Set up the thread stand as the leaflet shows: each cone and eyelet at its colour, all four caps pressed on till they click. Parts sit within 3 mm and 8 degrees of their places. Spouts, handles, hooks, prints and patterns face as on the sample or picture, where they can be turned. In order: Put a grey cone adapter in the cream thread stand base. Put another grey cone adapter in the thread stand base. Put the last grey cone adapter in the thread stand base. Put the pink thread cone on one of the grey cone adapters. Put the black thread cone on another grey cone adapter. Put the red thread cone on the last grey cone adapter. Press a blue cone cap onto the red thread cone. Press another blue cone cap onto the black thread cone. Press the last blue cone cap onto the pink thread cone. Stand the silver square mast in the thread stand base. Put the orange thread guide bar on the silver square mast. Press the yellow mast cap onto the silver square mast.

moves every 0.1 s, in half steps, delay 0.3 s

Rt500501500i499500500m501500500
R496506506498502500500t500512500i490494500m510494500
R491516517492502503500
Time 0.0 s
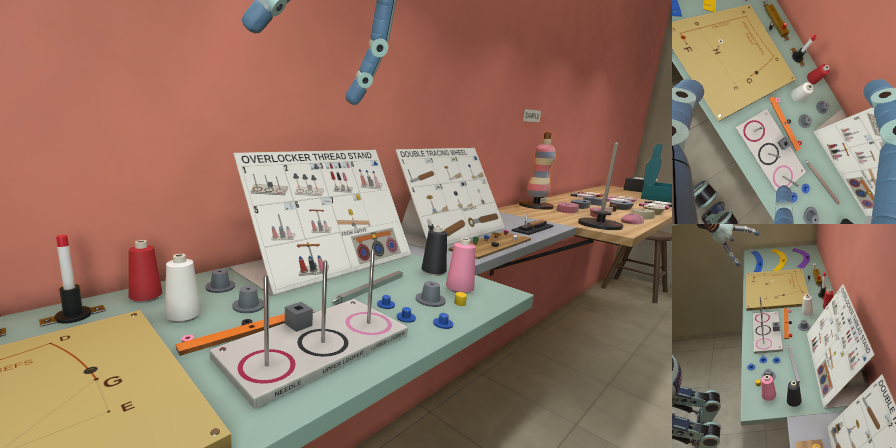C514 R489476356434573521529499596142t500418647i571541647m429541647e616428328

R486530527486504505500t500511499i491495499m509495499
R480540535484508507500t500507499i491495499m509495499
R476546540485510511500t500506500i490495500m510495500
R475550544483512513500t500505500i490494500m510494500
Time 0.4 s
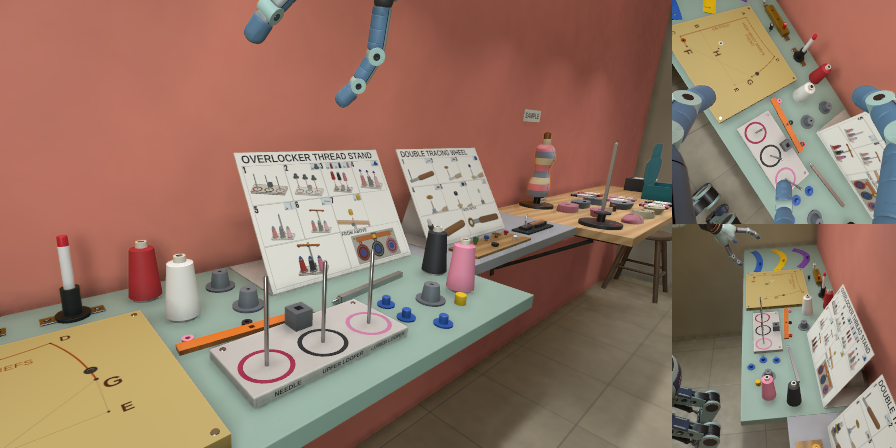C514 R488478358434573518530503595126t500429647i561535647m439535647e614428327

R475550546483514513500t500505500i489494500m511494500
R475552546487514513500t500507500i490494500m510494500
R477552544489516513500t500508500i490494500m510494500
R477550544489518513500t500509500i490494500m510494500
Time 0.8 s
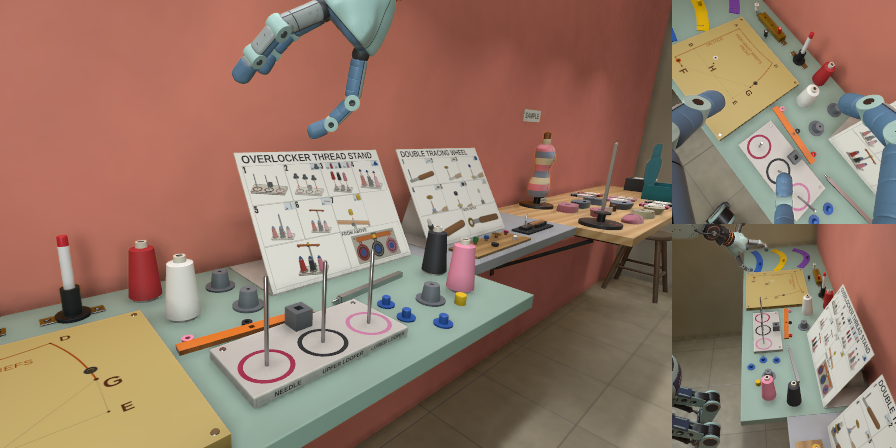C514 R482489367429569514537519591104t500437647i550529647m450529647e607427327

R475550546491520511500t500509500i490494500m510494500
R475552546493520508500t500509500i490494500m510494500
R475552542497520508500t500510500i490494500m510494500
R475550542498522506500t500512500i491495500m509495500
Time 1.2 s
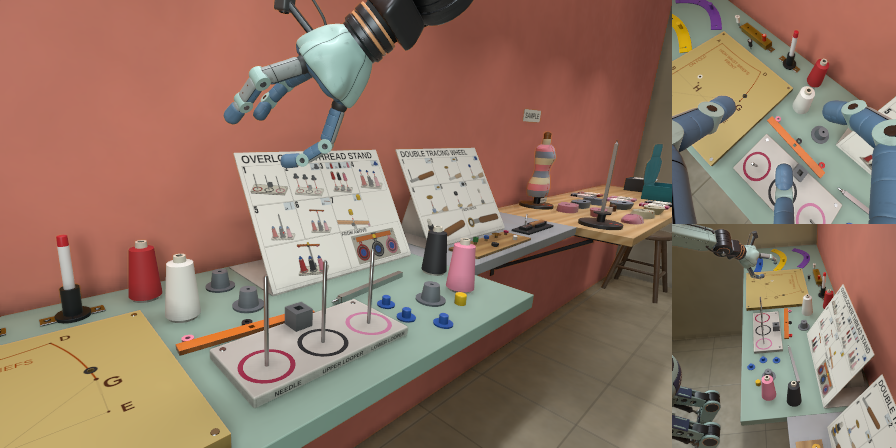C514 R476500377425564517546530584079t500447647i538522647m462522647e597428330

R475550542498524504500t500512500i496497500m504497500
R475550542498524502500t500512500i497498500m503498500
R473548542500524500500t500501499i497498499m503498499
R473548542500524498500t500503499i492496498m508496498
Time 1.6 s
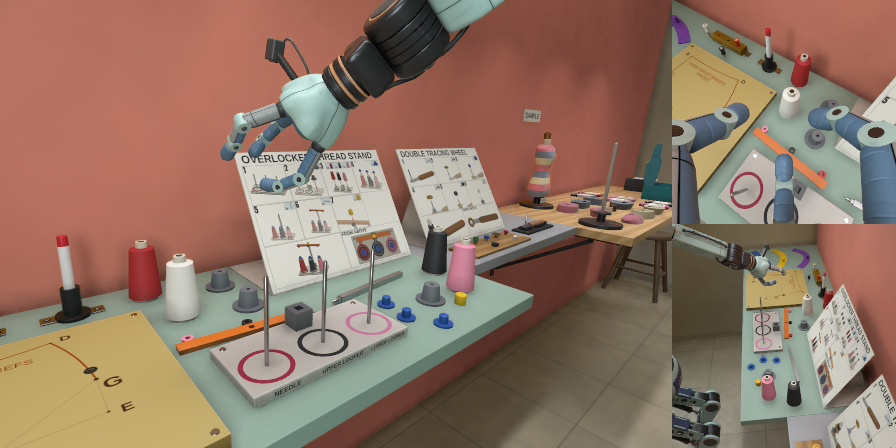C514 R471511387426561527557536574053t500460647i527516647m473516647e587430335

R473548542500526496500t500501500i498499500m502499500
R475546542499526492500t500506500i496498499m504498499
R474546540497524492500t500503501i503502501m497502501
R474544540497524492500t500501500i501500500m499500500
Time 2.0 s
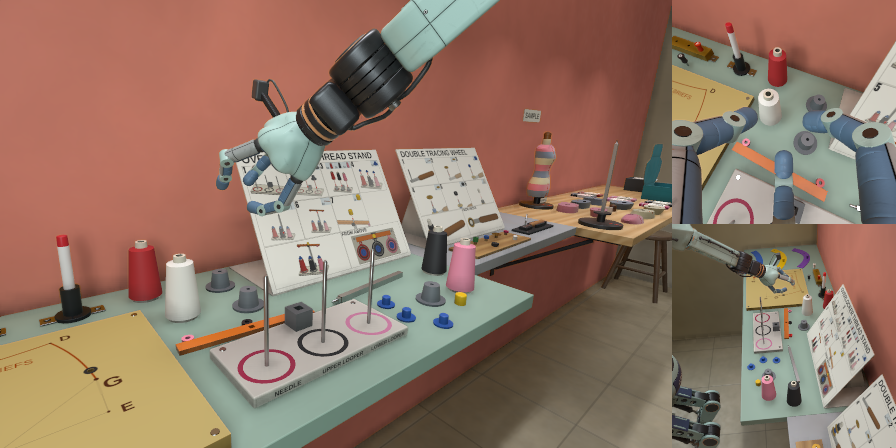C514 R464524399434562542571536560040t500467646i522513646m478513646e572437342

R474542538497524492500t500501500i503502501m497502501
R474542538497522492500t500501500
R474542540495522490500
R476542540493522490500
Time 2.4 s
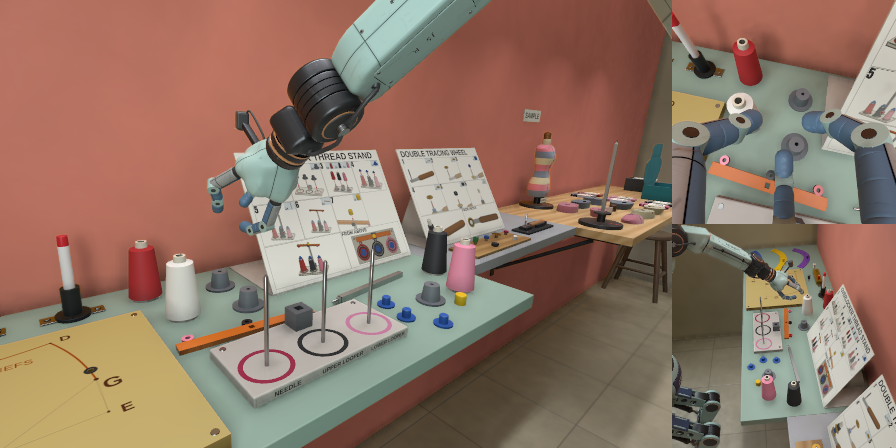C514 R460533406445567550582532547040t500470646i523513646m477513646e562442346

R476542538492522493500
R476542540490522493500
R476542540486520495500
R476542540486518497500
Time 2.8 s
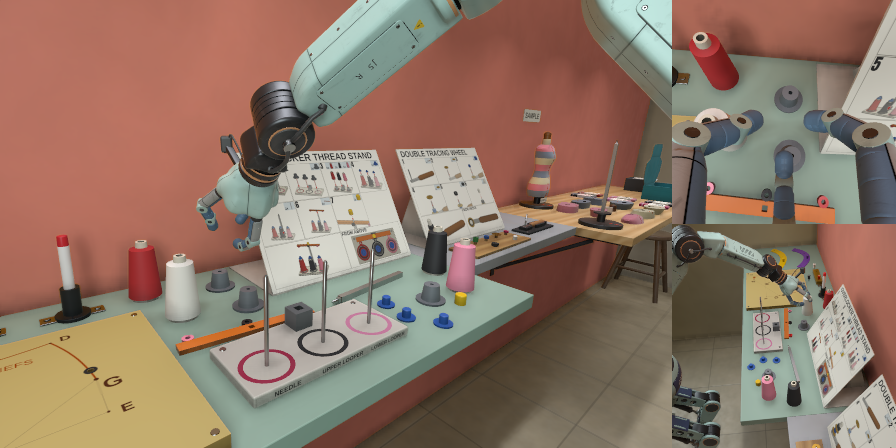C514 R455543415459573555591528531042t500471646i525514647m475514647e551452350

R476540538486516497500
R480536533484514499500
R484530527486510501500
R489520521490506501500
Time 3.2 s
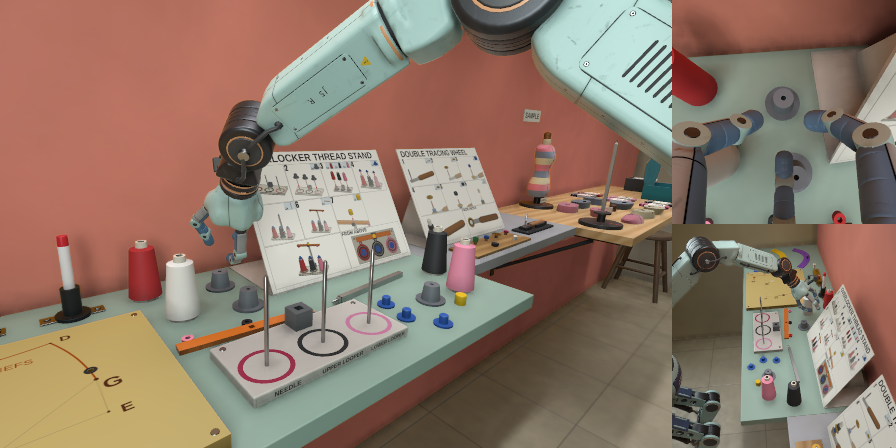C514 R450552424470580552595526514042t500471646i525514647m475514647e541464356

R493512512494504500500
hold
hold
R500504500
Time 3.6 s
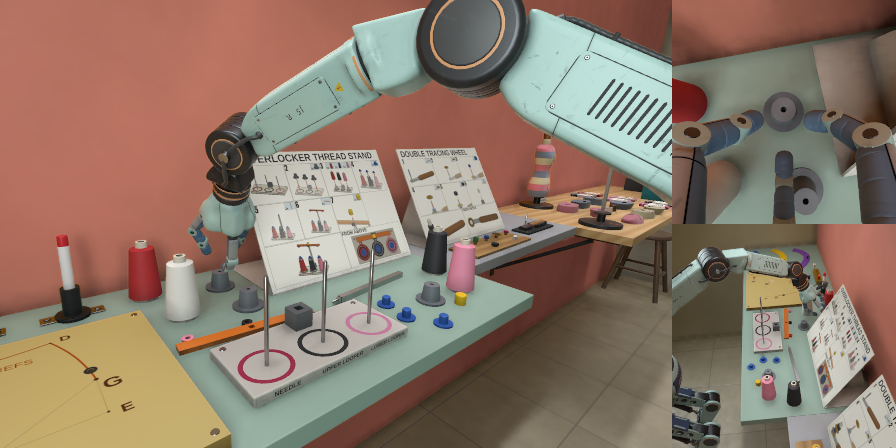C514 R447559429474585546596526505042t500471646i525514647m475514647e535476361

R497524508
R491542515
R491544515502500502500
R495534508
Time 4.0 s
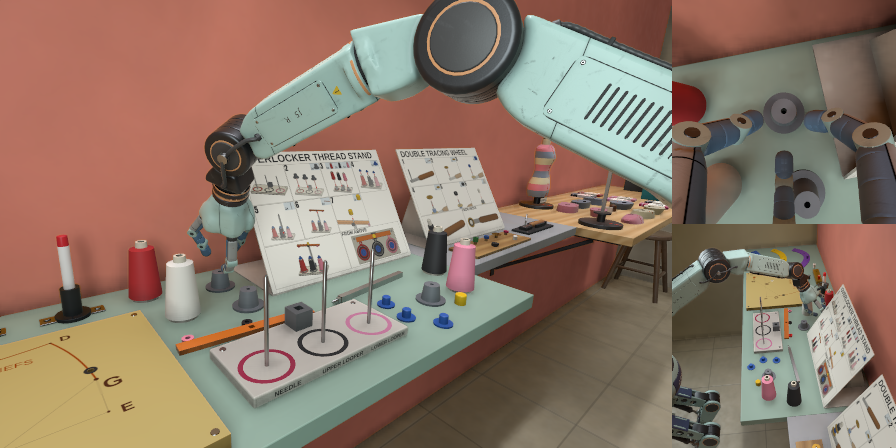C514 R446561430474585545596527505042t500471646i525514647m475514647e534478362

R496526506
R496520506
R498512504
hold
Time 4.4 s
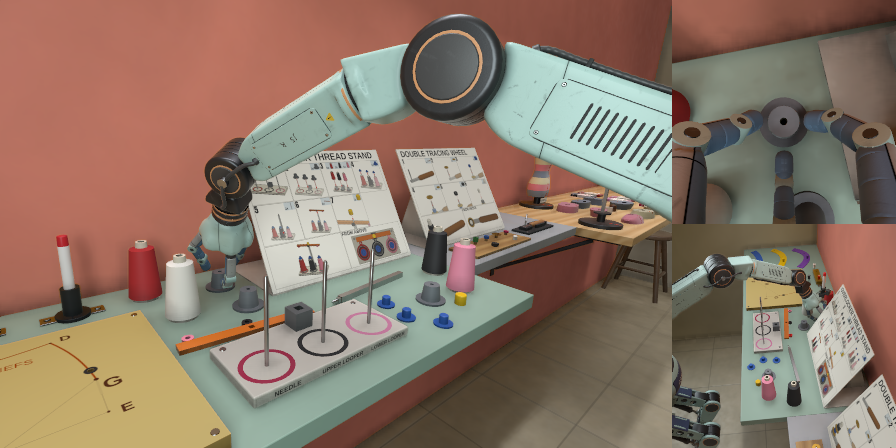C514 R445568432474585546596527505042t500471646i525514647m475514647e532483364

hold
hold
Rt500505500i497498501
hold
hold
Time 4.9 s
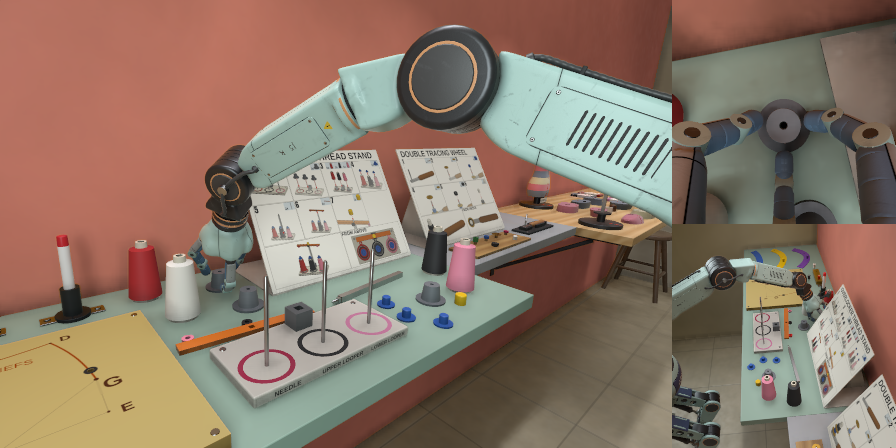C514 R444570433474585546596527505042t500471646i525514647m475514647e532486364

Rt500501500i496498500
Ri496498500
Ri496497500
Ri496497499
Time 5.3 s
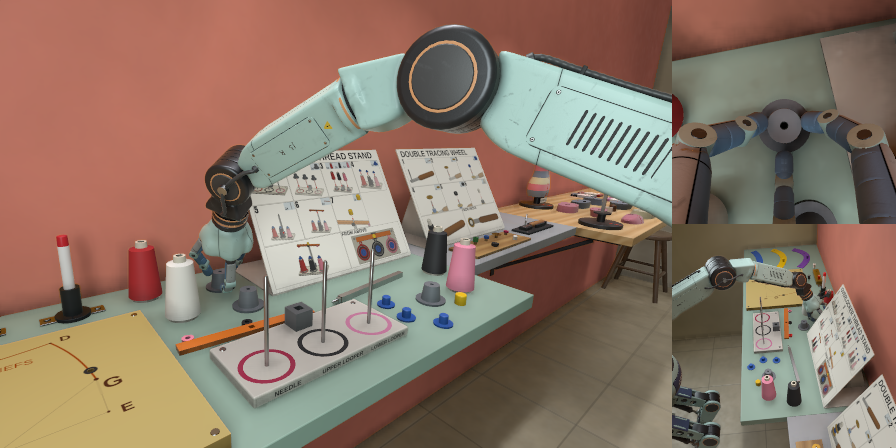C514 R444570433474585546596527505036t500475646i522513648m475514647e532486364

Ri495497499
Rt500502500i495496498
Ri495496498
Rt500504500i495495498
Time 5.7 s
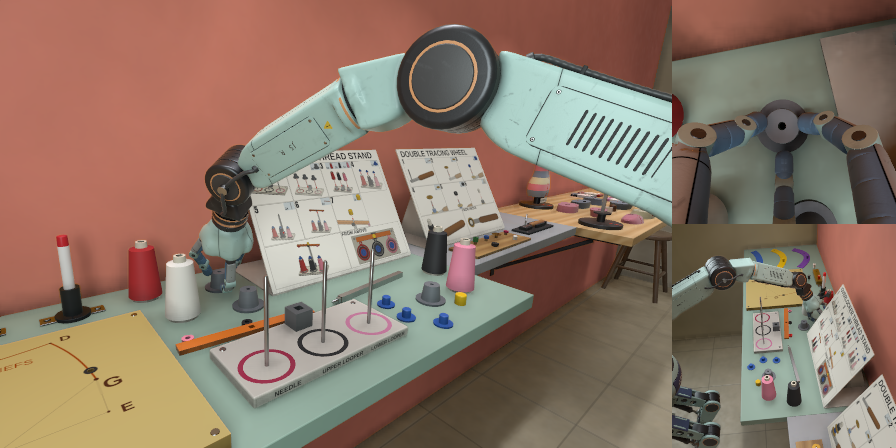C514 R444570433474585546596527505035t500474647i519511648m475514647e532485364

Rt500505499i495495498
R500498498
R500480498
R503458492500498500500
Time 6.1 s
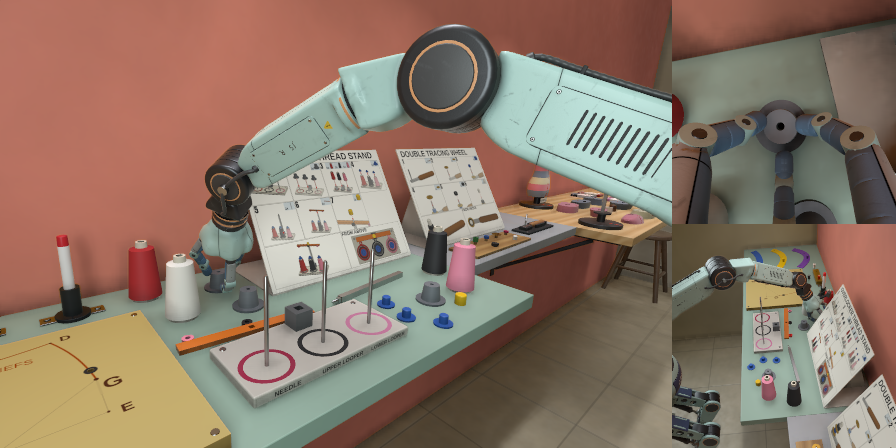C514 R444570433474585546596527505034t500474648i517510647m475514647e532485364

R514444471500496500500
R525438450500496500500
R534434434500494500500
R539434427500494500500
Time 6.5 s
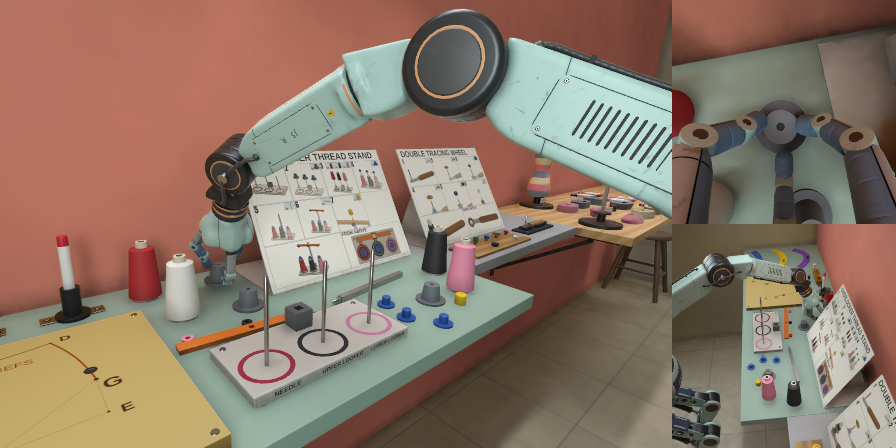C514 R445564431473585546596527506033t500474648i517511647m475514647e533482364

R541436423500494498500
R541438421498494498500
R543442417498492498500
R545448415500492498500
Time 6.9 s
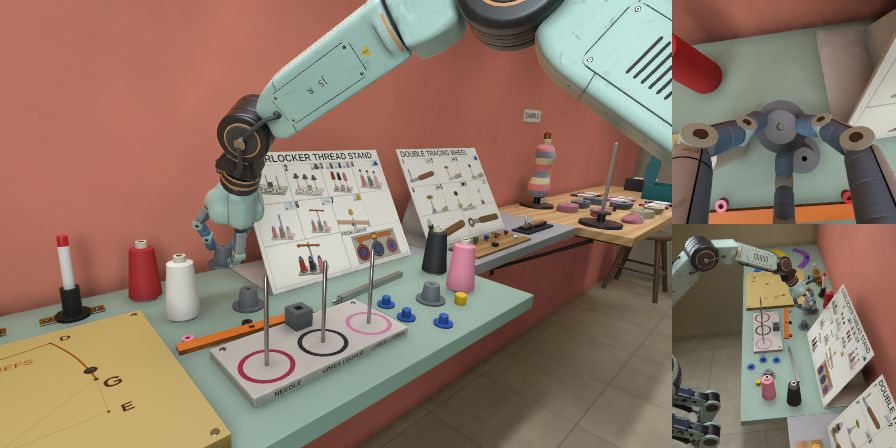C514 R453550416471584545595528510033t500474648i517511647m475514647e541463356

R545456413500494500500
R546462409498494500500
R548472407498492498500
R550480407500492498500
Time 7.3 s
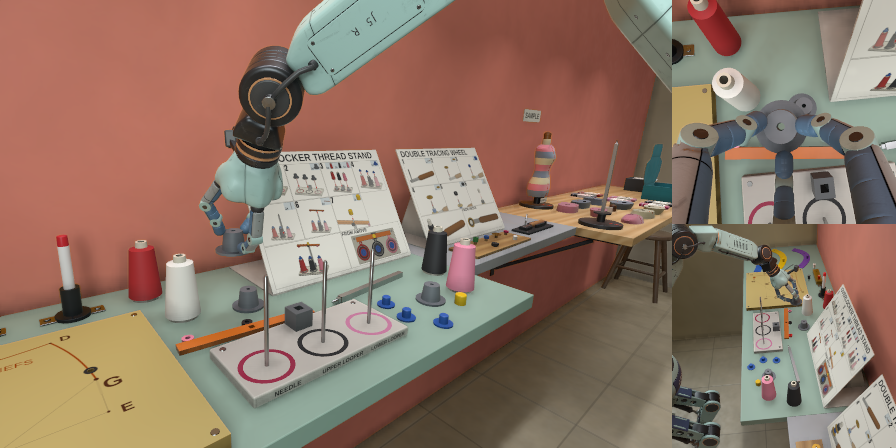C514 R462538398468584544595528516033t500474648i517511647m475514647e554448346

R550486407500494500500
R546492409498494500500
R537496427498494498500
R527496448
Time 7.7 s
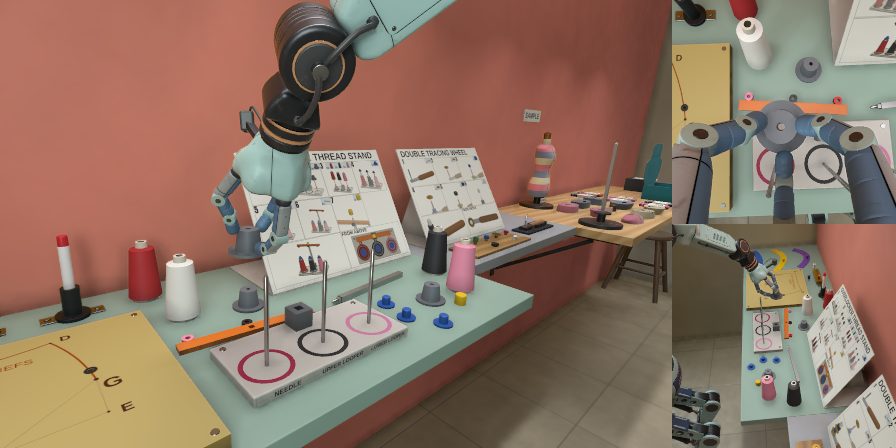C514 R475532375465584542594528521033t500474648i517511647m475514647e571436336

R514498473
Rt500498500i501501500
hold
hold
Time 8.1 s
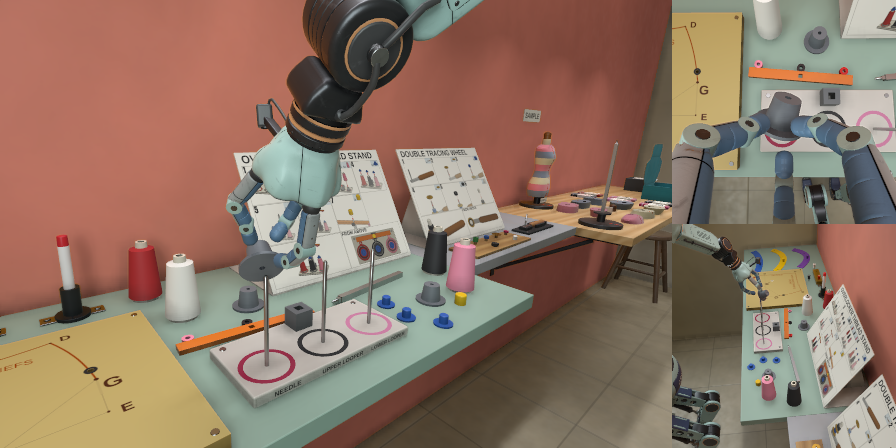C514 R481531363465584541593528524027t500478646i513506646m475514647e577433333

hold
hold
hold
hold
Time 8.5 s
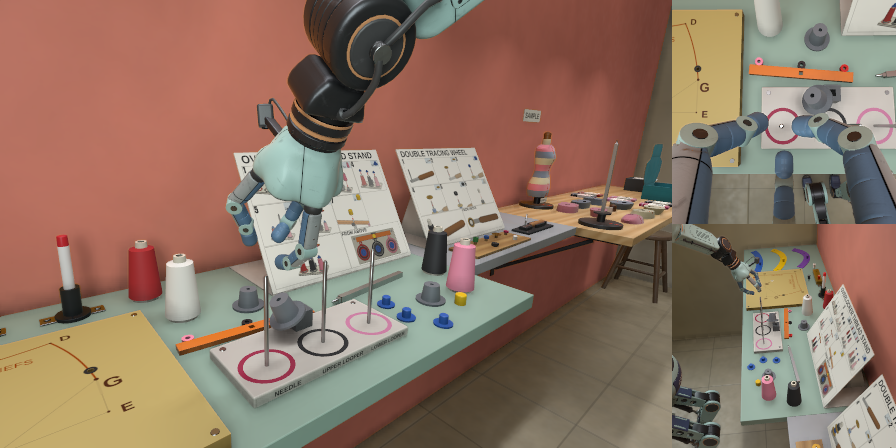C514 R481531363465585540593528524031t500475647i515508646m475514647e577433333

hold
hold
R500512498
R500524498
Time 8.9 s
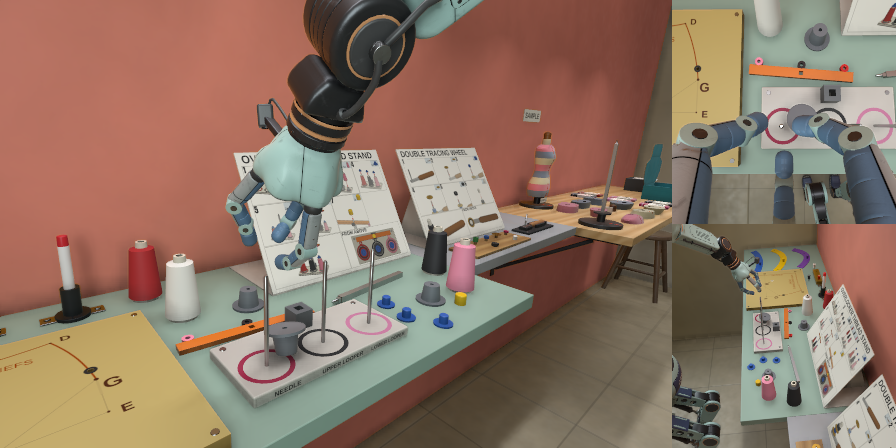C514 R481531363465585540593527524031t500475647i515508646m475514647e577433333

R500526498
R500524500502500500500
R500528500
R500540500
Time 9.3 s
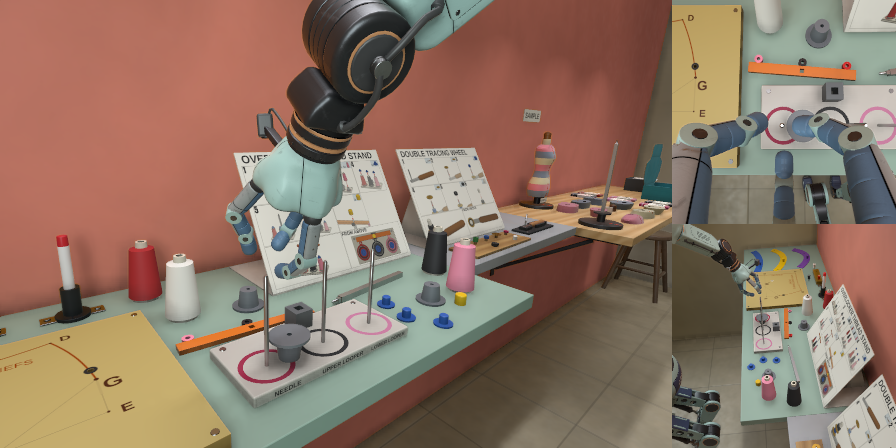C514 R481535363465585540593527524031t500475647i515508646m475514647e575433334

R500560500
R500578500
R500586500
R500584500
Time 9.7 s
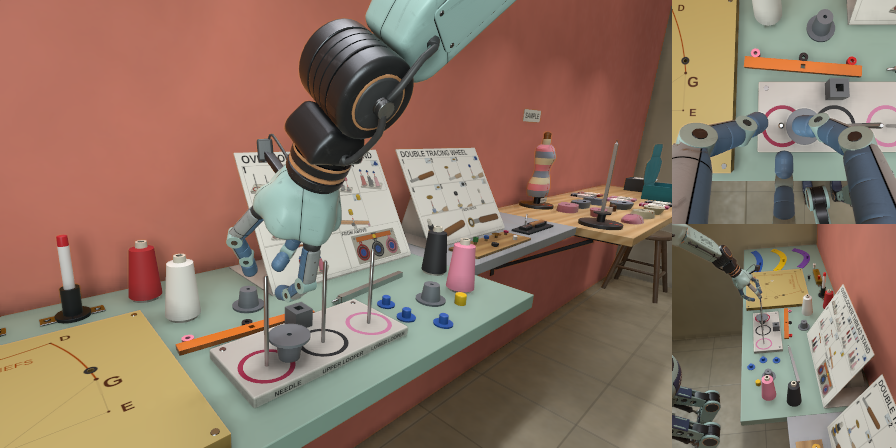C514 R481542363465584541593527524031t500475647i515508646m475514647e572435334

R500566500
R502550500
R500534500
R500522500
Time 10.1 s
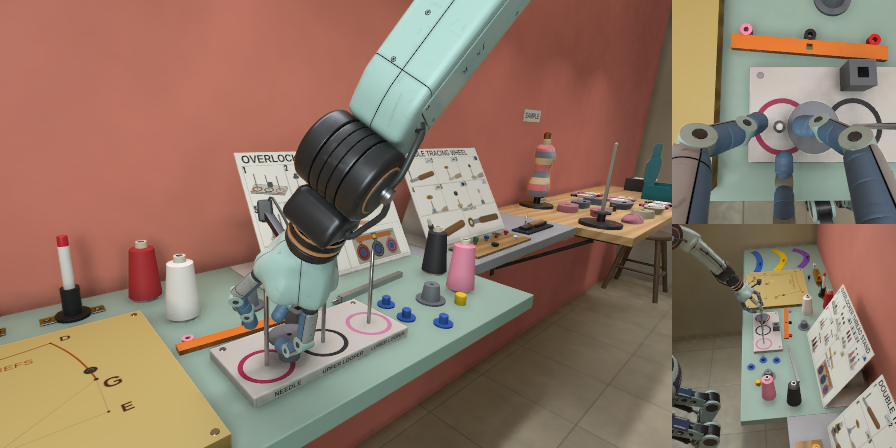C514 R481560363465584541593527524031t500475647i515508646m475514647e560440336

R500518500i497505501
R500514500498500498500i495503501
Ri494503501
Ri494503501
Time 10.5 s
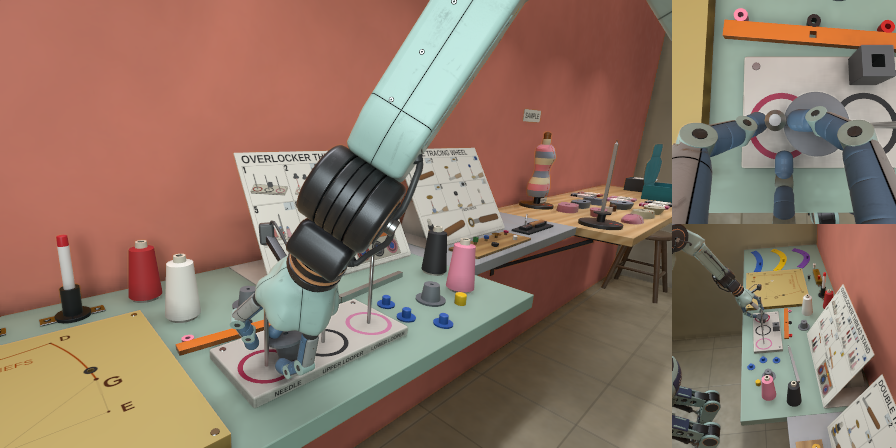C514 R481566363465584542593527524032t500475647i519501644m475514647e555444336

Ri495504501
Ri499506502
Ri502508503
Ri504509503
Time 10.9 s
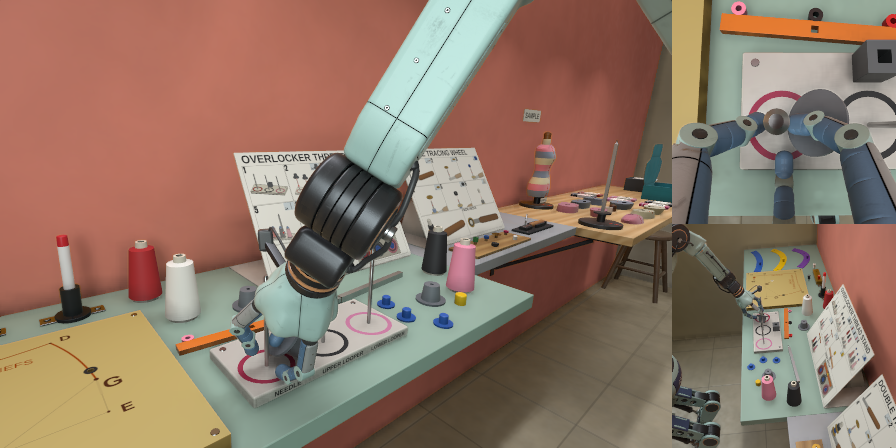C514 R481568363465584541593527524029t500475647i514503645m475514647e554444336

Ri503508501
Ri501502500
Ri499497499
hold
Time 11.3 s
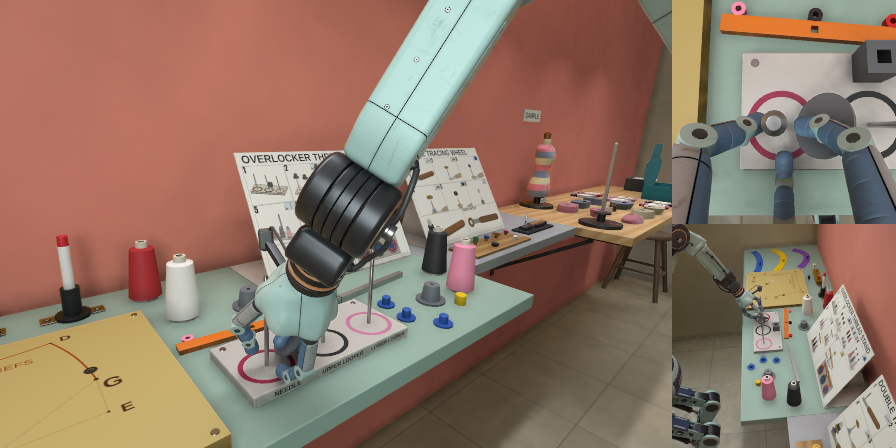C514 R481567363465584541593527524033t500475647i516511648m475514647e554444337

hold
Ri499498499
hold
hold
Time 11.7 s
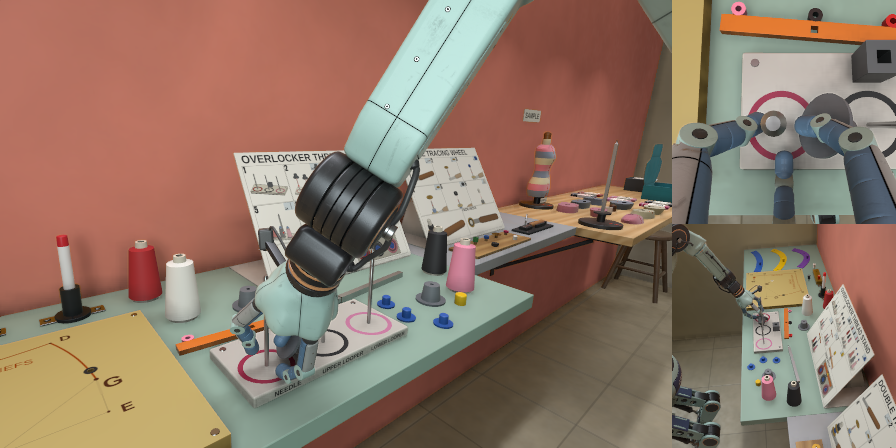C514 R481567363465584541593527524032t500475647i516510647m475514647e554444337

hold
R500498500
R498484500
R498468500
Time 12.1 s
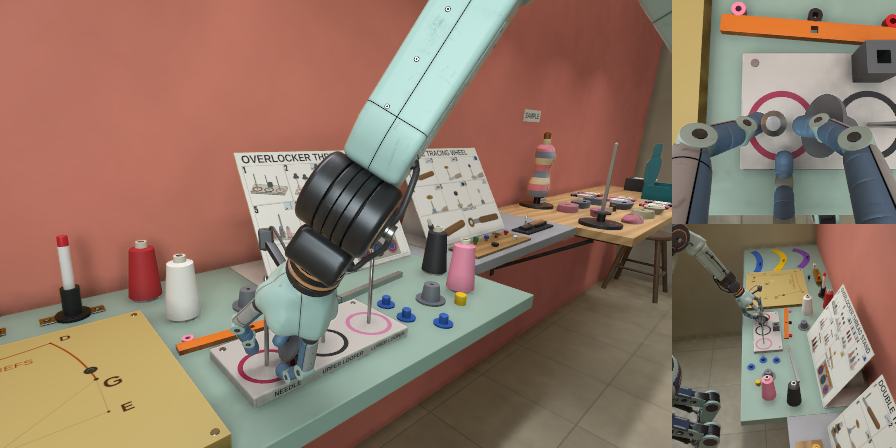C514 R481567363465584541593527524031t500475647i515509647m475514647e554444337

R500448500
R502432500
R500418500
R500410500
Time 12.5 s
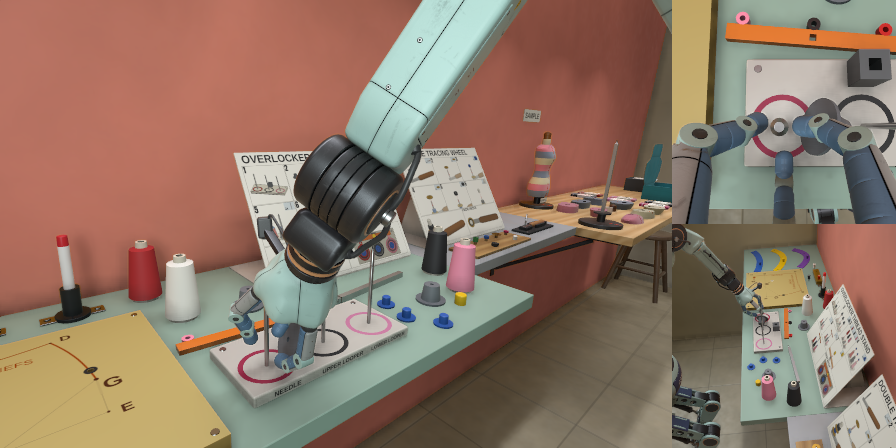C514 R481560363465584541593527524031t500475647i515509647m475514647e559441336

R500424500
R500444500
R498470500
hold
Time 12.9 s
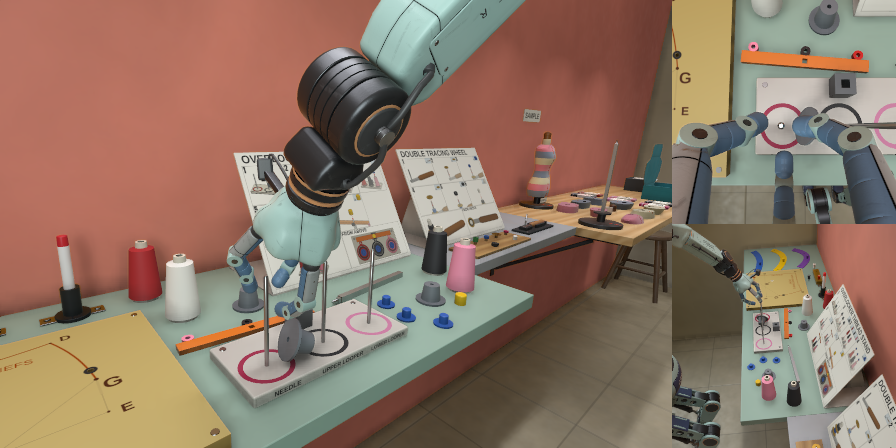C514 R481544363465584541593527524031t500475647i515509647m475514647e568436335

R500500500
hold
R502500502500498502500t500495500i511506500m499500500
R507496512499494508500t500492500i514508500m496502500
R511492521495490514500i512507500
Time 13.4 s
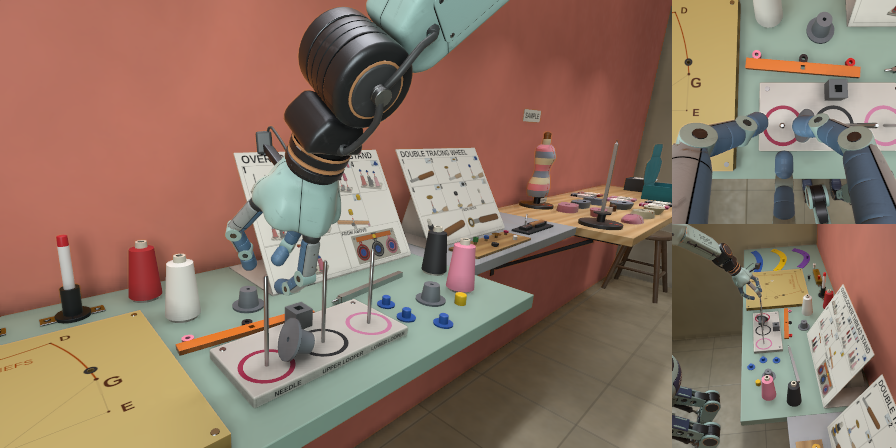C514 R481538363465585541593527524031t500475647i515509647m475514647e573434334

R516488531491486521500
R520486537492482525500
R522490537492478527500
R522498533490478527500
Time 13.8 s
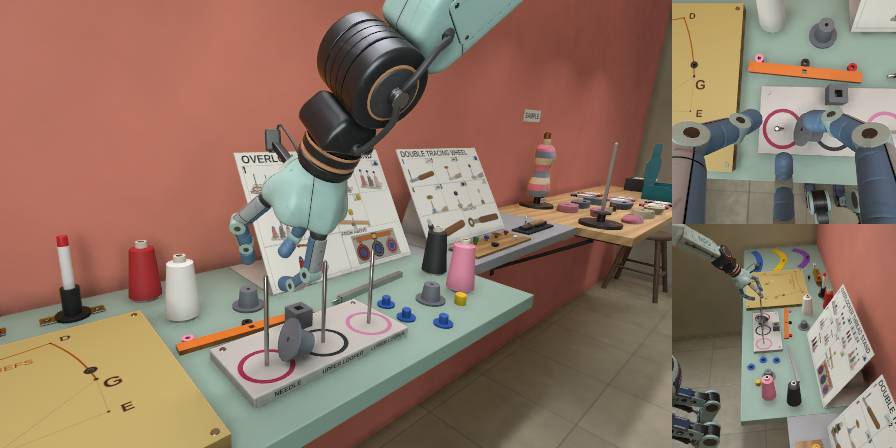C514 R482538365459583538591533527046t500469647i526515647m473516647e577433334

R518512523487478523500
R513526513485476521500
R508538503481476519500
R506542500479478517500
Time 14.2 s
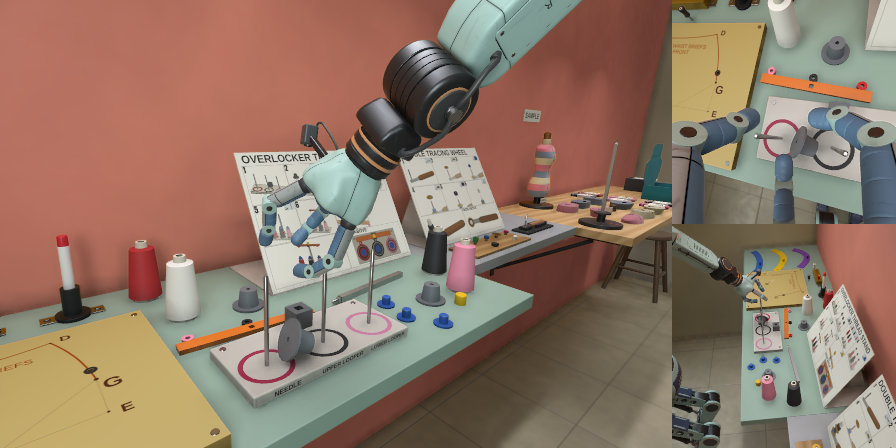C514 R487536373436574522575554538050t500467647i529516647m472516647e585431336

R506544498477478516500
R506544498477480518500
R504542498477482518500
R504538498477484518500
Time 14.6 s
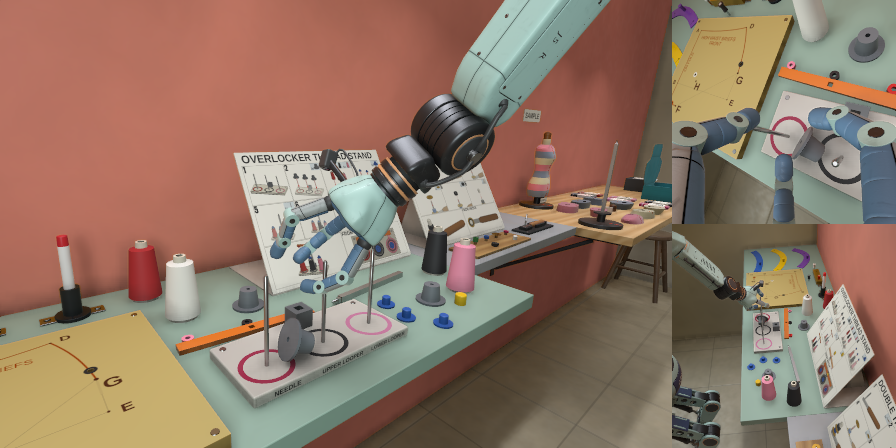C514 R488544373425566499560569541050t500467647i529516647m472516647e578435344

R504528498481488515500
R502520500487492511500
R502510498492496505500
hold
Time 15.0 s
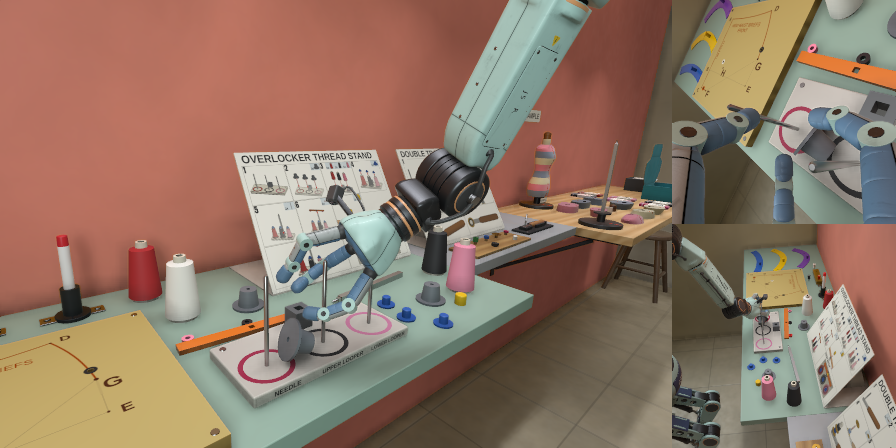C514 R489552372419554479545582535050t500467647i529516647m472516647e569443357

R500500500
hold
R500504500
R500524500
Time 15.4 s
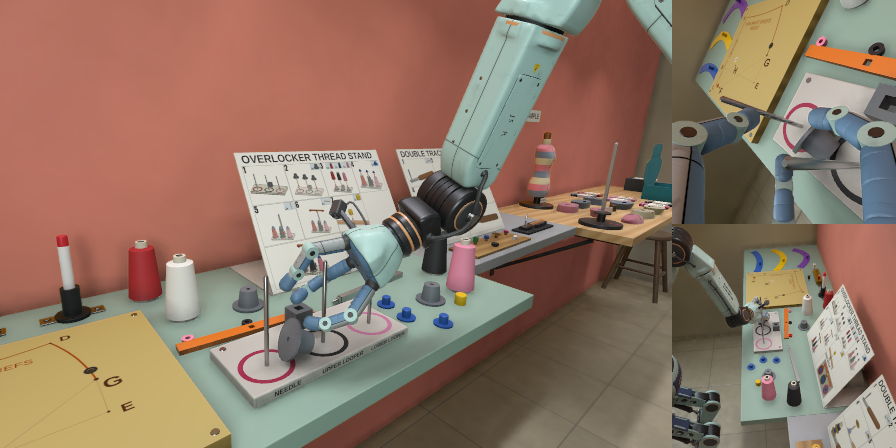C514 R489554372418550474542585532050t500467647i529516647m472516647e568445359

R500544498
R500546498
R500540500
R500530500
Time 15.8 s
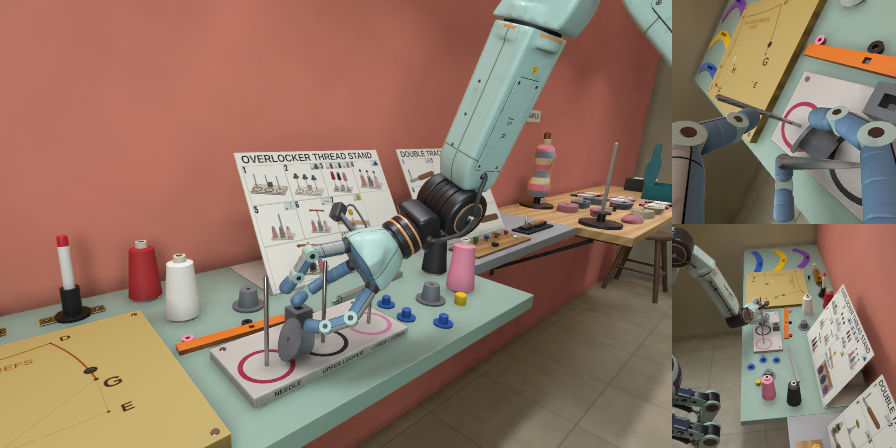C514 R489558372418550474542585532050t500467647i529516647m472516647e565448362

R500522500
R500512500
hold
hold
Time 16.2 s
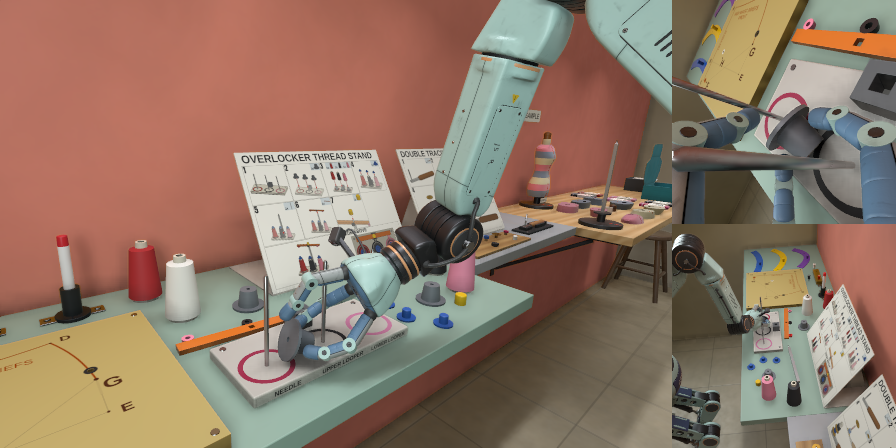C514 R489565372418550474542585532050t500467647i529516647m472516647e562452366

Ri497498501m503498501
hold
hold
Ri497499501m503499501
Ri497498501m503498501
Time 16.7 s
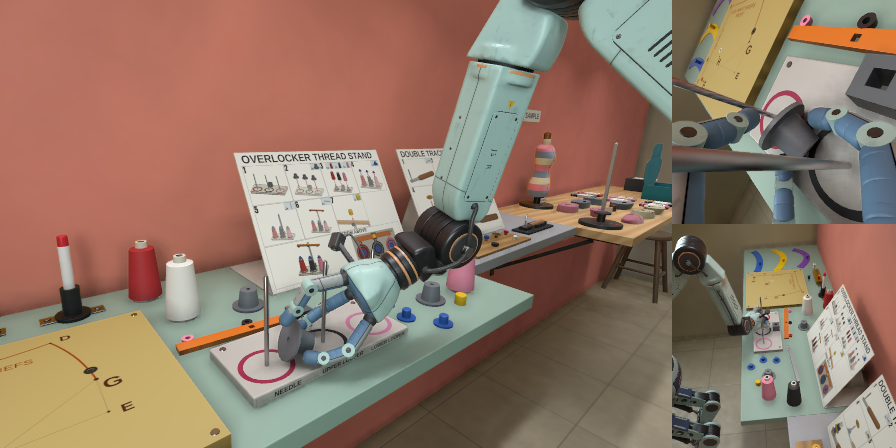C514 R489567372418550474542585532048t500467647i528516647m472516647e561453366

Ri496498500m503498500
Ri496497500m504497500
Ri495497499m505497499
Ri495497499
Ri494498499m506498499
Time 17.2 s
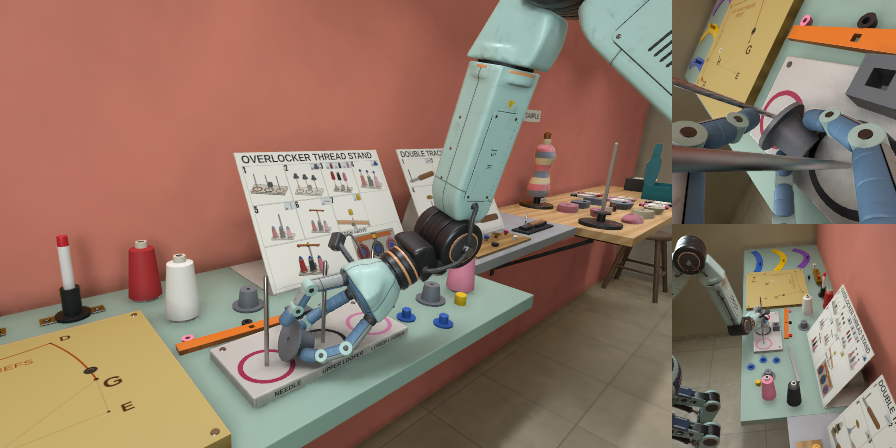C514 R489567372418550474542585532042t500467647i523513648m476513648e561453366

Rm505499499
Ri495500499
R500496500
R500478500
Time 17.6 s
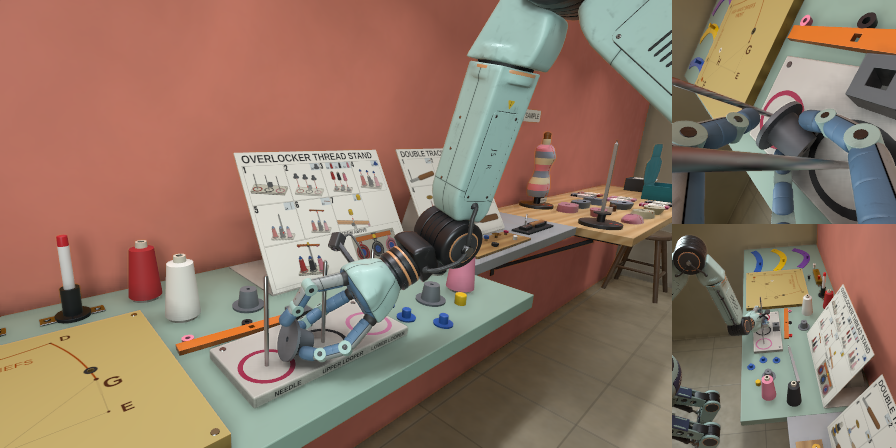C514 R489567372418550474542585532039t500467647i522511648m477512648e561453366

R502456500
R502436500
R500422500
R500412500
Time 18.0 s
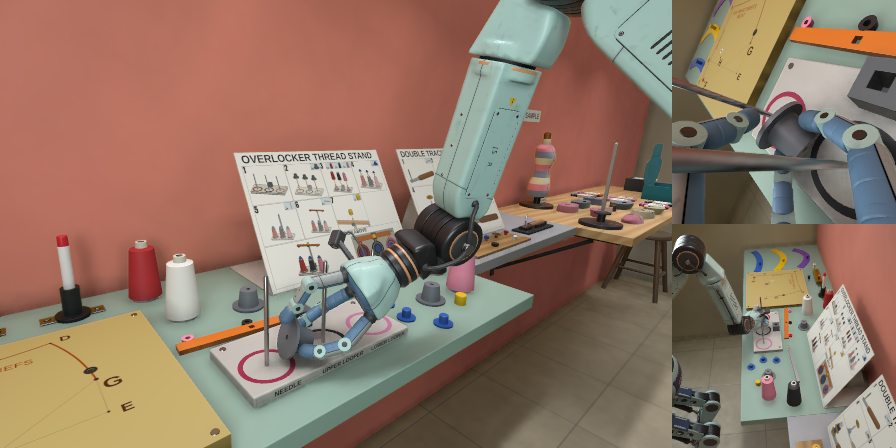C514 R489563372418551474542585532039t500468647i522511649m477512649e564450364

R500410502502498500500
R499422512510490501500
R495440522518480501500
R494460528524476498500
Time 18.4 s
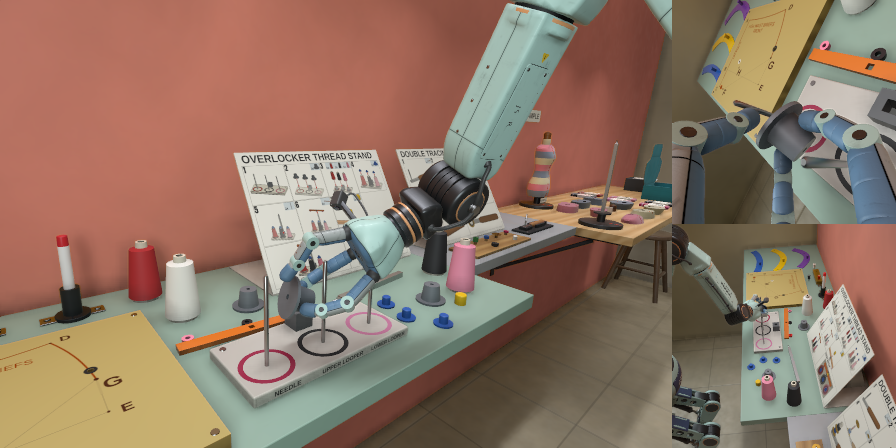C514 R490546372418551474542585533039t500468647i522511649m477512649e574439352

R494476530526474498500
R494482532526474500500
R494484532526474500500
R494488530526474500500
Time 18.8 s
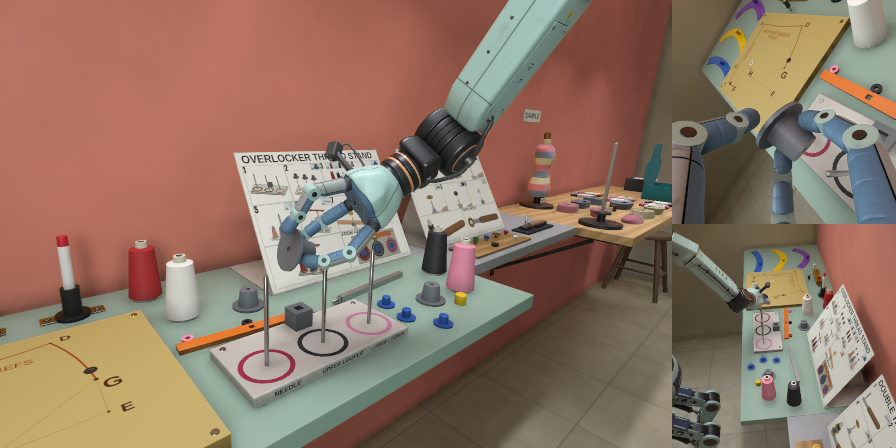C514 R489534376421554471537580548039t500468647i522511649m477512649e578437349

R494490528526476498500
R496494528526476498500
R496500528526474500500
R498506528526474500500
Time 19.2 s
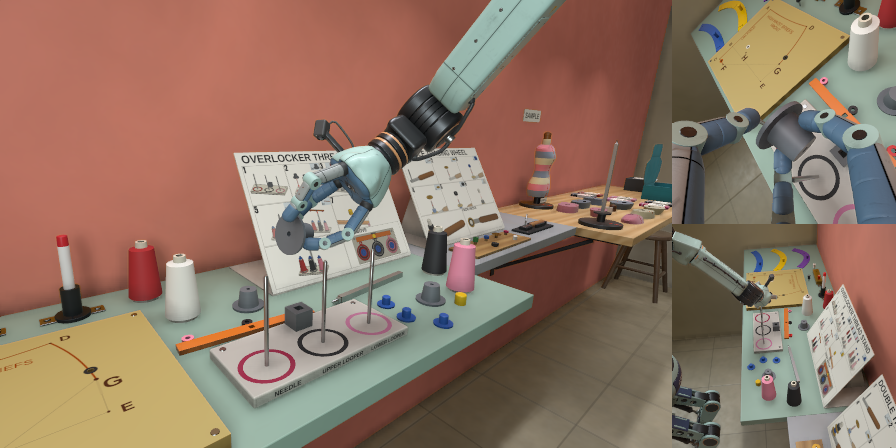C514 R488531383428561467524566571039t500468647i522511649m477512649e576438352

R498508526526474498500
R498512524526474498500
R498518524526474498500
R500522524526476500500
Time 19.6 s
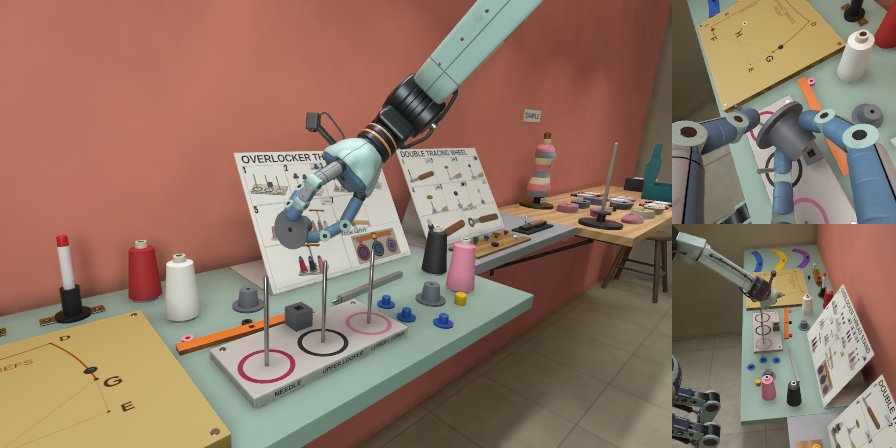C514 R487531389434568467511552585039t500468647i522511649m477512649e574440354

R500524524526476500500
R501524522526474498500
R499524522528474498500
R499526522528476500500
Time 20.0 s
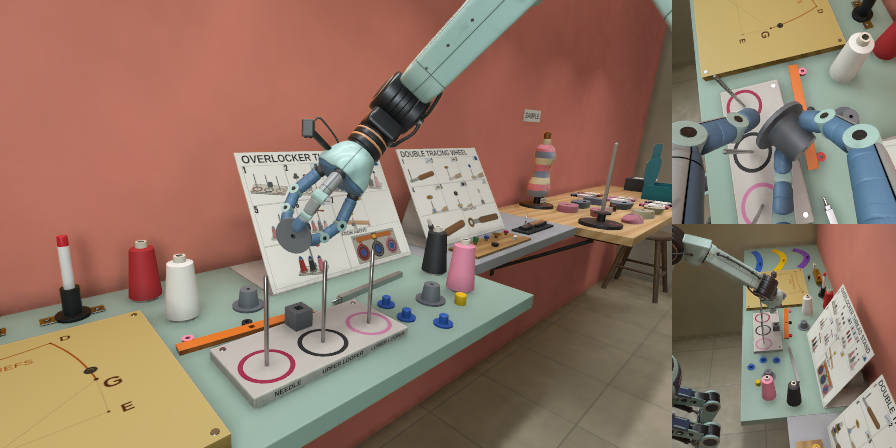C514 R487535395441575469493534594039t500468647i522511649m477512649e572442358

R499526522526476500500
R502526524526474498500
R502526524528474498500
R499524522526476498500
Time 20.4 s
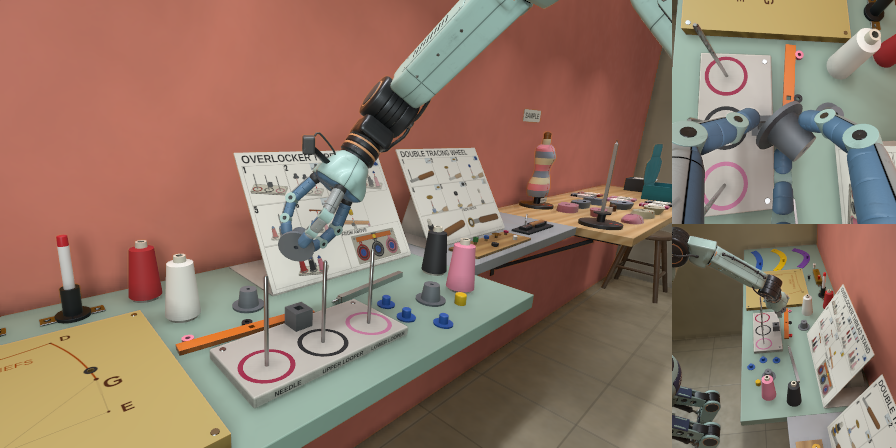C514 R487541400447581474474514596039t500468647i522511649m477512649e569445360

R501526522526474498500
R501526522526474498500
R499524522526476500500
R499526522526474500500
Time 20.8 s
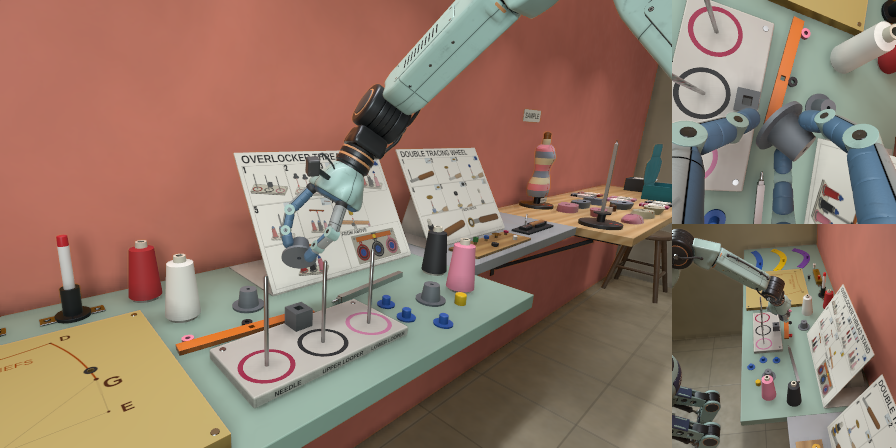C514 R487547405452586481456496590039t500468647i522511649m477512649e567447362

R501528522526474498500
R501526522526476498500
R501526522528476498500
R501526522528474498500
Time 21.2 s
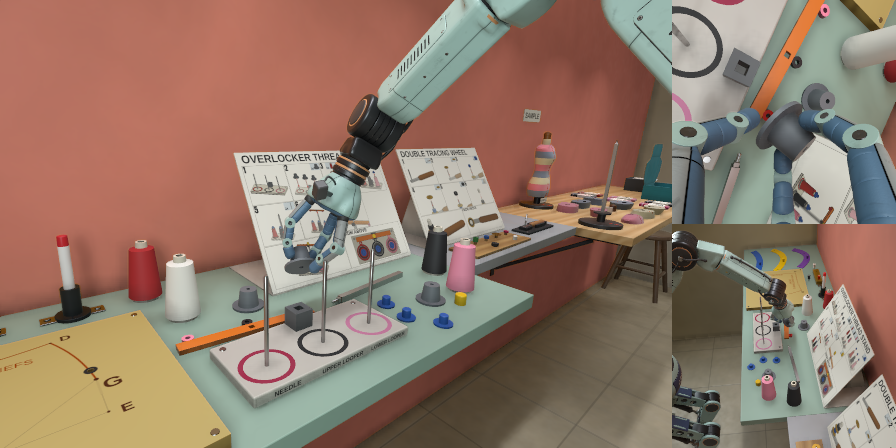C514 R488553410455589489439479576039t500468647i522511649m477512649e565449363

R501526522526474500500
R501524522526476500500
R501524520524476498500
R501520516520480499500
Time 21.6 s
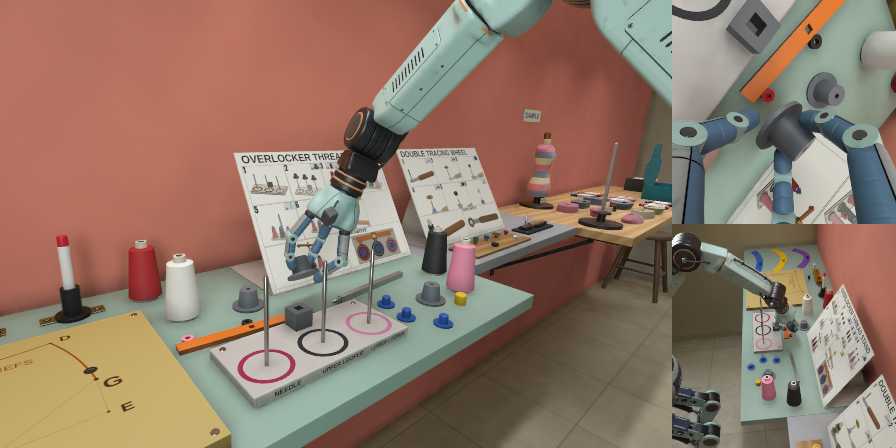C514 R488558416458591499425466557039t500468647i522511649m477512649e563451364

R501514512514488499500
R500506506508494499500
hold
hold
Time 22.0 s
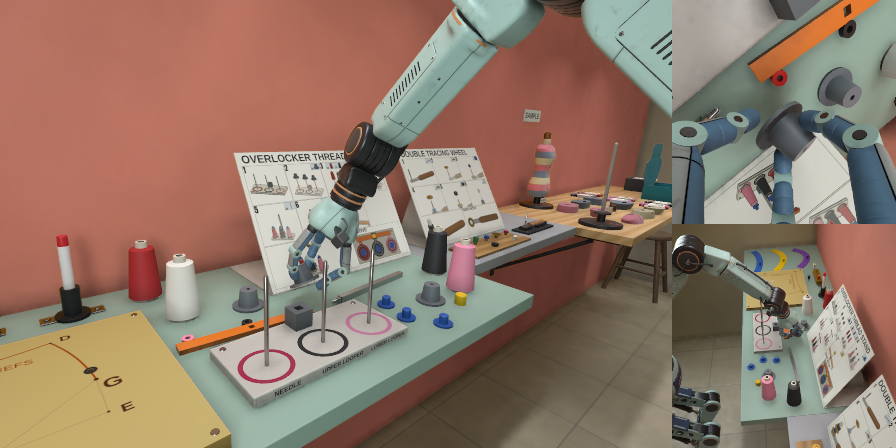C514 R488564421457590508417457535039t500468647i522511649m477512649e561453366

R502508500
R502516500
R500520500500500502500
R500518500
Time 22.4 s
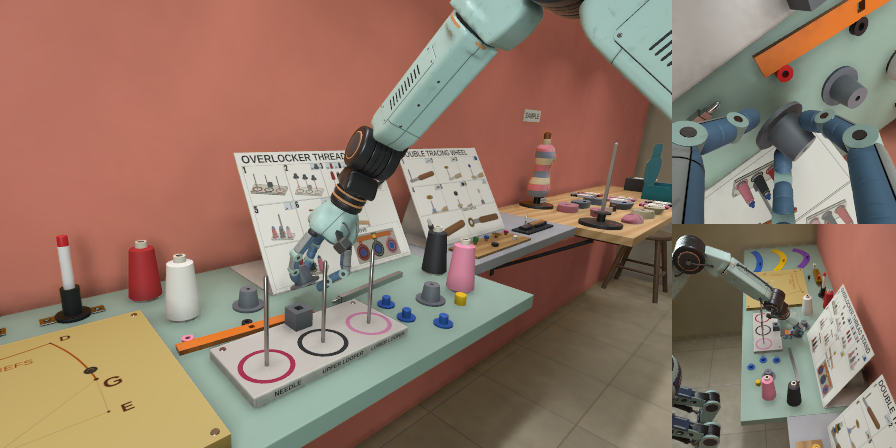C514 R488564421457590510416456532039t500468647i522511649m477512649e561453366

R500518500
R500516500
R500508500
R500502500
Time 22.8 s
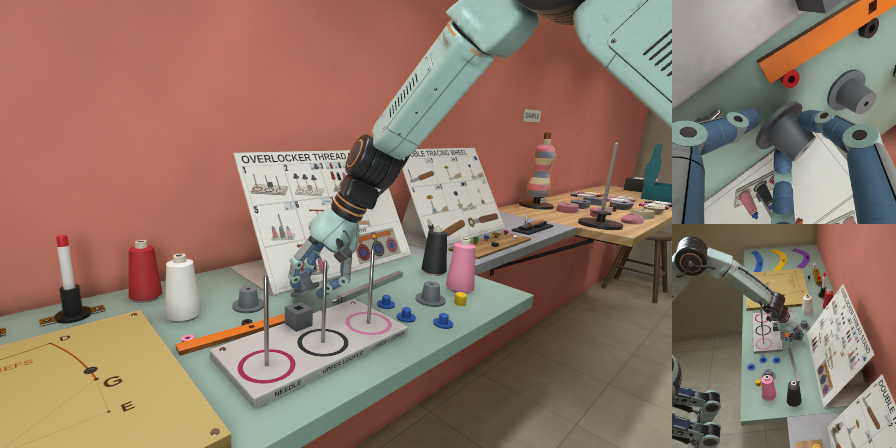C514 R488568421456589510416456532039t500468647i522511649m477512649e560455367

hold
hold
Ri498500499m503500499
Ri499500500m501500500
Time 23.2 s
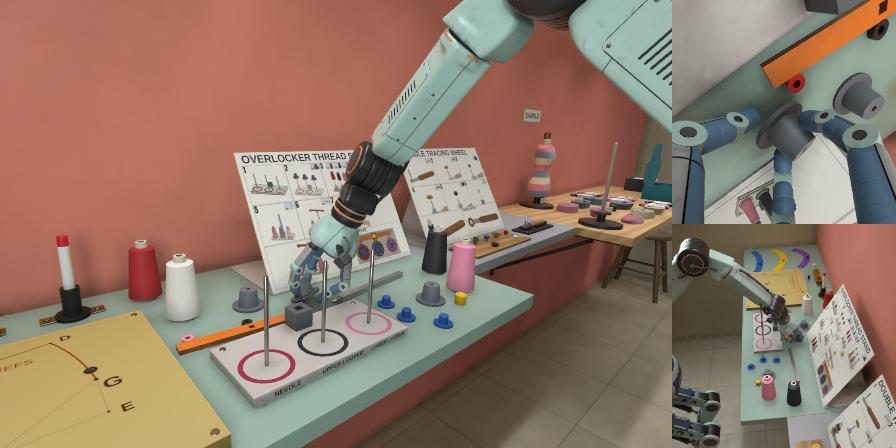C514 R488571421456589510416456532039t500468647i522511649m477512649e559456368

Rt500498500i502501500m498501500
Rt500495500i504502500m496502500
Rt500494500i510506499m490506499
Rt500499500i508505498m493505498
Rt500504500i504504498m497503498
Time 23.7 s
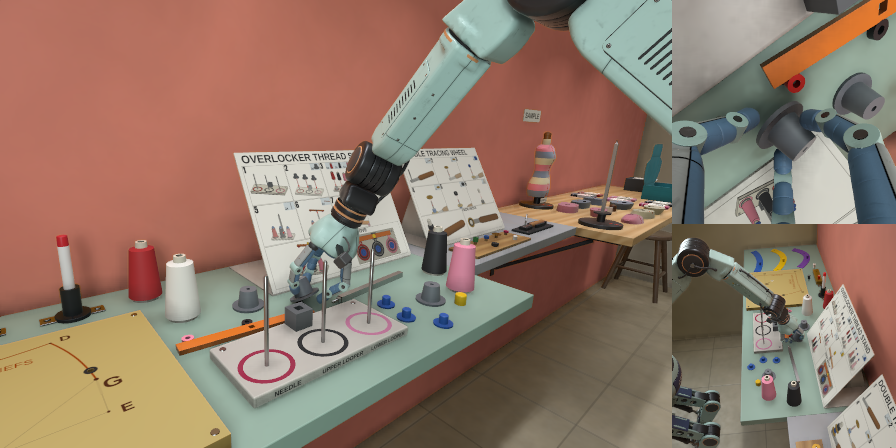C514 R488570421456589510416456532043t500465647i523512649m476513649e559456368

Ri500501499
R502496500t500506500i494498500m506497500
R506478500498502500500t500505500i495498500m505498500
R510458499496504500500t500504500i495498500m505498500
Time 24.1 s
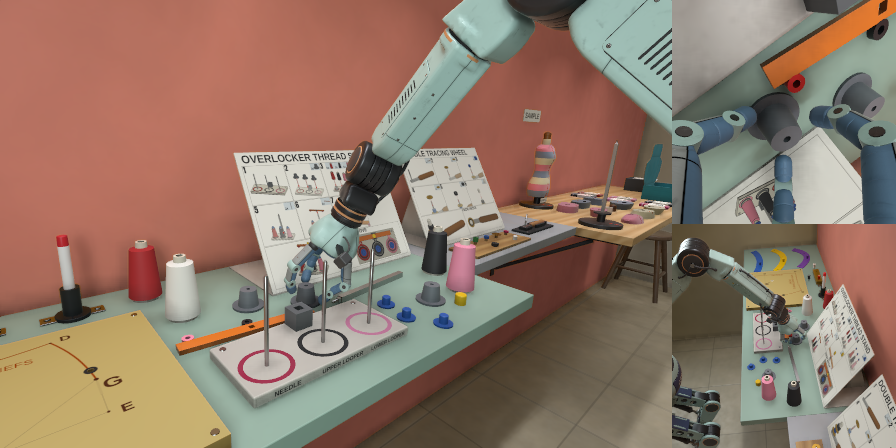C514 R488570421456589510416456532052t500466647i530517647m470517647e559456368

R510464499492512499500t500505499i495497498m505498498
R506480502484520499500t500501500i499499500m501499500
R502492504480526499500
R502496504478530499500
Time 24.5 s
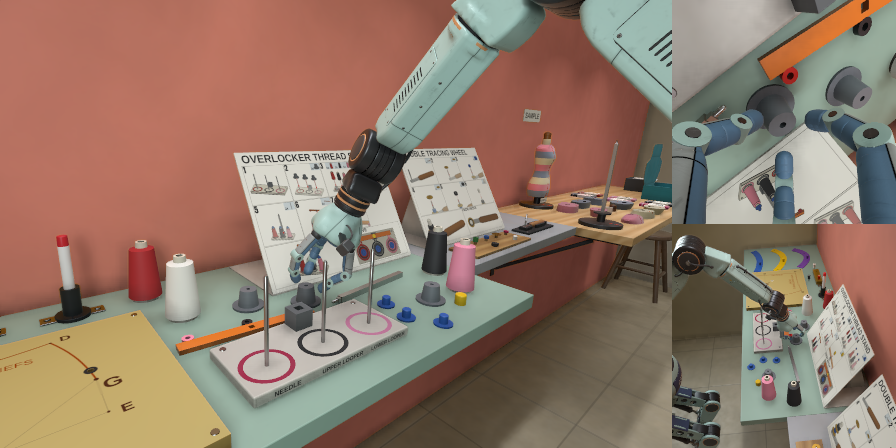C514 R490564421457590509418457538040t500472647i524514647m476514647e562452366

R504498502478530501500
R504496504478528501500
R504496504478528499500
R502498504478530499500
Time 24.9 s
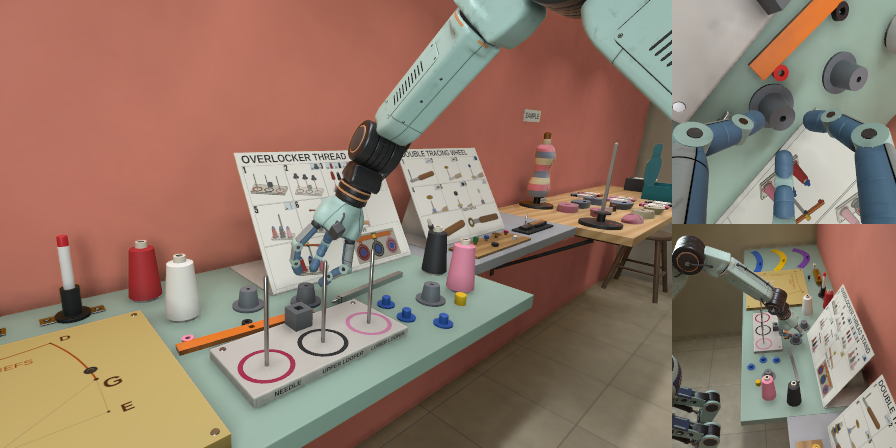C514 R490563421458591504427464558040t500472647i524514647m476514647e562453367

R502498504478530499500
R502498504478530501500
R502496504478530501500
R504496504478528499500
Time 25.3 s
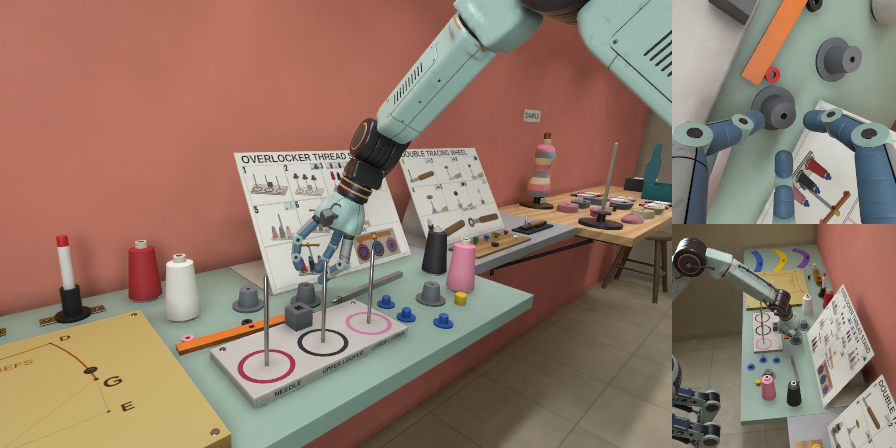C514 R491562422459591497444477580040t500472647i524514647m476514647e562455369

R504496504478528499500
R504498504478530501500
R504498504480530501500
R504498504478530499500
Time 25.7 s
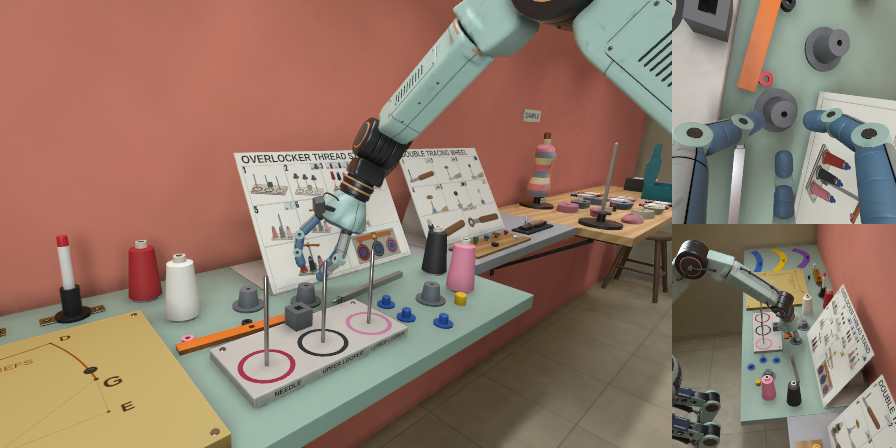C514 R492561423457590491464492593040t500472647i524514647m476514647e563456371

R504498502478530499500
R502498504478528499500
R502496504478528501500
R504496504480528501500
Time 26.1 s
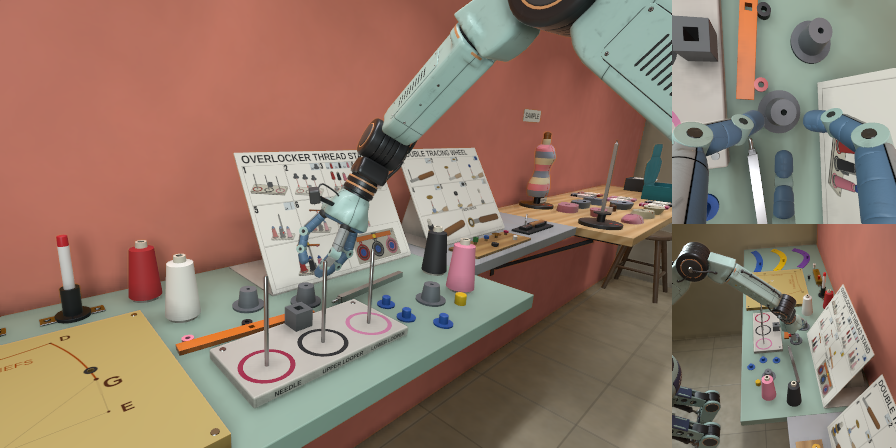C514 R493561423455588487484506598040t500472647i524514647m476514647e563457373

R504498502484522499500
R502500500488516499500
R500500500494508500500
hold
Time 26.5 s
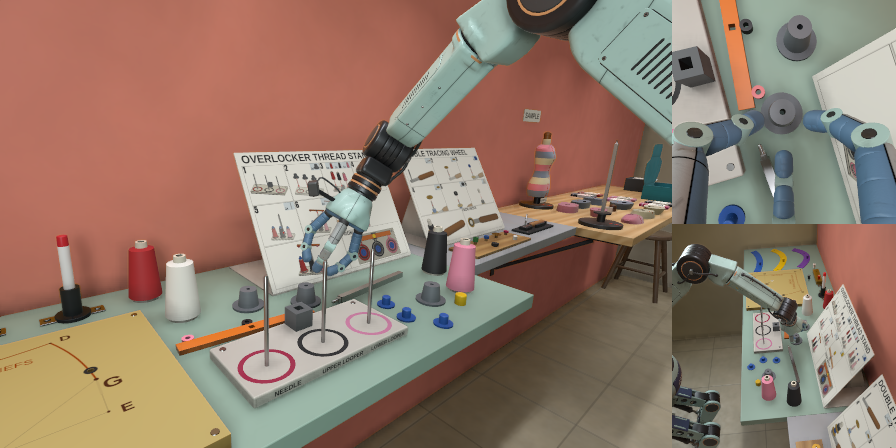C514 R494560424451586483505522597040t500472647i524514647m476514647e564458375

hold
R494524498500500500500
R488546495
R488546495
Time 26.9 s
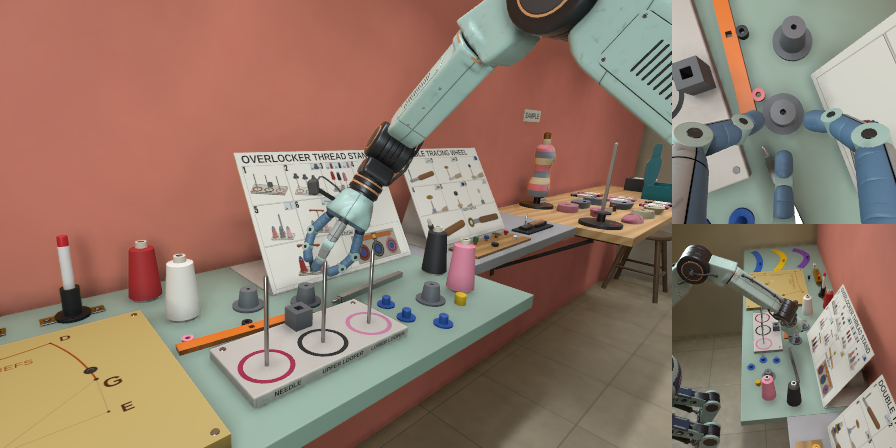C514 R494560424451585482510526596040t500472647i524514647m476514647e564458375

R490536495
R494528496
R496522498
hold
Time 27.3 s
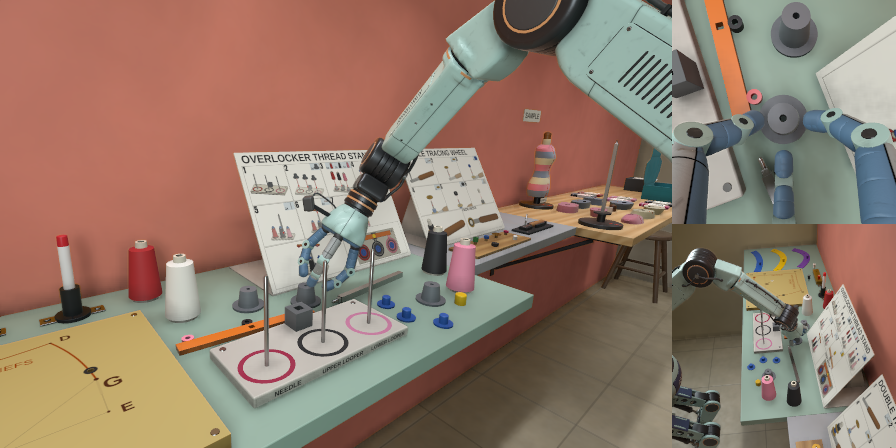C514 R491568423451585482510526596040t500472647i524514647m476514647e562462377

R498502500
hold
hold
Rt500503500i497498501
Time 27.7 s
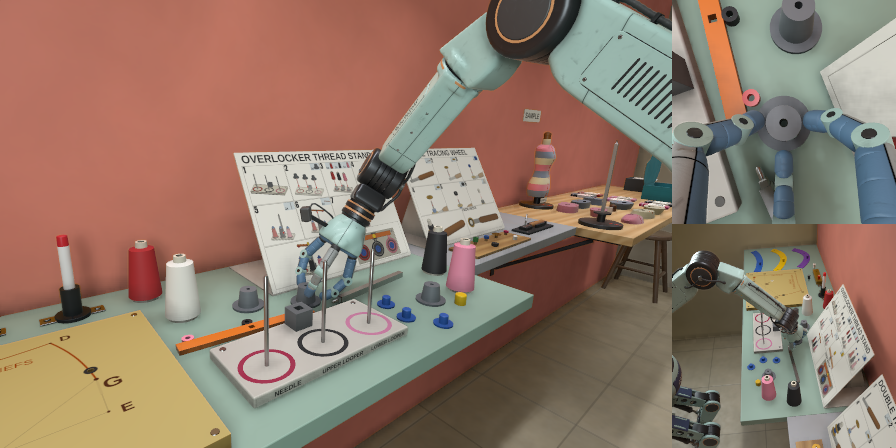C514 R490572423451585482510526596040t500472647i524514647m476514647e560464378

hold
Rt500503500
Ri496498500
Ri495497499
hold
Rt500502500i495497499
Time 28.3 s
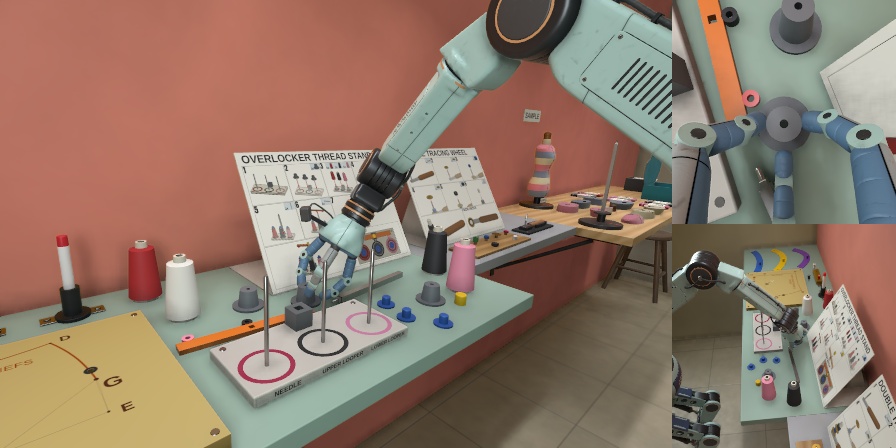C514 R490572423451585482510526596037t500475647i522513648m476514647e560464378

Rt500503499
Rt500504499
Rt500505498
Rt500506497
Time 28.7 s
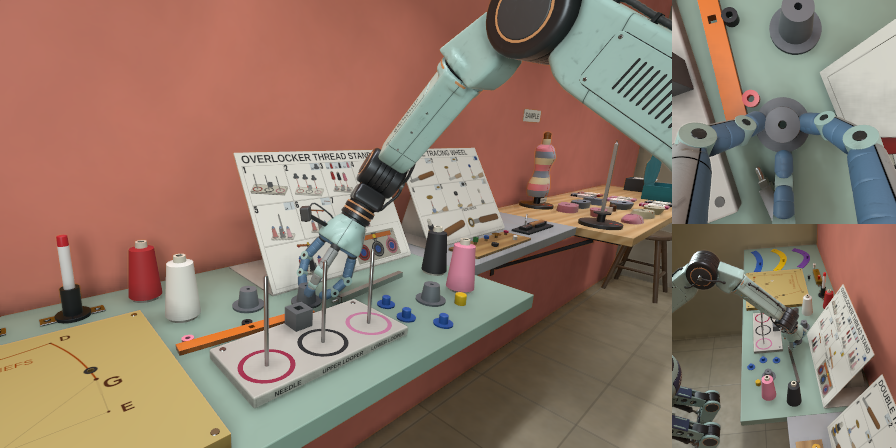C514 R490572423451585482510526596035t500474647i519512648m476514647e560464378

hold
R500498500
R500480498500502500500
R500460496500504502500
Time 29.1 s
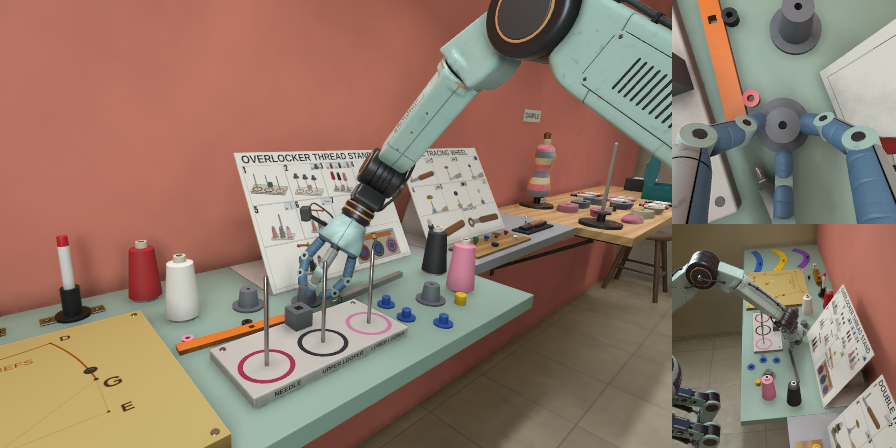C514 R490572423451585482510526596034t500476646i519512648m476514647e560464378

R499452484500514504500
R496452474503524508500
R496454464503530510500
R495454460503532510500
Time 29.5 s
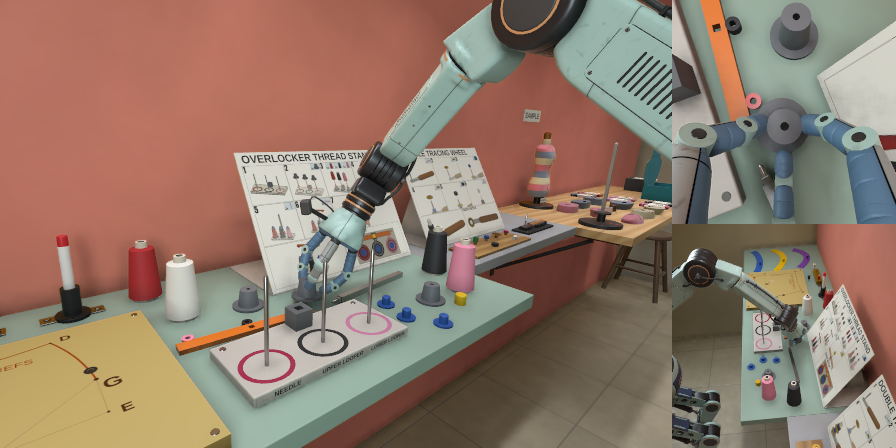C514 R490567422450585483511526596034t500477646i519513648m475514647e562461376

R493452458505534510500
R493452456505534510500
R495450454505534510500
R493450454505534508500
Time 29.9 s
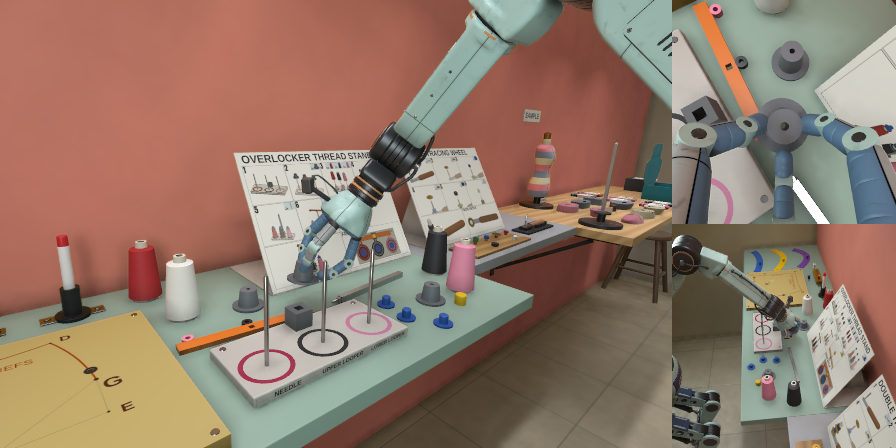C514 R489557416442581496530526592034t500477646i519513648m475514647e567449366

R491450448505534508500
R490452445503534508500
R492456440500536506500
R490462437498536506500
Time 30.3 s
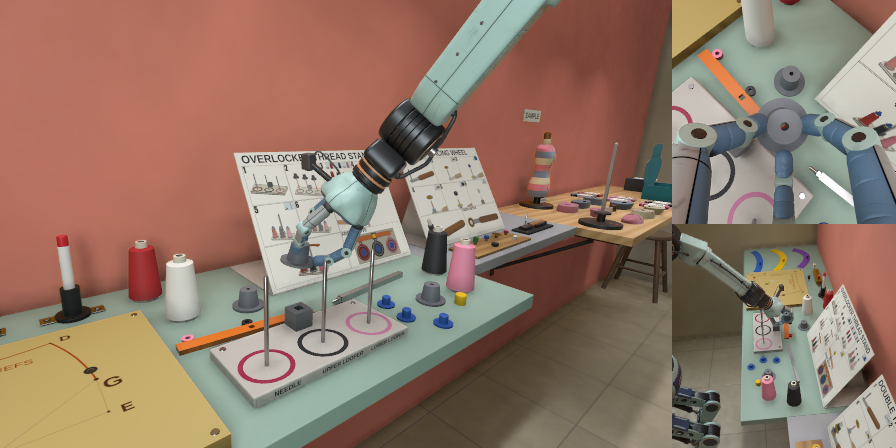C514 R488546406438577515551525582034t500477646i519513648m475514647e573439352

R485468429496534502500
R485476423492534499500
R487484421488534495500
R485490423486534495500
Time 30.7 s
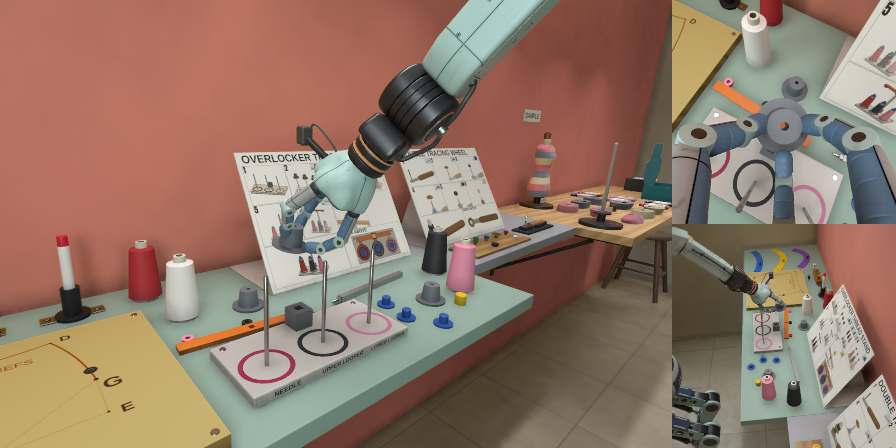C514 R485534392441573535572529563034t500477646i519513648m475514647e582432338

R485498425485530491500
R485504427485526489500
R488506441487522489500
R493504460489514491500
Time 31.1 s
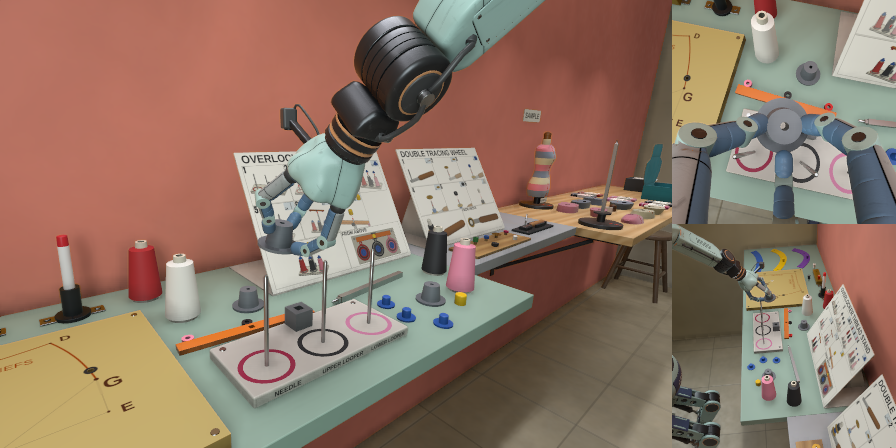C514 R483531374454578542587530539034t500477646i519513648m475514647e581432334

R497502480494508496500
hold
hold
hold
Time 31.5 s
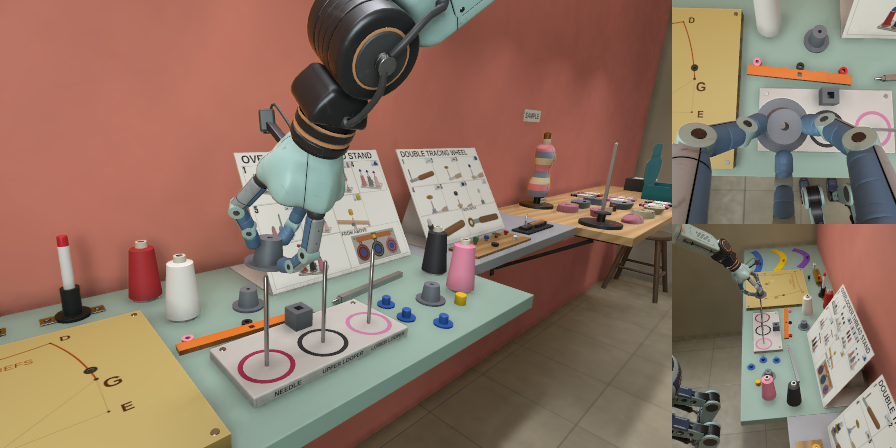C514 R481532363465585540593527525034t500477646i519513648m475514647e577433334

hold
R498502500502500496500
R496504500504500494500
R496504500503500492500
R496504500503500492500
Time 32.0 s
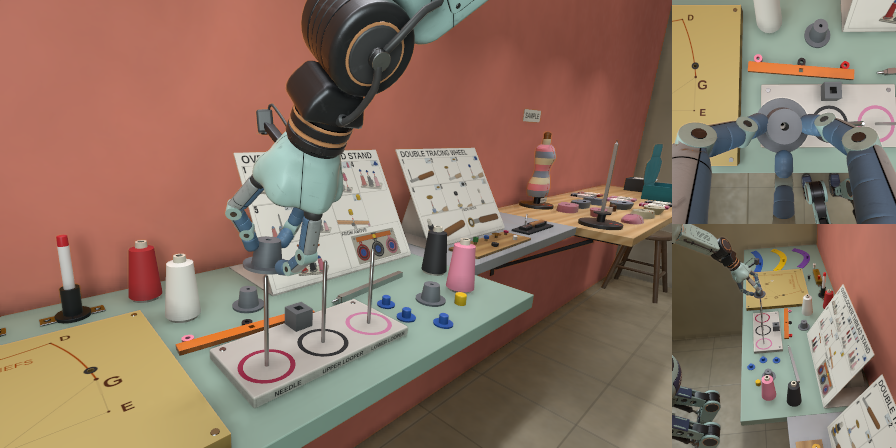C514 R481532362466585540594526523034t500477646i519513648m475514647e576433333

R498510500502500494500
R498514500502500496500
R500516502
R500522500
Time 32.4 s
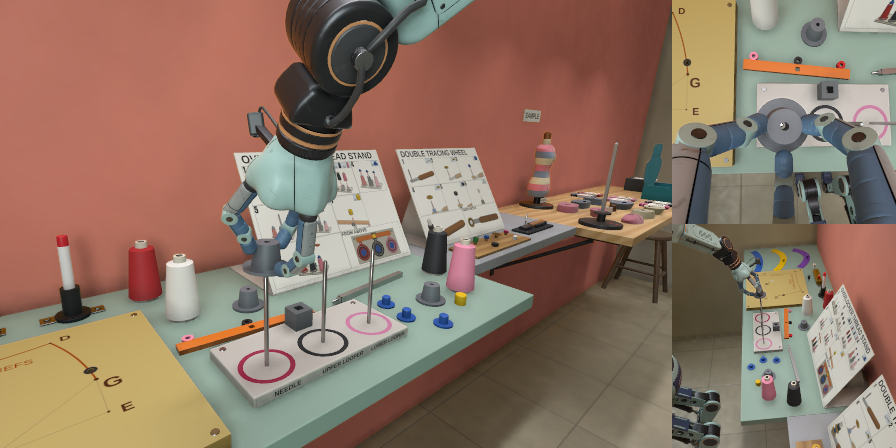C514 R481533362471586542595521524034t500477646i519513648m475514647e573434333

R500538500
R500554500
R500568500
R500578500
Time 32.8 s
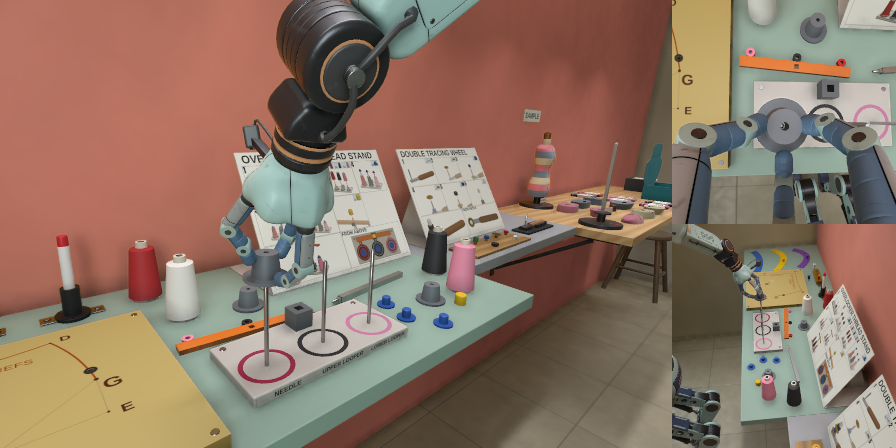C514 R481537363472586543595519524034t500477646i519513648m475514647e570435334

R500580500
R500574500
R500556500
R502540500
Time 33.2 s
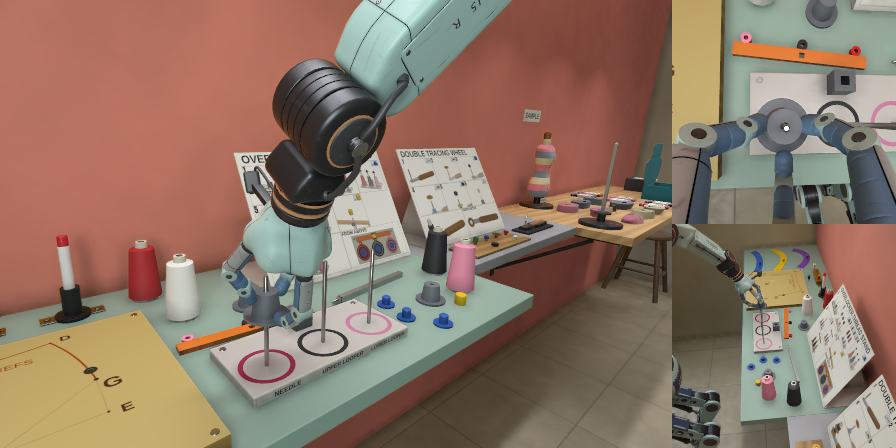C514 R480552363472586543595519524034t500477646i519513648m475514647e562439335

R502526500
R500520500
hold
R500502500
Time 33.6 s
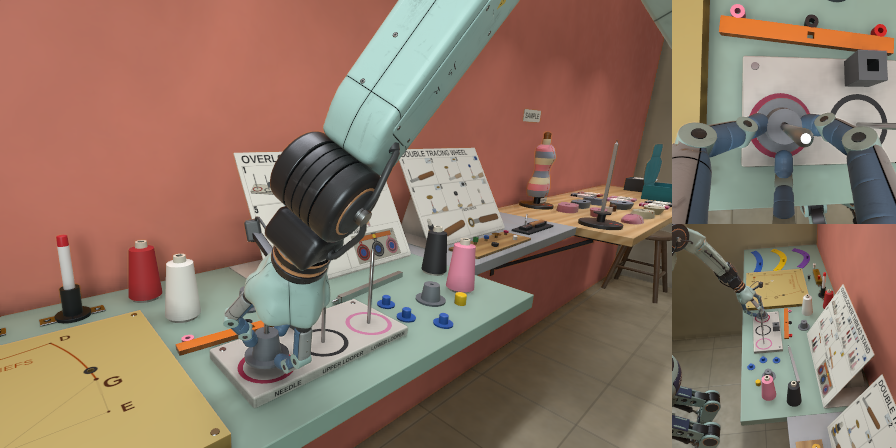C514 R480566363472586543595519524034t500477646i519513648m475514647e553445336

hold
hold
Rt500499501i498498499
Rt500499500i500499500
Rt500498500i502501500m498501500
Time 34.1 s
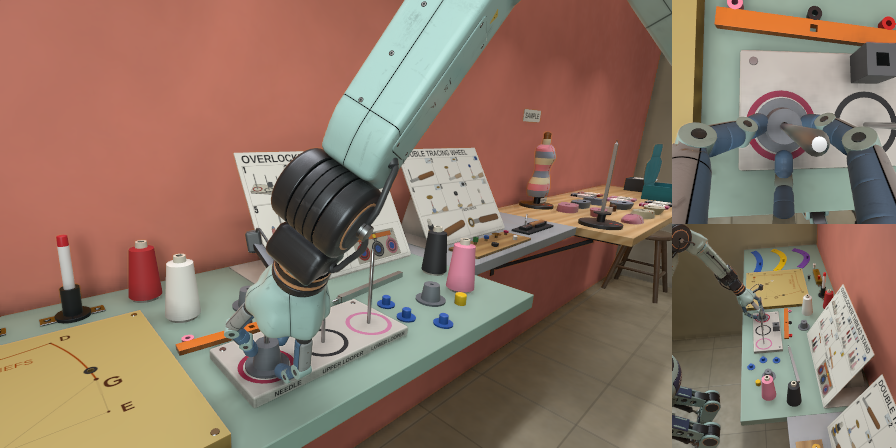C514 R480568363472586543595519524034t500477646i519513648m475514647e552446336

Rt500497499i504502500m496502500
Rt500494500i511505499m496503500
Ri508503499m499501500
Rt500497501i505501499
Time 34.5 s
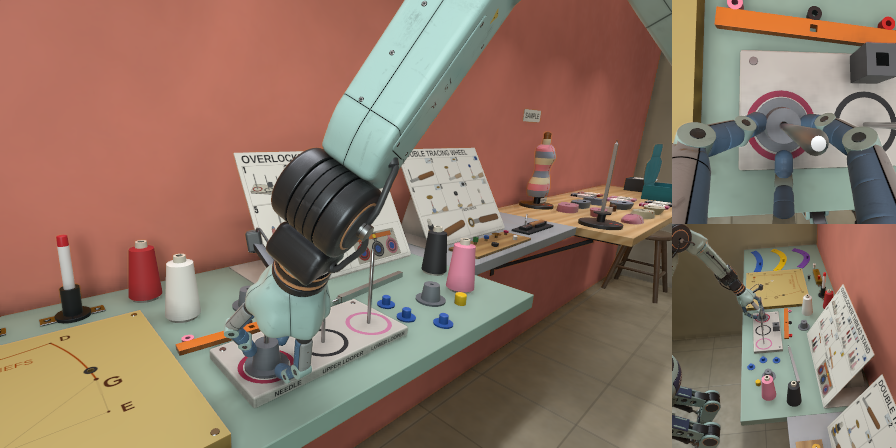C514 R480568363472586543595519524036t500475646i519514648m475514647e552446336

Ri501499499
hold
hold
R500476500t500502500i496497499m504498499
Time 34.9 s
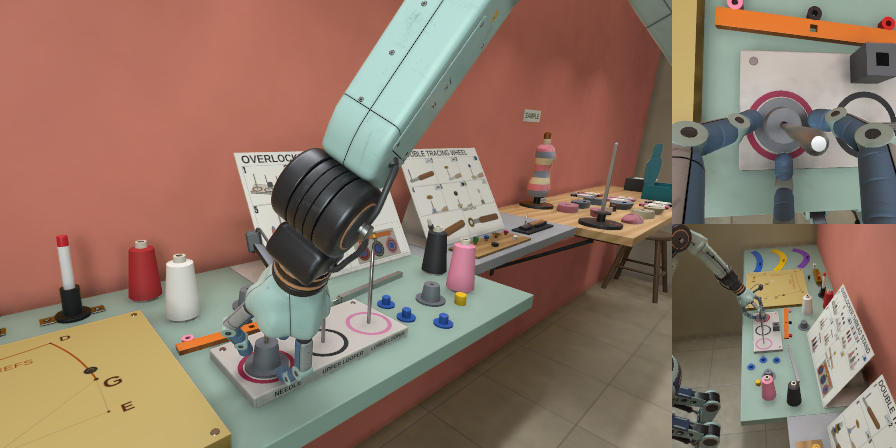C514 R480567363472586543595519524047t500469647i527516647m473516647e552446336

R498448500t500506498i492495497m508495497
R500426500500502500500t500502499i497498499m503498499
R500412500500504500500t500500501i501501501m499501501
R500402500498504502500t500498501
R498400504498506502500m498501501
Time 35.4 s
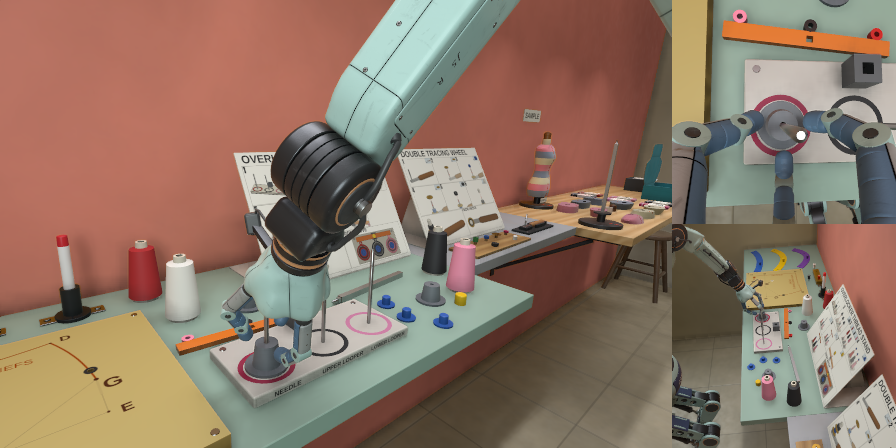C514 R480560363472586543595519524037t500473646i522513645m478513645e556443335

R493408522498508502500
R485430545498510504500
R476478568498510504500
R471526582500508504500
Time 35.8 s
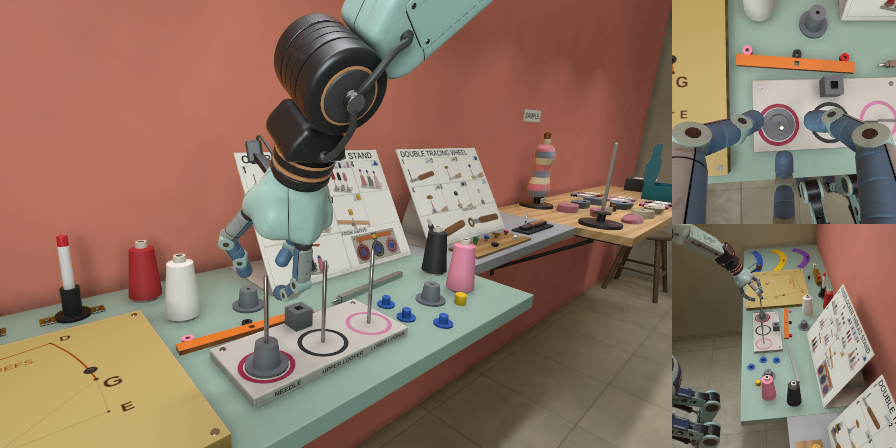C514 R480538363473586543596521520041t500471646i525515647m475514647e568436334

R469554586500508502500
R473560582500506502500
R473564582500506504500
R473564582500506504500
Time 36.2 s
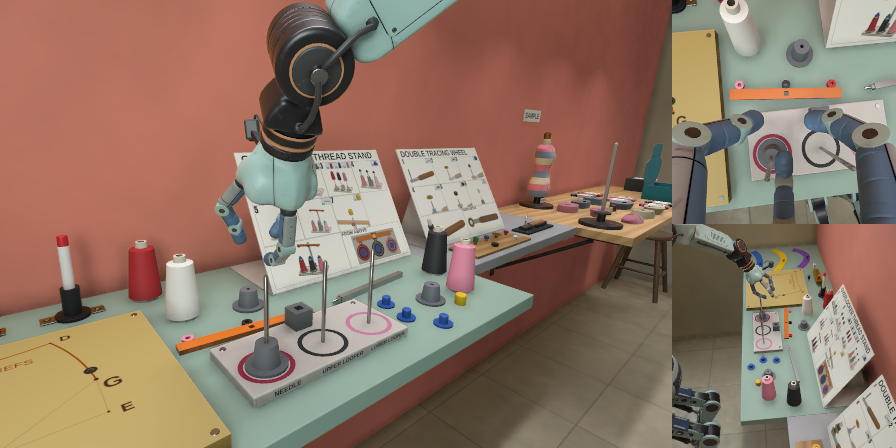C514 R474538381474586544597523512042t500471646i525515647m475514647e563439339

R473564582500506504500
R475560576500506504500
R482548561
R487536545502502502500
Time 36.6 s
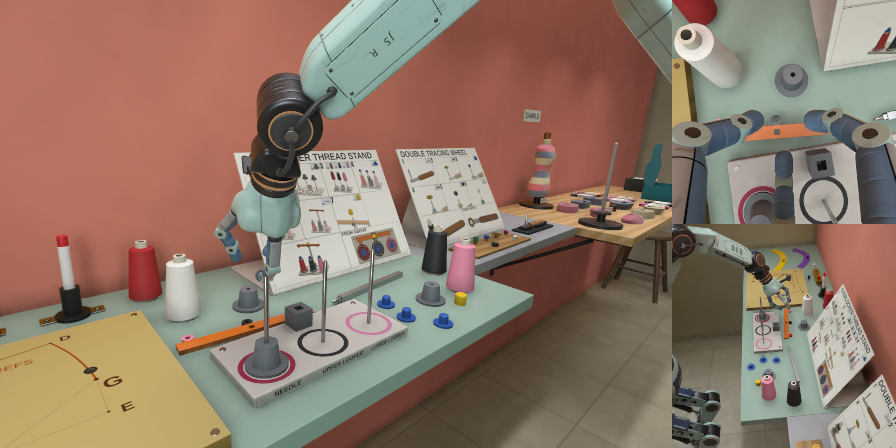C514 R468552399474586545596525507042t500471646i525515647m475514647e552449347

R491518523
R496506506
hold
hold
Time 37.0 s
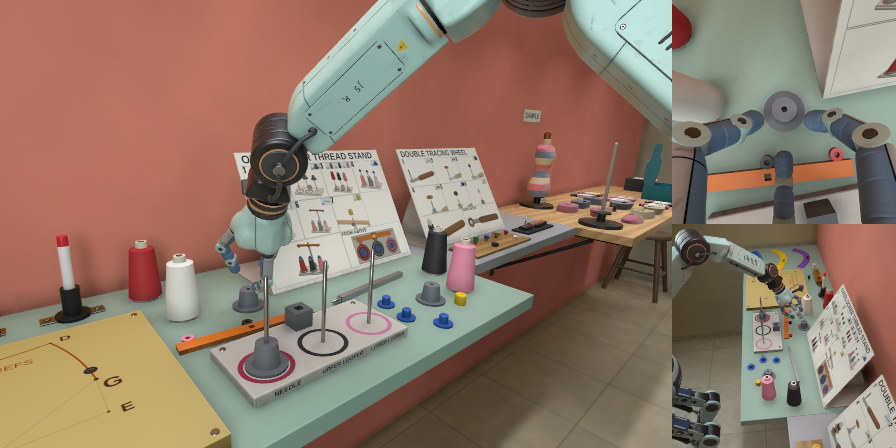C514 R465560409474585545596526505042t500471646i525515647m475514647e547456352

R496524504
R495546510
R493548510
R495536508
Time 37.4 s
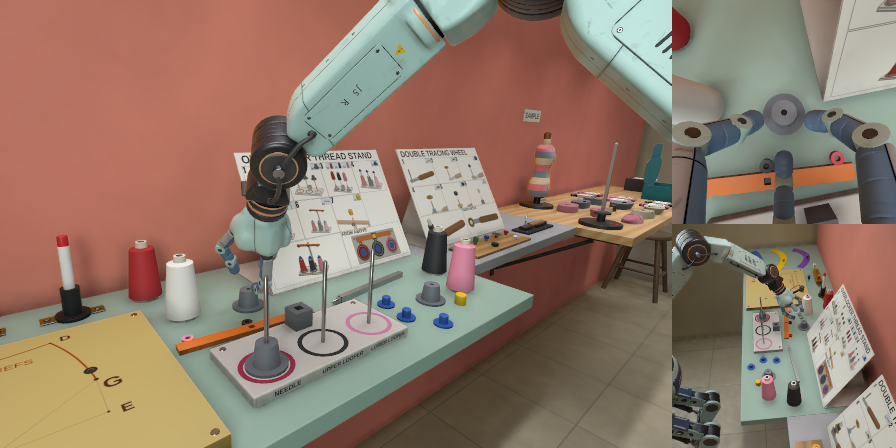C514 R464562410474585546596527505042t500471646i525515647m475514647e545458353

R496526506
R498520504
R498512502
hold
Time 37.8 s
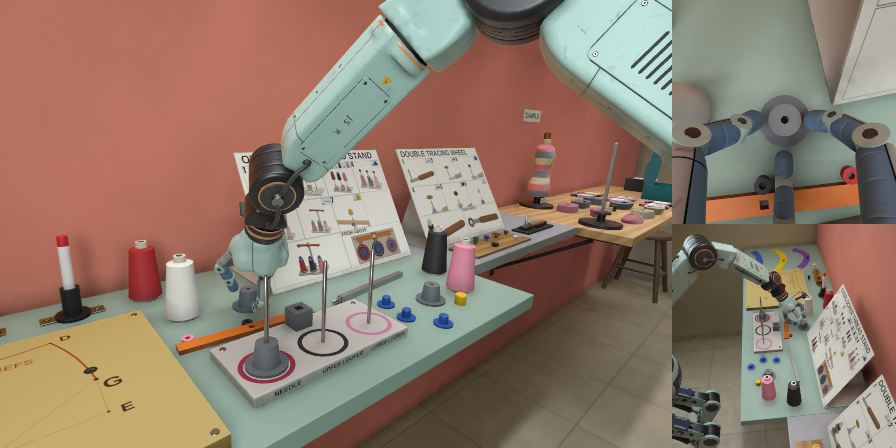C514 R463570412474585546596526505042t500471646i525515647m475514647e542463355

hold
R502500500
Rt500504500i497498501
hold
hold
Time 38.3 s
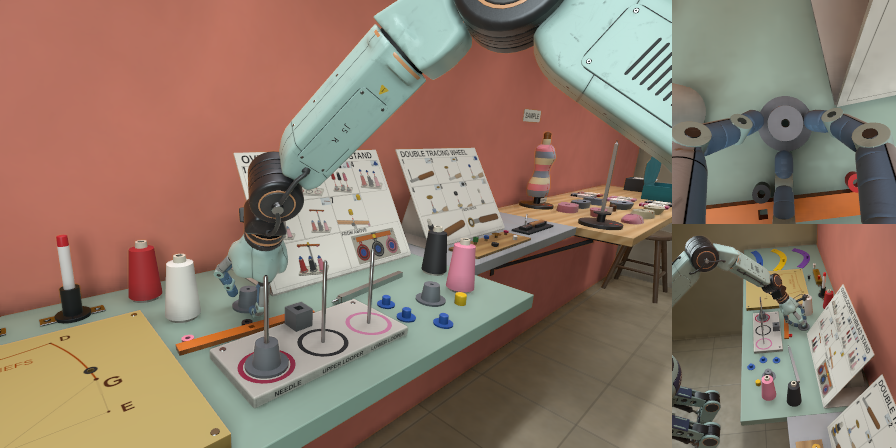C514 R463572412474585546596527505042t500471646i525515647m475514647e541464356

Ri496497500
Ri496497499
Ri495497499
Rt500501500i495497499
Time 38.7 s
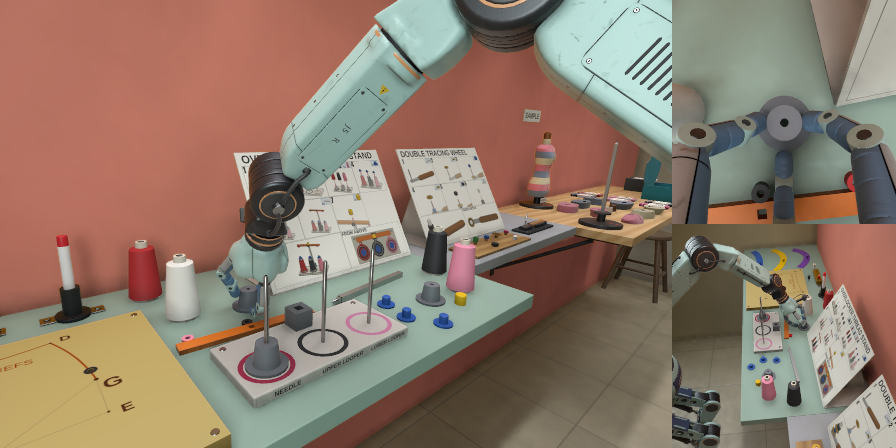C514 R463572412474585546596527505037t500475646i522513648m475514647e541464356

Rt500502500
Rt500504500i496496499
Rt500505500i496495499
Rt500506499i496494498
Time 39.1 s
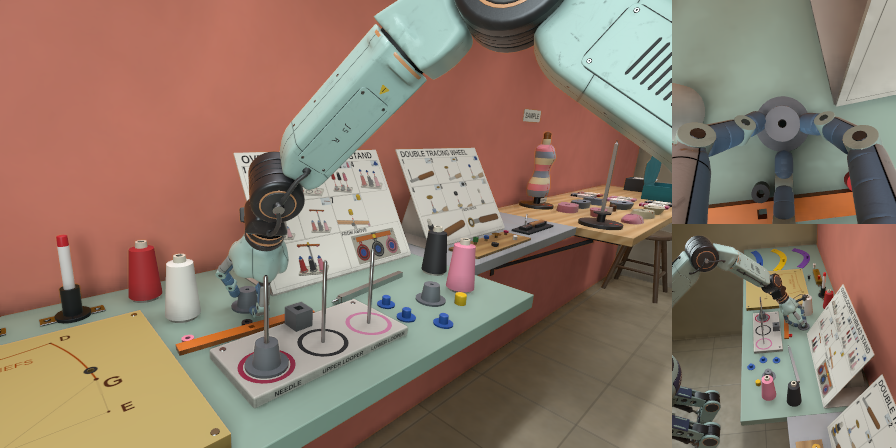C514 R463572412474585546596527505035t500474647i519512648m475514647e541464356

Rt500507497i495493497
hold
R500498500
R500482500t500500499i495496498
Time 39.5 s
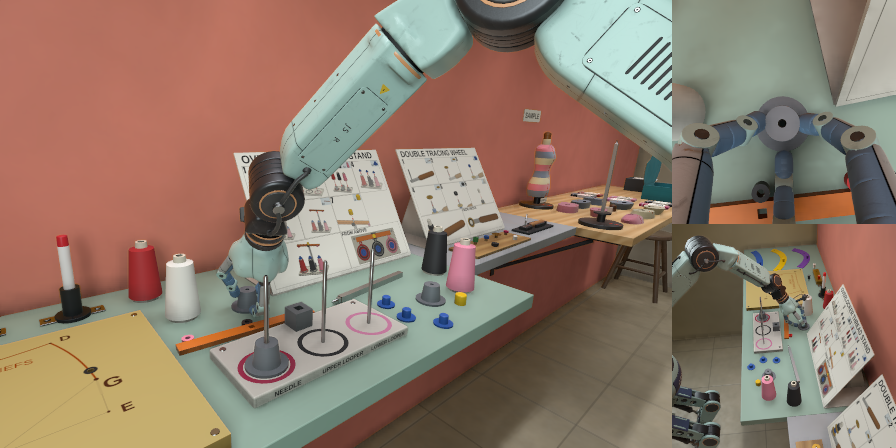C514 R463571412474585546596527505034t500475648i518511648m475514647e541464356

R502462498i494495497
R511446489500502500500i494494497
R521438479t500504498i495493497
R530430470500502500500t500507498i496492497
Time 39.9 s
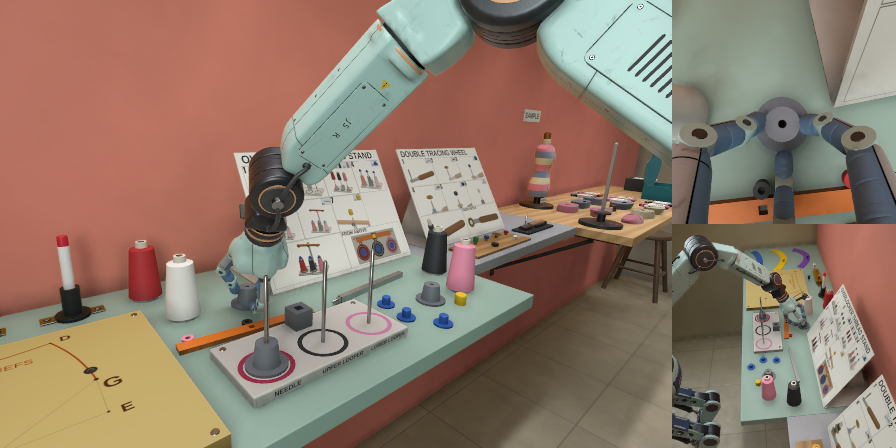C514 R463567412474585546596527505034t500473647i517511647m475514647e543461355

R536424464500502500500t500509497i497491497
R539422459498504500500
R541424459498504498500
R547430455
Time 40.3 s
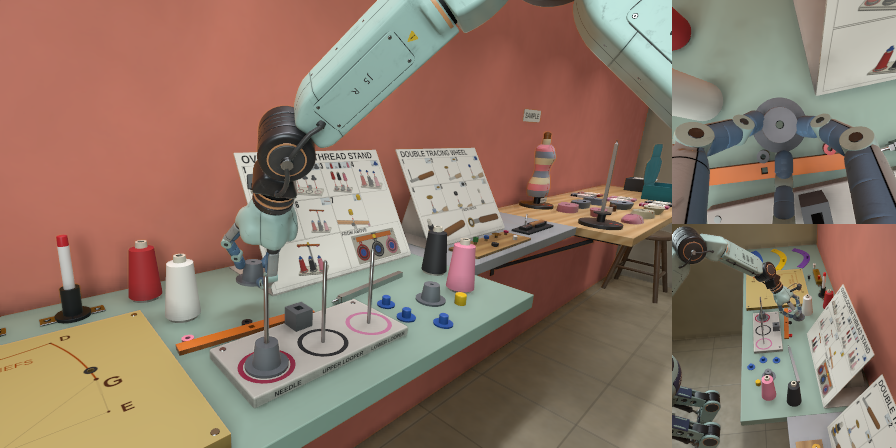C514 R468554407474585546596527504034t500473647i516510647m475514647e549453351

R553440449500504498500
R558454442
R562466438500504498500
R564480436
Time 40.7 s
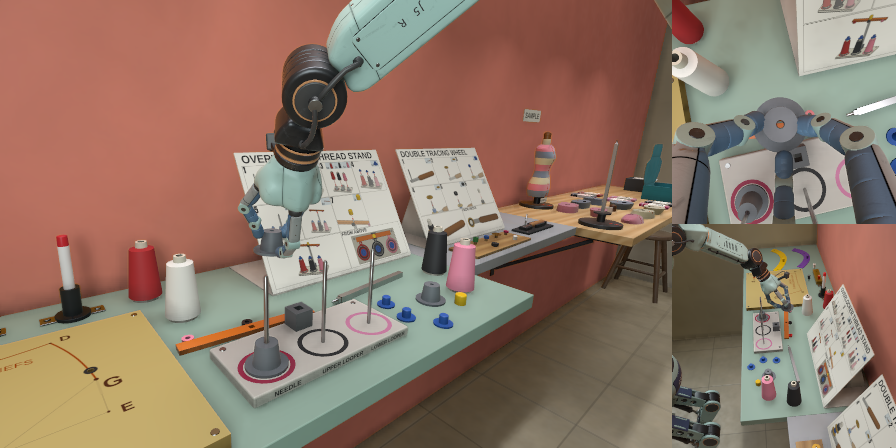C514 R478538397475585546596527502034t500473647i517510647m475514647e562441344

R562494438498504500500
R551502451
R534504466500502498500
R517504483
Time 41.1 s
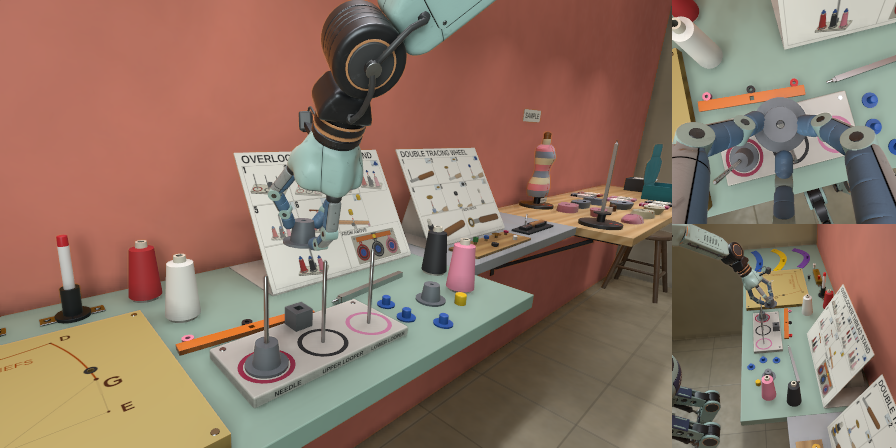C514 R494532382477585547596527499034t500473647i517510647m475514647e580432335

hold
hold
R500500500
R500502500
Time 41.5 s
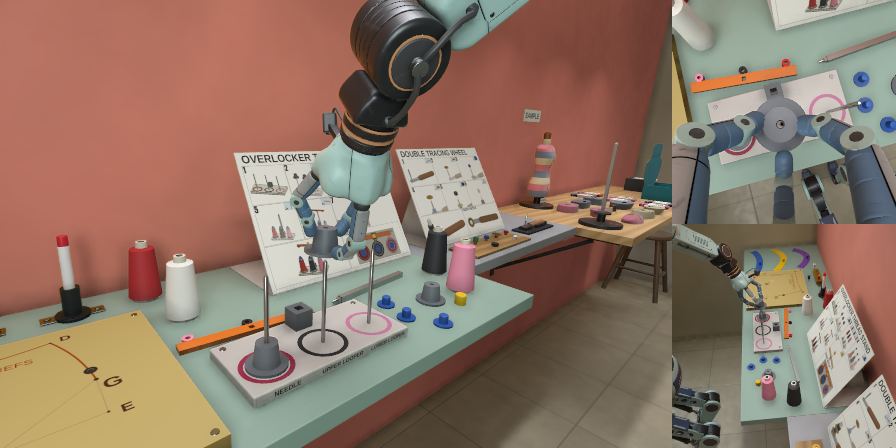C514 R499532377477585548596526498034t500474647i517510647m475514647e584431334

R500510500502500498500
R500518500504500496500
R500522500
R500524500
R500532500
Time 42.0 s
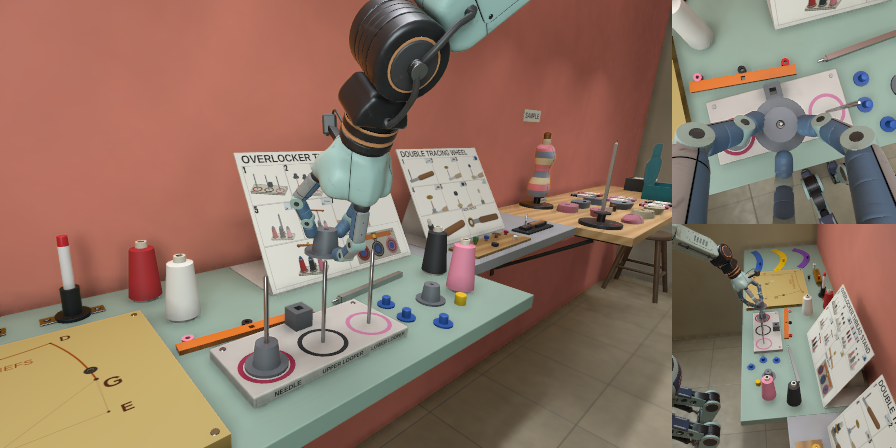C514 R499534377479585548597525498034t500474647i517510647m475514647e582431334

R500544500
R500562500
R500578500
R500584500
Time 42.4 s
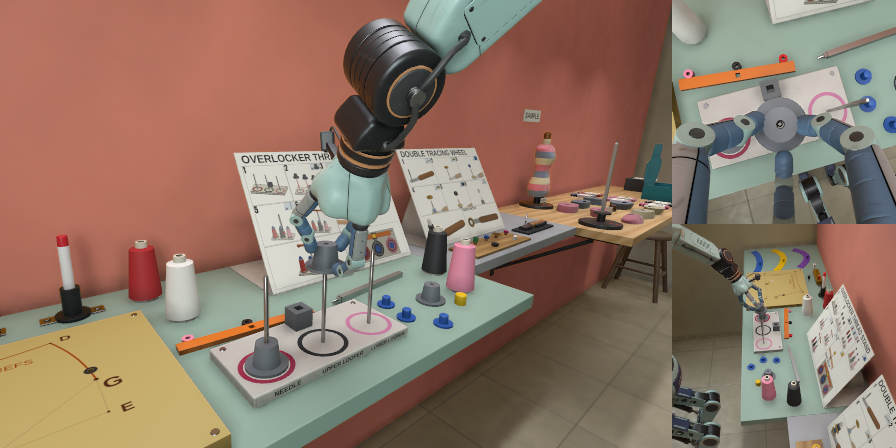C514 R499540377479585549597525499034t500474647i517510647m475514647e578433335

R500580500
R500562500
R500544500
R500530500
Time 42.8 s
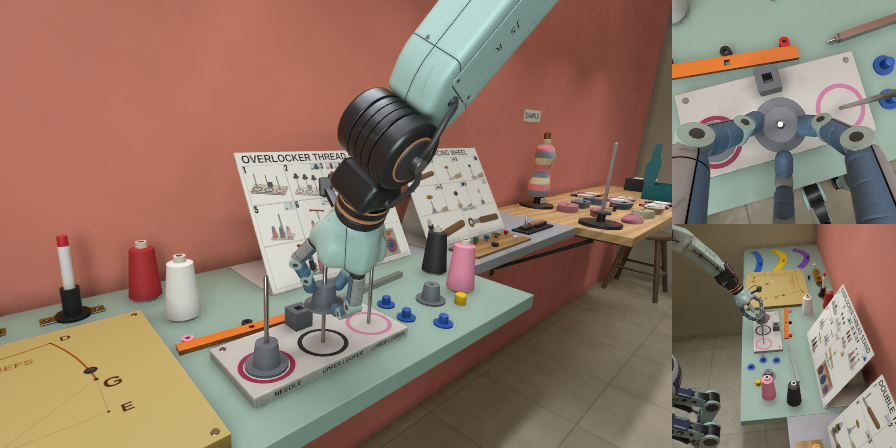C514 R499555378480585549597524499034t500474647i517510647m475514647e569437338

R500522500
R500512500
hold
hold
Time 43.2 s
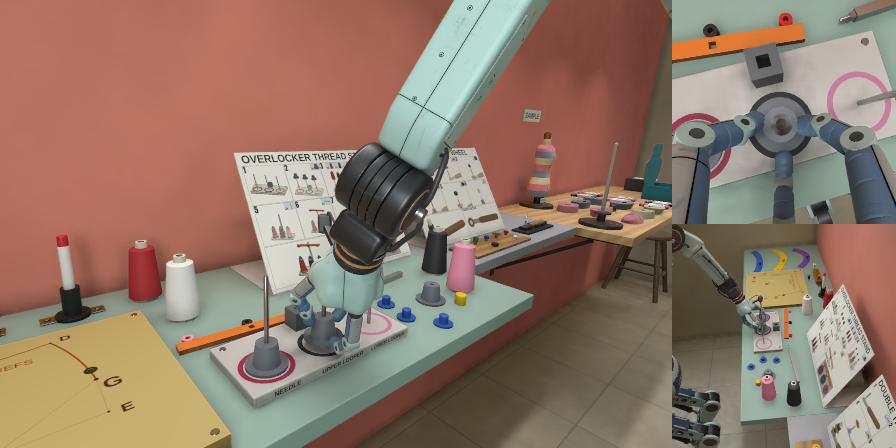C514 R499566378479585549597524499034t500474647i517510647m475514647e560441340

Rt500501500i498499500
Ri499500500
Rt500499500i501500500m499501500
Rt500497500i503501500m497502500
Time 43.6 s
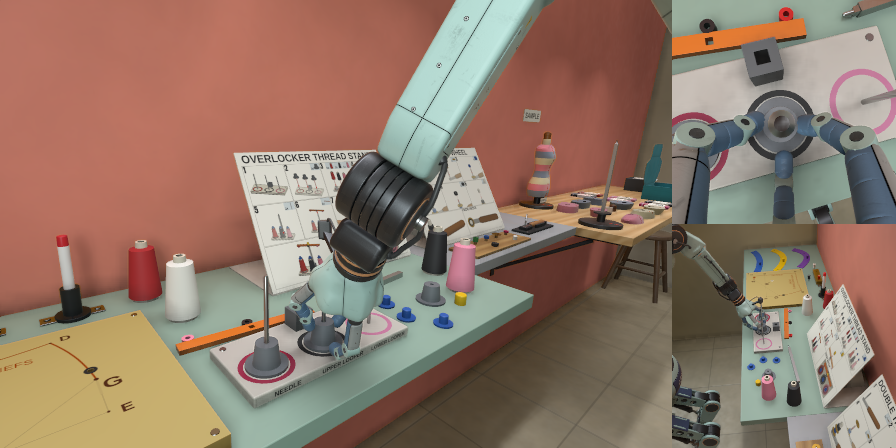C514 R499568378479585549597525499034t500474647i517510647m475514647e559442340

R500500500t500495499i505502499m495503500
Rt500495500i511505499m498501500
Rt500499500i508504499
Rm501500500
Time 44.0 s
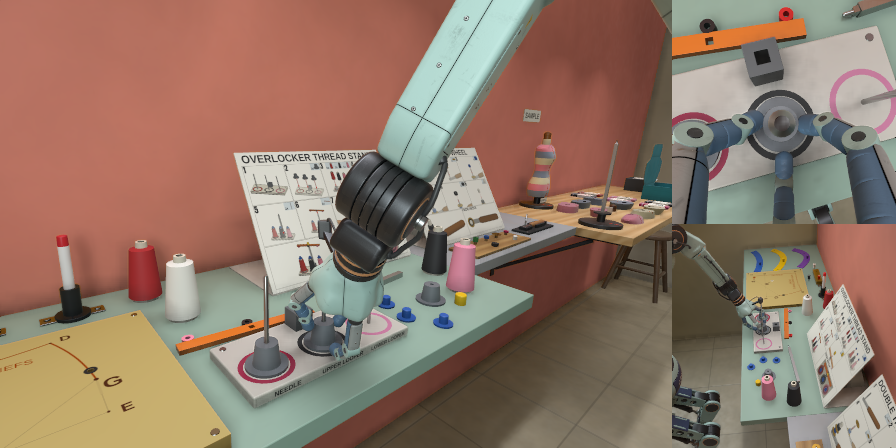C514 R499568378479585549597525499038t500471647i519512647m474515647e559442340

hold
hold
R505480490t500503499i498499499m502498499
R509456479500502500500t500506498i493496498m506496498
R505434480500506500500t500502500i499499500m502499500
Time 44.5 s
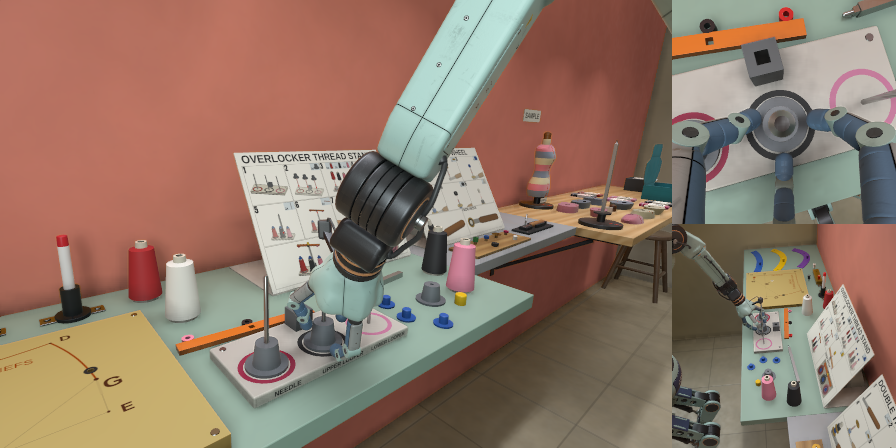C514 R499568378479585549597525499046t500469647i527516646m473516646e559442340

R499420486500512500500t500504499i496497499m505497499
R495408490500516500500t500498501i502501501m498501501
R498404496500518500500
R511410509498522500500
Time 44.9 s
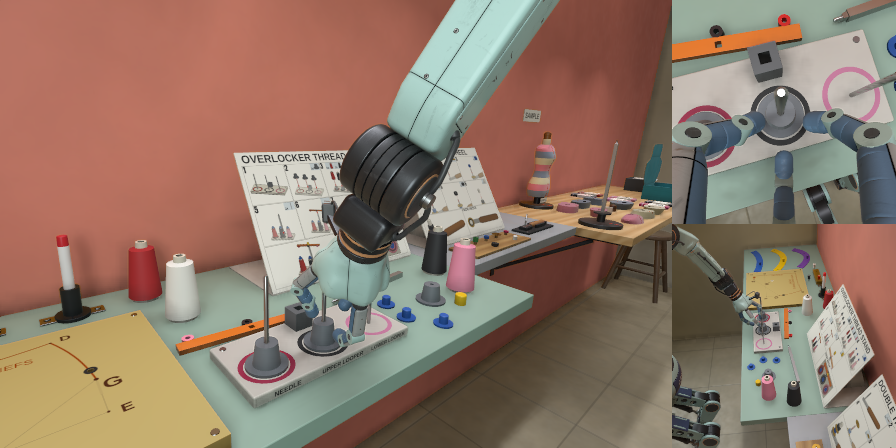C514 R500557374481585550597525495039t500473646i524514645m477514646e569436336

R526424528498526502500i501501501
R545462549500528502500
R560502564500526500500
R565522570500522500500
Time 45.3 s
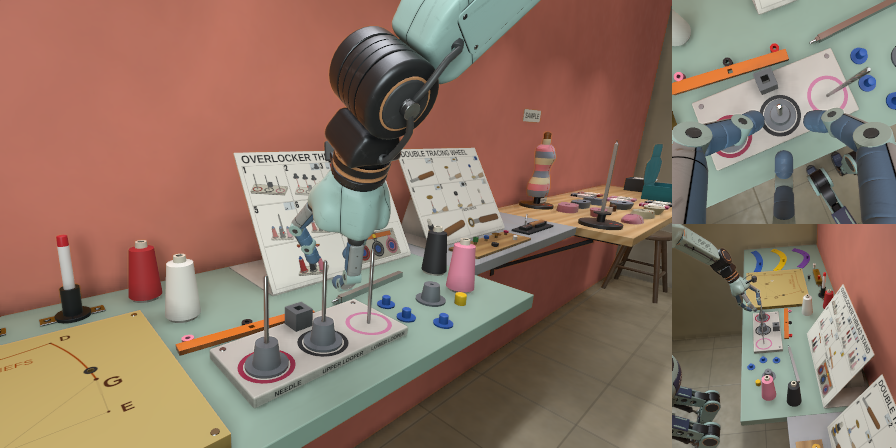C514 R501539374487585551595525483041t500472646i525514646m476514646e578433334

R569528570502522500500
R568528568502522500500
R566530568500520500500
R567530570500522500500
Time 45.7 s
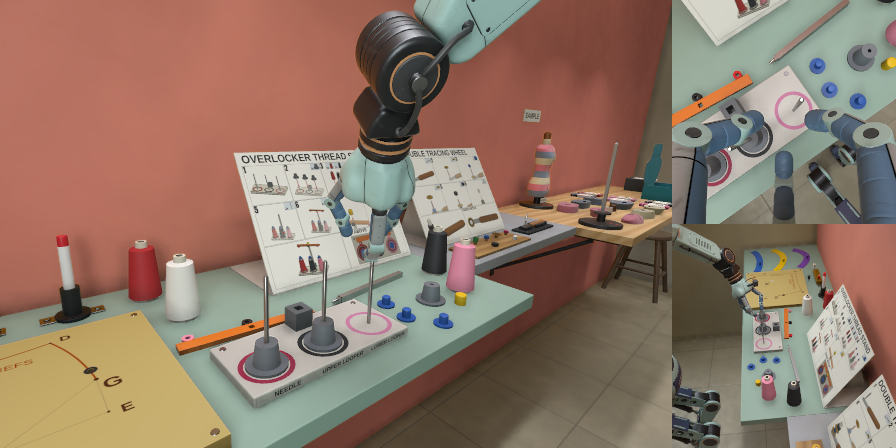C514 R515537389497585552589526463042t500471647i525515647m475514646e584431336

R566528568500522500500
R566528568500522500500
R566530568502520500500
R558544560502518500500
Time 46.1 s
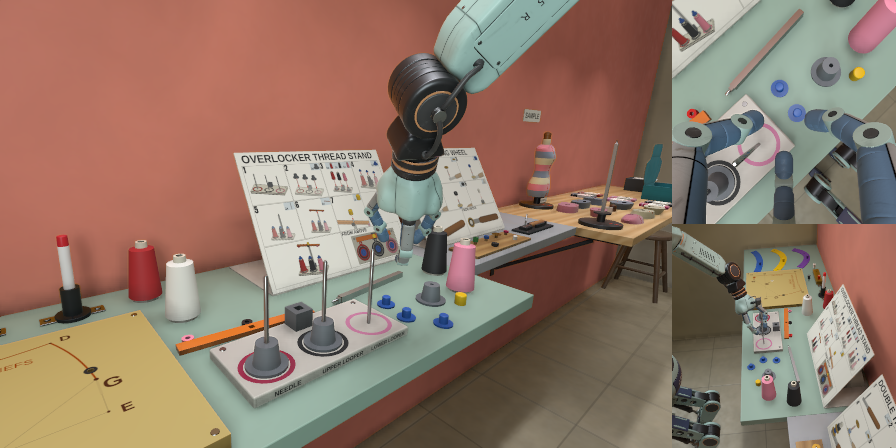C514 R528542403504585552583526450042t500471647i525515647m475514646e583432338

R545556547502514500500
R526554528502508500500
R511546511500504500500
R502524500
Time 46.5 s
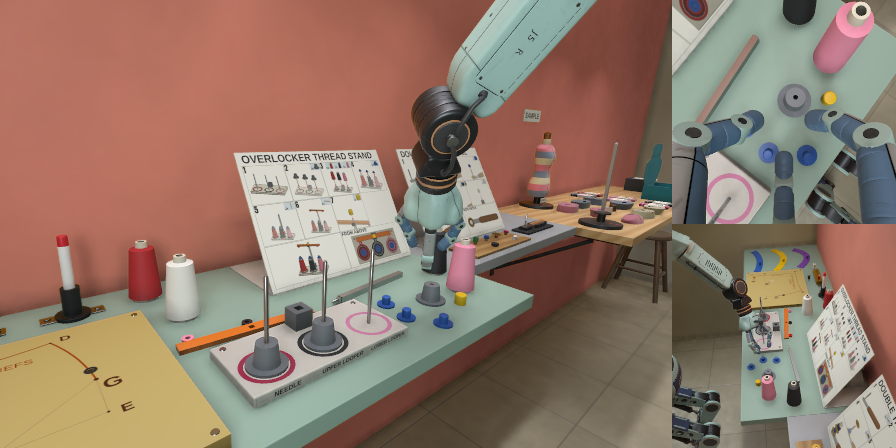C514 R543550417511586551574527438042t500471647i525515647m475514646e580434344

R500508498
hold
R500500500
R500504502
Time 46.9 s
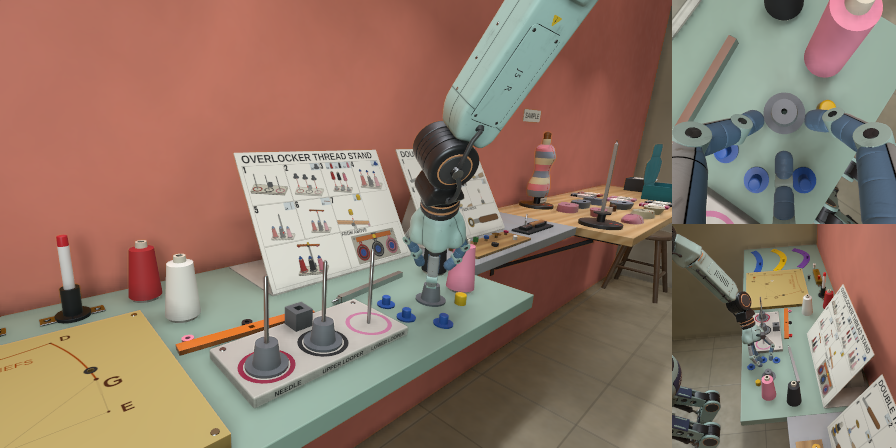C514 R546560421514585550571527435042t500471647i525515647m475514646e575438351

R503524508
R503542512
R503544512
R503536510
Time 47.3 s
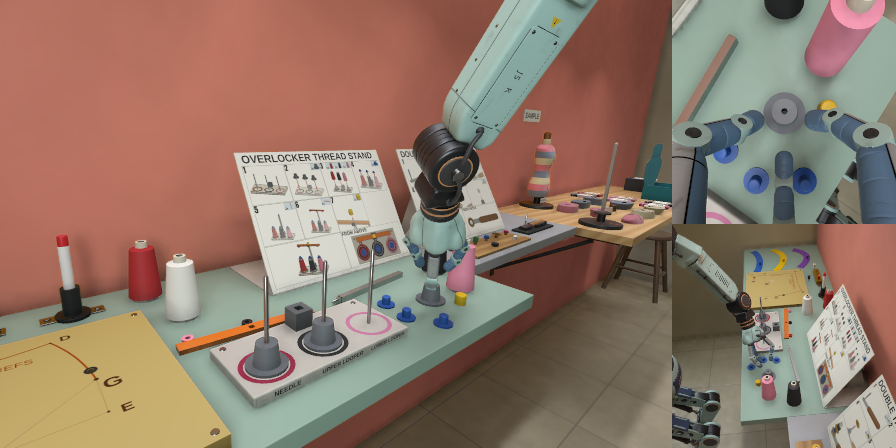C514 R546562422514585550571527435042t500471647i525515647m475514646e574439352

R503528508
R500522506
R500512504
hold
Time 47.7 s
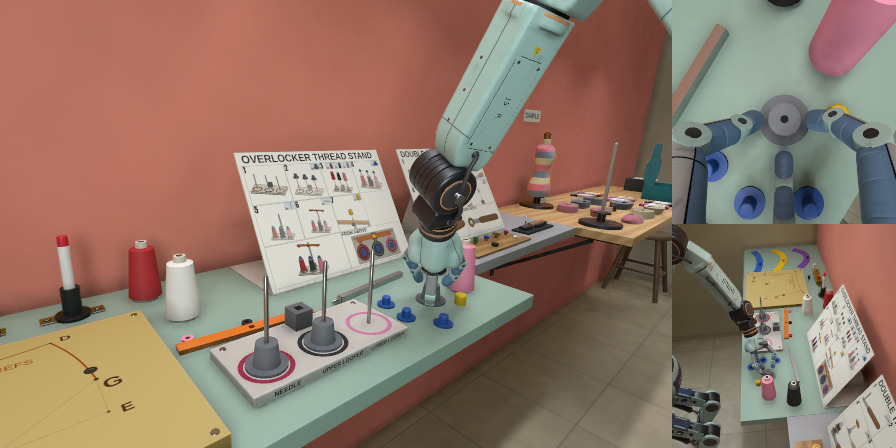C514 R547571424514585550571527435042t500471647i525515647m475514646e570444358

hold
hold
Rt500504500i497498501
hold
hold
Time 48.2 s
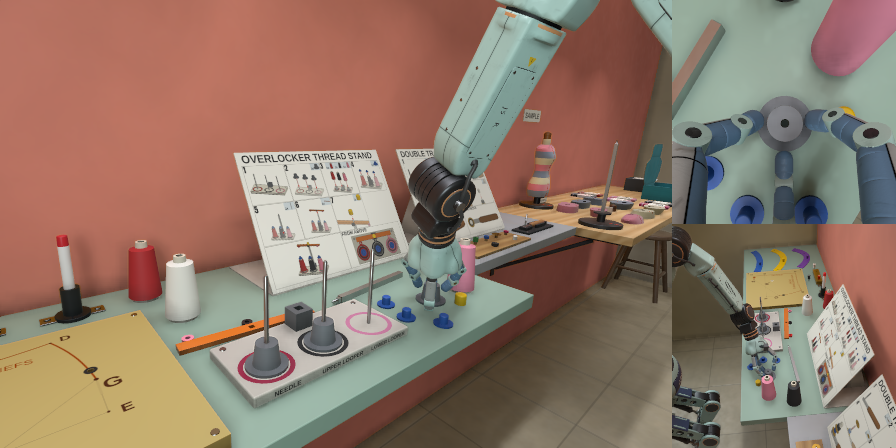C514 R547572425514585550571527435042t500471647i525515647m475514646e569444359

Ri496498500
Ri496498500
Ri496497499
Ri496497499
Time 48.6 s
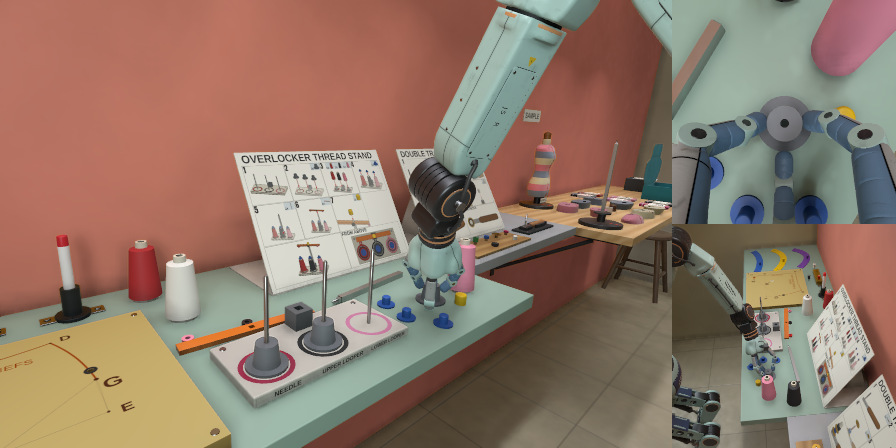C514 R547572425514585550571527435037t500475647i523513648m475514646e569444359

Rt500502500i495497499
hold
Rt500504499
Ri497497499
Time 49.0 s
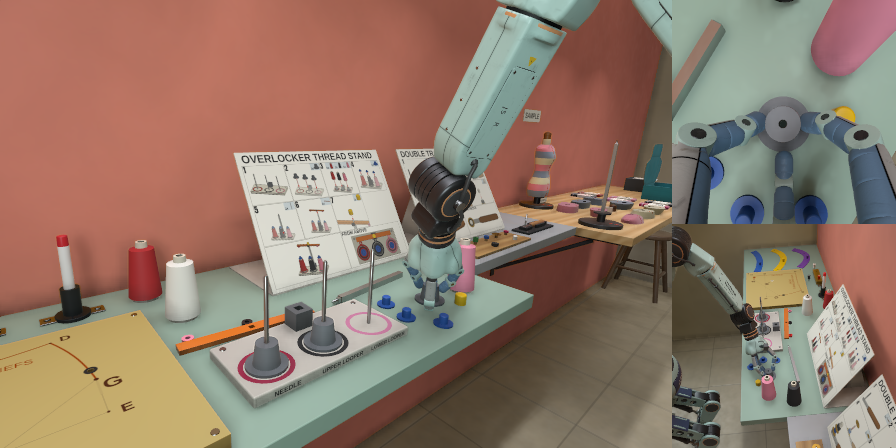C514 R547572425514585550571527435036t500474647i520512648m475514646e569444359

Rt500505498
R500496500
R500480498
R496460496500498500500
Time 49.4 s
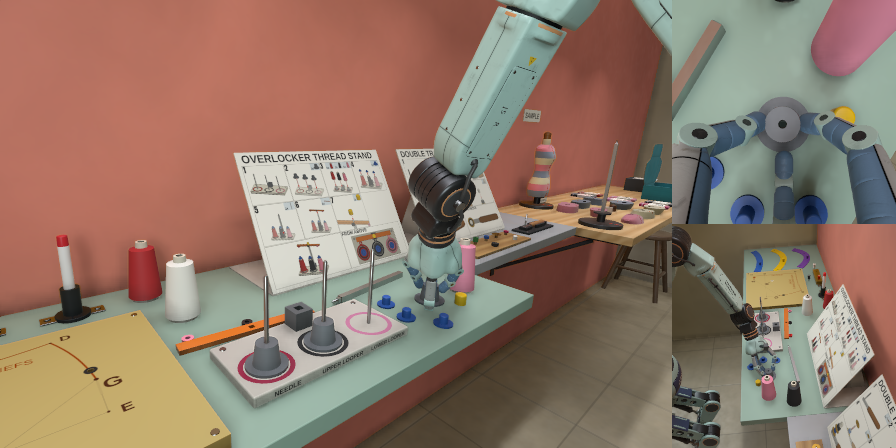C514 R547572425514585550571527435035t500475647i519512648m475514646e569444359

R487444487500492500500
R476434475500486500500
R468428464500484500500
R461422458500480500500
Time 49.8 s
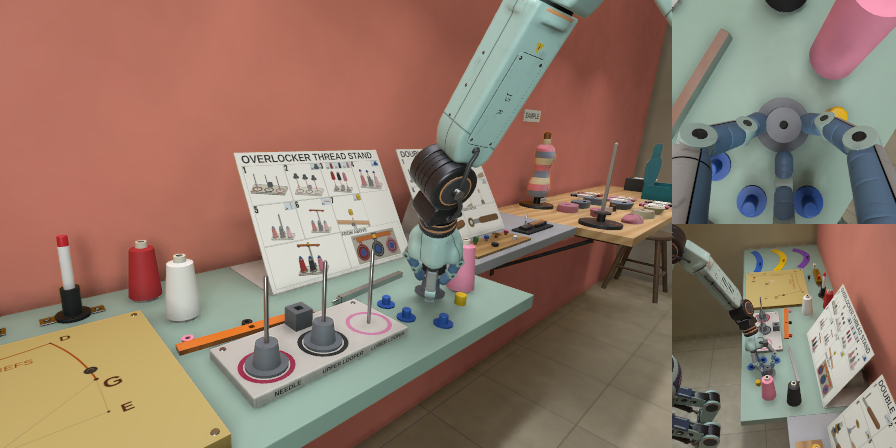C514 R546566424513585551572527436035t500476646i519513648m475514646e571442356

R457424455500478500500
R453428451500478500500
R446436445500476498500
R442448442498476500500
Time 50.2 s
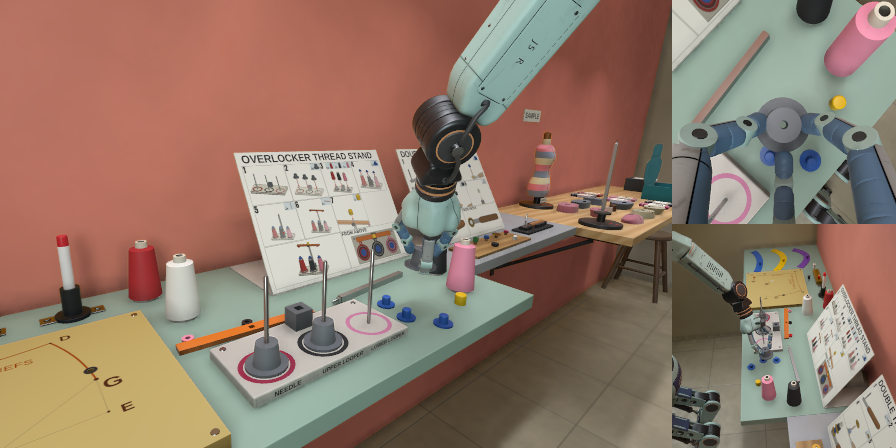C514 R538549416506585552580527447035t500476646i519513648m475514646e580434344

R438462440498478500500
R438472440498478500500
R449484449500482500500
R464492462500488500500
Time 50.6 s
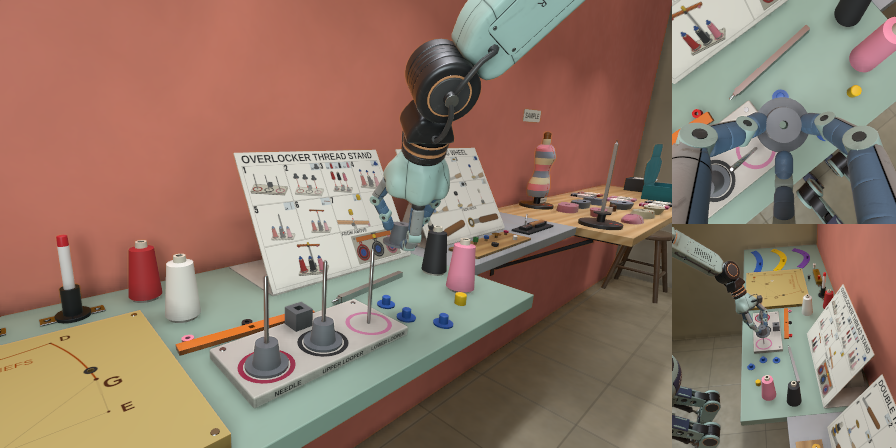C514 R526536403496585552589527462035t500476646i519513648m475514646e588430335

R481498481
R494500494
hold
hold
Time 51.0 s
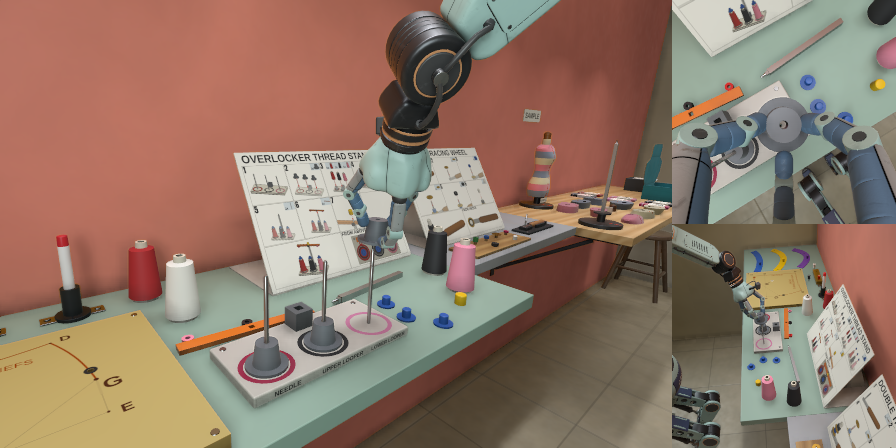C514 R516533392491585552593526473035t500476646i519513648m475514646e589430334

R500506502500500496500
R498514502500498494500
R496520502500500496500
R498522500500500498500
R500528500
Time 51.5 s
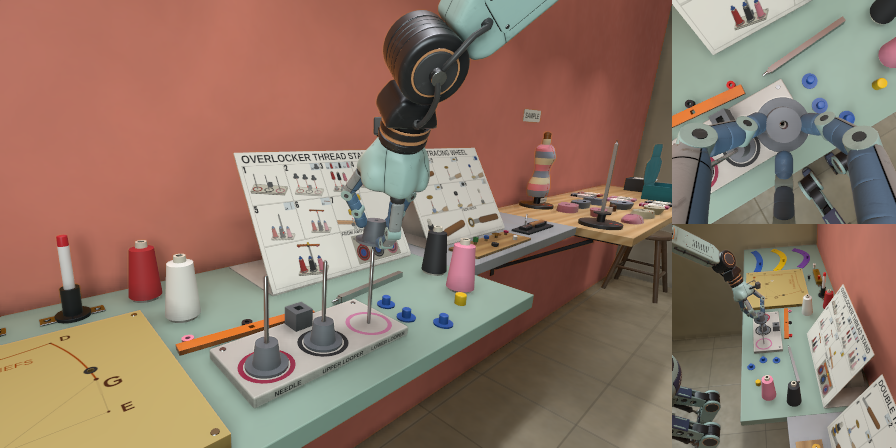C514 R516533392492585551593525473035t500476646i519513648m475514646e588430334

R502538500
R500560500
R500578500
R500586500
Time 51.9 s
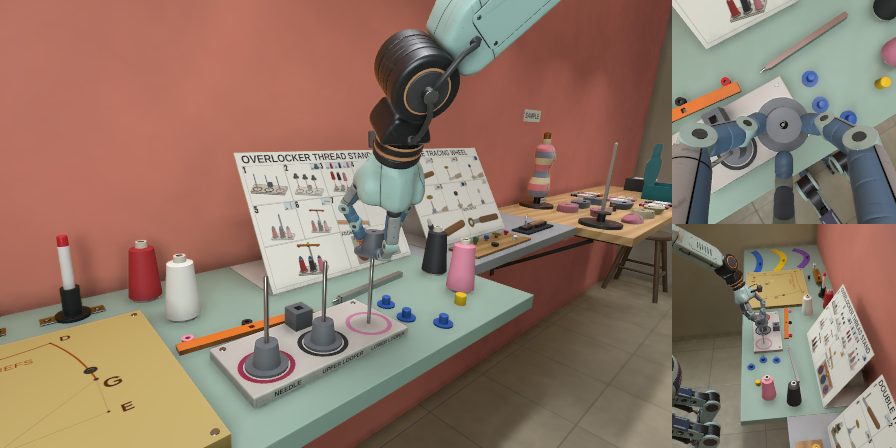C514 R516539393493586551594523473035t500476646i519513648m475514646e582432336

R500586498
R500568498
R500550500500500500500
R502534500
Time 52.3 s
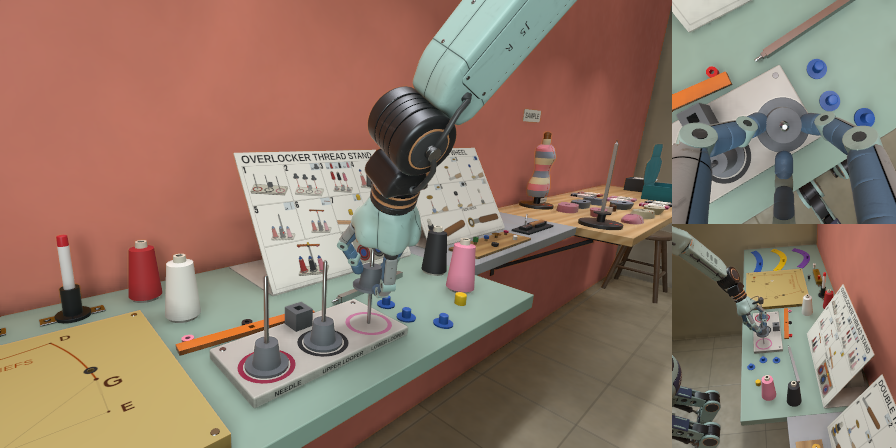C514 R516554393493586551594523473035t500476646i519513648m475514646e574435340

R500522500
R500512500
hold
hold
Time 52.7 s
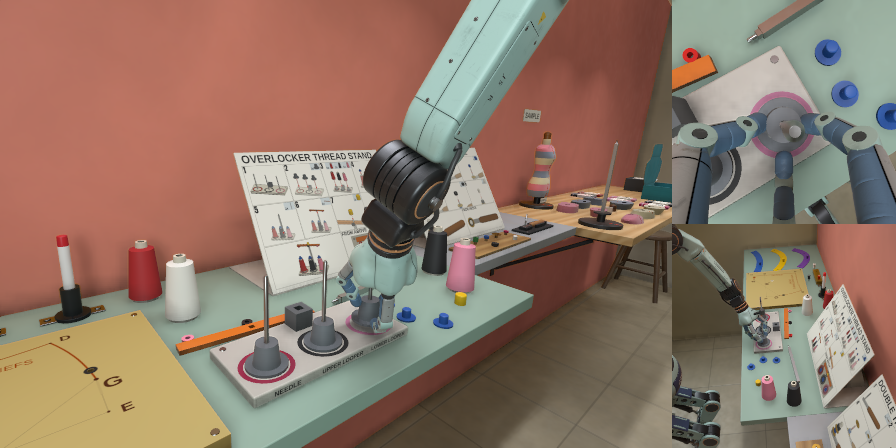C514 R515566393494586551594523473035t500476646i519513648m475514646e565440344

Rt500499500i498497499
Rt500499500i499499500
Ri501501500m499501500
Rt500498500i503502500m497502500
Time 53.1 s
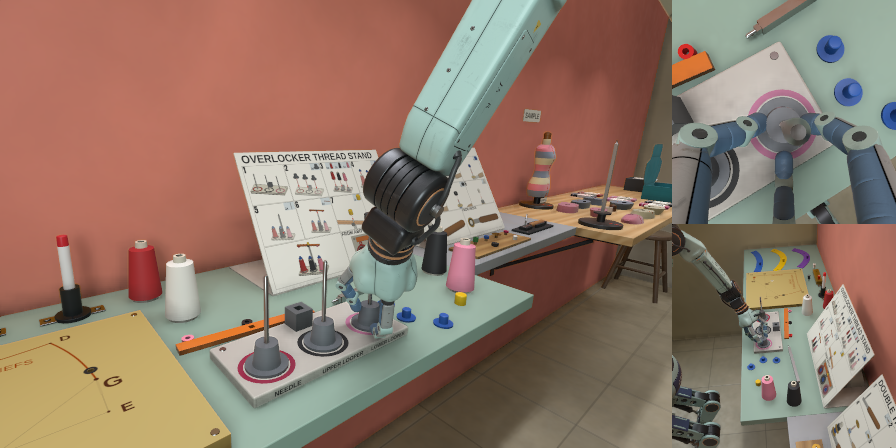C514 R515568393493586551594523473035t500476646i519513648m475514646e564441345

Rt500496500i505503500m495503500
Rt500495500i509504499m497501500
Ri506502499m501500500
hold
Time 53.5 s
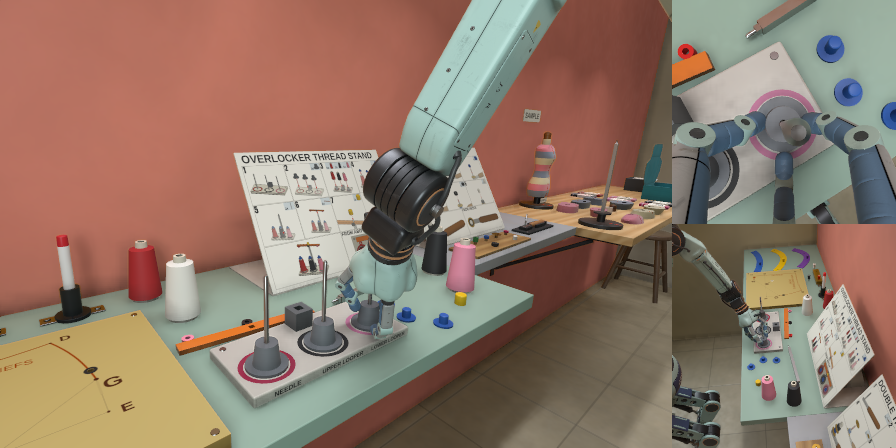C514 R515568393493586551594523473041t500473647i522514648m473516646e564441345

Ri500500499m501499501
hold
Ri500499499
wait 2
R500476500t500490500i509505500m491505500
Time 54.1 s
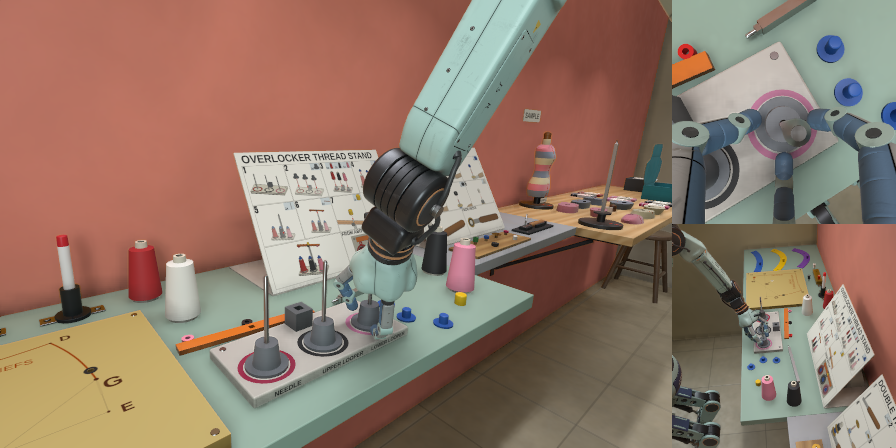C514 R515568393493586551594523473046t500469647i527516647m474515647e564441345

R500450504502502500500
R503432512504506500500
R509424521508512499500i503502500
R528430536510516501500
R549444549512520501500
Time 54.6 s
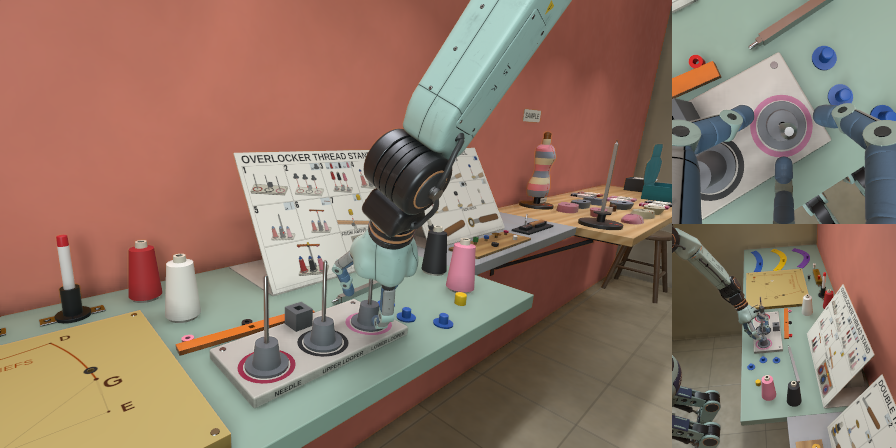C514 R516558394495585553593524472064t500460647i535520647m466520647e570437342

R568468556512520501500
R578484557512520501500
R582490557514518499500
R582492557514518499500
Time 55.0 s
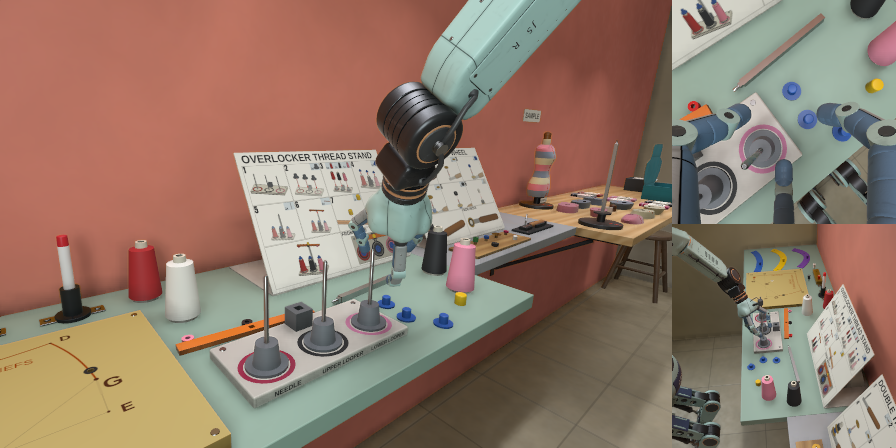C514 R524547402500581559589527463066t500459647i536520647m465520647e577434340

R582492559512520501500
R582492559512520501500
R582492557512518499500
R576492553512516499500
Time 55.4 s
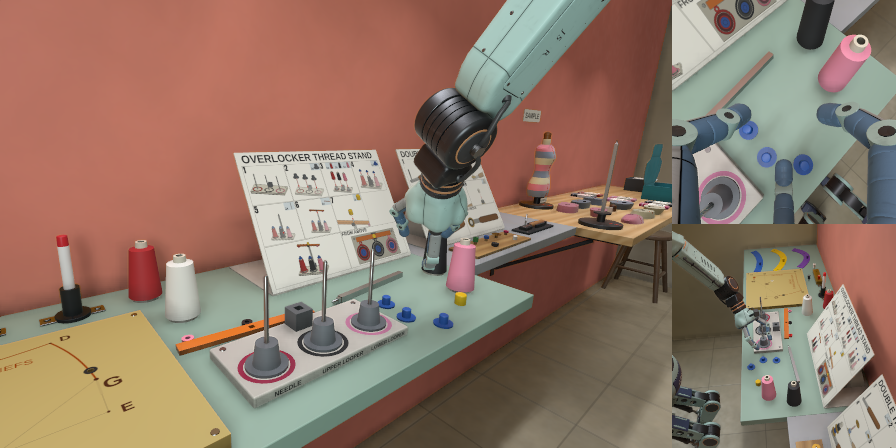C514 R544544417509575566582532452066t500459647i536520647m465520647e584432340

R561494544510514499500
R542496529508510499500
R521498515504506500500
hold
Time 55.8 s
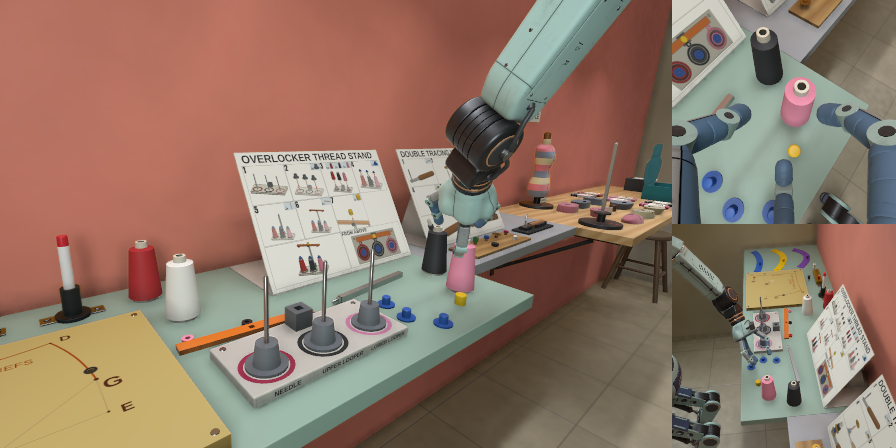C514 R560542428517570570576536446066t500459647i536520647m465520647e585432341

hold
hold
R503524510
R505548522
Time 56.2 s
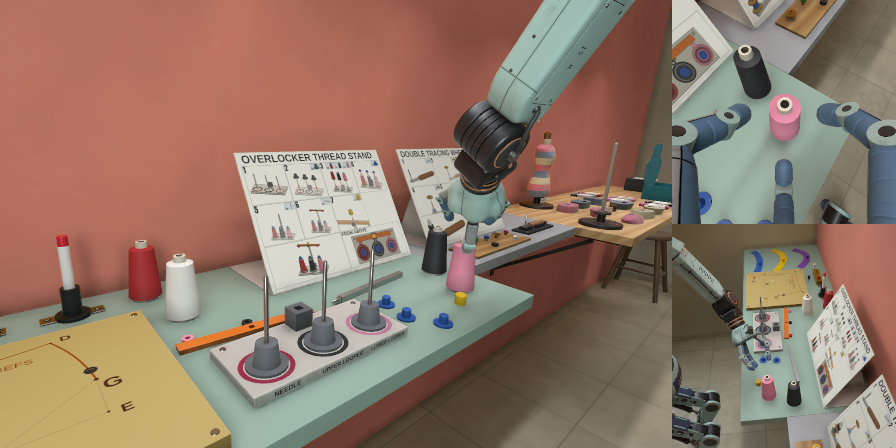C514 R564542431519568571574537444066t500459647i536520647m465520647e585432342

R506560528
R508560526
R507550520
R505540516
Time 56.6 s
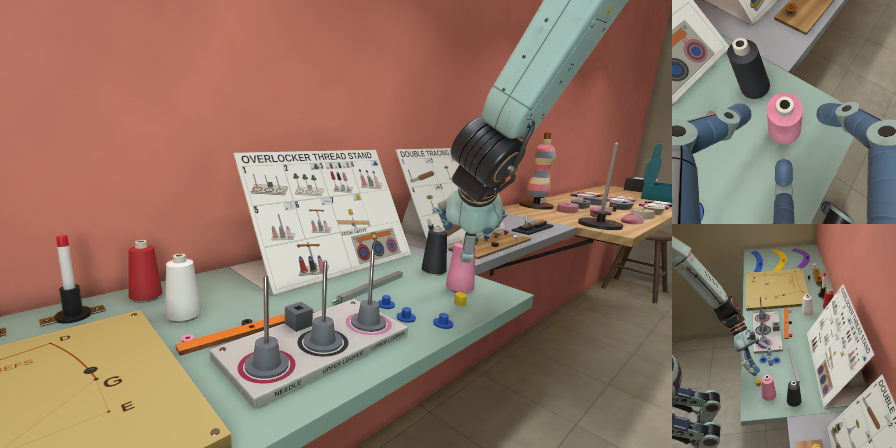C514 R564549434520568571574537444066t500459647i536520647m465520647e582434347

R503530512
R503522508
R502510504
R500502502
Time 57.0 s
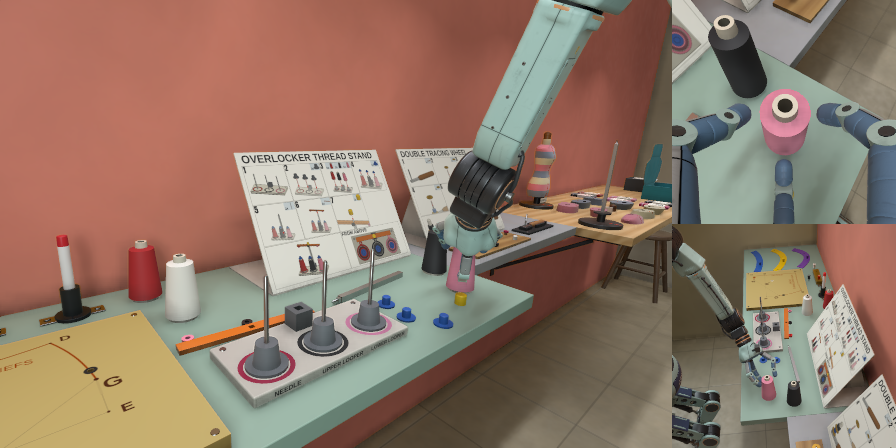C514 R566559438519568571574537444066t500459647i536520647m465520647e576440357

hold
R500500500
Rt500509500i493496500
Ri494497501
Ri494497501
Ri494497501
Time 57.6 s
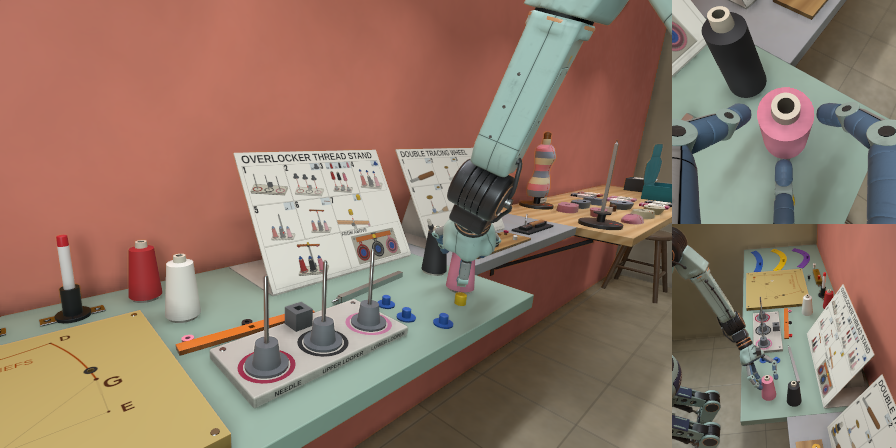C514 R566561439519568571574537444066t500459647i535520647m465520647e575442360

Rt500502500i493496500
Rt500503499i492495499
Rt500504499
Rt500506499
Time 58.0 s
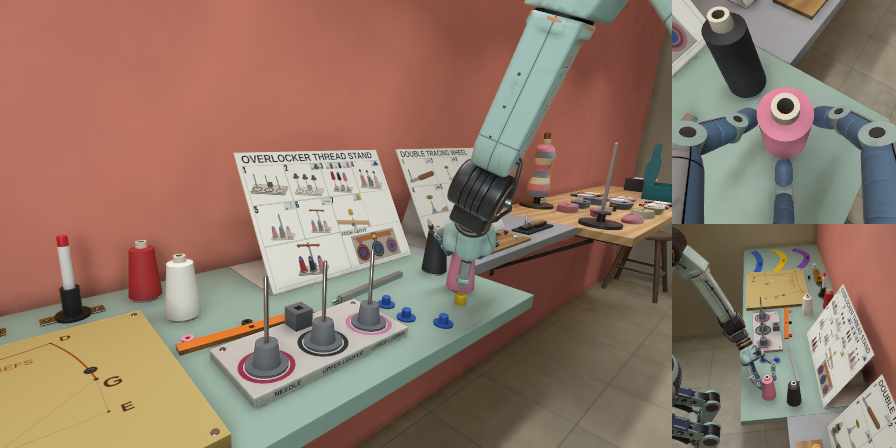C514 R566561439519568571574537444056t500467647i530518648m465520647e575442360

Rt500507499
Rt500508498
hold
hold
R500482498
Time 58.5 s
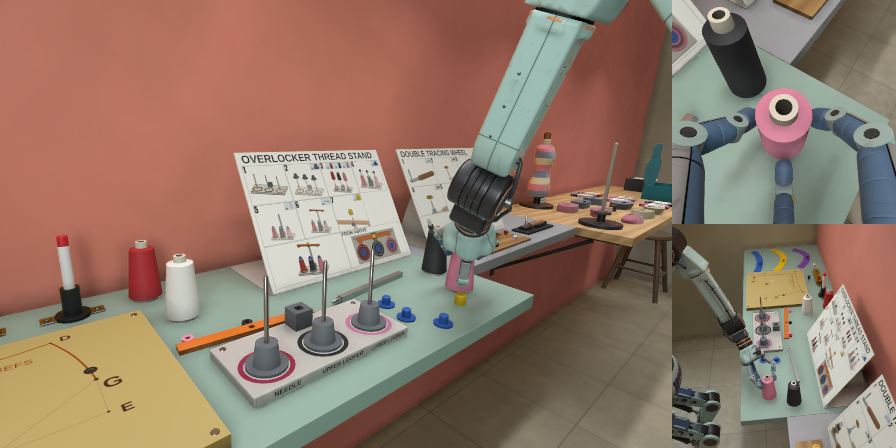C514 R566561439519568571574537444055t500467647i528517648m465520647e575442360

R496460496500498500500
R483448483500494500500
R470444470500492500500
R457438459500488500500
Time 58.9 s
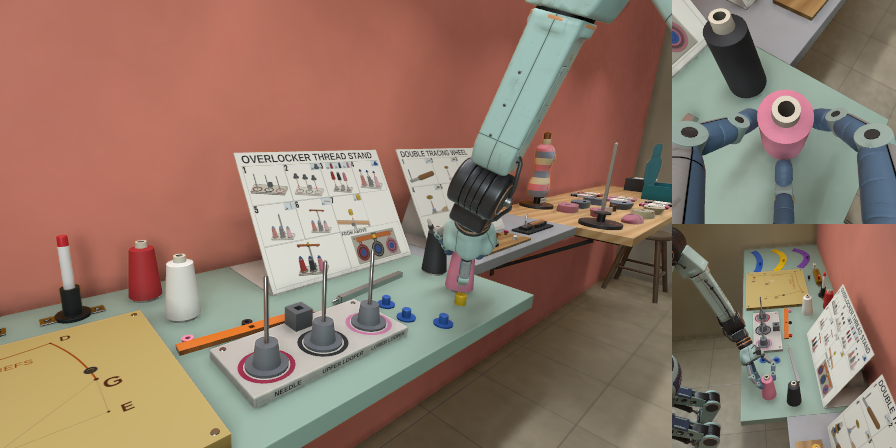C514 R566560439519568571574537444054t500469647i527518648m465520647e576441358

R451436453500484500500
R447434449500484500500
R445436447500484500500
R442442446500484500500
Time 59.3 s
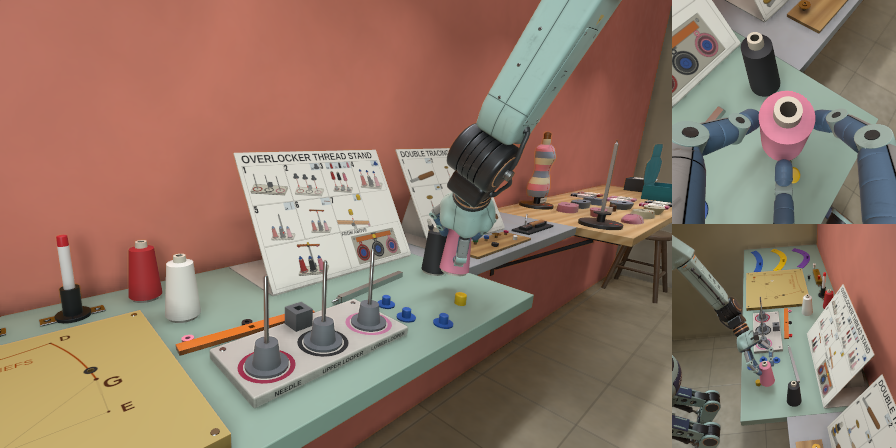C514 R559547433515568572577537449054t500469647i527519648m465520647e581435347

R440448444500482498500
R436456442500482498500
R432462440500482500500
R430470438500484500500
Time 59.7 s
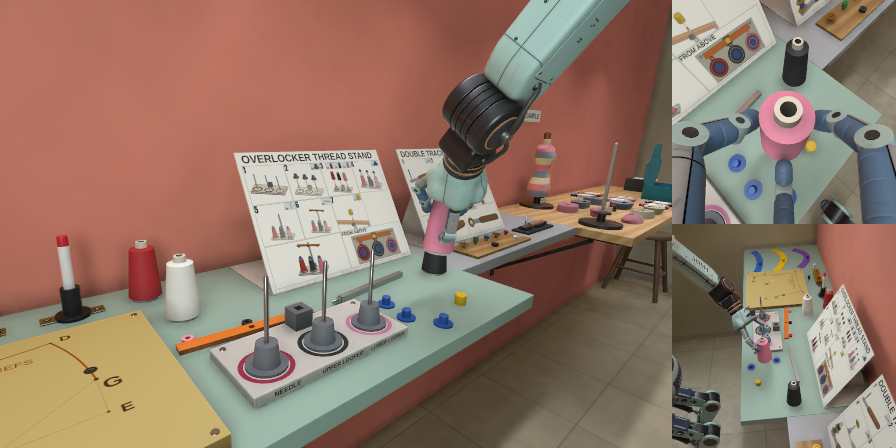C514 R546532420505568573584537460054t500469647i527519648m465520647e592429333

R428478437500484500500
R430486436498484500500
R434492438498484500500
R447496453500488502500
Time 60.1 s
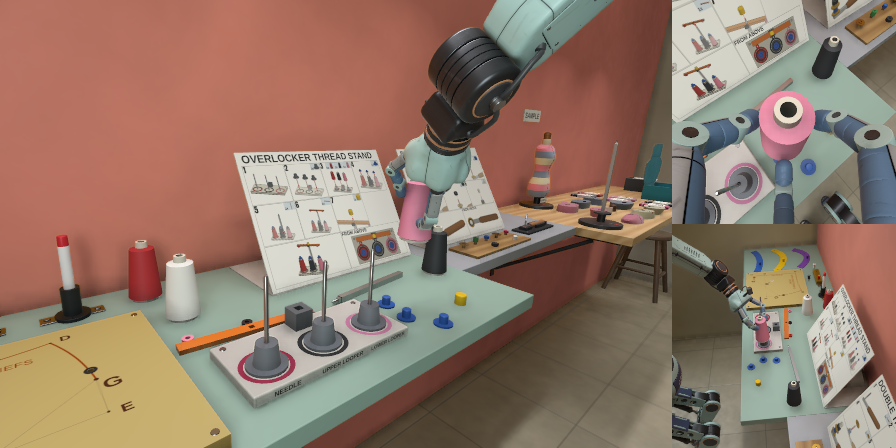C514 R530524406496567574589537471054t500469647i527519648m465520647e595428331

R462498466500492502500
R479498483500494500500
hold
R500500500
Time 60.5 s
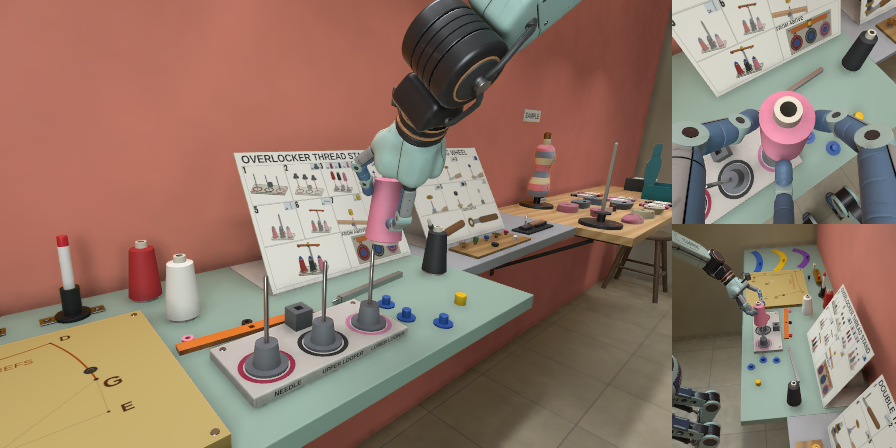C514 R518522394489568573591537480054t500469647i527519648m465520647e594429332

hold
hold
R498504500502500498500
R496508500504500496500
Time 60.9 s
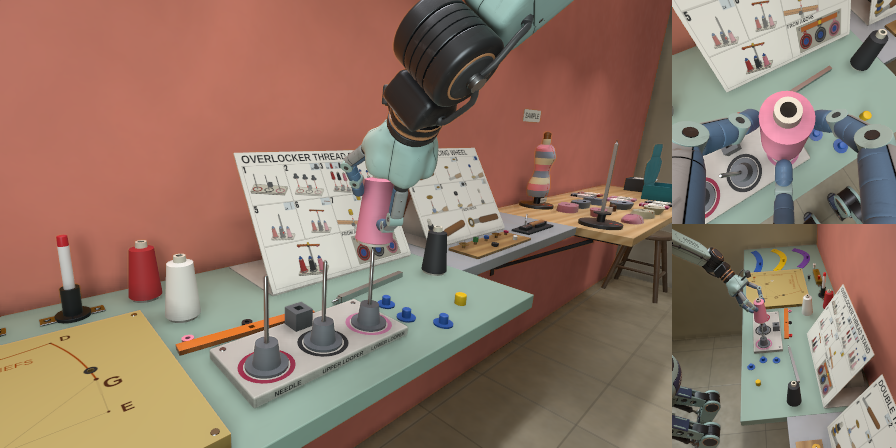C514 R516522392487568572591537482054t500469647i527519648m465520647e593429332

R496512502504500496500
R498516502
R500520500
R502522498
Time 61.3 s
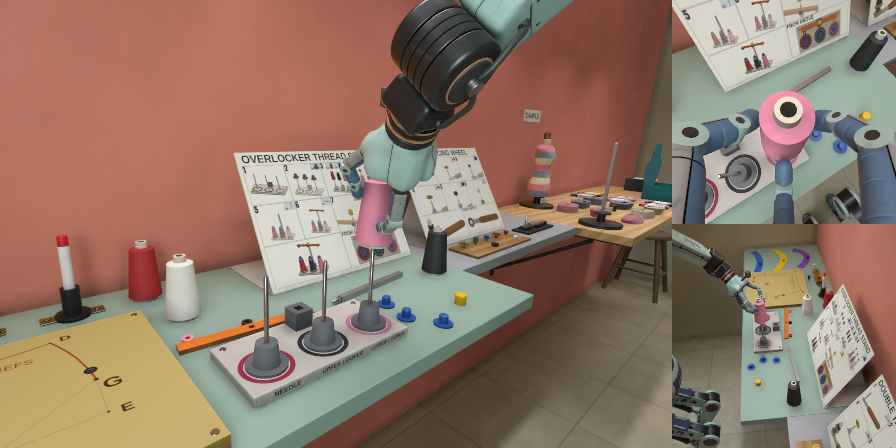C514 R515523392488567574592535483054t500469647i527519648m465520647e590429333

R500536500500500498500
R500552500
R500566500
R500574500
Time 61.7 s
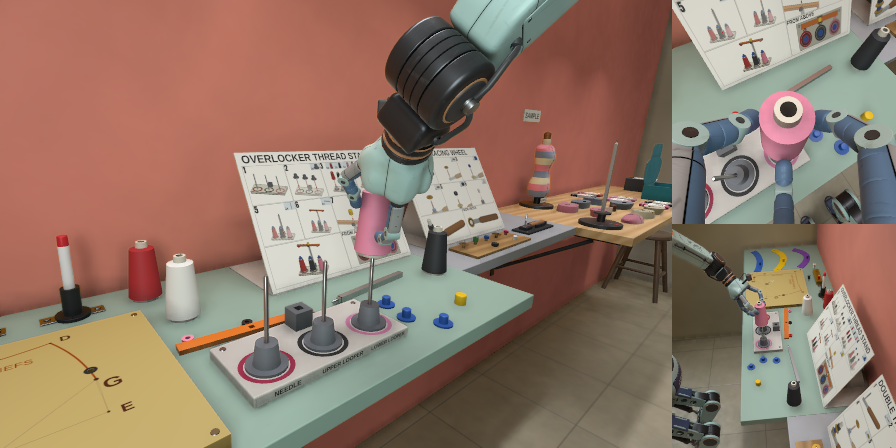C514 R515527392489566574592535483054t500469647i527519648m465520647e588430333

R500574500
R500570500
R500554500
R500538498
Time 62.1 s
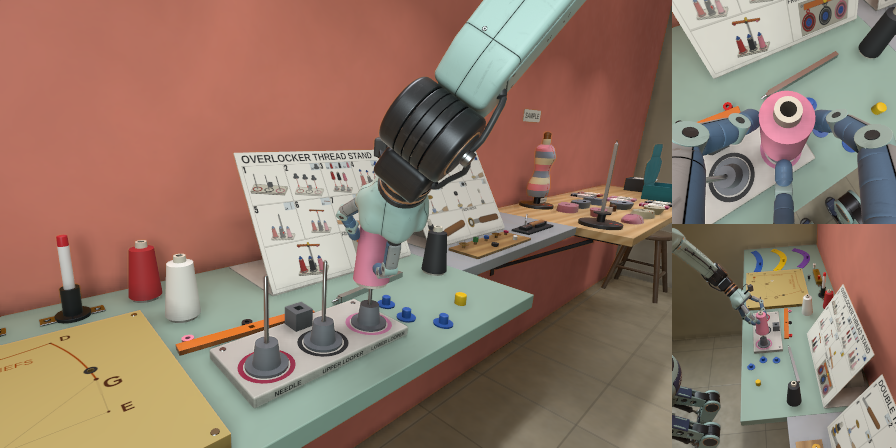C514 R515541392489567574592534483054t500469647i527519648m465520647e577433336

R502524498
R502518500
R500510500
hold
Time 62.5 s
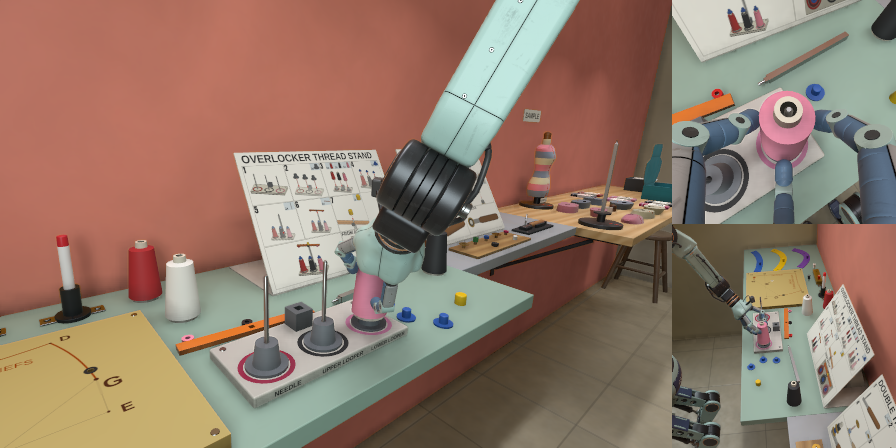C514 R515554392489567574592534483054t500469647i527519648m465520647e567438339

hold
hold
R500502500t500499500i497497499
Rt500499500i499500500
Rt500498500i502501500m498501500
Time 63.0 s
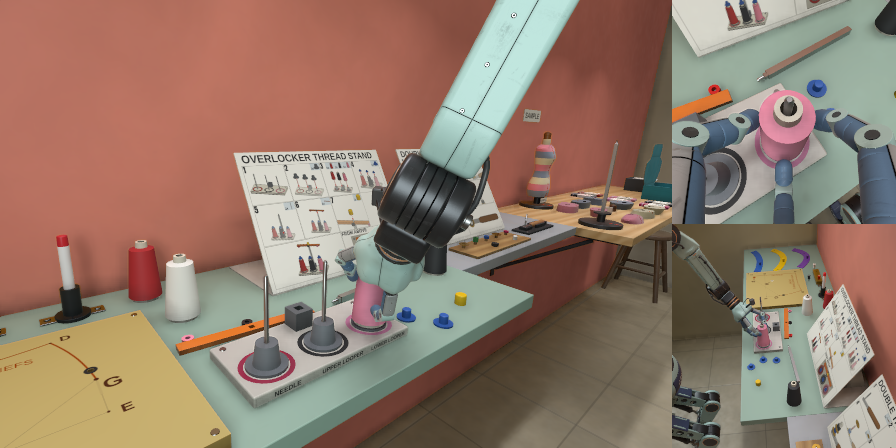C514 R515556392489567574592534483054t500469647i527519648m465520647e565439340

Rt500497500i504502500m496502500
Rt500491500i511505499m494504500
Rt500492500i508503499m498502500
Rt500495500i505501499m502499500
R500496498i501498499m504498500
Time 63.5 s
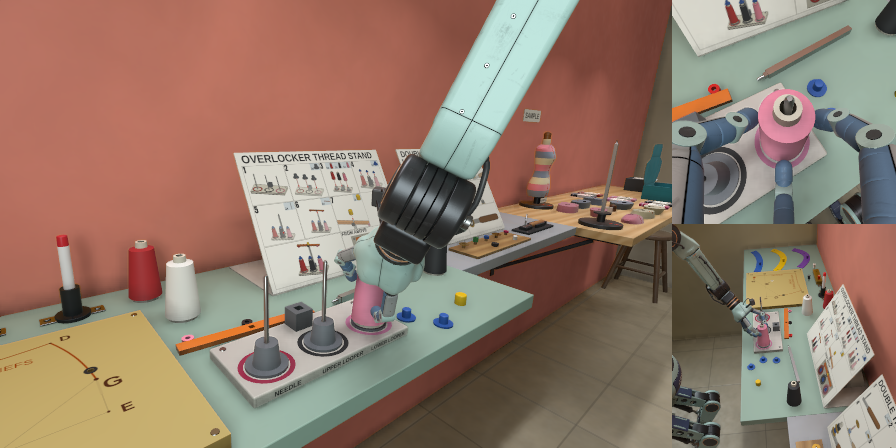C514 R515556392489567574592534483060t500466647i530520648m463521647e565439340

R501476492
R503450484
R503426488
R506416502
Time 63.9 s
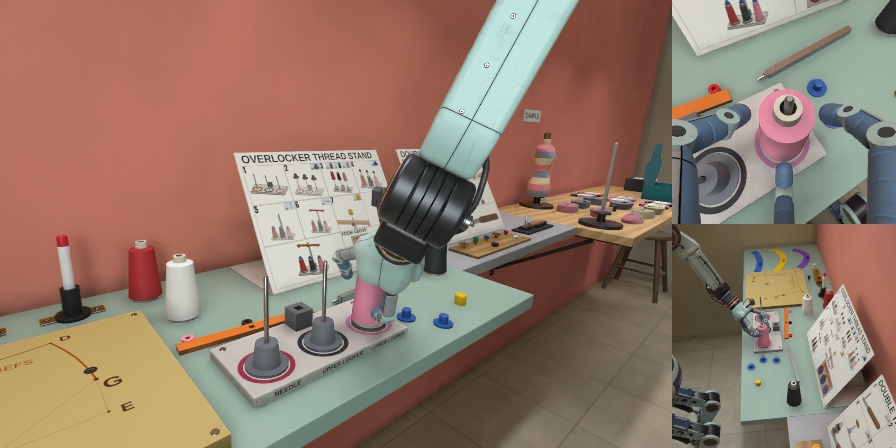C514 R515556392489567574592534483069t500459647i536522647m462522647e565439340

R526436534502504502500
R546464567504506502500
R555490583502508502500
R560504588502508502500
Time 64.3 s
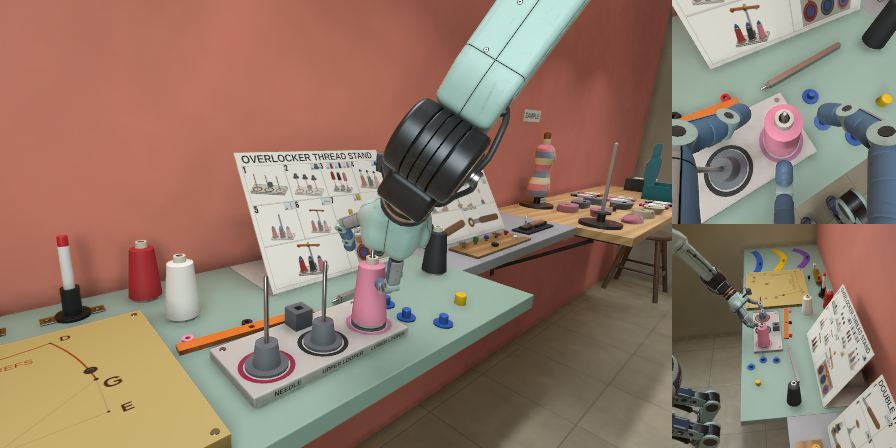C514 R516542390489567574592534483067t500459647i536521647m464521647e578433336

R560508590504508502500
R562510590504508502500
R562510590504508502500
R560510590504508502500
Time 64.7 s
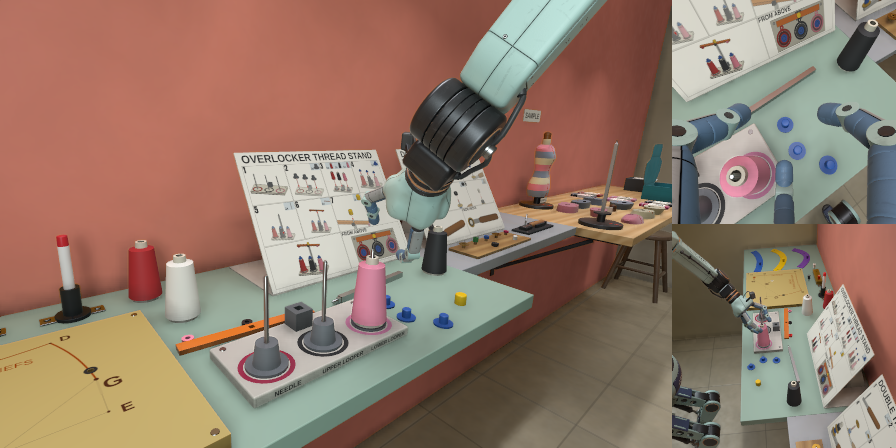C514 R529538410492565576591536478067t500459647i536521647m464521647e585431337

R560510592504508502500
R562510590502508502500
R560510588502508502500
R558510584504508502500
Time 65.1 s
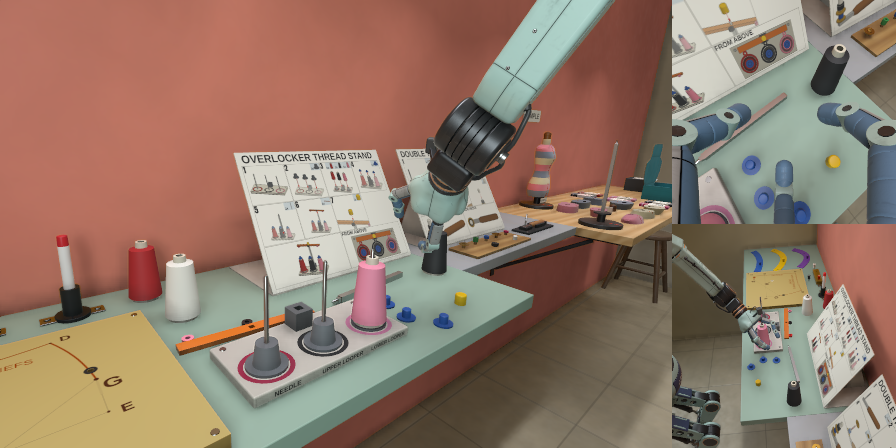C514 R541539428495563577589538474067t500459647i536521647m464521647e584432341

R547508569504508502500
R531506550
R516504525
R507502508
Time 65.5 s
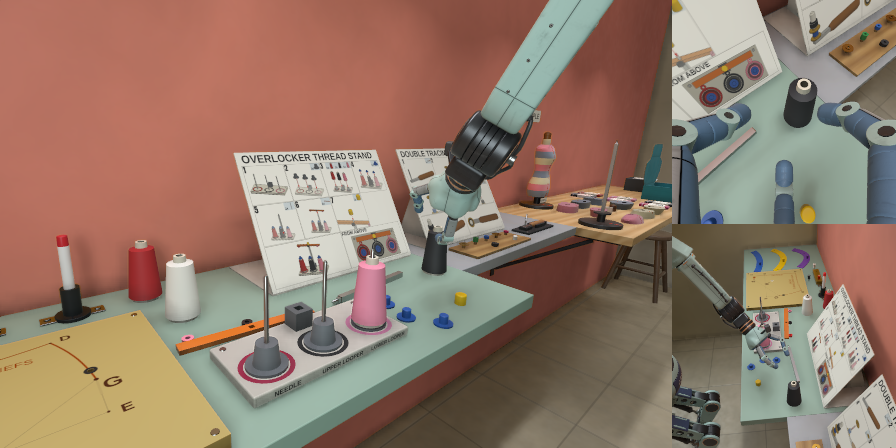C514 R556541449499562579586540469067t500459647i536521647m464521647e582436352

hold
hold
R499522510
R499546522
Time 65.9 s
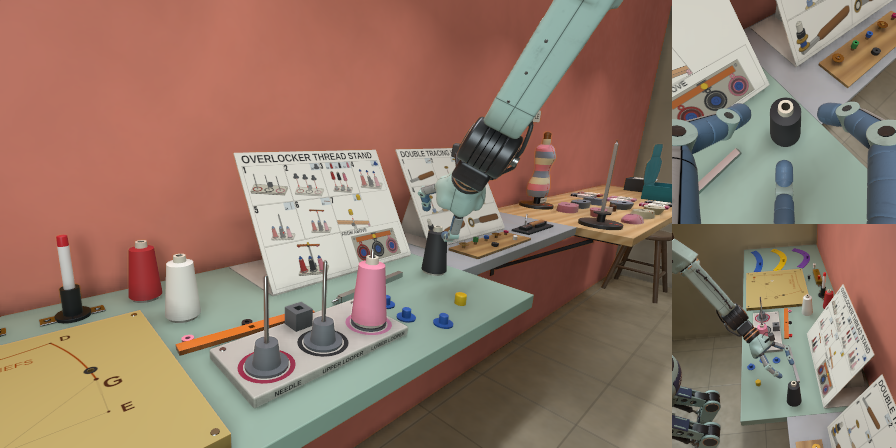C514 R559542454500561579586540469067t500459647i536521647m464521647e582437354

R500558530
R502560530
R502552524
R501540518
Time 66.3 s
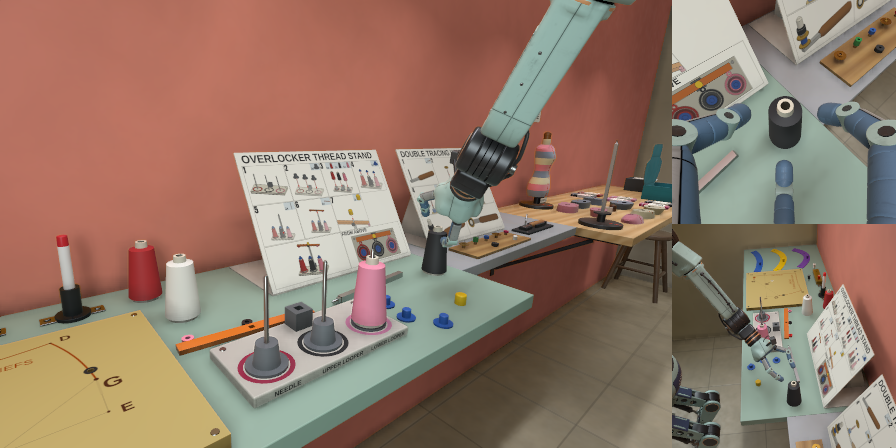C514 R559547457500561579586540469067t500459647i536521647m464521647e580440358

R501528514
R501520510
R500510504
hold
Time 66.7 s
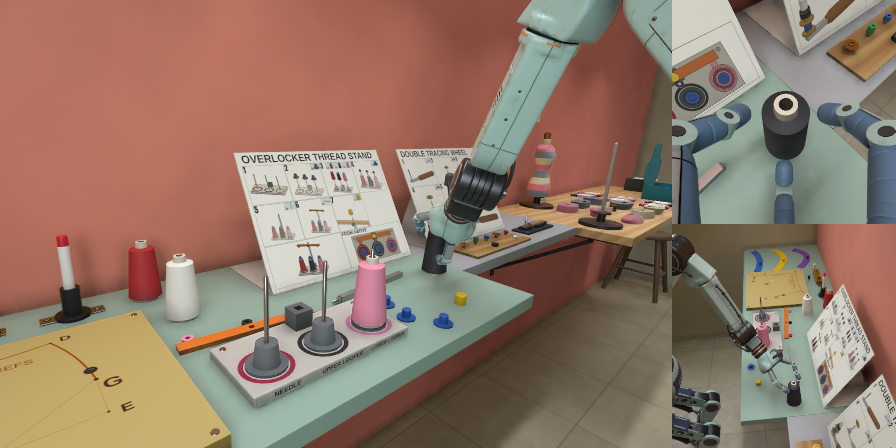C514 R559558462500561579586540469067t500459647i536521647m464521647e576447368

R500500500
hold
Rt500509500i492496500
Ri493496501
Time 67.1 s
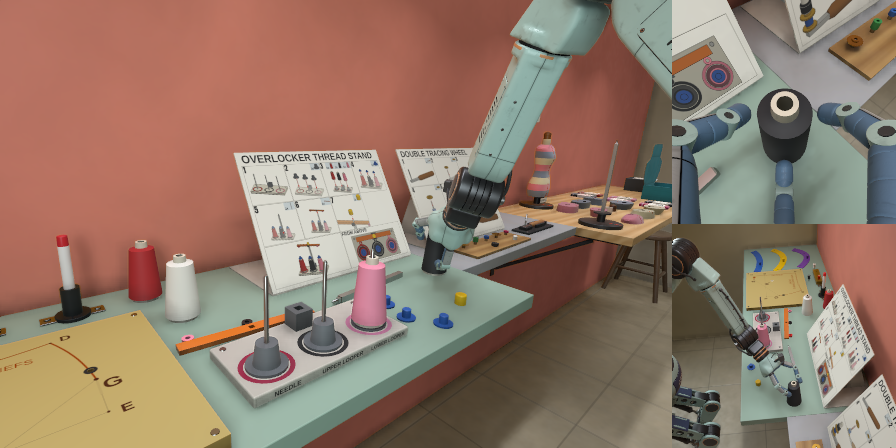C514 R559561464500561579586540469067t500459647i536521647m464521647e575449371

Ri493496501
Ri493496500
Ri492495499
Rt500502499i492495498
Rt500504499
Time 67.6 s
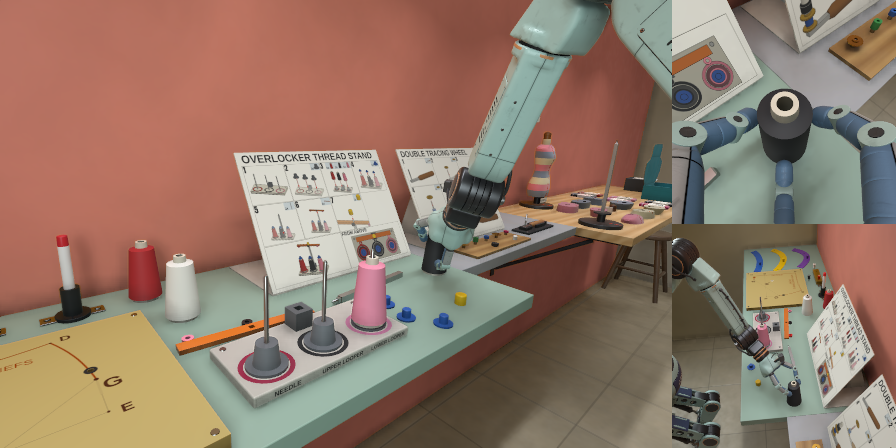C514 R559561464500561579586540469057t500467647i529517648m464521647e575449371

Rt500506498
Rt500507498
Rt500508498
hold
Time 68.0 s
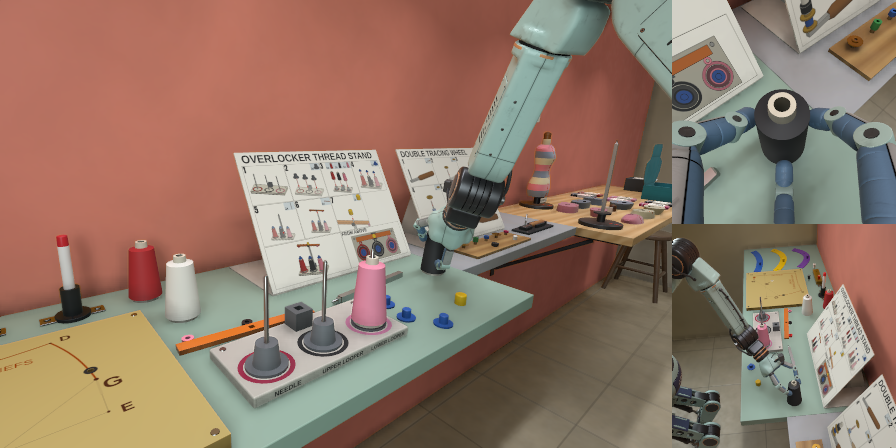C514 R559561464500561579586540469055t500466647i527516648m464521647e575449371

hold
R498480498
R493456492
R480444471500496500500
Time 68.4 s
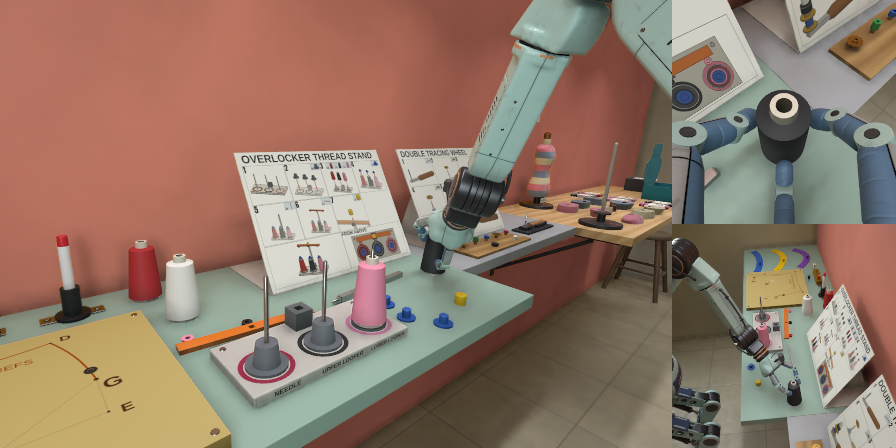C514 R559561464500561579586540469055t500468647i527517648m464521647e575449371

R465440450500492500500
R456440437500490500500
R449436429500488500500
R449436427500488500500
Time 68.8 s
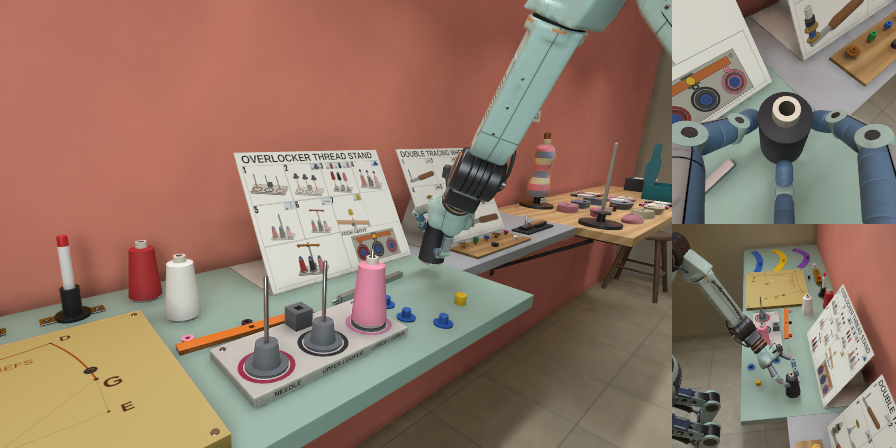C514 R556552459499561579587540471054t500469646i526518648m464521647e577444364

R449440427500488500500
R447442425500486500500
R445444423500486500500
R443452420500488498500
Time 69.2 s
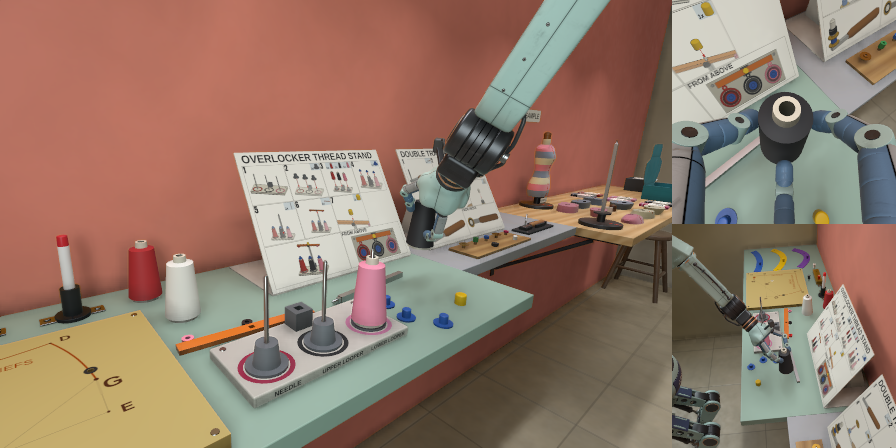C514 R545538443492561579589540478054t500469646i526518648m464521647e582435348

R441458418500488500500
R441466418500486500500
R438472416500486500500
R436480412500486500500
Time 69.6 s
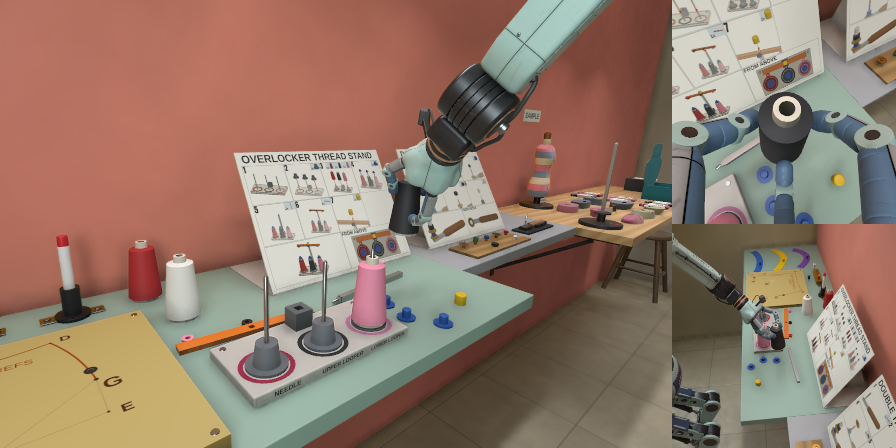C514 R531525423483561578591540488054t500469646i526518648m464521647e591429333

R436488412498486500500
R436496414498486500500
R436500414500488500500
R434504412500488500500
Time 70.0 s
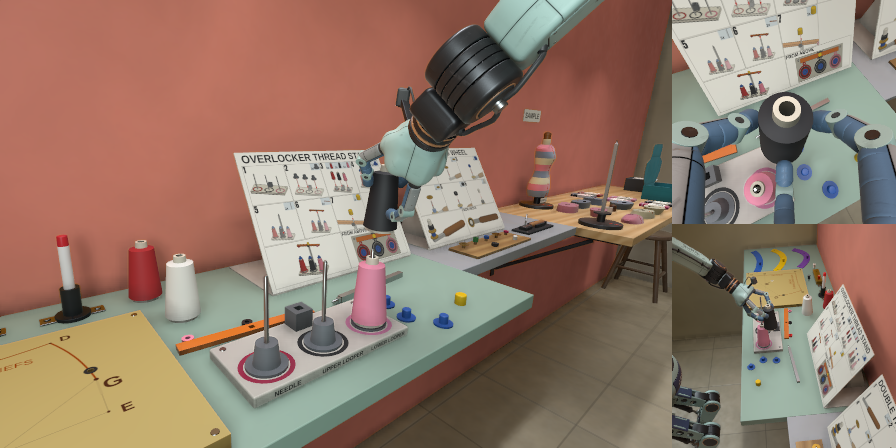C514 R519521406477561576592540497054t500469646i526518648m464521647e595428331

R436508414500488500500
R450506433500490500500
R465504452498492500500
R482502475
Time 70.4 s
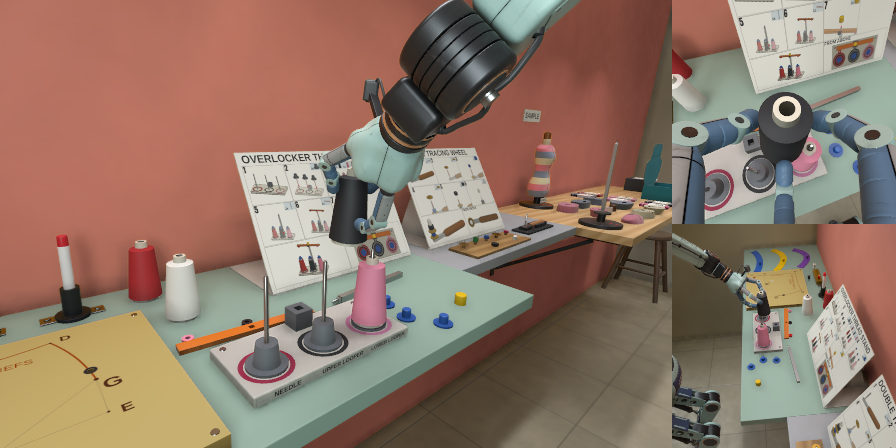C514 R505521386470561573592539505054t500469646i526518648m464521647e592429332

R495500492500498500500
hold
hold
R498504502498500496500
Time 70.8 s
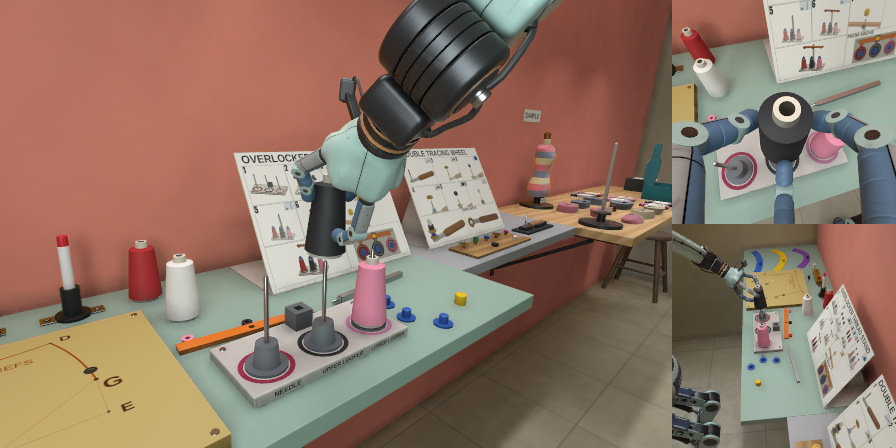C514 R499522377467561572592539509054t500469646i526519648m464521647e588430332

R496508502498500494500
R496514500500500494500
R498520500
R500530500
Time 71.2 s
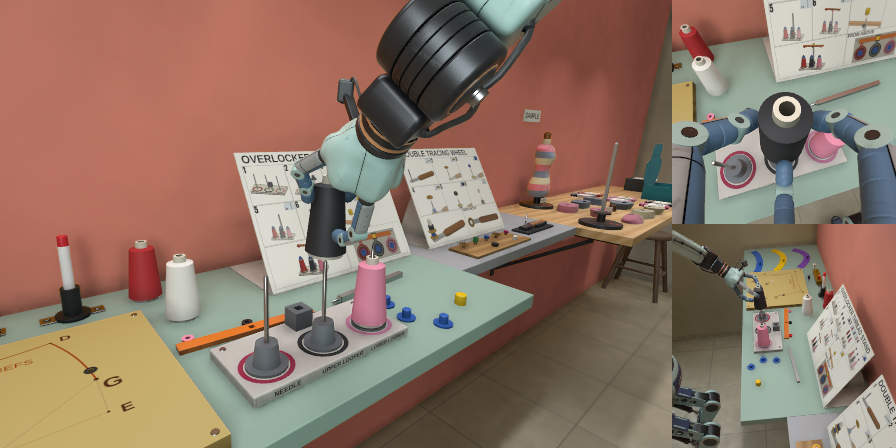C514 R498523377468563571593537509054t500469646i526519648m464521647e587430332

R500538500
R500558500
R500576500
R500584500
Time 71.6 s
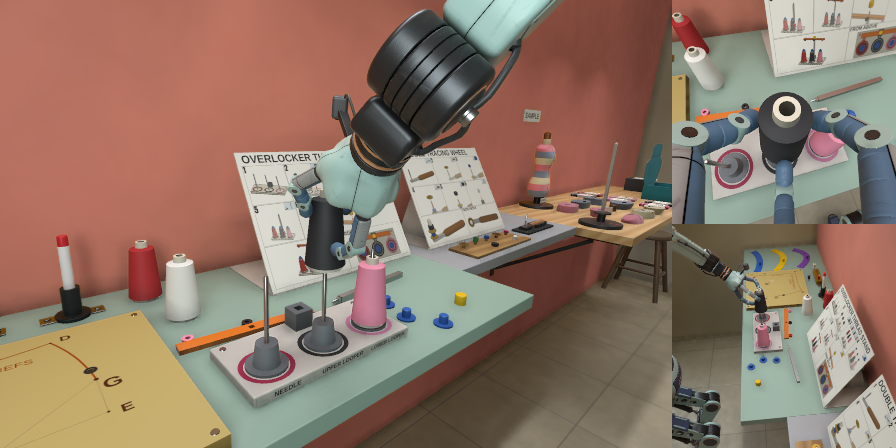C514 R498529377469563571593535509054t500469646i526518648m464521647e582431333

R500582498
R502568498
R500546500
R500532500
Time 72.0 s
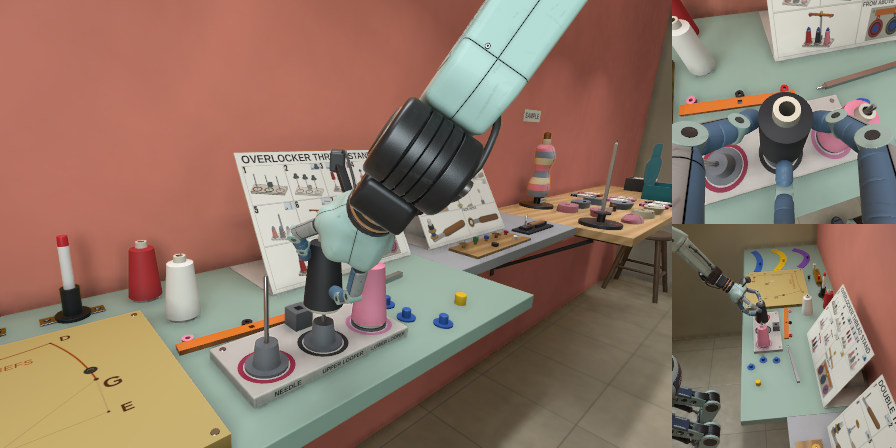C514 R498545377469563571593535509054t500469646i526519648m464521647e571435334

R500522500
hold
R502502500
hold
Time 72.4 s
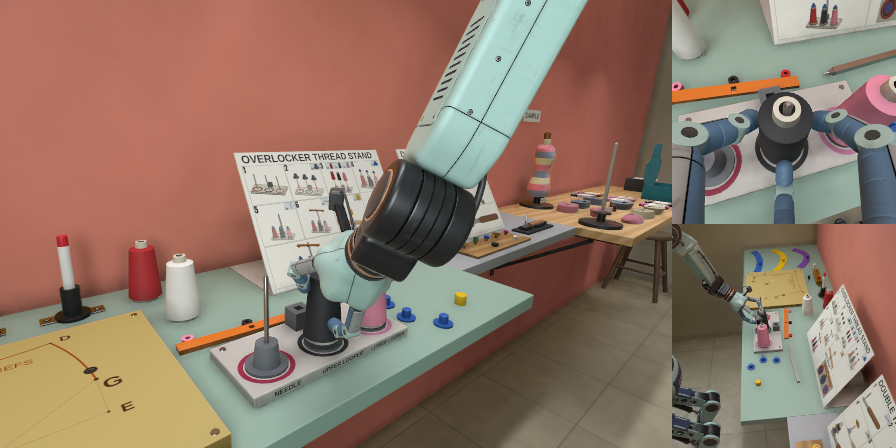C514 R498555377469563571593536509054t500469646i526519648m464521647e561440335

R500500500
Rt500499500i497495499
Ri499498500
Ri501501500m499501500
Rt500498500i503502500m497502500
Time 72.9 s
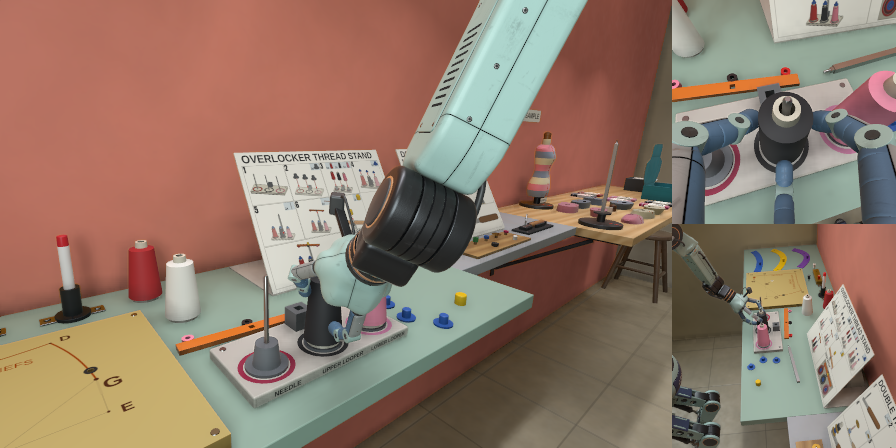C514 R498556377469563571593536509054t500469646i526518648m464521647e560441335

Rt500496500i505503500m495503500
Rt500491500i510504499m496502500
Rt500494500i508502499m500499500
Ri505500499m504497500
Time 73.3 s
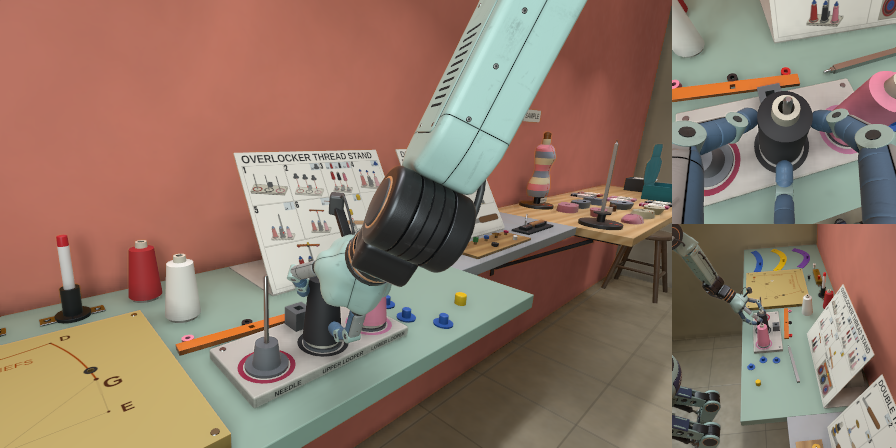C514 R498556377469563571593536509058t500466647i528520648m463522647e560441335

R500496500
R500476500
R500452500498498502500i500499500
R502428500494490506500
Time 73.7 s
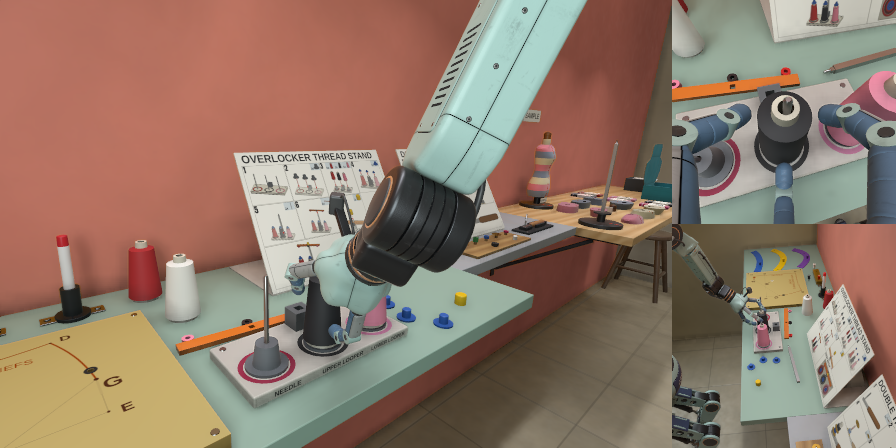C514 R498556377469563571593536509068t500459647i536522647m462522647e560440335

R502414502491482513500
R493412508489476515500
R475418520491472515500
R446450536493472508500
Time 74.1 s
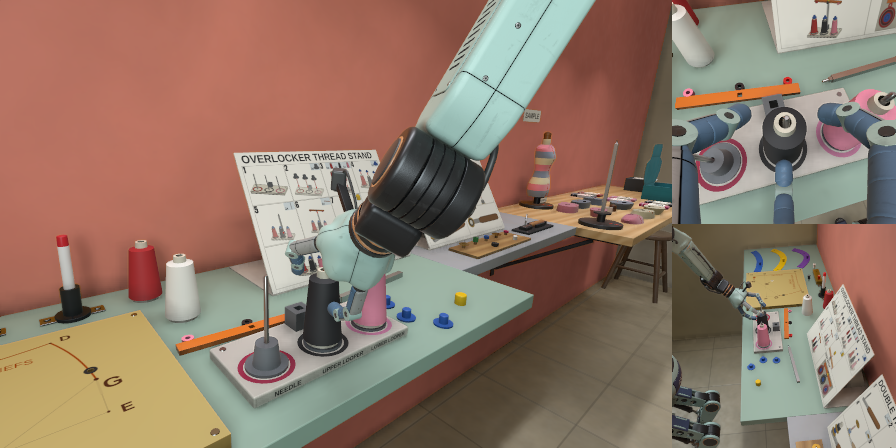C514 R498543377463564568591539513067t500459647i536521647m464521647e577433334

R423486549492472501500
R409508556494472496500
R411516556496472498500
R411518556496470498500
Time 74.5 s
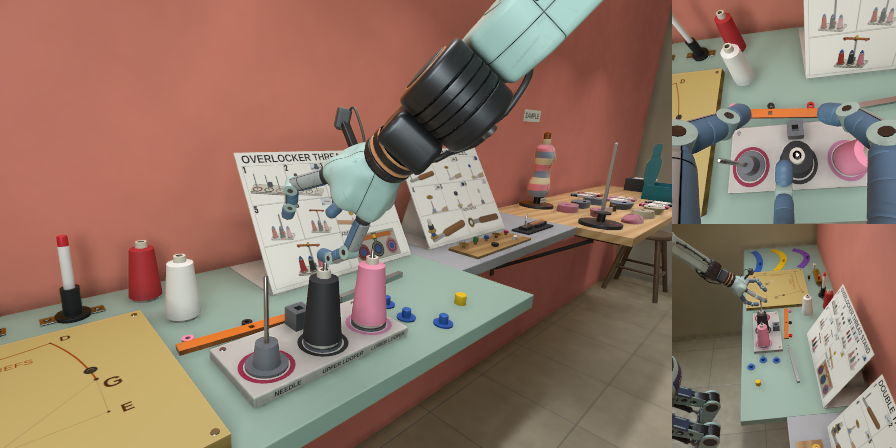C514 R492529381447564556584547526067t500459647i536521647m464521647e587430334

R411520556498470498500
R409518556500468500500
R409516556500466502500
R407516556502464502500
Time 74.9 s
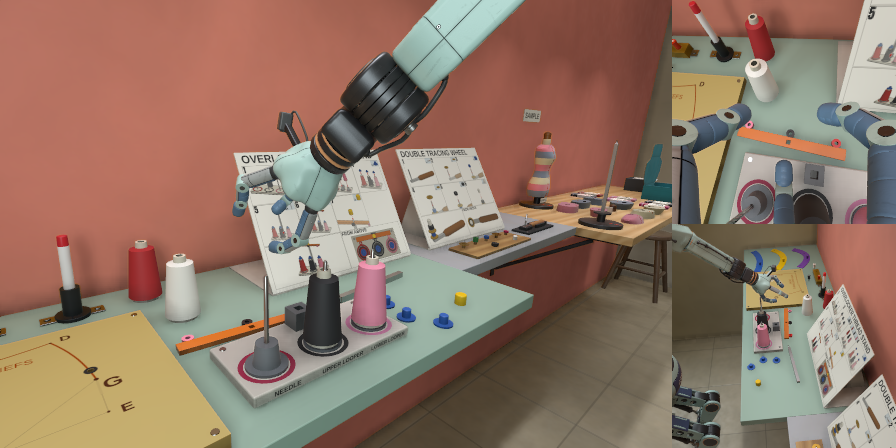C514 R472532393438567540578547542067t500459647i536520647m464521647e573436341

R405516556504464504500
R411516554506466504500
R415518552508466505500
R419518549510466507500
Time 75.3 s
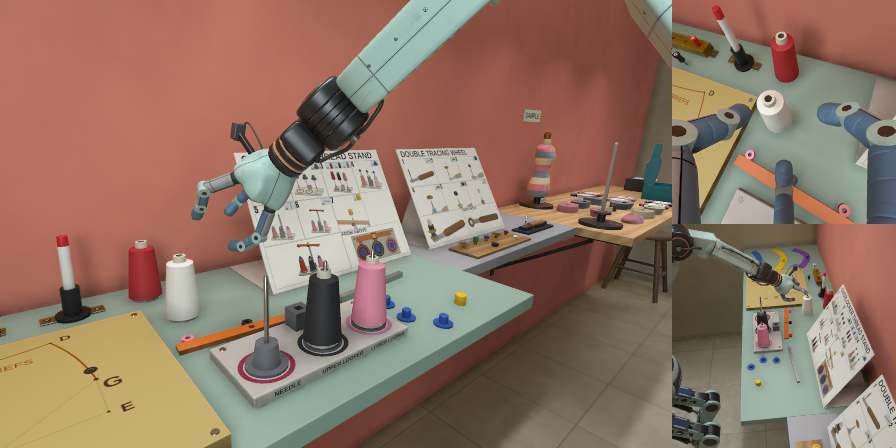C514 R452536404430567524565546561067t500459647i536520647m464521647e559447353

R425518545510468507500
R440516536510474507500
R459512525508482507500
R479506511
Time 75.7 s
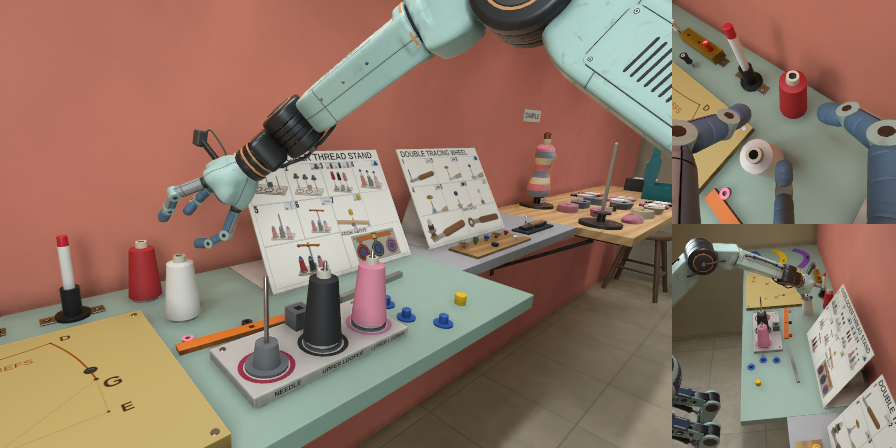C514 R434539415424565508545543578067t500459647i536520647m464521647e547464364

R492504503502498502500
hold
hold
hold
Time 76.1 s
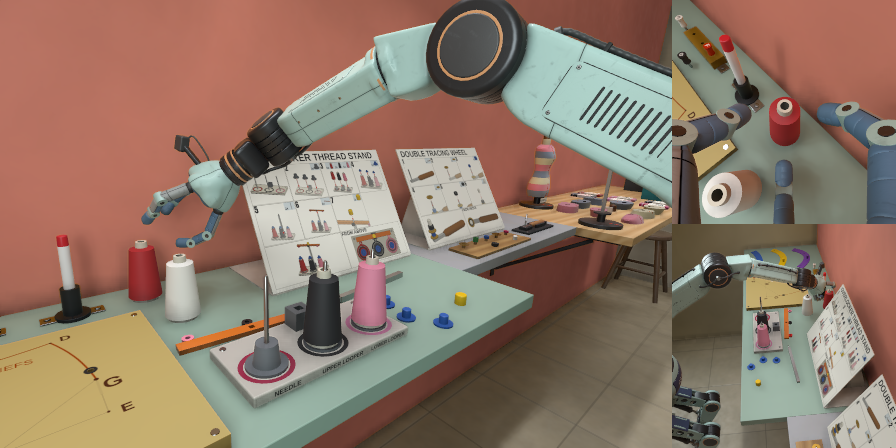C514 R425542421421561501532540586067t500459647i536520647m464521647e541477370

hold
R488522501
R478546499
R470560500
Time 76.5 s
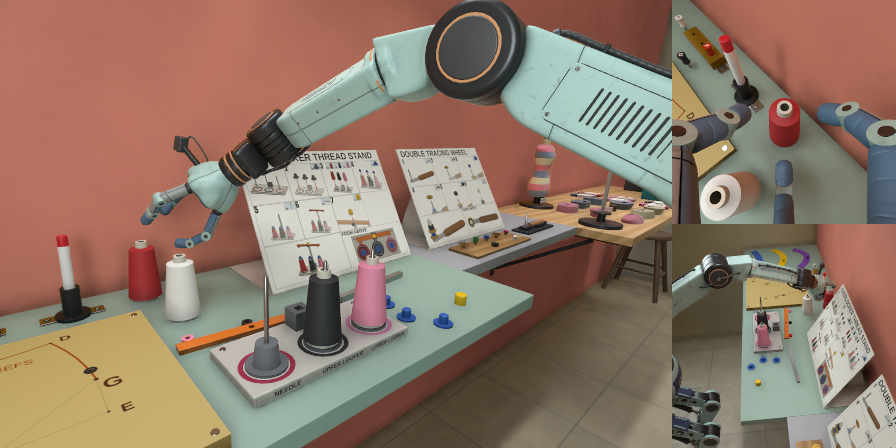C514 R424542420421561501532540586067t500459647i536520647m464521647e540477370

R470560502
R476552502
R482540501
R486528501
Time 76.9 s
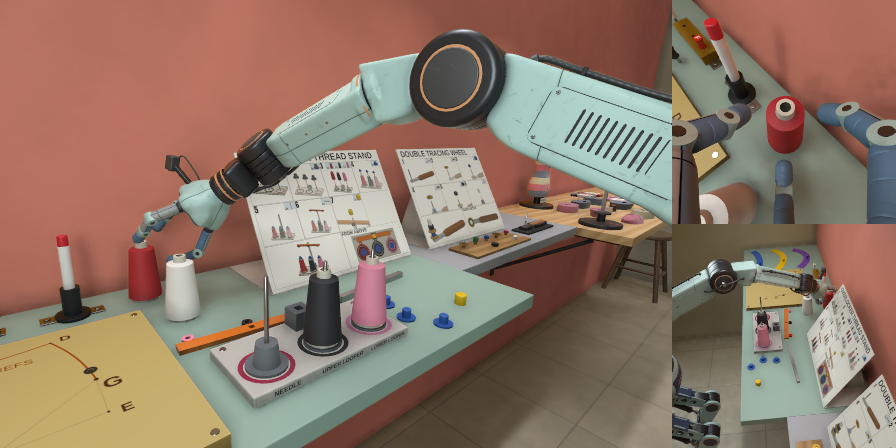C514 R419552420421561501532540586067t500459647i536520647m464521647e537485371

R490520501
R496512498
hold
hold
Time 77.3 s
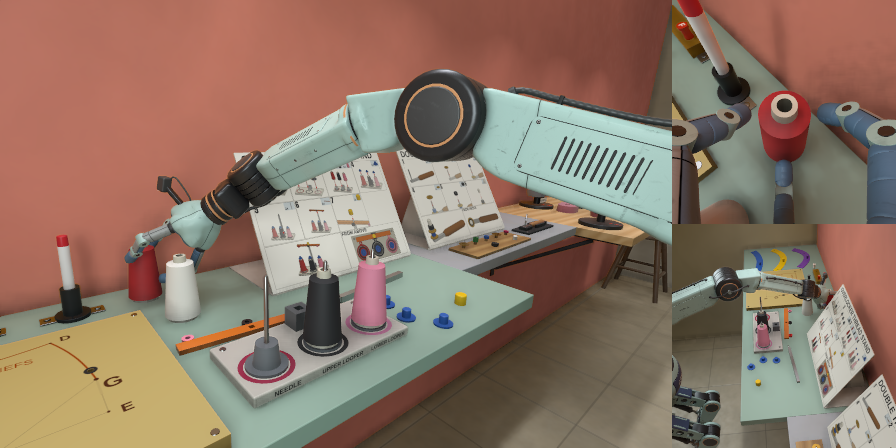C514 R415560421421561501532540586067t500459647i536520647m464521647e533496372

hold
Rt500509500i492496500
Ri493496501
Ri493496501
Ri493496500
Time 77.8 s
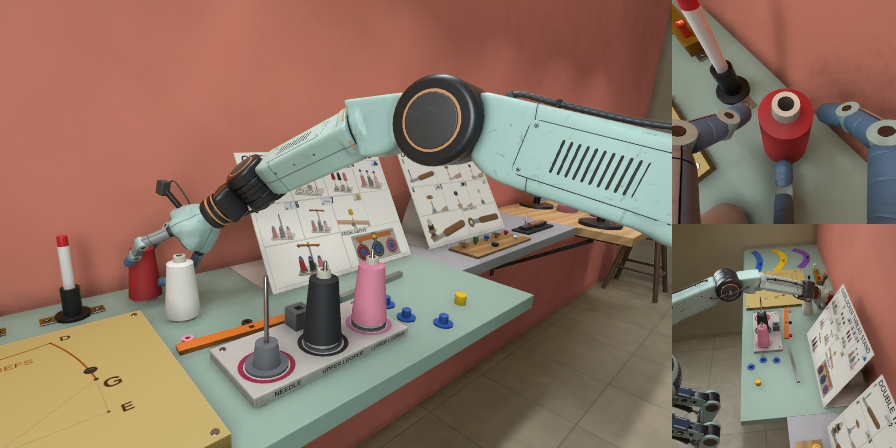C514 R415561420421561501532540586066t500459647i536520647m464521647e533496372

Ri492495499
Ri492495499
Rt500502499i493496498
Rt500504499
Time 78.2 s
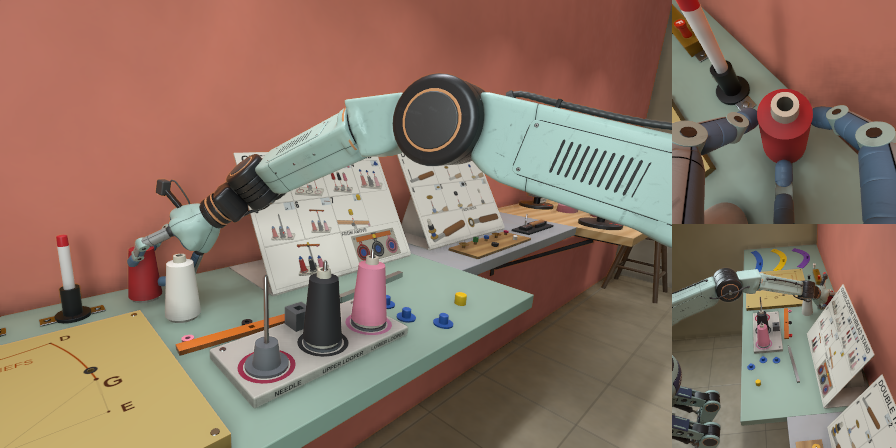C514 R415561420421561501532540586056t500467647i529516648m464521647e533496372

Rt500506498
Rt500507498
Rt500508498
hold
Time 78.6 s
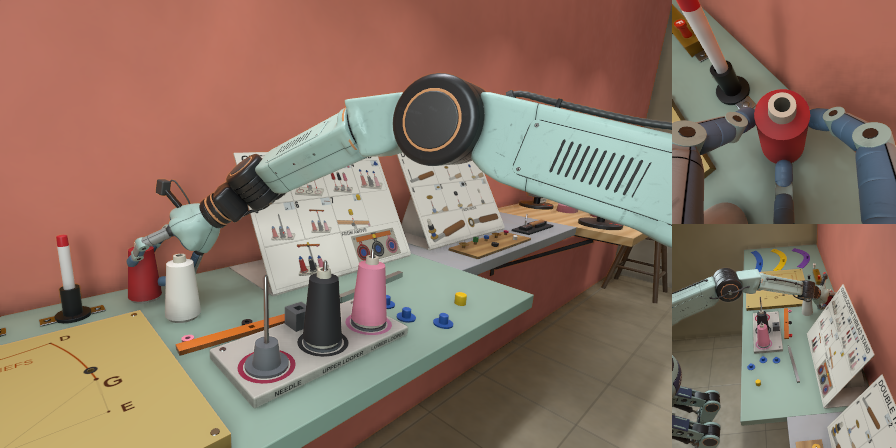C514 R415561420421561501532539586055t500466647i526516648m464521647e533496372

R500498500
R500480500
R502458498498502500500
R509440487498508502500
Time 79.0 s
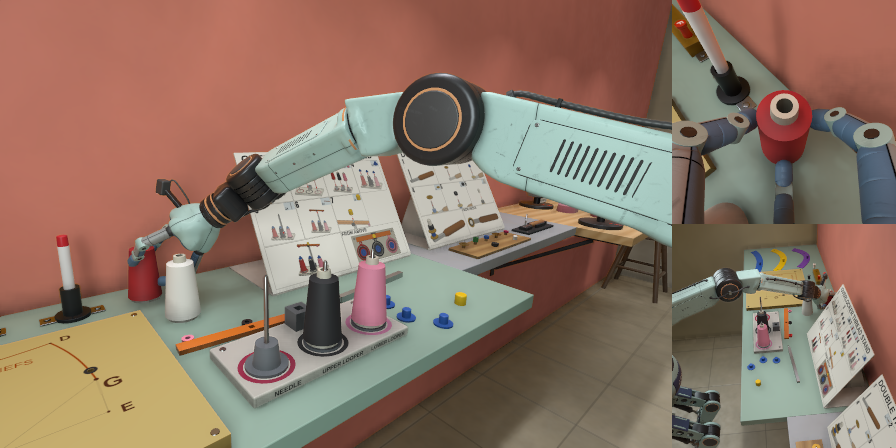C514 R415560420421561501532539586054t500468646i527517648m464521647e533496372

R521430477498512502500
R528420468496516502500
R534412462496520504500
R539414455498522504500
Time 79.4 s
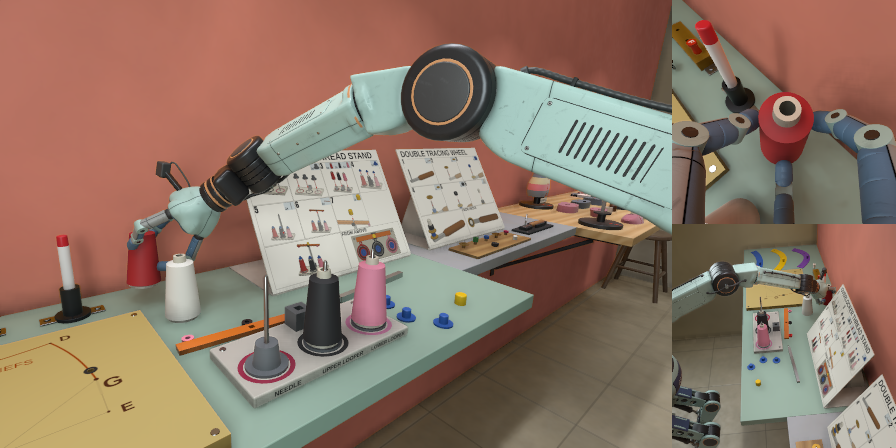C514 R417551419420560504535541584053t500469646i526518648m464521647e534488371

R545422451500522504500
R555434446498522502500
R564448442498522500500
R572464437498520500500
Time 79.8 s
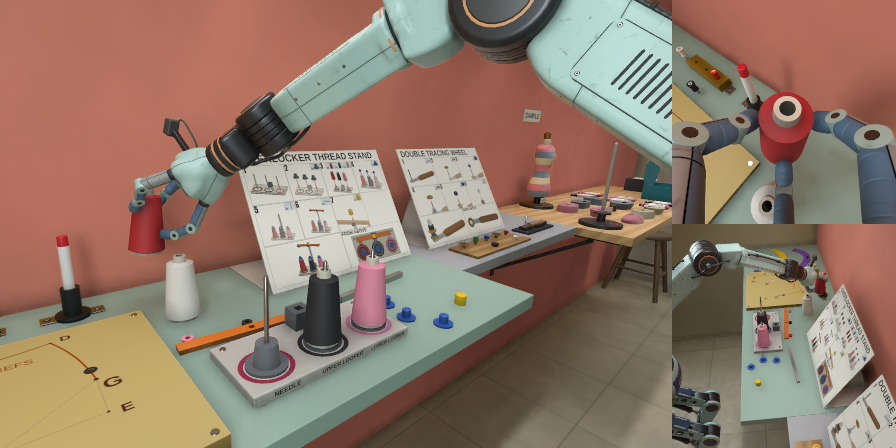C514 R424532410420558515546544577053t500469646i526518648m464521647e543466362

R576480435498518498500
R580490435498518496500
R580494435498516496500
R580496435500514496500
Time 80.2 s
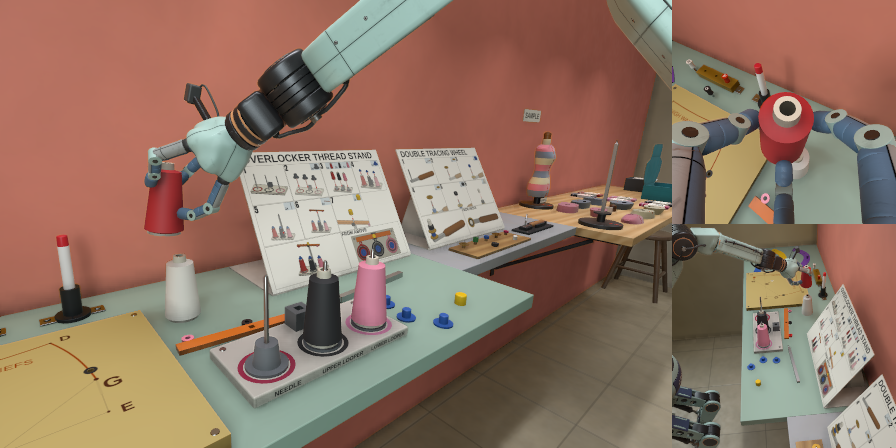C514 R441521396423557528558545567053t500469646i526518648m464521647e560444347

R582498435502514496500
R580502435502514496500
R578506435502512496500
R576510433502510496500
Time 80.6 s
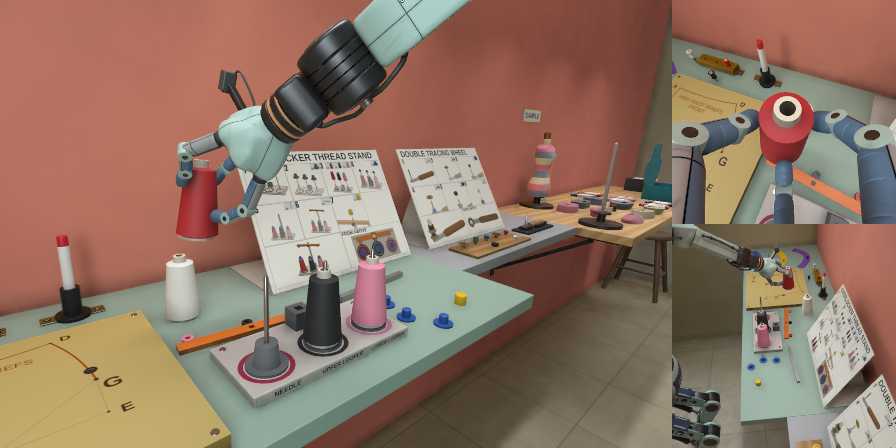C514 R457519384428559536566544561053t500469646i526518648m464521647e571436340

R570512437502508494500
R555512450502506494500
R538510465502504496500
R519506481
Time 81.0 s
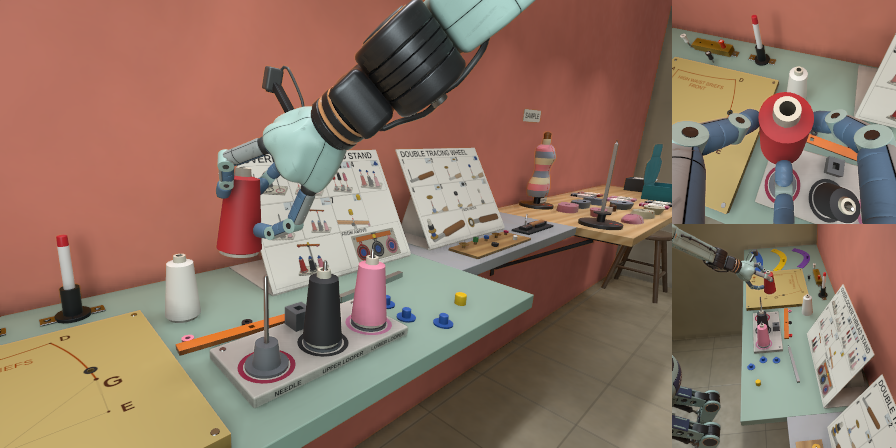C514 R474520369432560543572542555053t500469646i525518648m464521647e584431334

hold
hold
hold
hold
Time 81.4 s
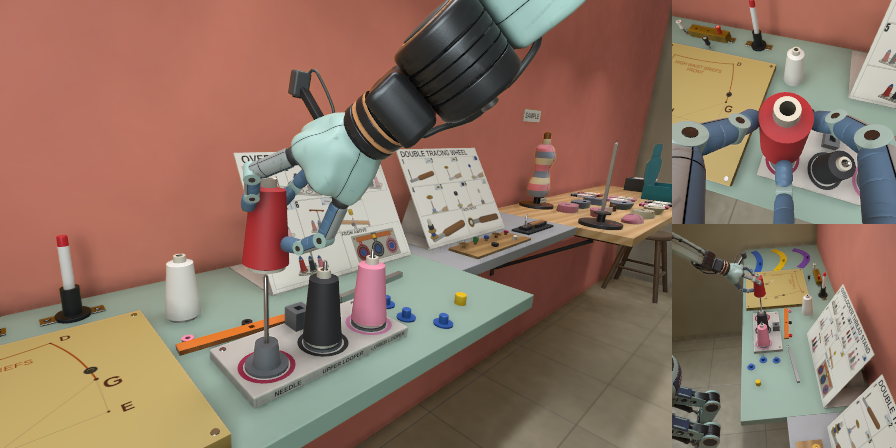C514 R482522363435561545574540554053t500469646i525518648m464521647e591429332

R498504500502500496500
R496510498504500494500
R496516498504500496500
R498522498
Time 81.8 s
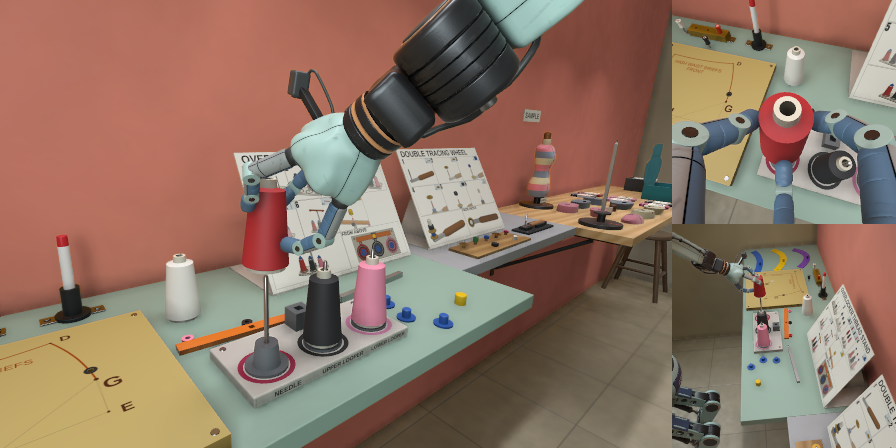C514 R482522363436561546575538554053t500469646i525518648m464521647e590429332

R500528498
R500536500
R500556500
R500576500
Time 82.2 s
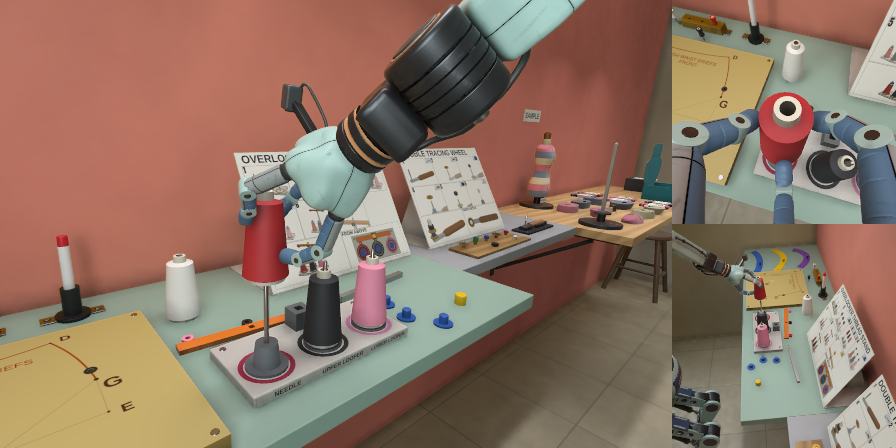C514 R481526363437562547576536555053t500469646i525518648m464521647e587430332

R500586500
R500584500
R500568498
R500546498
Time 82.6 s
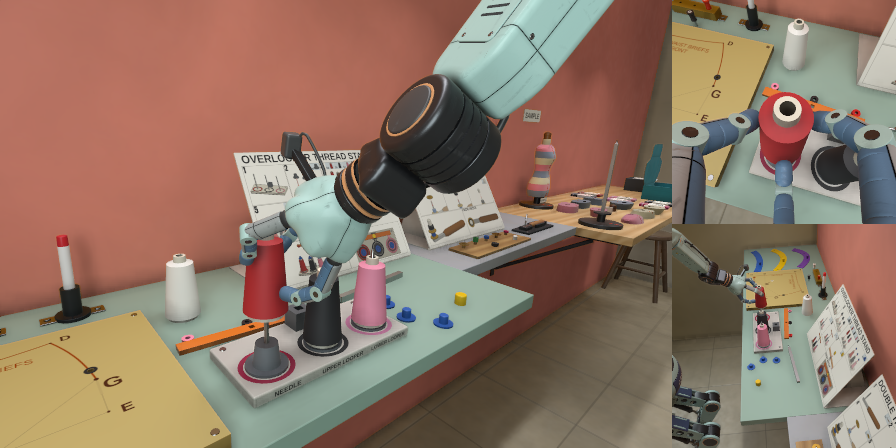C514 R481540363437562547576536555053t500469646i525518648m464521647e577433334

R502532500
R502522500
R500512500
hold
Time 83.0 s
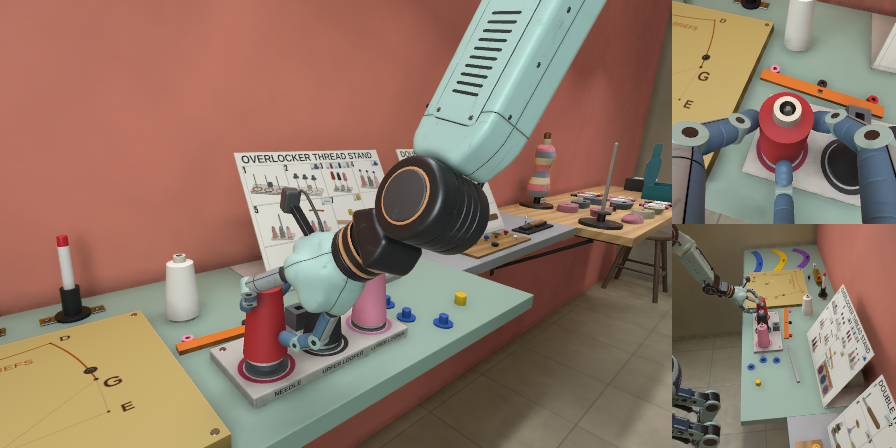C514 R481554363437562547576536555053t500469646i525518648m464521647e563439336

hold
Rt500499500i497495499
Ri499498500
Ri501501500m499501500
Rt500498500i503502500m497502500
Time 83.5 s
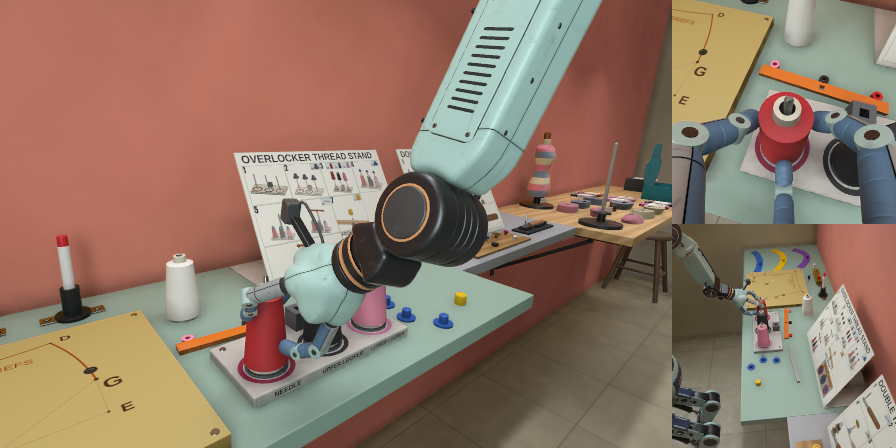C514 R481555363437562547576536555053t500469646i526518648m464521647e561440336

Rt500496500i505503500m495503500
Rt500486500i514506499m492505500
Rt500489500i512504499m496502500
Rt500493500i508502499m501499500
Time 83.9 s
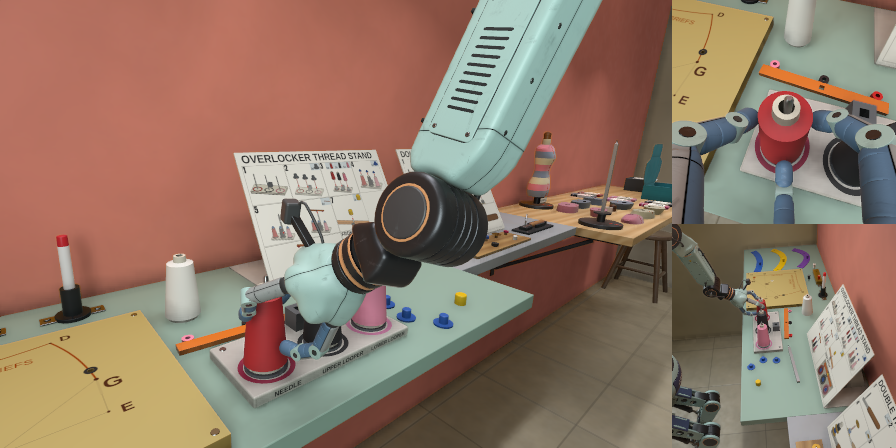C514 R481555363437562547576536555059t500465647i528520648m462522647e561440336

hold
hold
Ri500499500
hold
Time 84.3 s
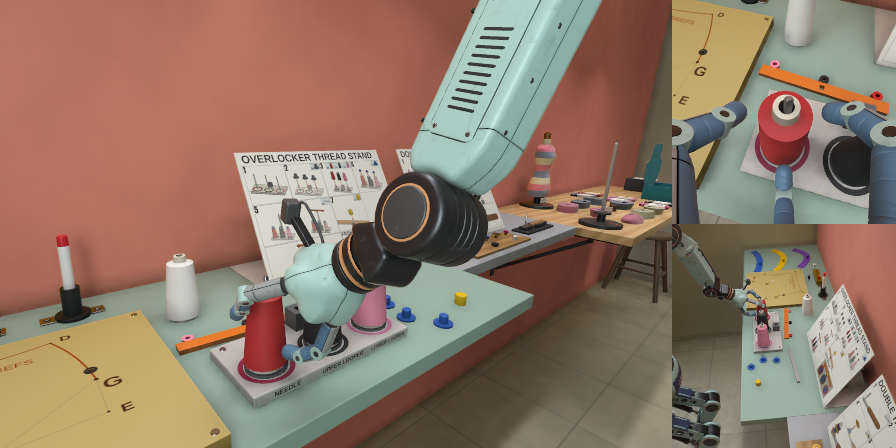C514 R481555363437562547576536555075t500455647i539523647m460523647e561440336

hold
R508478495t500512500i490494500m511494500
R515454487500496498500i489494500
R517434483496486500500t500512500i489494500m511494500
R515428487492478499500t500513499i489494499m512493499
R523440517492478493500t500513500i489493500m512493500
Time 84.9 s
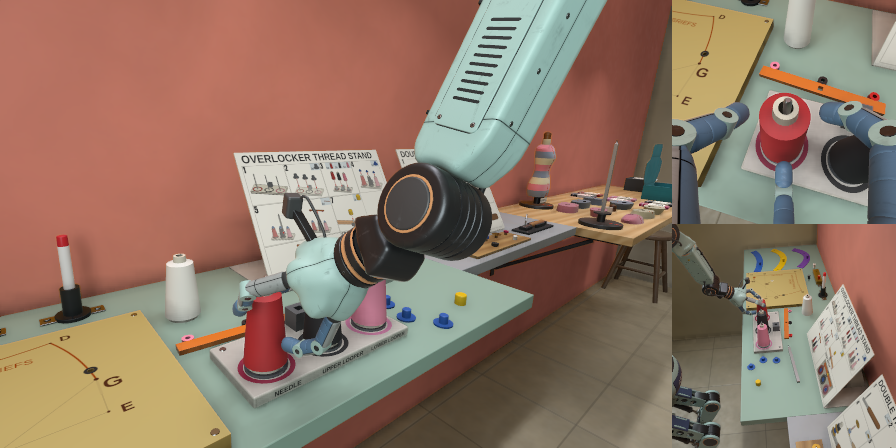C514 R482552362437562546575536555064t500461647i535520647m465520647e563439335

R535456550493478486500t500503499i496497499m505497498
R553476569495480478500t500506498i491495497m508495497
R567492572494484472500t500501499i498499499m502499499
R571498572494486468500t500505499i495497499m505497499
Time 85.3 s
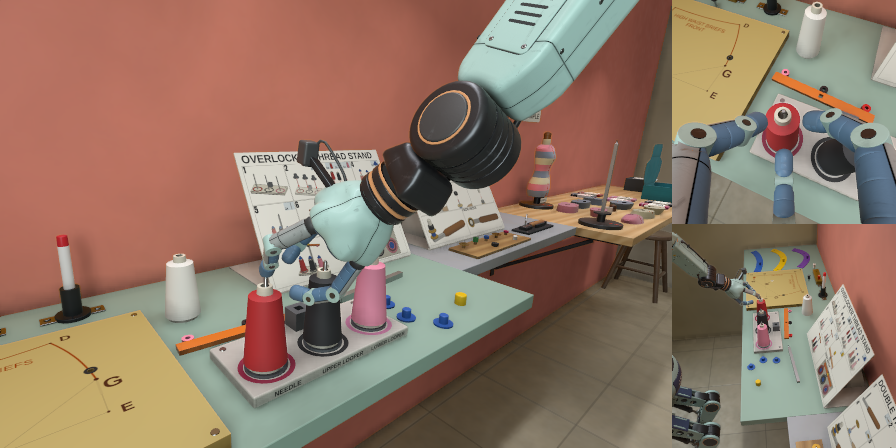C514 R487539363433566533568536564033t500477647i522513647m479512647e582431334

R571502570496486468500t500506499i493496498m507496498
R569504570496486466500t500500501i500500501m500500501
R564502568494486466500t500500501i499500500m501500500
R560502564494486466500t500497502i504502502m496502502
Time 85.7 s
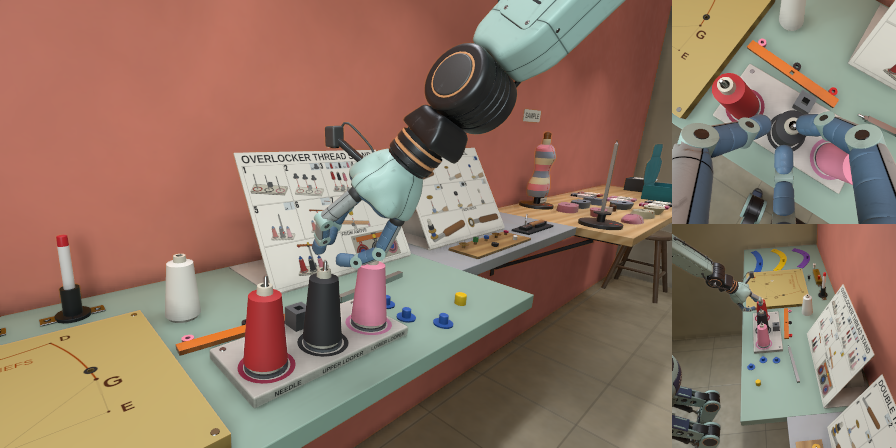C514 R501536378445580523565525572024t500480645i517510645m483510645e593429332

R556502561492486464500
R552502557492486466500
R550502555492486466500
R547508551490488467500
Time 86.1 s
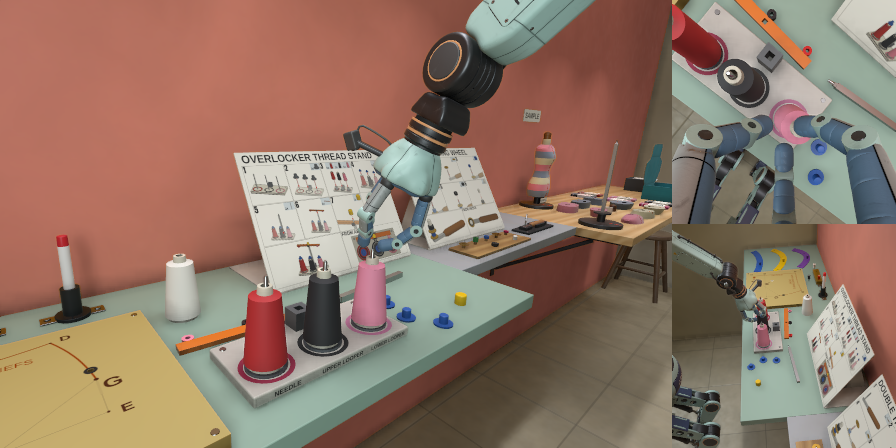C514 R516537392464592514561512578023t500480646i517510646m484509646e591429334

R545522549490488467500
R535552540492490472500
R524580529495494480500
R513596513497498490500
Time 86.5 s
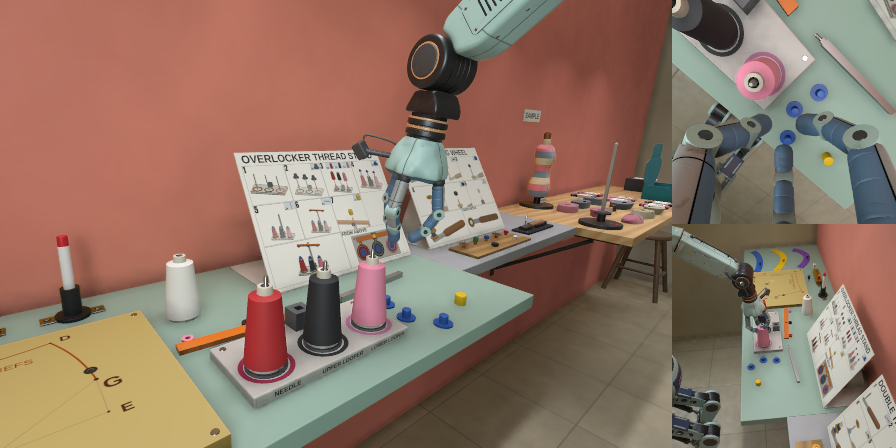C514 R528538404487599504555503584026t500479647i518510646m482510646e585432342

R502596504
R500578498
R500552498
R500528500
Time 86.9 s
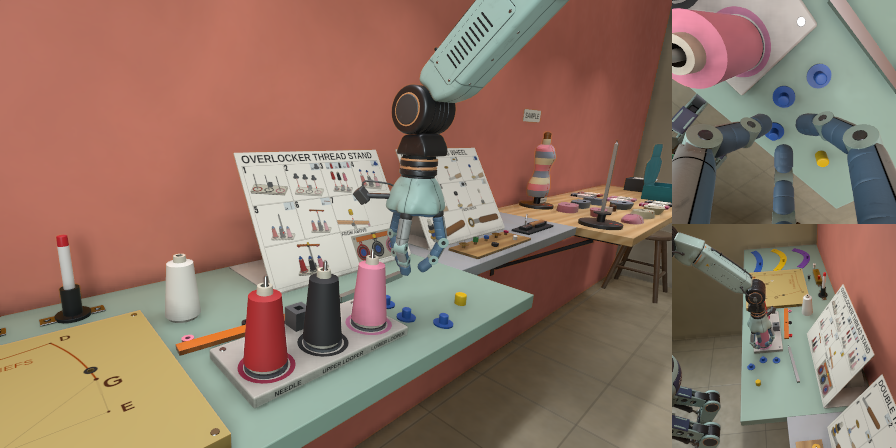C514 R533556409500600500552500586026t500479647i518510646m482510646e576439354

hold
hold
hold
R500516498
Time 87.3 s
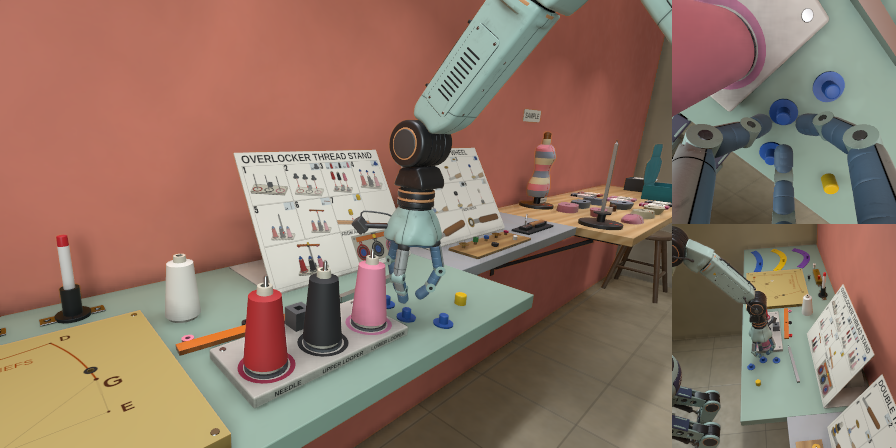C514 R533566409500600500552500586026t500479647i518510646m482510646e572443359

R500532498
R500532500
R500524500
R500518500
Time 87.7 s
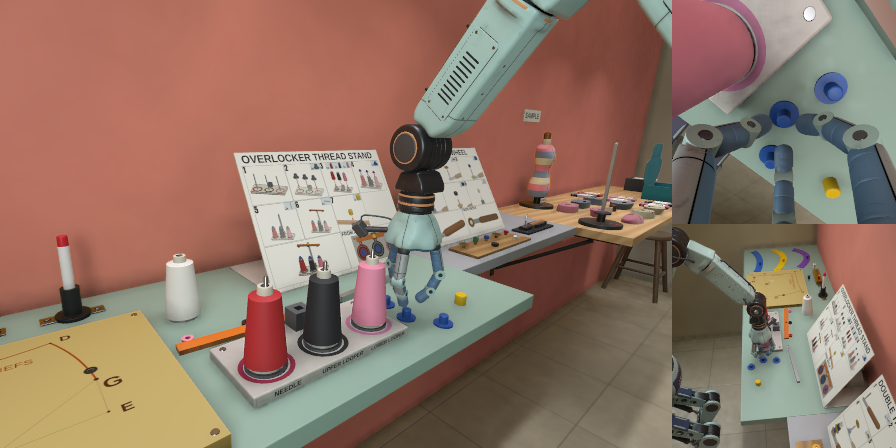C514 R533570409500600500552500586026t500479647i518510646m482510646e570445361

R498516500
R500510500
hold
hold
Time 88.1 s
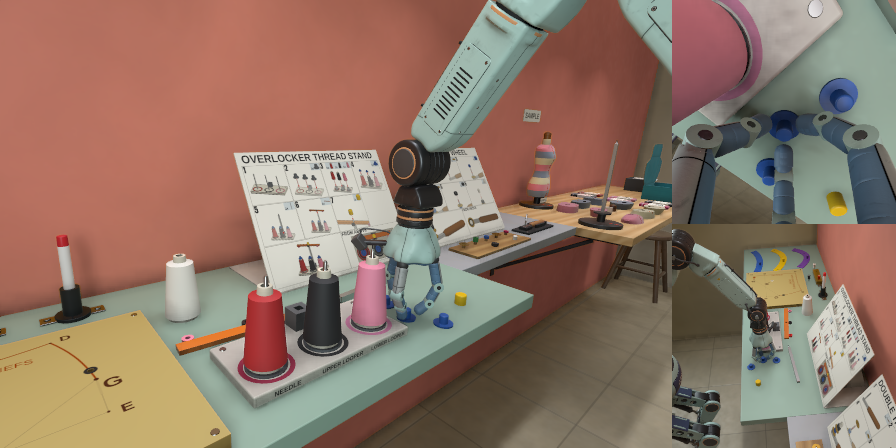C514 R533574409500600500552500586026t500479647i518510646m482510646e569447363

hold
Rt500506499i496498500m504498500
Rt500506499
Rt500505500i496498500
Rt500504500i496498500m504498500
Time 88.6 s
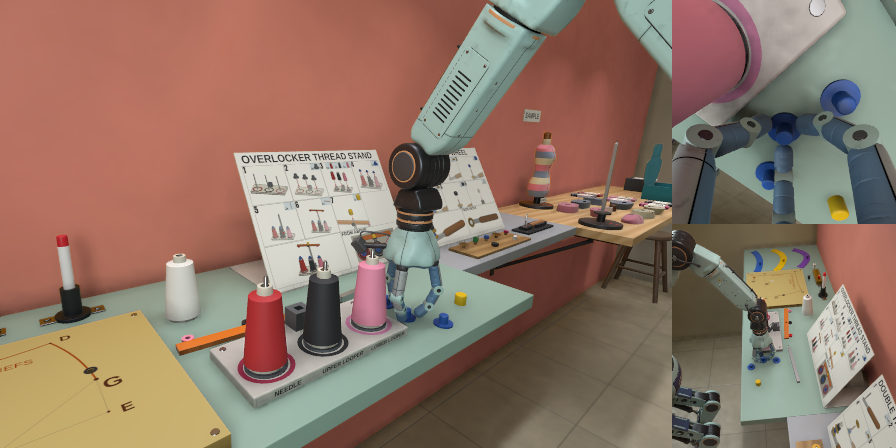C514 R533575409499600500552500586026t500479647i518510646m482510646e569447363

Ri496498500m504498500
Rt500503499i495497498m504497498
Rt500507496i490494494m510494494
Rt500512493i485491490m515491490
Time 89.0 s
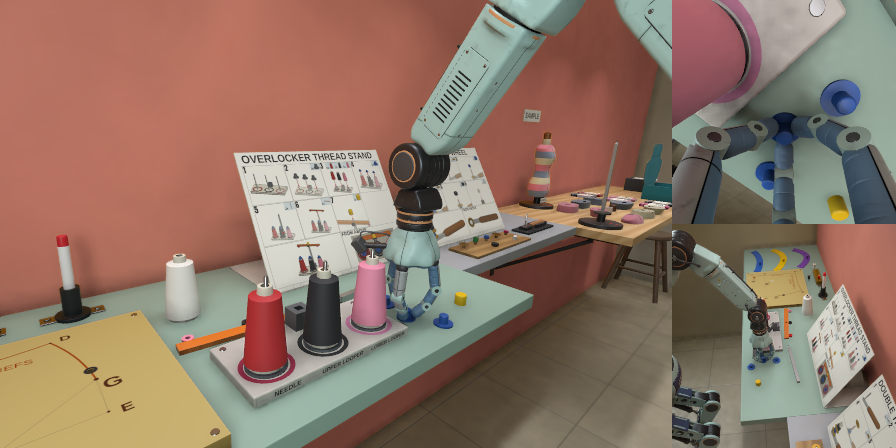C514 R533574409499600500552500586014t500486646i514508647m487508647e569447363

hold
hold
R500478500t500510495m514493492
R500454498500498500500
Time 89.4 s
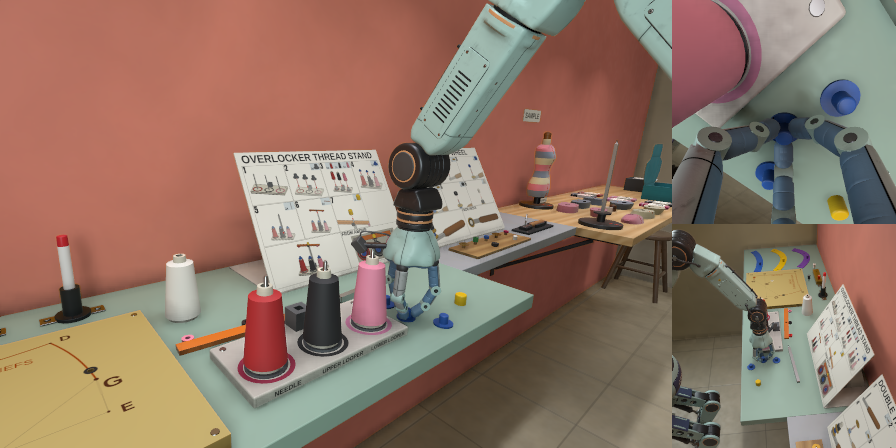C514 R533574409499600500552500586011t500487645i512506646m488506645e569447363

R498434496
R496418496500496500500
R496404496500494500500
R495400492498494500500
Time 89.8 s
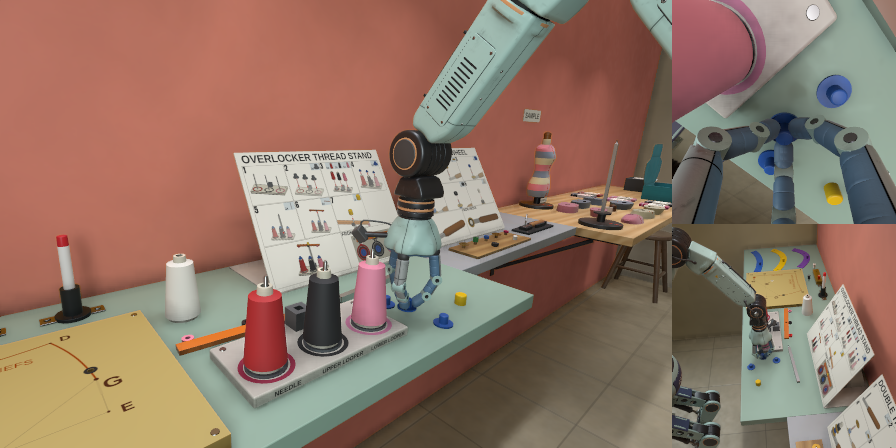C514 R532566408499600501551500586010t500487645i512506646m488506645e572443359

R485400485498494500500
R470406474500494500500
R447430459500494500500
R430456446498494500500
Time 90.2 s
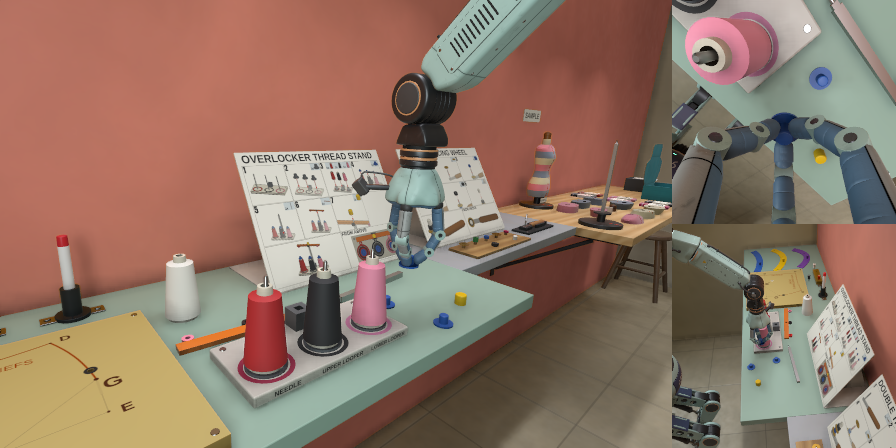C514 R531544406499600500547500588010t500487645i512506646m488506645e579436349

R420480439498492500500
R416498435
R416506433498494500500
R416506433498494500500
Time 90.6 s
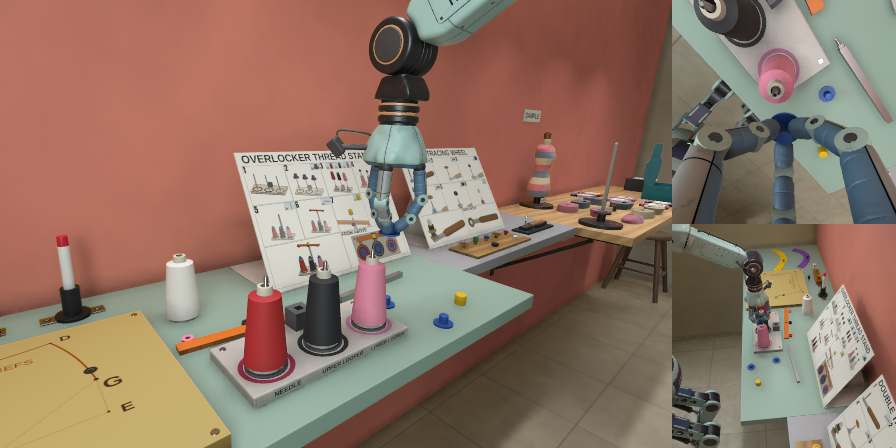C514 R519533397499600500543500590010t500487645i512506646m488506645e580434344

R416506435500494502500
R416506435500494502500
R418506437498494502500
R422506439498494502500
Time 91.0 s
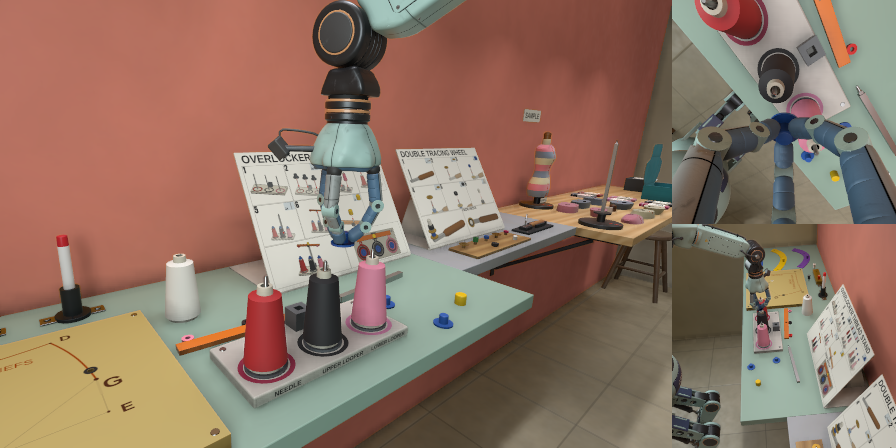C514 R498534380499600500538500592010t500487645i512506646m488506645e570438344

R437506450
R456504465500498500500
R477502481
hold
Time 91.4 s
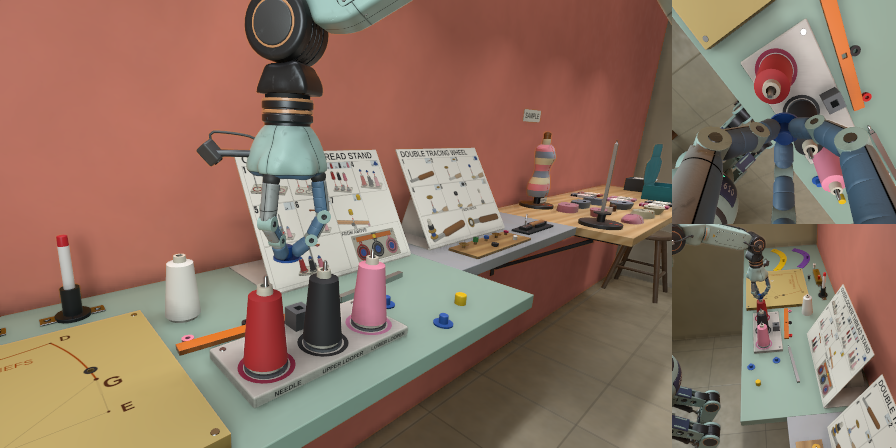C514 R481535367499600500535501594010t500487645i512506646m488506645e560442342

R500500500498500502500
hold
hold
R500510502
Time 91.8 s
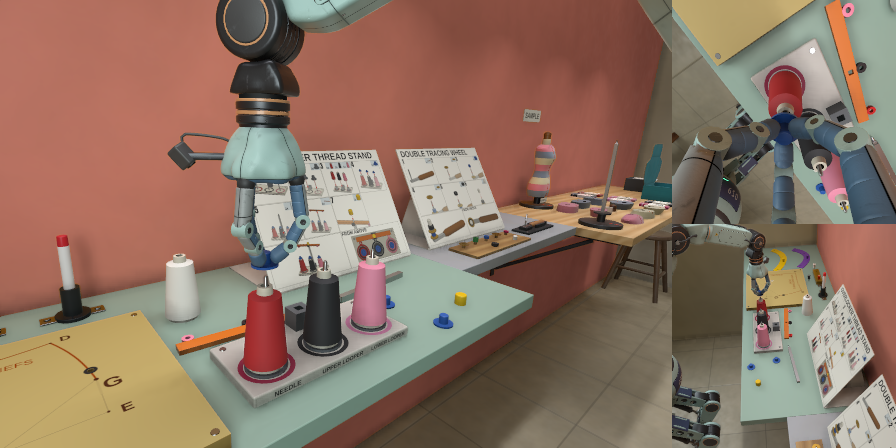C514 R478535364499600499534501594010t500487645i512506646m488506645e558443342

R500520502
R500526502
R502526500
R500524500
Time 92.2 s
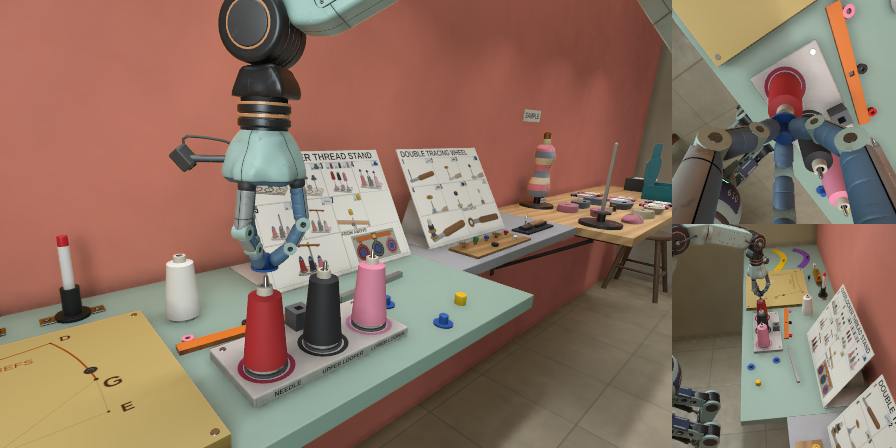C514 R478537364498600499534501594010t500487645i512506646m488506645e558444342

R500524500
R500526500
R500532500
R498532500
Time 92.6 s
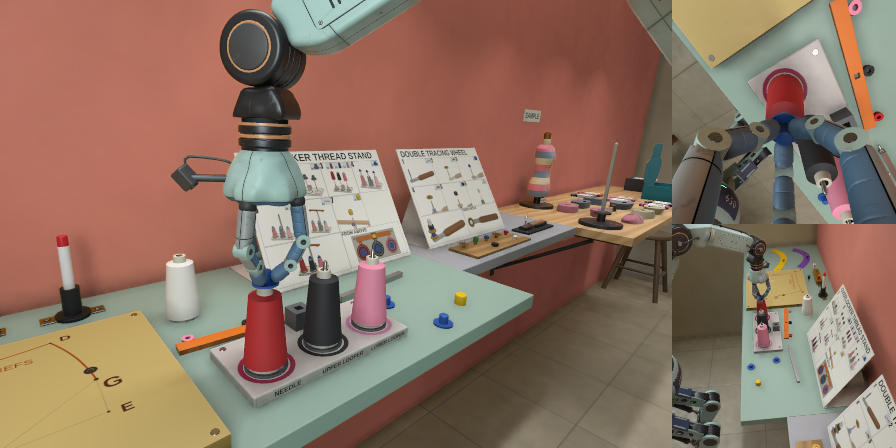C514 R478542364498600499534501594010t500487645i512506645m488506645e556445343

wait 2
R498516500t500508497i489494495m511493495
R498504500t500506498i491495496m509495496
R500496500t500505498i492496497m508496497
R500492500t500504498i493496497m507496497
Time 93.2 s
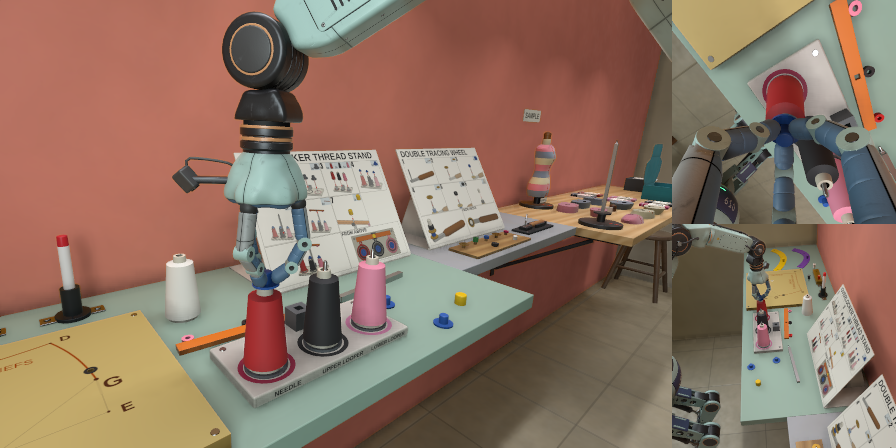C514 R479542364498600499534502594010t500488645i512507645m488507644e556445343

R498492500t500504498i494496497m506496497
Rt500503498i494497497m506497497
Ri495497497m506497497
R500496500t500503499i495497498
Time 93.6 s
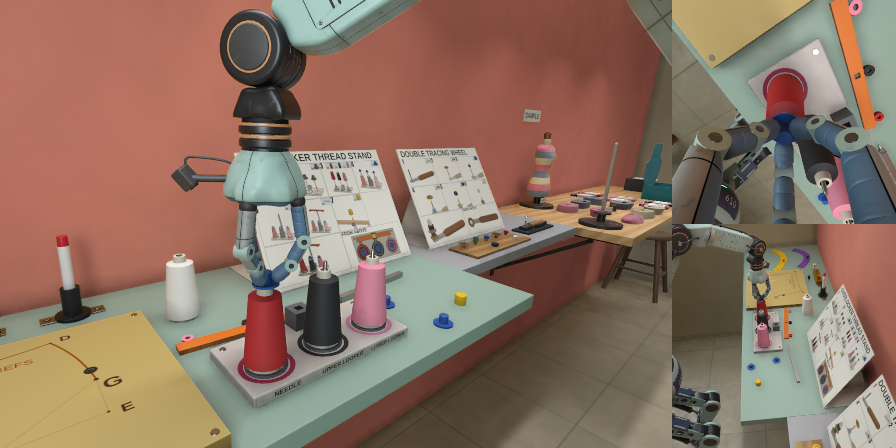C514 R479541364499600499534501594012t500487645i512507646m488507646e556445343

Rt500502499i497498498m504498498
Rt500501500i499499500m502499500
Rt500499500i501501500m499501500
Rt500497500i503502500m497502500
Rt500496500i504502500m496502500
Rm497502500
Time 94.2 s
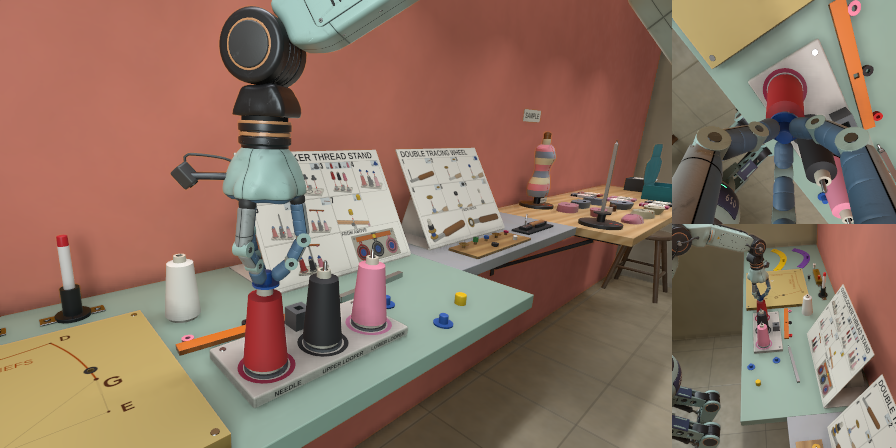C514 R478541364498600499534501594013t500487646i513507646m486508647e557445343

Rt500496500i503502500
Ri502501500m499501500
Rt500497501m499501500
hold
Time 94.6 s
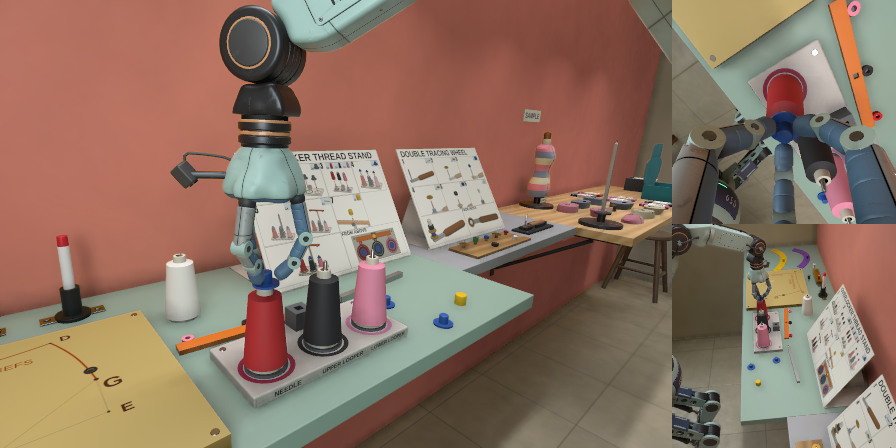C514 R478541364498600499534501594022t500482646i517510646m483510646e557444343

hold
R509482511
R520468527
R539472550500498500500i501501501
R553484571
R557498582500498500500
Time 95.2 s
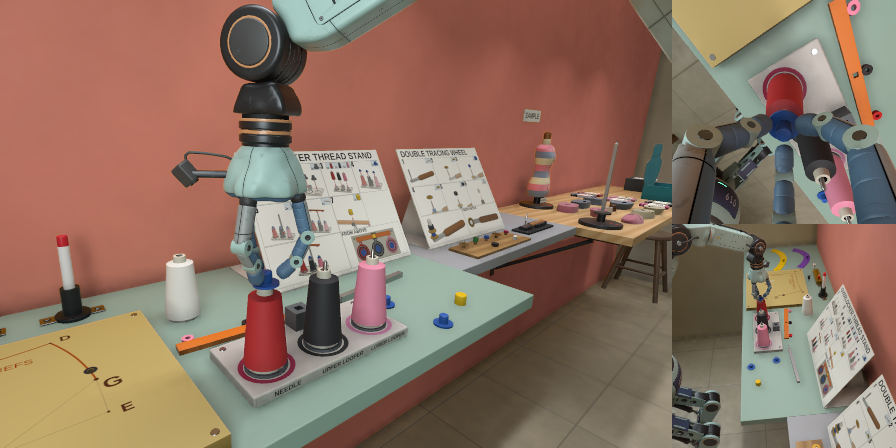C514 R479539365498600499534501594025t500479647i518510646m482510646e557444343

R556508587
R554514587502498498500
R552516585502496498500
R554516587
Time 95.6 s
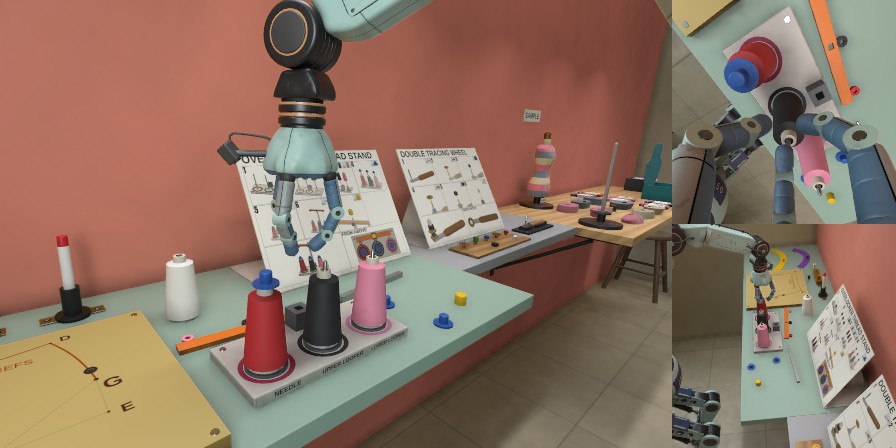C514 R489535379498600499533502594026t500479647i519511647m482511646e564441346

R554518587
R555526581502498498500
R557536575502496498500
R556550563
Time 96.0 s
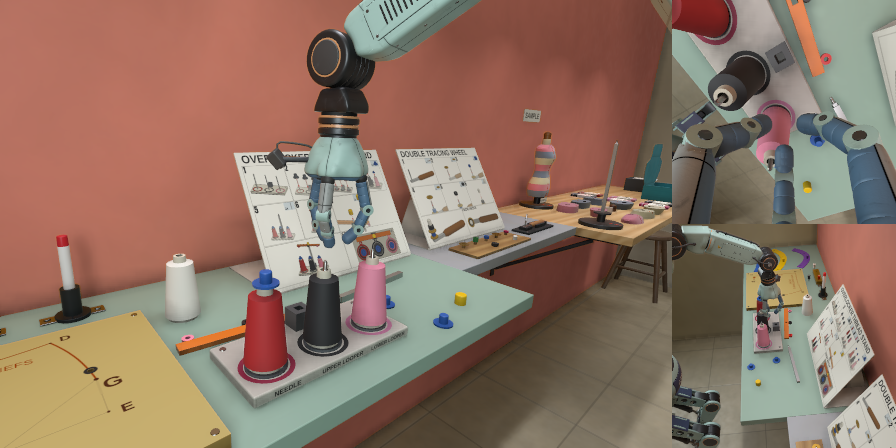C514 R501539399498600499531501595026t500479647i519511647m482511646e566442352

R557564550502498500500
R554576535502498500500
R547578521
R537564508502498500500
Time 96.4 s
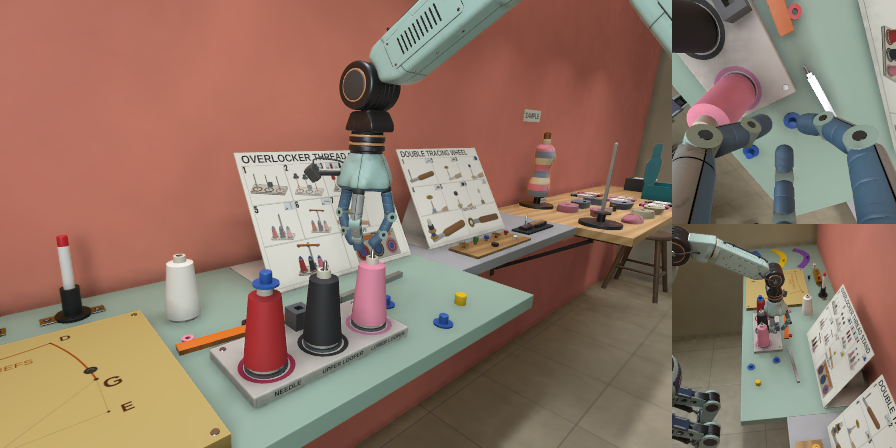C514 R513547415499600499529501596026t500479647i519511647m482511646e567445359

R524546500
R512524499
hold
R500500500
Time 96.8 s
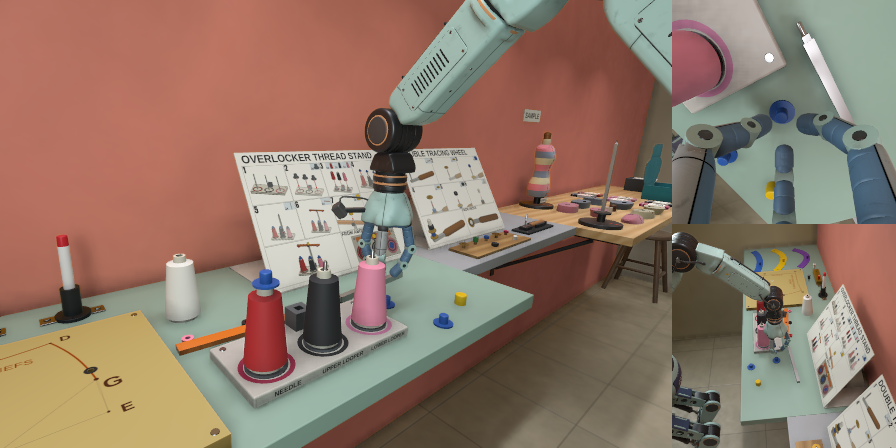C514 R524564421499600500528500596026t500479647i519511647m482511646e567449366

hold
R498502500
R498516500
R500530500
R500532498
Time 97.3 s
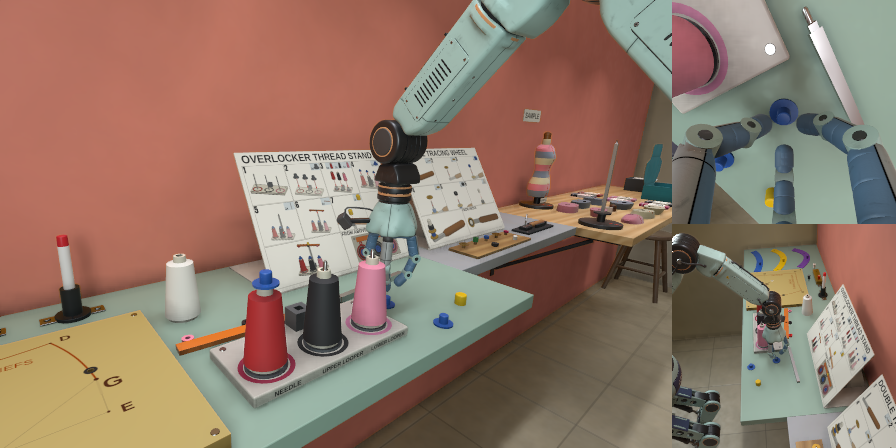C514 R525566421499600501528500596026t500479647i519511647m482511646e567449366

R500524500
R500520500
R500518500
hold
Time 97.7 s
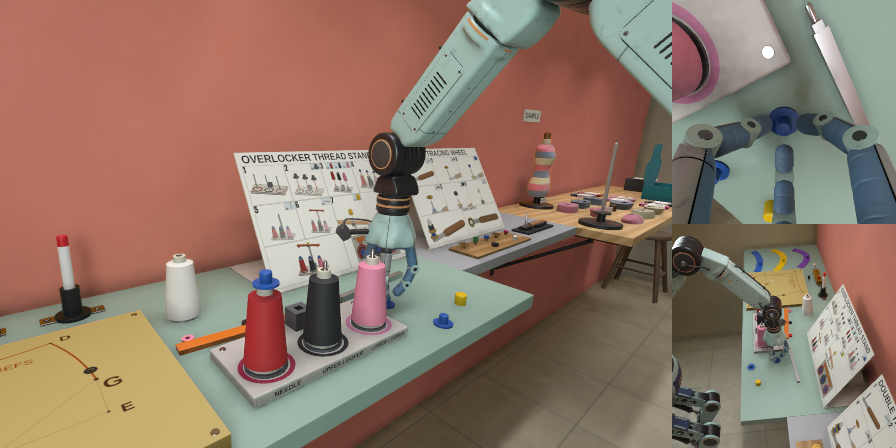C514 R525572421499600501528500596026t500479647i519511647m482511646e566452368

hold
hold
Rt500505500i495497500m504497500
hold
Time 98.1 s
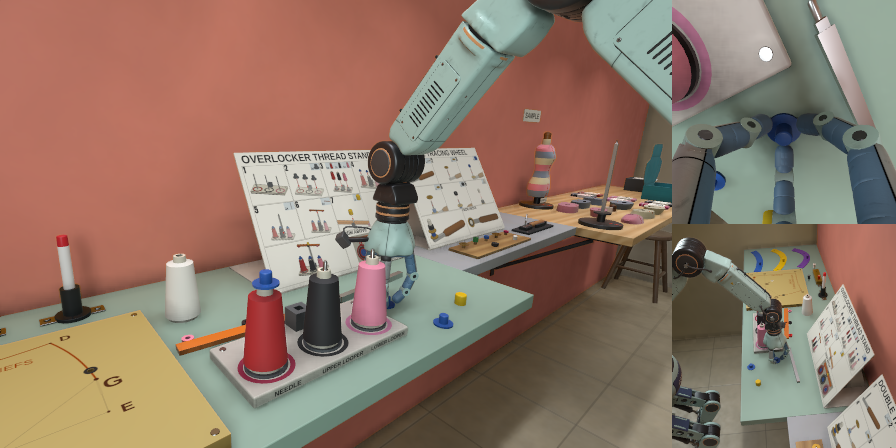C514 R525574421499600501528500596026t500479647i519511647m482511646e564453369

Rt500505500i495497500
Rt500505500i495497499m504498500
Rt500502499i496498498m503499499
Rt500506497i491495495m508495496
Rt500510495i486492492m514492492
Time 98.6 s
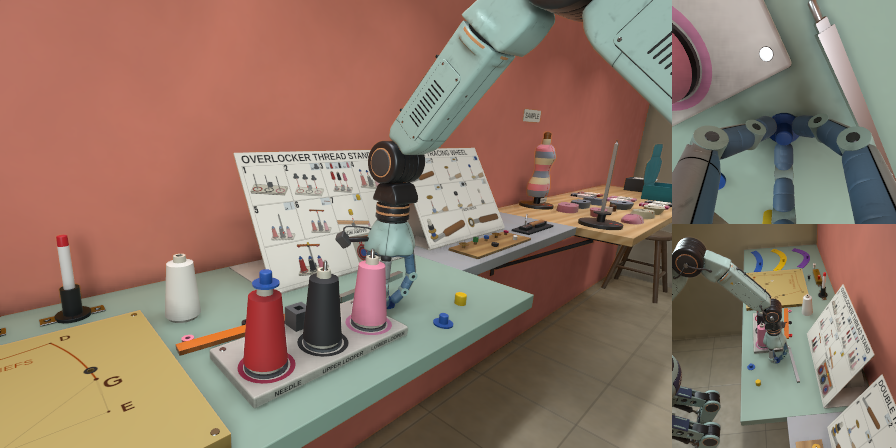C514 R525574421499600501528500596017t500484647i514508647m486508647e565453369

Rt500512494i485491491m516491491
hold
hold
R500480498
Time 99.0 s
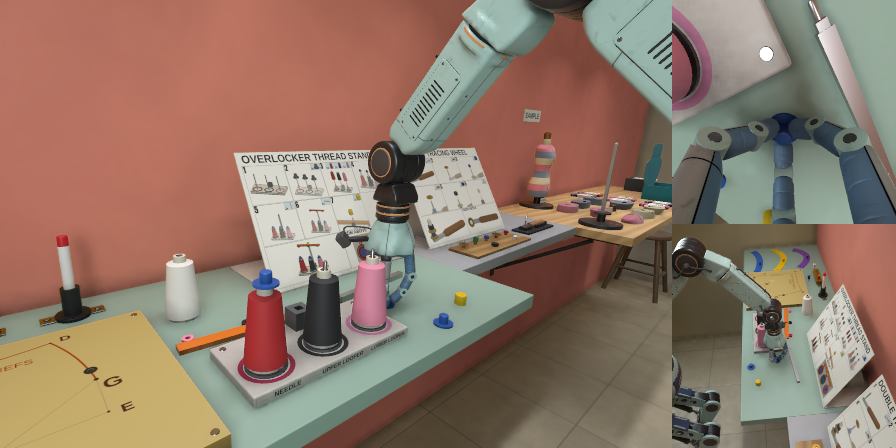C514 R525574421499600501528500596011t500487646i511507646m488506646e565453369

R498456496498498498500
R493440490498496498500
R487430485500496500500
R480418477500494500500
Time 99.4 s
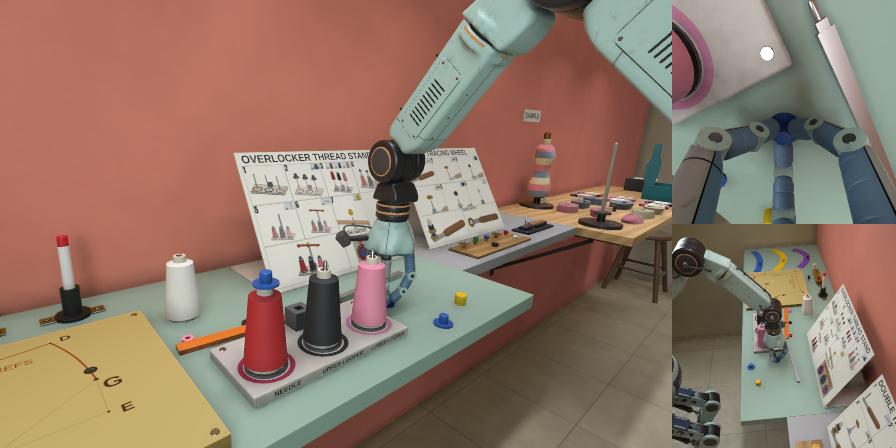C514 R525573421499600501528500596010t500487646i511506646m488506646e565452368

R478408471500492500500
R474412466500492500500
R467416458498492500500
R460430444498492500500
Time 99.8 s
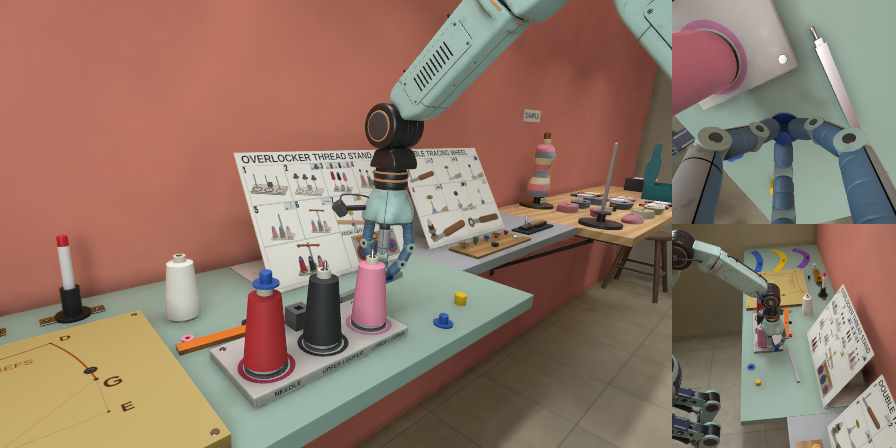C514 R522557417500600500524500597010t500487646i511506646m488506646e569446361

R452446433498492500500
R447464425498492500500
R443478420500492500500
R443492418500492500500
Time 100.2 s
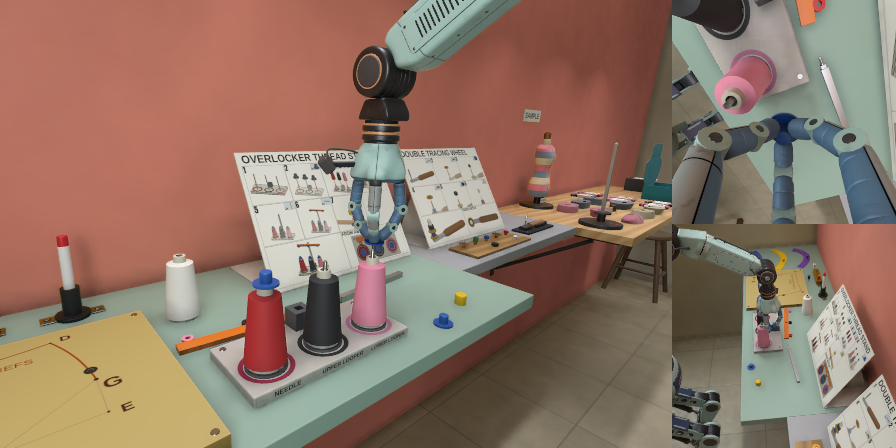C514 R515539407499600500518500598010t500487646i511506646m488506646e572440352

R447502423498492500500
R458510441498494500500
R469512460498496502500
R485508479
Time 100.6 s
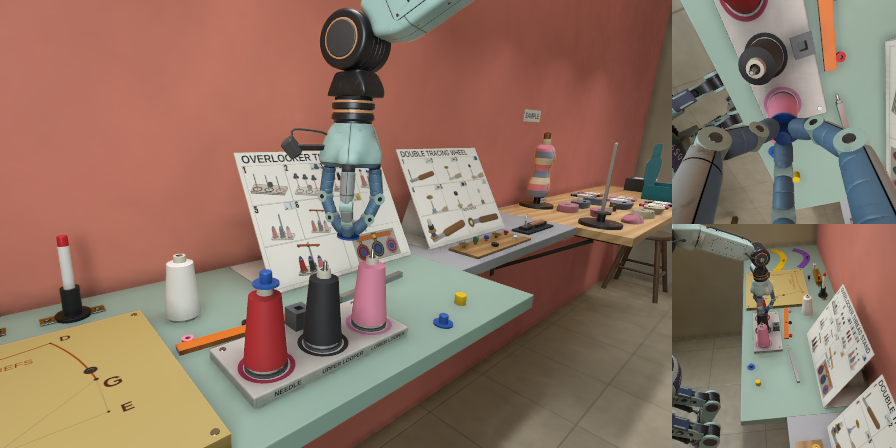C514 R503533390500600500512500599010t500487646i511506646m488506646e571438346

R496502494
hold
R500500500
R500502500
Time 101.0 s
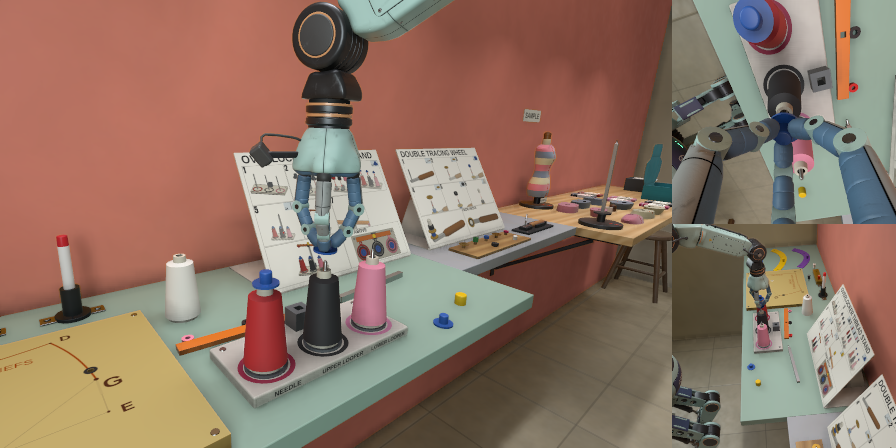C514 R497535380499600500509500600010t500487646i511506646m488506646e569438344

R500510500500500498500
R500520500
R500524500502500498500
R500526500
R502526500
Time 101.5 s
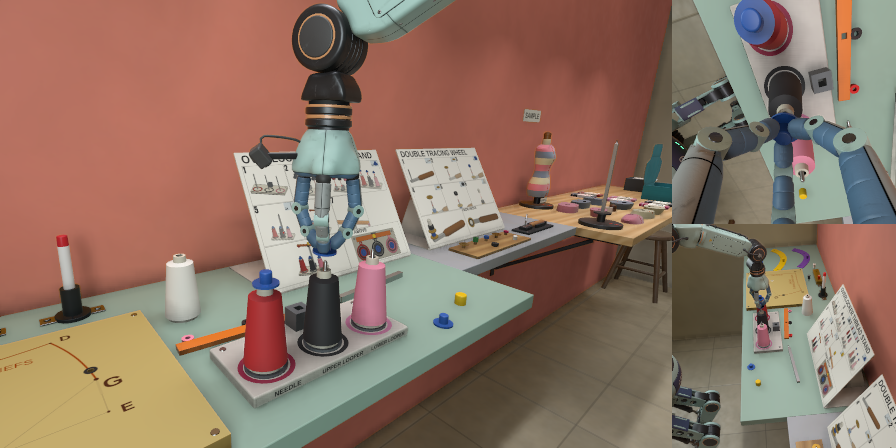C514 R496536380500600499509501600010t500487646i511506646m488506646e568439345

R500526500
R500526500
R500534500
R500534500
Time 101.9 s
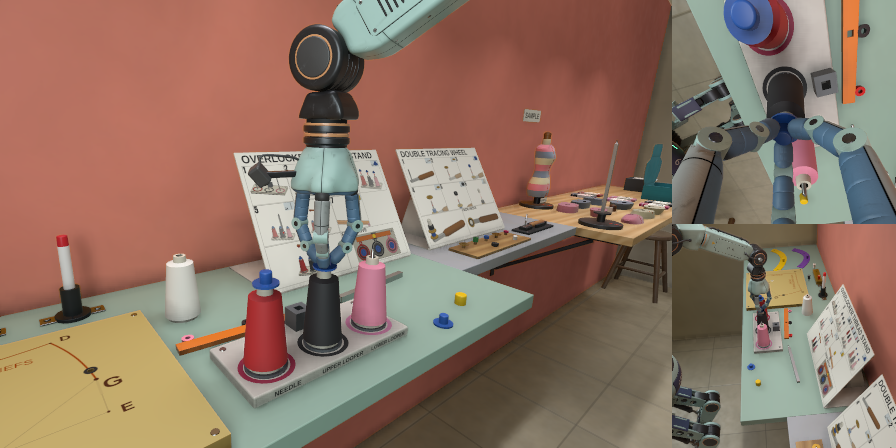C514 R497542380500600500509500600010t500487646i511506646m488506646e566440346

hold
hold
R500518500t500508497i488493494m512493494
R498504500t500506497i490494495m510495495
R500496500t500505498i492495496m508496496
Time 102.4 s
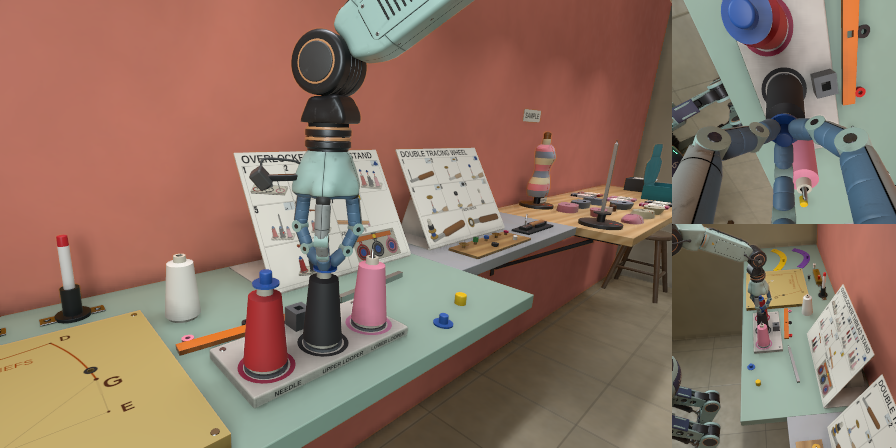C514 R497542380500600500509500600010t500487645i511507645m488507645e566440346

R500492500t500505498i493496497m507496497
R500492500t500504498i494496497
Rt500504498m506497497
hold
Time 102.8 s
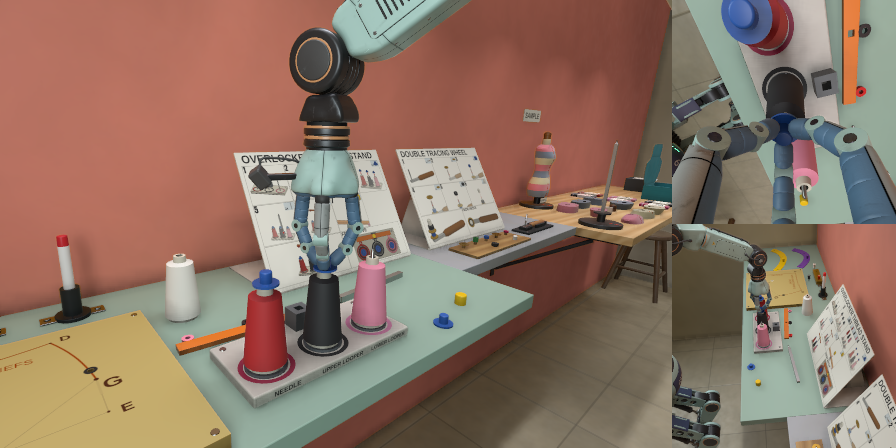C514 R497541380501600500509500600011t500487646i512507646m488507646e566440345

Rt500503499i494497497
Ri496498498m504498498
Rt500501499i499499499m501499499
Rt500499500i501501500m499501500
Rt500497500i503502500m497502500
Rt500495500i504502500m496502500
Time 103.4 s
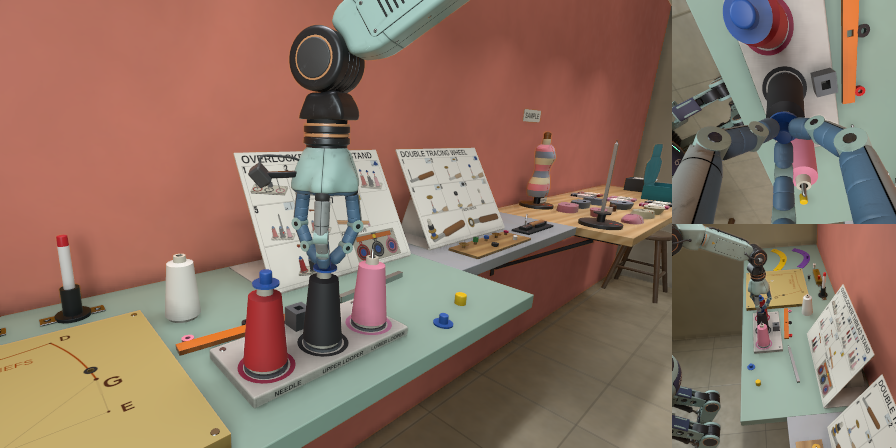C514 R497541380501600500509500600012t500486646i512507646m487507646e566440345

Ri504502500
Rt500497500i503502500m497502500
Rt500498500i502502500
Rt500498501i502501501
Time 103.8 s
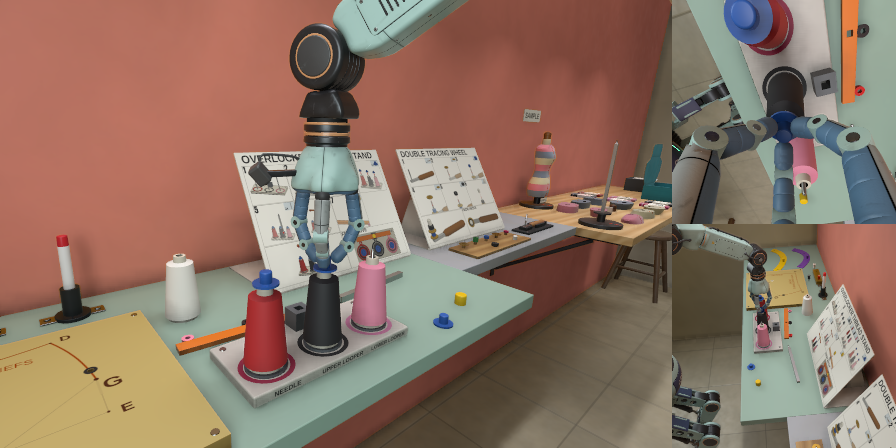C514 R497541380500600500509500600018t500484646i514508646m485508646e566440345

hold
hold
R510484505
R525466512500498500500
R552466523
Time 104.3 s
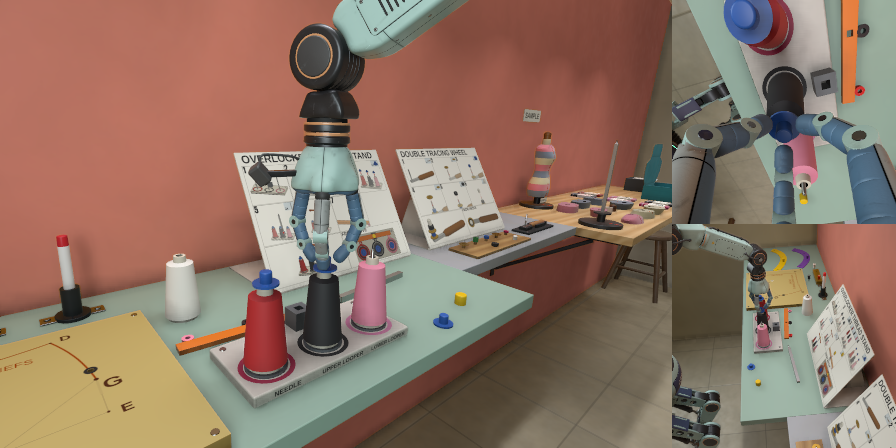C514 R497541380500600500509500600026t500479647i518510647m482510646e566440345

R574474533500498500500
R585482539
R587492541500496500500
R583514537
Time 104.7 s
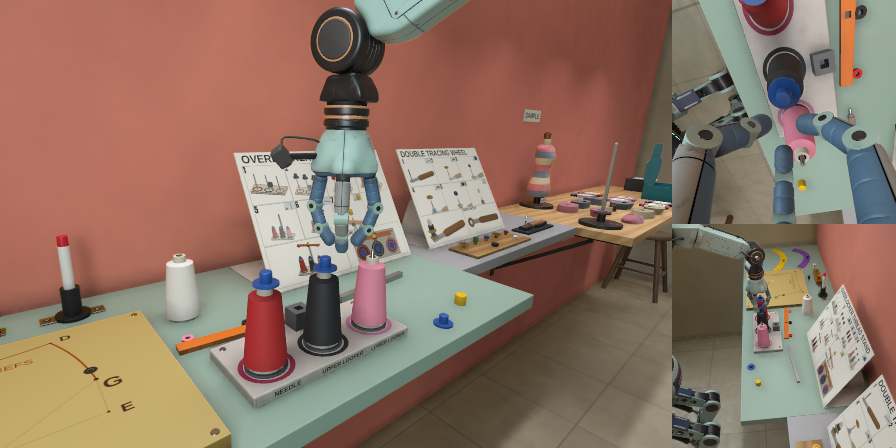C514 R507534385500600500507500600026t500479647i518510647m482510646e575436343

R581534537500498498500
R572554533500498498500
R562568528500496500500
R556574524
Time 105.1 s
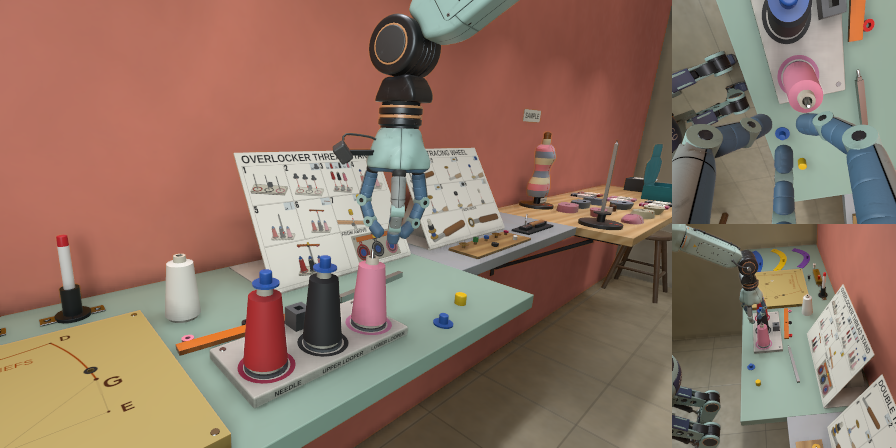C514 R526537394500600500505500600026t500479647i518510647m482510646e582433342

R556576524
R554576525502498500500
R550568523502496500500
R541556517
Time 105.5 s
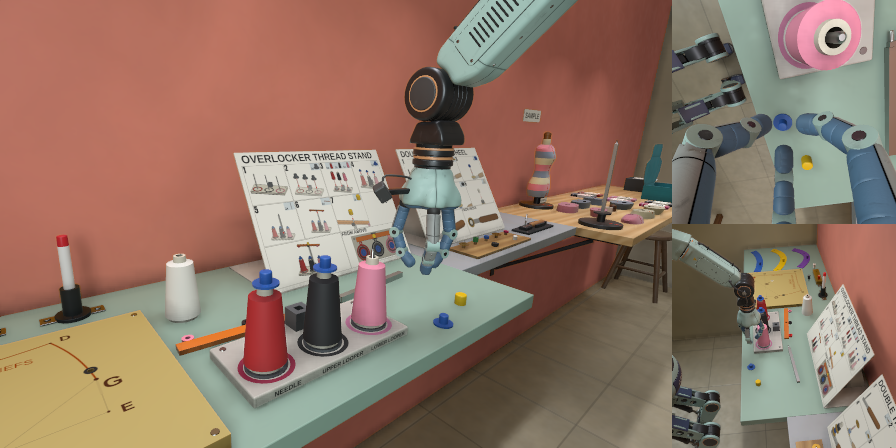C514 R539553400500600499503501600026t500479647i518510647m482510646e581435347

R529538512
R514520505
hold
R500500500
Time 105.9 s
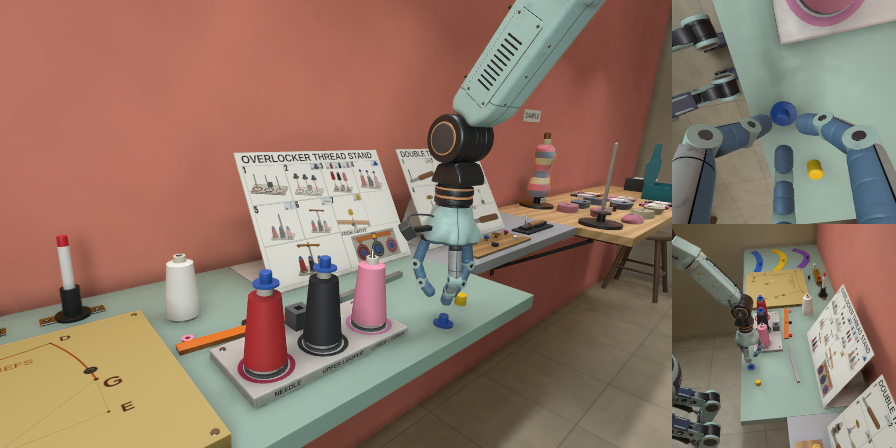C514 R548565404499600500502500600026t500479647i518510647m482510646e579438354

hold
R500502500
R500516500
R500532498
R498532498
R500524500
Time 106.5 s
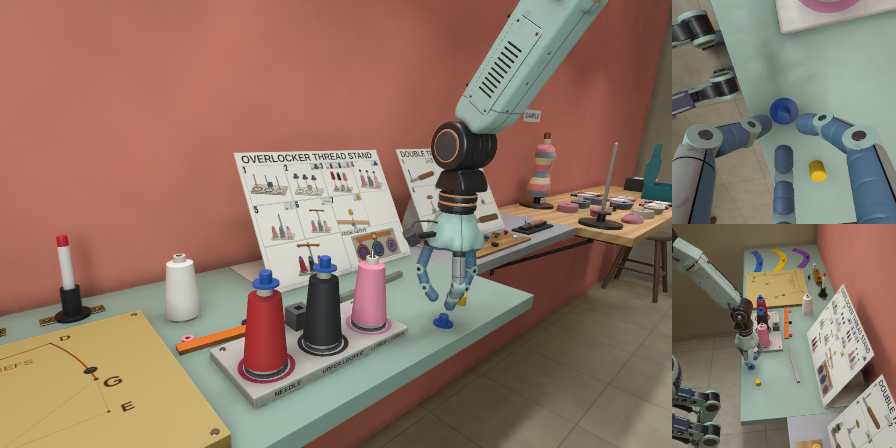C514 R548566404500600500502500600026t500479647i518510647m482510646e579438355

R500518500
R500516500
R500510500
hold
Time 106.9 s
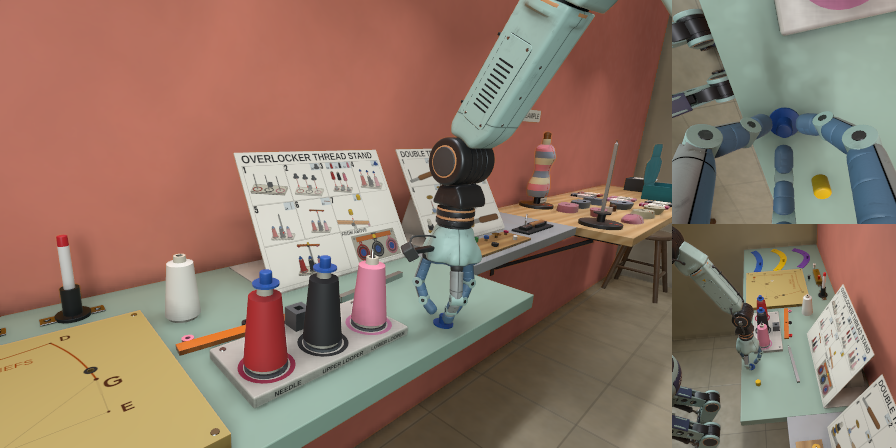C514 R548572404500600500502500600026t500479647i518510647m482510646e576441358

hold
Rt500505500i495497500m503498501
hold
Rt500505500i495497500m504498500
Rt500505500i495497500m505497500
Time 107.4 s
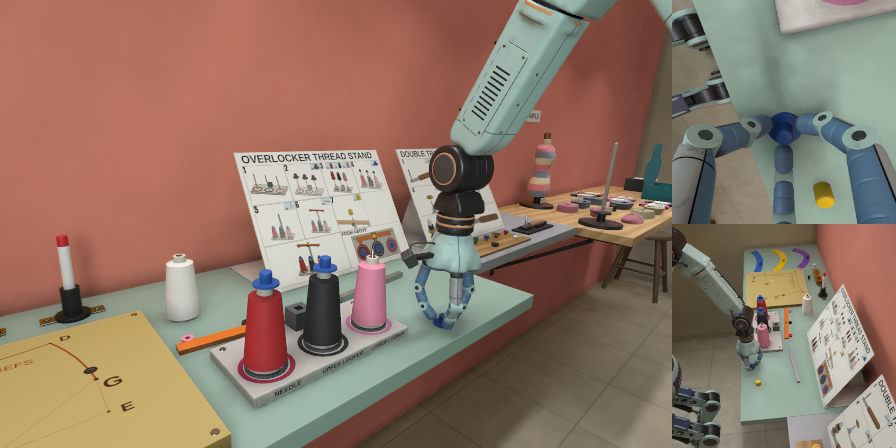C514 R548575404500600500502500600026t500479647i518510647m482510646e575442360

Rt500503499i495497498m505497498
Rt500505497i492496495m508495496
Ri492496495
Rt500507497i492496496m509495496
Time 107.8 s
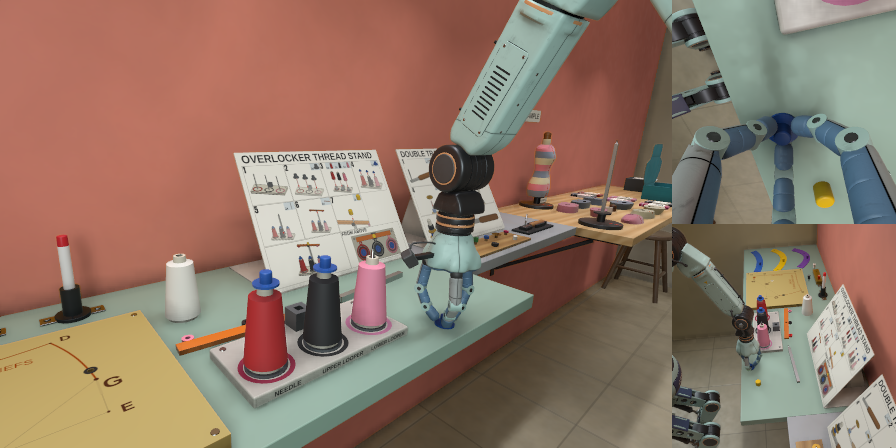C514 R548574404500600500502500600017t500485647i514508648m484509647e575442360

Ri492496497m510495496
Rt500508497i491495496m511495495
Rt500508497i489494495m511493494
R500496500t500508496i489494494
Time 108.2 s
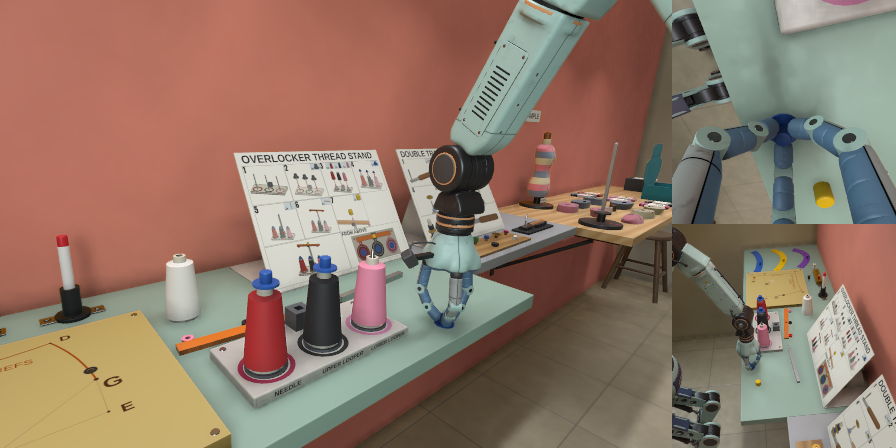C514 R548575404500600500502500600012t500487646i511506646m487507646e575442360

R498478500500498500500
R496458498500496500500t500508496i490495495m511494494
R486440495500488500500t500507497i491495495m510494494
R476430494500480500500
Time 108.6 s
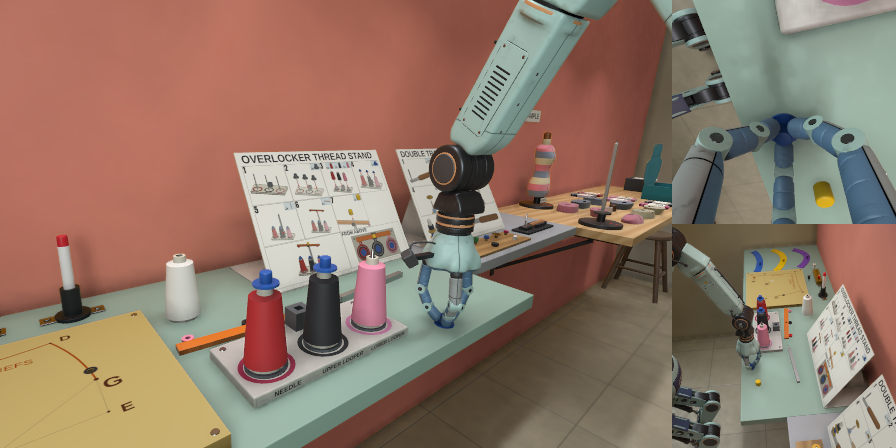C514 R548574404500600500502500600011t500487646i511506646m487507647e576441358

R465420492500472498500m510494495
R459412491498466498500t500508496i490495494m511494494
R455414491498464500500t500509496i489494494m512493494
R453418489500464500500t500510495i488494493m513492492
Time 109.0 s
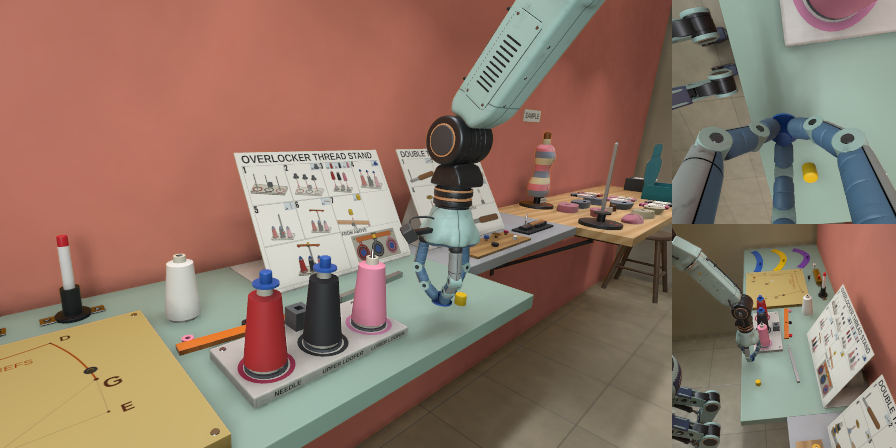C514 R544560403500600501490499599011t500487646i511506646m487507646e580436350

R447432485500464500500
R439448484498464500500
R431468484498466500500t500510495
R427484483500466500500
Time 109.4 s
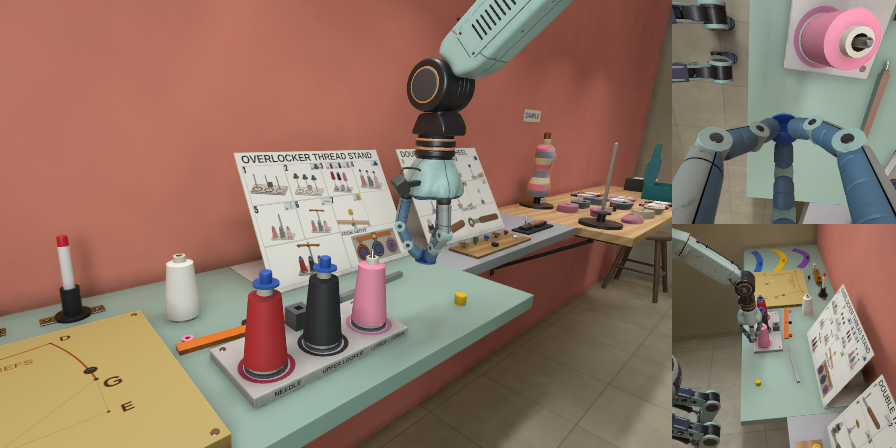C514 R534541400500600501463499593011t500487646i511506646m487507646e583433343

R437498484500472500500t500511495i487493493m514492492
R453506487500482500500
R476504494500490500500
R492502499t500510495
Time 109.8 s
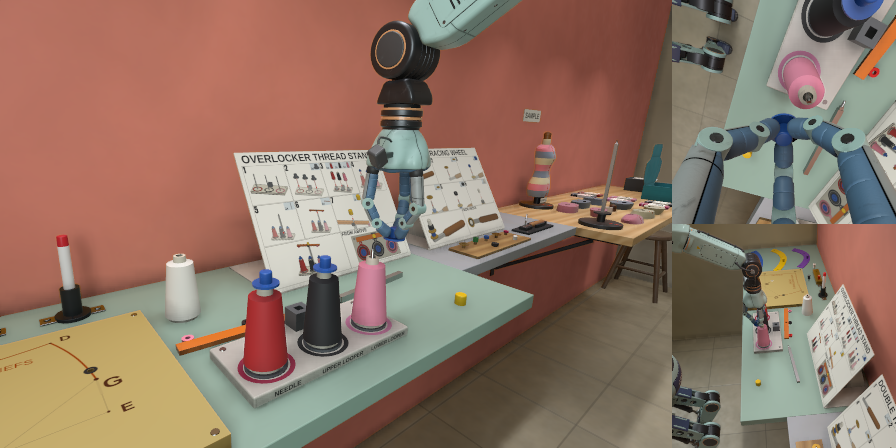C514 R519534396501600501440500580011t500487646i511506646m487507646e578435345

R500500500498500502500m513492493
Rt500509495i488494493m512492493
hold
R500502500i489494494
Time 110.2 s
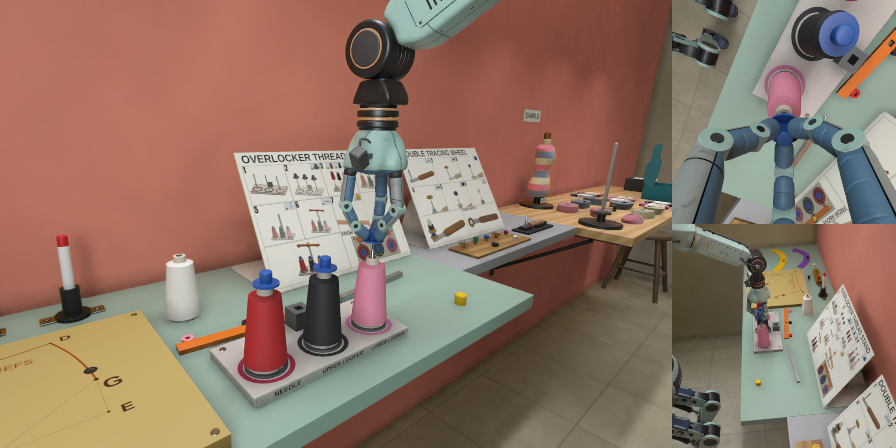C514 R514535395501600501435500576011t500487646i511506646m488507646e576436346

R500510500i488494494
R500520500500500498500t500510495i487493493m514491492
R500526500t500511495
R500526500
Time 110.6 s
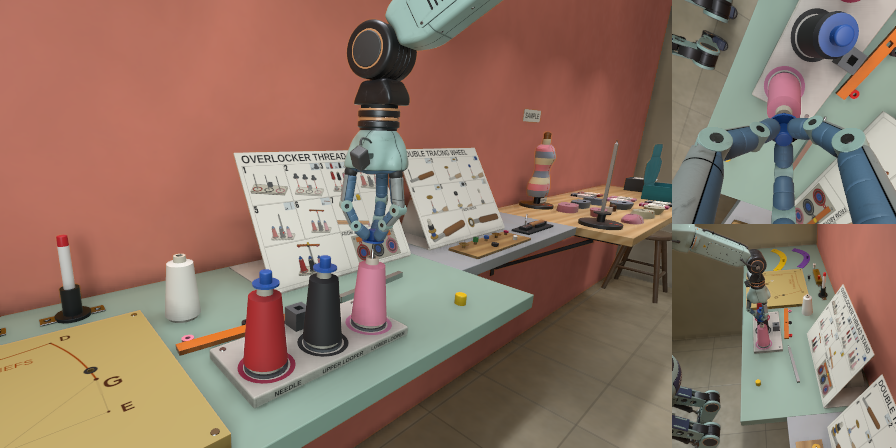C514 R514535395500600500435500576011t500487646i511506646m487507646e576436346

R502524500
R500526500t500508496i490495495m512493494
R500526500t500506497i492496496m509494495
R500534500t500507497i490495495m511495495
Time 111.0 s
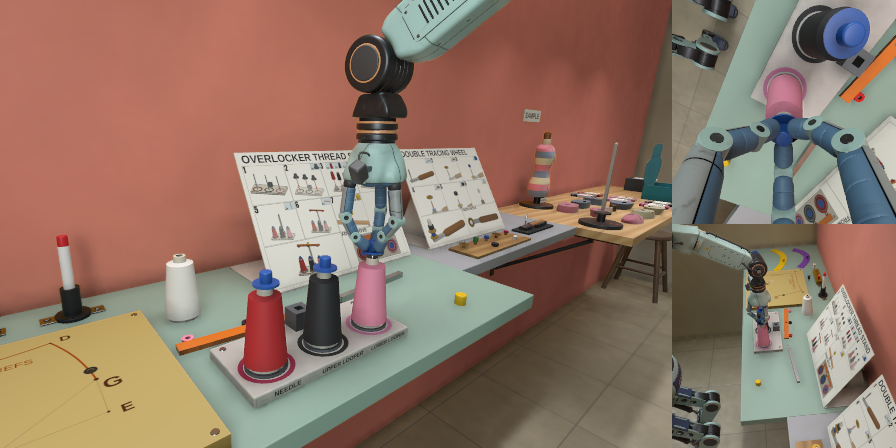C514 R515540395501600500435501576010t500487646i511506646m487507646e574437347

R500536498t500509495i488493493m513493493
Rt500512495i485492492m516491492
Ri484491491m517491491
Rt500512495
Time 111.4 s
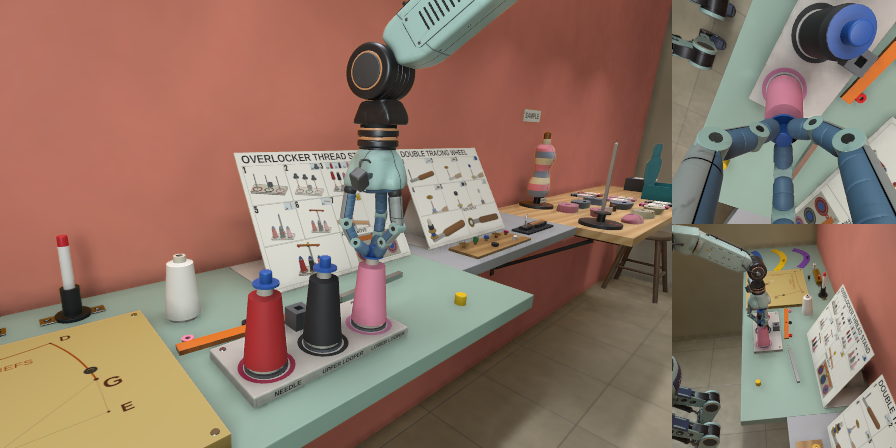C514 R515542395500600501435500576011t500487646i511506645m487507646e573437348

R498532500t500510496i486492493m515492493
R498520500t500508497i489493495m513493495
R498506500t500507498i490495496m511494496
R500498500t500506497i492495496m509495496
R500494498t500506497i492496496m509496496
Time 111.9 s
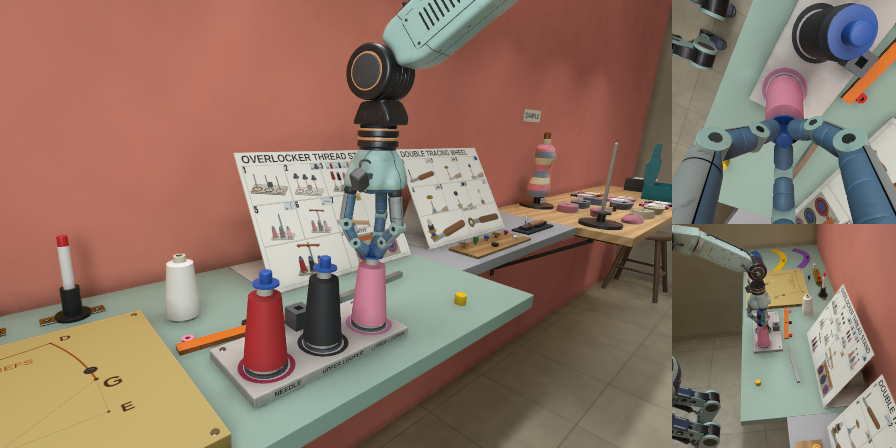C514 R515542395501600500435500576010t500488645i511506645m487507645e573438348

R500494498t500505497i493496496m508496496
Rt500504498i494497497m507496497
hold
hold
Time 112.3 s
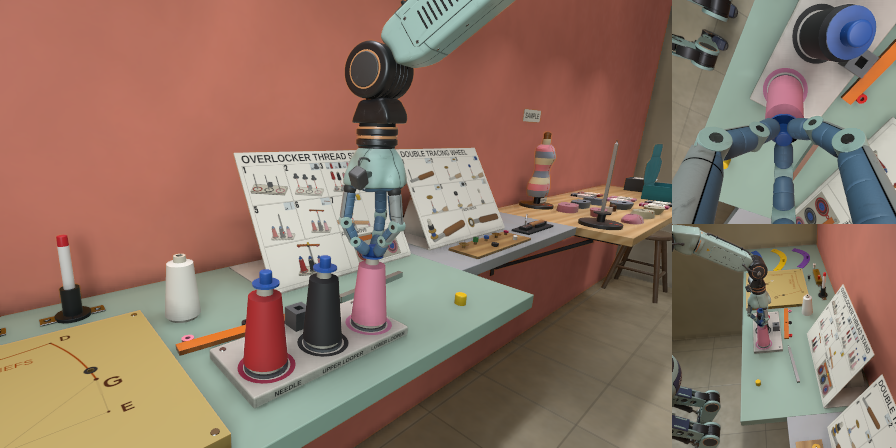C514 R515541395501600500435501576011t500487646i511506646m487507647e574437348

Rt500502499i497498498m504498498
Rt500499500i500499500m501500500
Rt500498500i502501500m498501500
R500498500t500496500i504502500m497502500
Rt500494500i506504500m495503499
Rm497502499
hold
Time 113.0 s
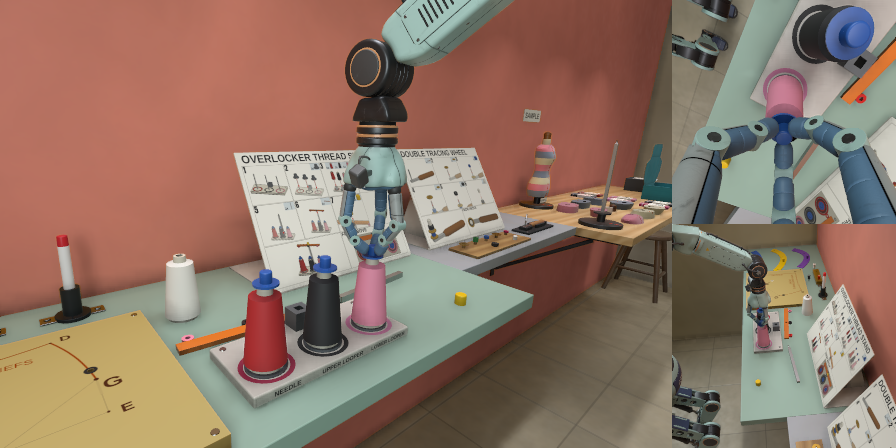C514 R515541395501600500435501576015t500486646i512507646m485509647e574437347

Ri502501500
Rt500499500
hold
hold
R499488514t500496500i504502500m497502500
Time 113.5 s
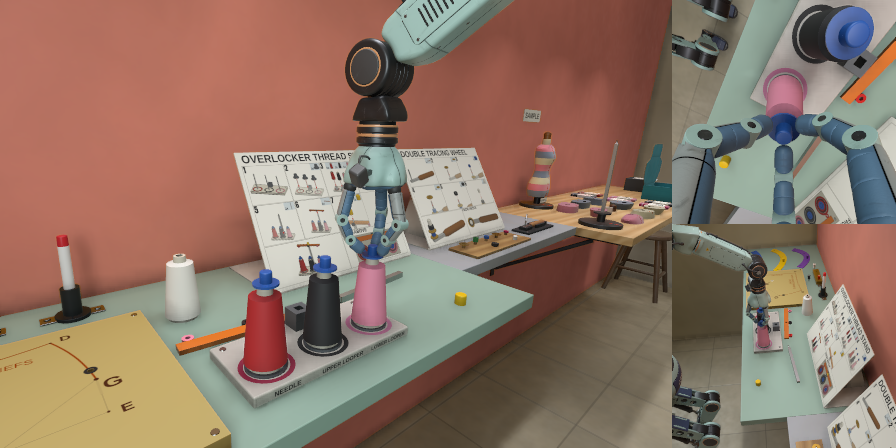C514 R515541395501600500435501576026t500480646i518510646m481511646e574437347

R496476534
R494486561500498500500
R493506583500496500500
R492532587500494500500
R493552579502494502500
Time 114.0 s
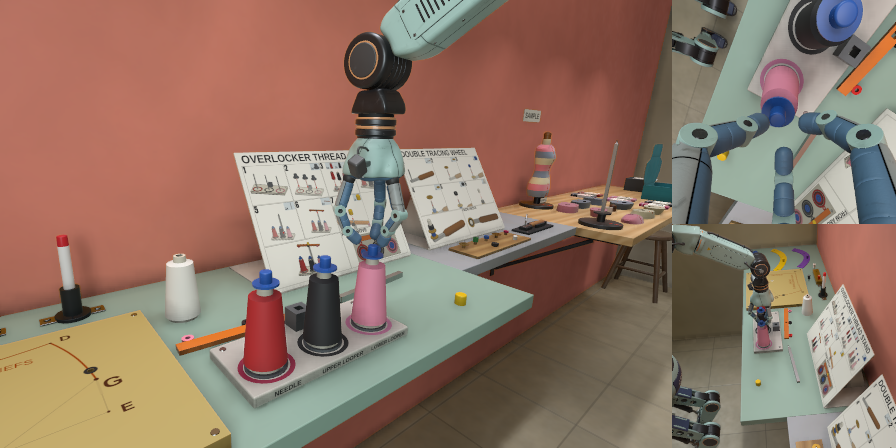C514 R514538400501600500435501576032t500476646i521512646m479512646e574438348

R494568567502494502500
R496580558
R495582552502496502500
R495576548502494502500
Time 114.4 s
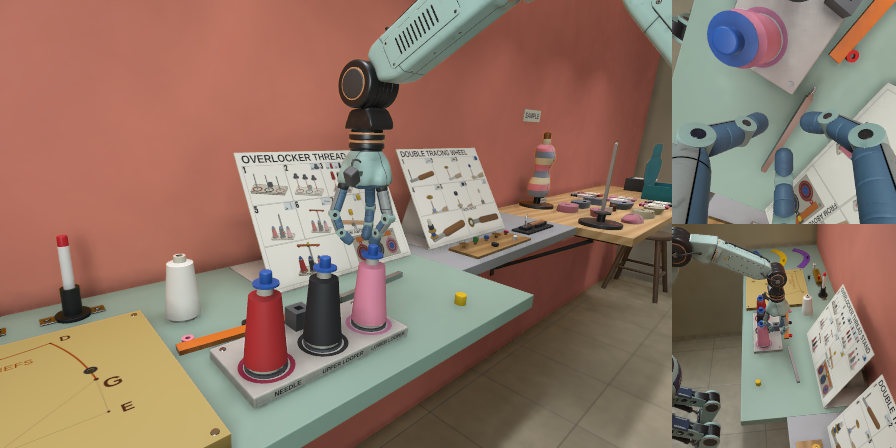C514 R512546418501600500432501573034t500476646i522512646m478512646e567446359

R496560538
R498544526
R499522514
R500504504500498500500
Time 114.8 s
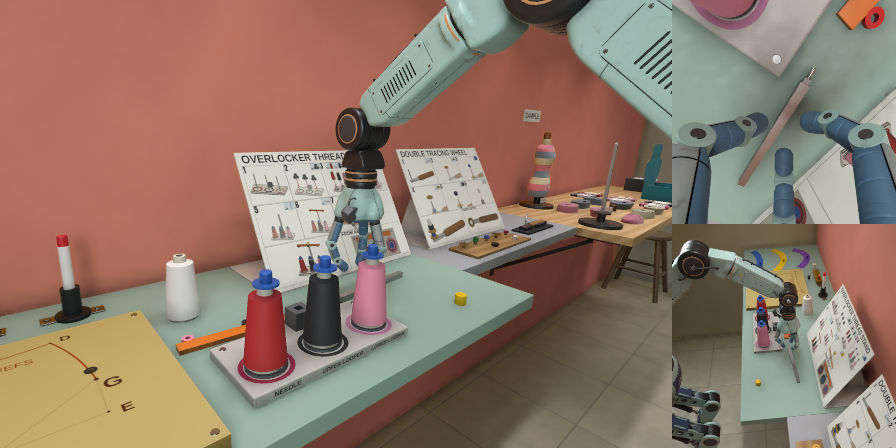C514 R511563430500600500429500571034t500476646i522512646m478512646e561457370

hold
hold
R500518500
R502534500
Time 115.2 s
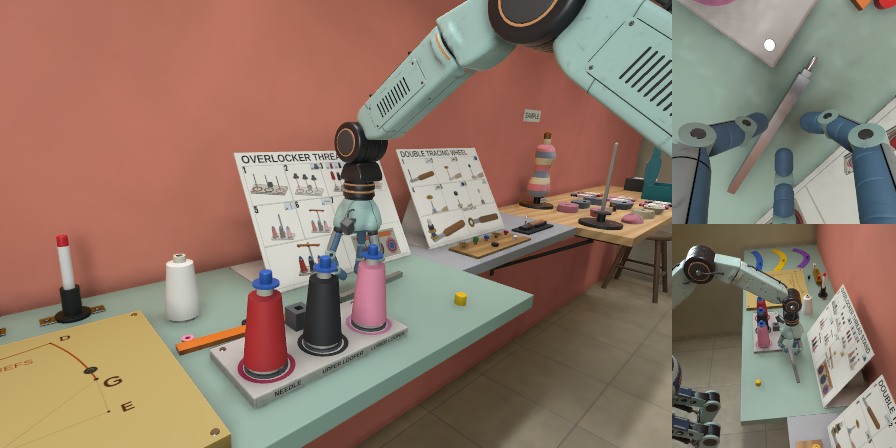C514 R511567432500600500429500570034t500476646i522512646m478512646e559461374

R502532502
R500522502
R500520500
R500518498
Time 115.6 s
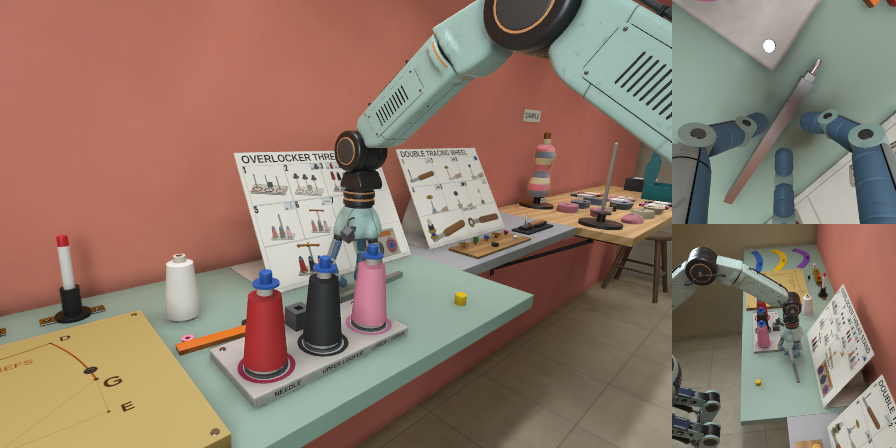C514 R511572432500600500429500570034t500476646i522512646m478512646e558463375

R500510500
hold
Rt500499501
hold
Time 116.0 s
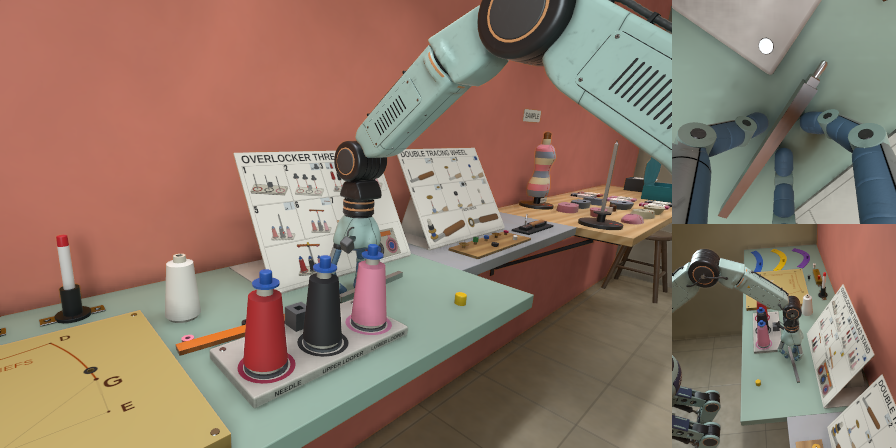C514 R511575432500600500429500570034t500476646i522512646m478512646e557465376

R502502500500500500500t500504501i496499501m503498501
Rt500505500
Rt500505500i496498500m504498500
R500504500t500506500i495497500m505497500
Rt500505500i495497500m505497500
Rt500505500m505498500
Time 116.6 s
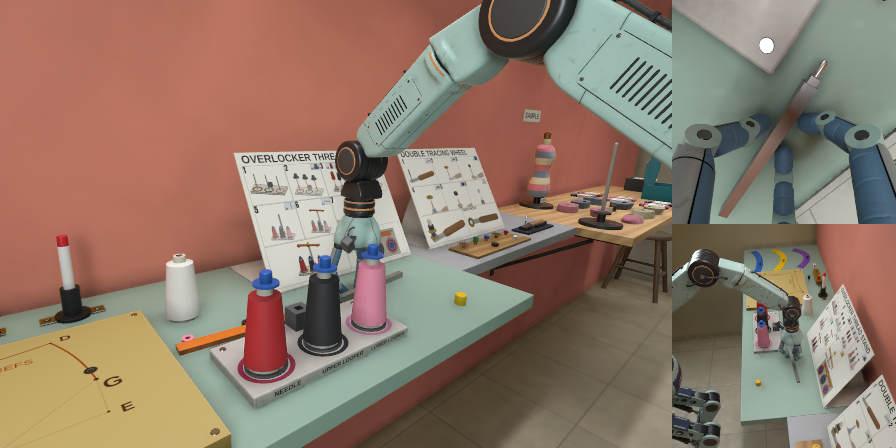C514 R511575432500600500429500570028t500479647i519511647m480511647e557464376

Rt500501500i495497500m505497500
Ri495497500m500500499
Ri495496499
Ri495496499
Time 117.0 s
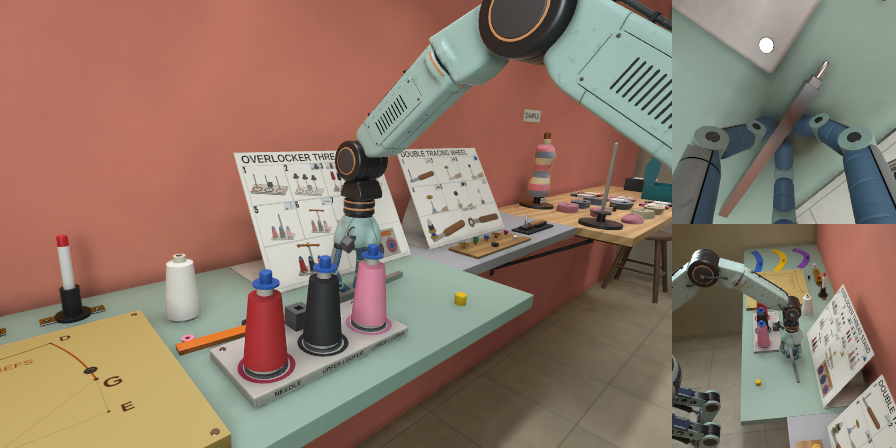C514 R511575432500600500429500570019t500483647i515509647m485509647e557465376

Ri495496499m499500500
Rt500507497i493495496m505497498
Rt500518491i481488487m519489489
Rt500527484i472482476m529483479
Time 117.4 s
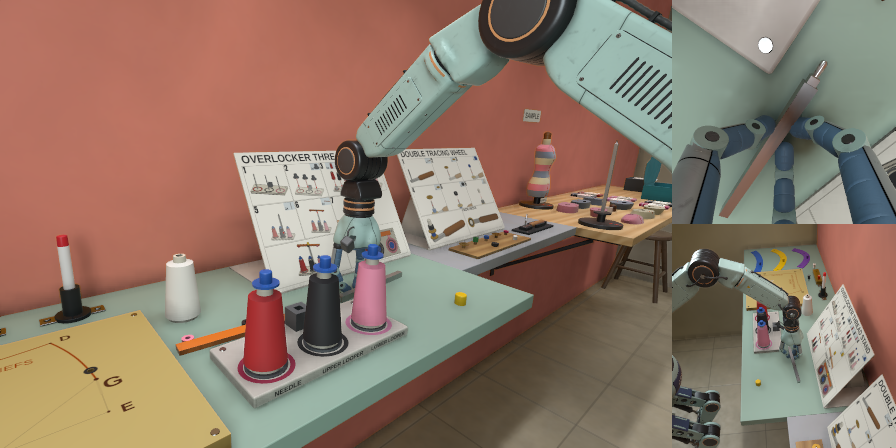C514 R511575432500600500429500570016t500483647i512507647m485509646e557465376

Rt500529482i473480475m526482478
Ri474481475m524483479
hold
hold
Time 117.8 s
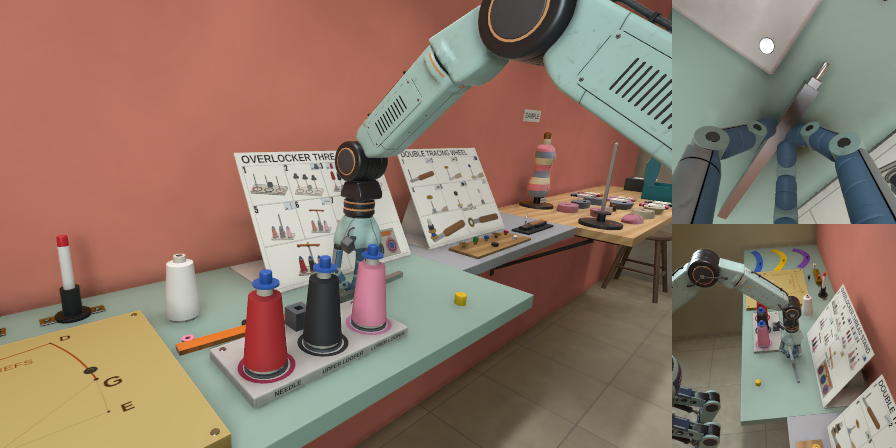C514 R511575432500600500429500570006t500485646i504507644m494507643e557465376

R500480498
R498460498498500504500
R495448492491500511500t500527483
R493448486483500517500
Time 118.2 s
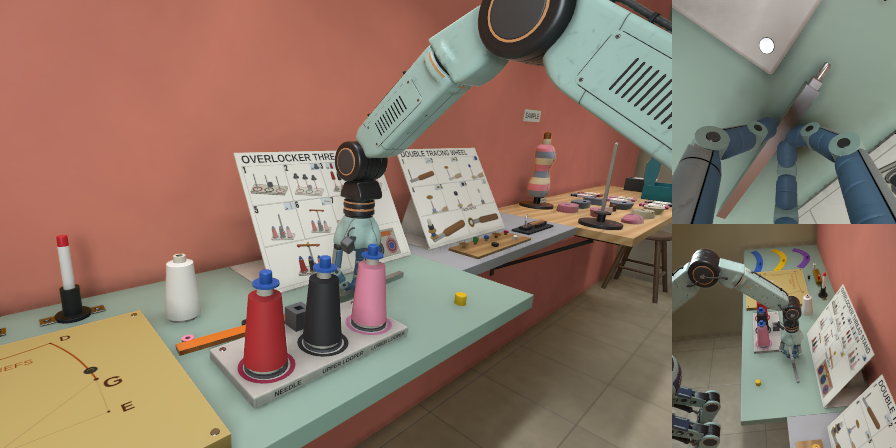C514 R511575432500600500429500570006t500485646i504507644m494507643e557465376

R489448485477500523500
R489450483476500526500
R489450481476500526500
R489450481474502526500
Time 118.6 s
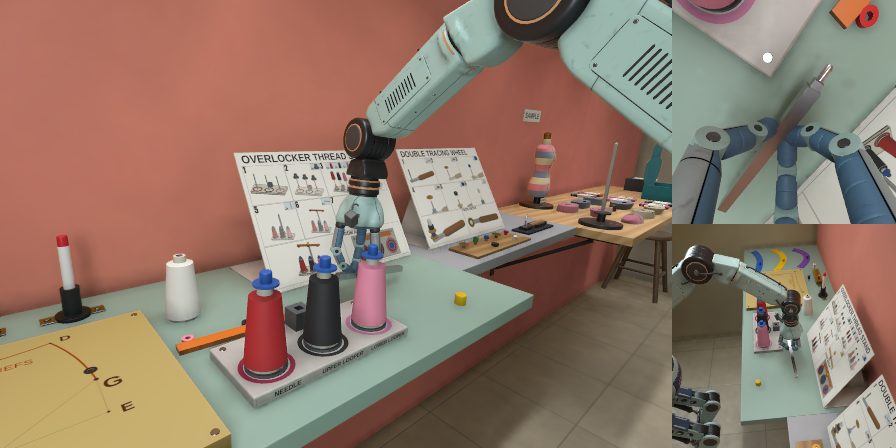C514 R509563429488599489429499570006t500485646i504507644m494507643e562459375

R489450481474502526500
R489450481476500526500
R489450481474500528500
R487452481474500528500
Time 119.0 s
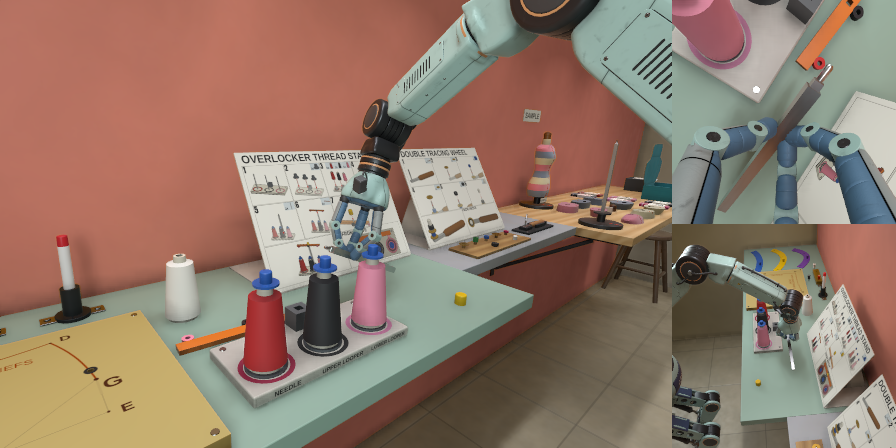C514 R506551424469591471429499571006t500485646i504507644m494507643e567457376

R487456479474500526500
R486460477474500526500
R484462475474502526500
R484466473474502526500
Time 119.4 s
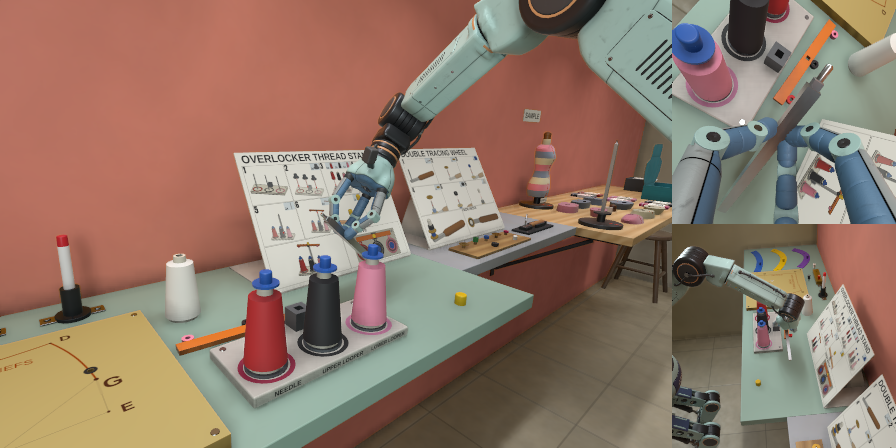C514 R503540419453576455430498571006t500485646i504507644m494507643e570457378

R482470469476500528500
R480476469476500528500
R480482467474500526500
R478484465474500526500
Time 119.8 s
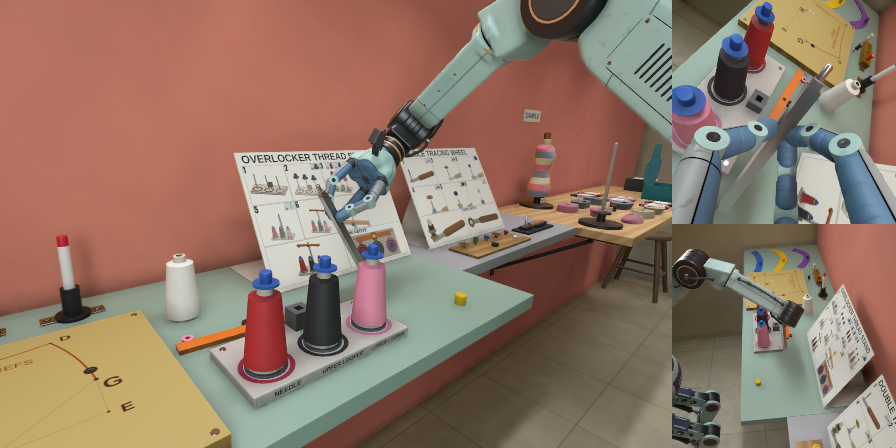C514 R500533414441557444430498572006t500485646i504507644m494507643e571458379

R475488461476500526500
R475492459476502526500
R473496458474502526500
R473500460476500526500
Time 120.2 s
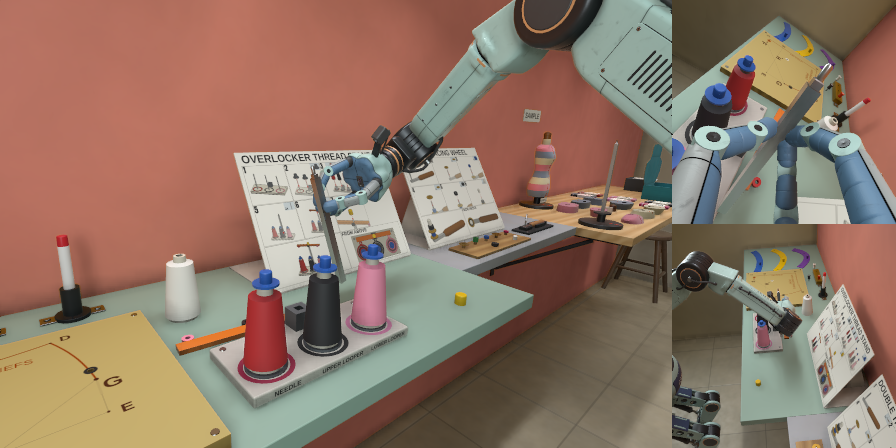C514 R494528405431530434431498572006t500485646i504507644m494507643e569461381

R478502465481500519500
R484502475487500513500
R493502486493500508500
hold
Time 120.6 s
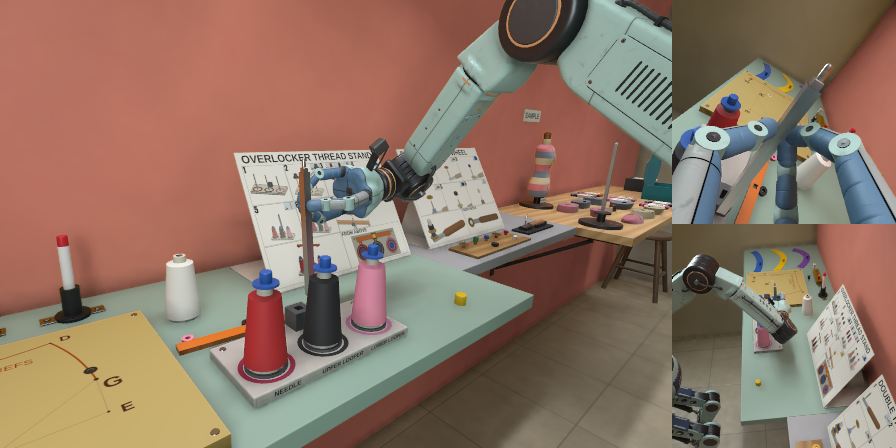C514 R489527397427507432431499573006t500485646i504507644m494507643e566464382

hold
hold
R500500500504502500500
R502502500508502499500
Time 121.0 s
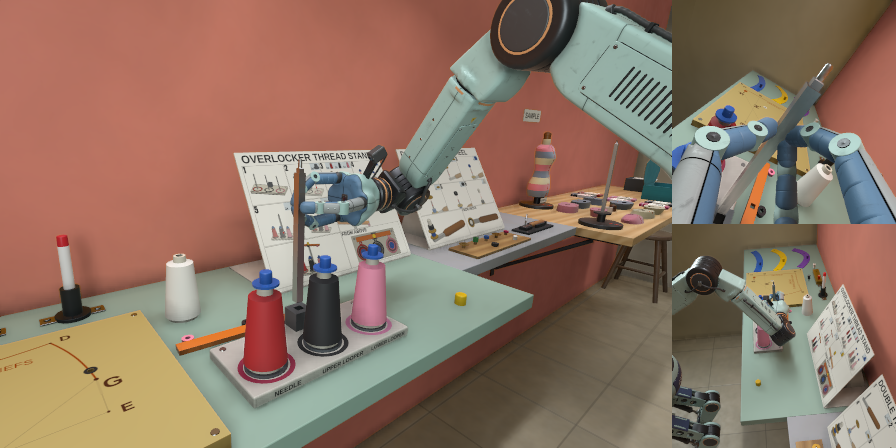C514 R487527394427500432432499573006t500485646i504507644m494507643e564466383

R502506500
R500510500
R500512500
R500512500
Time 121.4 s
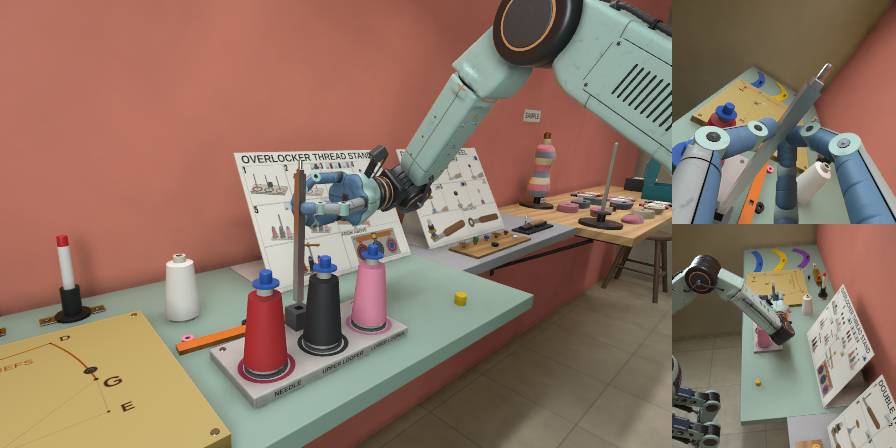C514 R488527394426503432432496573006t500485646i504507644m494507643e564465382

R500512500
R500510500
R500506500
hold
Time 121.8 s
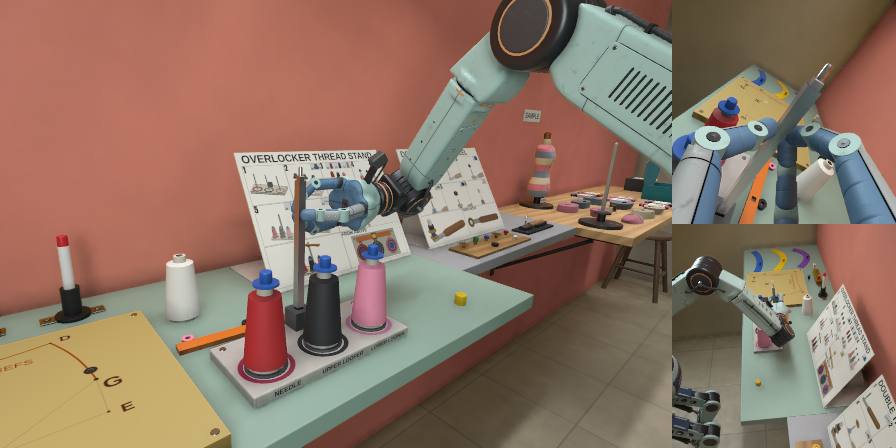C514 R488530394426503432432497573006t500485646i504507644m494507643e564466383

hold
R500508500
R500518500
R500522500
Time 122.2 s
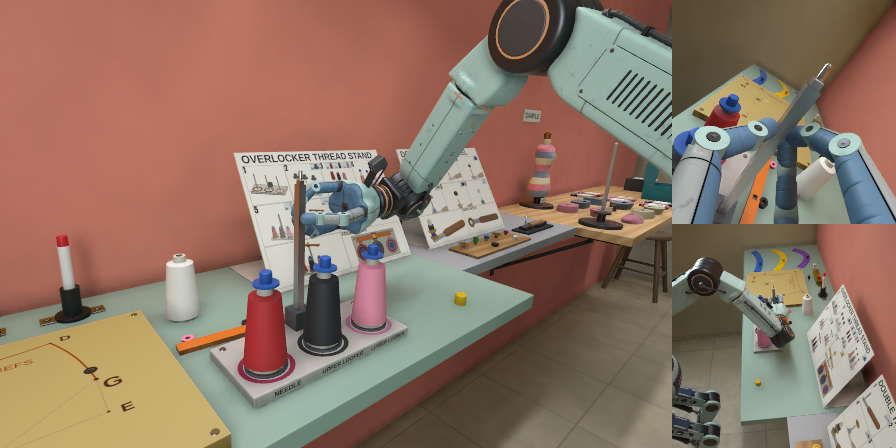C514 R487531394426503432432497573006t500485646i504507644m494507643e564467383

R500520500
R500518498
R500518498
R500512500
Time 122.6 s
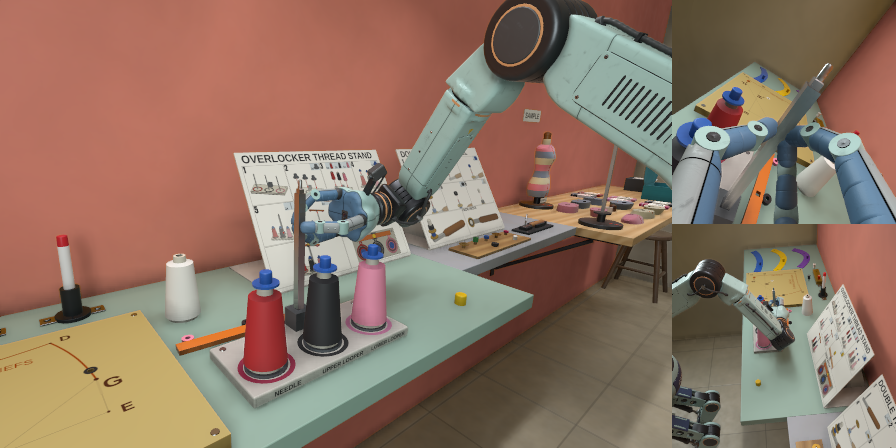C514 R487535394426503432432497573006t500485646i504507644m494507643e563469385

hold
hold
Rt500523487i477483480m520485483
Rt500515492i485488488m514489490
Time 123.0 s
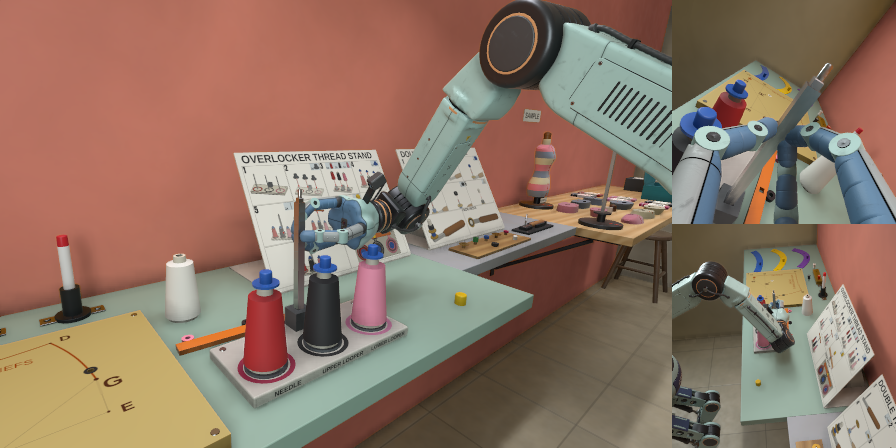C514 R487537394427503432432497573006t500485646i504507644m494507643e562471386

Rt500488505i512503506m488504506
Rt500455507i538518510m460520510
Rt500440502i558530505m439532505
Rt500453497i550527500m450528499
Rt500474494i531517495m469517494
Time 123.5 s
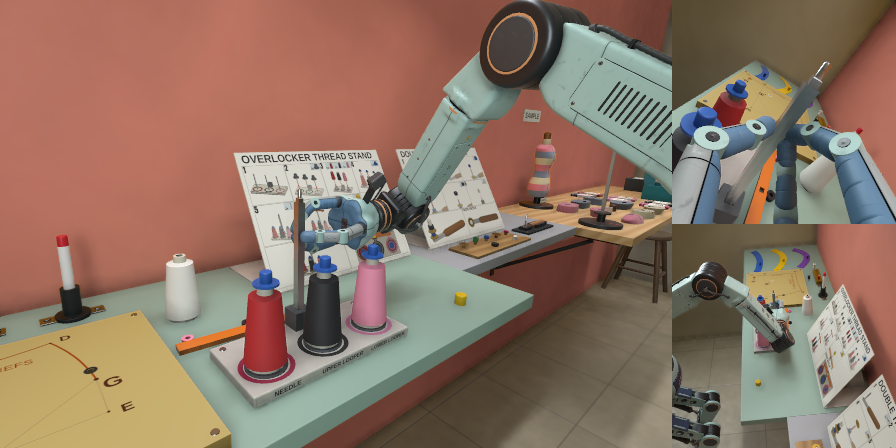C514 R487538394427503432432497573029t500471651i515511650m483511649e562471386

Rt500487496i518510494m486508495
hold
Rt500495498
hold
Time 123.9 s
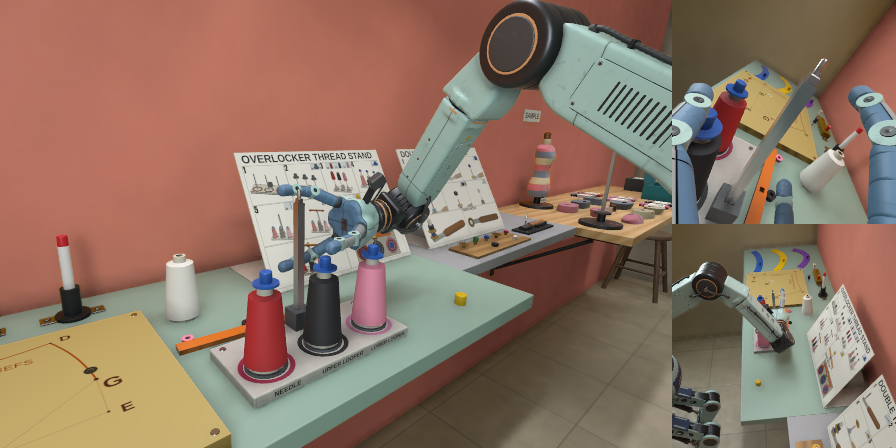C514 R487538394426503432432497573135t500423648i563537650m434538649e562471386

hold
Rt500501500
hold
hold
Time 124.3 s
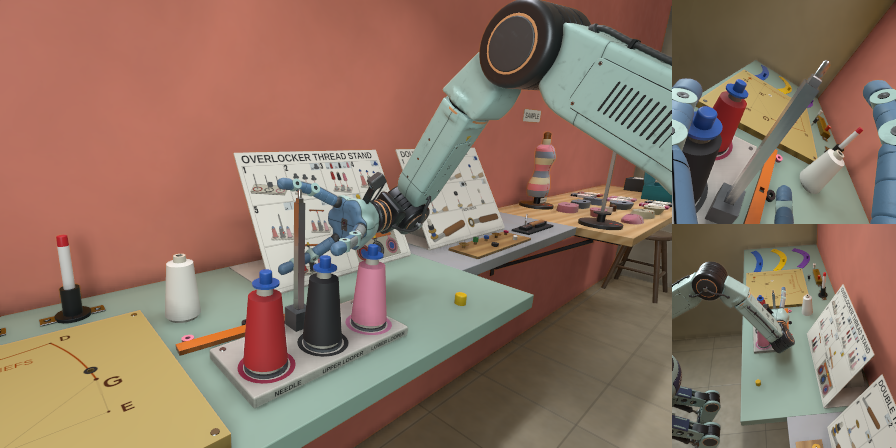C514 R487538394426503432432497573142t500416646i570541647m429541647e562471386

hold
hold
hold
hold
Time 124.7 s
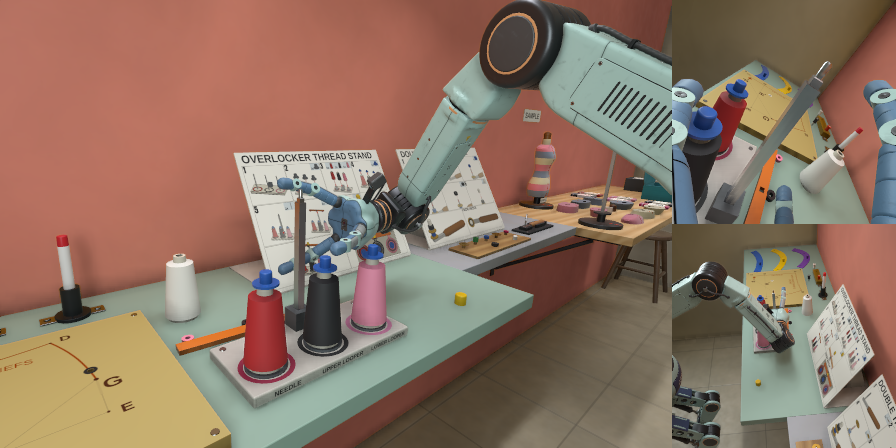C514 R487538394426503432432497573142t500418646i570541647m429541647e562471386

hold
hold
hold
hold
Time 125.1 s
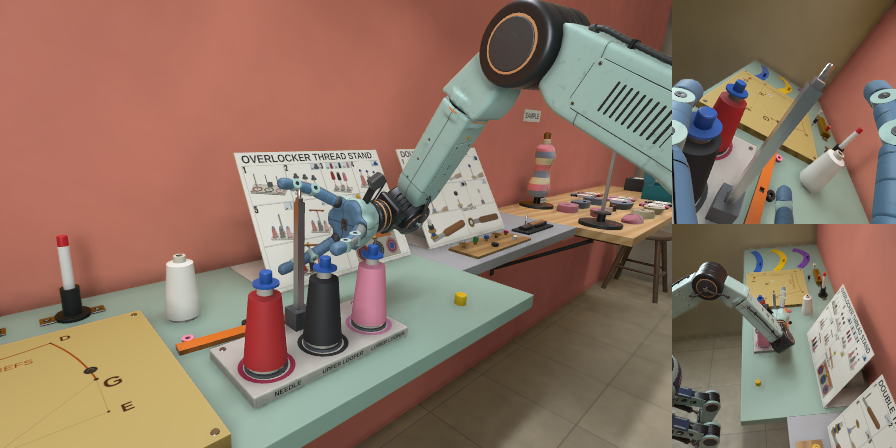C514 R487538394426503432432497573142t500418646i570541647m429541647e562471386

hold
hold
hold
hold
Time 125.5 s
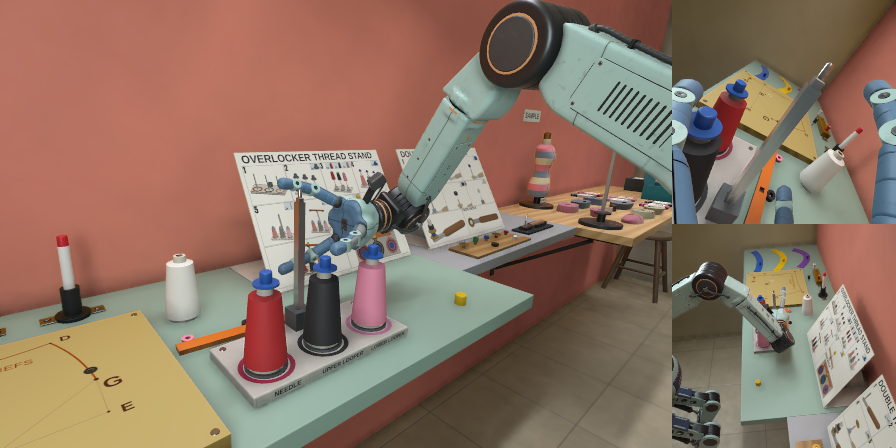C514 R487538394426503432432497573142t500418646i570541647m429541647e562471386

hold
hold
hold
hold
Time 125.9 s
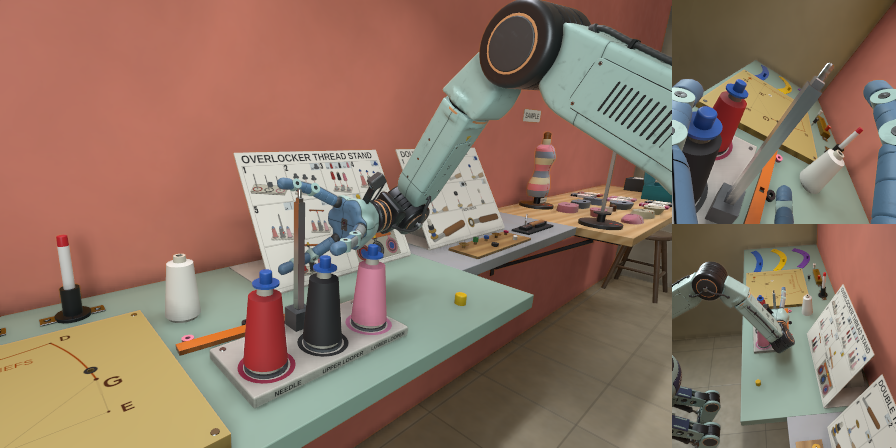C514 R487538394426503432432497573142t500418646i570541647m429541647e562471386

hold
hold
hold
hold
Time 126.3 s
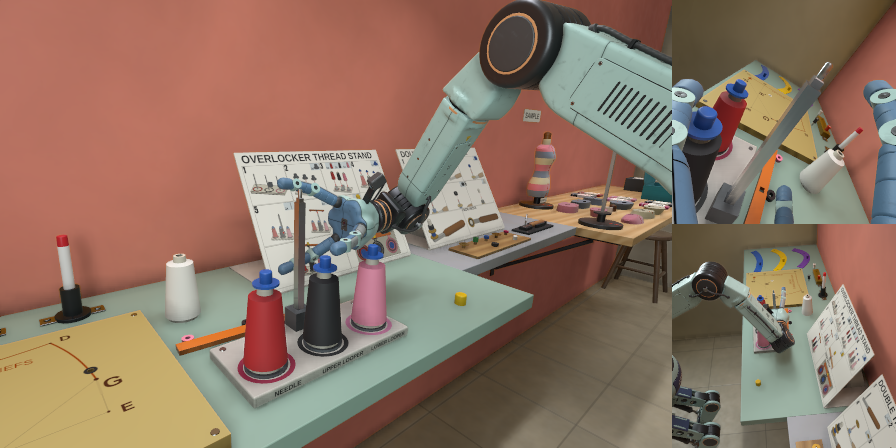C514 R487538394426503432432497573142t500418646i570541647m429541647e562471386

hold
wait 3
R513482511t500504500i498498499m503498499
R525462522504498498500t500513500i490494499m510494499
R536448528512496495500
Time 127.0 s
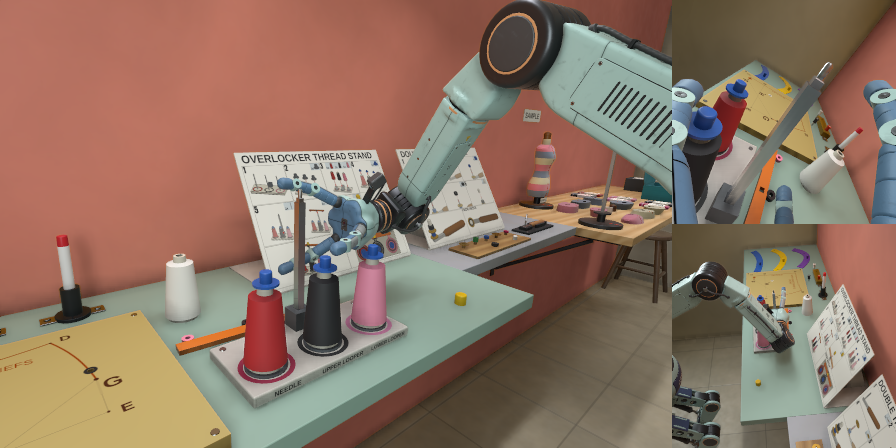C514 R487538394426503432432497573142t500418646i570541647m429541647e562471386

R540440527519492491500t500510500i490494500m509495500
R540430527525488486500t500507500i490494500m510494500
R540428526529486486500t500505500i489494500m511494500
R534432524531486486500t500505500i490494500m510494500
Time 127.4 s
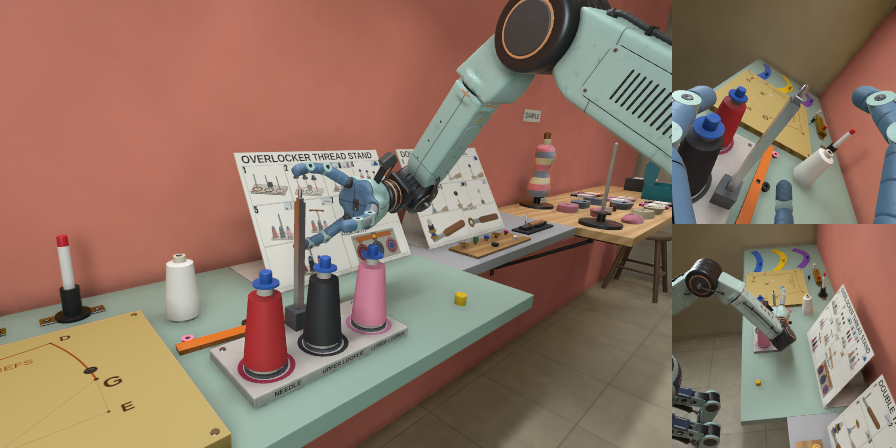C514 R493529399428509431431494572125t500430647i561535646m439535646e566467385

R523438521529486486500t500506500i490494500m510494500
R507444518529486486500t500507500i490494500m511494500
R491448515531486486500t500508500i490494499m510494500
R468458508529486486500t500509500i490494495m510494495
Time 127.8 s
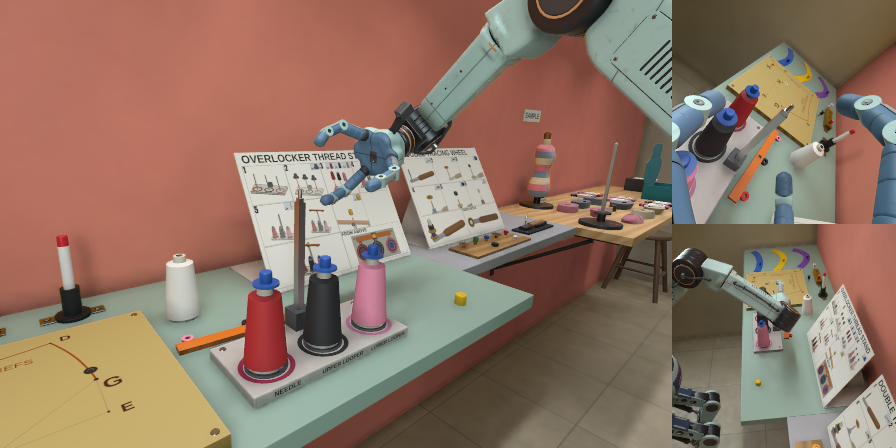C514 R502514404437532429423487562102t500437647i549528647m450529647e573456379

R450466503529486486500t500509500i490494491m510494491
R436476500529488486500t500509500i488493488m512493487
R428486497529488486500t500511496i490494491m510494491
R431500494529488486500t500512492i497498495m504498495
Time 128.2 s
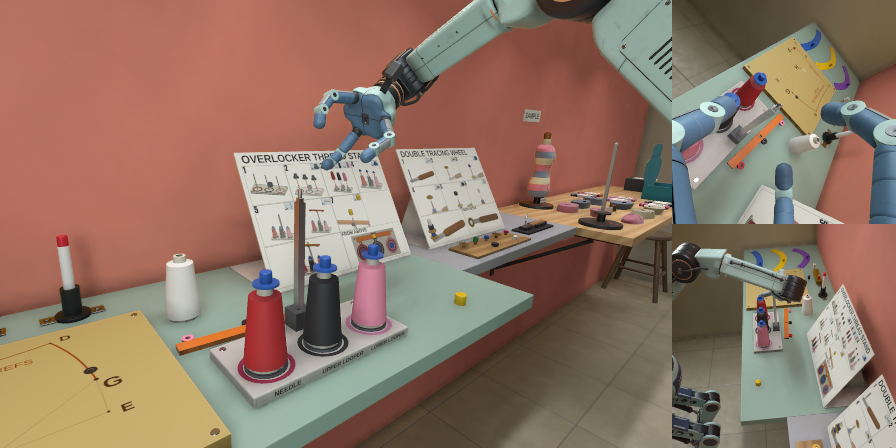C514 R498504407450554433415483550076t500447647i536521644m463521644e572453375

R439514494531488486500t500512489i498499498m503499498
R451530493531488486500t500512490i498499499m502499499
R461544492529486486500t500508497i496498498m504498498
R471560492529486486500t500500503i493496497m506496497
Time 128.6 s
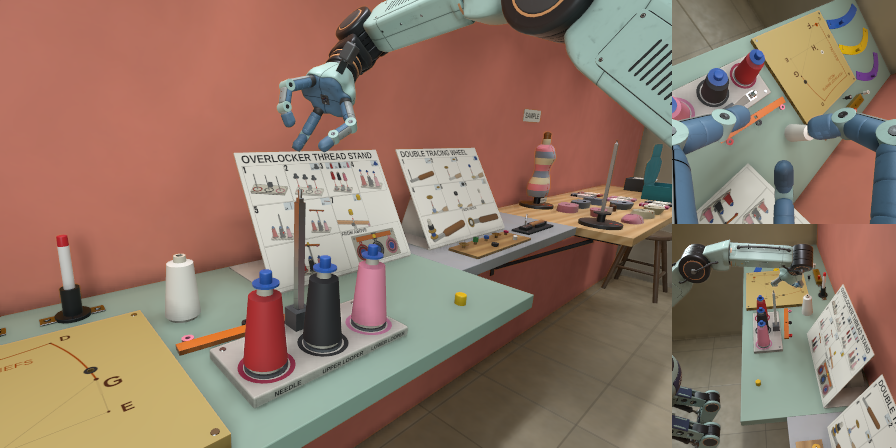C514 R484503407463574443409482537050t500461641i526515633m474515633e562458374

R481572489531486486500t500496503i499500500m500499500
R487578487531488486500t500500496i501501501
R489580489531488486500t500504495
R491582489531486486500m499501501
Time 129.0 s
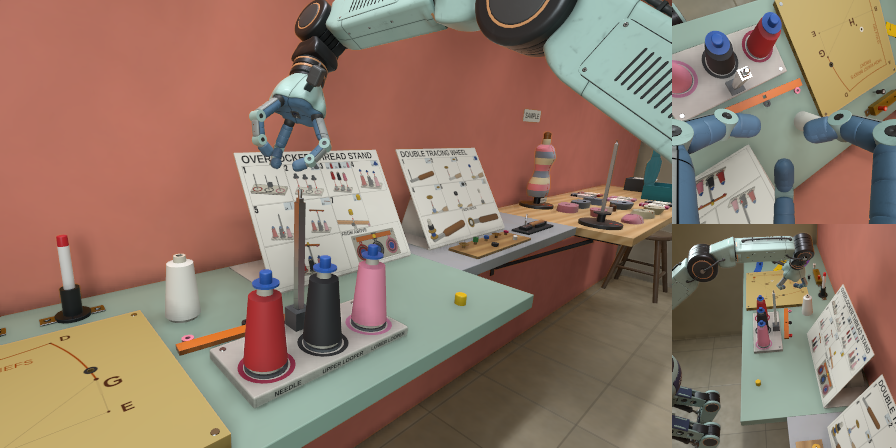C514 R476517405479590461403486522039t500467638i521512631m478512631e553462370

R489582489531486486500t500500499i499499499m502499499
R489582489531488486500t500501499i501500500m500501500
R489582489531488486500
R489584489531486486500
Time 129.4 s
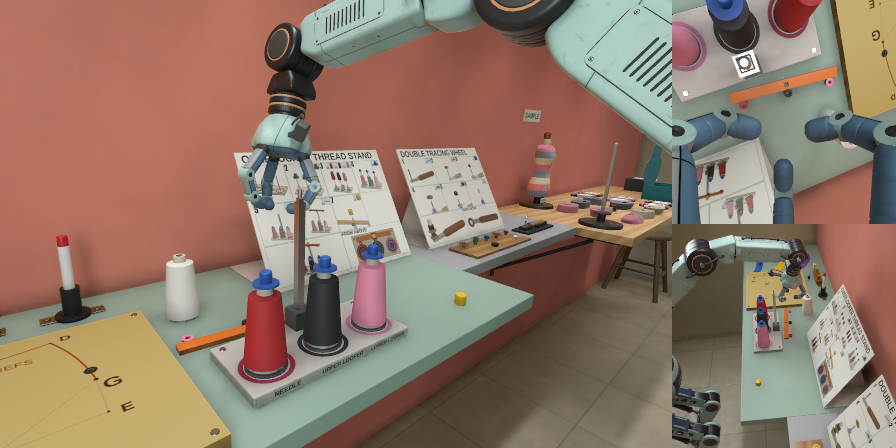C514 R474536403491598482401493509040t500471633i523514632m476513632e549461364

R489582489531486486500t500501500
R491580489529488486500
R491576489529488486500
R491564491523490488500
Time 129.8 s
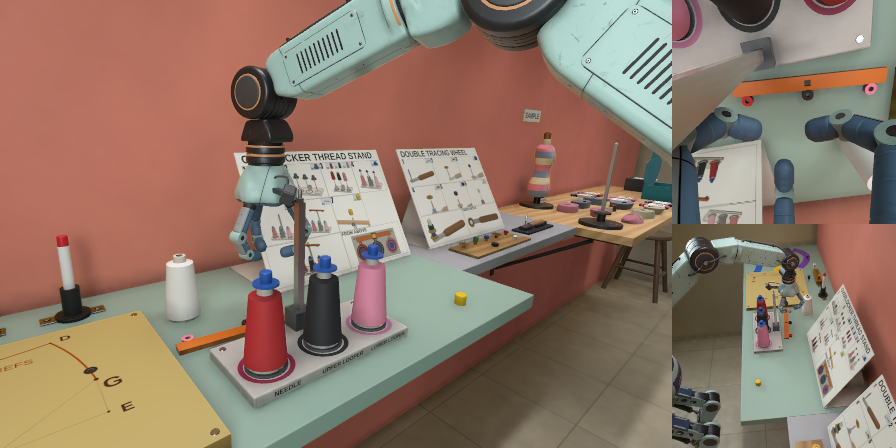C514 R472554401503600505400503499040t500472632i524514632m476514632e543464359

R495544492516494493500
R498522496510496497500
R500506500
R500500500500500500500
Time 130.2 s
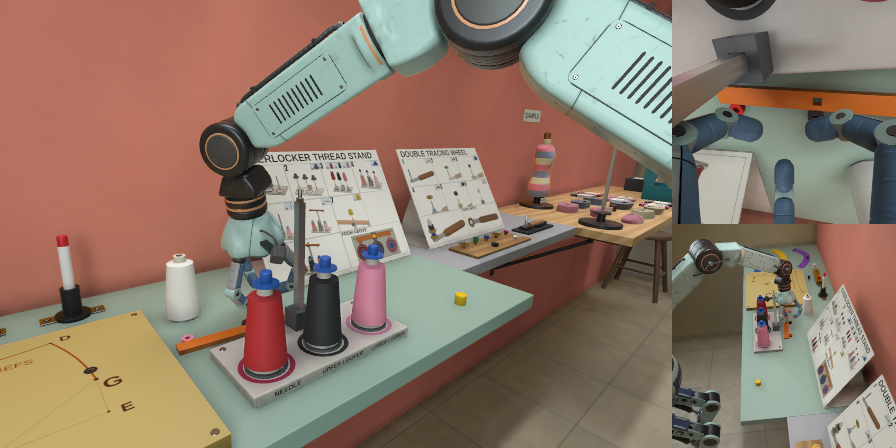C514 R471567400510597521401511493040t500472632i524514632m476514632e537468356

R500500500
R500504500
R502518500
R502530500
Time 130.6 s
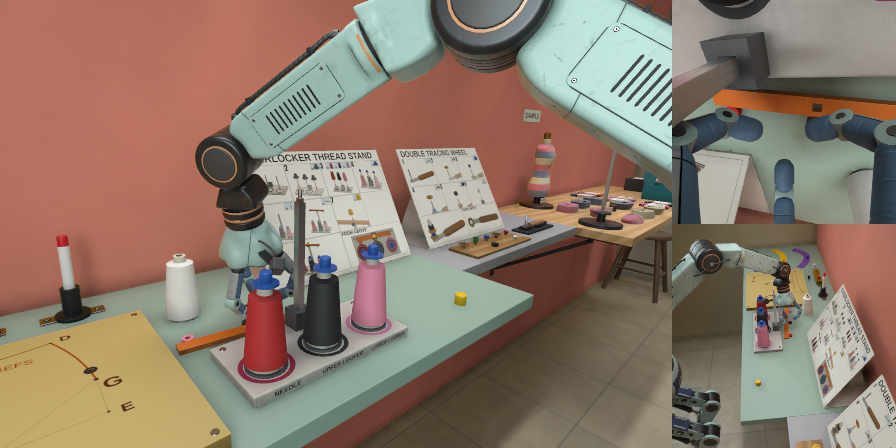C514 R471569400510597524401512492040t500472632i524514632m476514632e536469355

R500530500
R498520502
R500514504
R500510506
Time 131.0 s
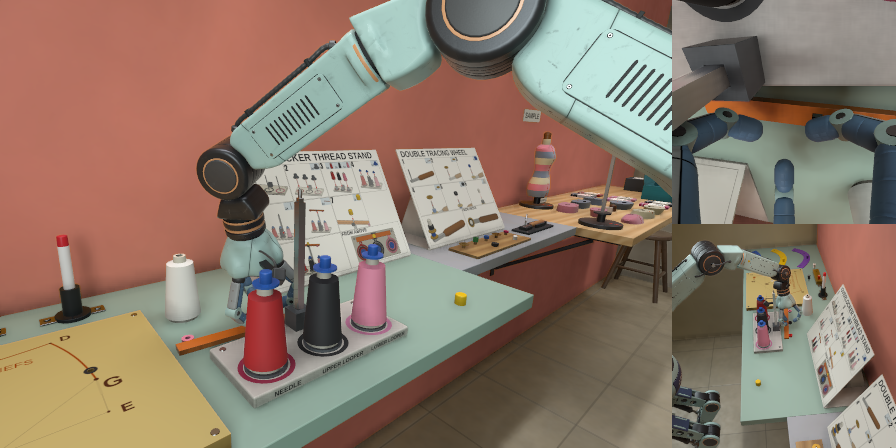C514 R471574400510597524401512492040t500472632i524514632m476514632e535471356

R499506516
R498504526
R498504530i501501502
R498504530
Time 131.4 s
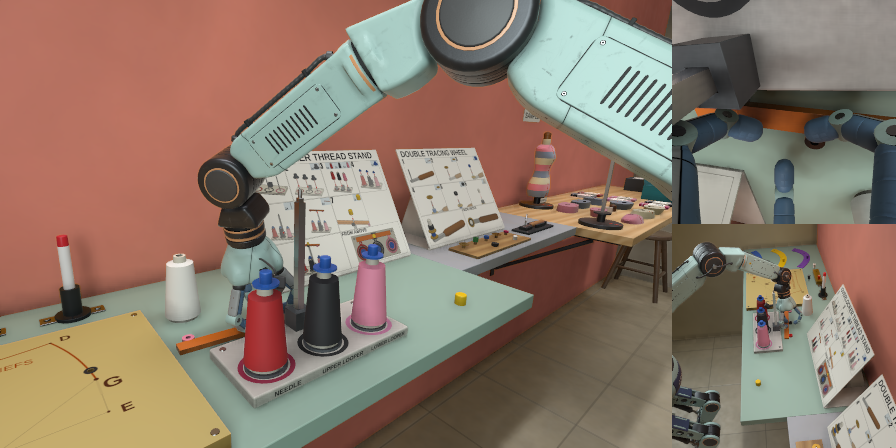C514 R470576401510597524401512492039t500472632i524513631m476514632e534473357

R498504528
R498502528i501502502
R499494518i501502503
R501486508
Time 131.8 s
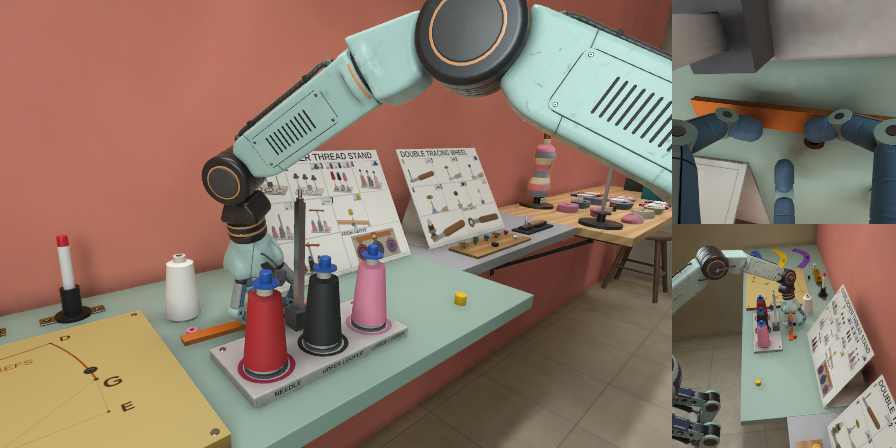C514 R470576407510597523401512492039t500472632i524513631m476514632e534475359

R500472502
R500464500i500500499
R500474500
hold
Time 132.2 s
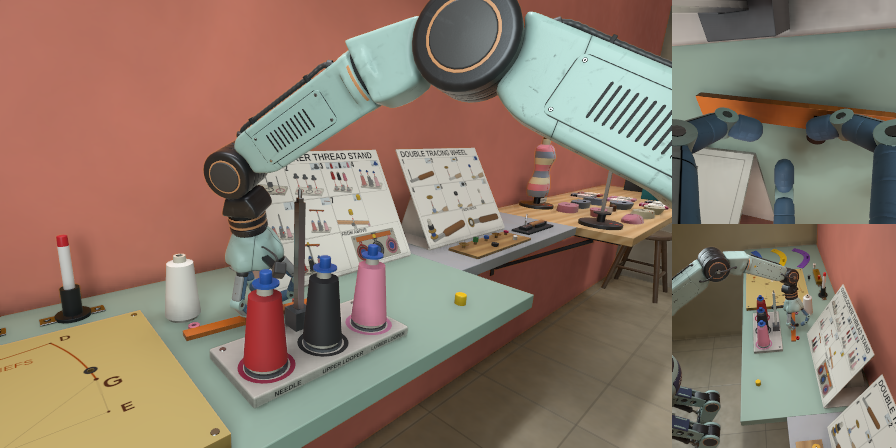C514 R470574410510597524401512492040t500472632i525515634m476514632e534477360

R500500500i500499499
hold
R500500500500502500500t500498500i502501500m498501500
R498500498498508502500
R498500496498518502500i501501500
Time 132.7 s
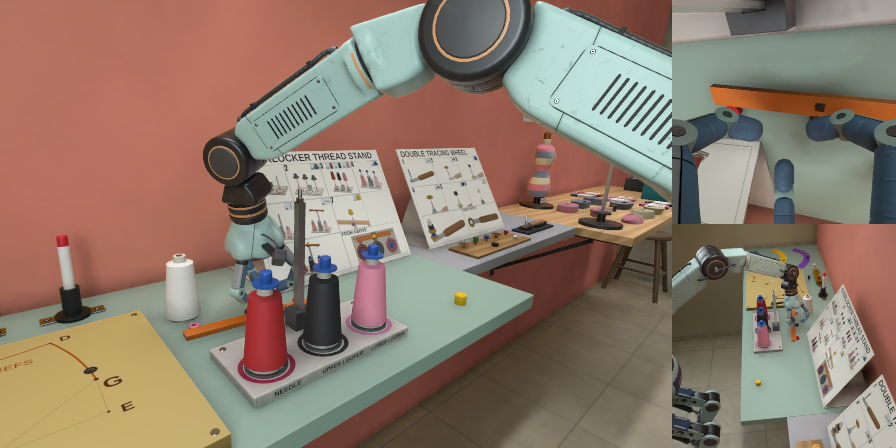C514 R470569410510597524401512492040t500472632i524514633m476514632e535474360

R498502496496526504500
R494502494494530506500
R496502496495534508500
R496502494495534508500
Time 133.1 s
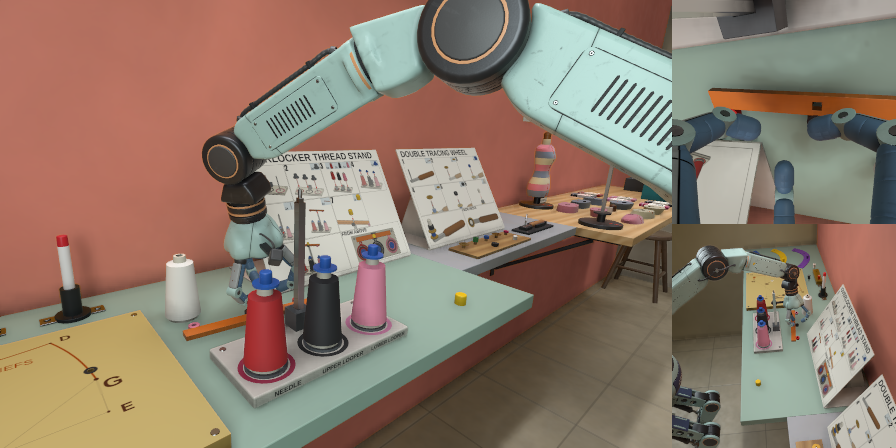C514 R470569410511597522401511499044t500470633i526515633m475515632e535475360

R496500494495534508500
R496502494494534506500
R496502496494534506500
R496502496497534508500
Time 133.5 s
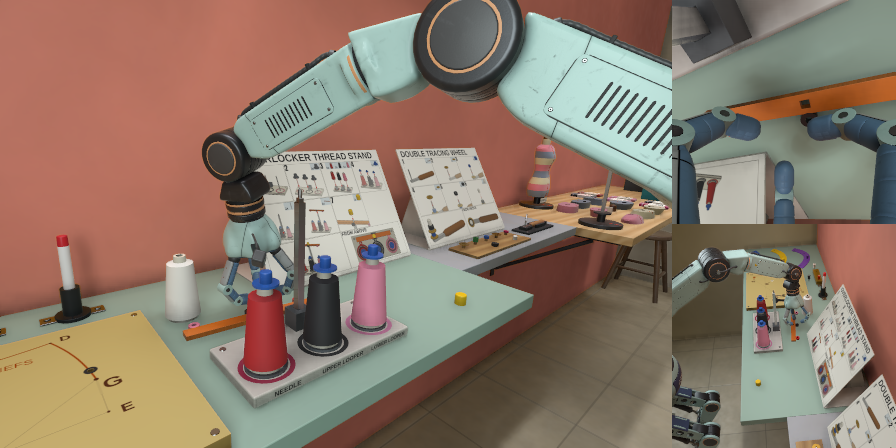C514 R468570408510598516403506523044t500470632i526515633m474515632e534477361

R496502494497534508500
R496502494494534506500
R496502494494534506500
R496502494495532508500
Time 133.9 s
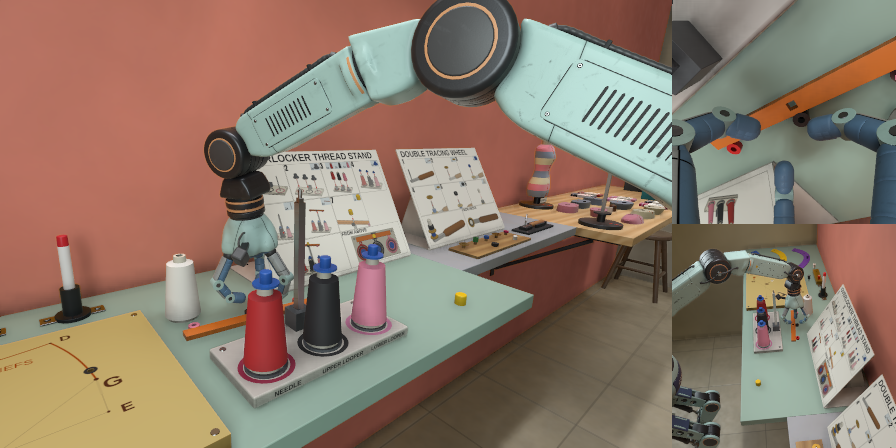C514 R467570407508599510412502547044t500470632i526515633m474515632e535478362

R498500494495532508500
R498500494494532506500
R496502496496526506500
R498502498498518504500
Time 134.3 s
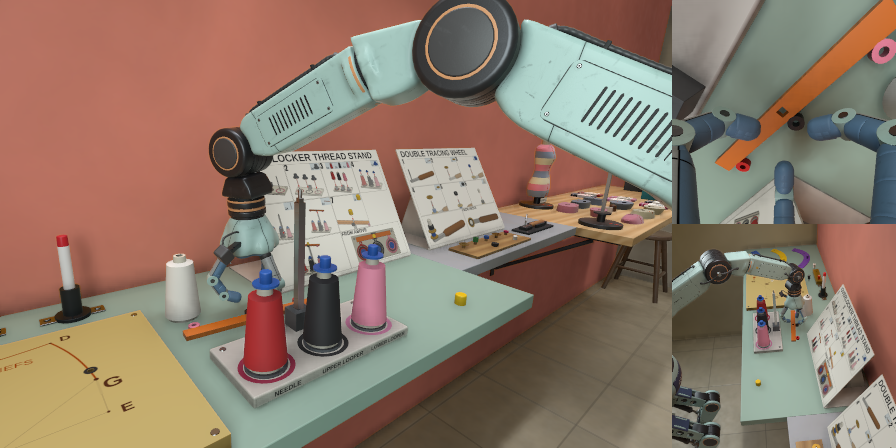C514 R466570405503600503429500571044t500470632i526515633m474515632e535477363

R500500498498508502500
hold
hold
R500518500
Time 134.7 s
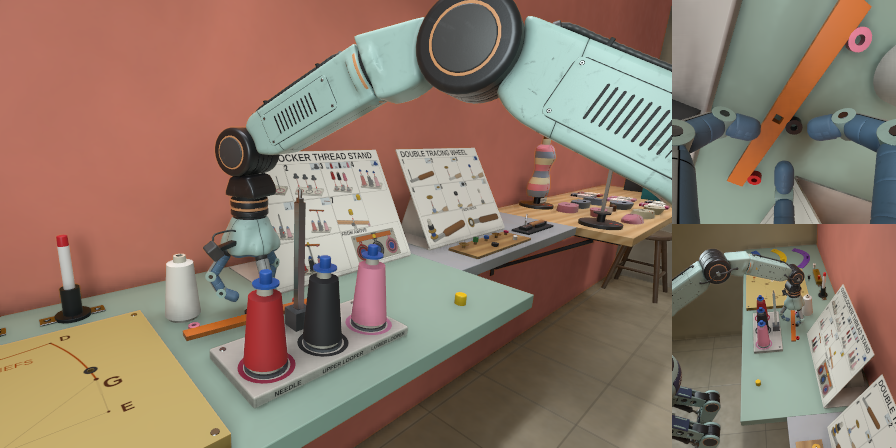C514 R466571404500600501442499581044t500470632i526515633m474515632e536477364

R500536500
R500536500
R500526500
R500520500
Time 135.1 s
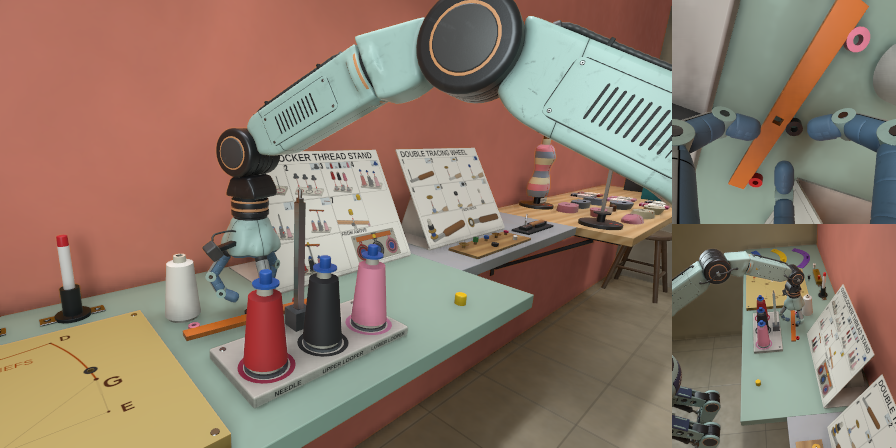C514 R466572404499600500443500582044t500470632i526515633m474515632e536477364

R500518500
R500510500
hold
R500506500
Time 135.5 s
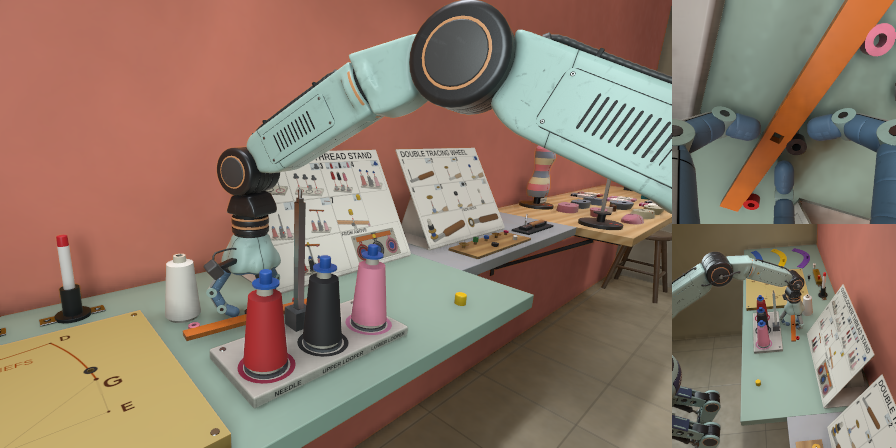C514 R466579404500600500442500582044t500470632i526515633m474515632e535480365

Rm500500501
Rt500507501i496498501m504498501
Rt500513501i490495501m510494501
Ri490494501
Rt500506500i490494500m510494500
Rt500500497i497497496m503497496
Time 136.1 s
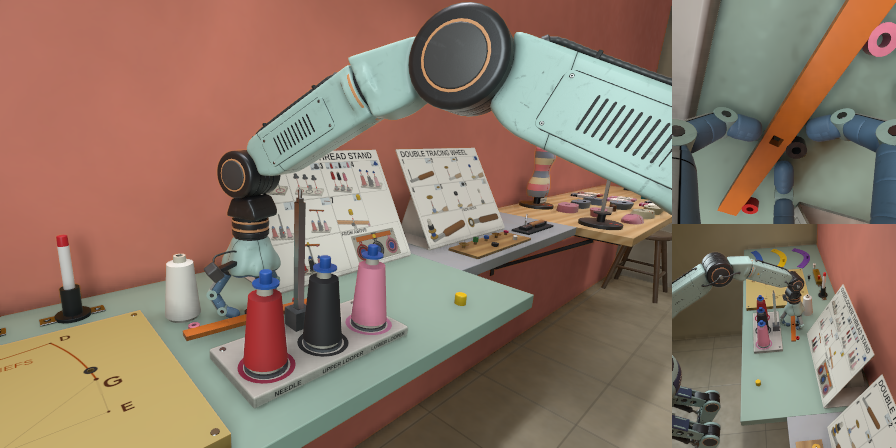C514 R465579404499600500442499582034t500476633i522513632m478513632e534480365

Rt500505494i492493492m508493492
Rt500510492i489491489m511491489
Ri491492492m509492492
Rt500513495i489490493m511490493
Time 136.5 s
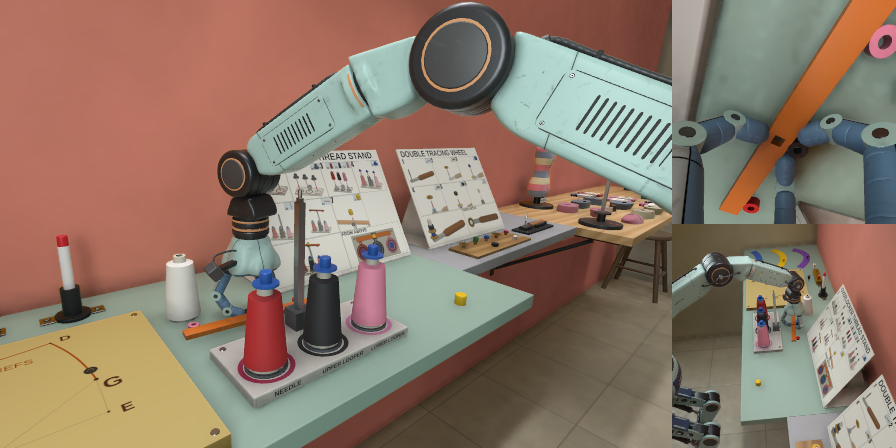C514 R465579404499600500442500582026t500477631i516511631m484511631e534481365

Rt500512496m510490493
Rt500512495i490489492
hold
R500496498
R500486498i490488491m510489492
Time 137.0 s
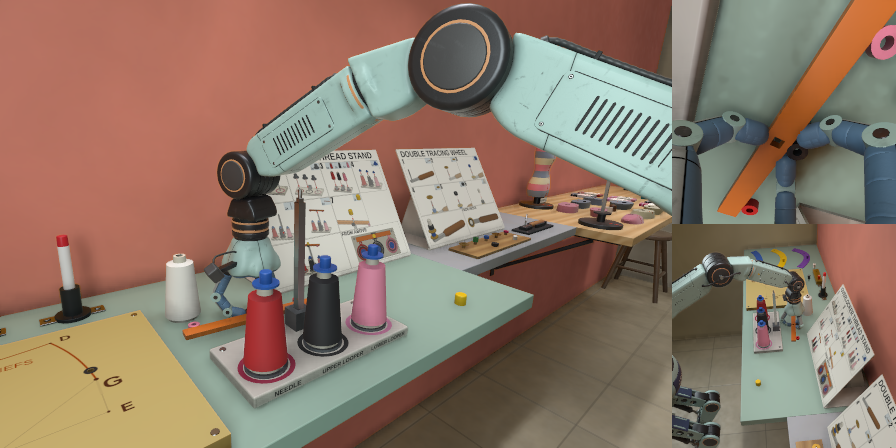C514 R465579404499600500442500582025t500478632i516511631m484511631e534481365

R500468500500496500500
R502456500500490500500
R502450498502480502500
R502452498502470502500m509488491
R504450498502464502500
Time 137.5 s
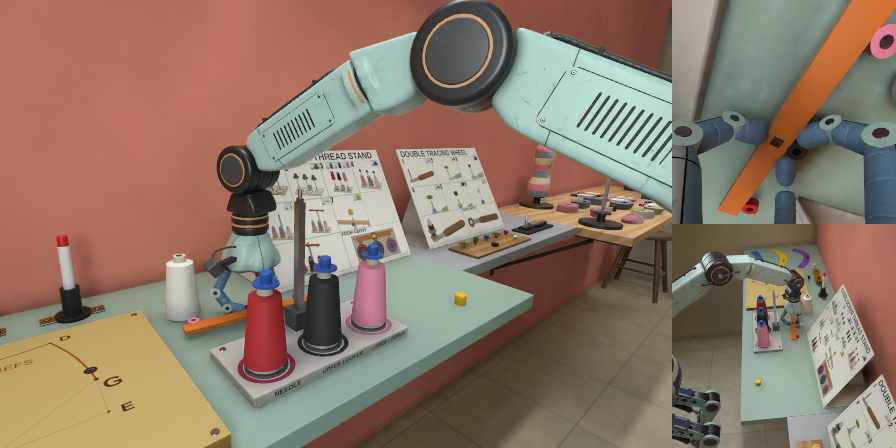C514 R466576404500600500441500581025t500477632i516511631m484511631e535479364

R504452498502462502500
R504450496502464502500i491488492m509489492
R504448496502464502500
R504450498504462502500
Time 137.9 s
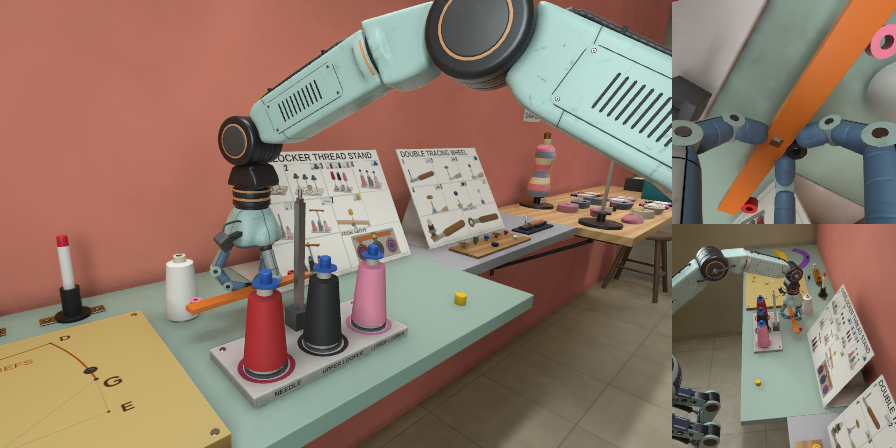C514 R466565404498600501426498567025t500477632i516511631m484510631e538472362

R502452498504462504500
R502450498504462504500
R504450498504464502500t500512493i492488491m508488492
R504450496504464502500
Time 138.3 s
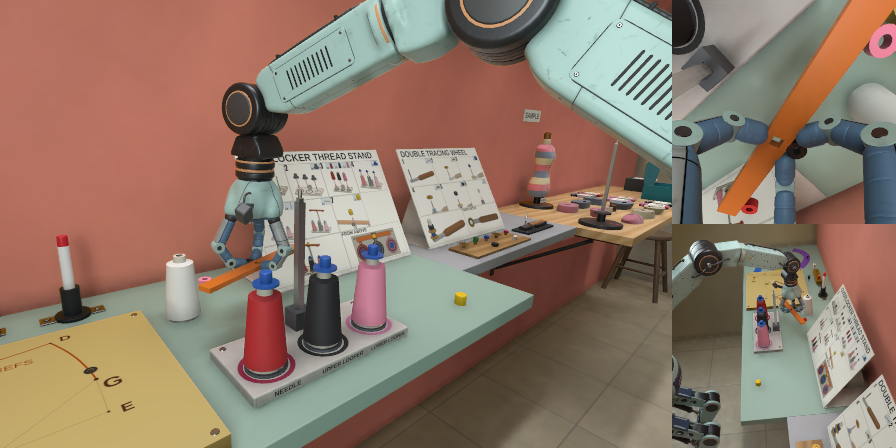C514 R467553403495600503408494539025t500477632i516510632m484510631e543464359

R504450496504462502500
R504450496506462502500
R504450498506464504500
R504452498506464504500i493488492m507488492
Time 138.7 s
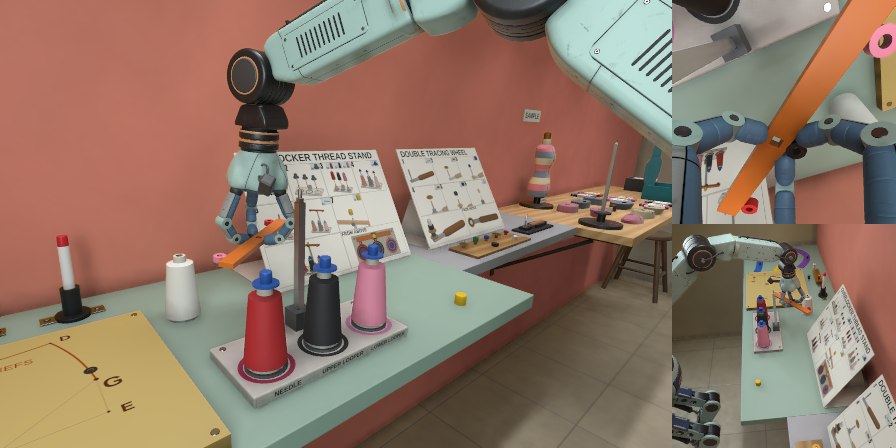C514 R468541402492600505401491512025t500477632i516510631m484510631e547458357

R504452498506464502500
R502450496508464501500
R504450496508464501500
R504450498508464503500m506488493
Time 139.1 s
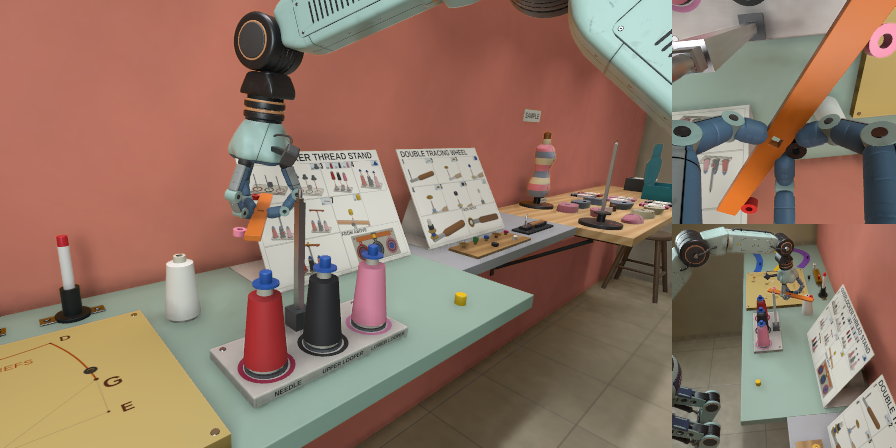C514 R468532402488599507402489486025t500477632i516510631m484510631e550454355

R504450498508464503500
R504450498510464501500
R504450496510464501500
R504450496510464501500
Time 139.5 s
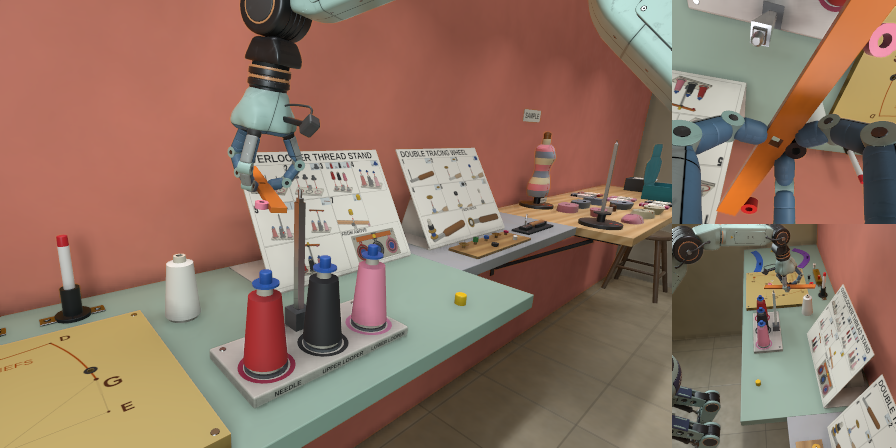C514 R469521401484598509410489459025t500477632i516510631m484510631e554450353

R504452498510464501500
R504452498512464501500
R504452498512464501500
R506456496512464501500
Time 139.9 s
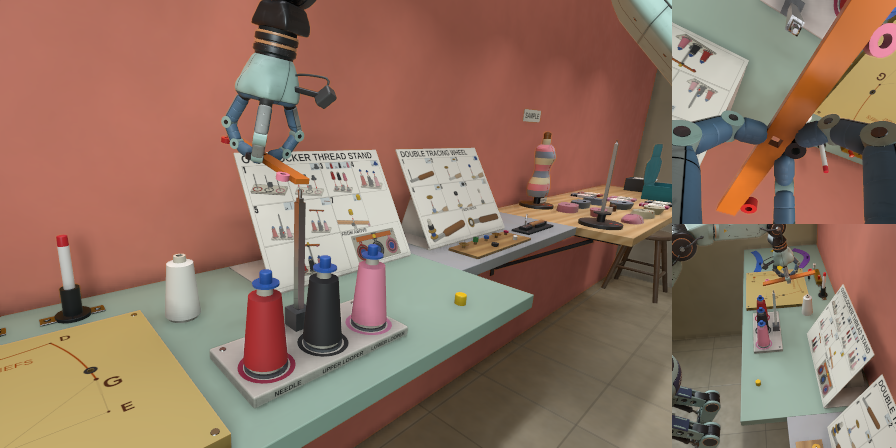C514 R470509401480597512425492435025t500476632i516510631m484509631e558446351

R506464496512464499500
R508470495510464497500
R510478495510464495500
R512486495510464493500
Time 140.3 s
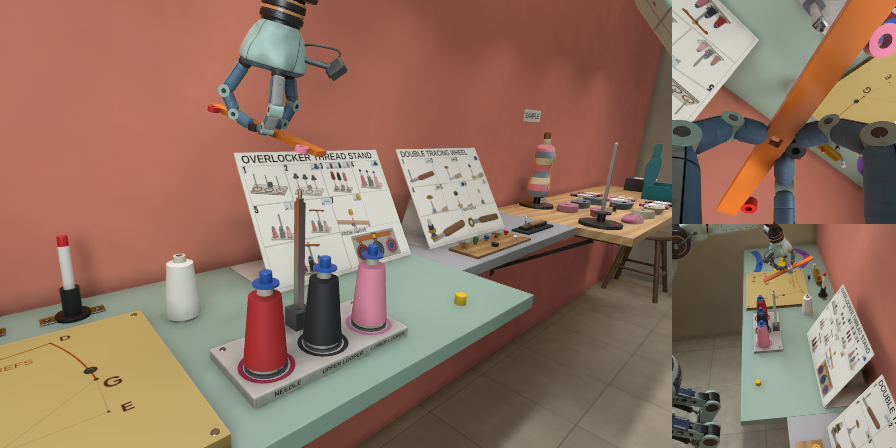C514 R471498400474596515449500414025t500476632i516510631m484509631e563443348

R512492493508464493500
R513502491507464492500
R515508491507464490500
R515516491505464488500
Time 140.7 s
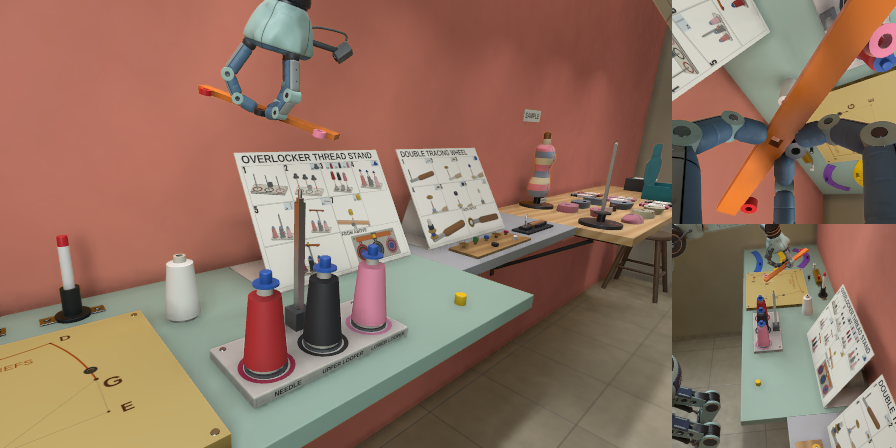C514 R473494399474595515472507404025t500476632i516510631m484509631e565441347

R517522491503466488500
R519530491501466486500
R519534489499466484500
R519538489499466484500
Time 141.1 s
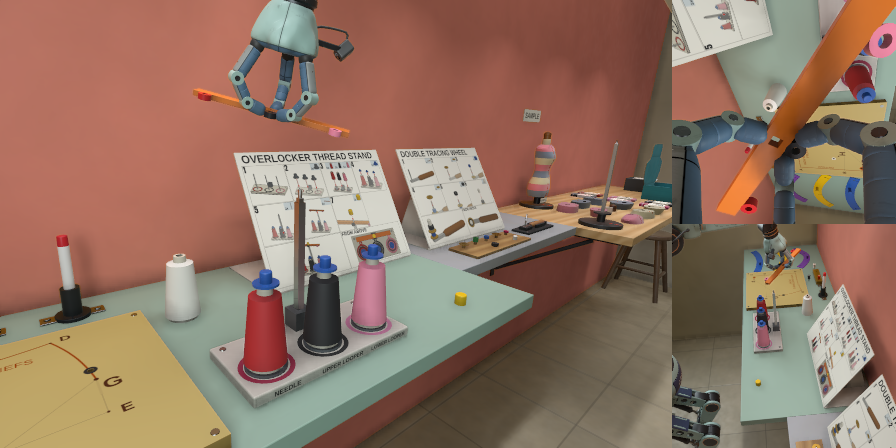C514 R476496397477596513500513401025t500476632i516510631m484509631e566440346

R519540489499466486500
R519538491497466486500
R521540491495464486500
R521542489495464486500
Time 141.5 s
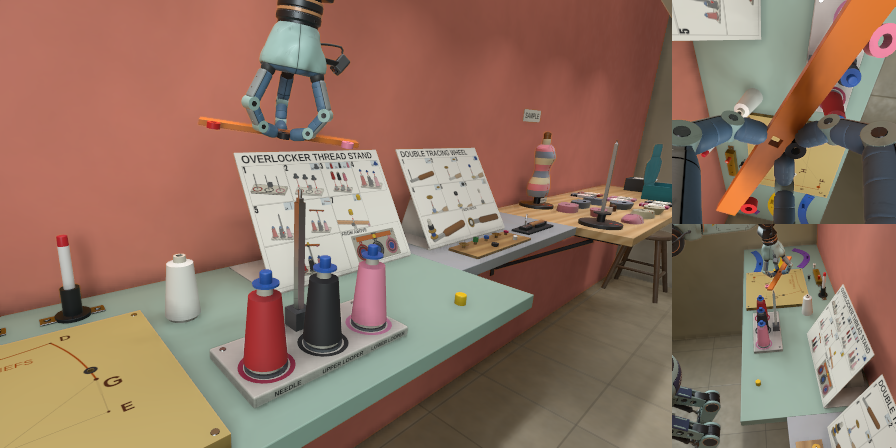C514 R481504394486599508530512406025t500476632i516510631m484509631e565441347

R519538489495466486500
R513530491495474490500
R510522493497482492500
R506510498498490496500
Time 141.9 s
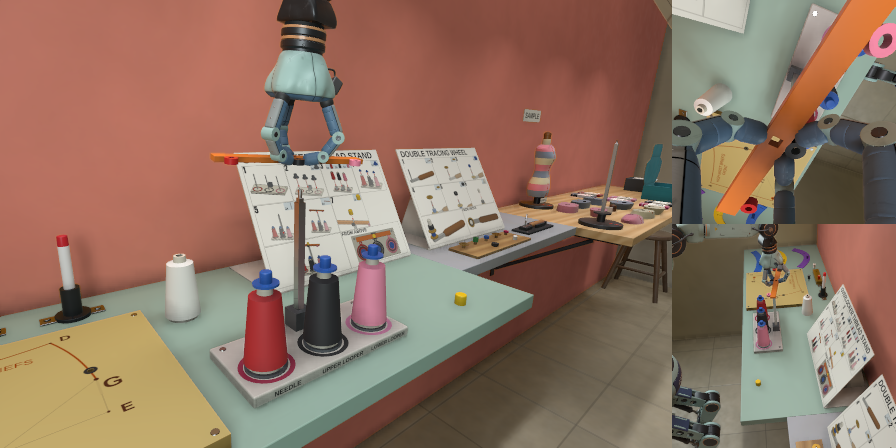C514 R485512392494600503553506415025t500476632i516510631m484509631e564442348

R502502500
R502500500500500500500
hold
hold
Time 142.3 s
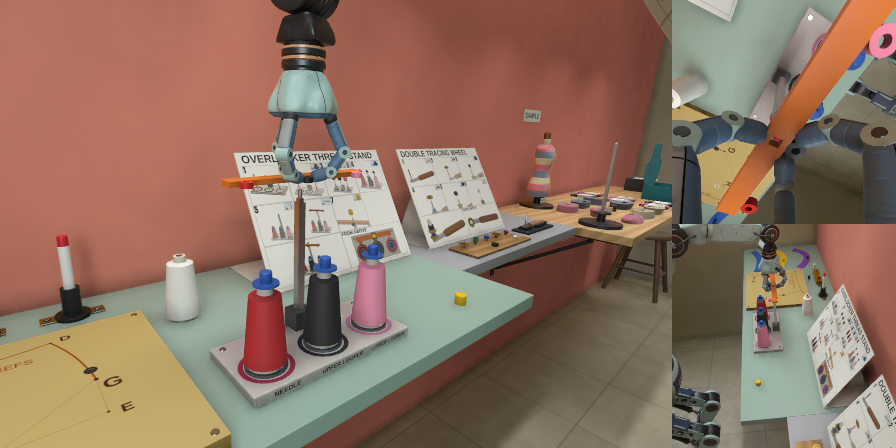C514 R488517391500600500565501424025t500476632i516510631m484509631e563443348

R500506498498500498500
R500514498496500498500
R500518500
R500518500498500500500
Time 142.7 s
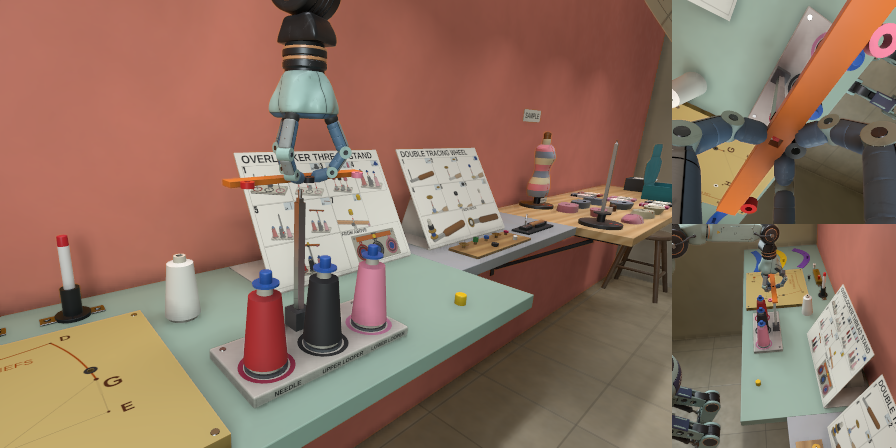C514 R488517391500600500565500424025t500476632i516510631m484509631e563443348

R502518500
R500520500
R500518500
R500516500
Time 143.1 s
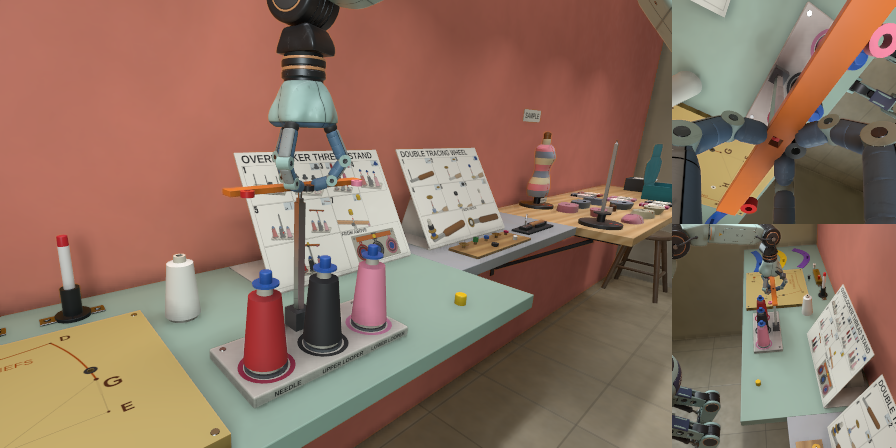C514 R488521390501600498565498424025t500476632i516510631m484509631e562444349

R500510500
hold
hold
Rt500510495i494493495m505494495
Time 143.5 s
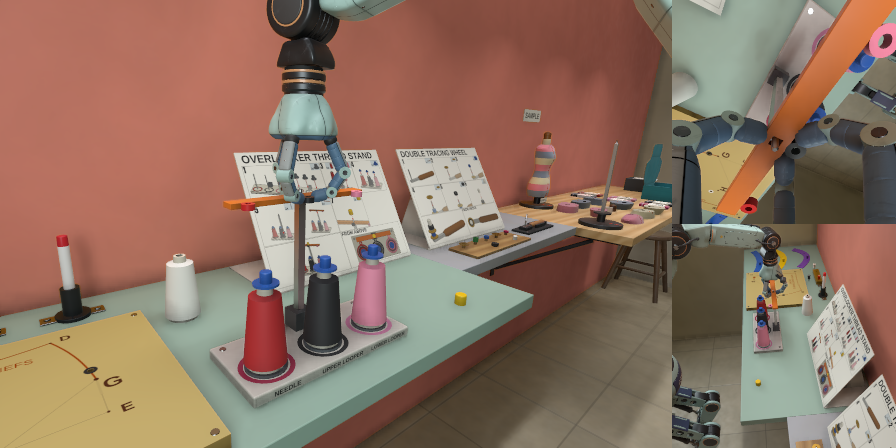C514 R488525390501600498565498424025t500476632i516510631m484509631e562444349

Rt500504498i498497498m501497498
Rt500499500i501500500m499500500
Rt500496500i503501500m497501500
Ri504501500m497502500
Ri503501500
Ri503501500m497501500
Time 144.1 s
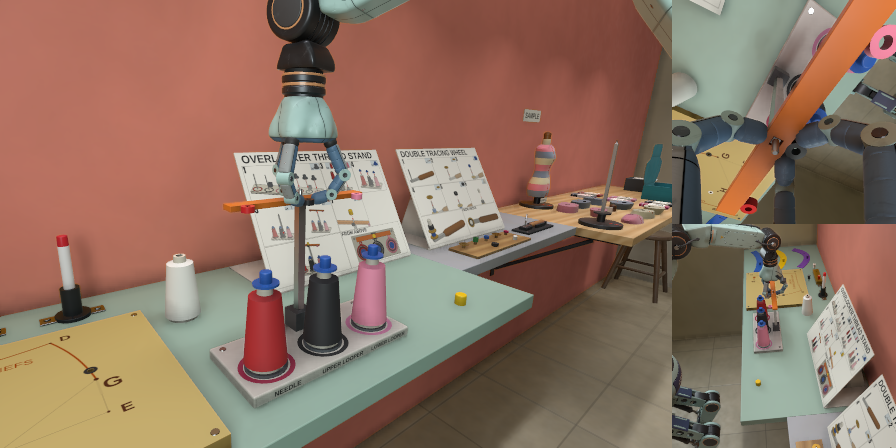C514 R488525390500600498565498424027t500475632i516510632m484510631e562444350

Rt500499501i503502501m496502501
Rm497501501
Rt500502501i502501501
Rt500502500
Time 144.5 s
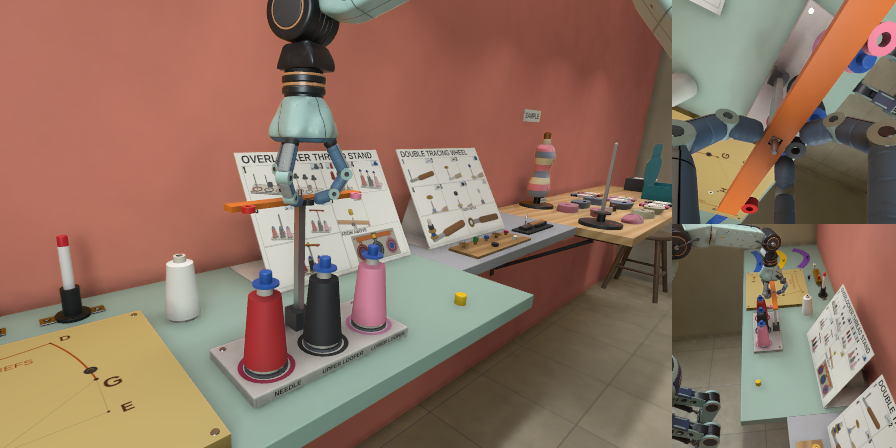C514 R488525390500600498565498424033t500473632i520512632m480512631e562444350

hold
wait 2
R514484507500506500500
R535470518500512500500
R562474530500518500500
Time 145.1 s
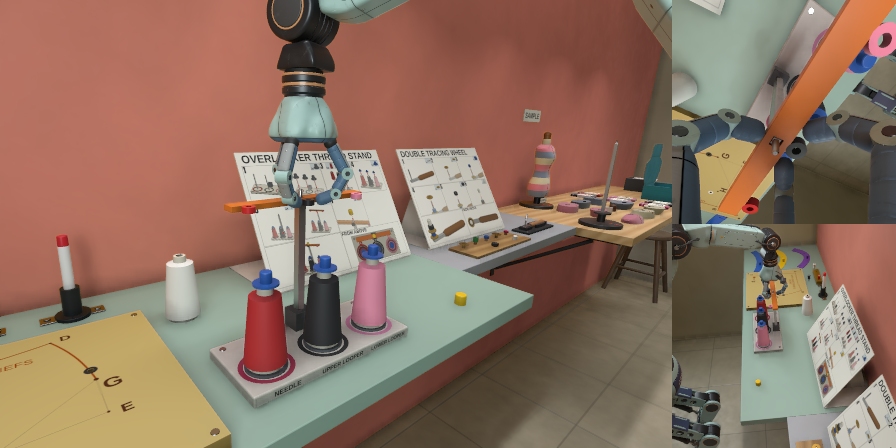C514 R488525390500600498565498424036t500474633i522513633m478513632e562444350

R585486539500524500500
R595492542502528500500
R595496542502528498500
R593508542500528498500
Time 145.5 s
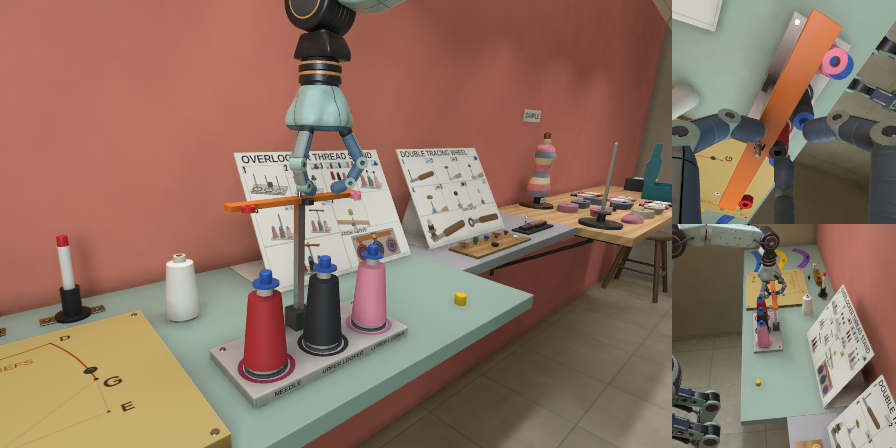C514 R495521394500600498559498419036t500474633i522513633m478513632e567441349

R593522544500530498500
R589538540502532498500
R581552537502532498500
R572566533502530500500
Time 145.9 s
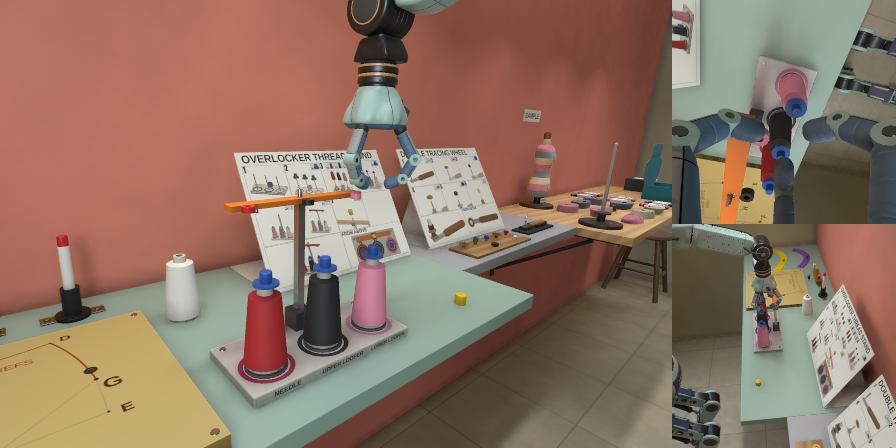C514 R519521405499600498537498407036t500474633i522513633m478513632e579435347

R566574530502528500500
R562580528502528498500
R560582528502530498500
R558580526502528500500
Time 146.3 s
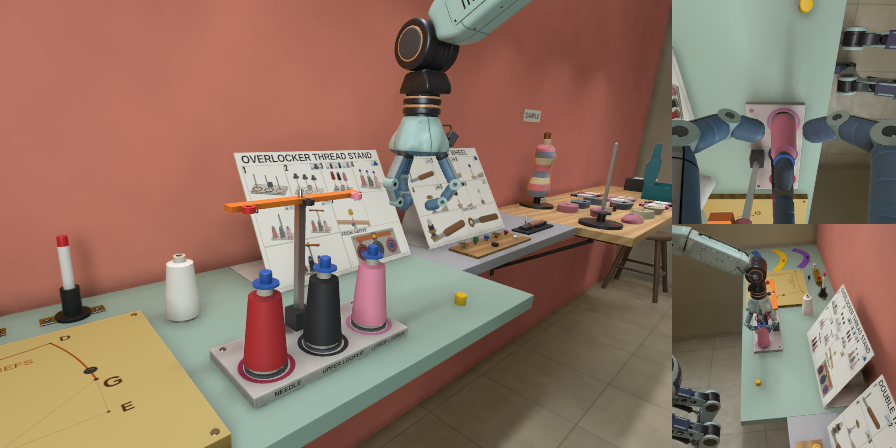C514 R536534413499600499514499401036t500474633i522513633m478513632e582435349

R560582526502528500500
R560580526502528498500
R558578526502526498500
R545562521502520500500
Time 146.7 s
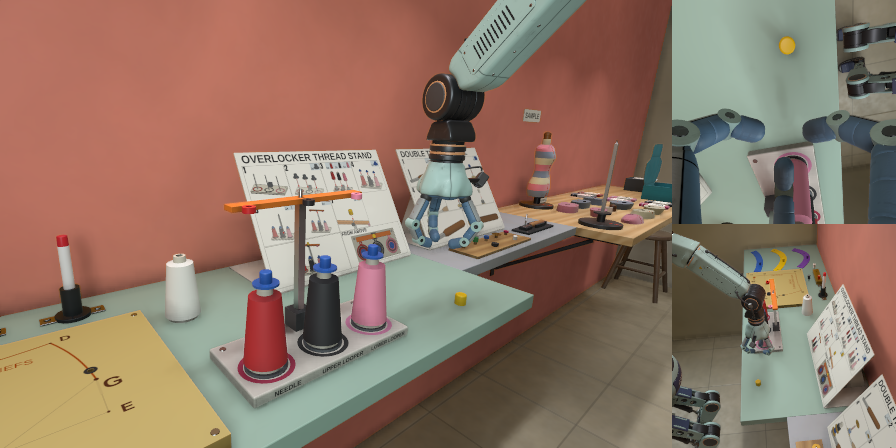C514 R550552420499600500492500400036t500474633i522513633m478513632e581439358

R531542514502514500500
R516522507502508500500
hold
hold
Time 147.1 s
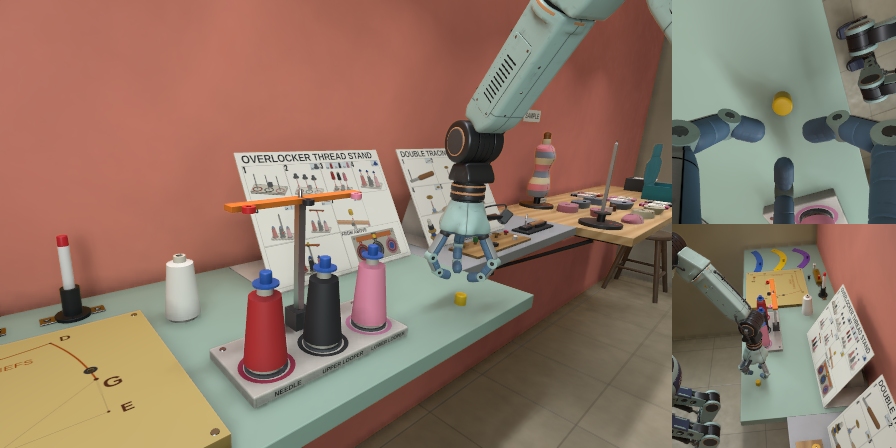C514 R560566425500600500476500403036t500474633i522513633m478513632e580443365

hold
hold
hold
hold
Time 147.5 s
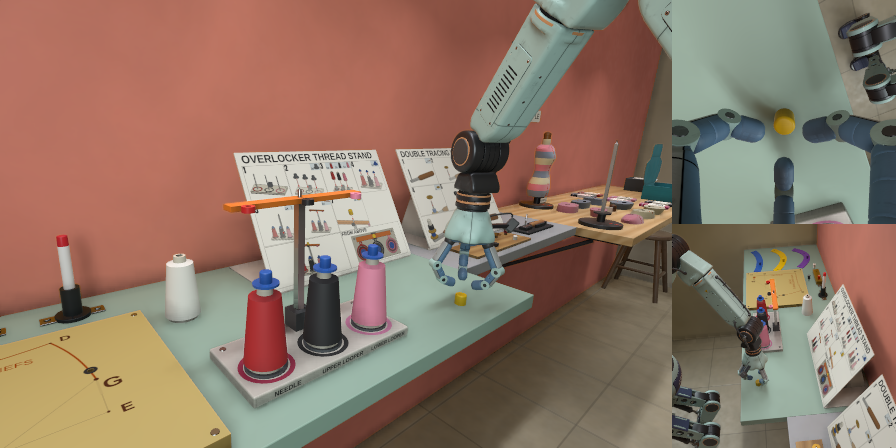C514 R562569426500600501473501404036t500474633i522513633m478513632e581444367

hold
R500518500
R500534500
R500532502
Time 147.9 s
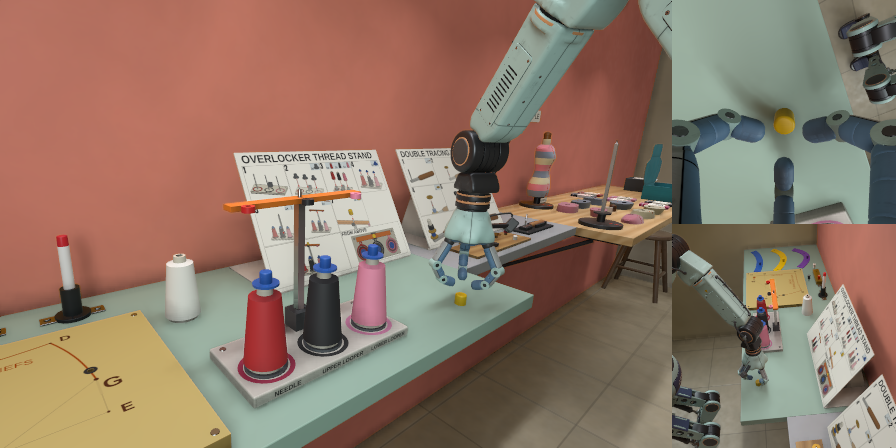C514 R562569426500600501473501404036t500474633i522513633m478513632e581444367

R500524500
R500520500
R500518500
hold
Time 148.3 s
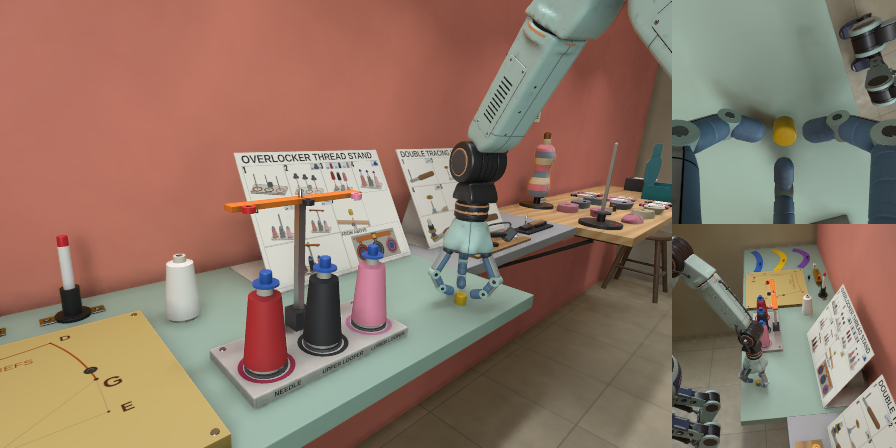C514 R562574426500600501473501404036t500474633i522513633m478513632e579447370

R500502500
hold
hold
hold
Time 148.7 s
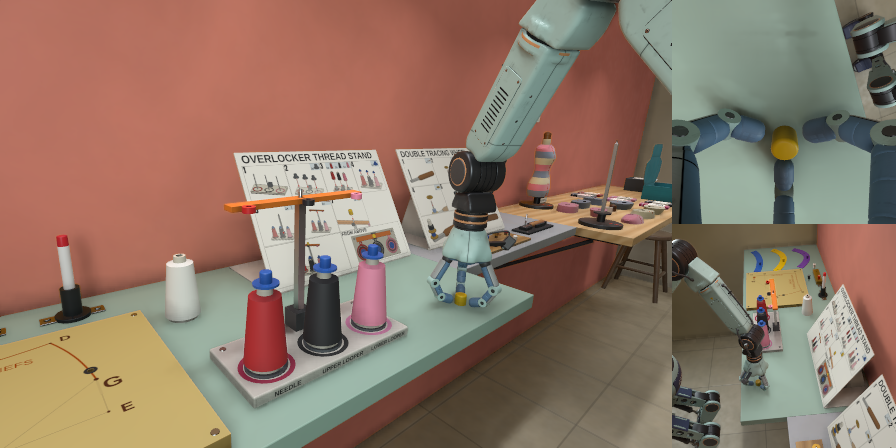C514 R562578426500600501473501404036t500474633i522513633m478513632e579448372

hold
hold
hold
hold
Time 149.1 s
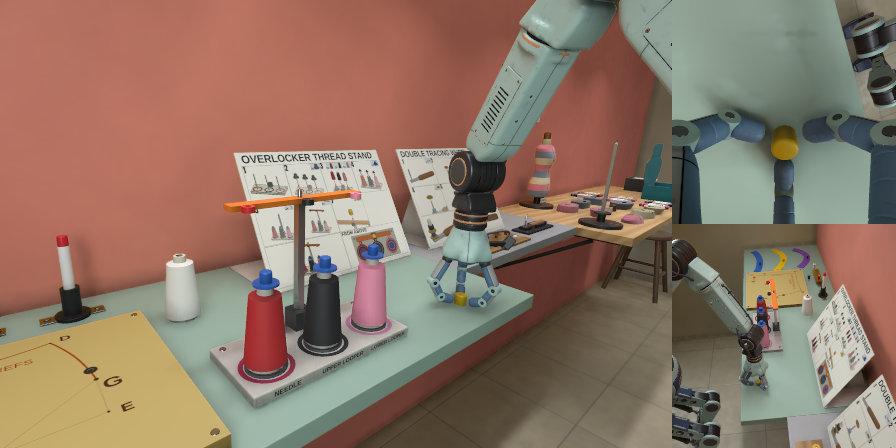C514 R562578426500600501473501404036t500474633i522513633m478513632e579448372

Rt500504500i497498500m503498500
Rt500510500i496497500m504498500
Rt500505500i496497500m504498500
Rt500503500i496498500m504498500
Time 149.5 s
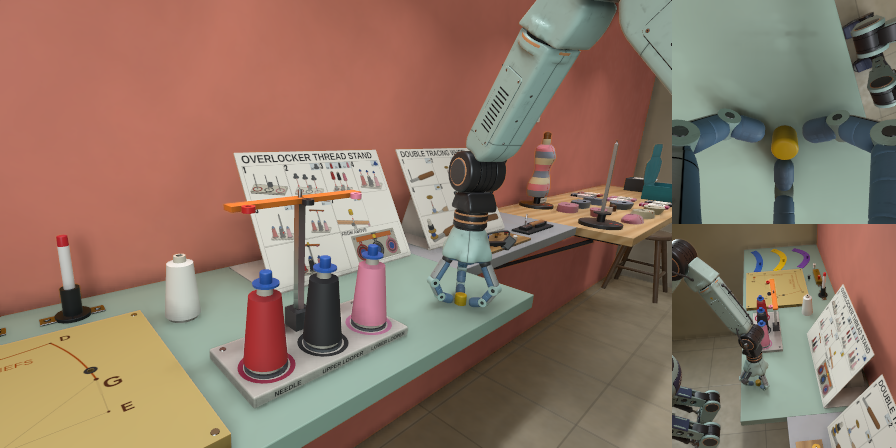C514 R562578426500600501473501404036t500474633i522513633m478513632e579448372

Rt500502500i495498500m504498500
Rt500503500i496498500m504498500
Rt500499500i499499500m501499500
Rt500501498i497498498m503498498
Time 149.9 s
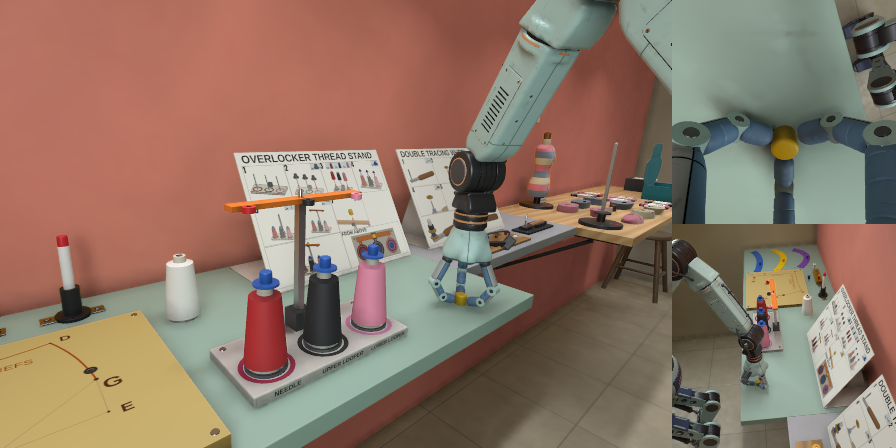C514 R562578426500600501473501404025t500480633i518510633m482511632e579448372

Rt500503497i494497496m505497496
Rt500505497i493496495m507496495
Rt500504498i494497496m506497496
Rt500504498m506497497
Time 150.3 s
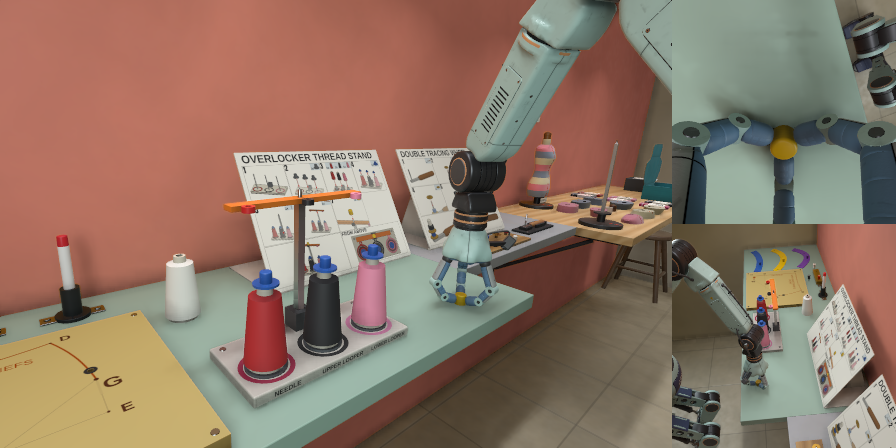C514 R562578426500600501473501404020t500482632i515508632m485509632e579448372

Ri494497497
hold
hold
hold
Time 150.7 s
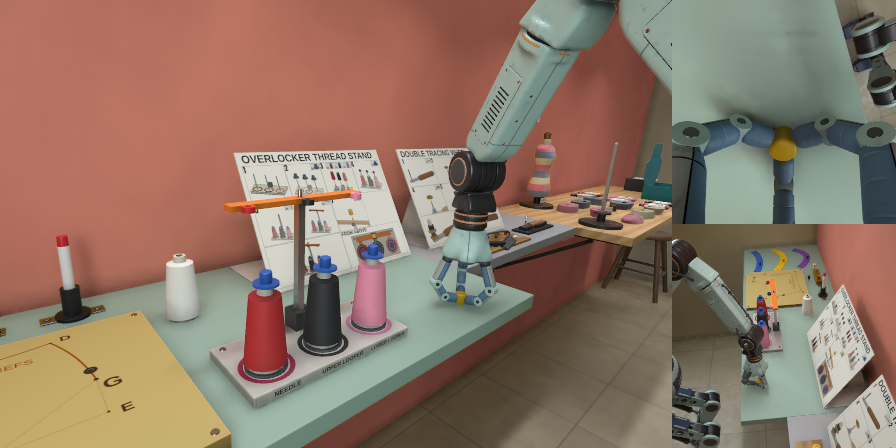C514 R562578426500600501473501404018t500483631i514508631m486508631e579448372

hold
R498478500
R496456498
R483440491
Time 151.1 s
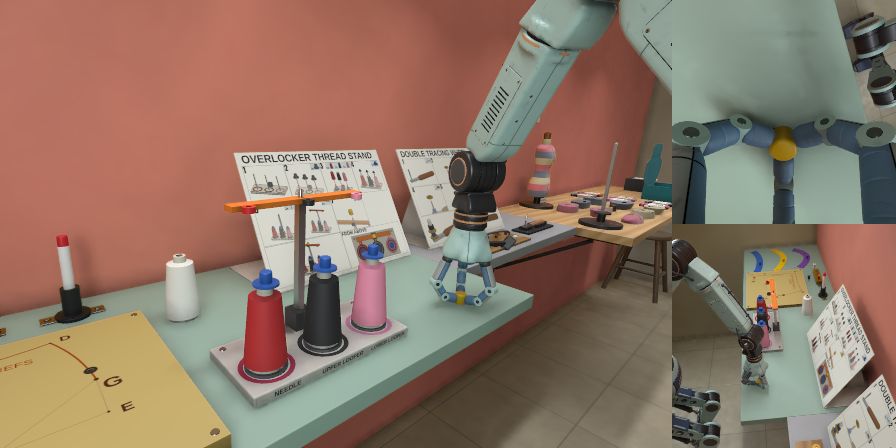C514 R562578426500600501473501404018t500483631i514508632m486508631e579448372

R467432484498502500500
R453424481
R446416477500502500500
R444416476
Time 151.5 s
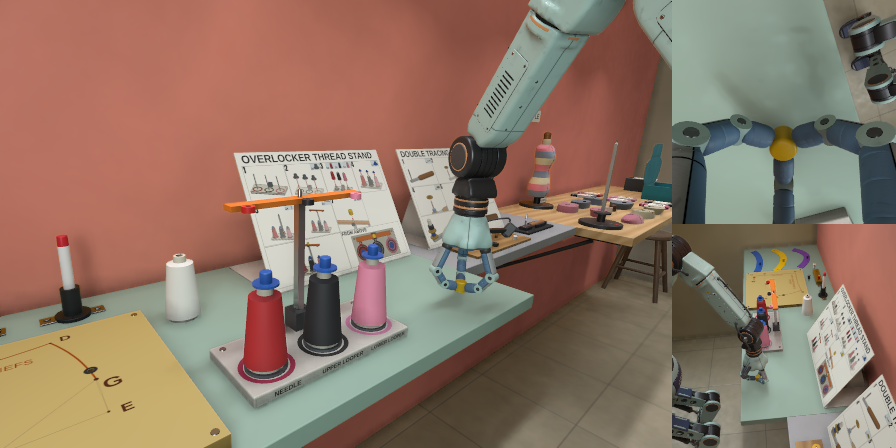C514 R559568424500600501472501404018t500483631i514508632m486508631e580443364

R444414476
R444416476498502500500
R442418476
R436422474500502500500
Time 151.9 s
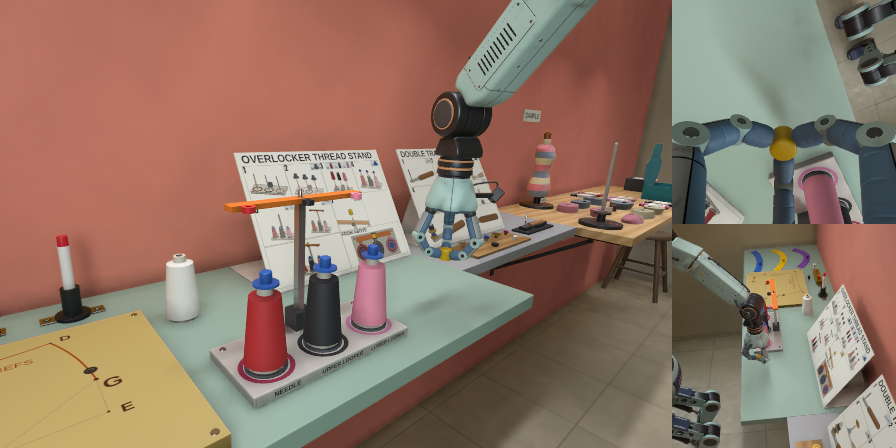C514 R548549419500600501471501404018t500483631i514508632m486508631e581437353

R432428472
R426434469498502500500
R420442465
R415452463
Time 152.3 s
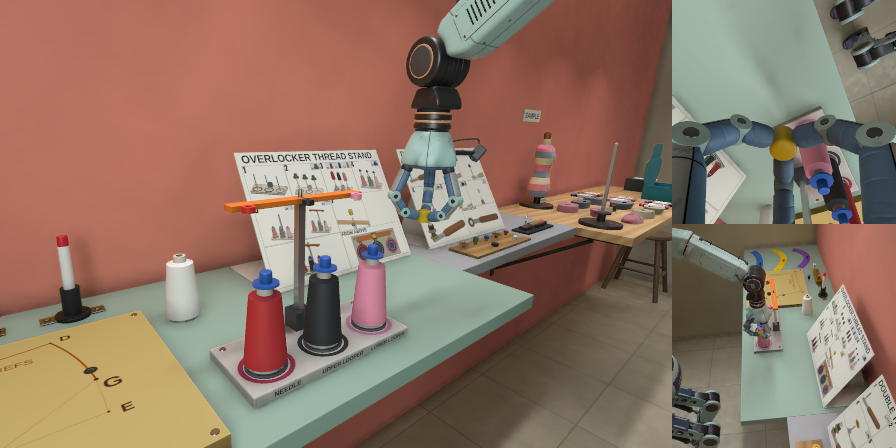C514 R536533414500600501470501405017t500483631i514508632m486508631e582435348

R411462462500502502500
R409472462
R405480460500502500500
R407490460498504500500
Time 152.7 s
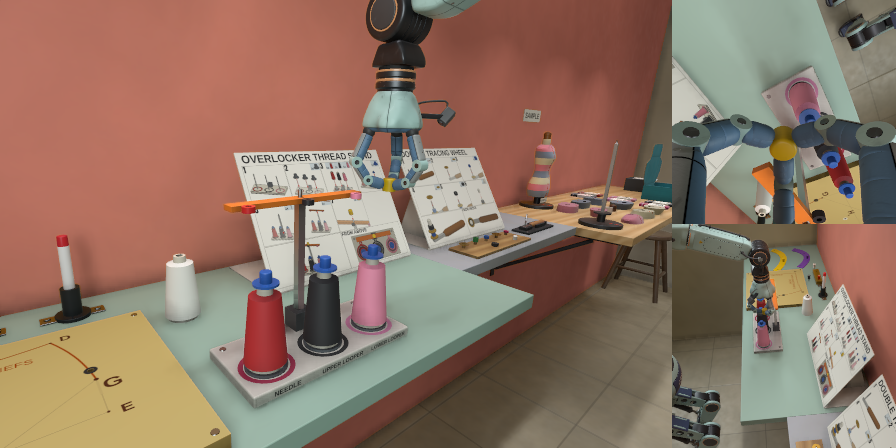C514 R519520406500600501469501405017t500483631i514508632m486508631e579435346

R411500462
R428502469
R449504479500500502500
R473502490
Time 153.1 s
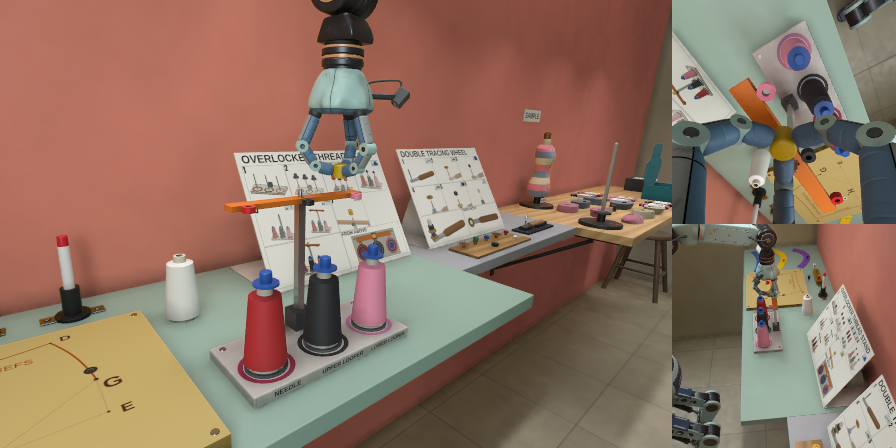C514 R496515396500600501466501406017t500483631i514508632m486508631e566441348

hold
hold
R502500500
hold
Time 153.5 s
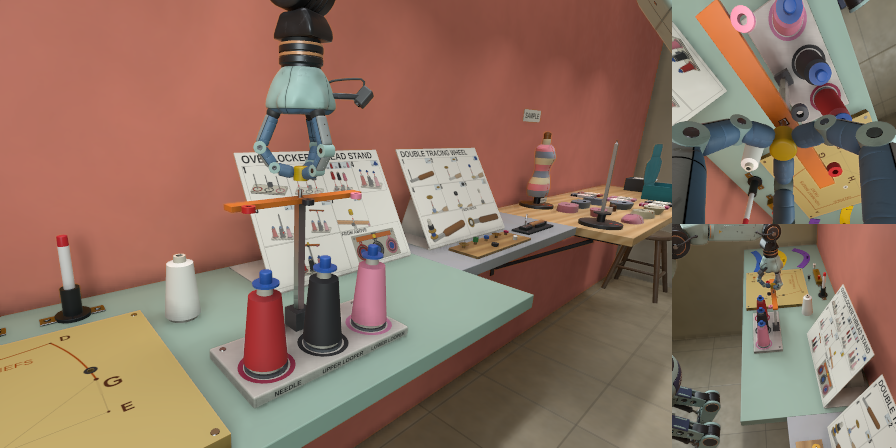C514 R487516392500600501466501406017t500483631i514508632m486508631e562443349

R500502500
R500508500
R500516500
R500518500
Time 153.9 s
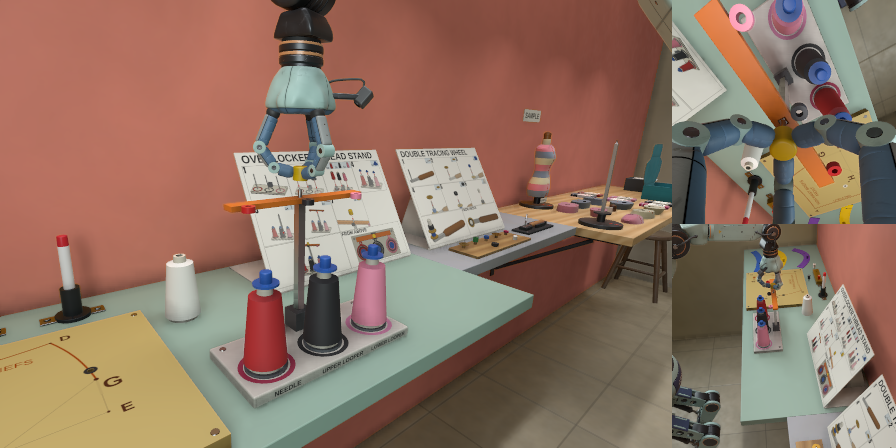C514 R487516392500600501466500406017t500483631i514508632m486508631e562443349

R500518500
R500518500
R500516500
hold
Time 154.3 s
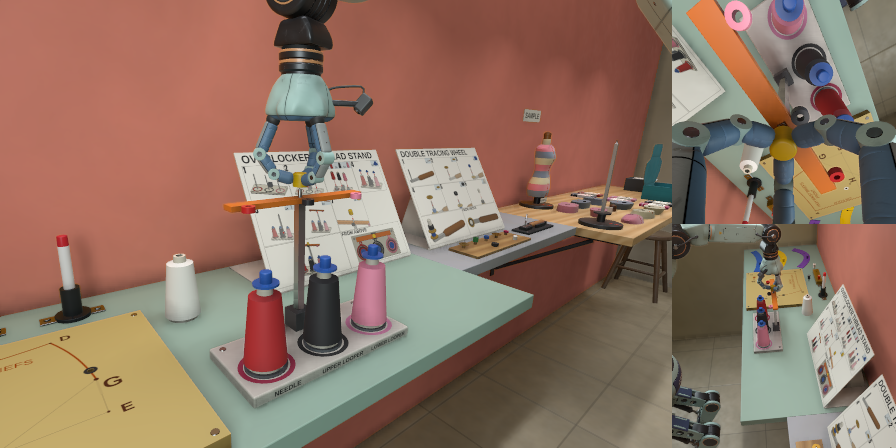C514 R487519392500600501466500406017t500483631i514508632m486508631e562444349

hold
hold
Rt500502499i497498498m503499499
Rt500500499i499500500m501500500
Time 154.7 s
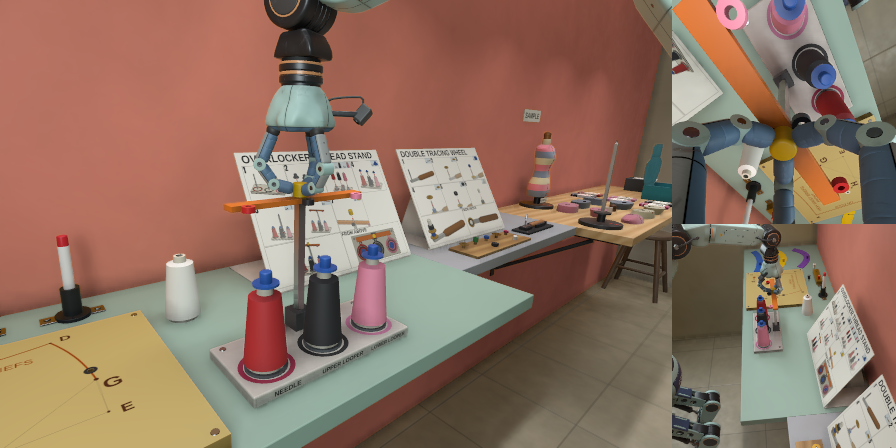C514 R487522392500600501466500406017t500483631i514508632m486508631e562444349

Rt500498500i502501500m498501500
R500502500t500496500i503502500m497502500
Rt500497500
hold
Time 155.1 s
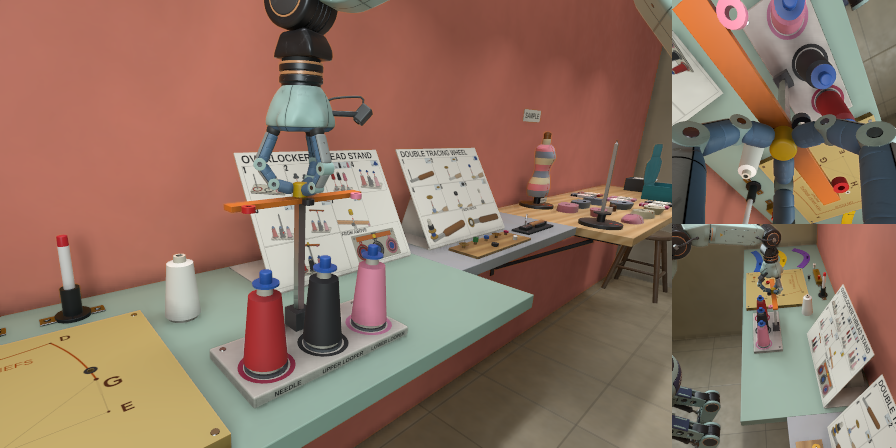C514 R487522392500600501466500406019t500482631i515508632m485508632e562444349

Ri502501500m499501500
Rt500500501
R500494502i501501501m499501501
R500484502t500500501
R500476502
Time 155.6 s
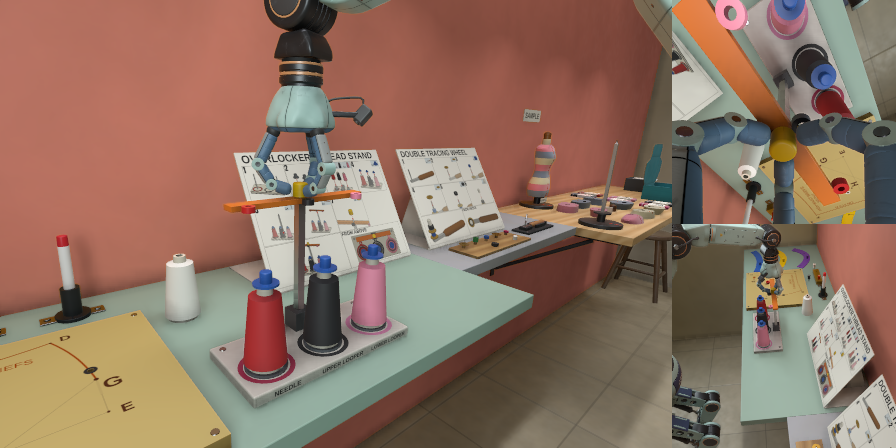C514 R487522392500600501466500406026t500479632i518510632m482510632e562444349

R498476500
R500482500
hold
hold
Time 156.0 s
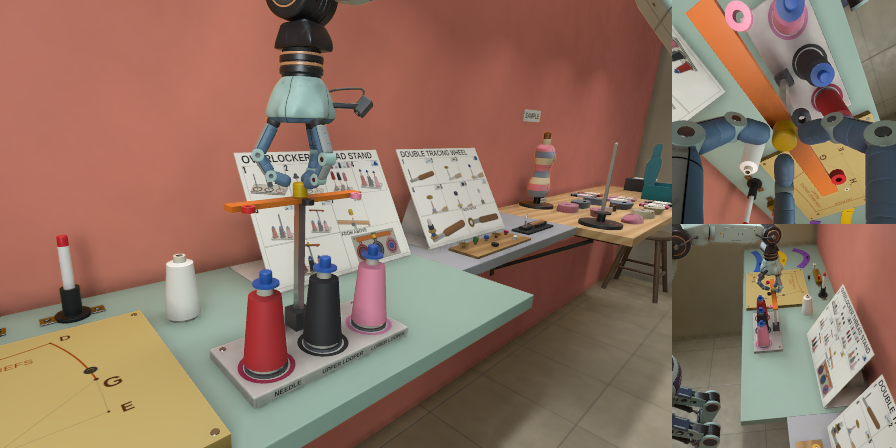C514 R487518392499600501466500406027t500478633i519511633m482511633e562444349

hold
Rt500505500i495497500m504497500
hold
Rt500505500m504497500
Rt500504500i495497500m505497500
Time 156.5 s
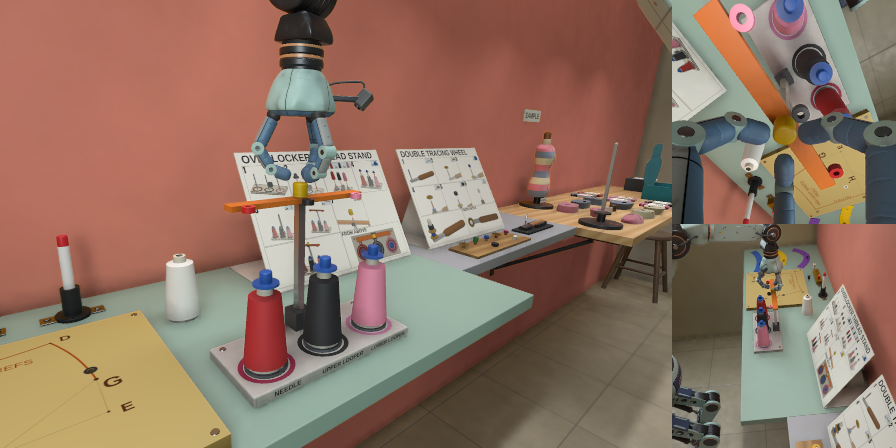C514 R487517392500600501466500406027t500479633i519511633m482511633e562443349

Rt500504500i495497500m505498500
Rt500504500i495497500m505498500
Rt500504500i495497500m505497500
Rt500505500i495497500m504497500
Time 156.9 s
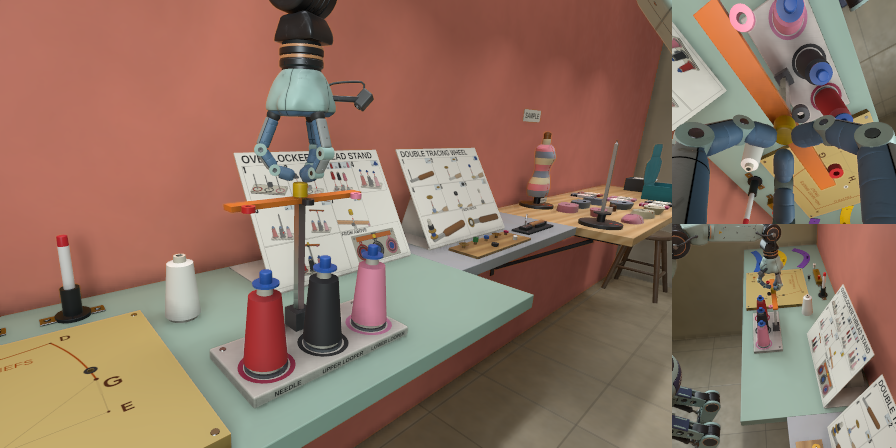C514 R487517392500600501466500406012t500486633i512507633m488507633e562443349

Rt500505500i495497500m505497500
Rt500505500m505497500
R498504500i499499499m502499499
R498512500t500503498i495497496m504498496
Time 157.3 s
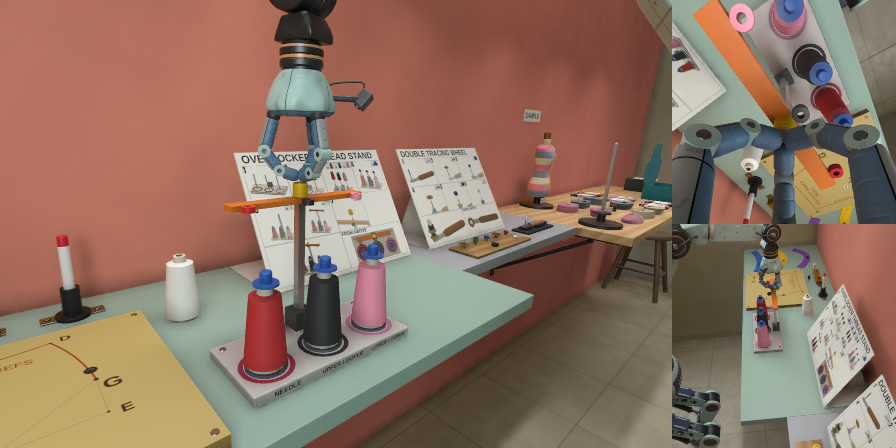C514 R487517392500600501466500406002t500490633i507504633m492504633e562443349

R500518502t500503497i494497496m505497496
R500522502t500506496i490495494m509495494
R500528500t500512491i483490486m517491486
R500534500t500518486i477487477m523487477
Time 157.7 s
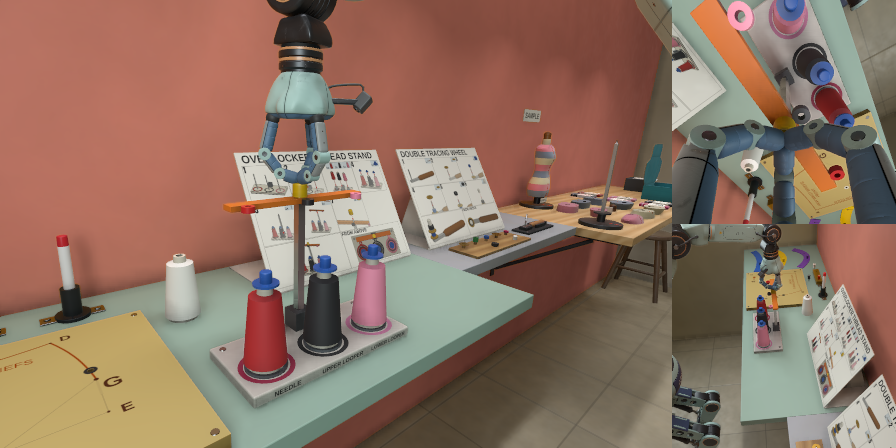C514 R487518392499600501466500406000t500492633i506503633m493504633e562444349

R500536500
Rm522488480
Ri478487480
hold
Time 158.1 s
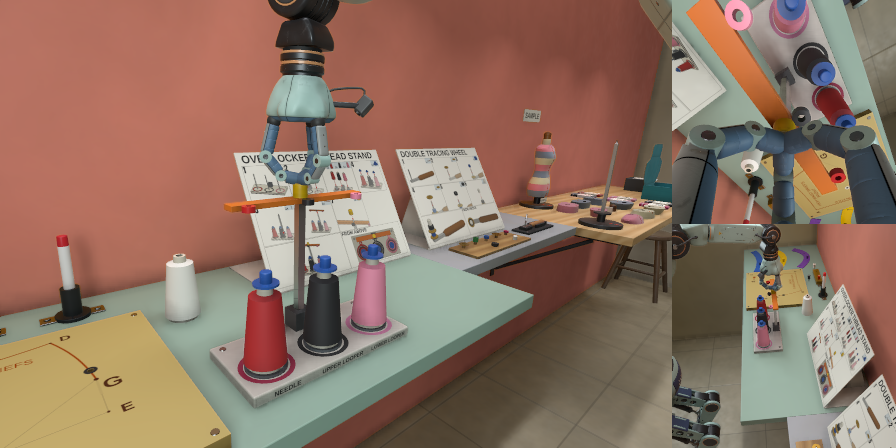C514 R487519392498600501466500406000t500494631i505503631m494503631e562444349

hold
R498518502t500514490i480489483m519489483
R498504502t500502496i493496493m507496493
R498500500t500489502i508505500m492505500
R500496500t500484502i514509502m486509502
hold
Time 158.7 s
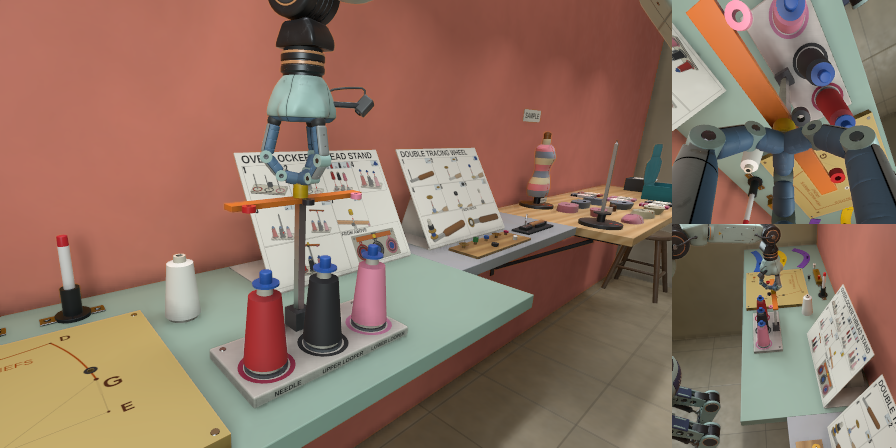C514 R487518392499600501466500406000t500494631i505503631m494503631e562444349

Ri509505502m492505502
R500504500
R500506500
R500510500
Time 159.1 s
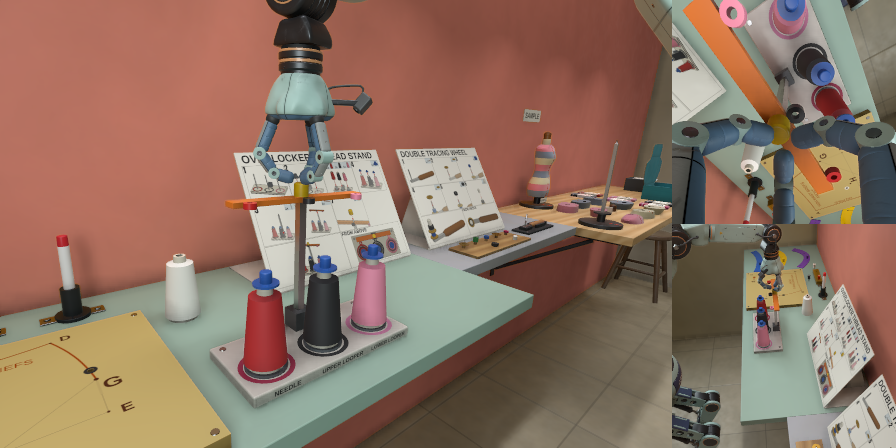C514 R487518392500600501466500406022t500480633i515509632m484509632e562444349

R500514500
R500514500
R500512500
hold
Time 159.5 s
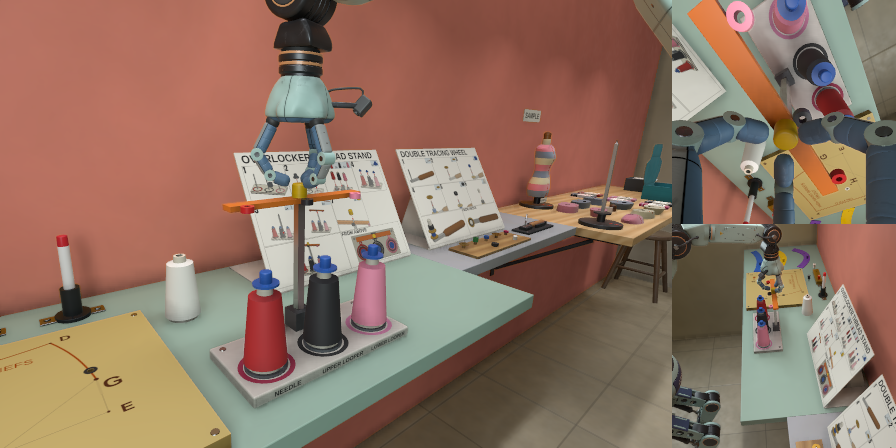C514 R486519392500600501466500406029t500477633i519511633m481511633e562444349

hold
hold
Rt500507500i496497500m505497500
hold
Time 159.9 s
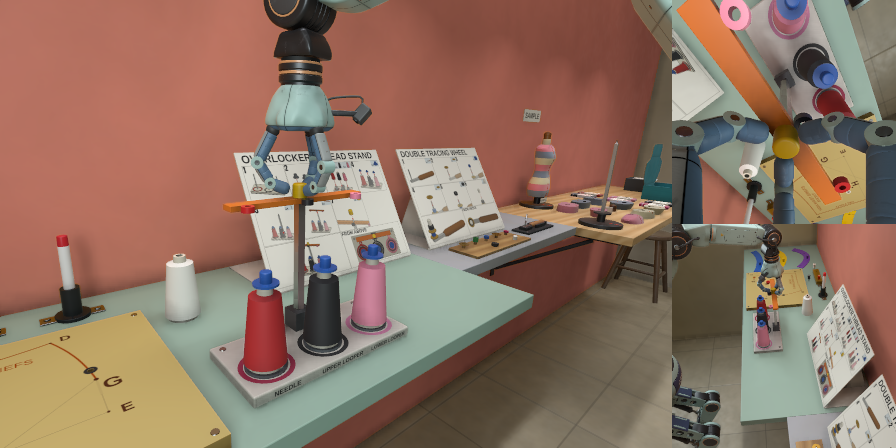C514 R486521392500600501466500406029t500477633i519511633m481511633e561444350

Ri496498500
Rt500501498i498499498m502499498
Rt500502497i495498496m505497496
Rt500505496i493496495m507496495
hold
Rt500504498i494497497
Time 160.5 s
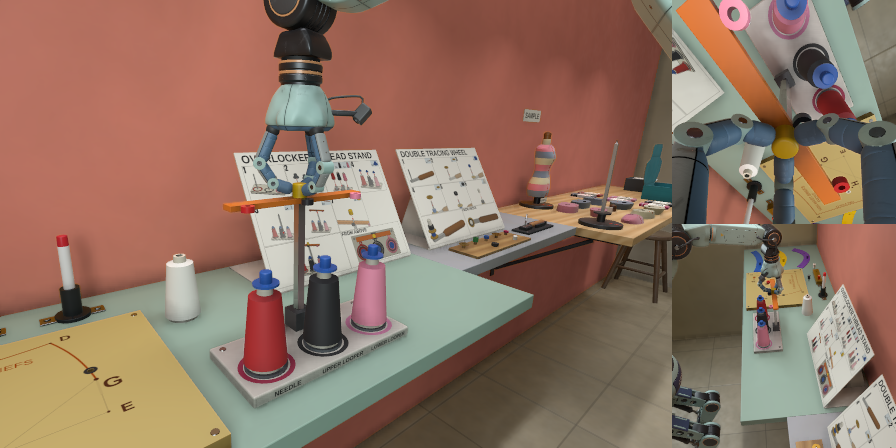C514 R486521392500600501466500406019t500483633i516509632m485509633e561444350

hold
R500498500
R500496500
R500494500
R500494500
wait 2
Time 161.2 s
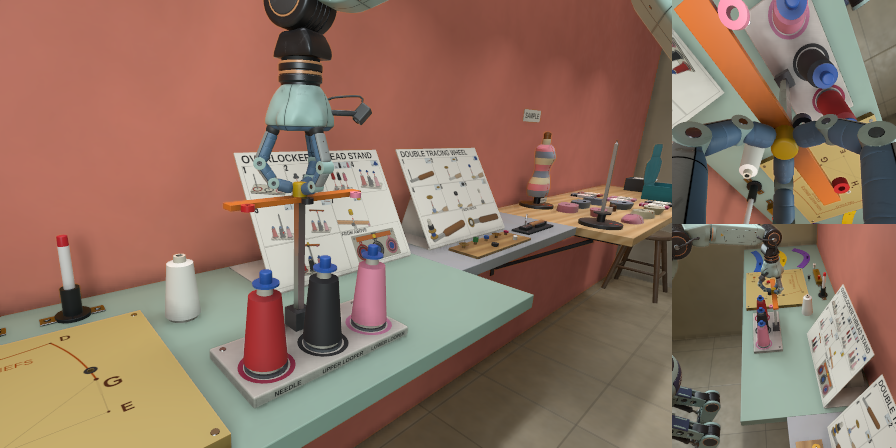C514 R486521392500600500466500406017t500484632i515508632m486508632e561444349

hold
R500504500
R500506500
R500504500
hold
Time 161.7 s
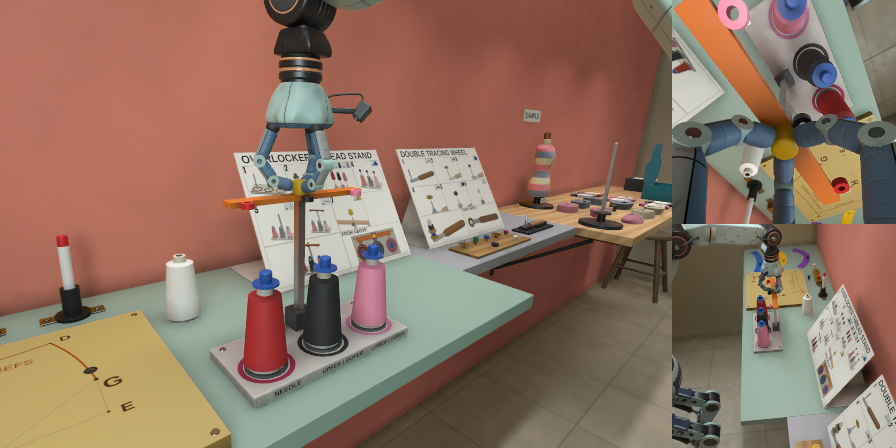C514 R486521392500600501466500406017t500484632i515508632m486508632e561444349

hold
Rt500503498i496497497m504498497
Rt500501499i498499499m502499499
Rt500499500i501501500m499500500
Rt500497500i503502500m497502500
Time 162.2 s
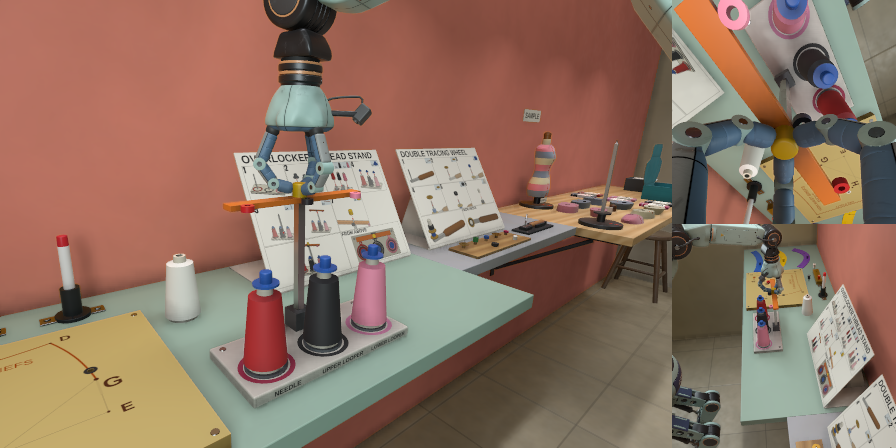C514 R486522392500600501466500406017t500484632i515508632m486508632e561444350

Rt500495500i504503500m496503500
Rt500485501i513508502m486508501
Ri511506502m488507502
Rt500491501
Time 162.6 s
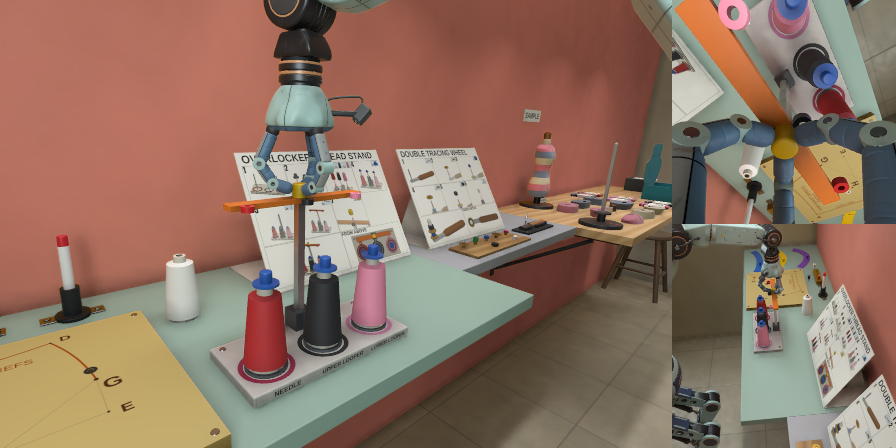C514 R486522392500600501466500406021t500482632i517509632m484509632e561444350

Rt500497501
Ri501501500
R500498500
R500480500
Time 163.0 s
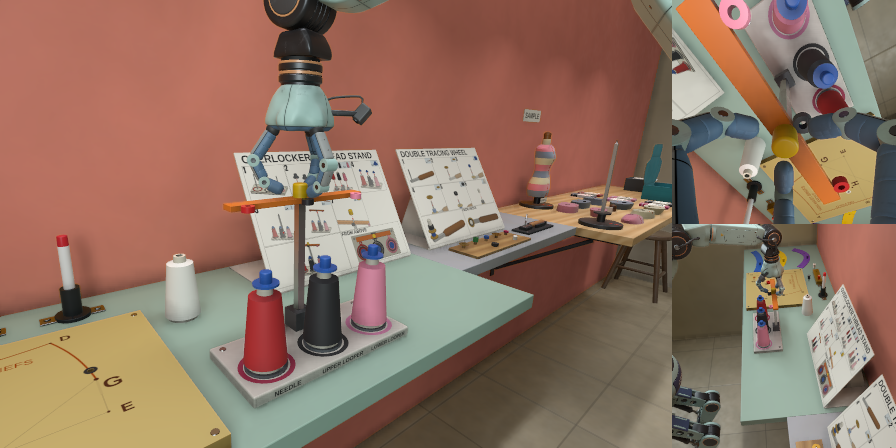C514 R486521392500600501466500406048t500468633i527516634m472516634e561444350

R504460496
R513452485
R524452472
R535450458
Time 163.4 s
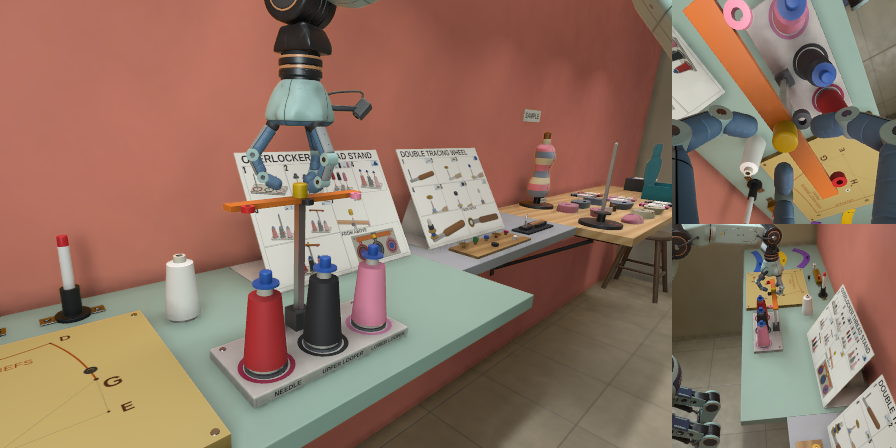C514 R487517392500600501466500406050t500467634i528516634m471516634e562443349

R541450449
R545450447
R545452447
R537460456
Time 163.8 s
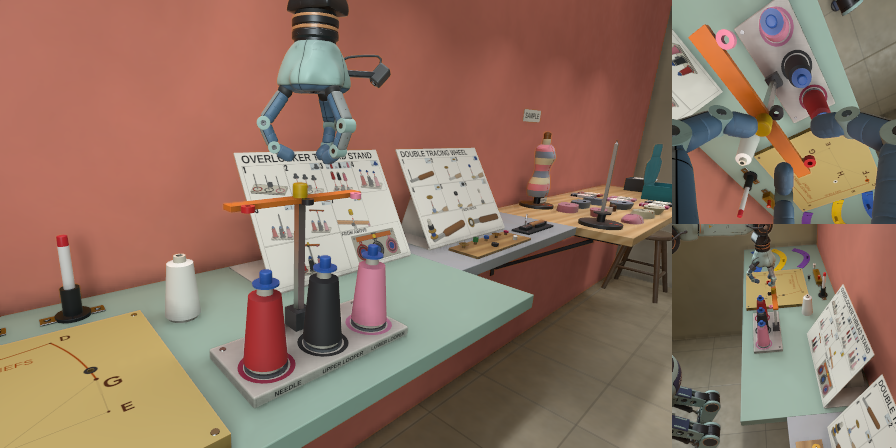C514 R493508385499600501466501406050t500467634i528516634m471516634e568439345

R528470466
R515484483
hold
R500500500
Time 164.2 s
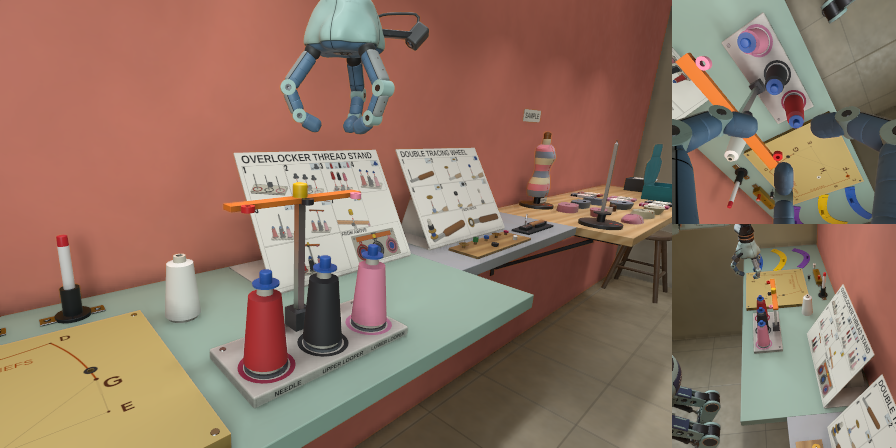C514 R502498374499600501466501406050t500467634i528516634m471516634e580433338

hold
hold
hold
hold
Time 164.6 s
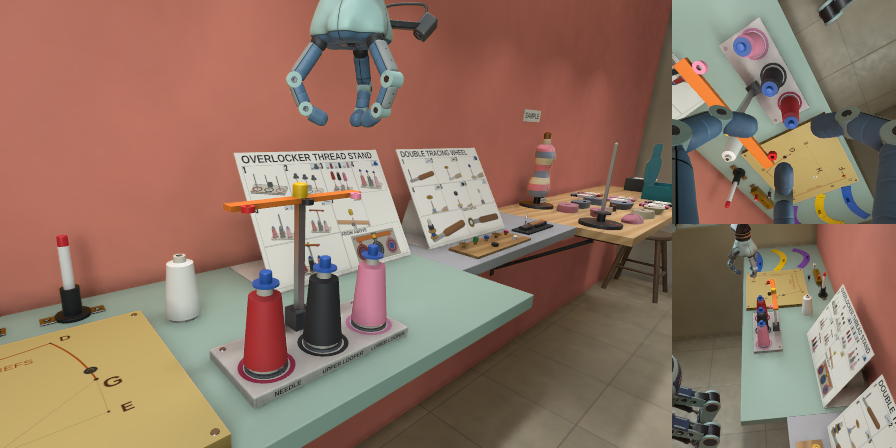C514 R503497373500600501466500406050t500467634i528516634m471516634e582432337

hold
hold
hold
hold
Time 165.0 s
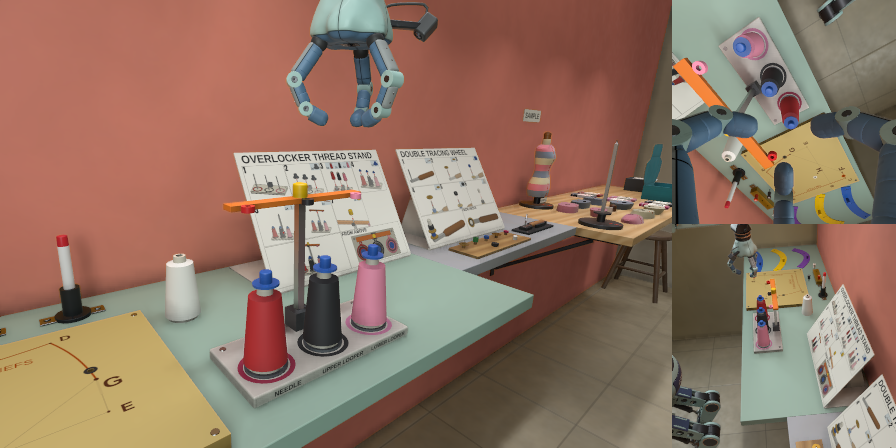C514 R503497373500600500466500406050t500467634i528516634m471516634e582432337

hold
hold
hold
hold
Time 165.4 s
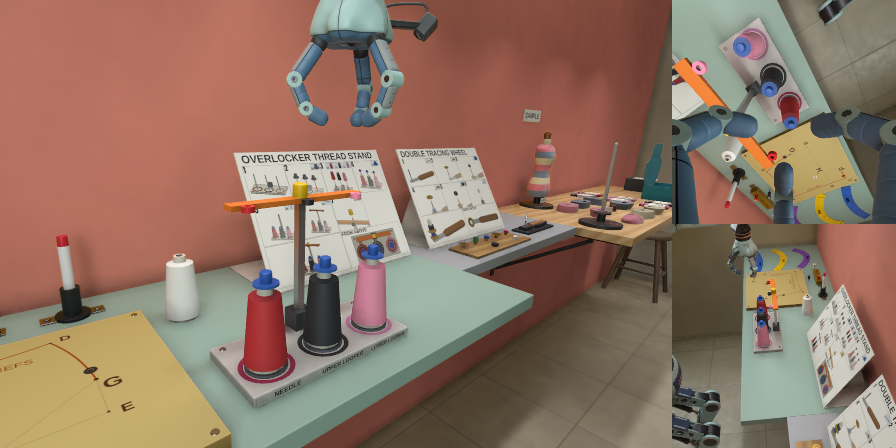C514 R503497373500600500466500406050t500467634i528516634m471516634e582432337

done
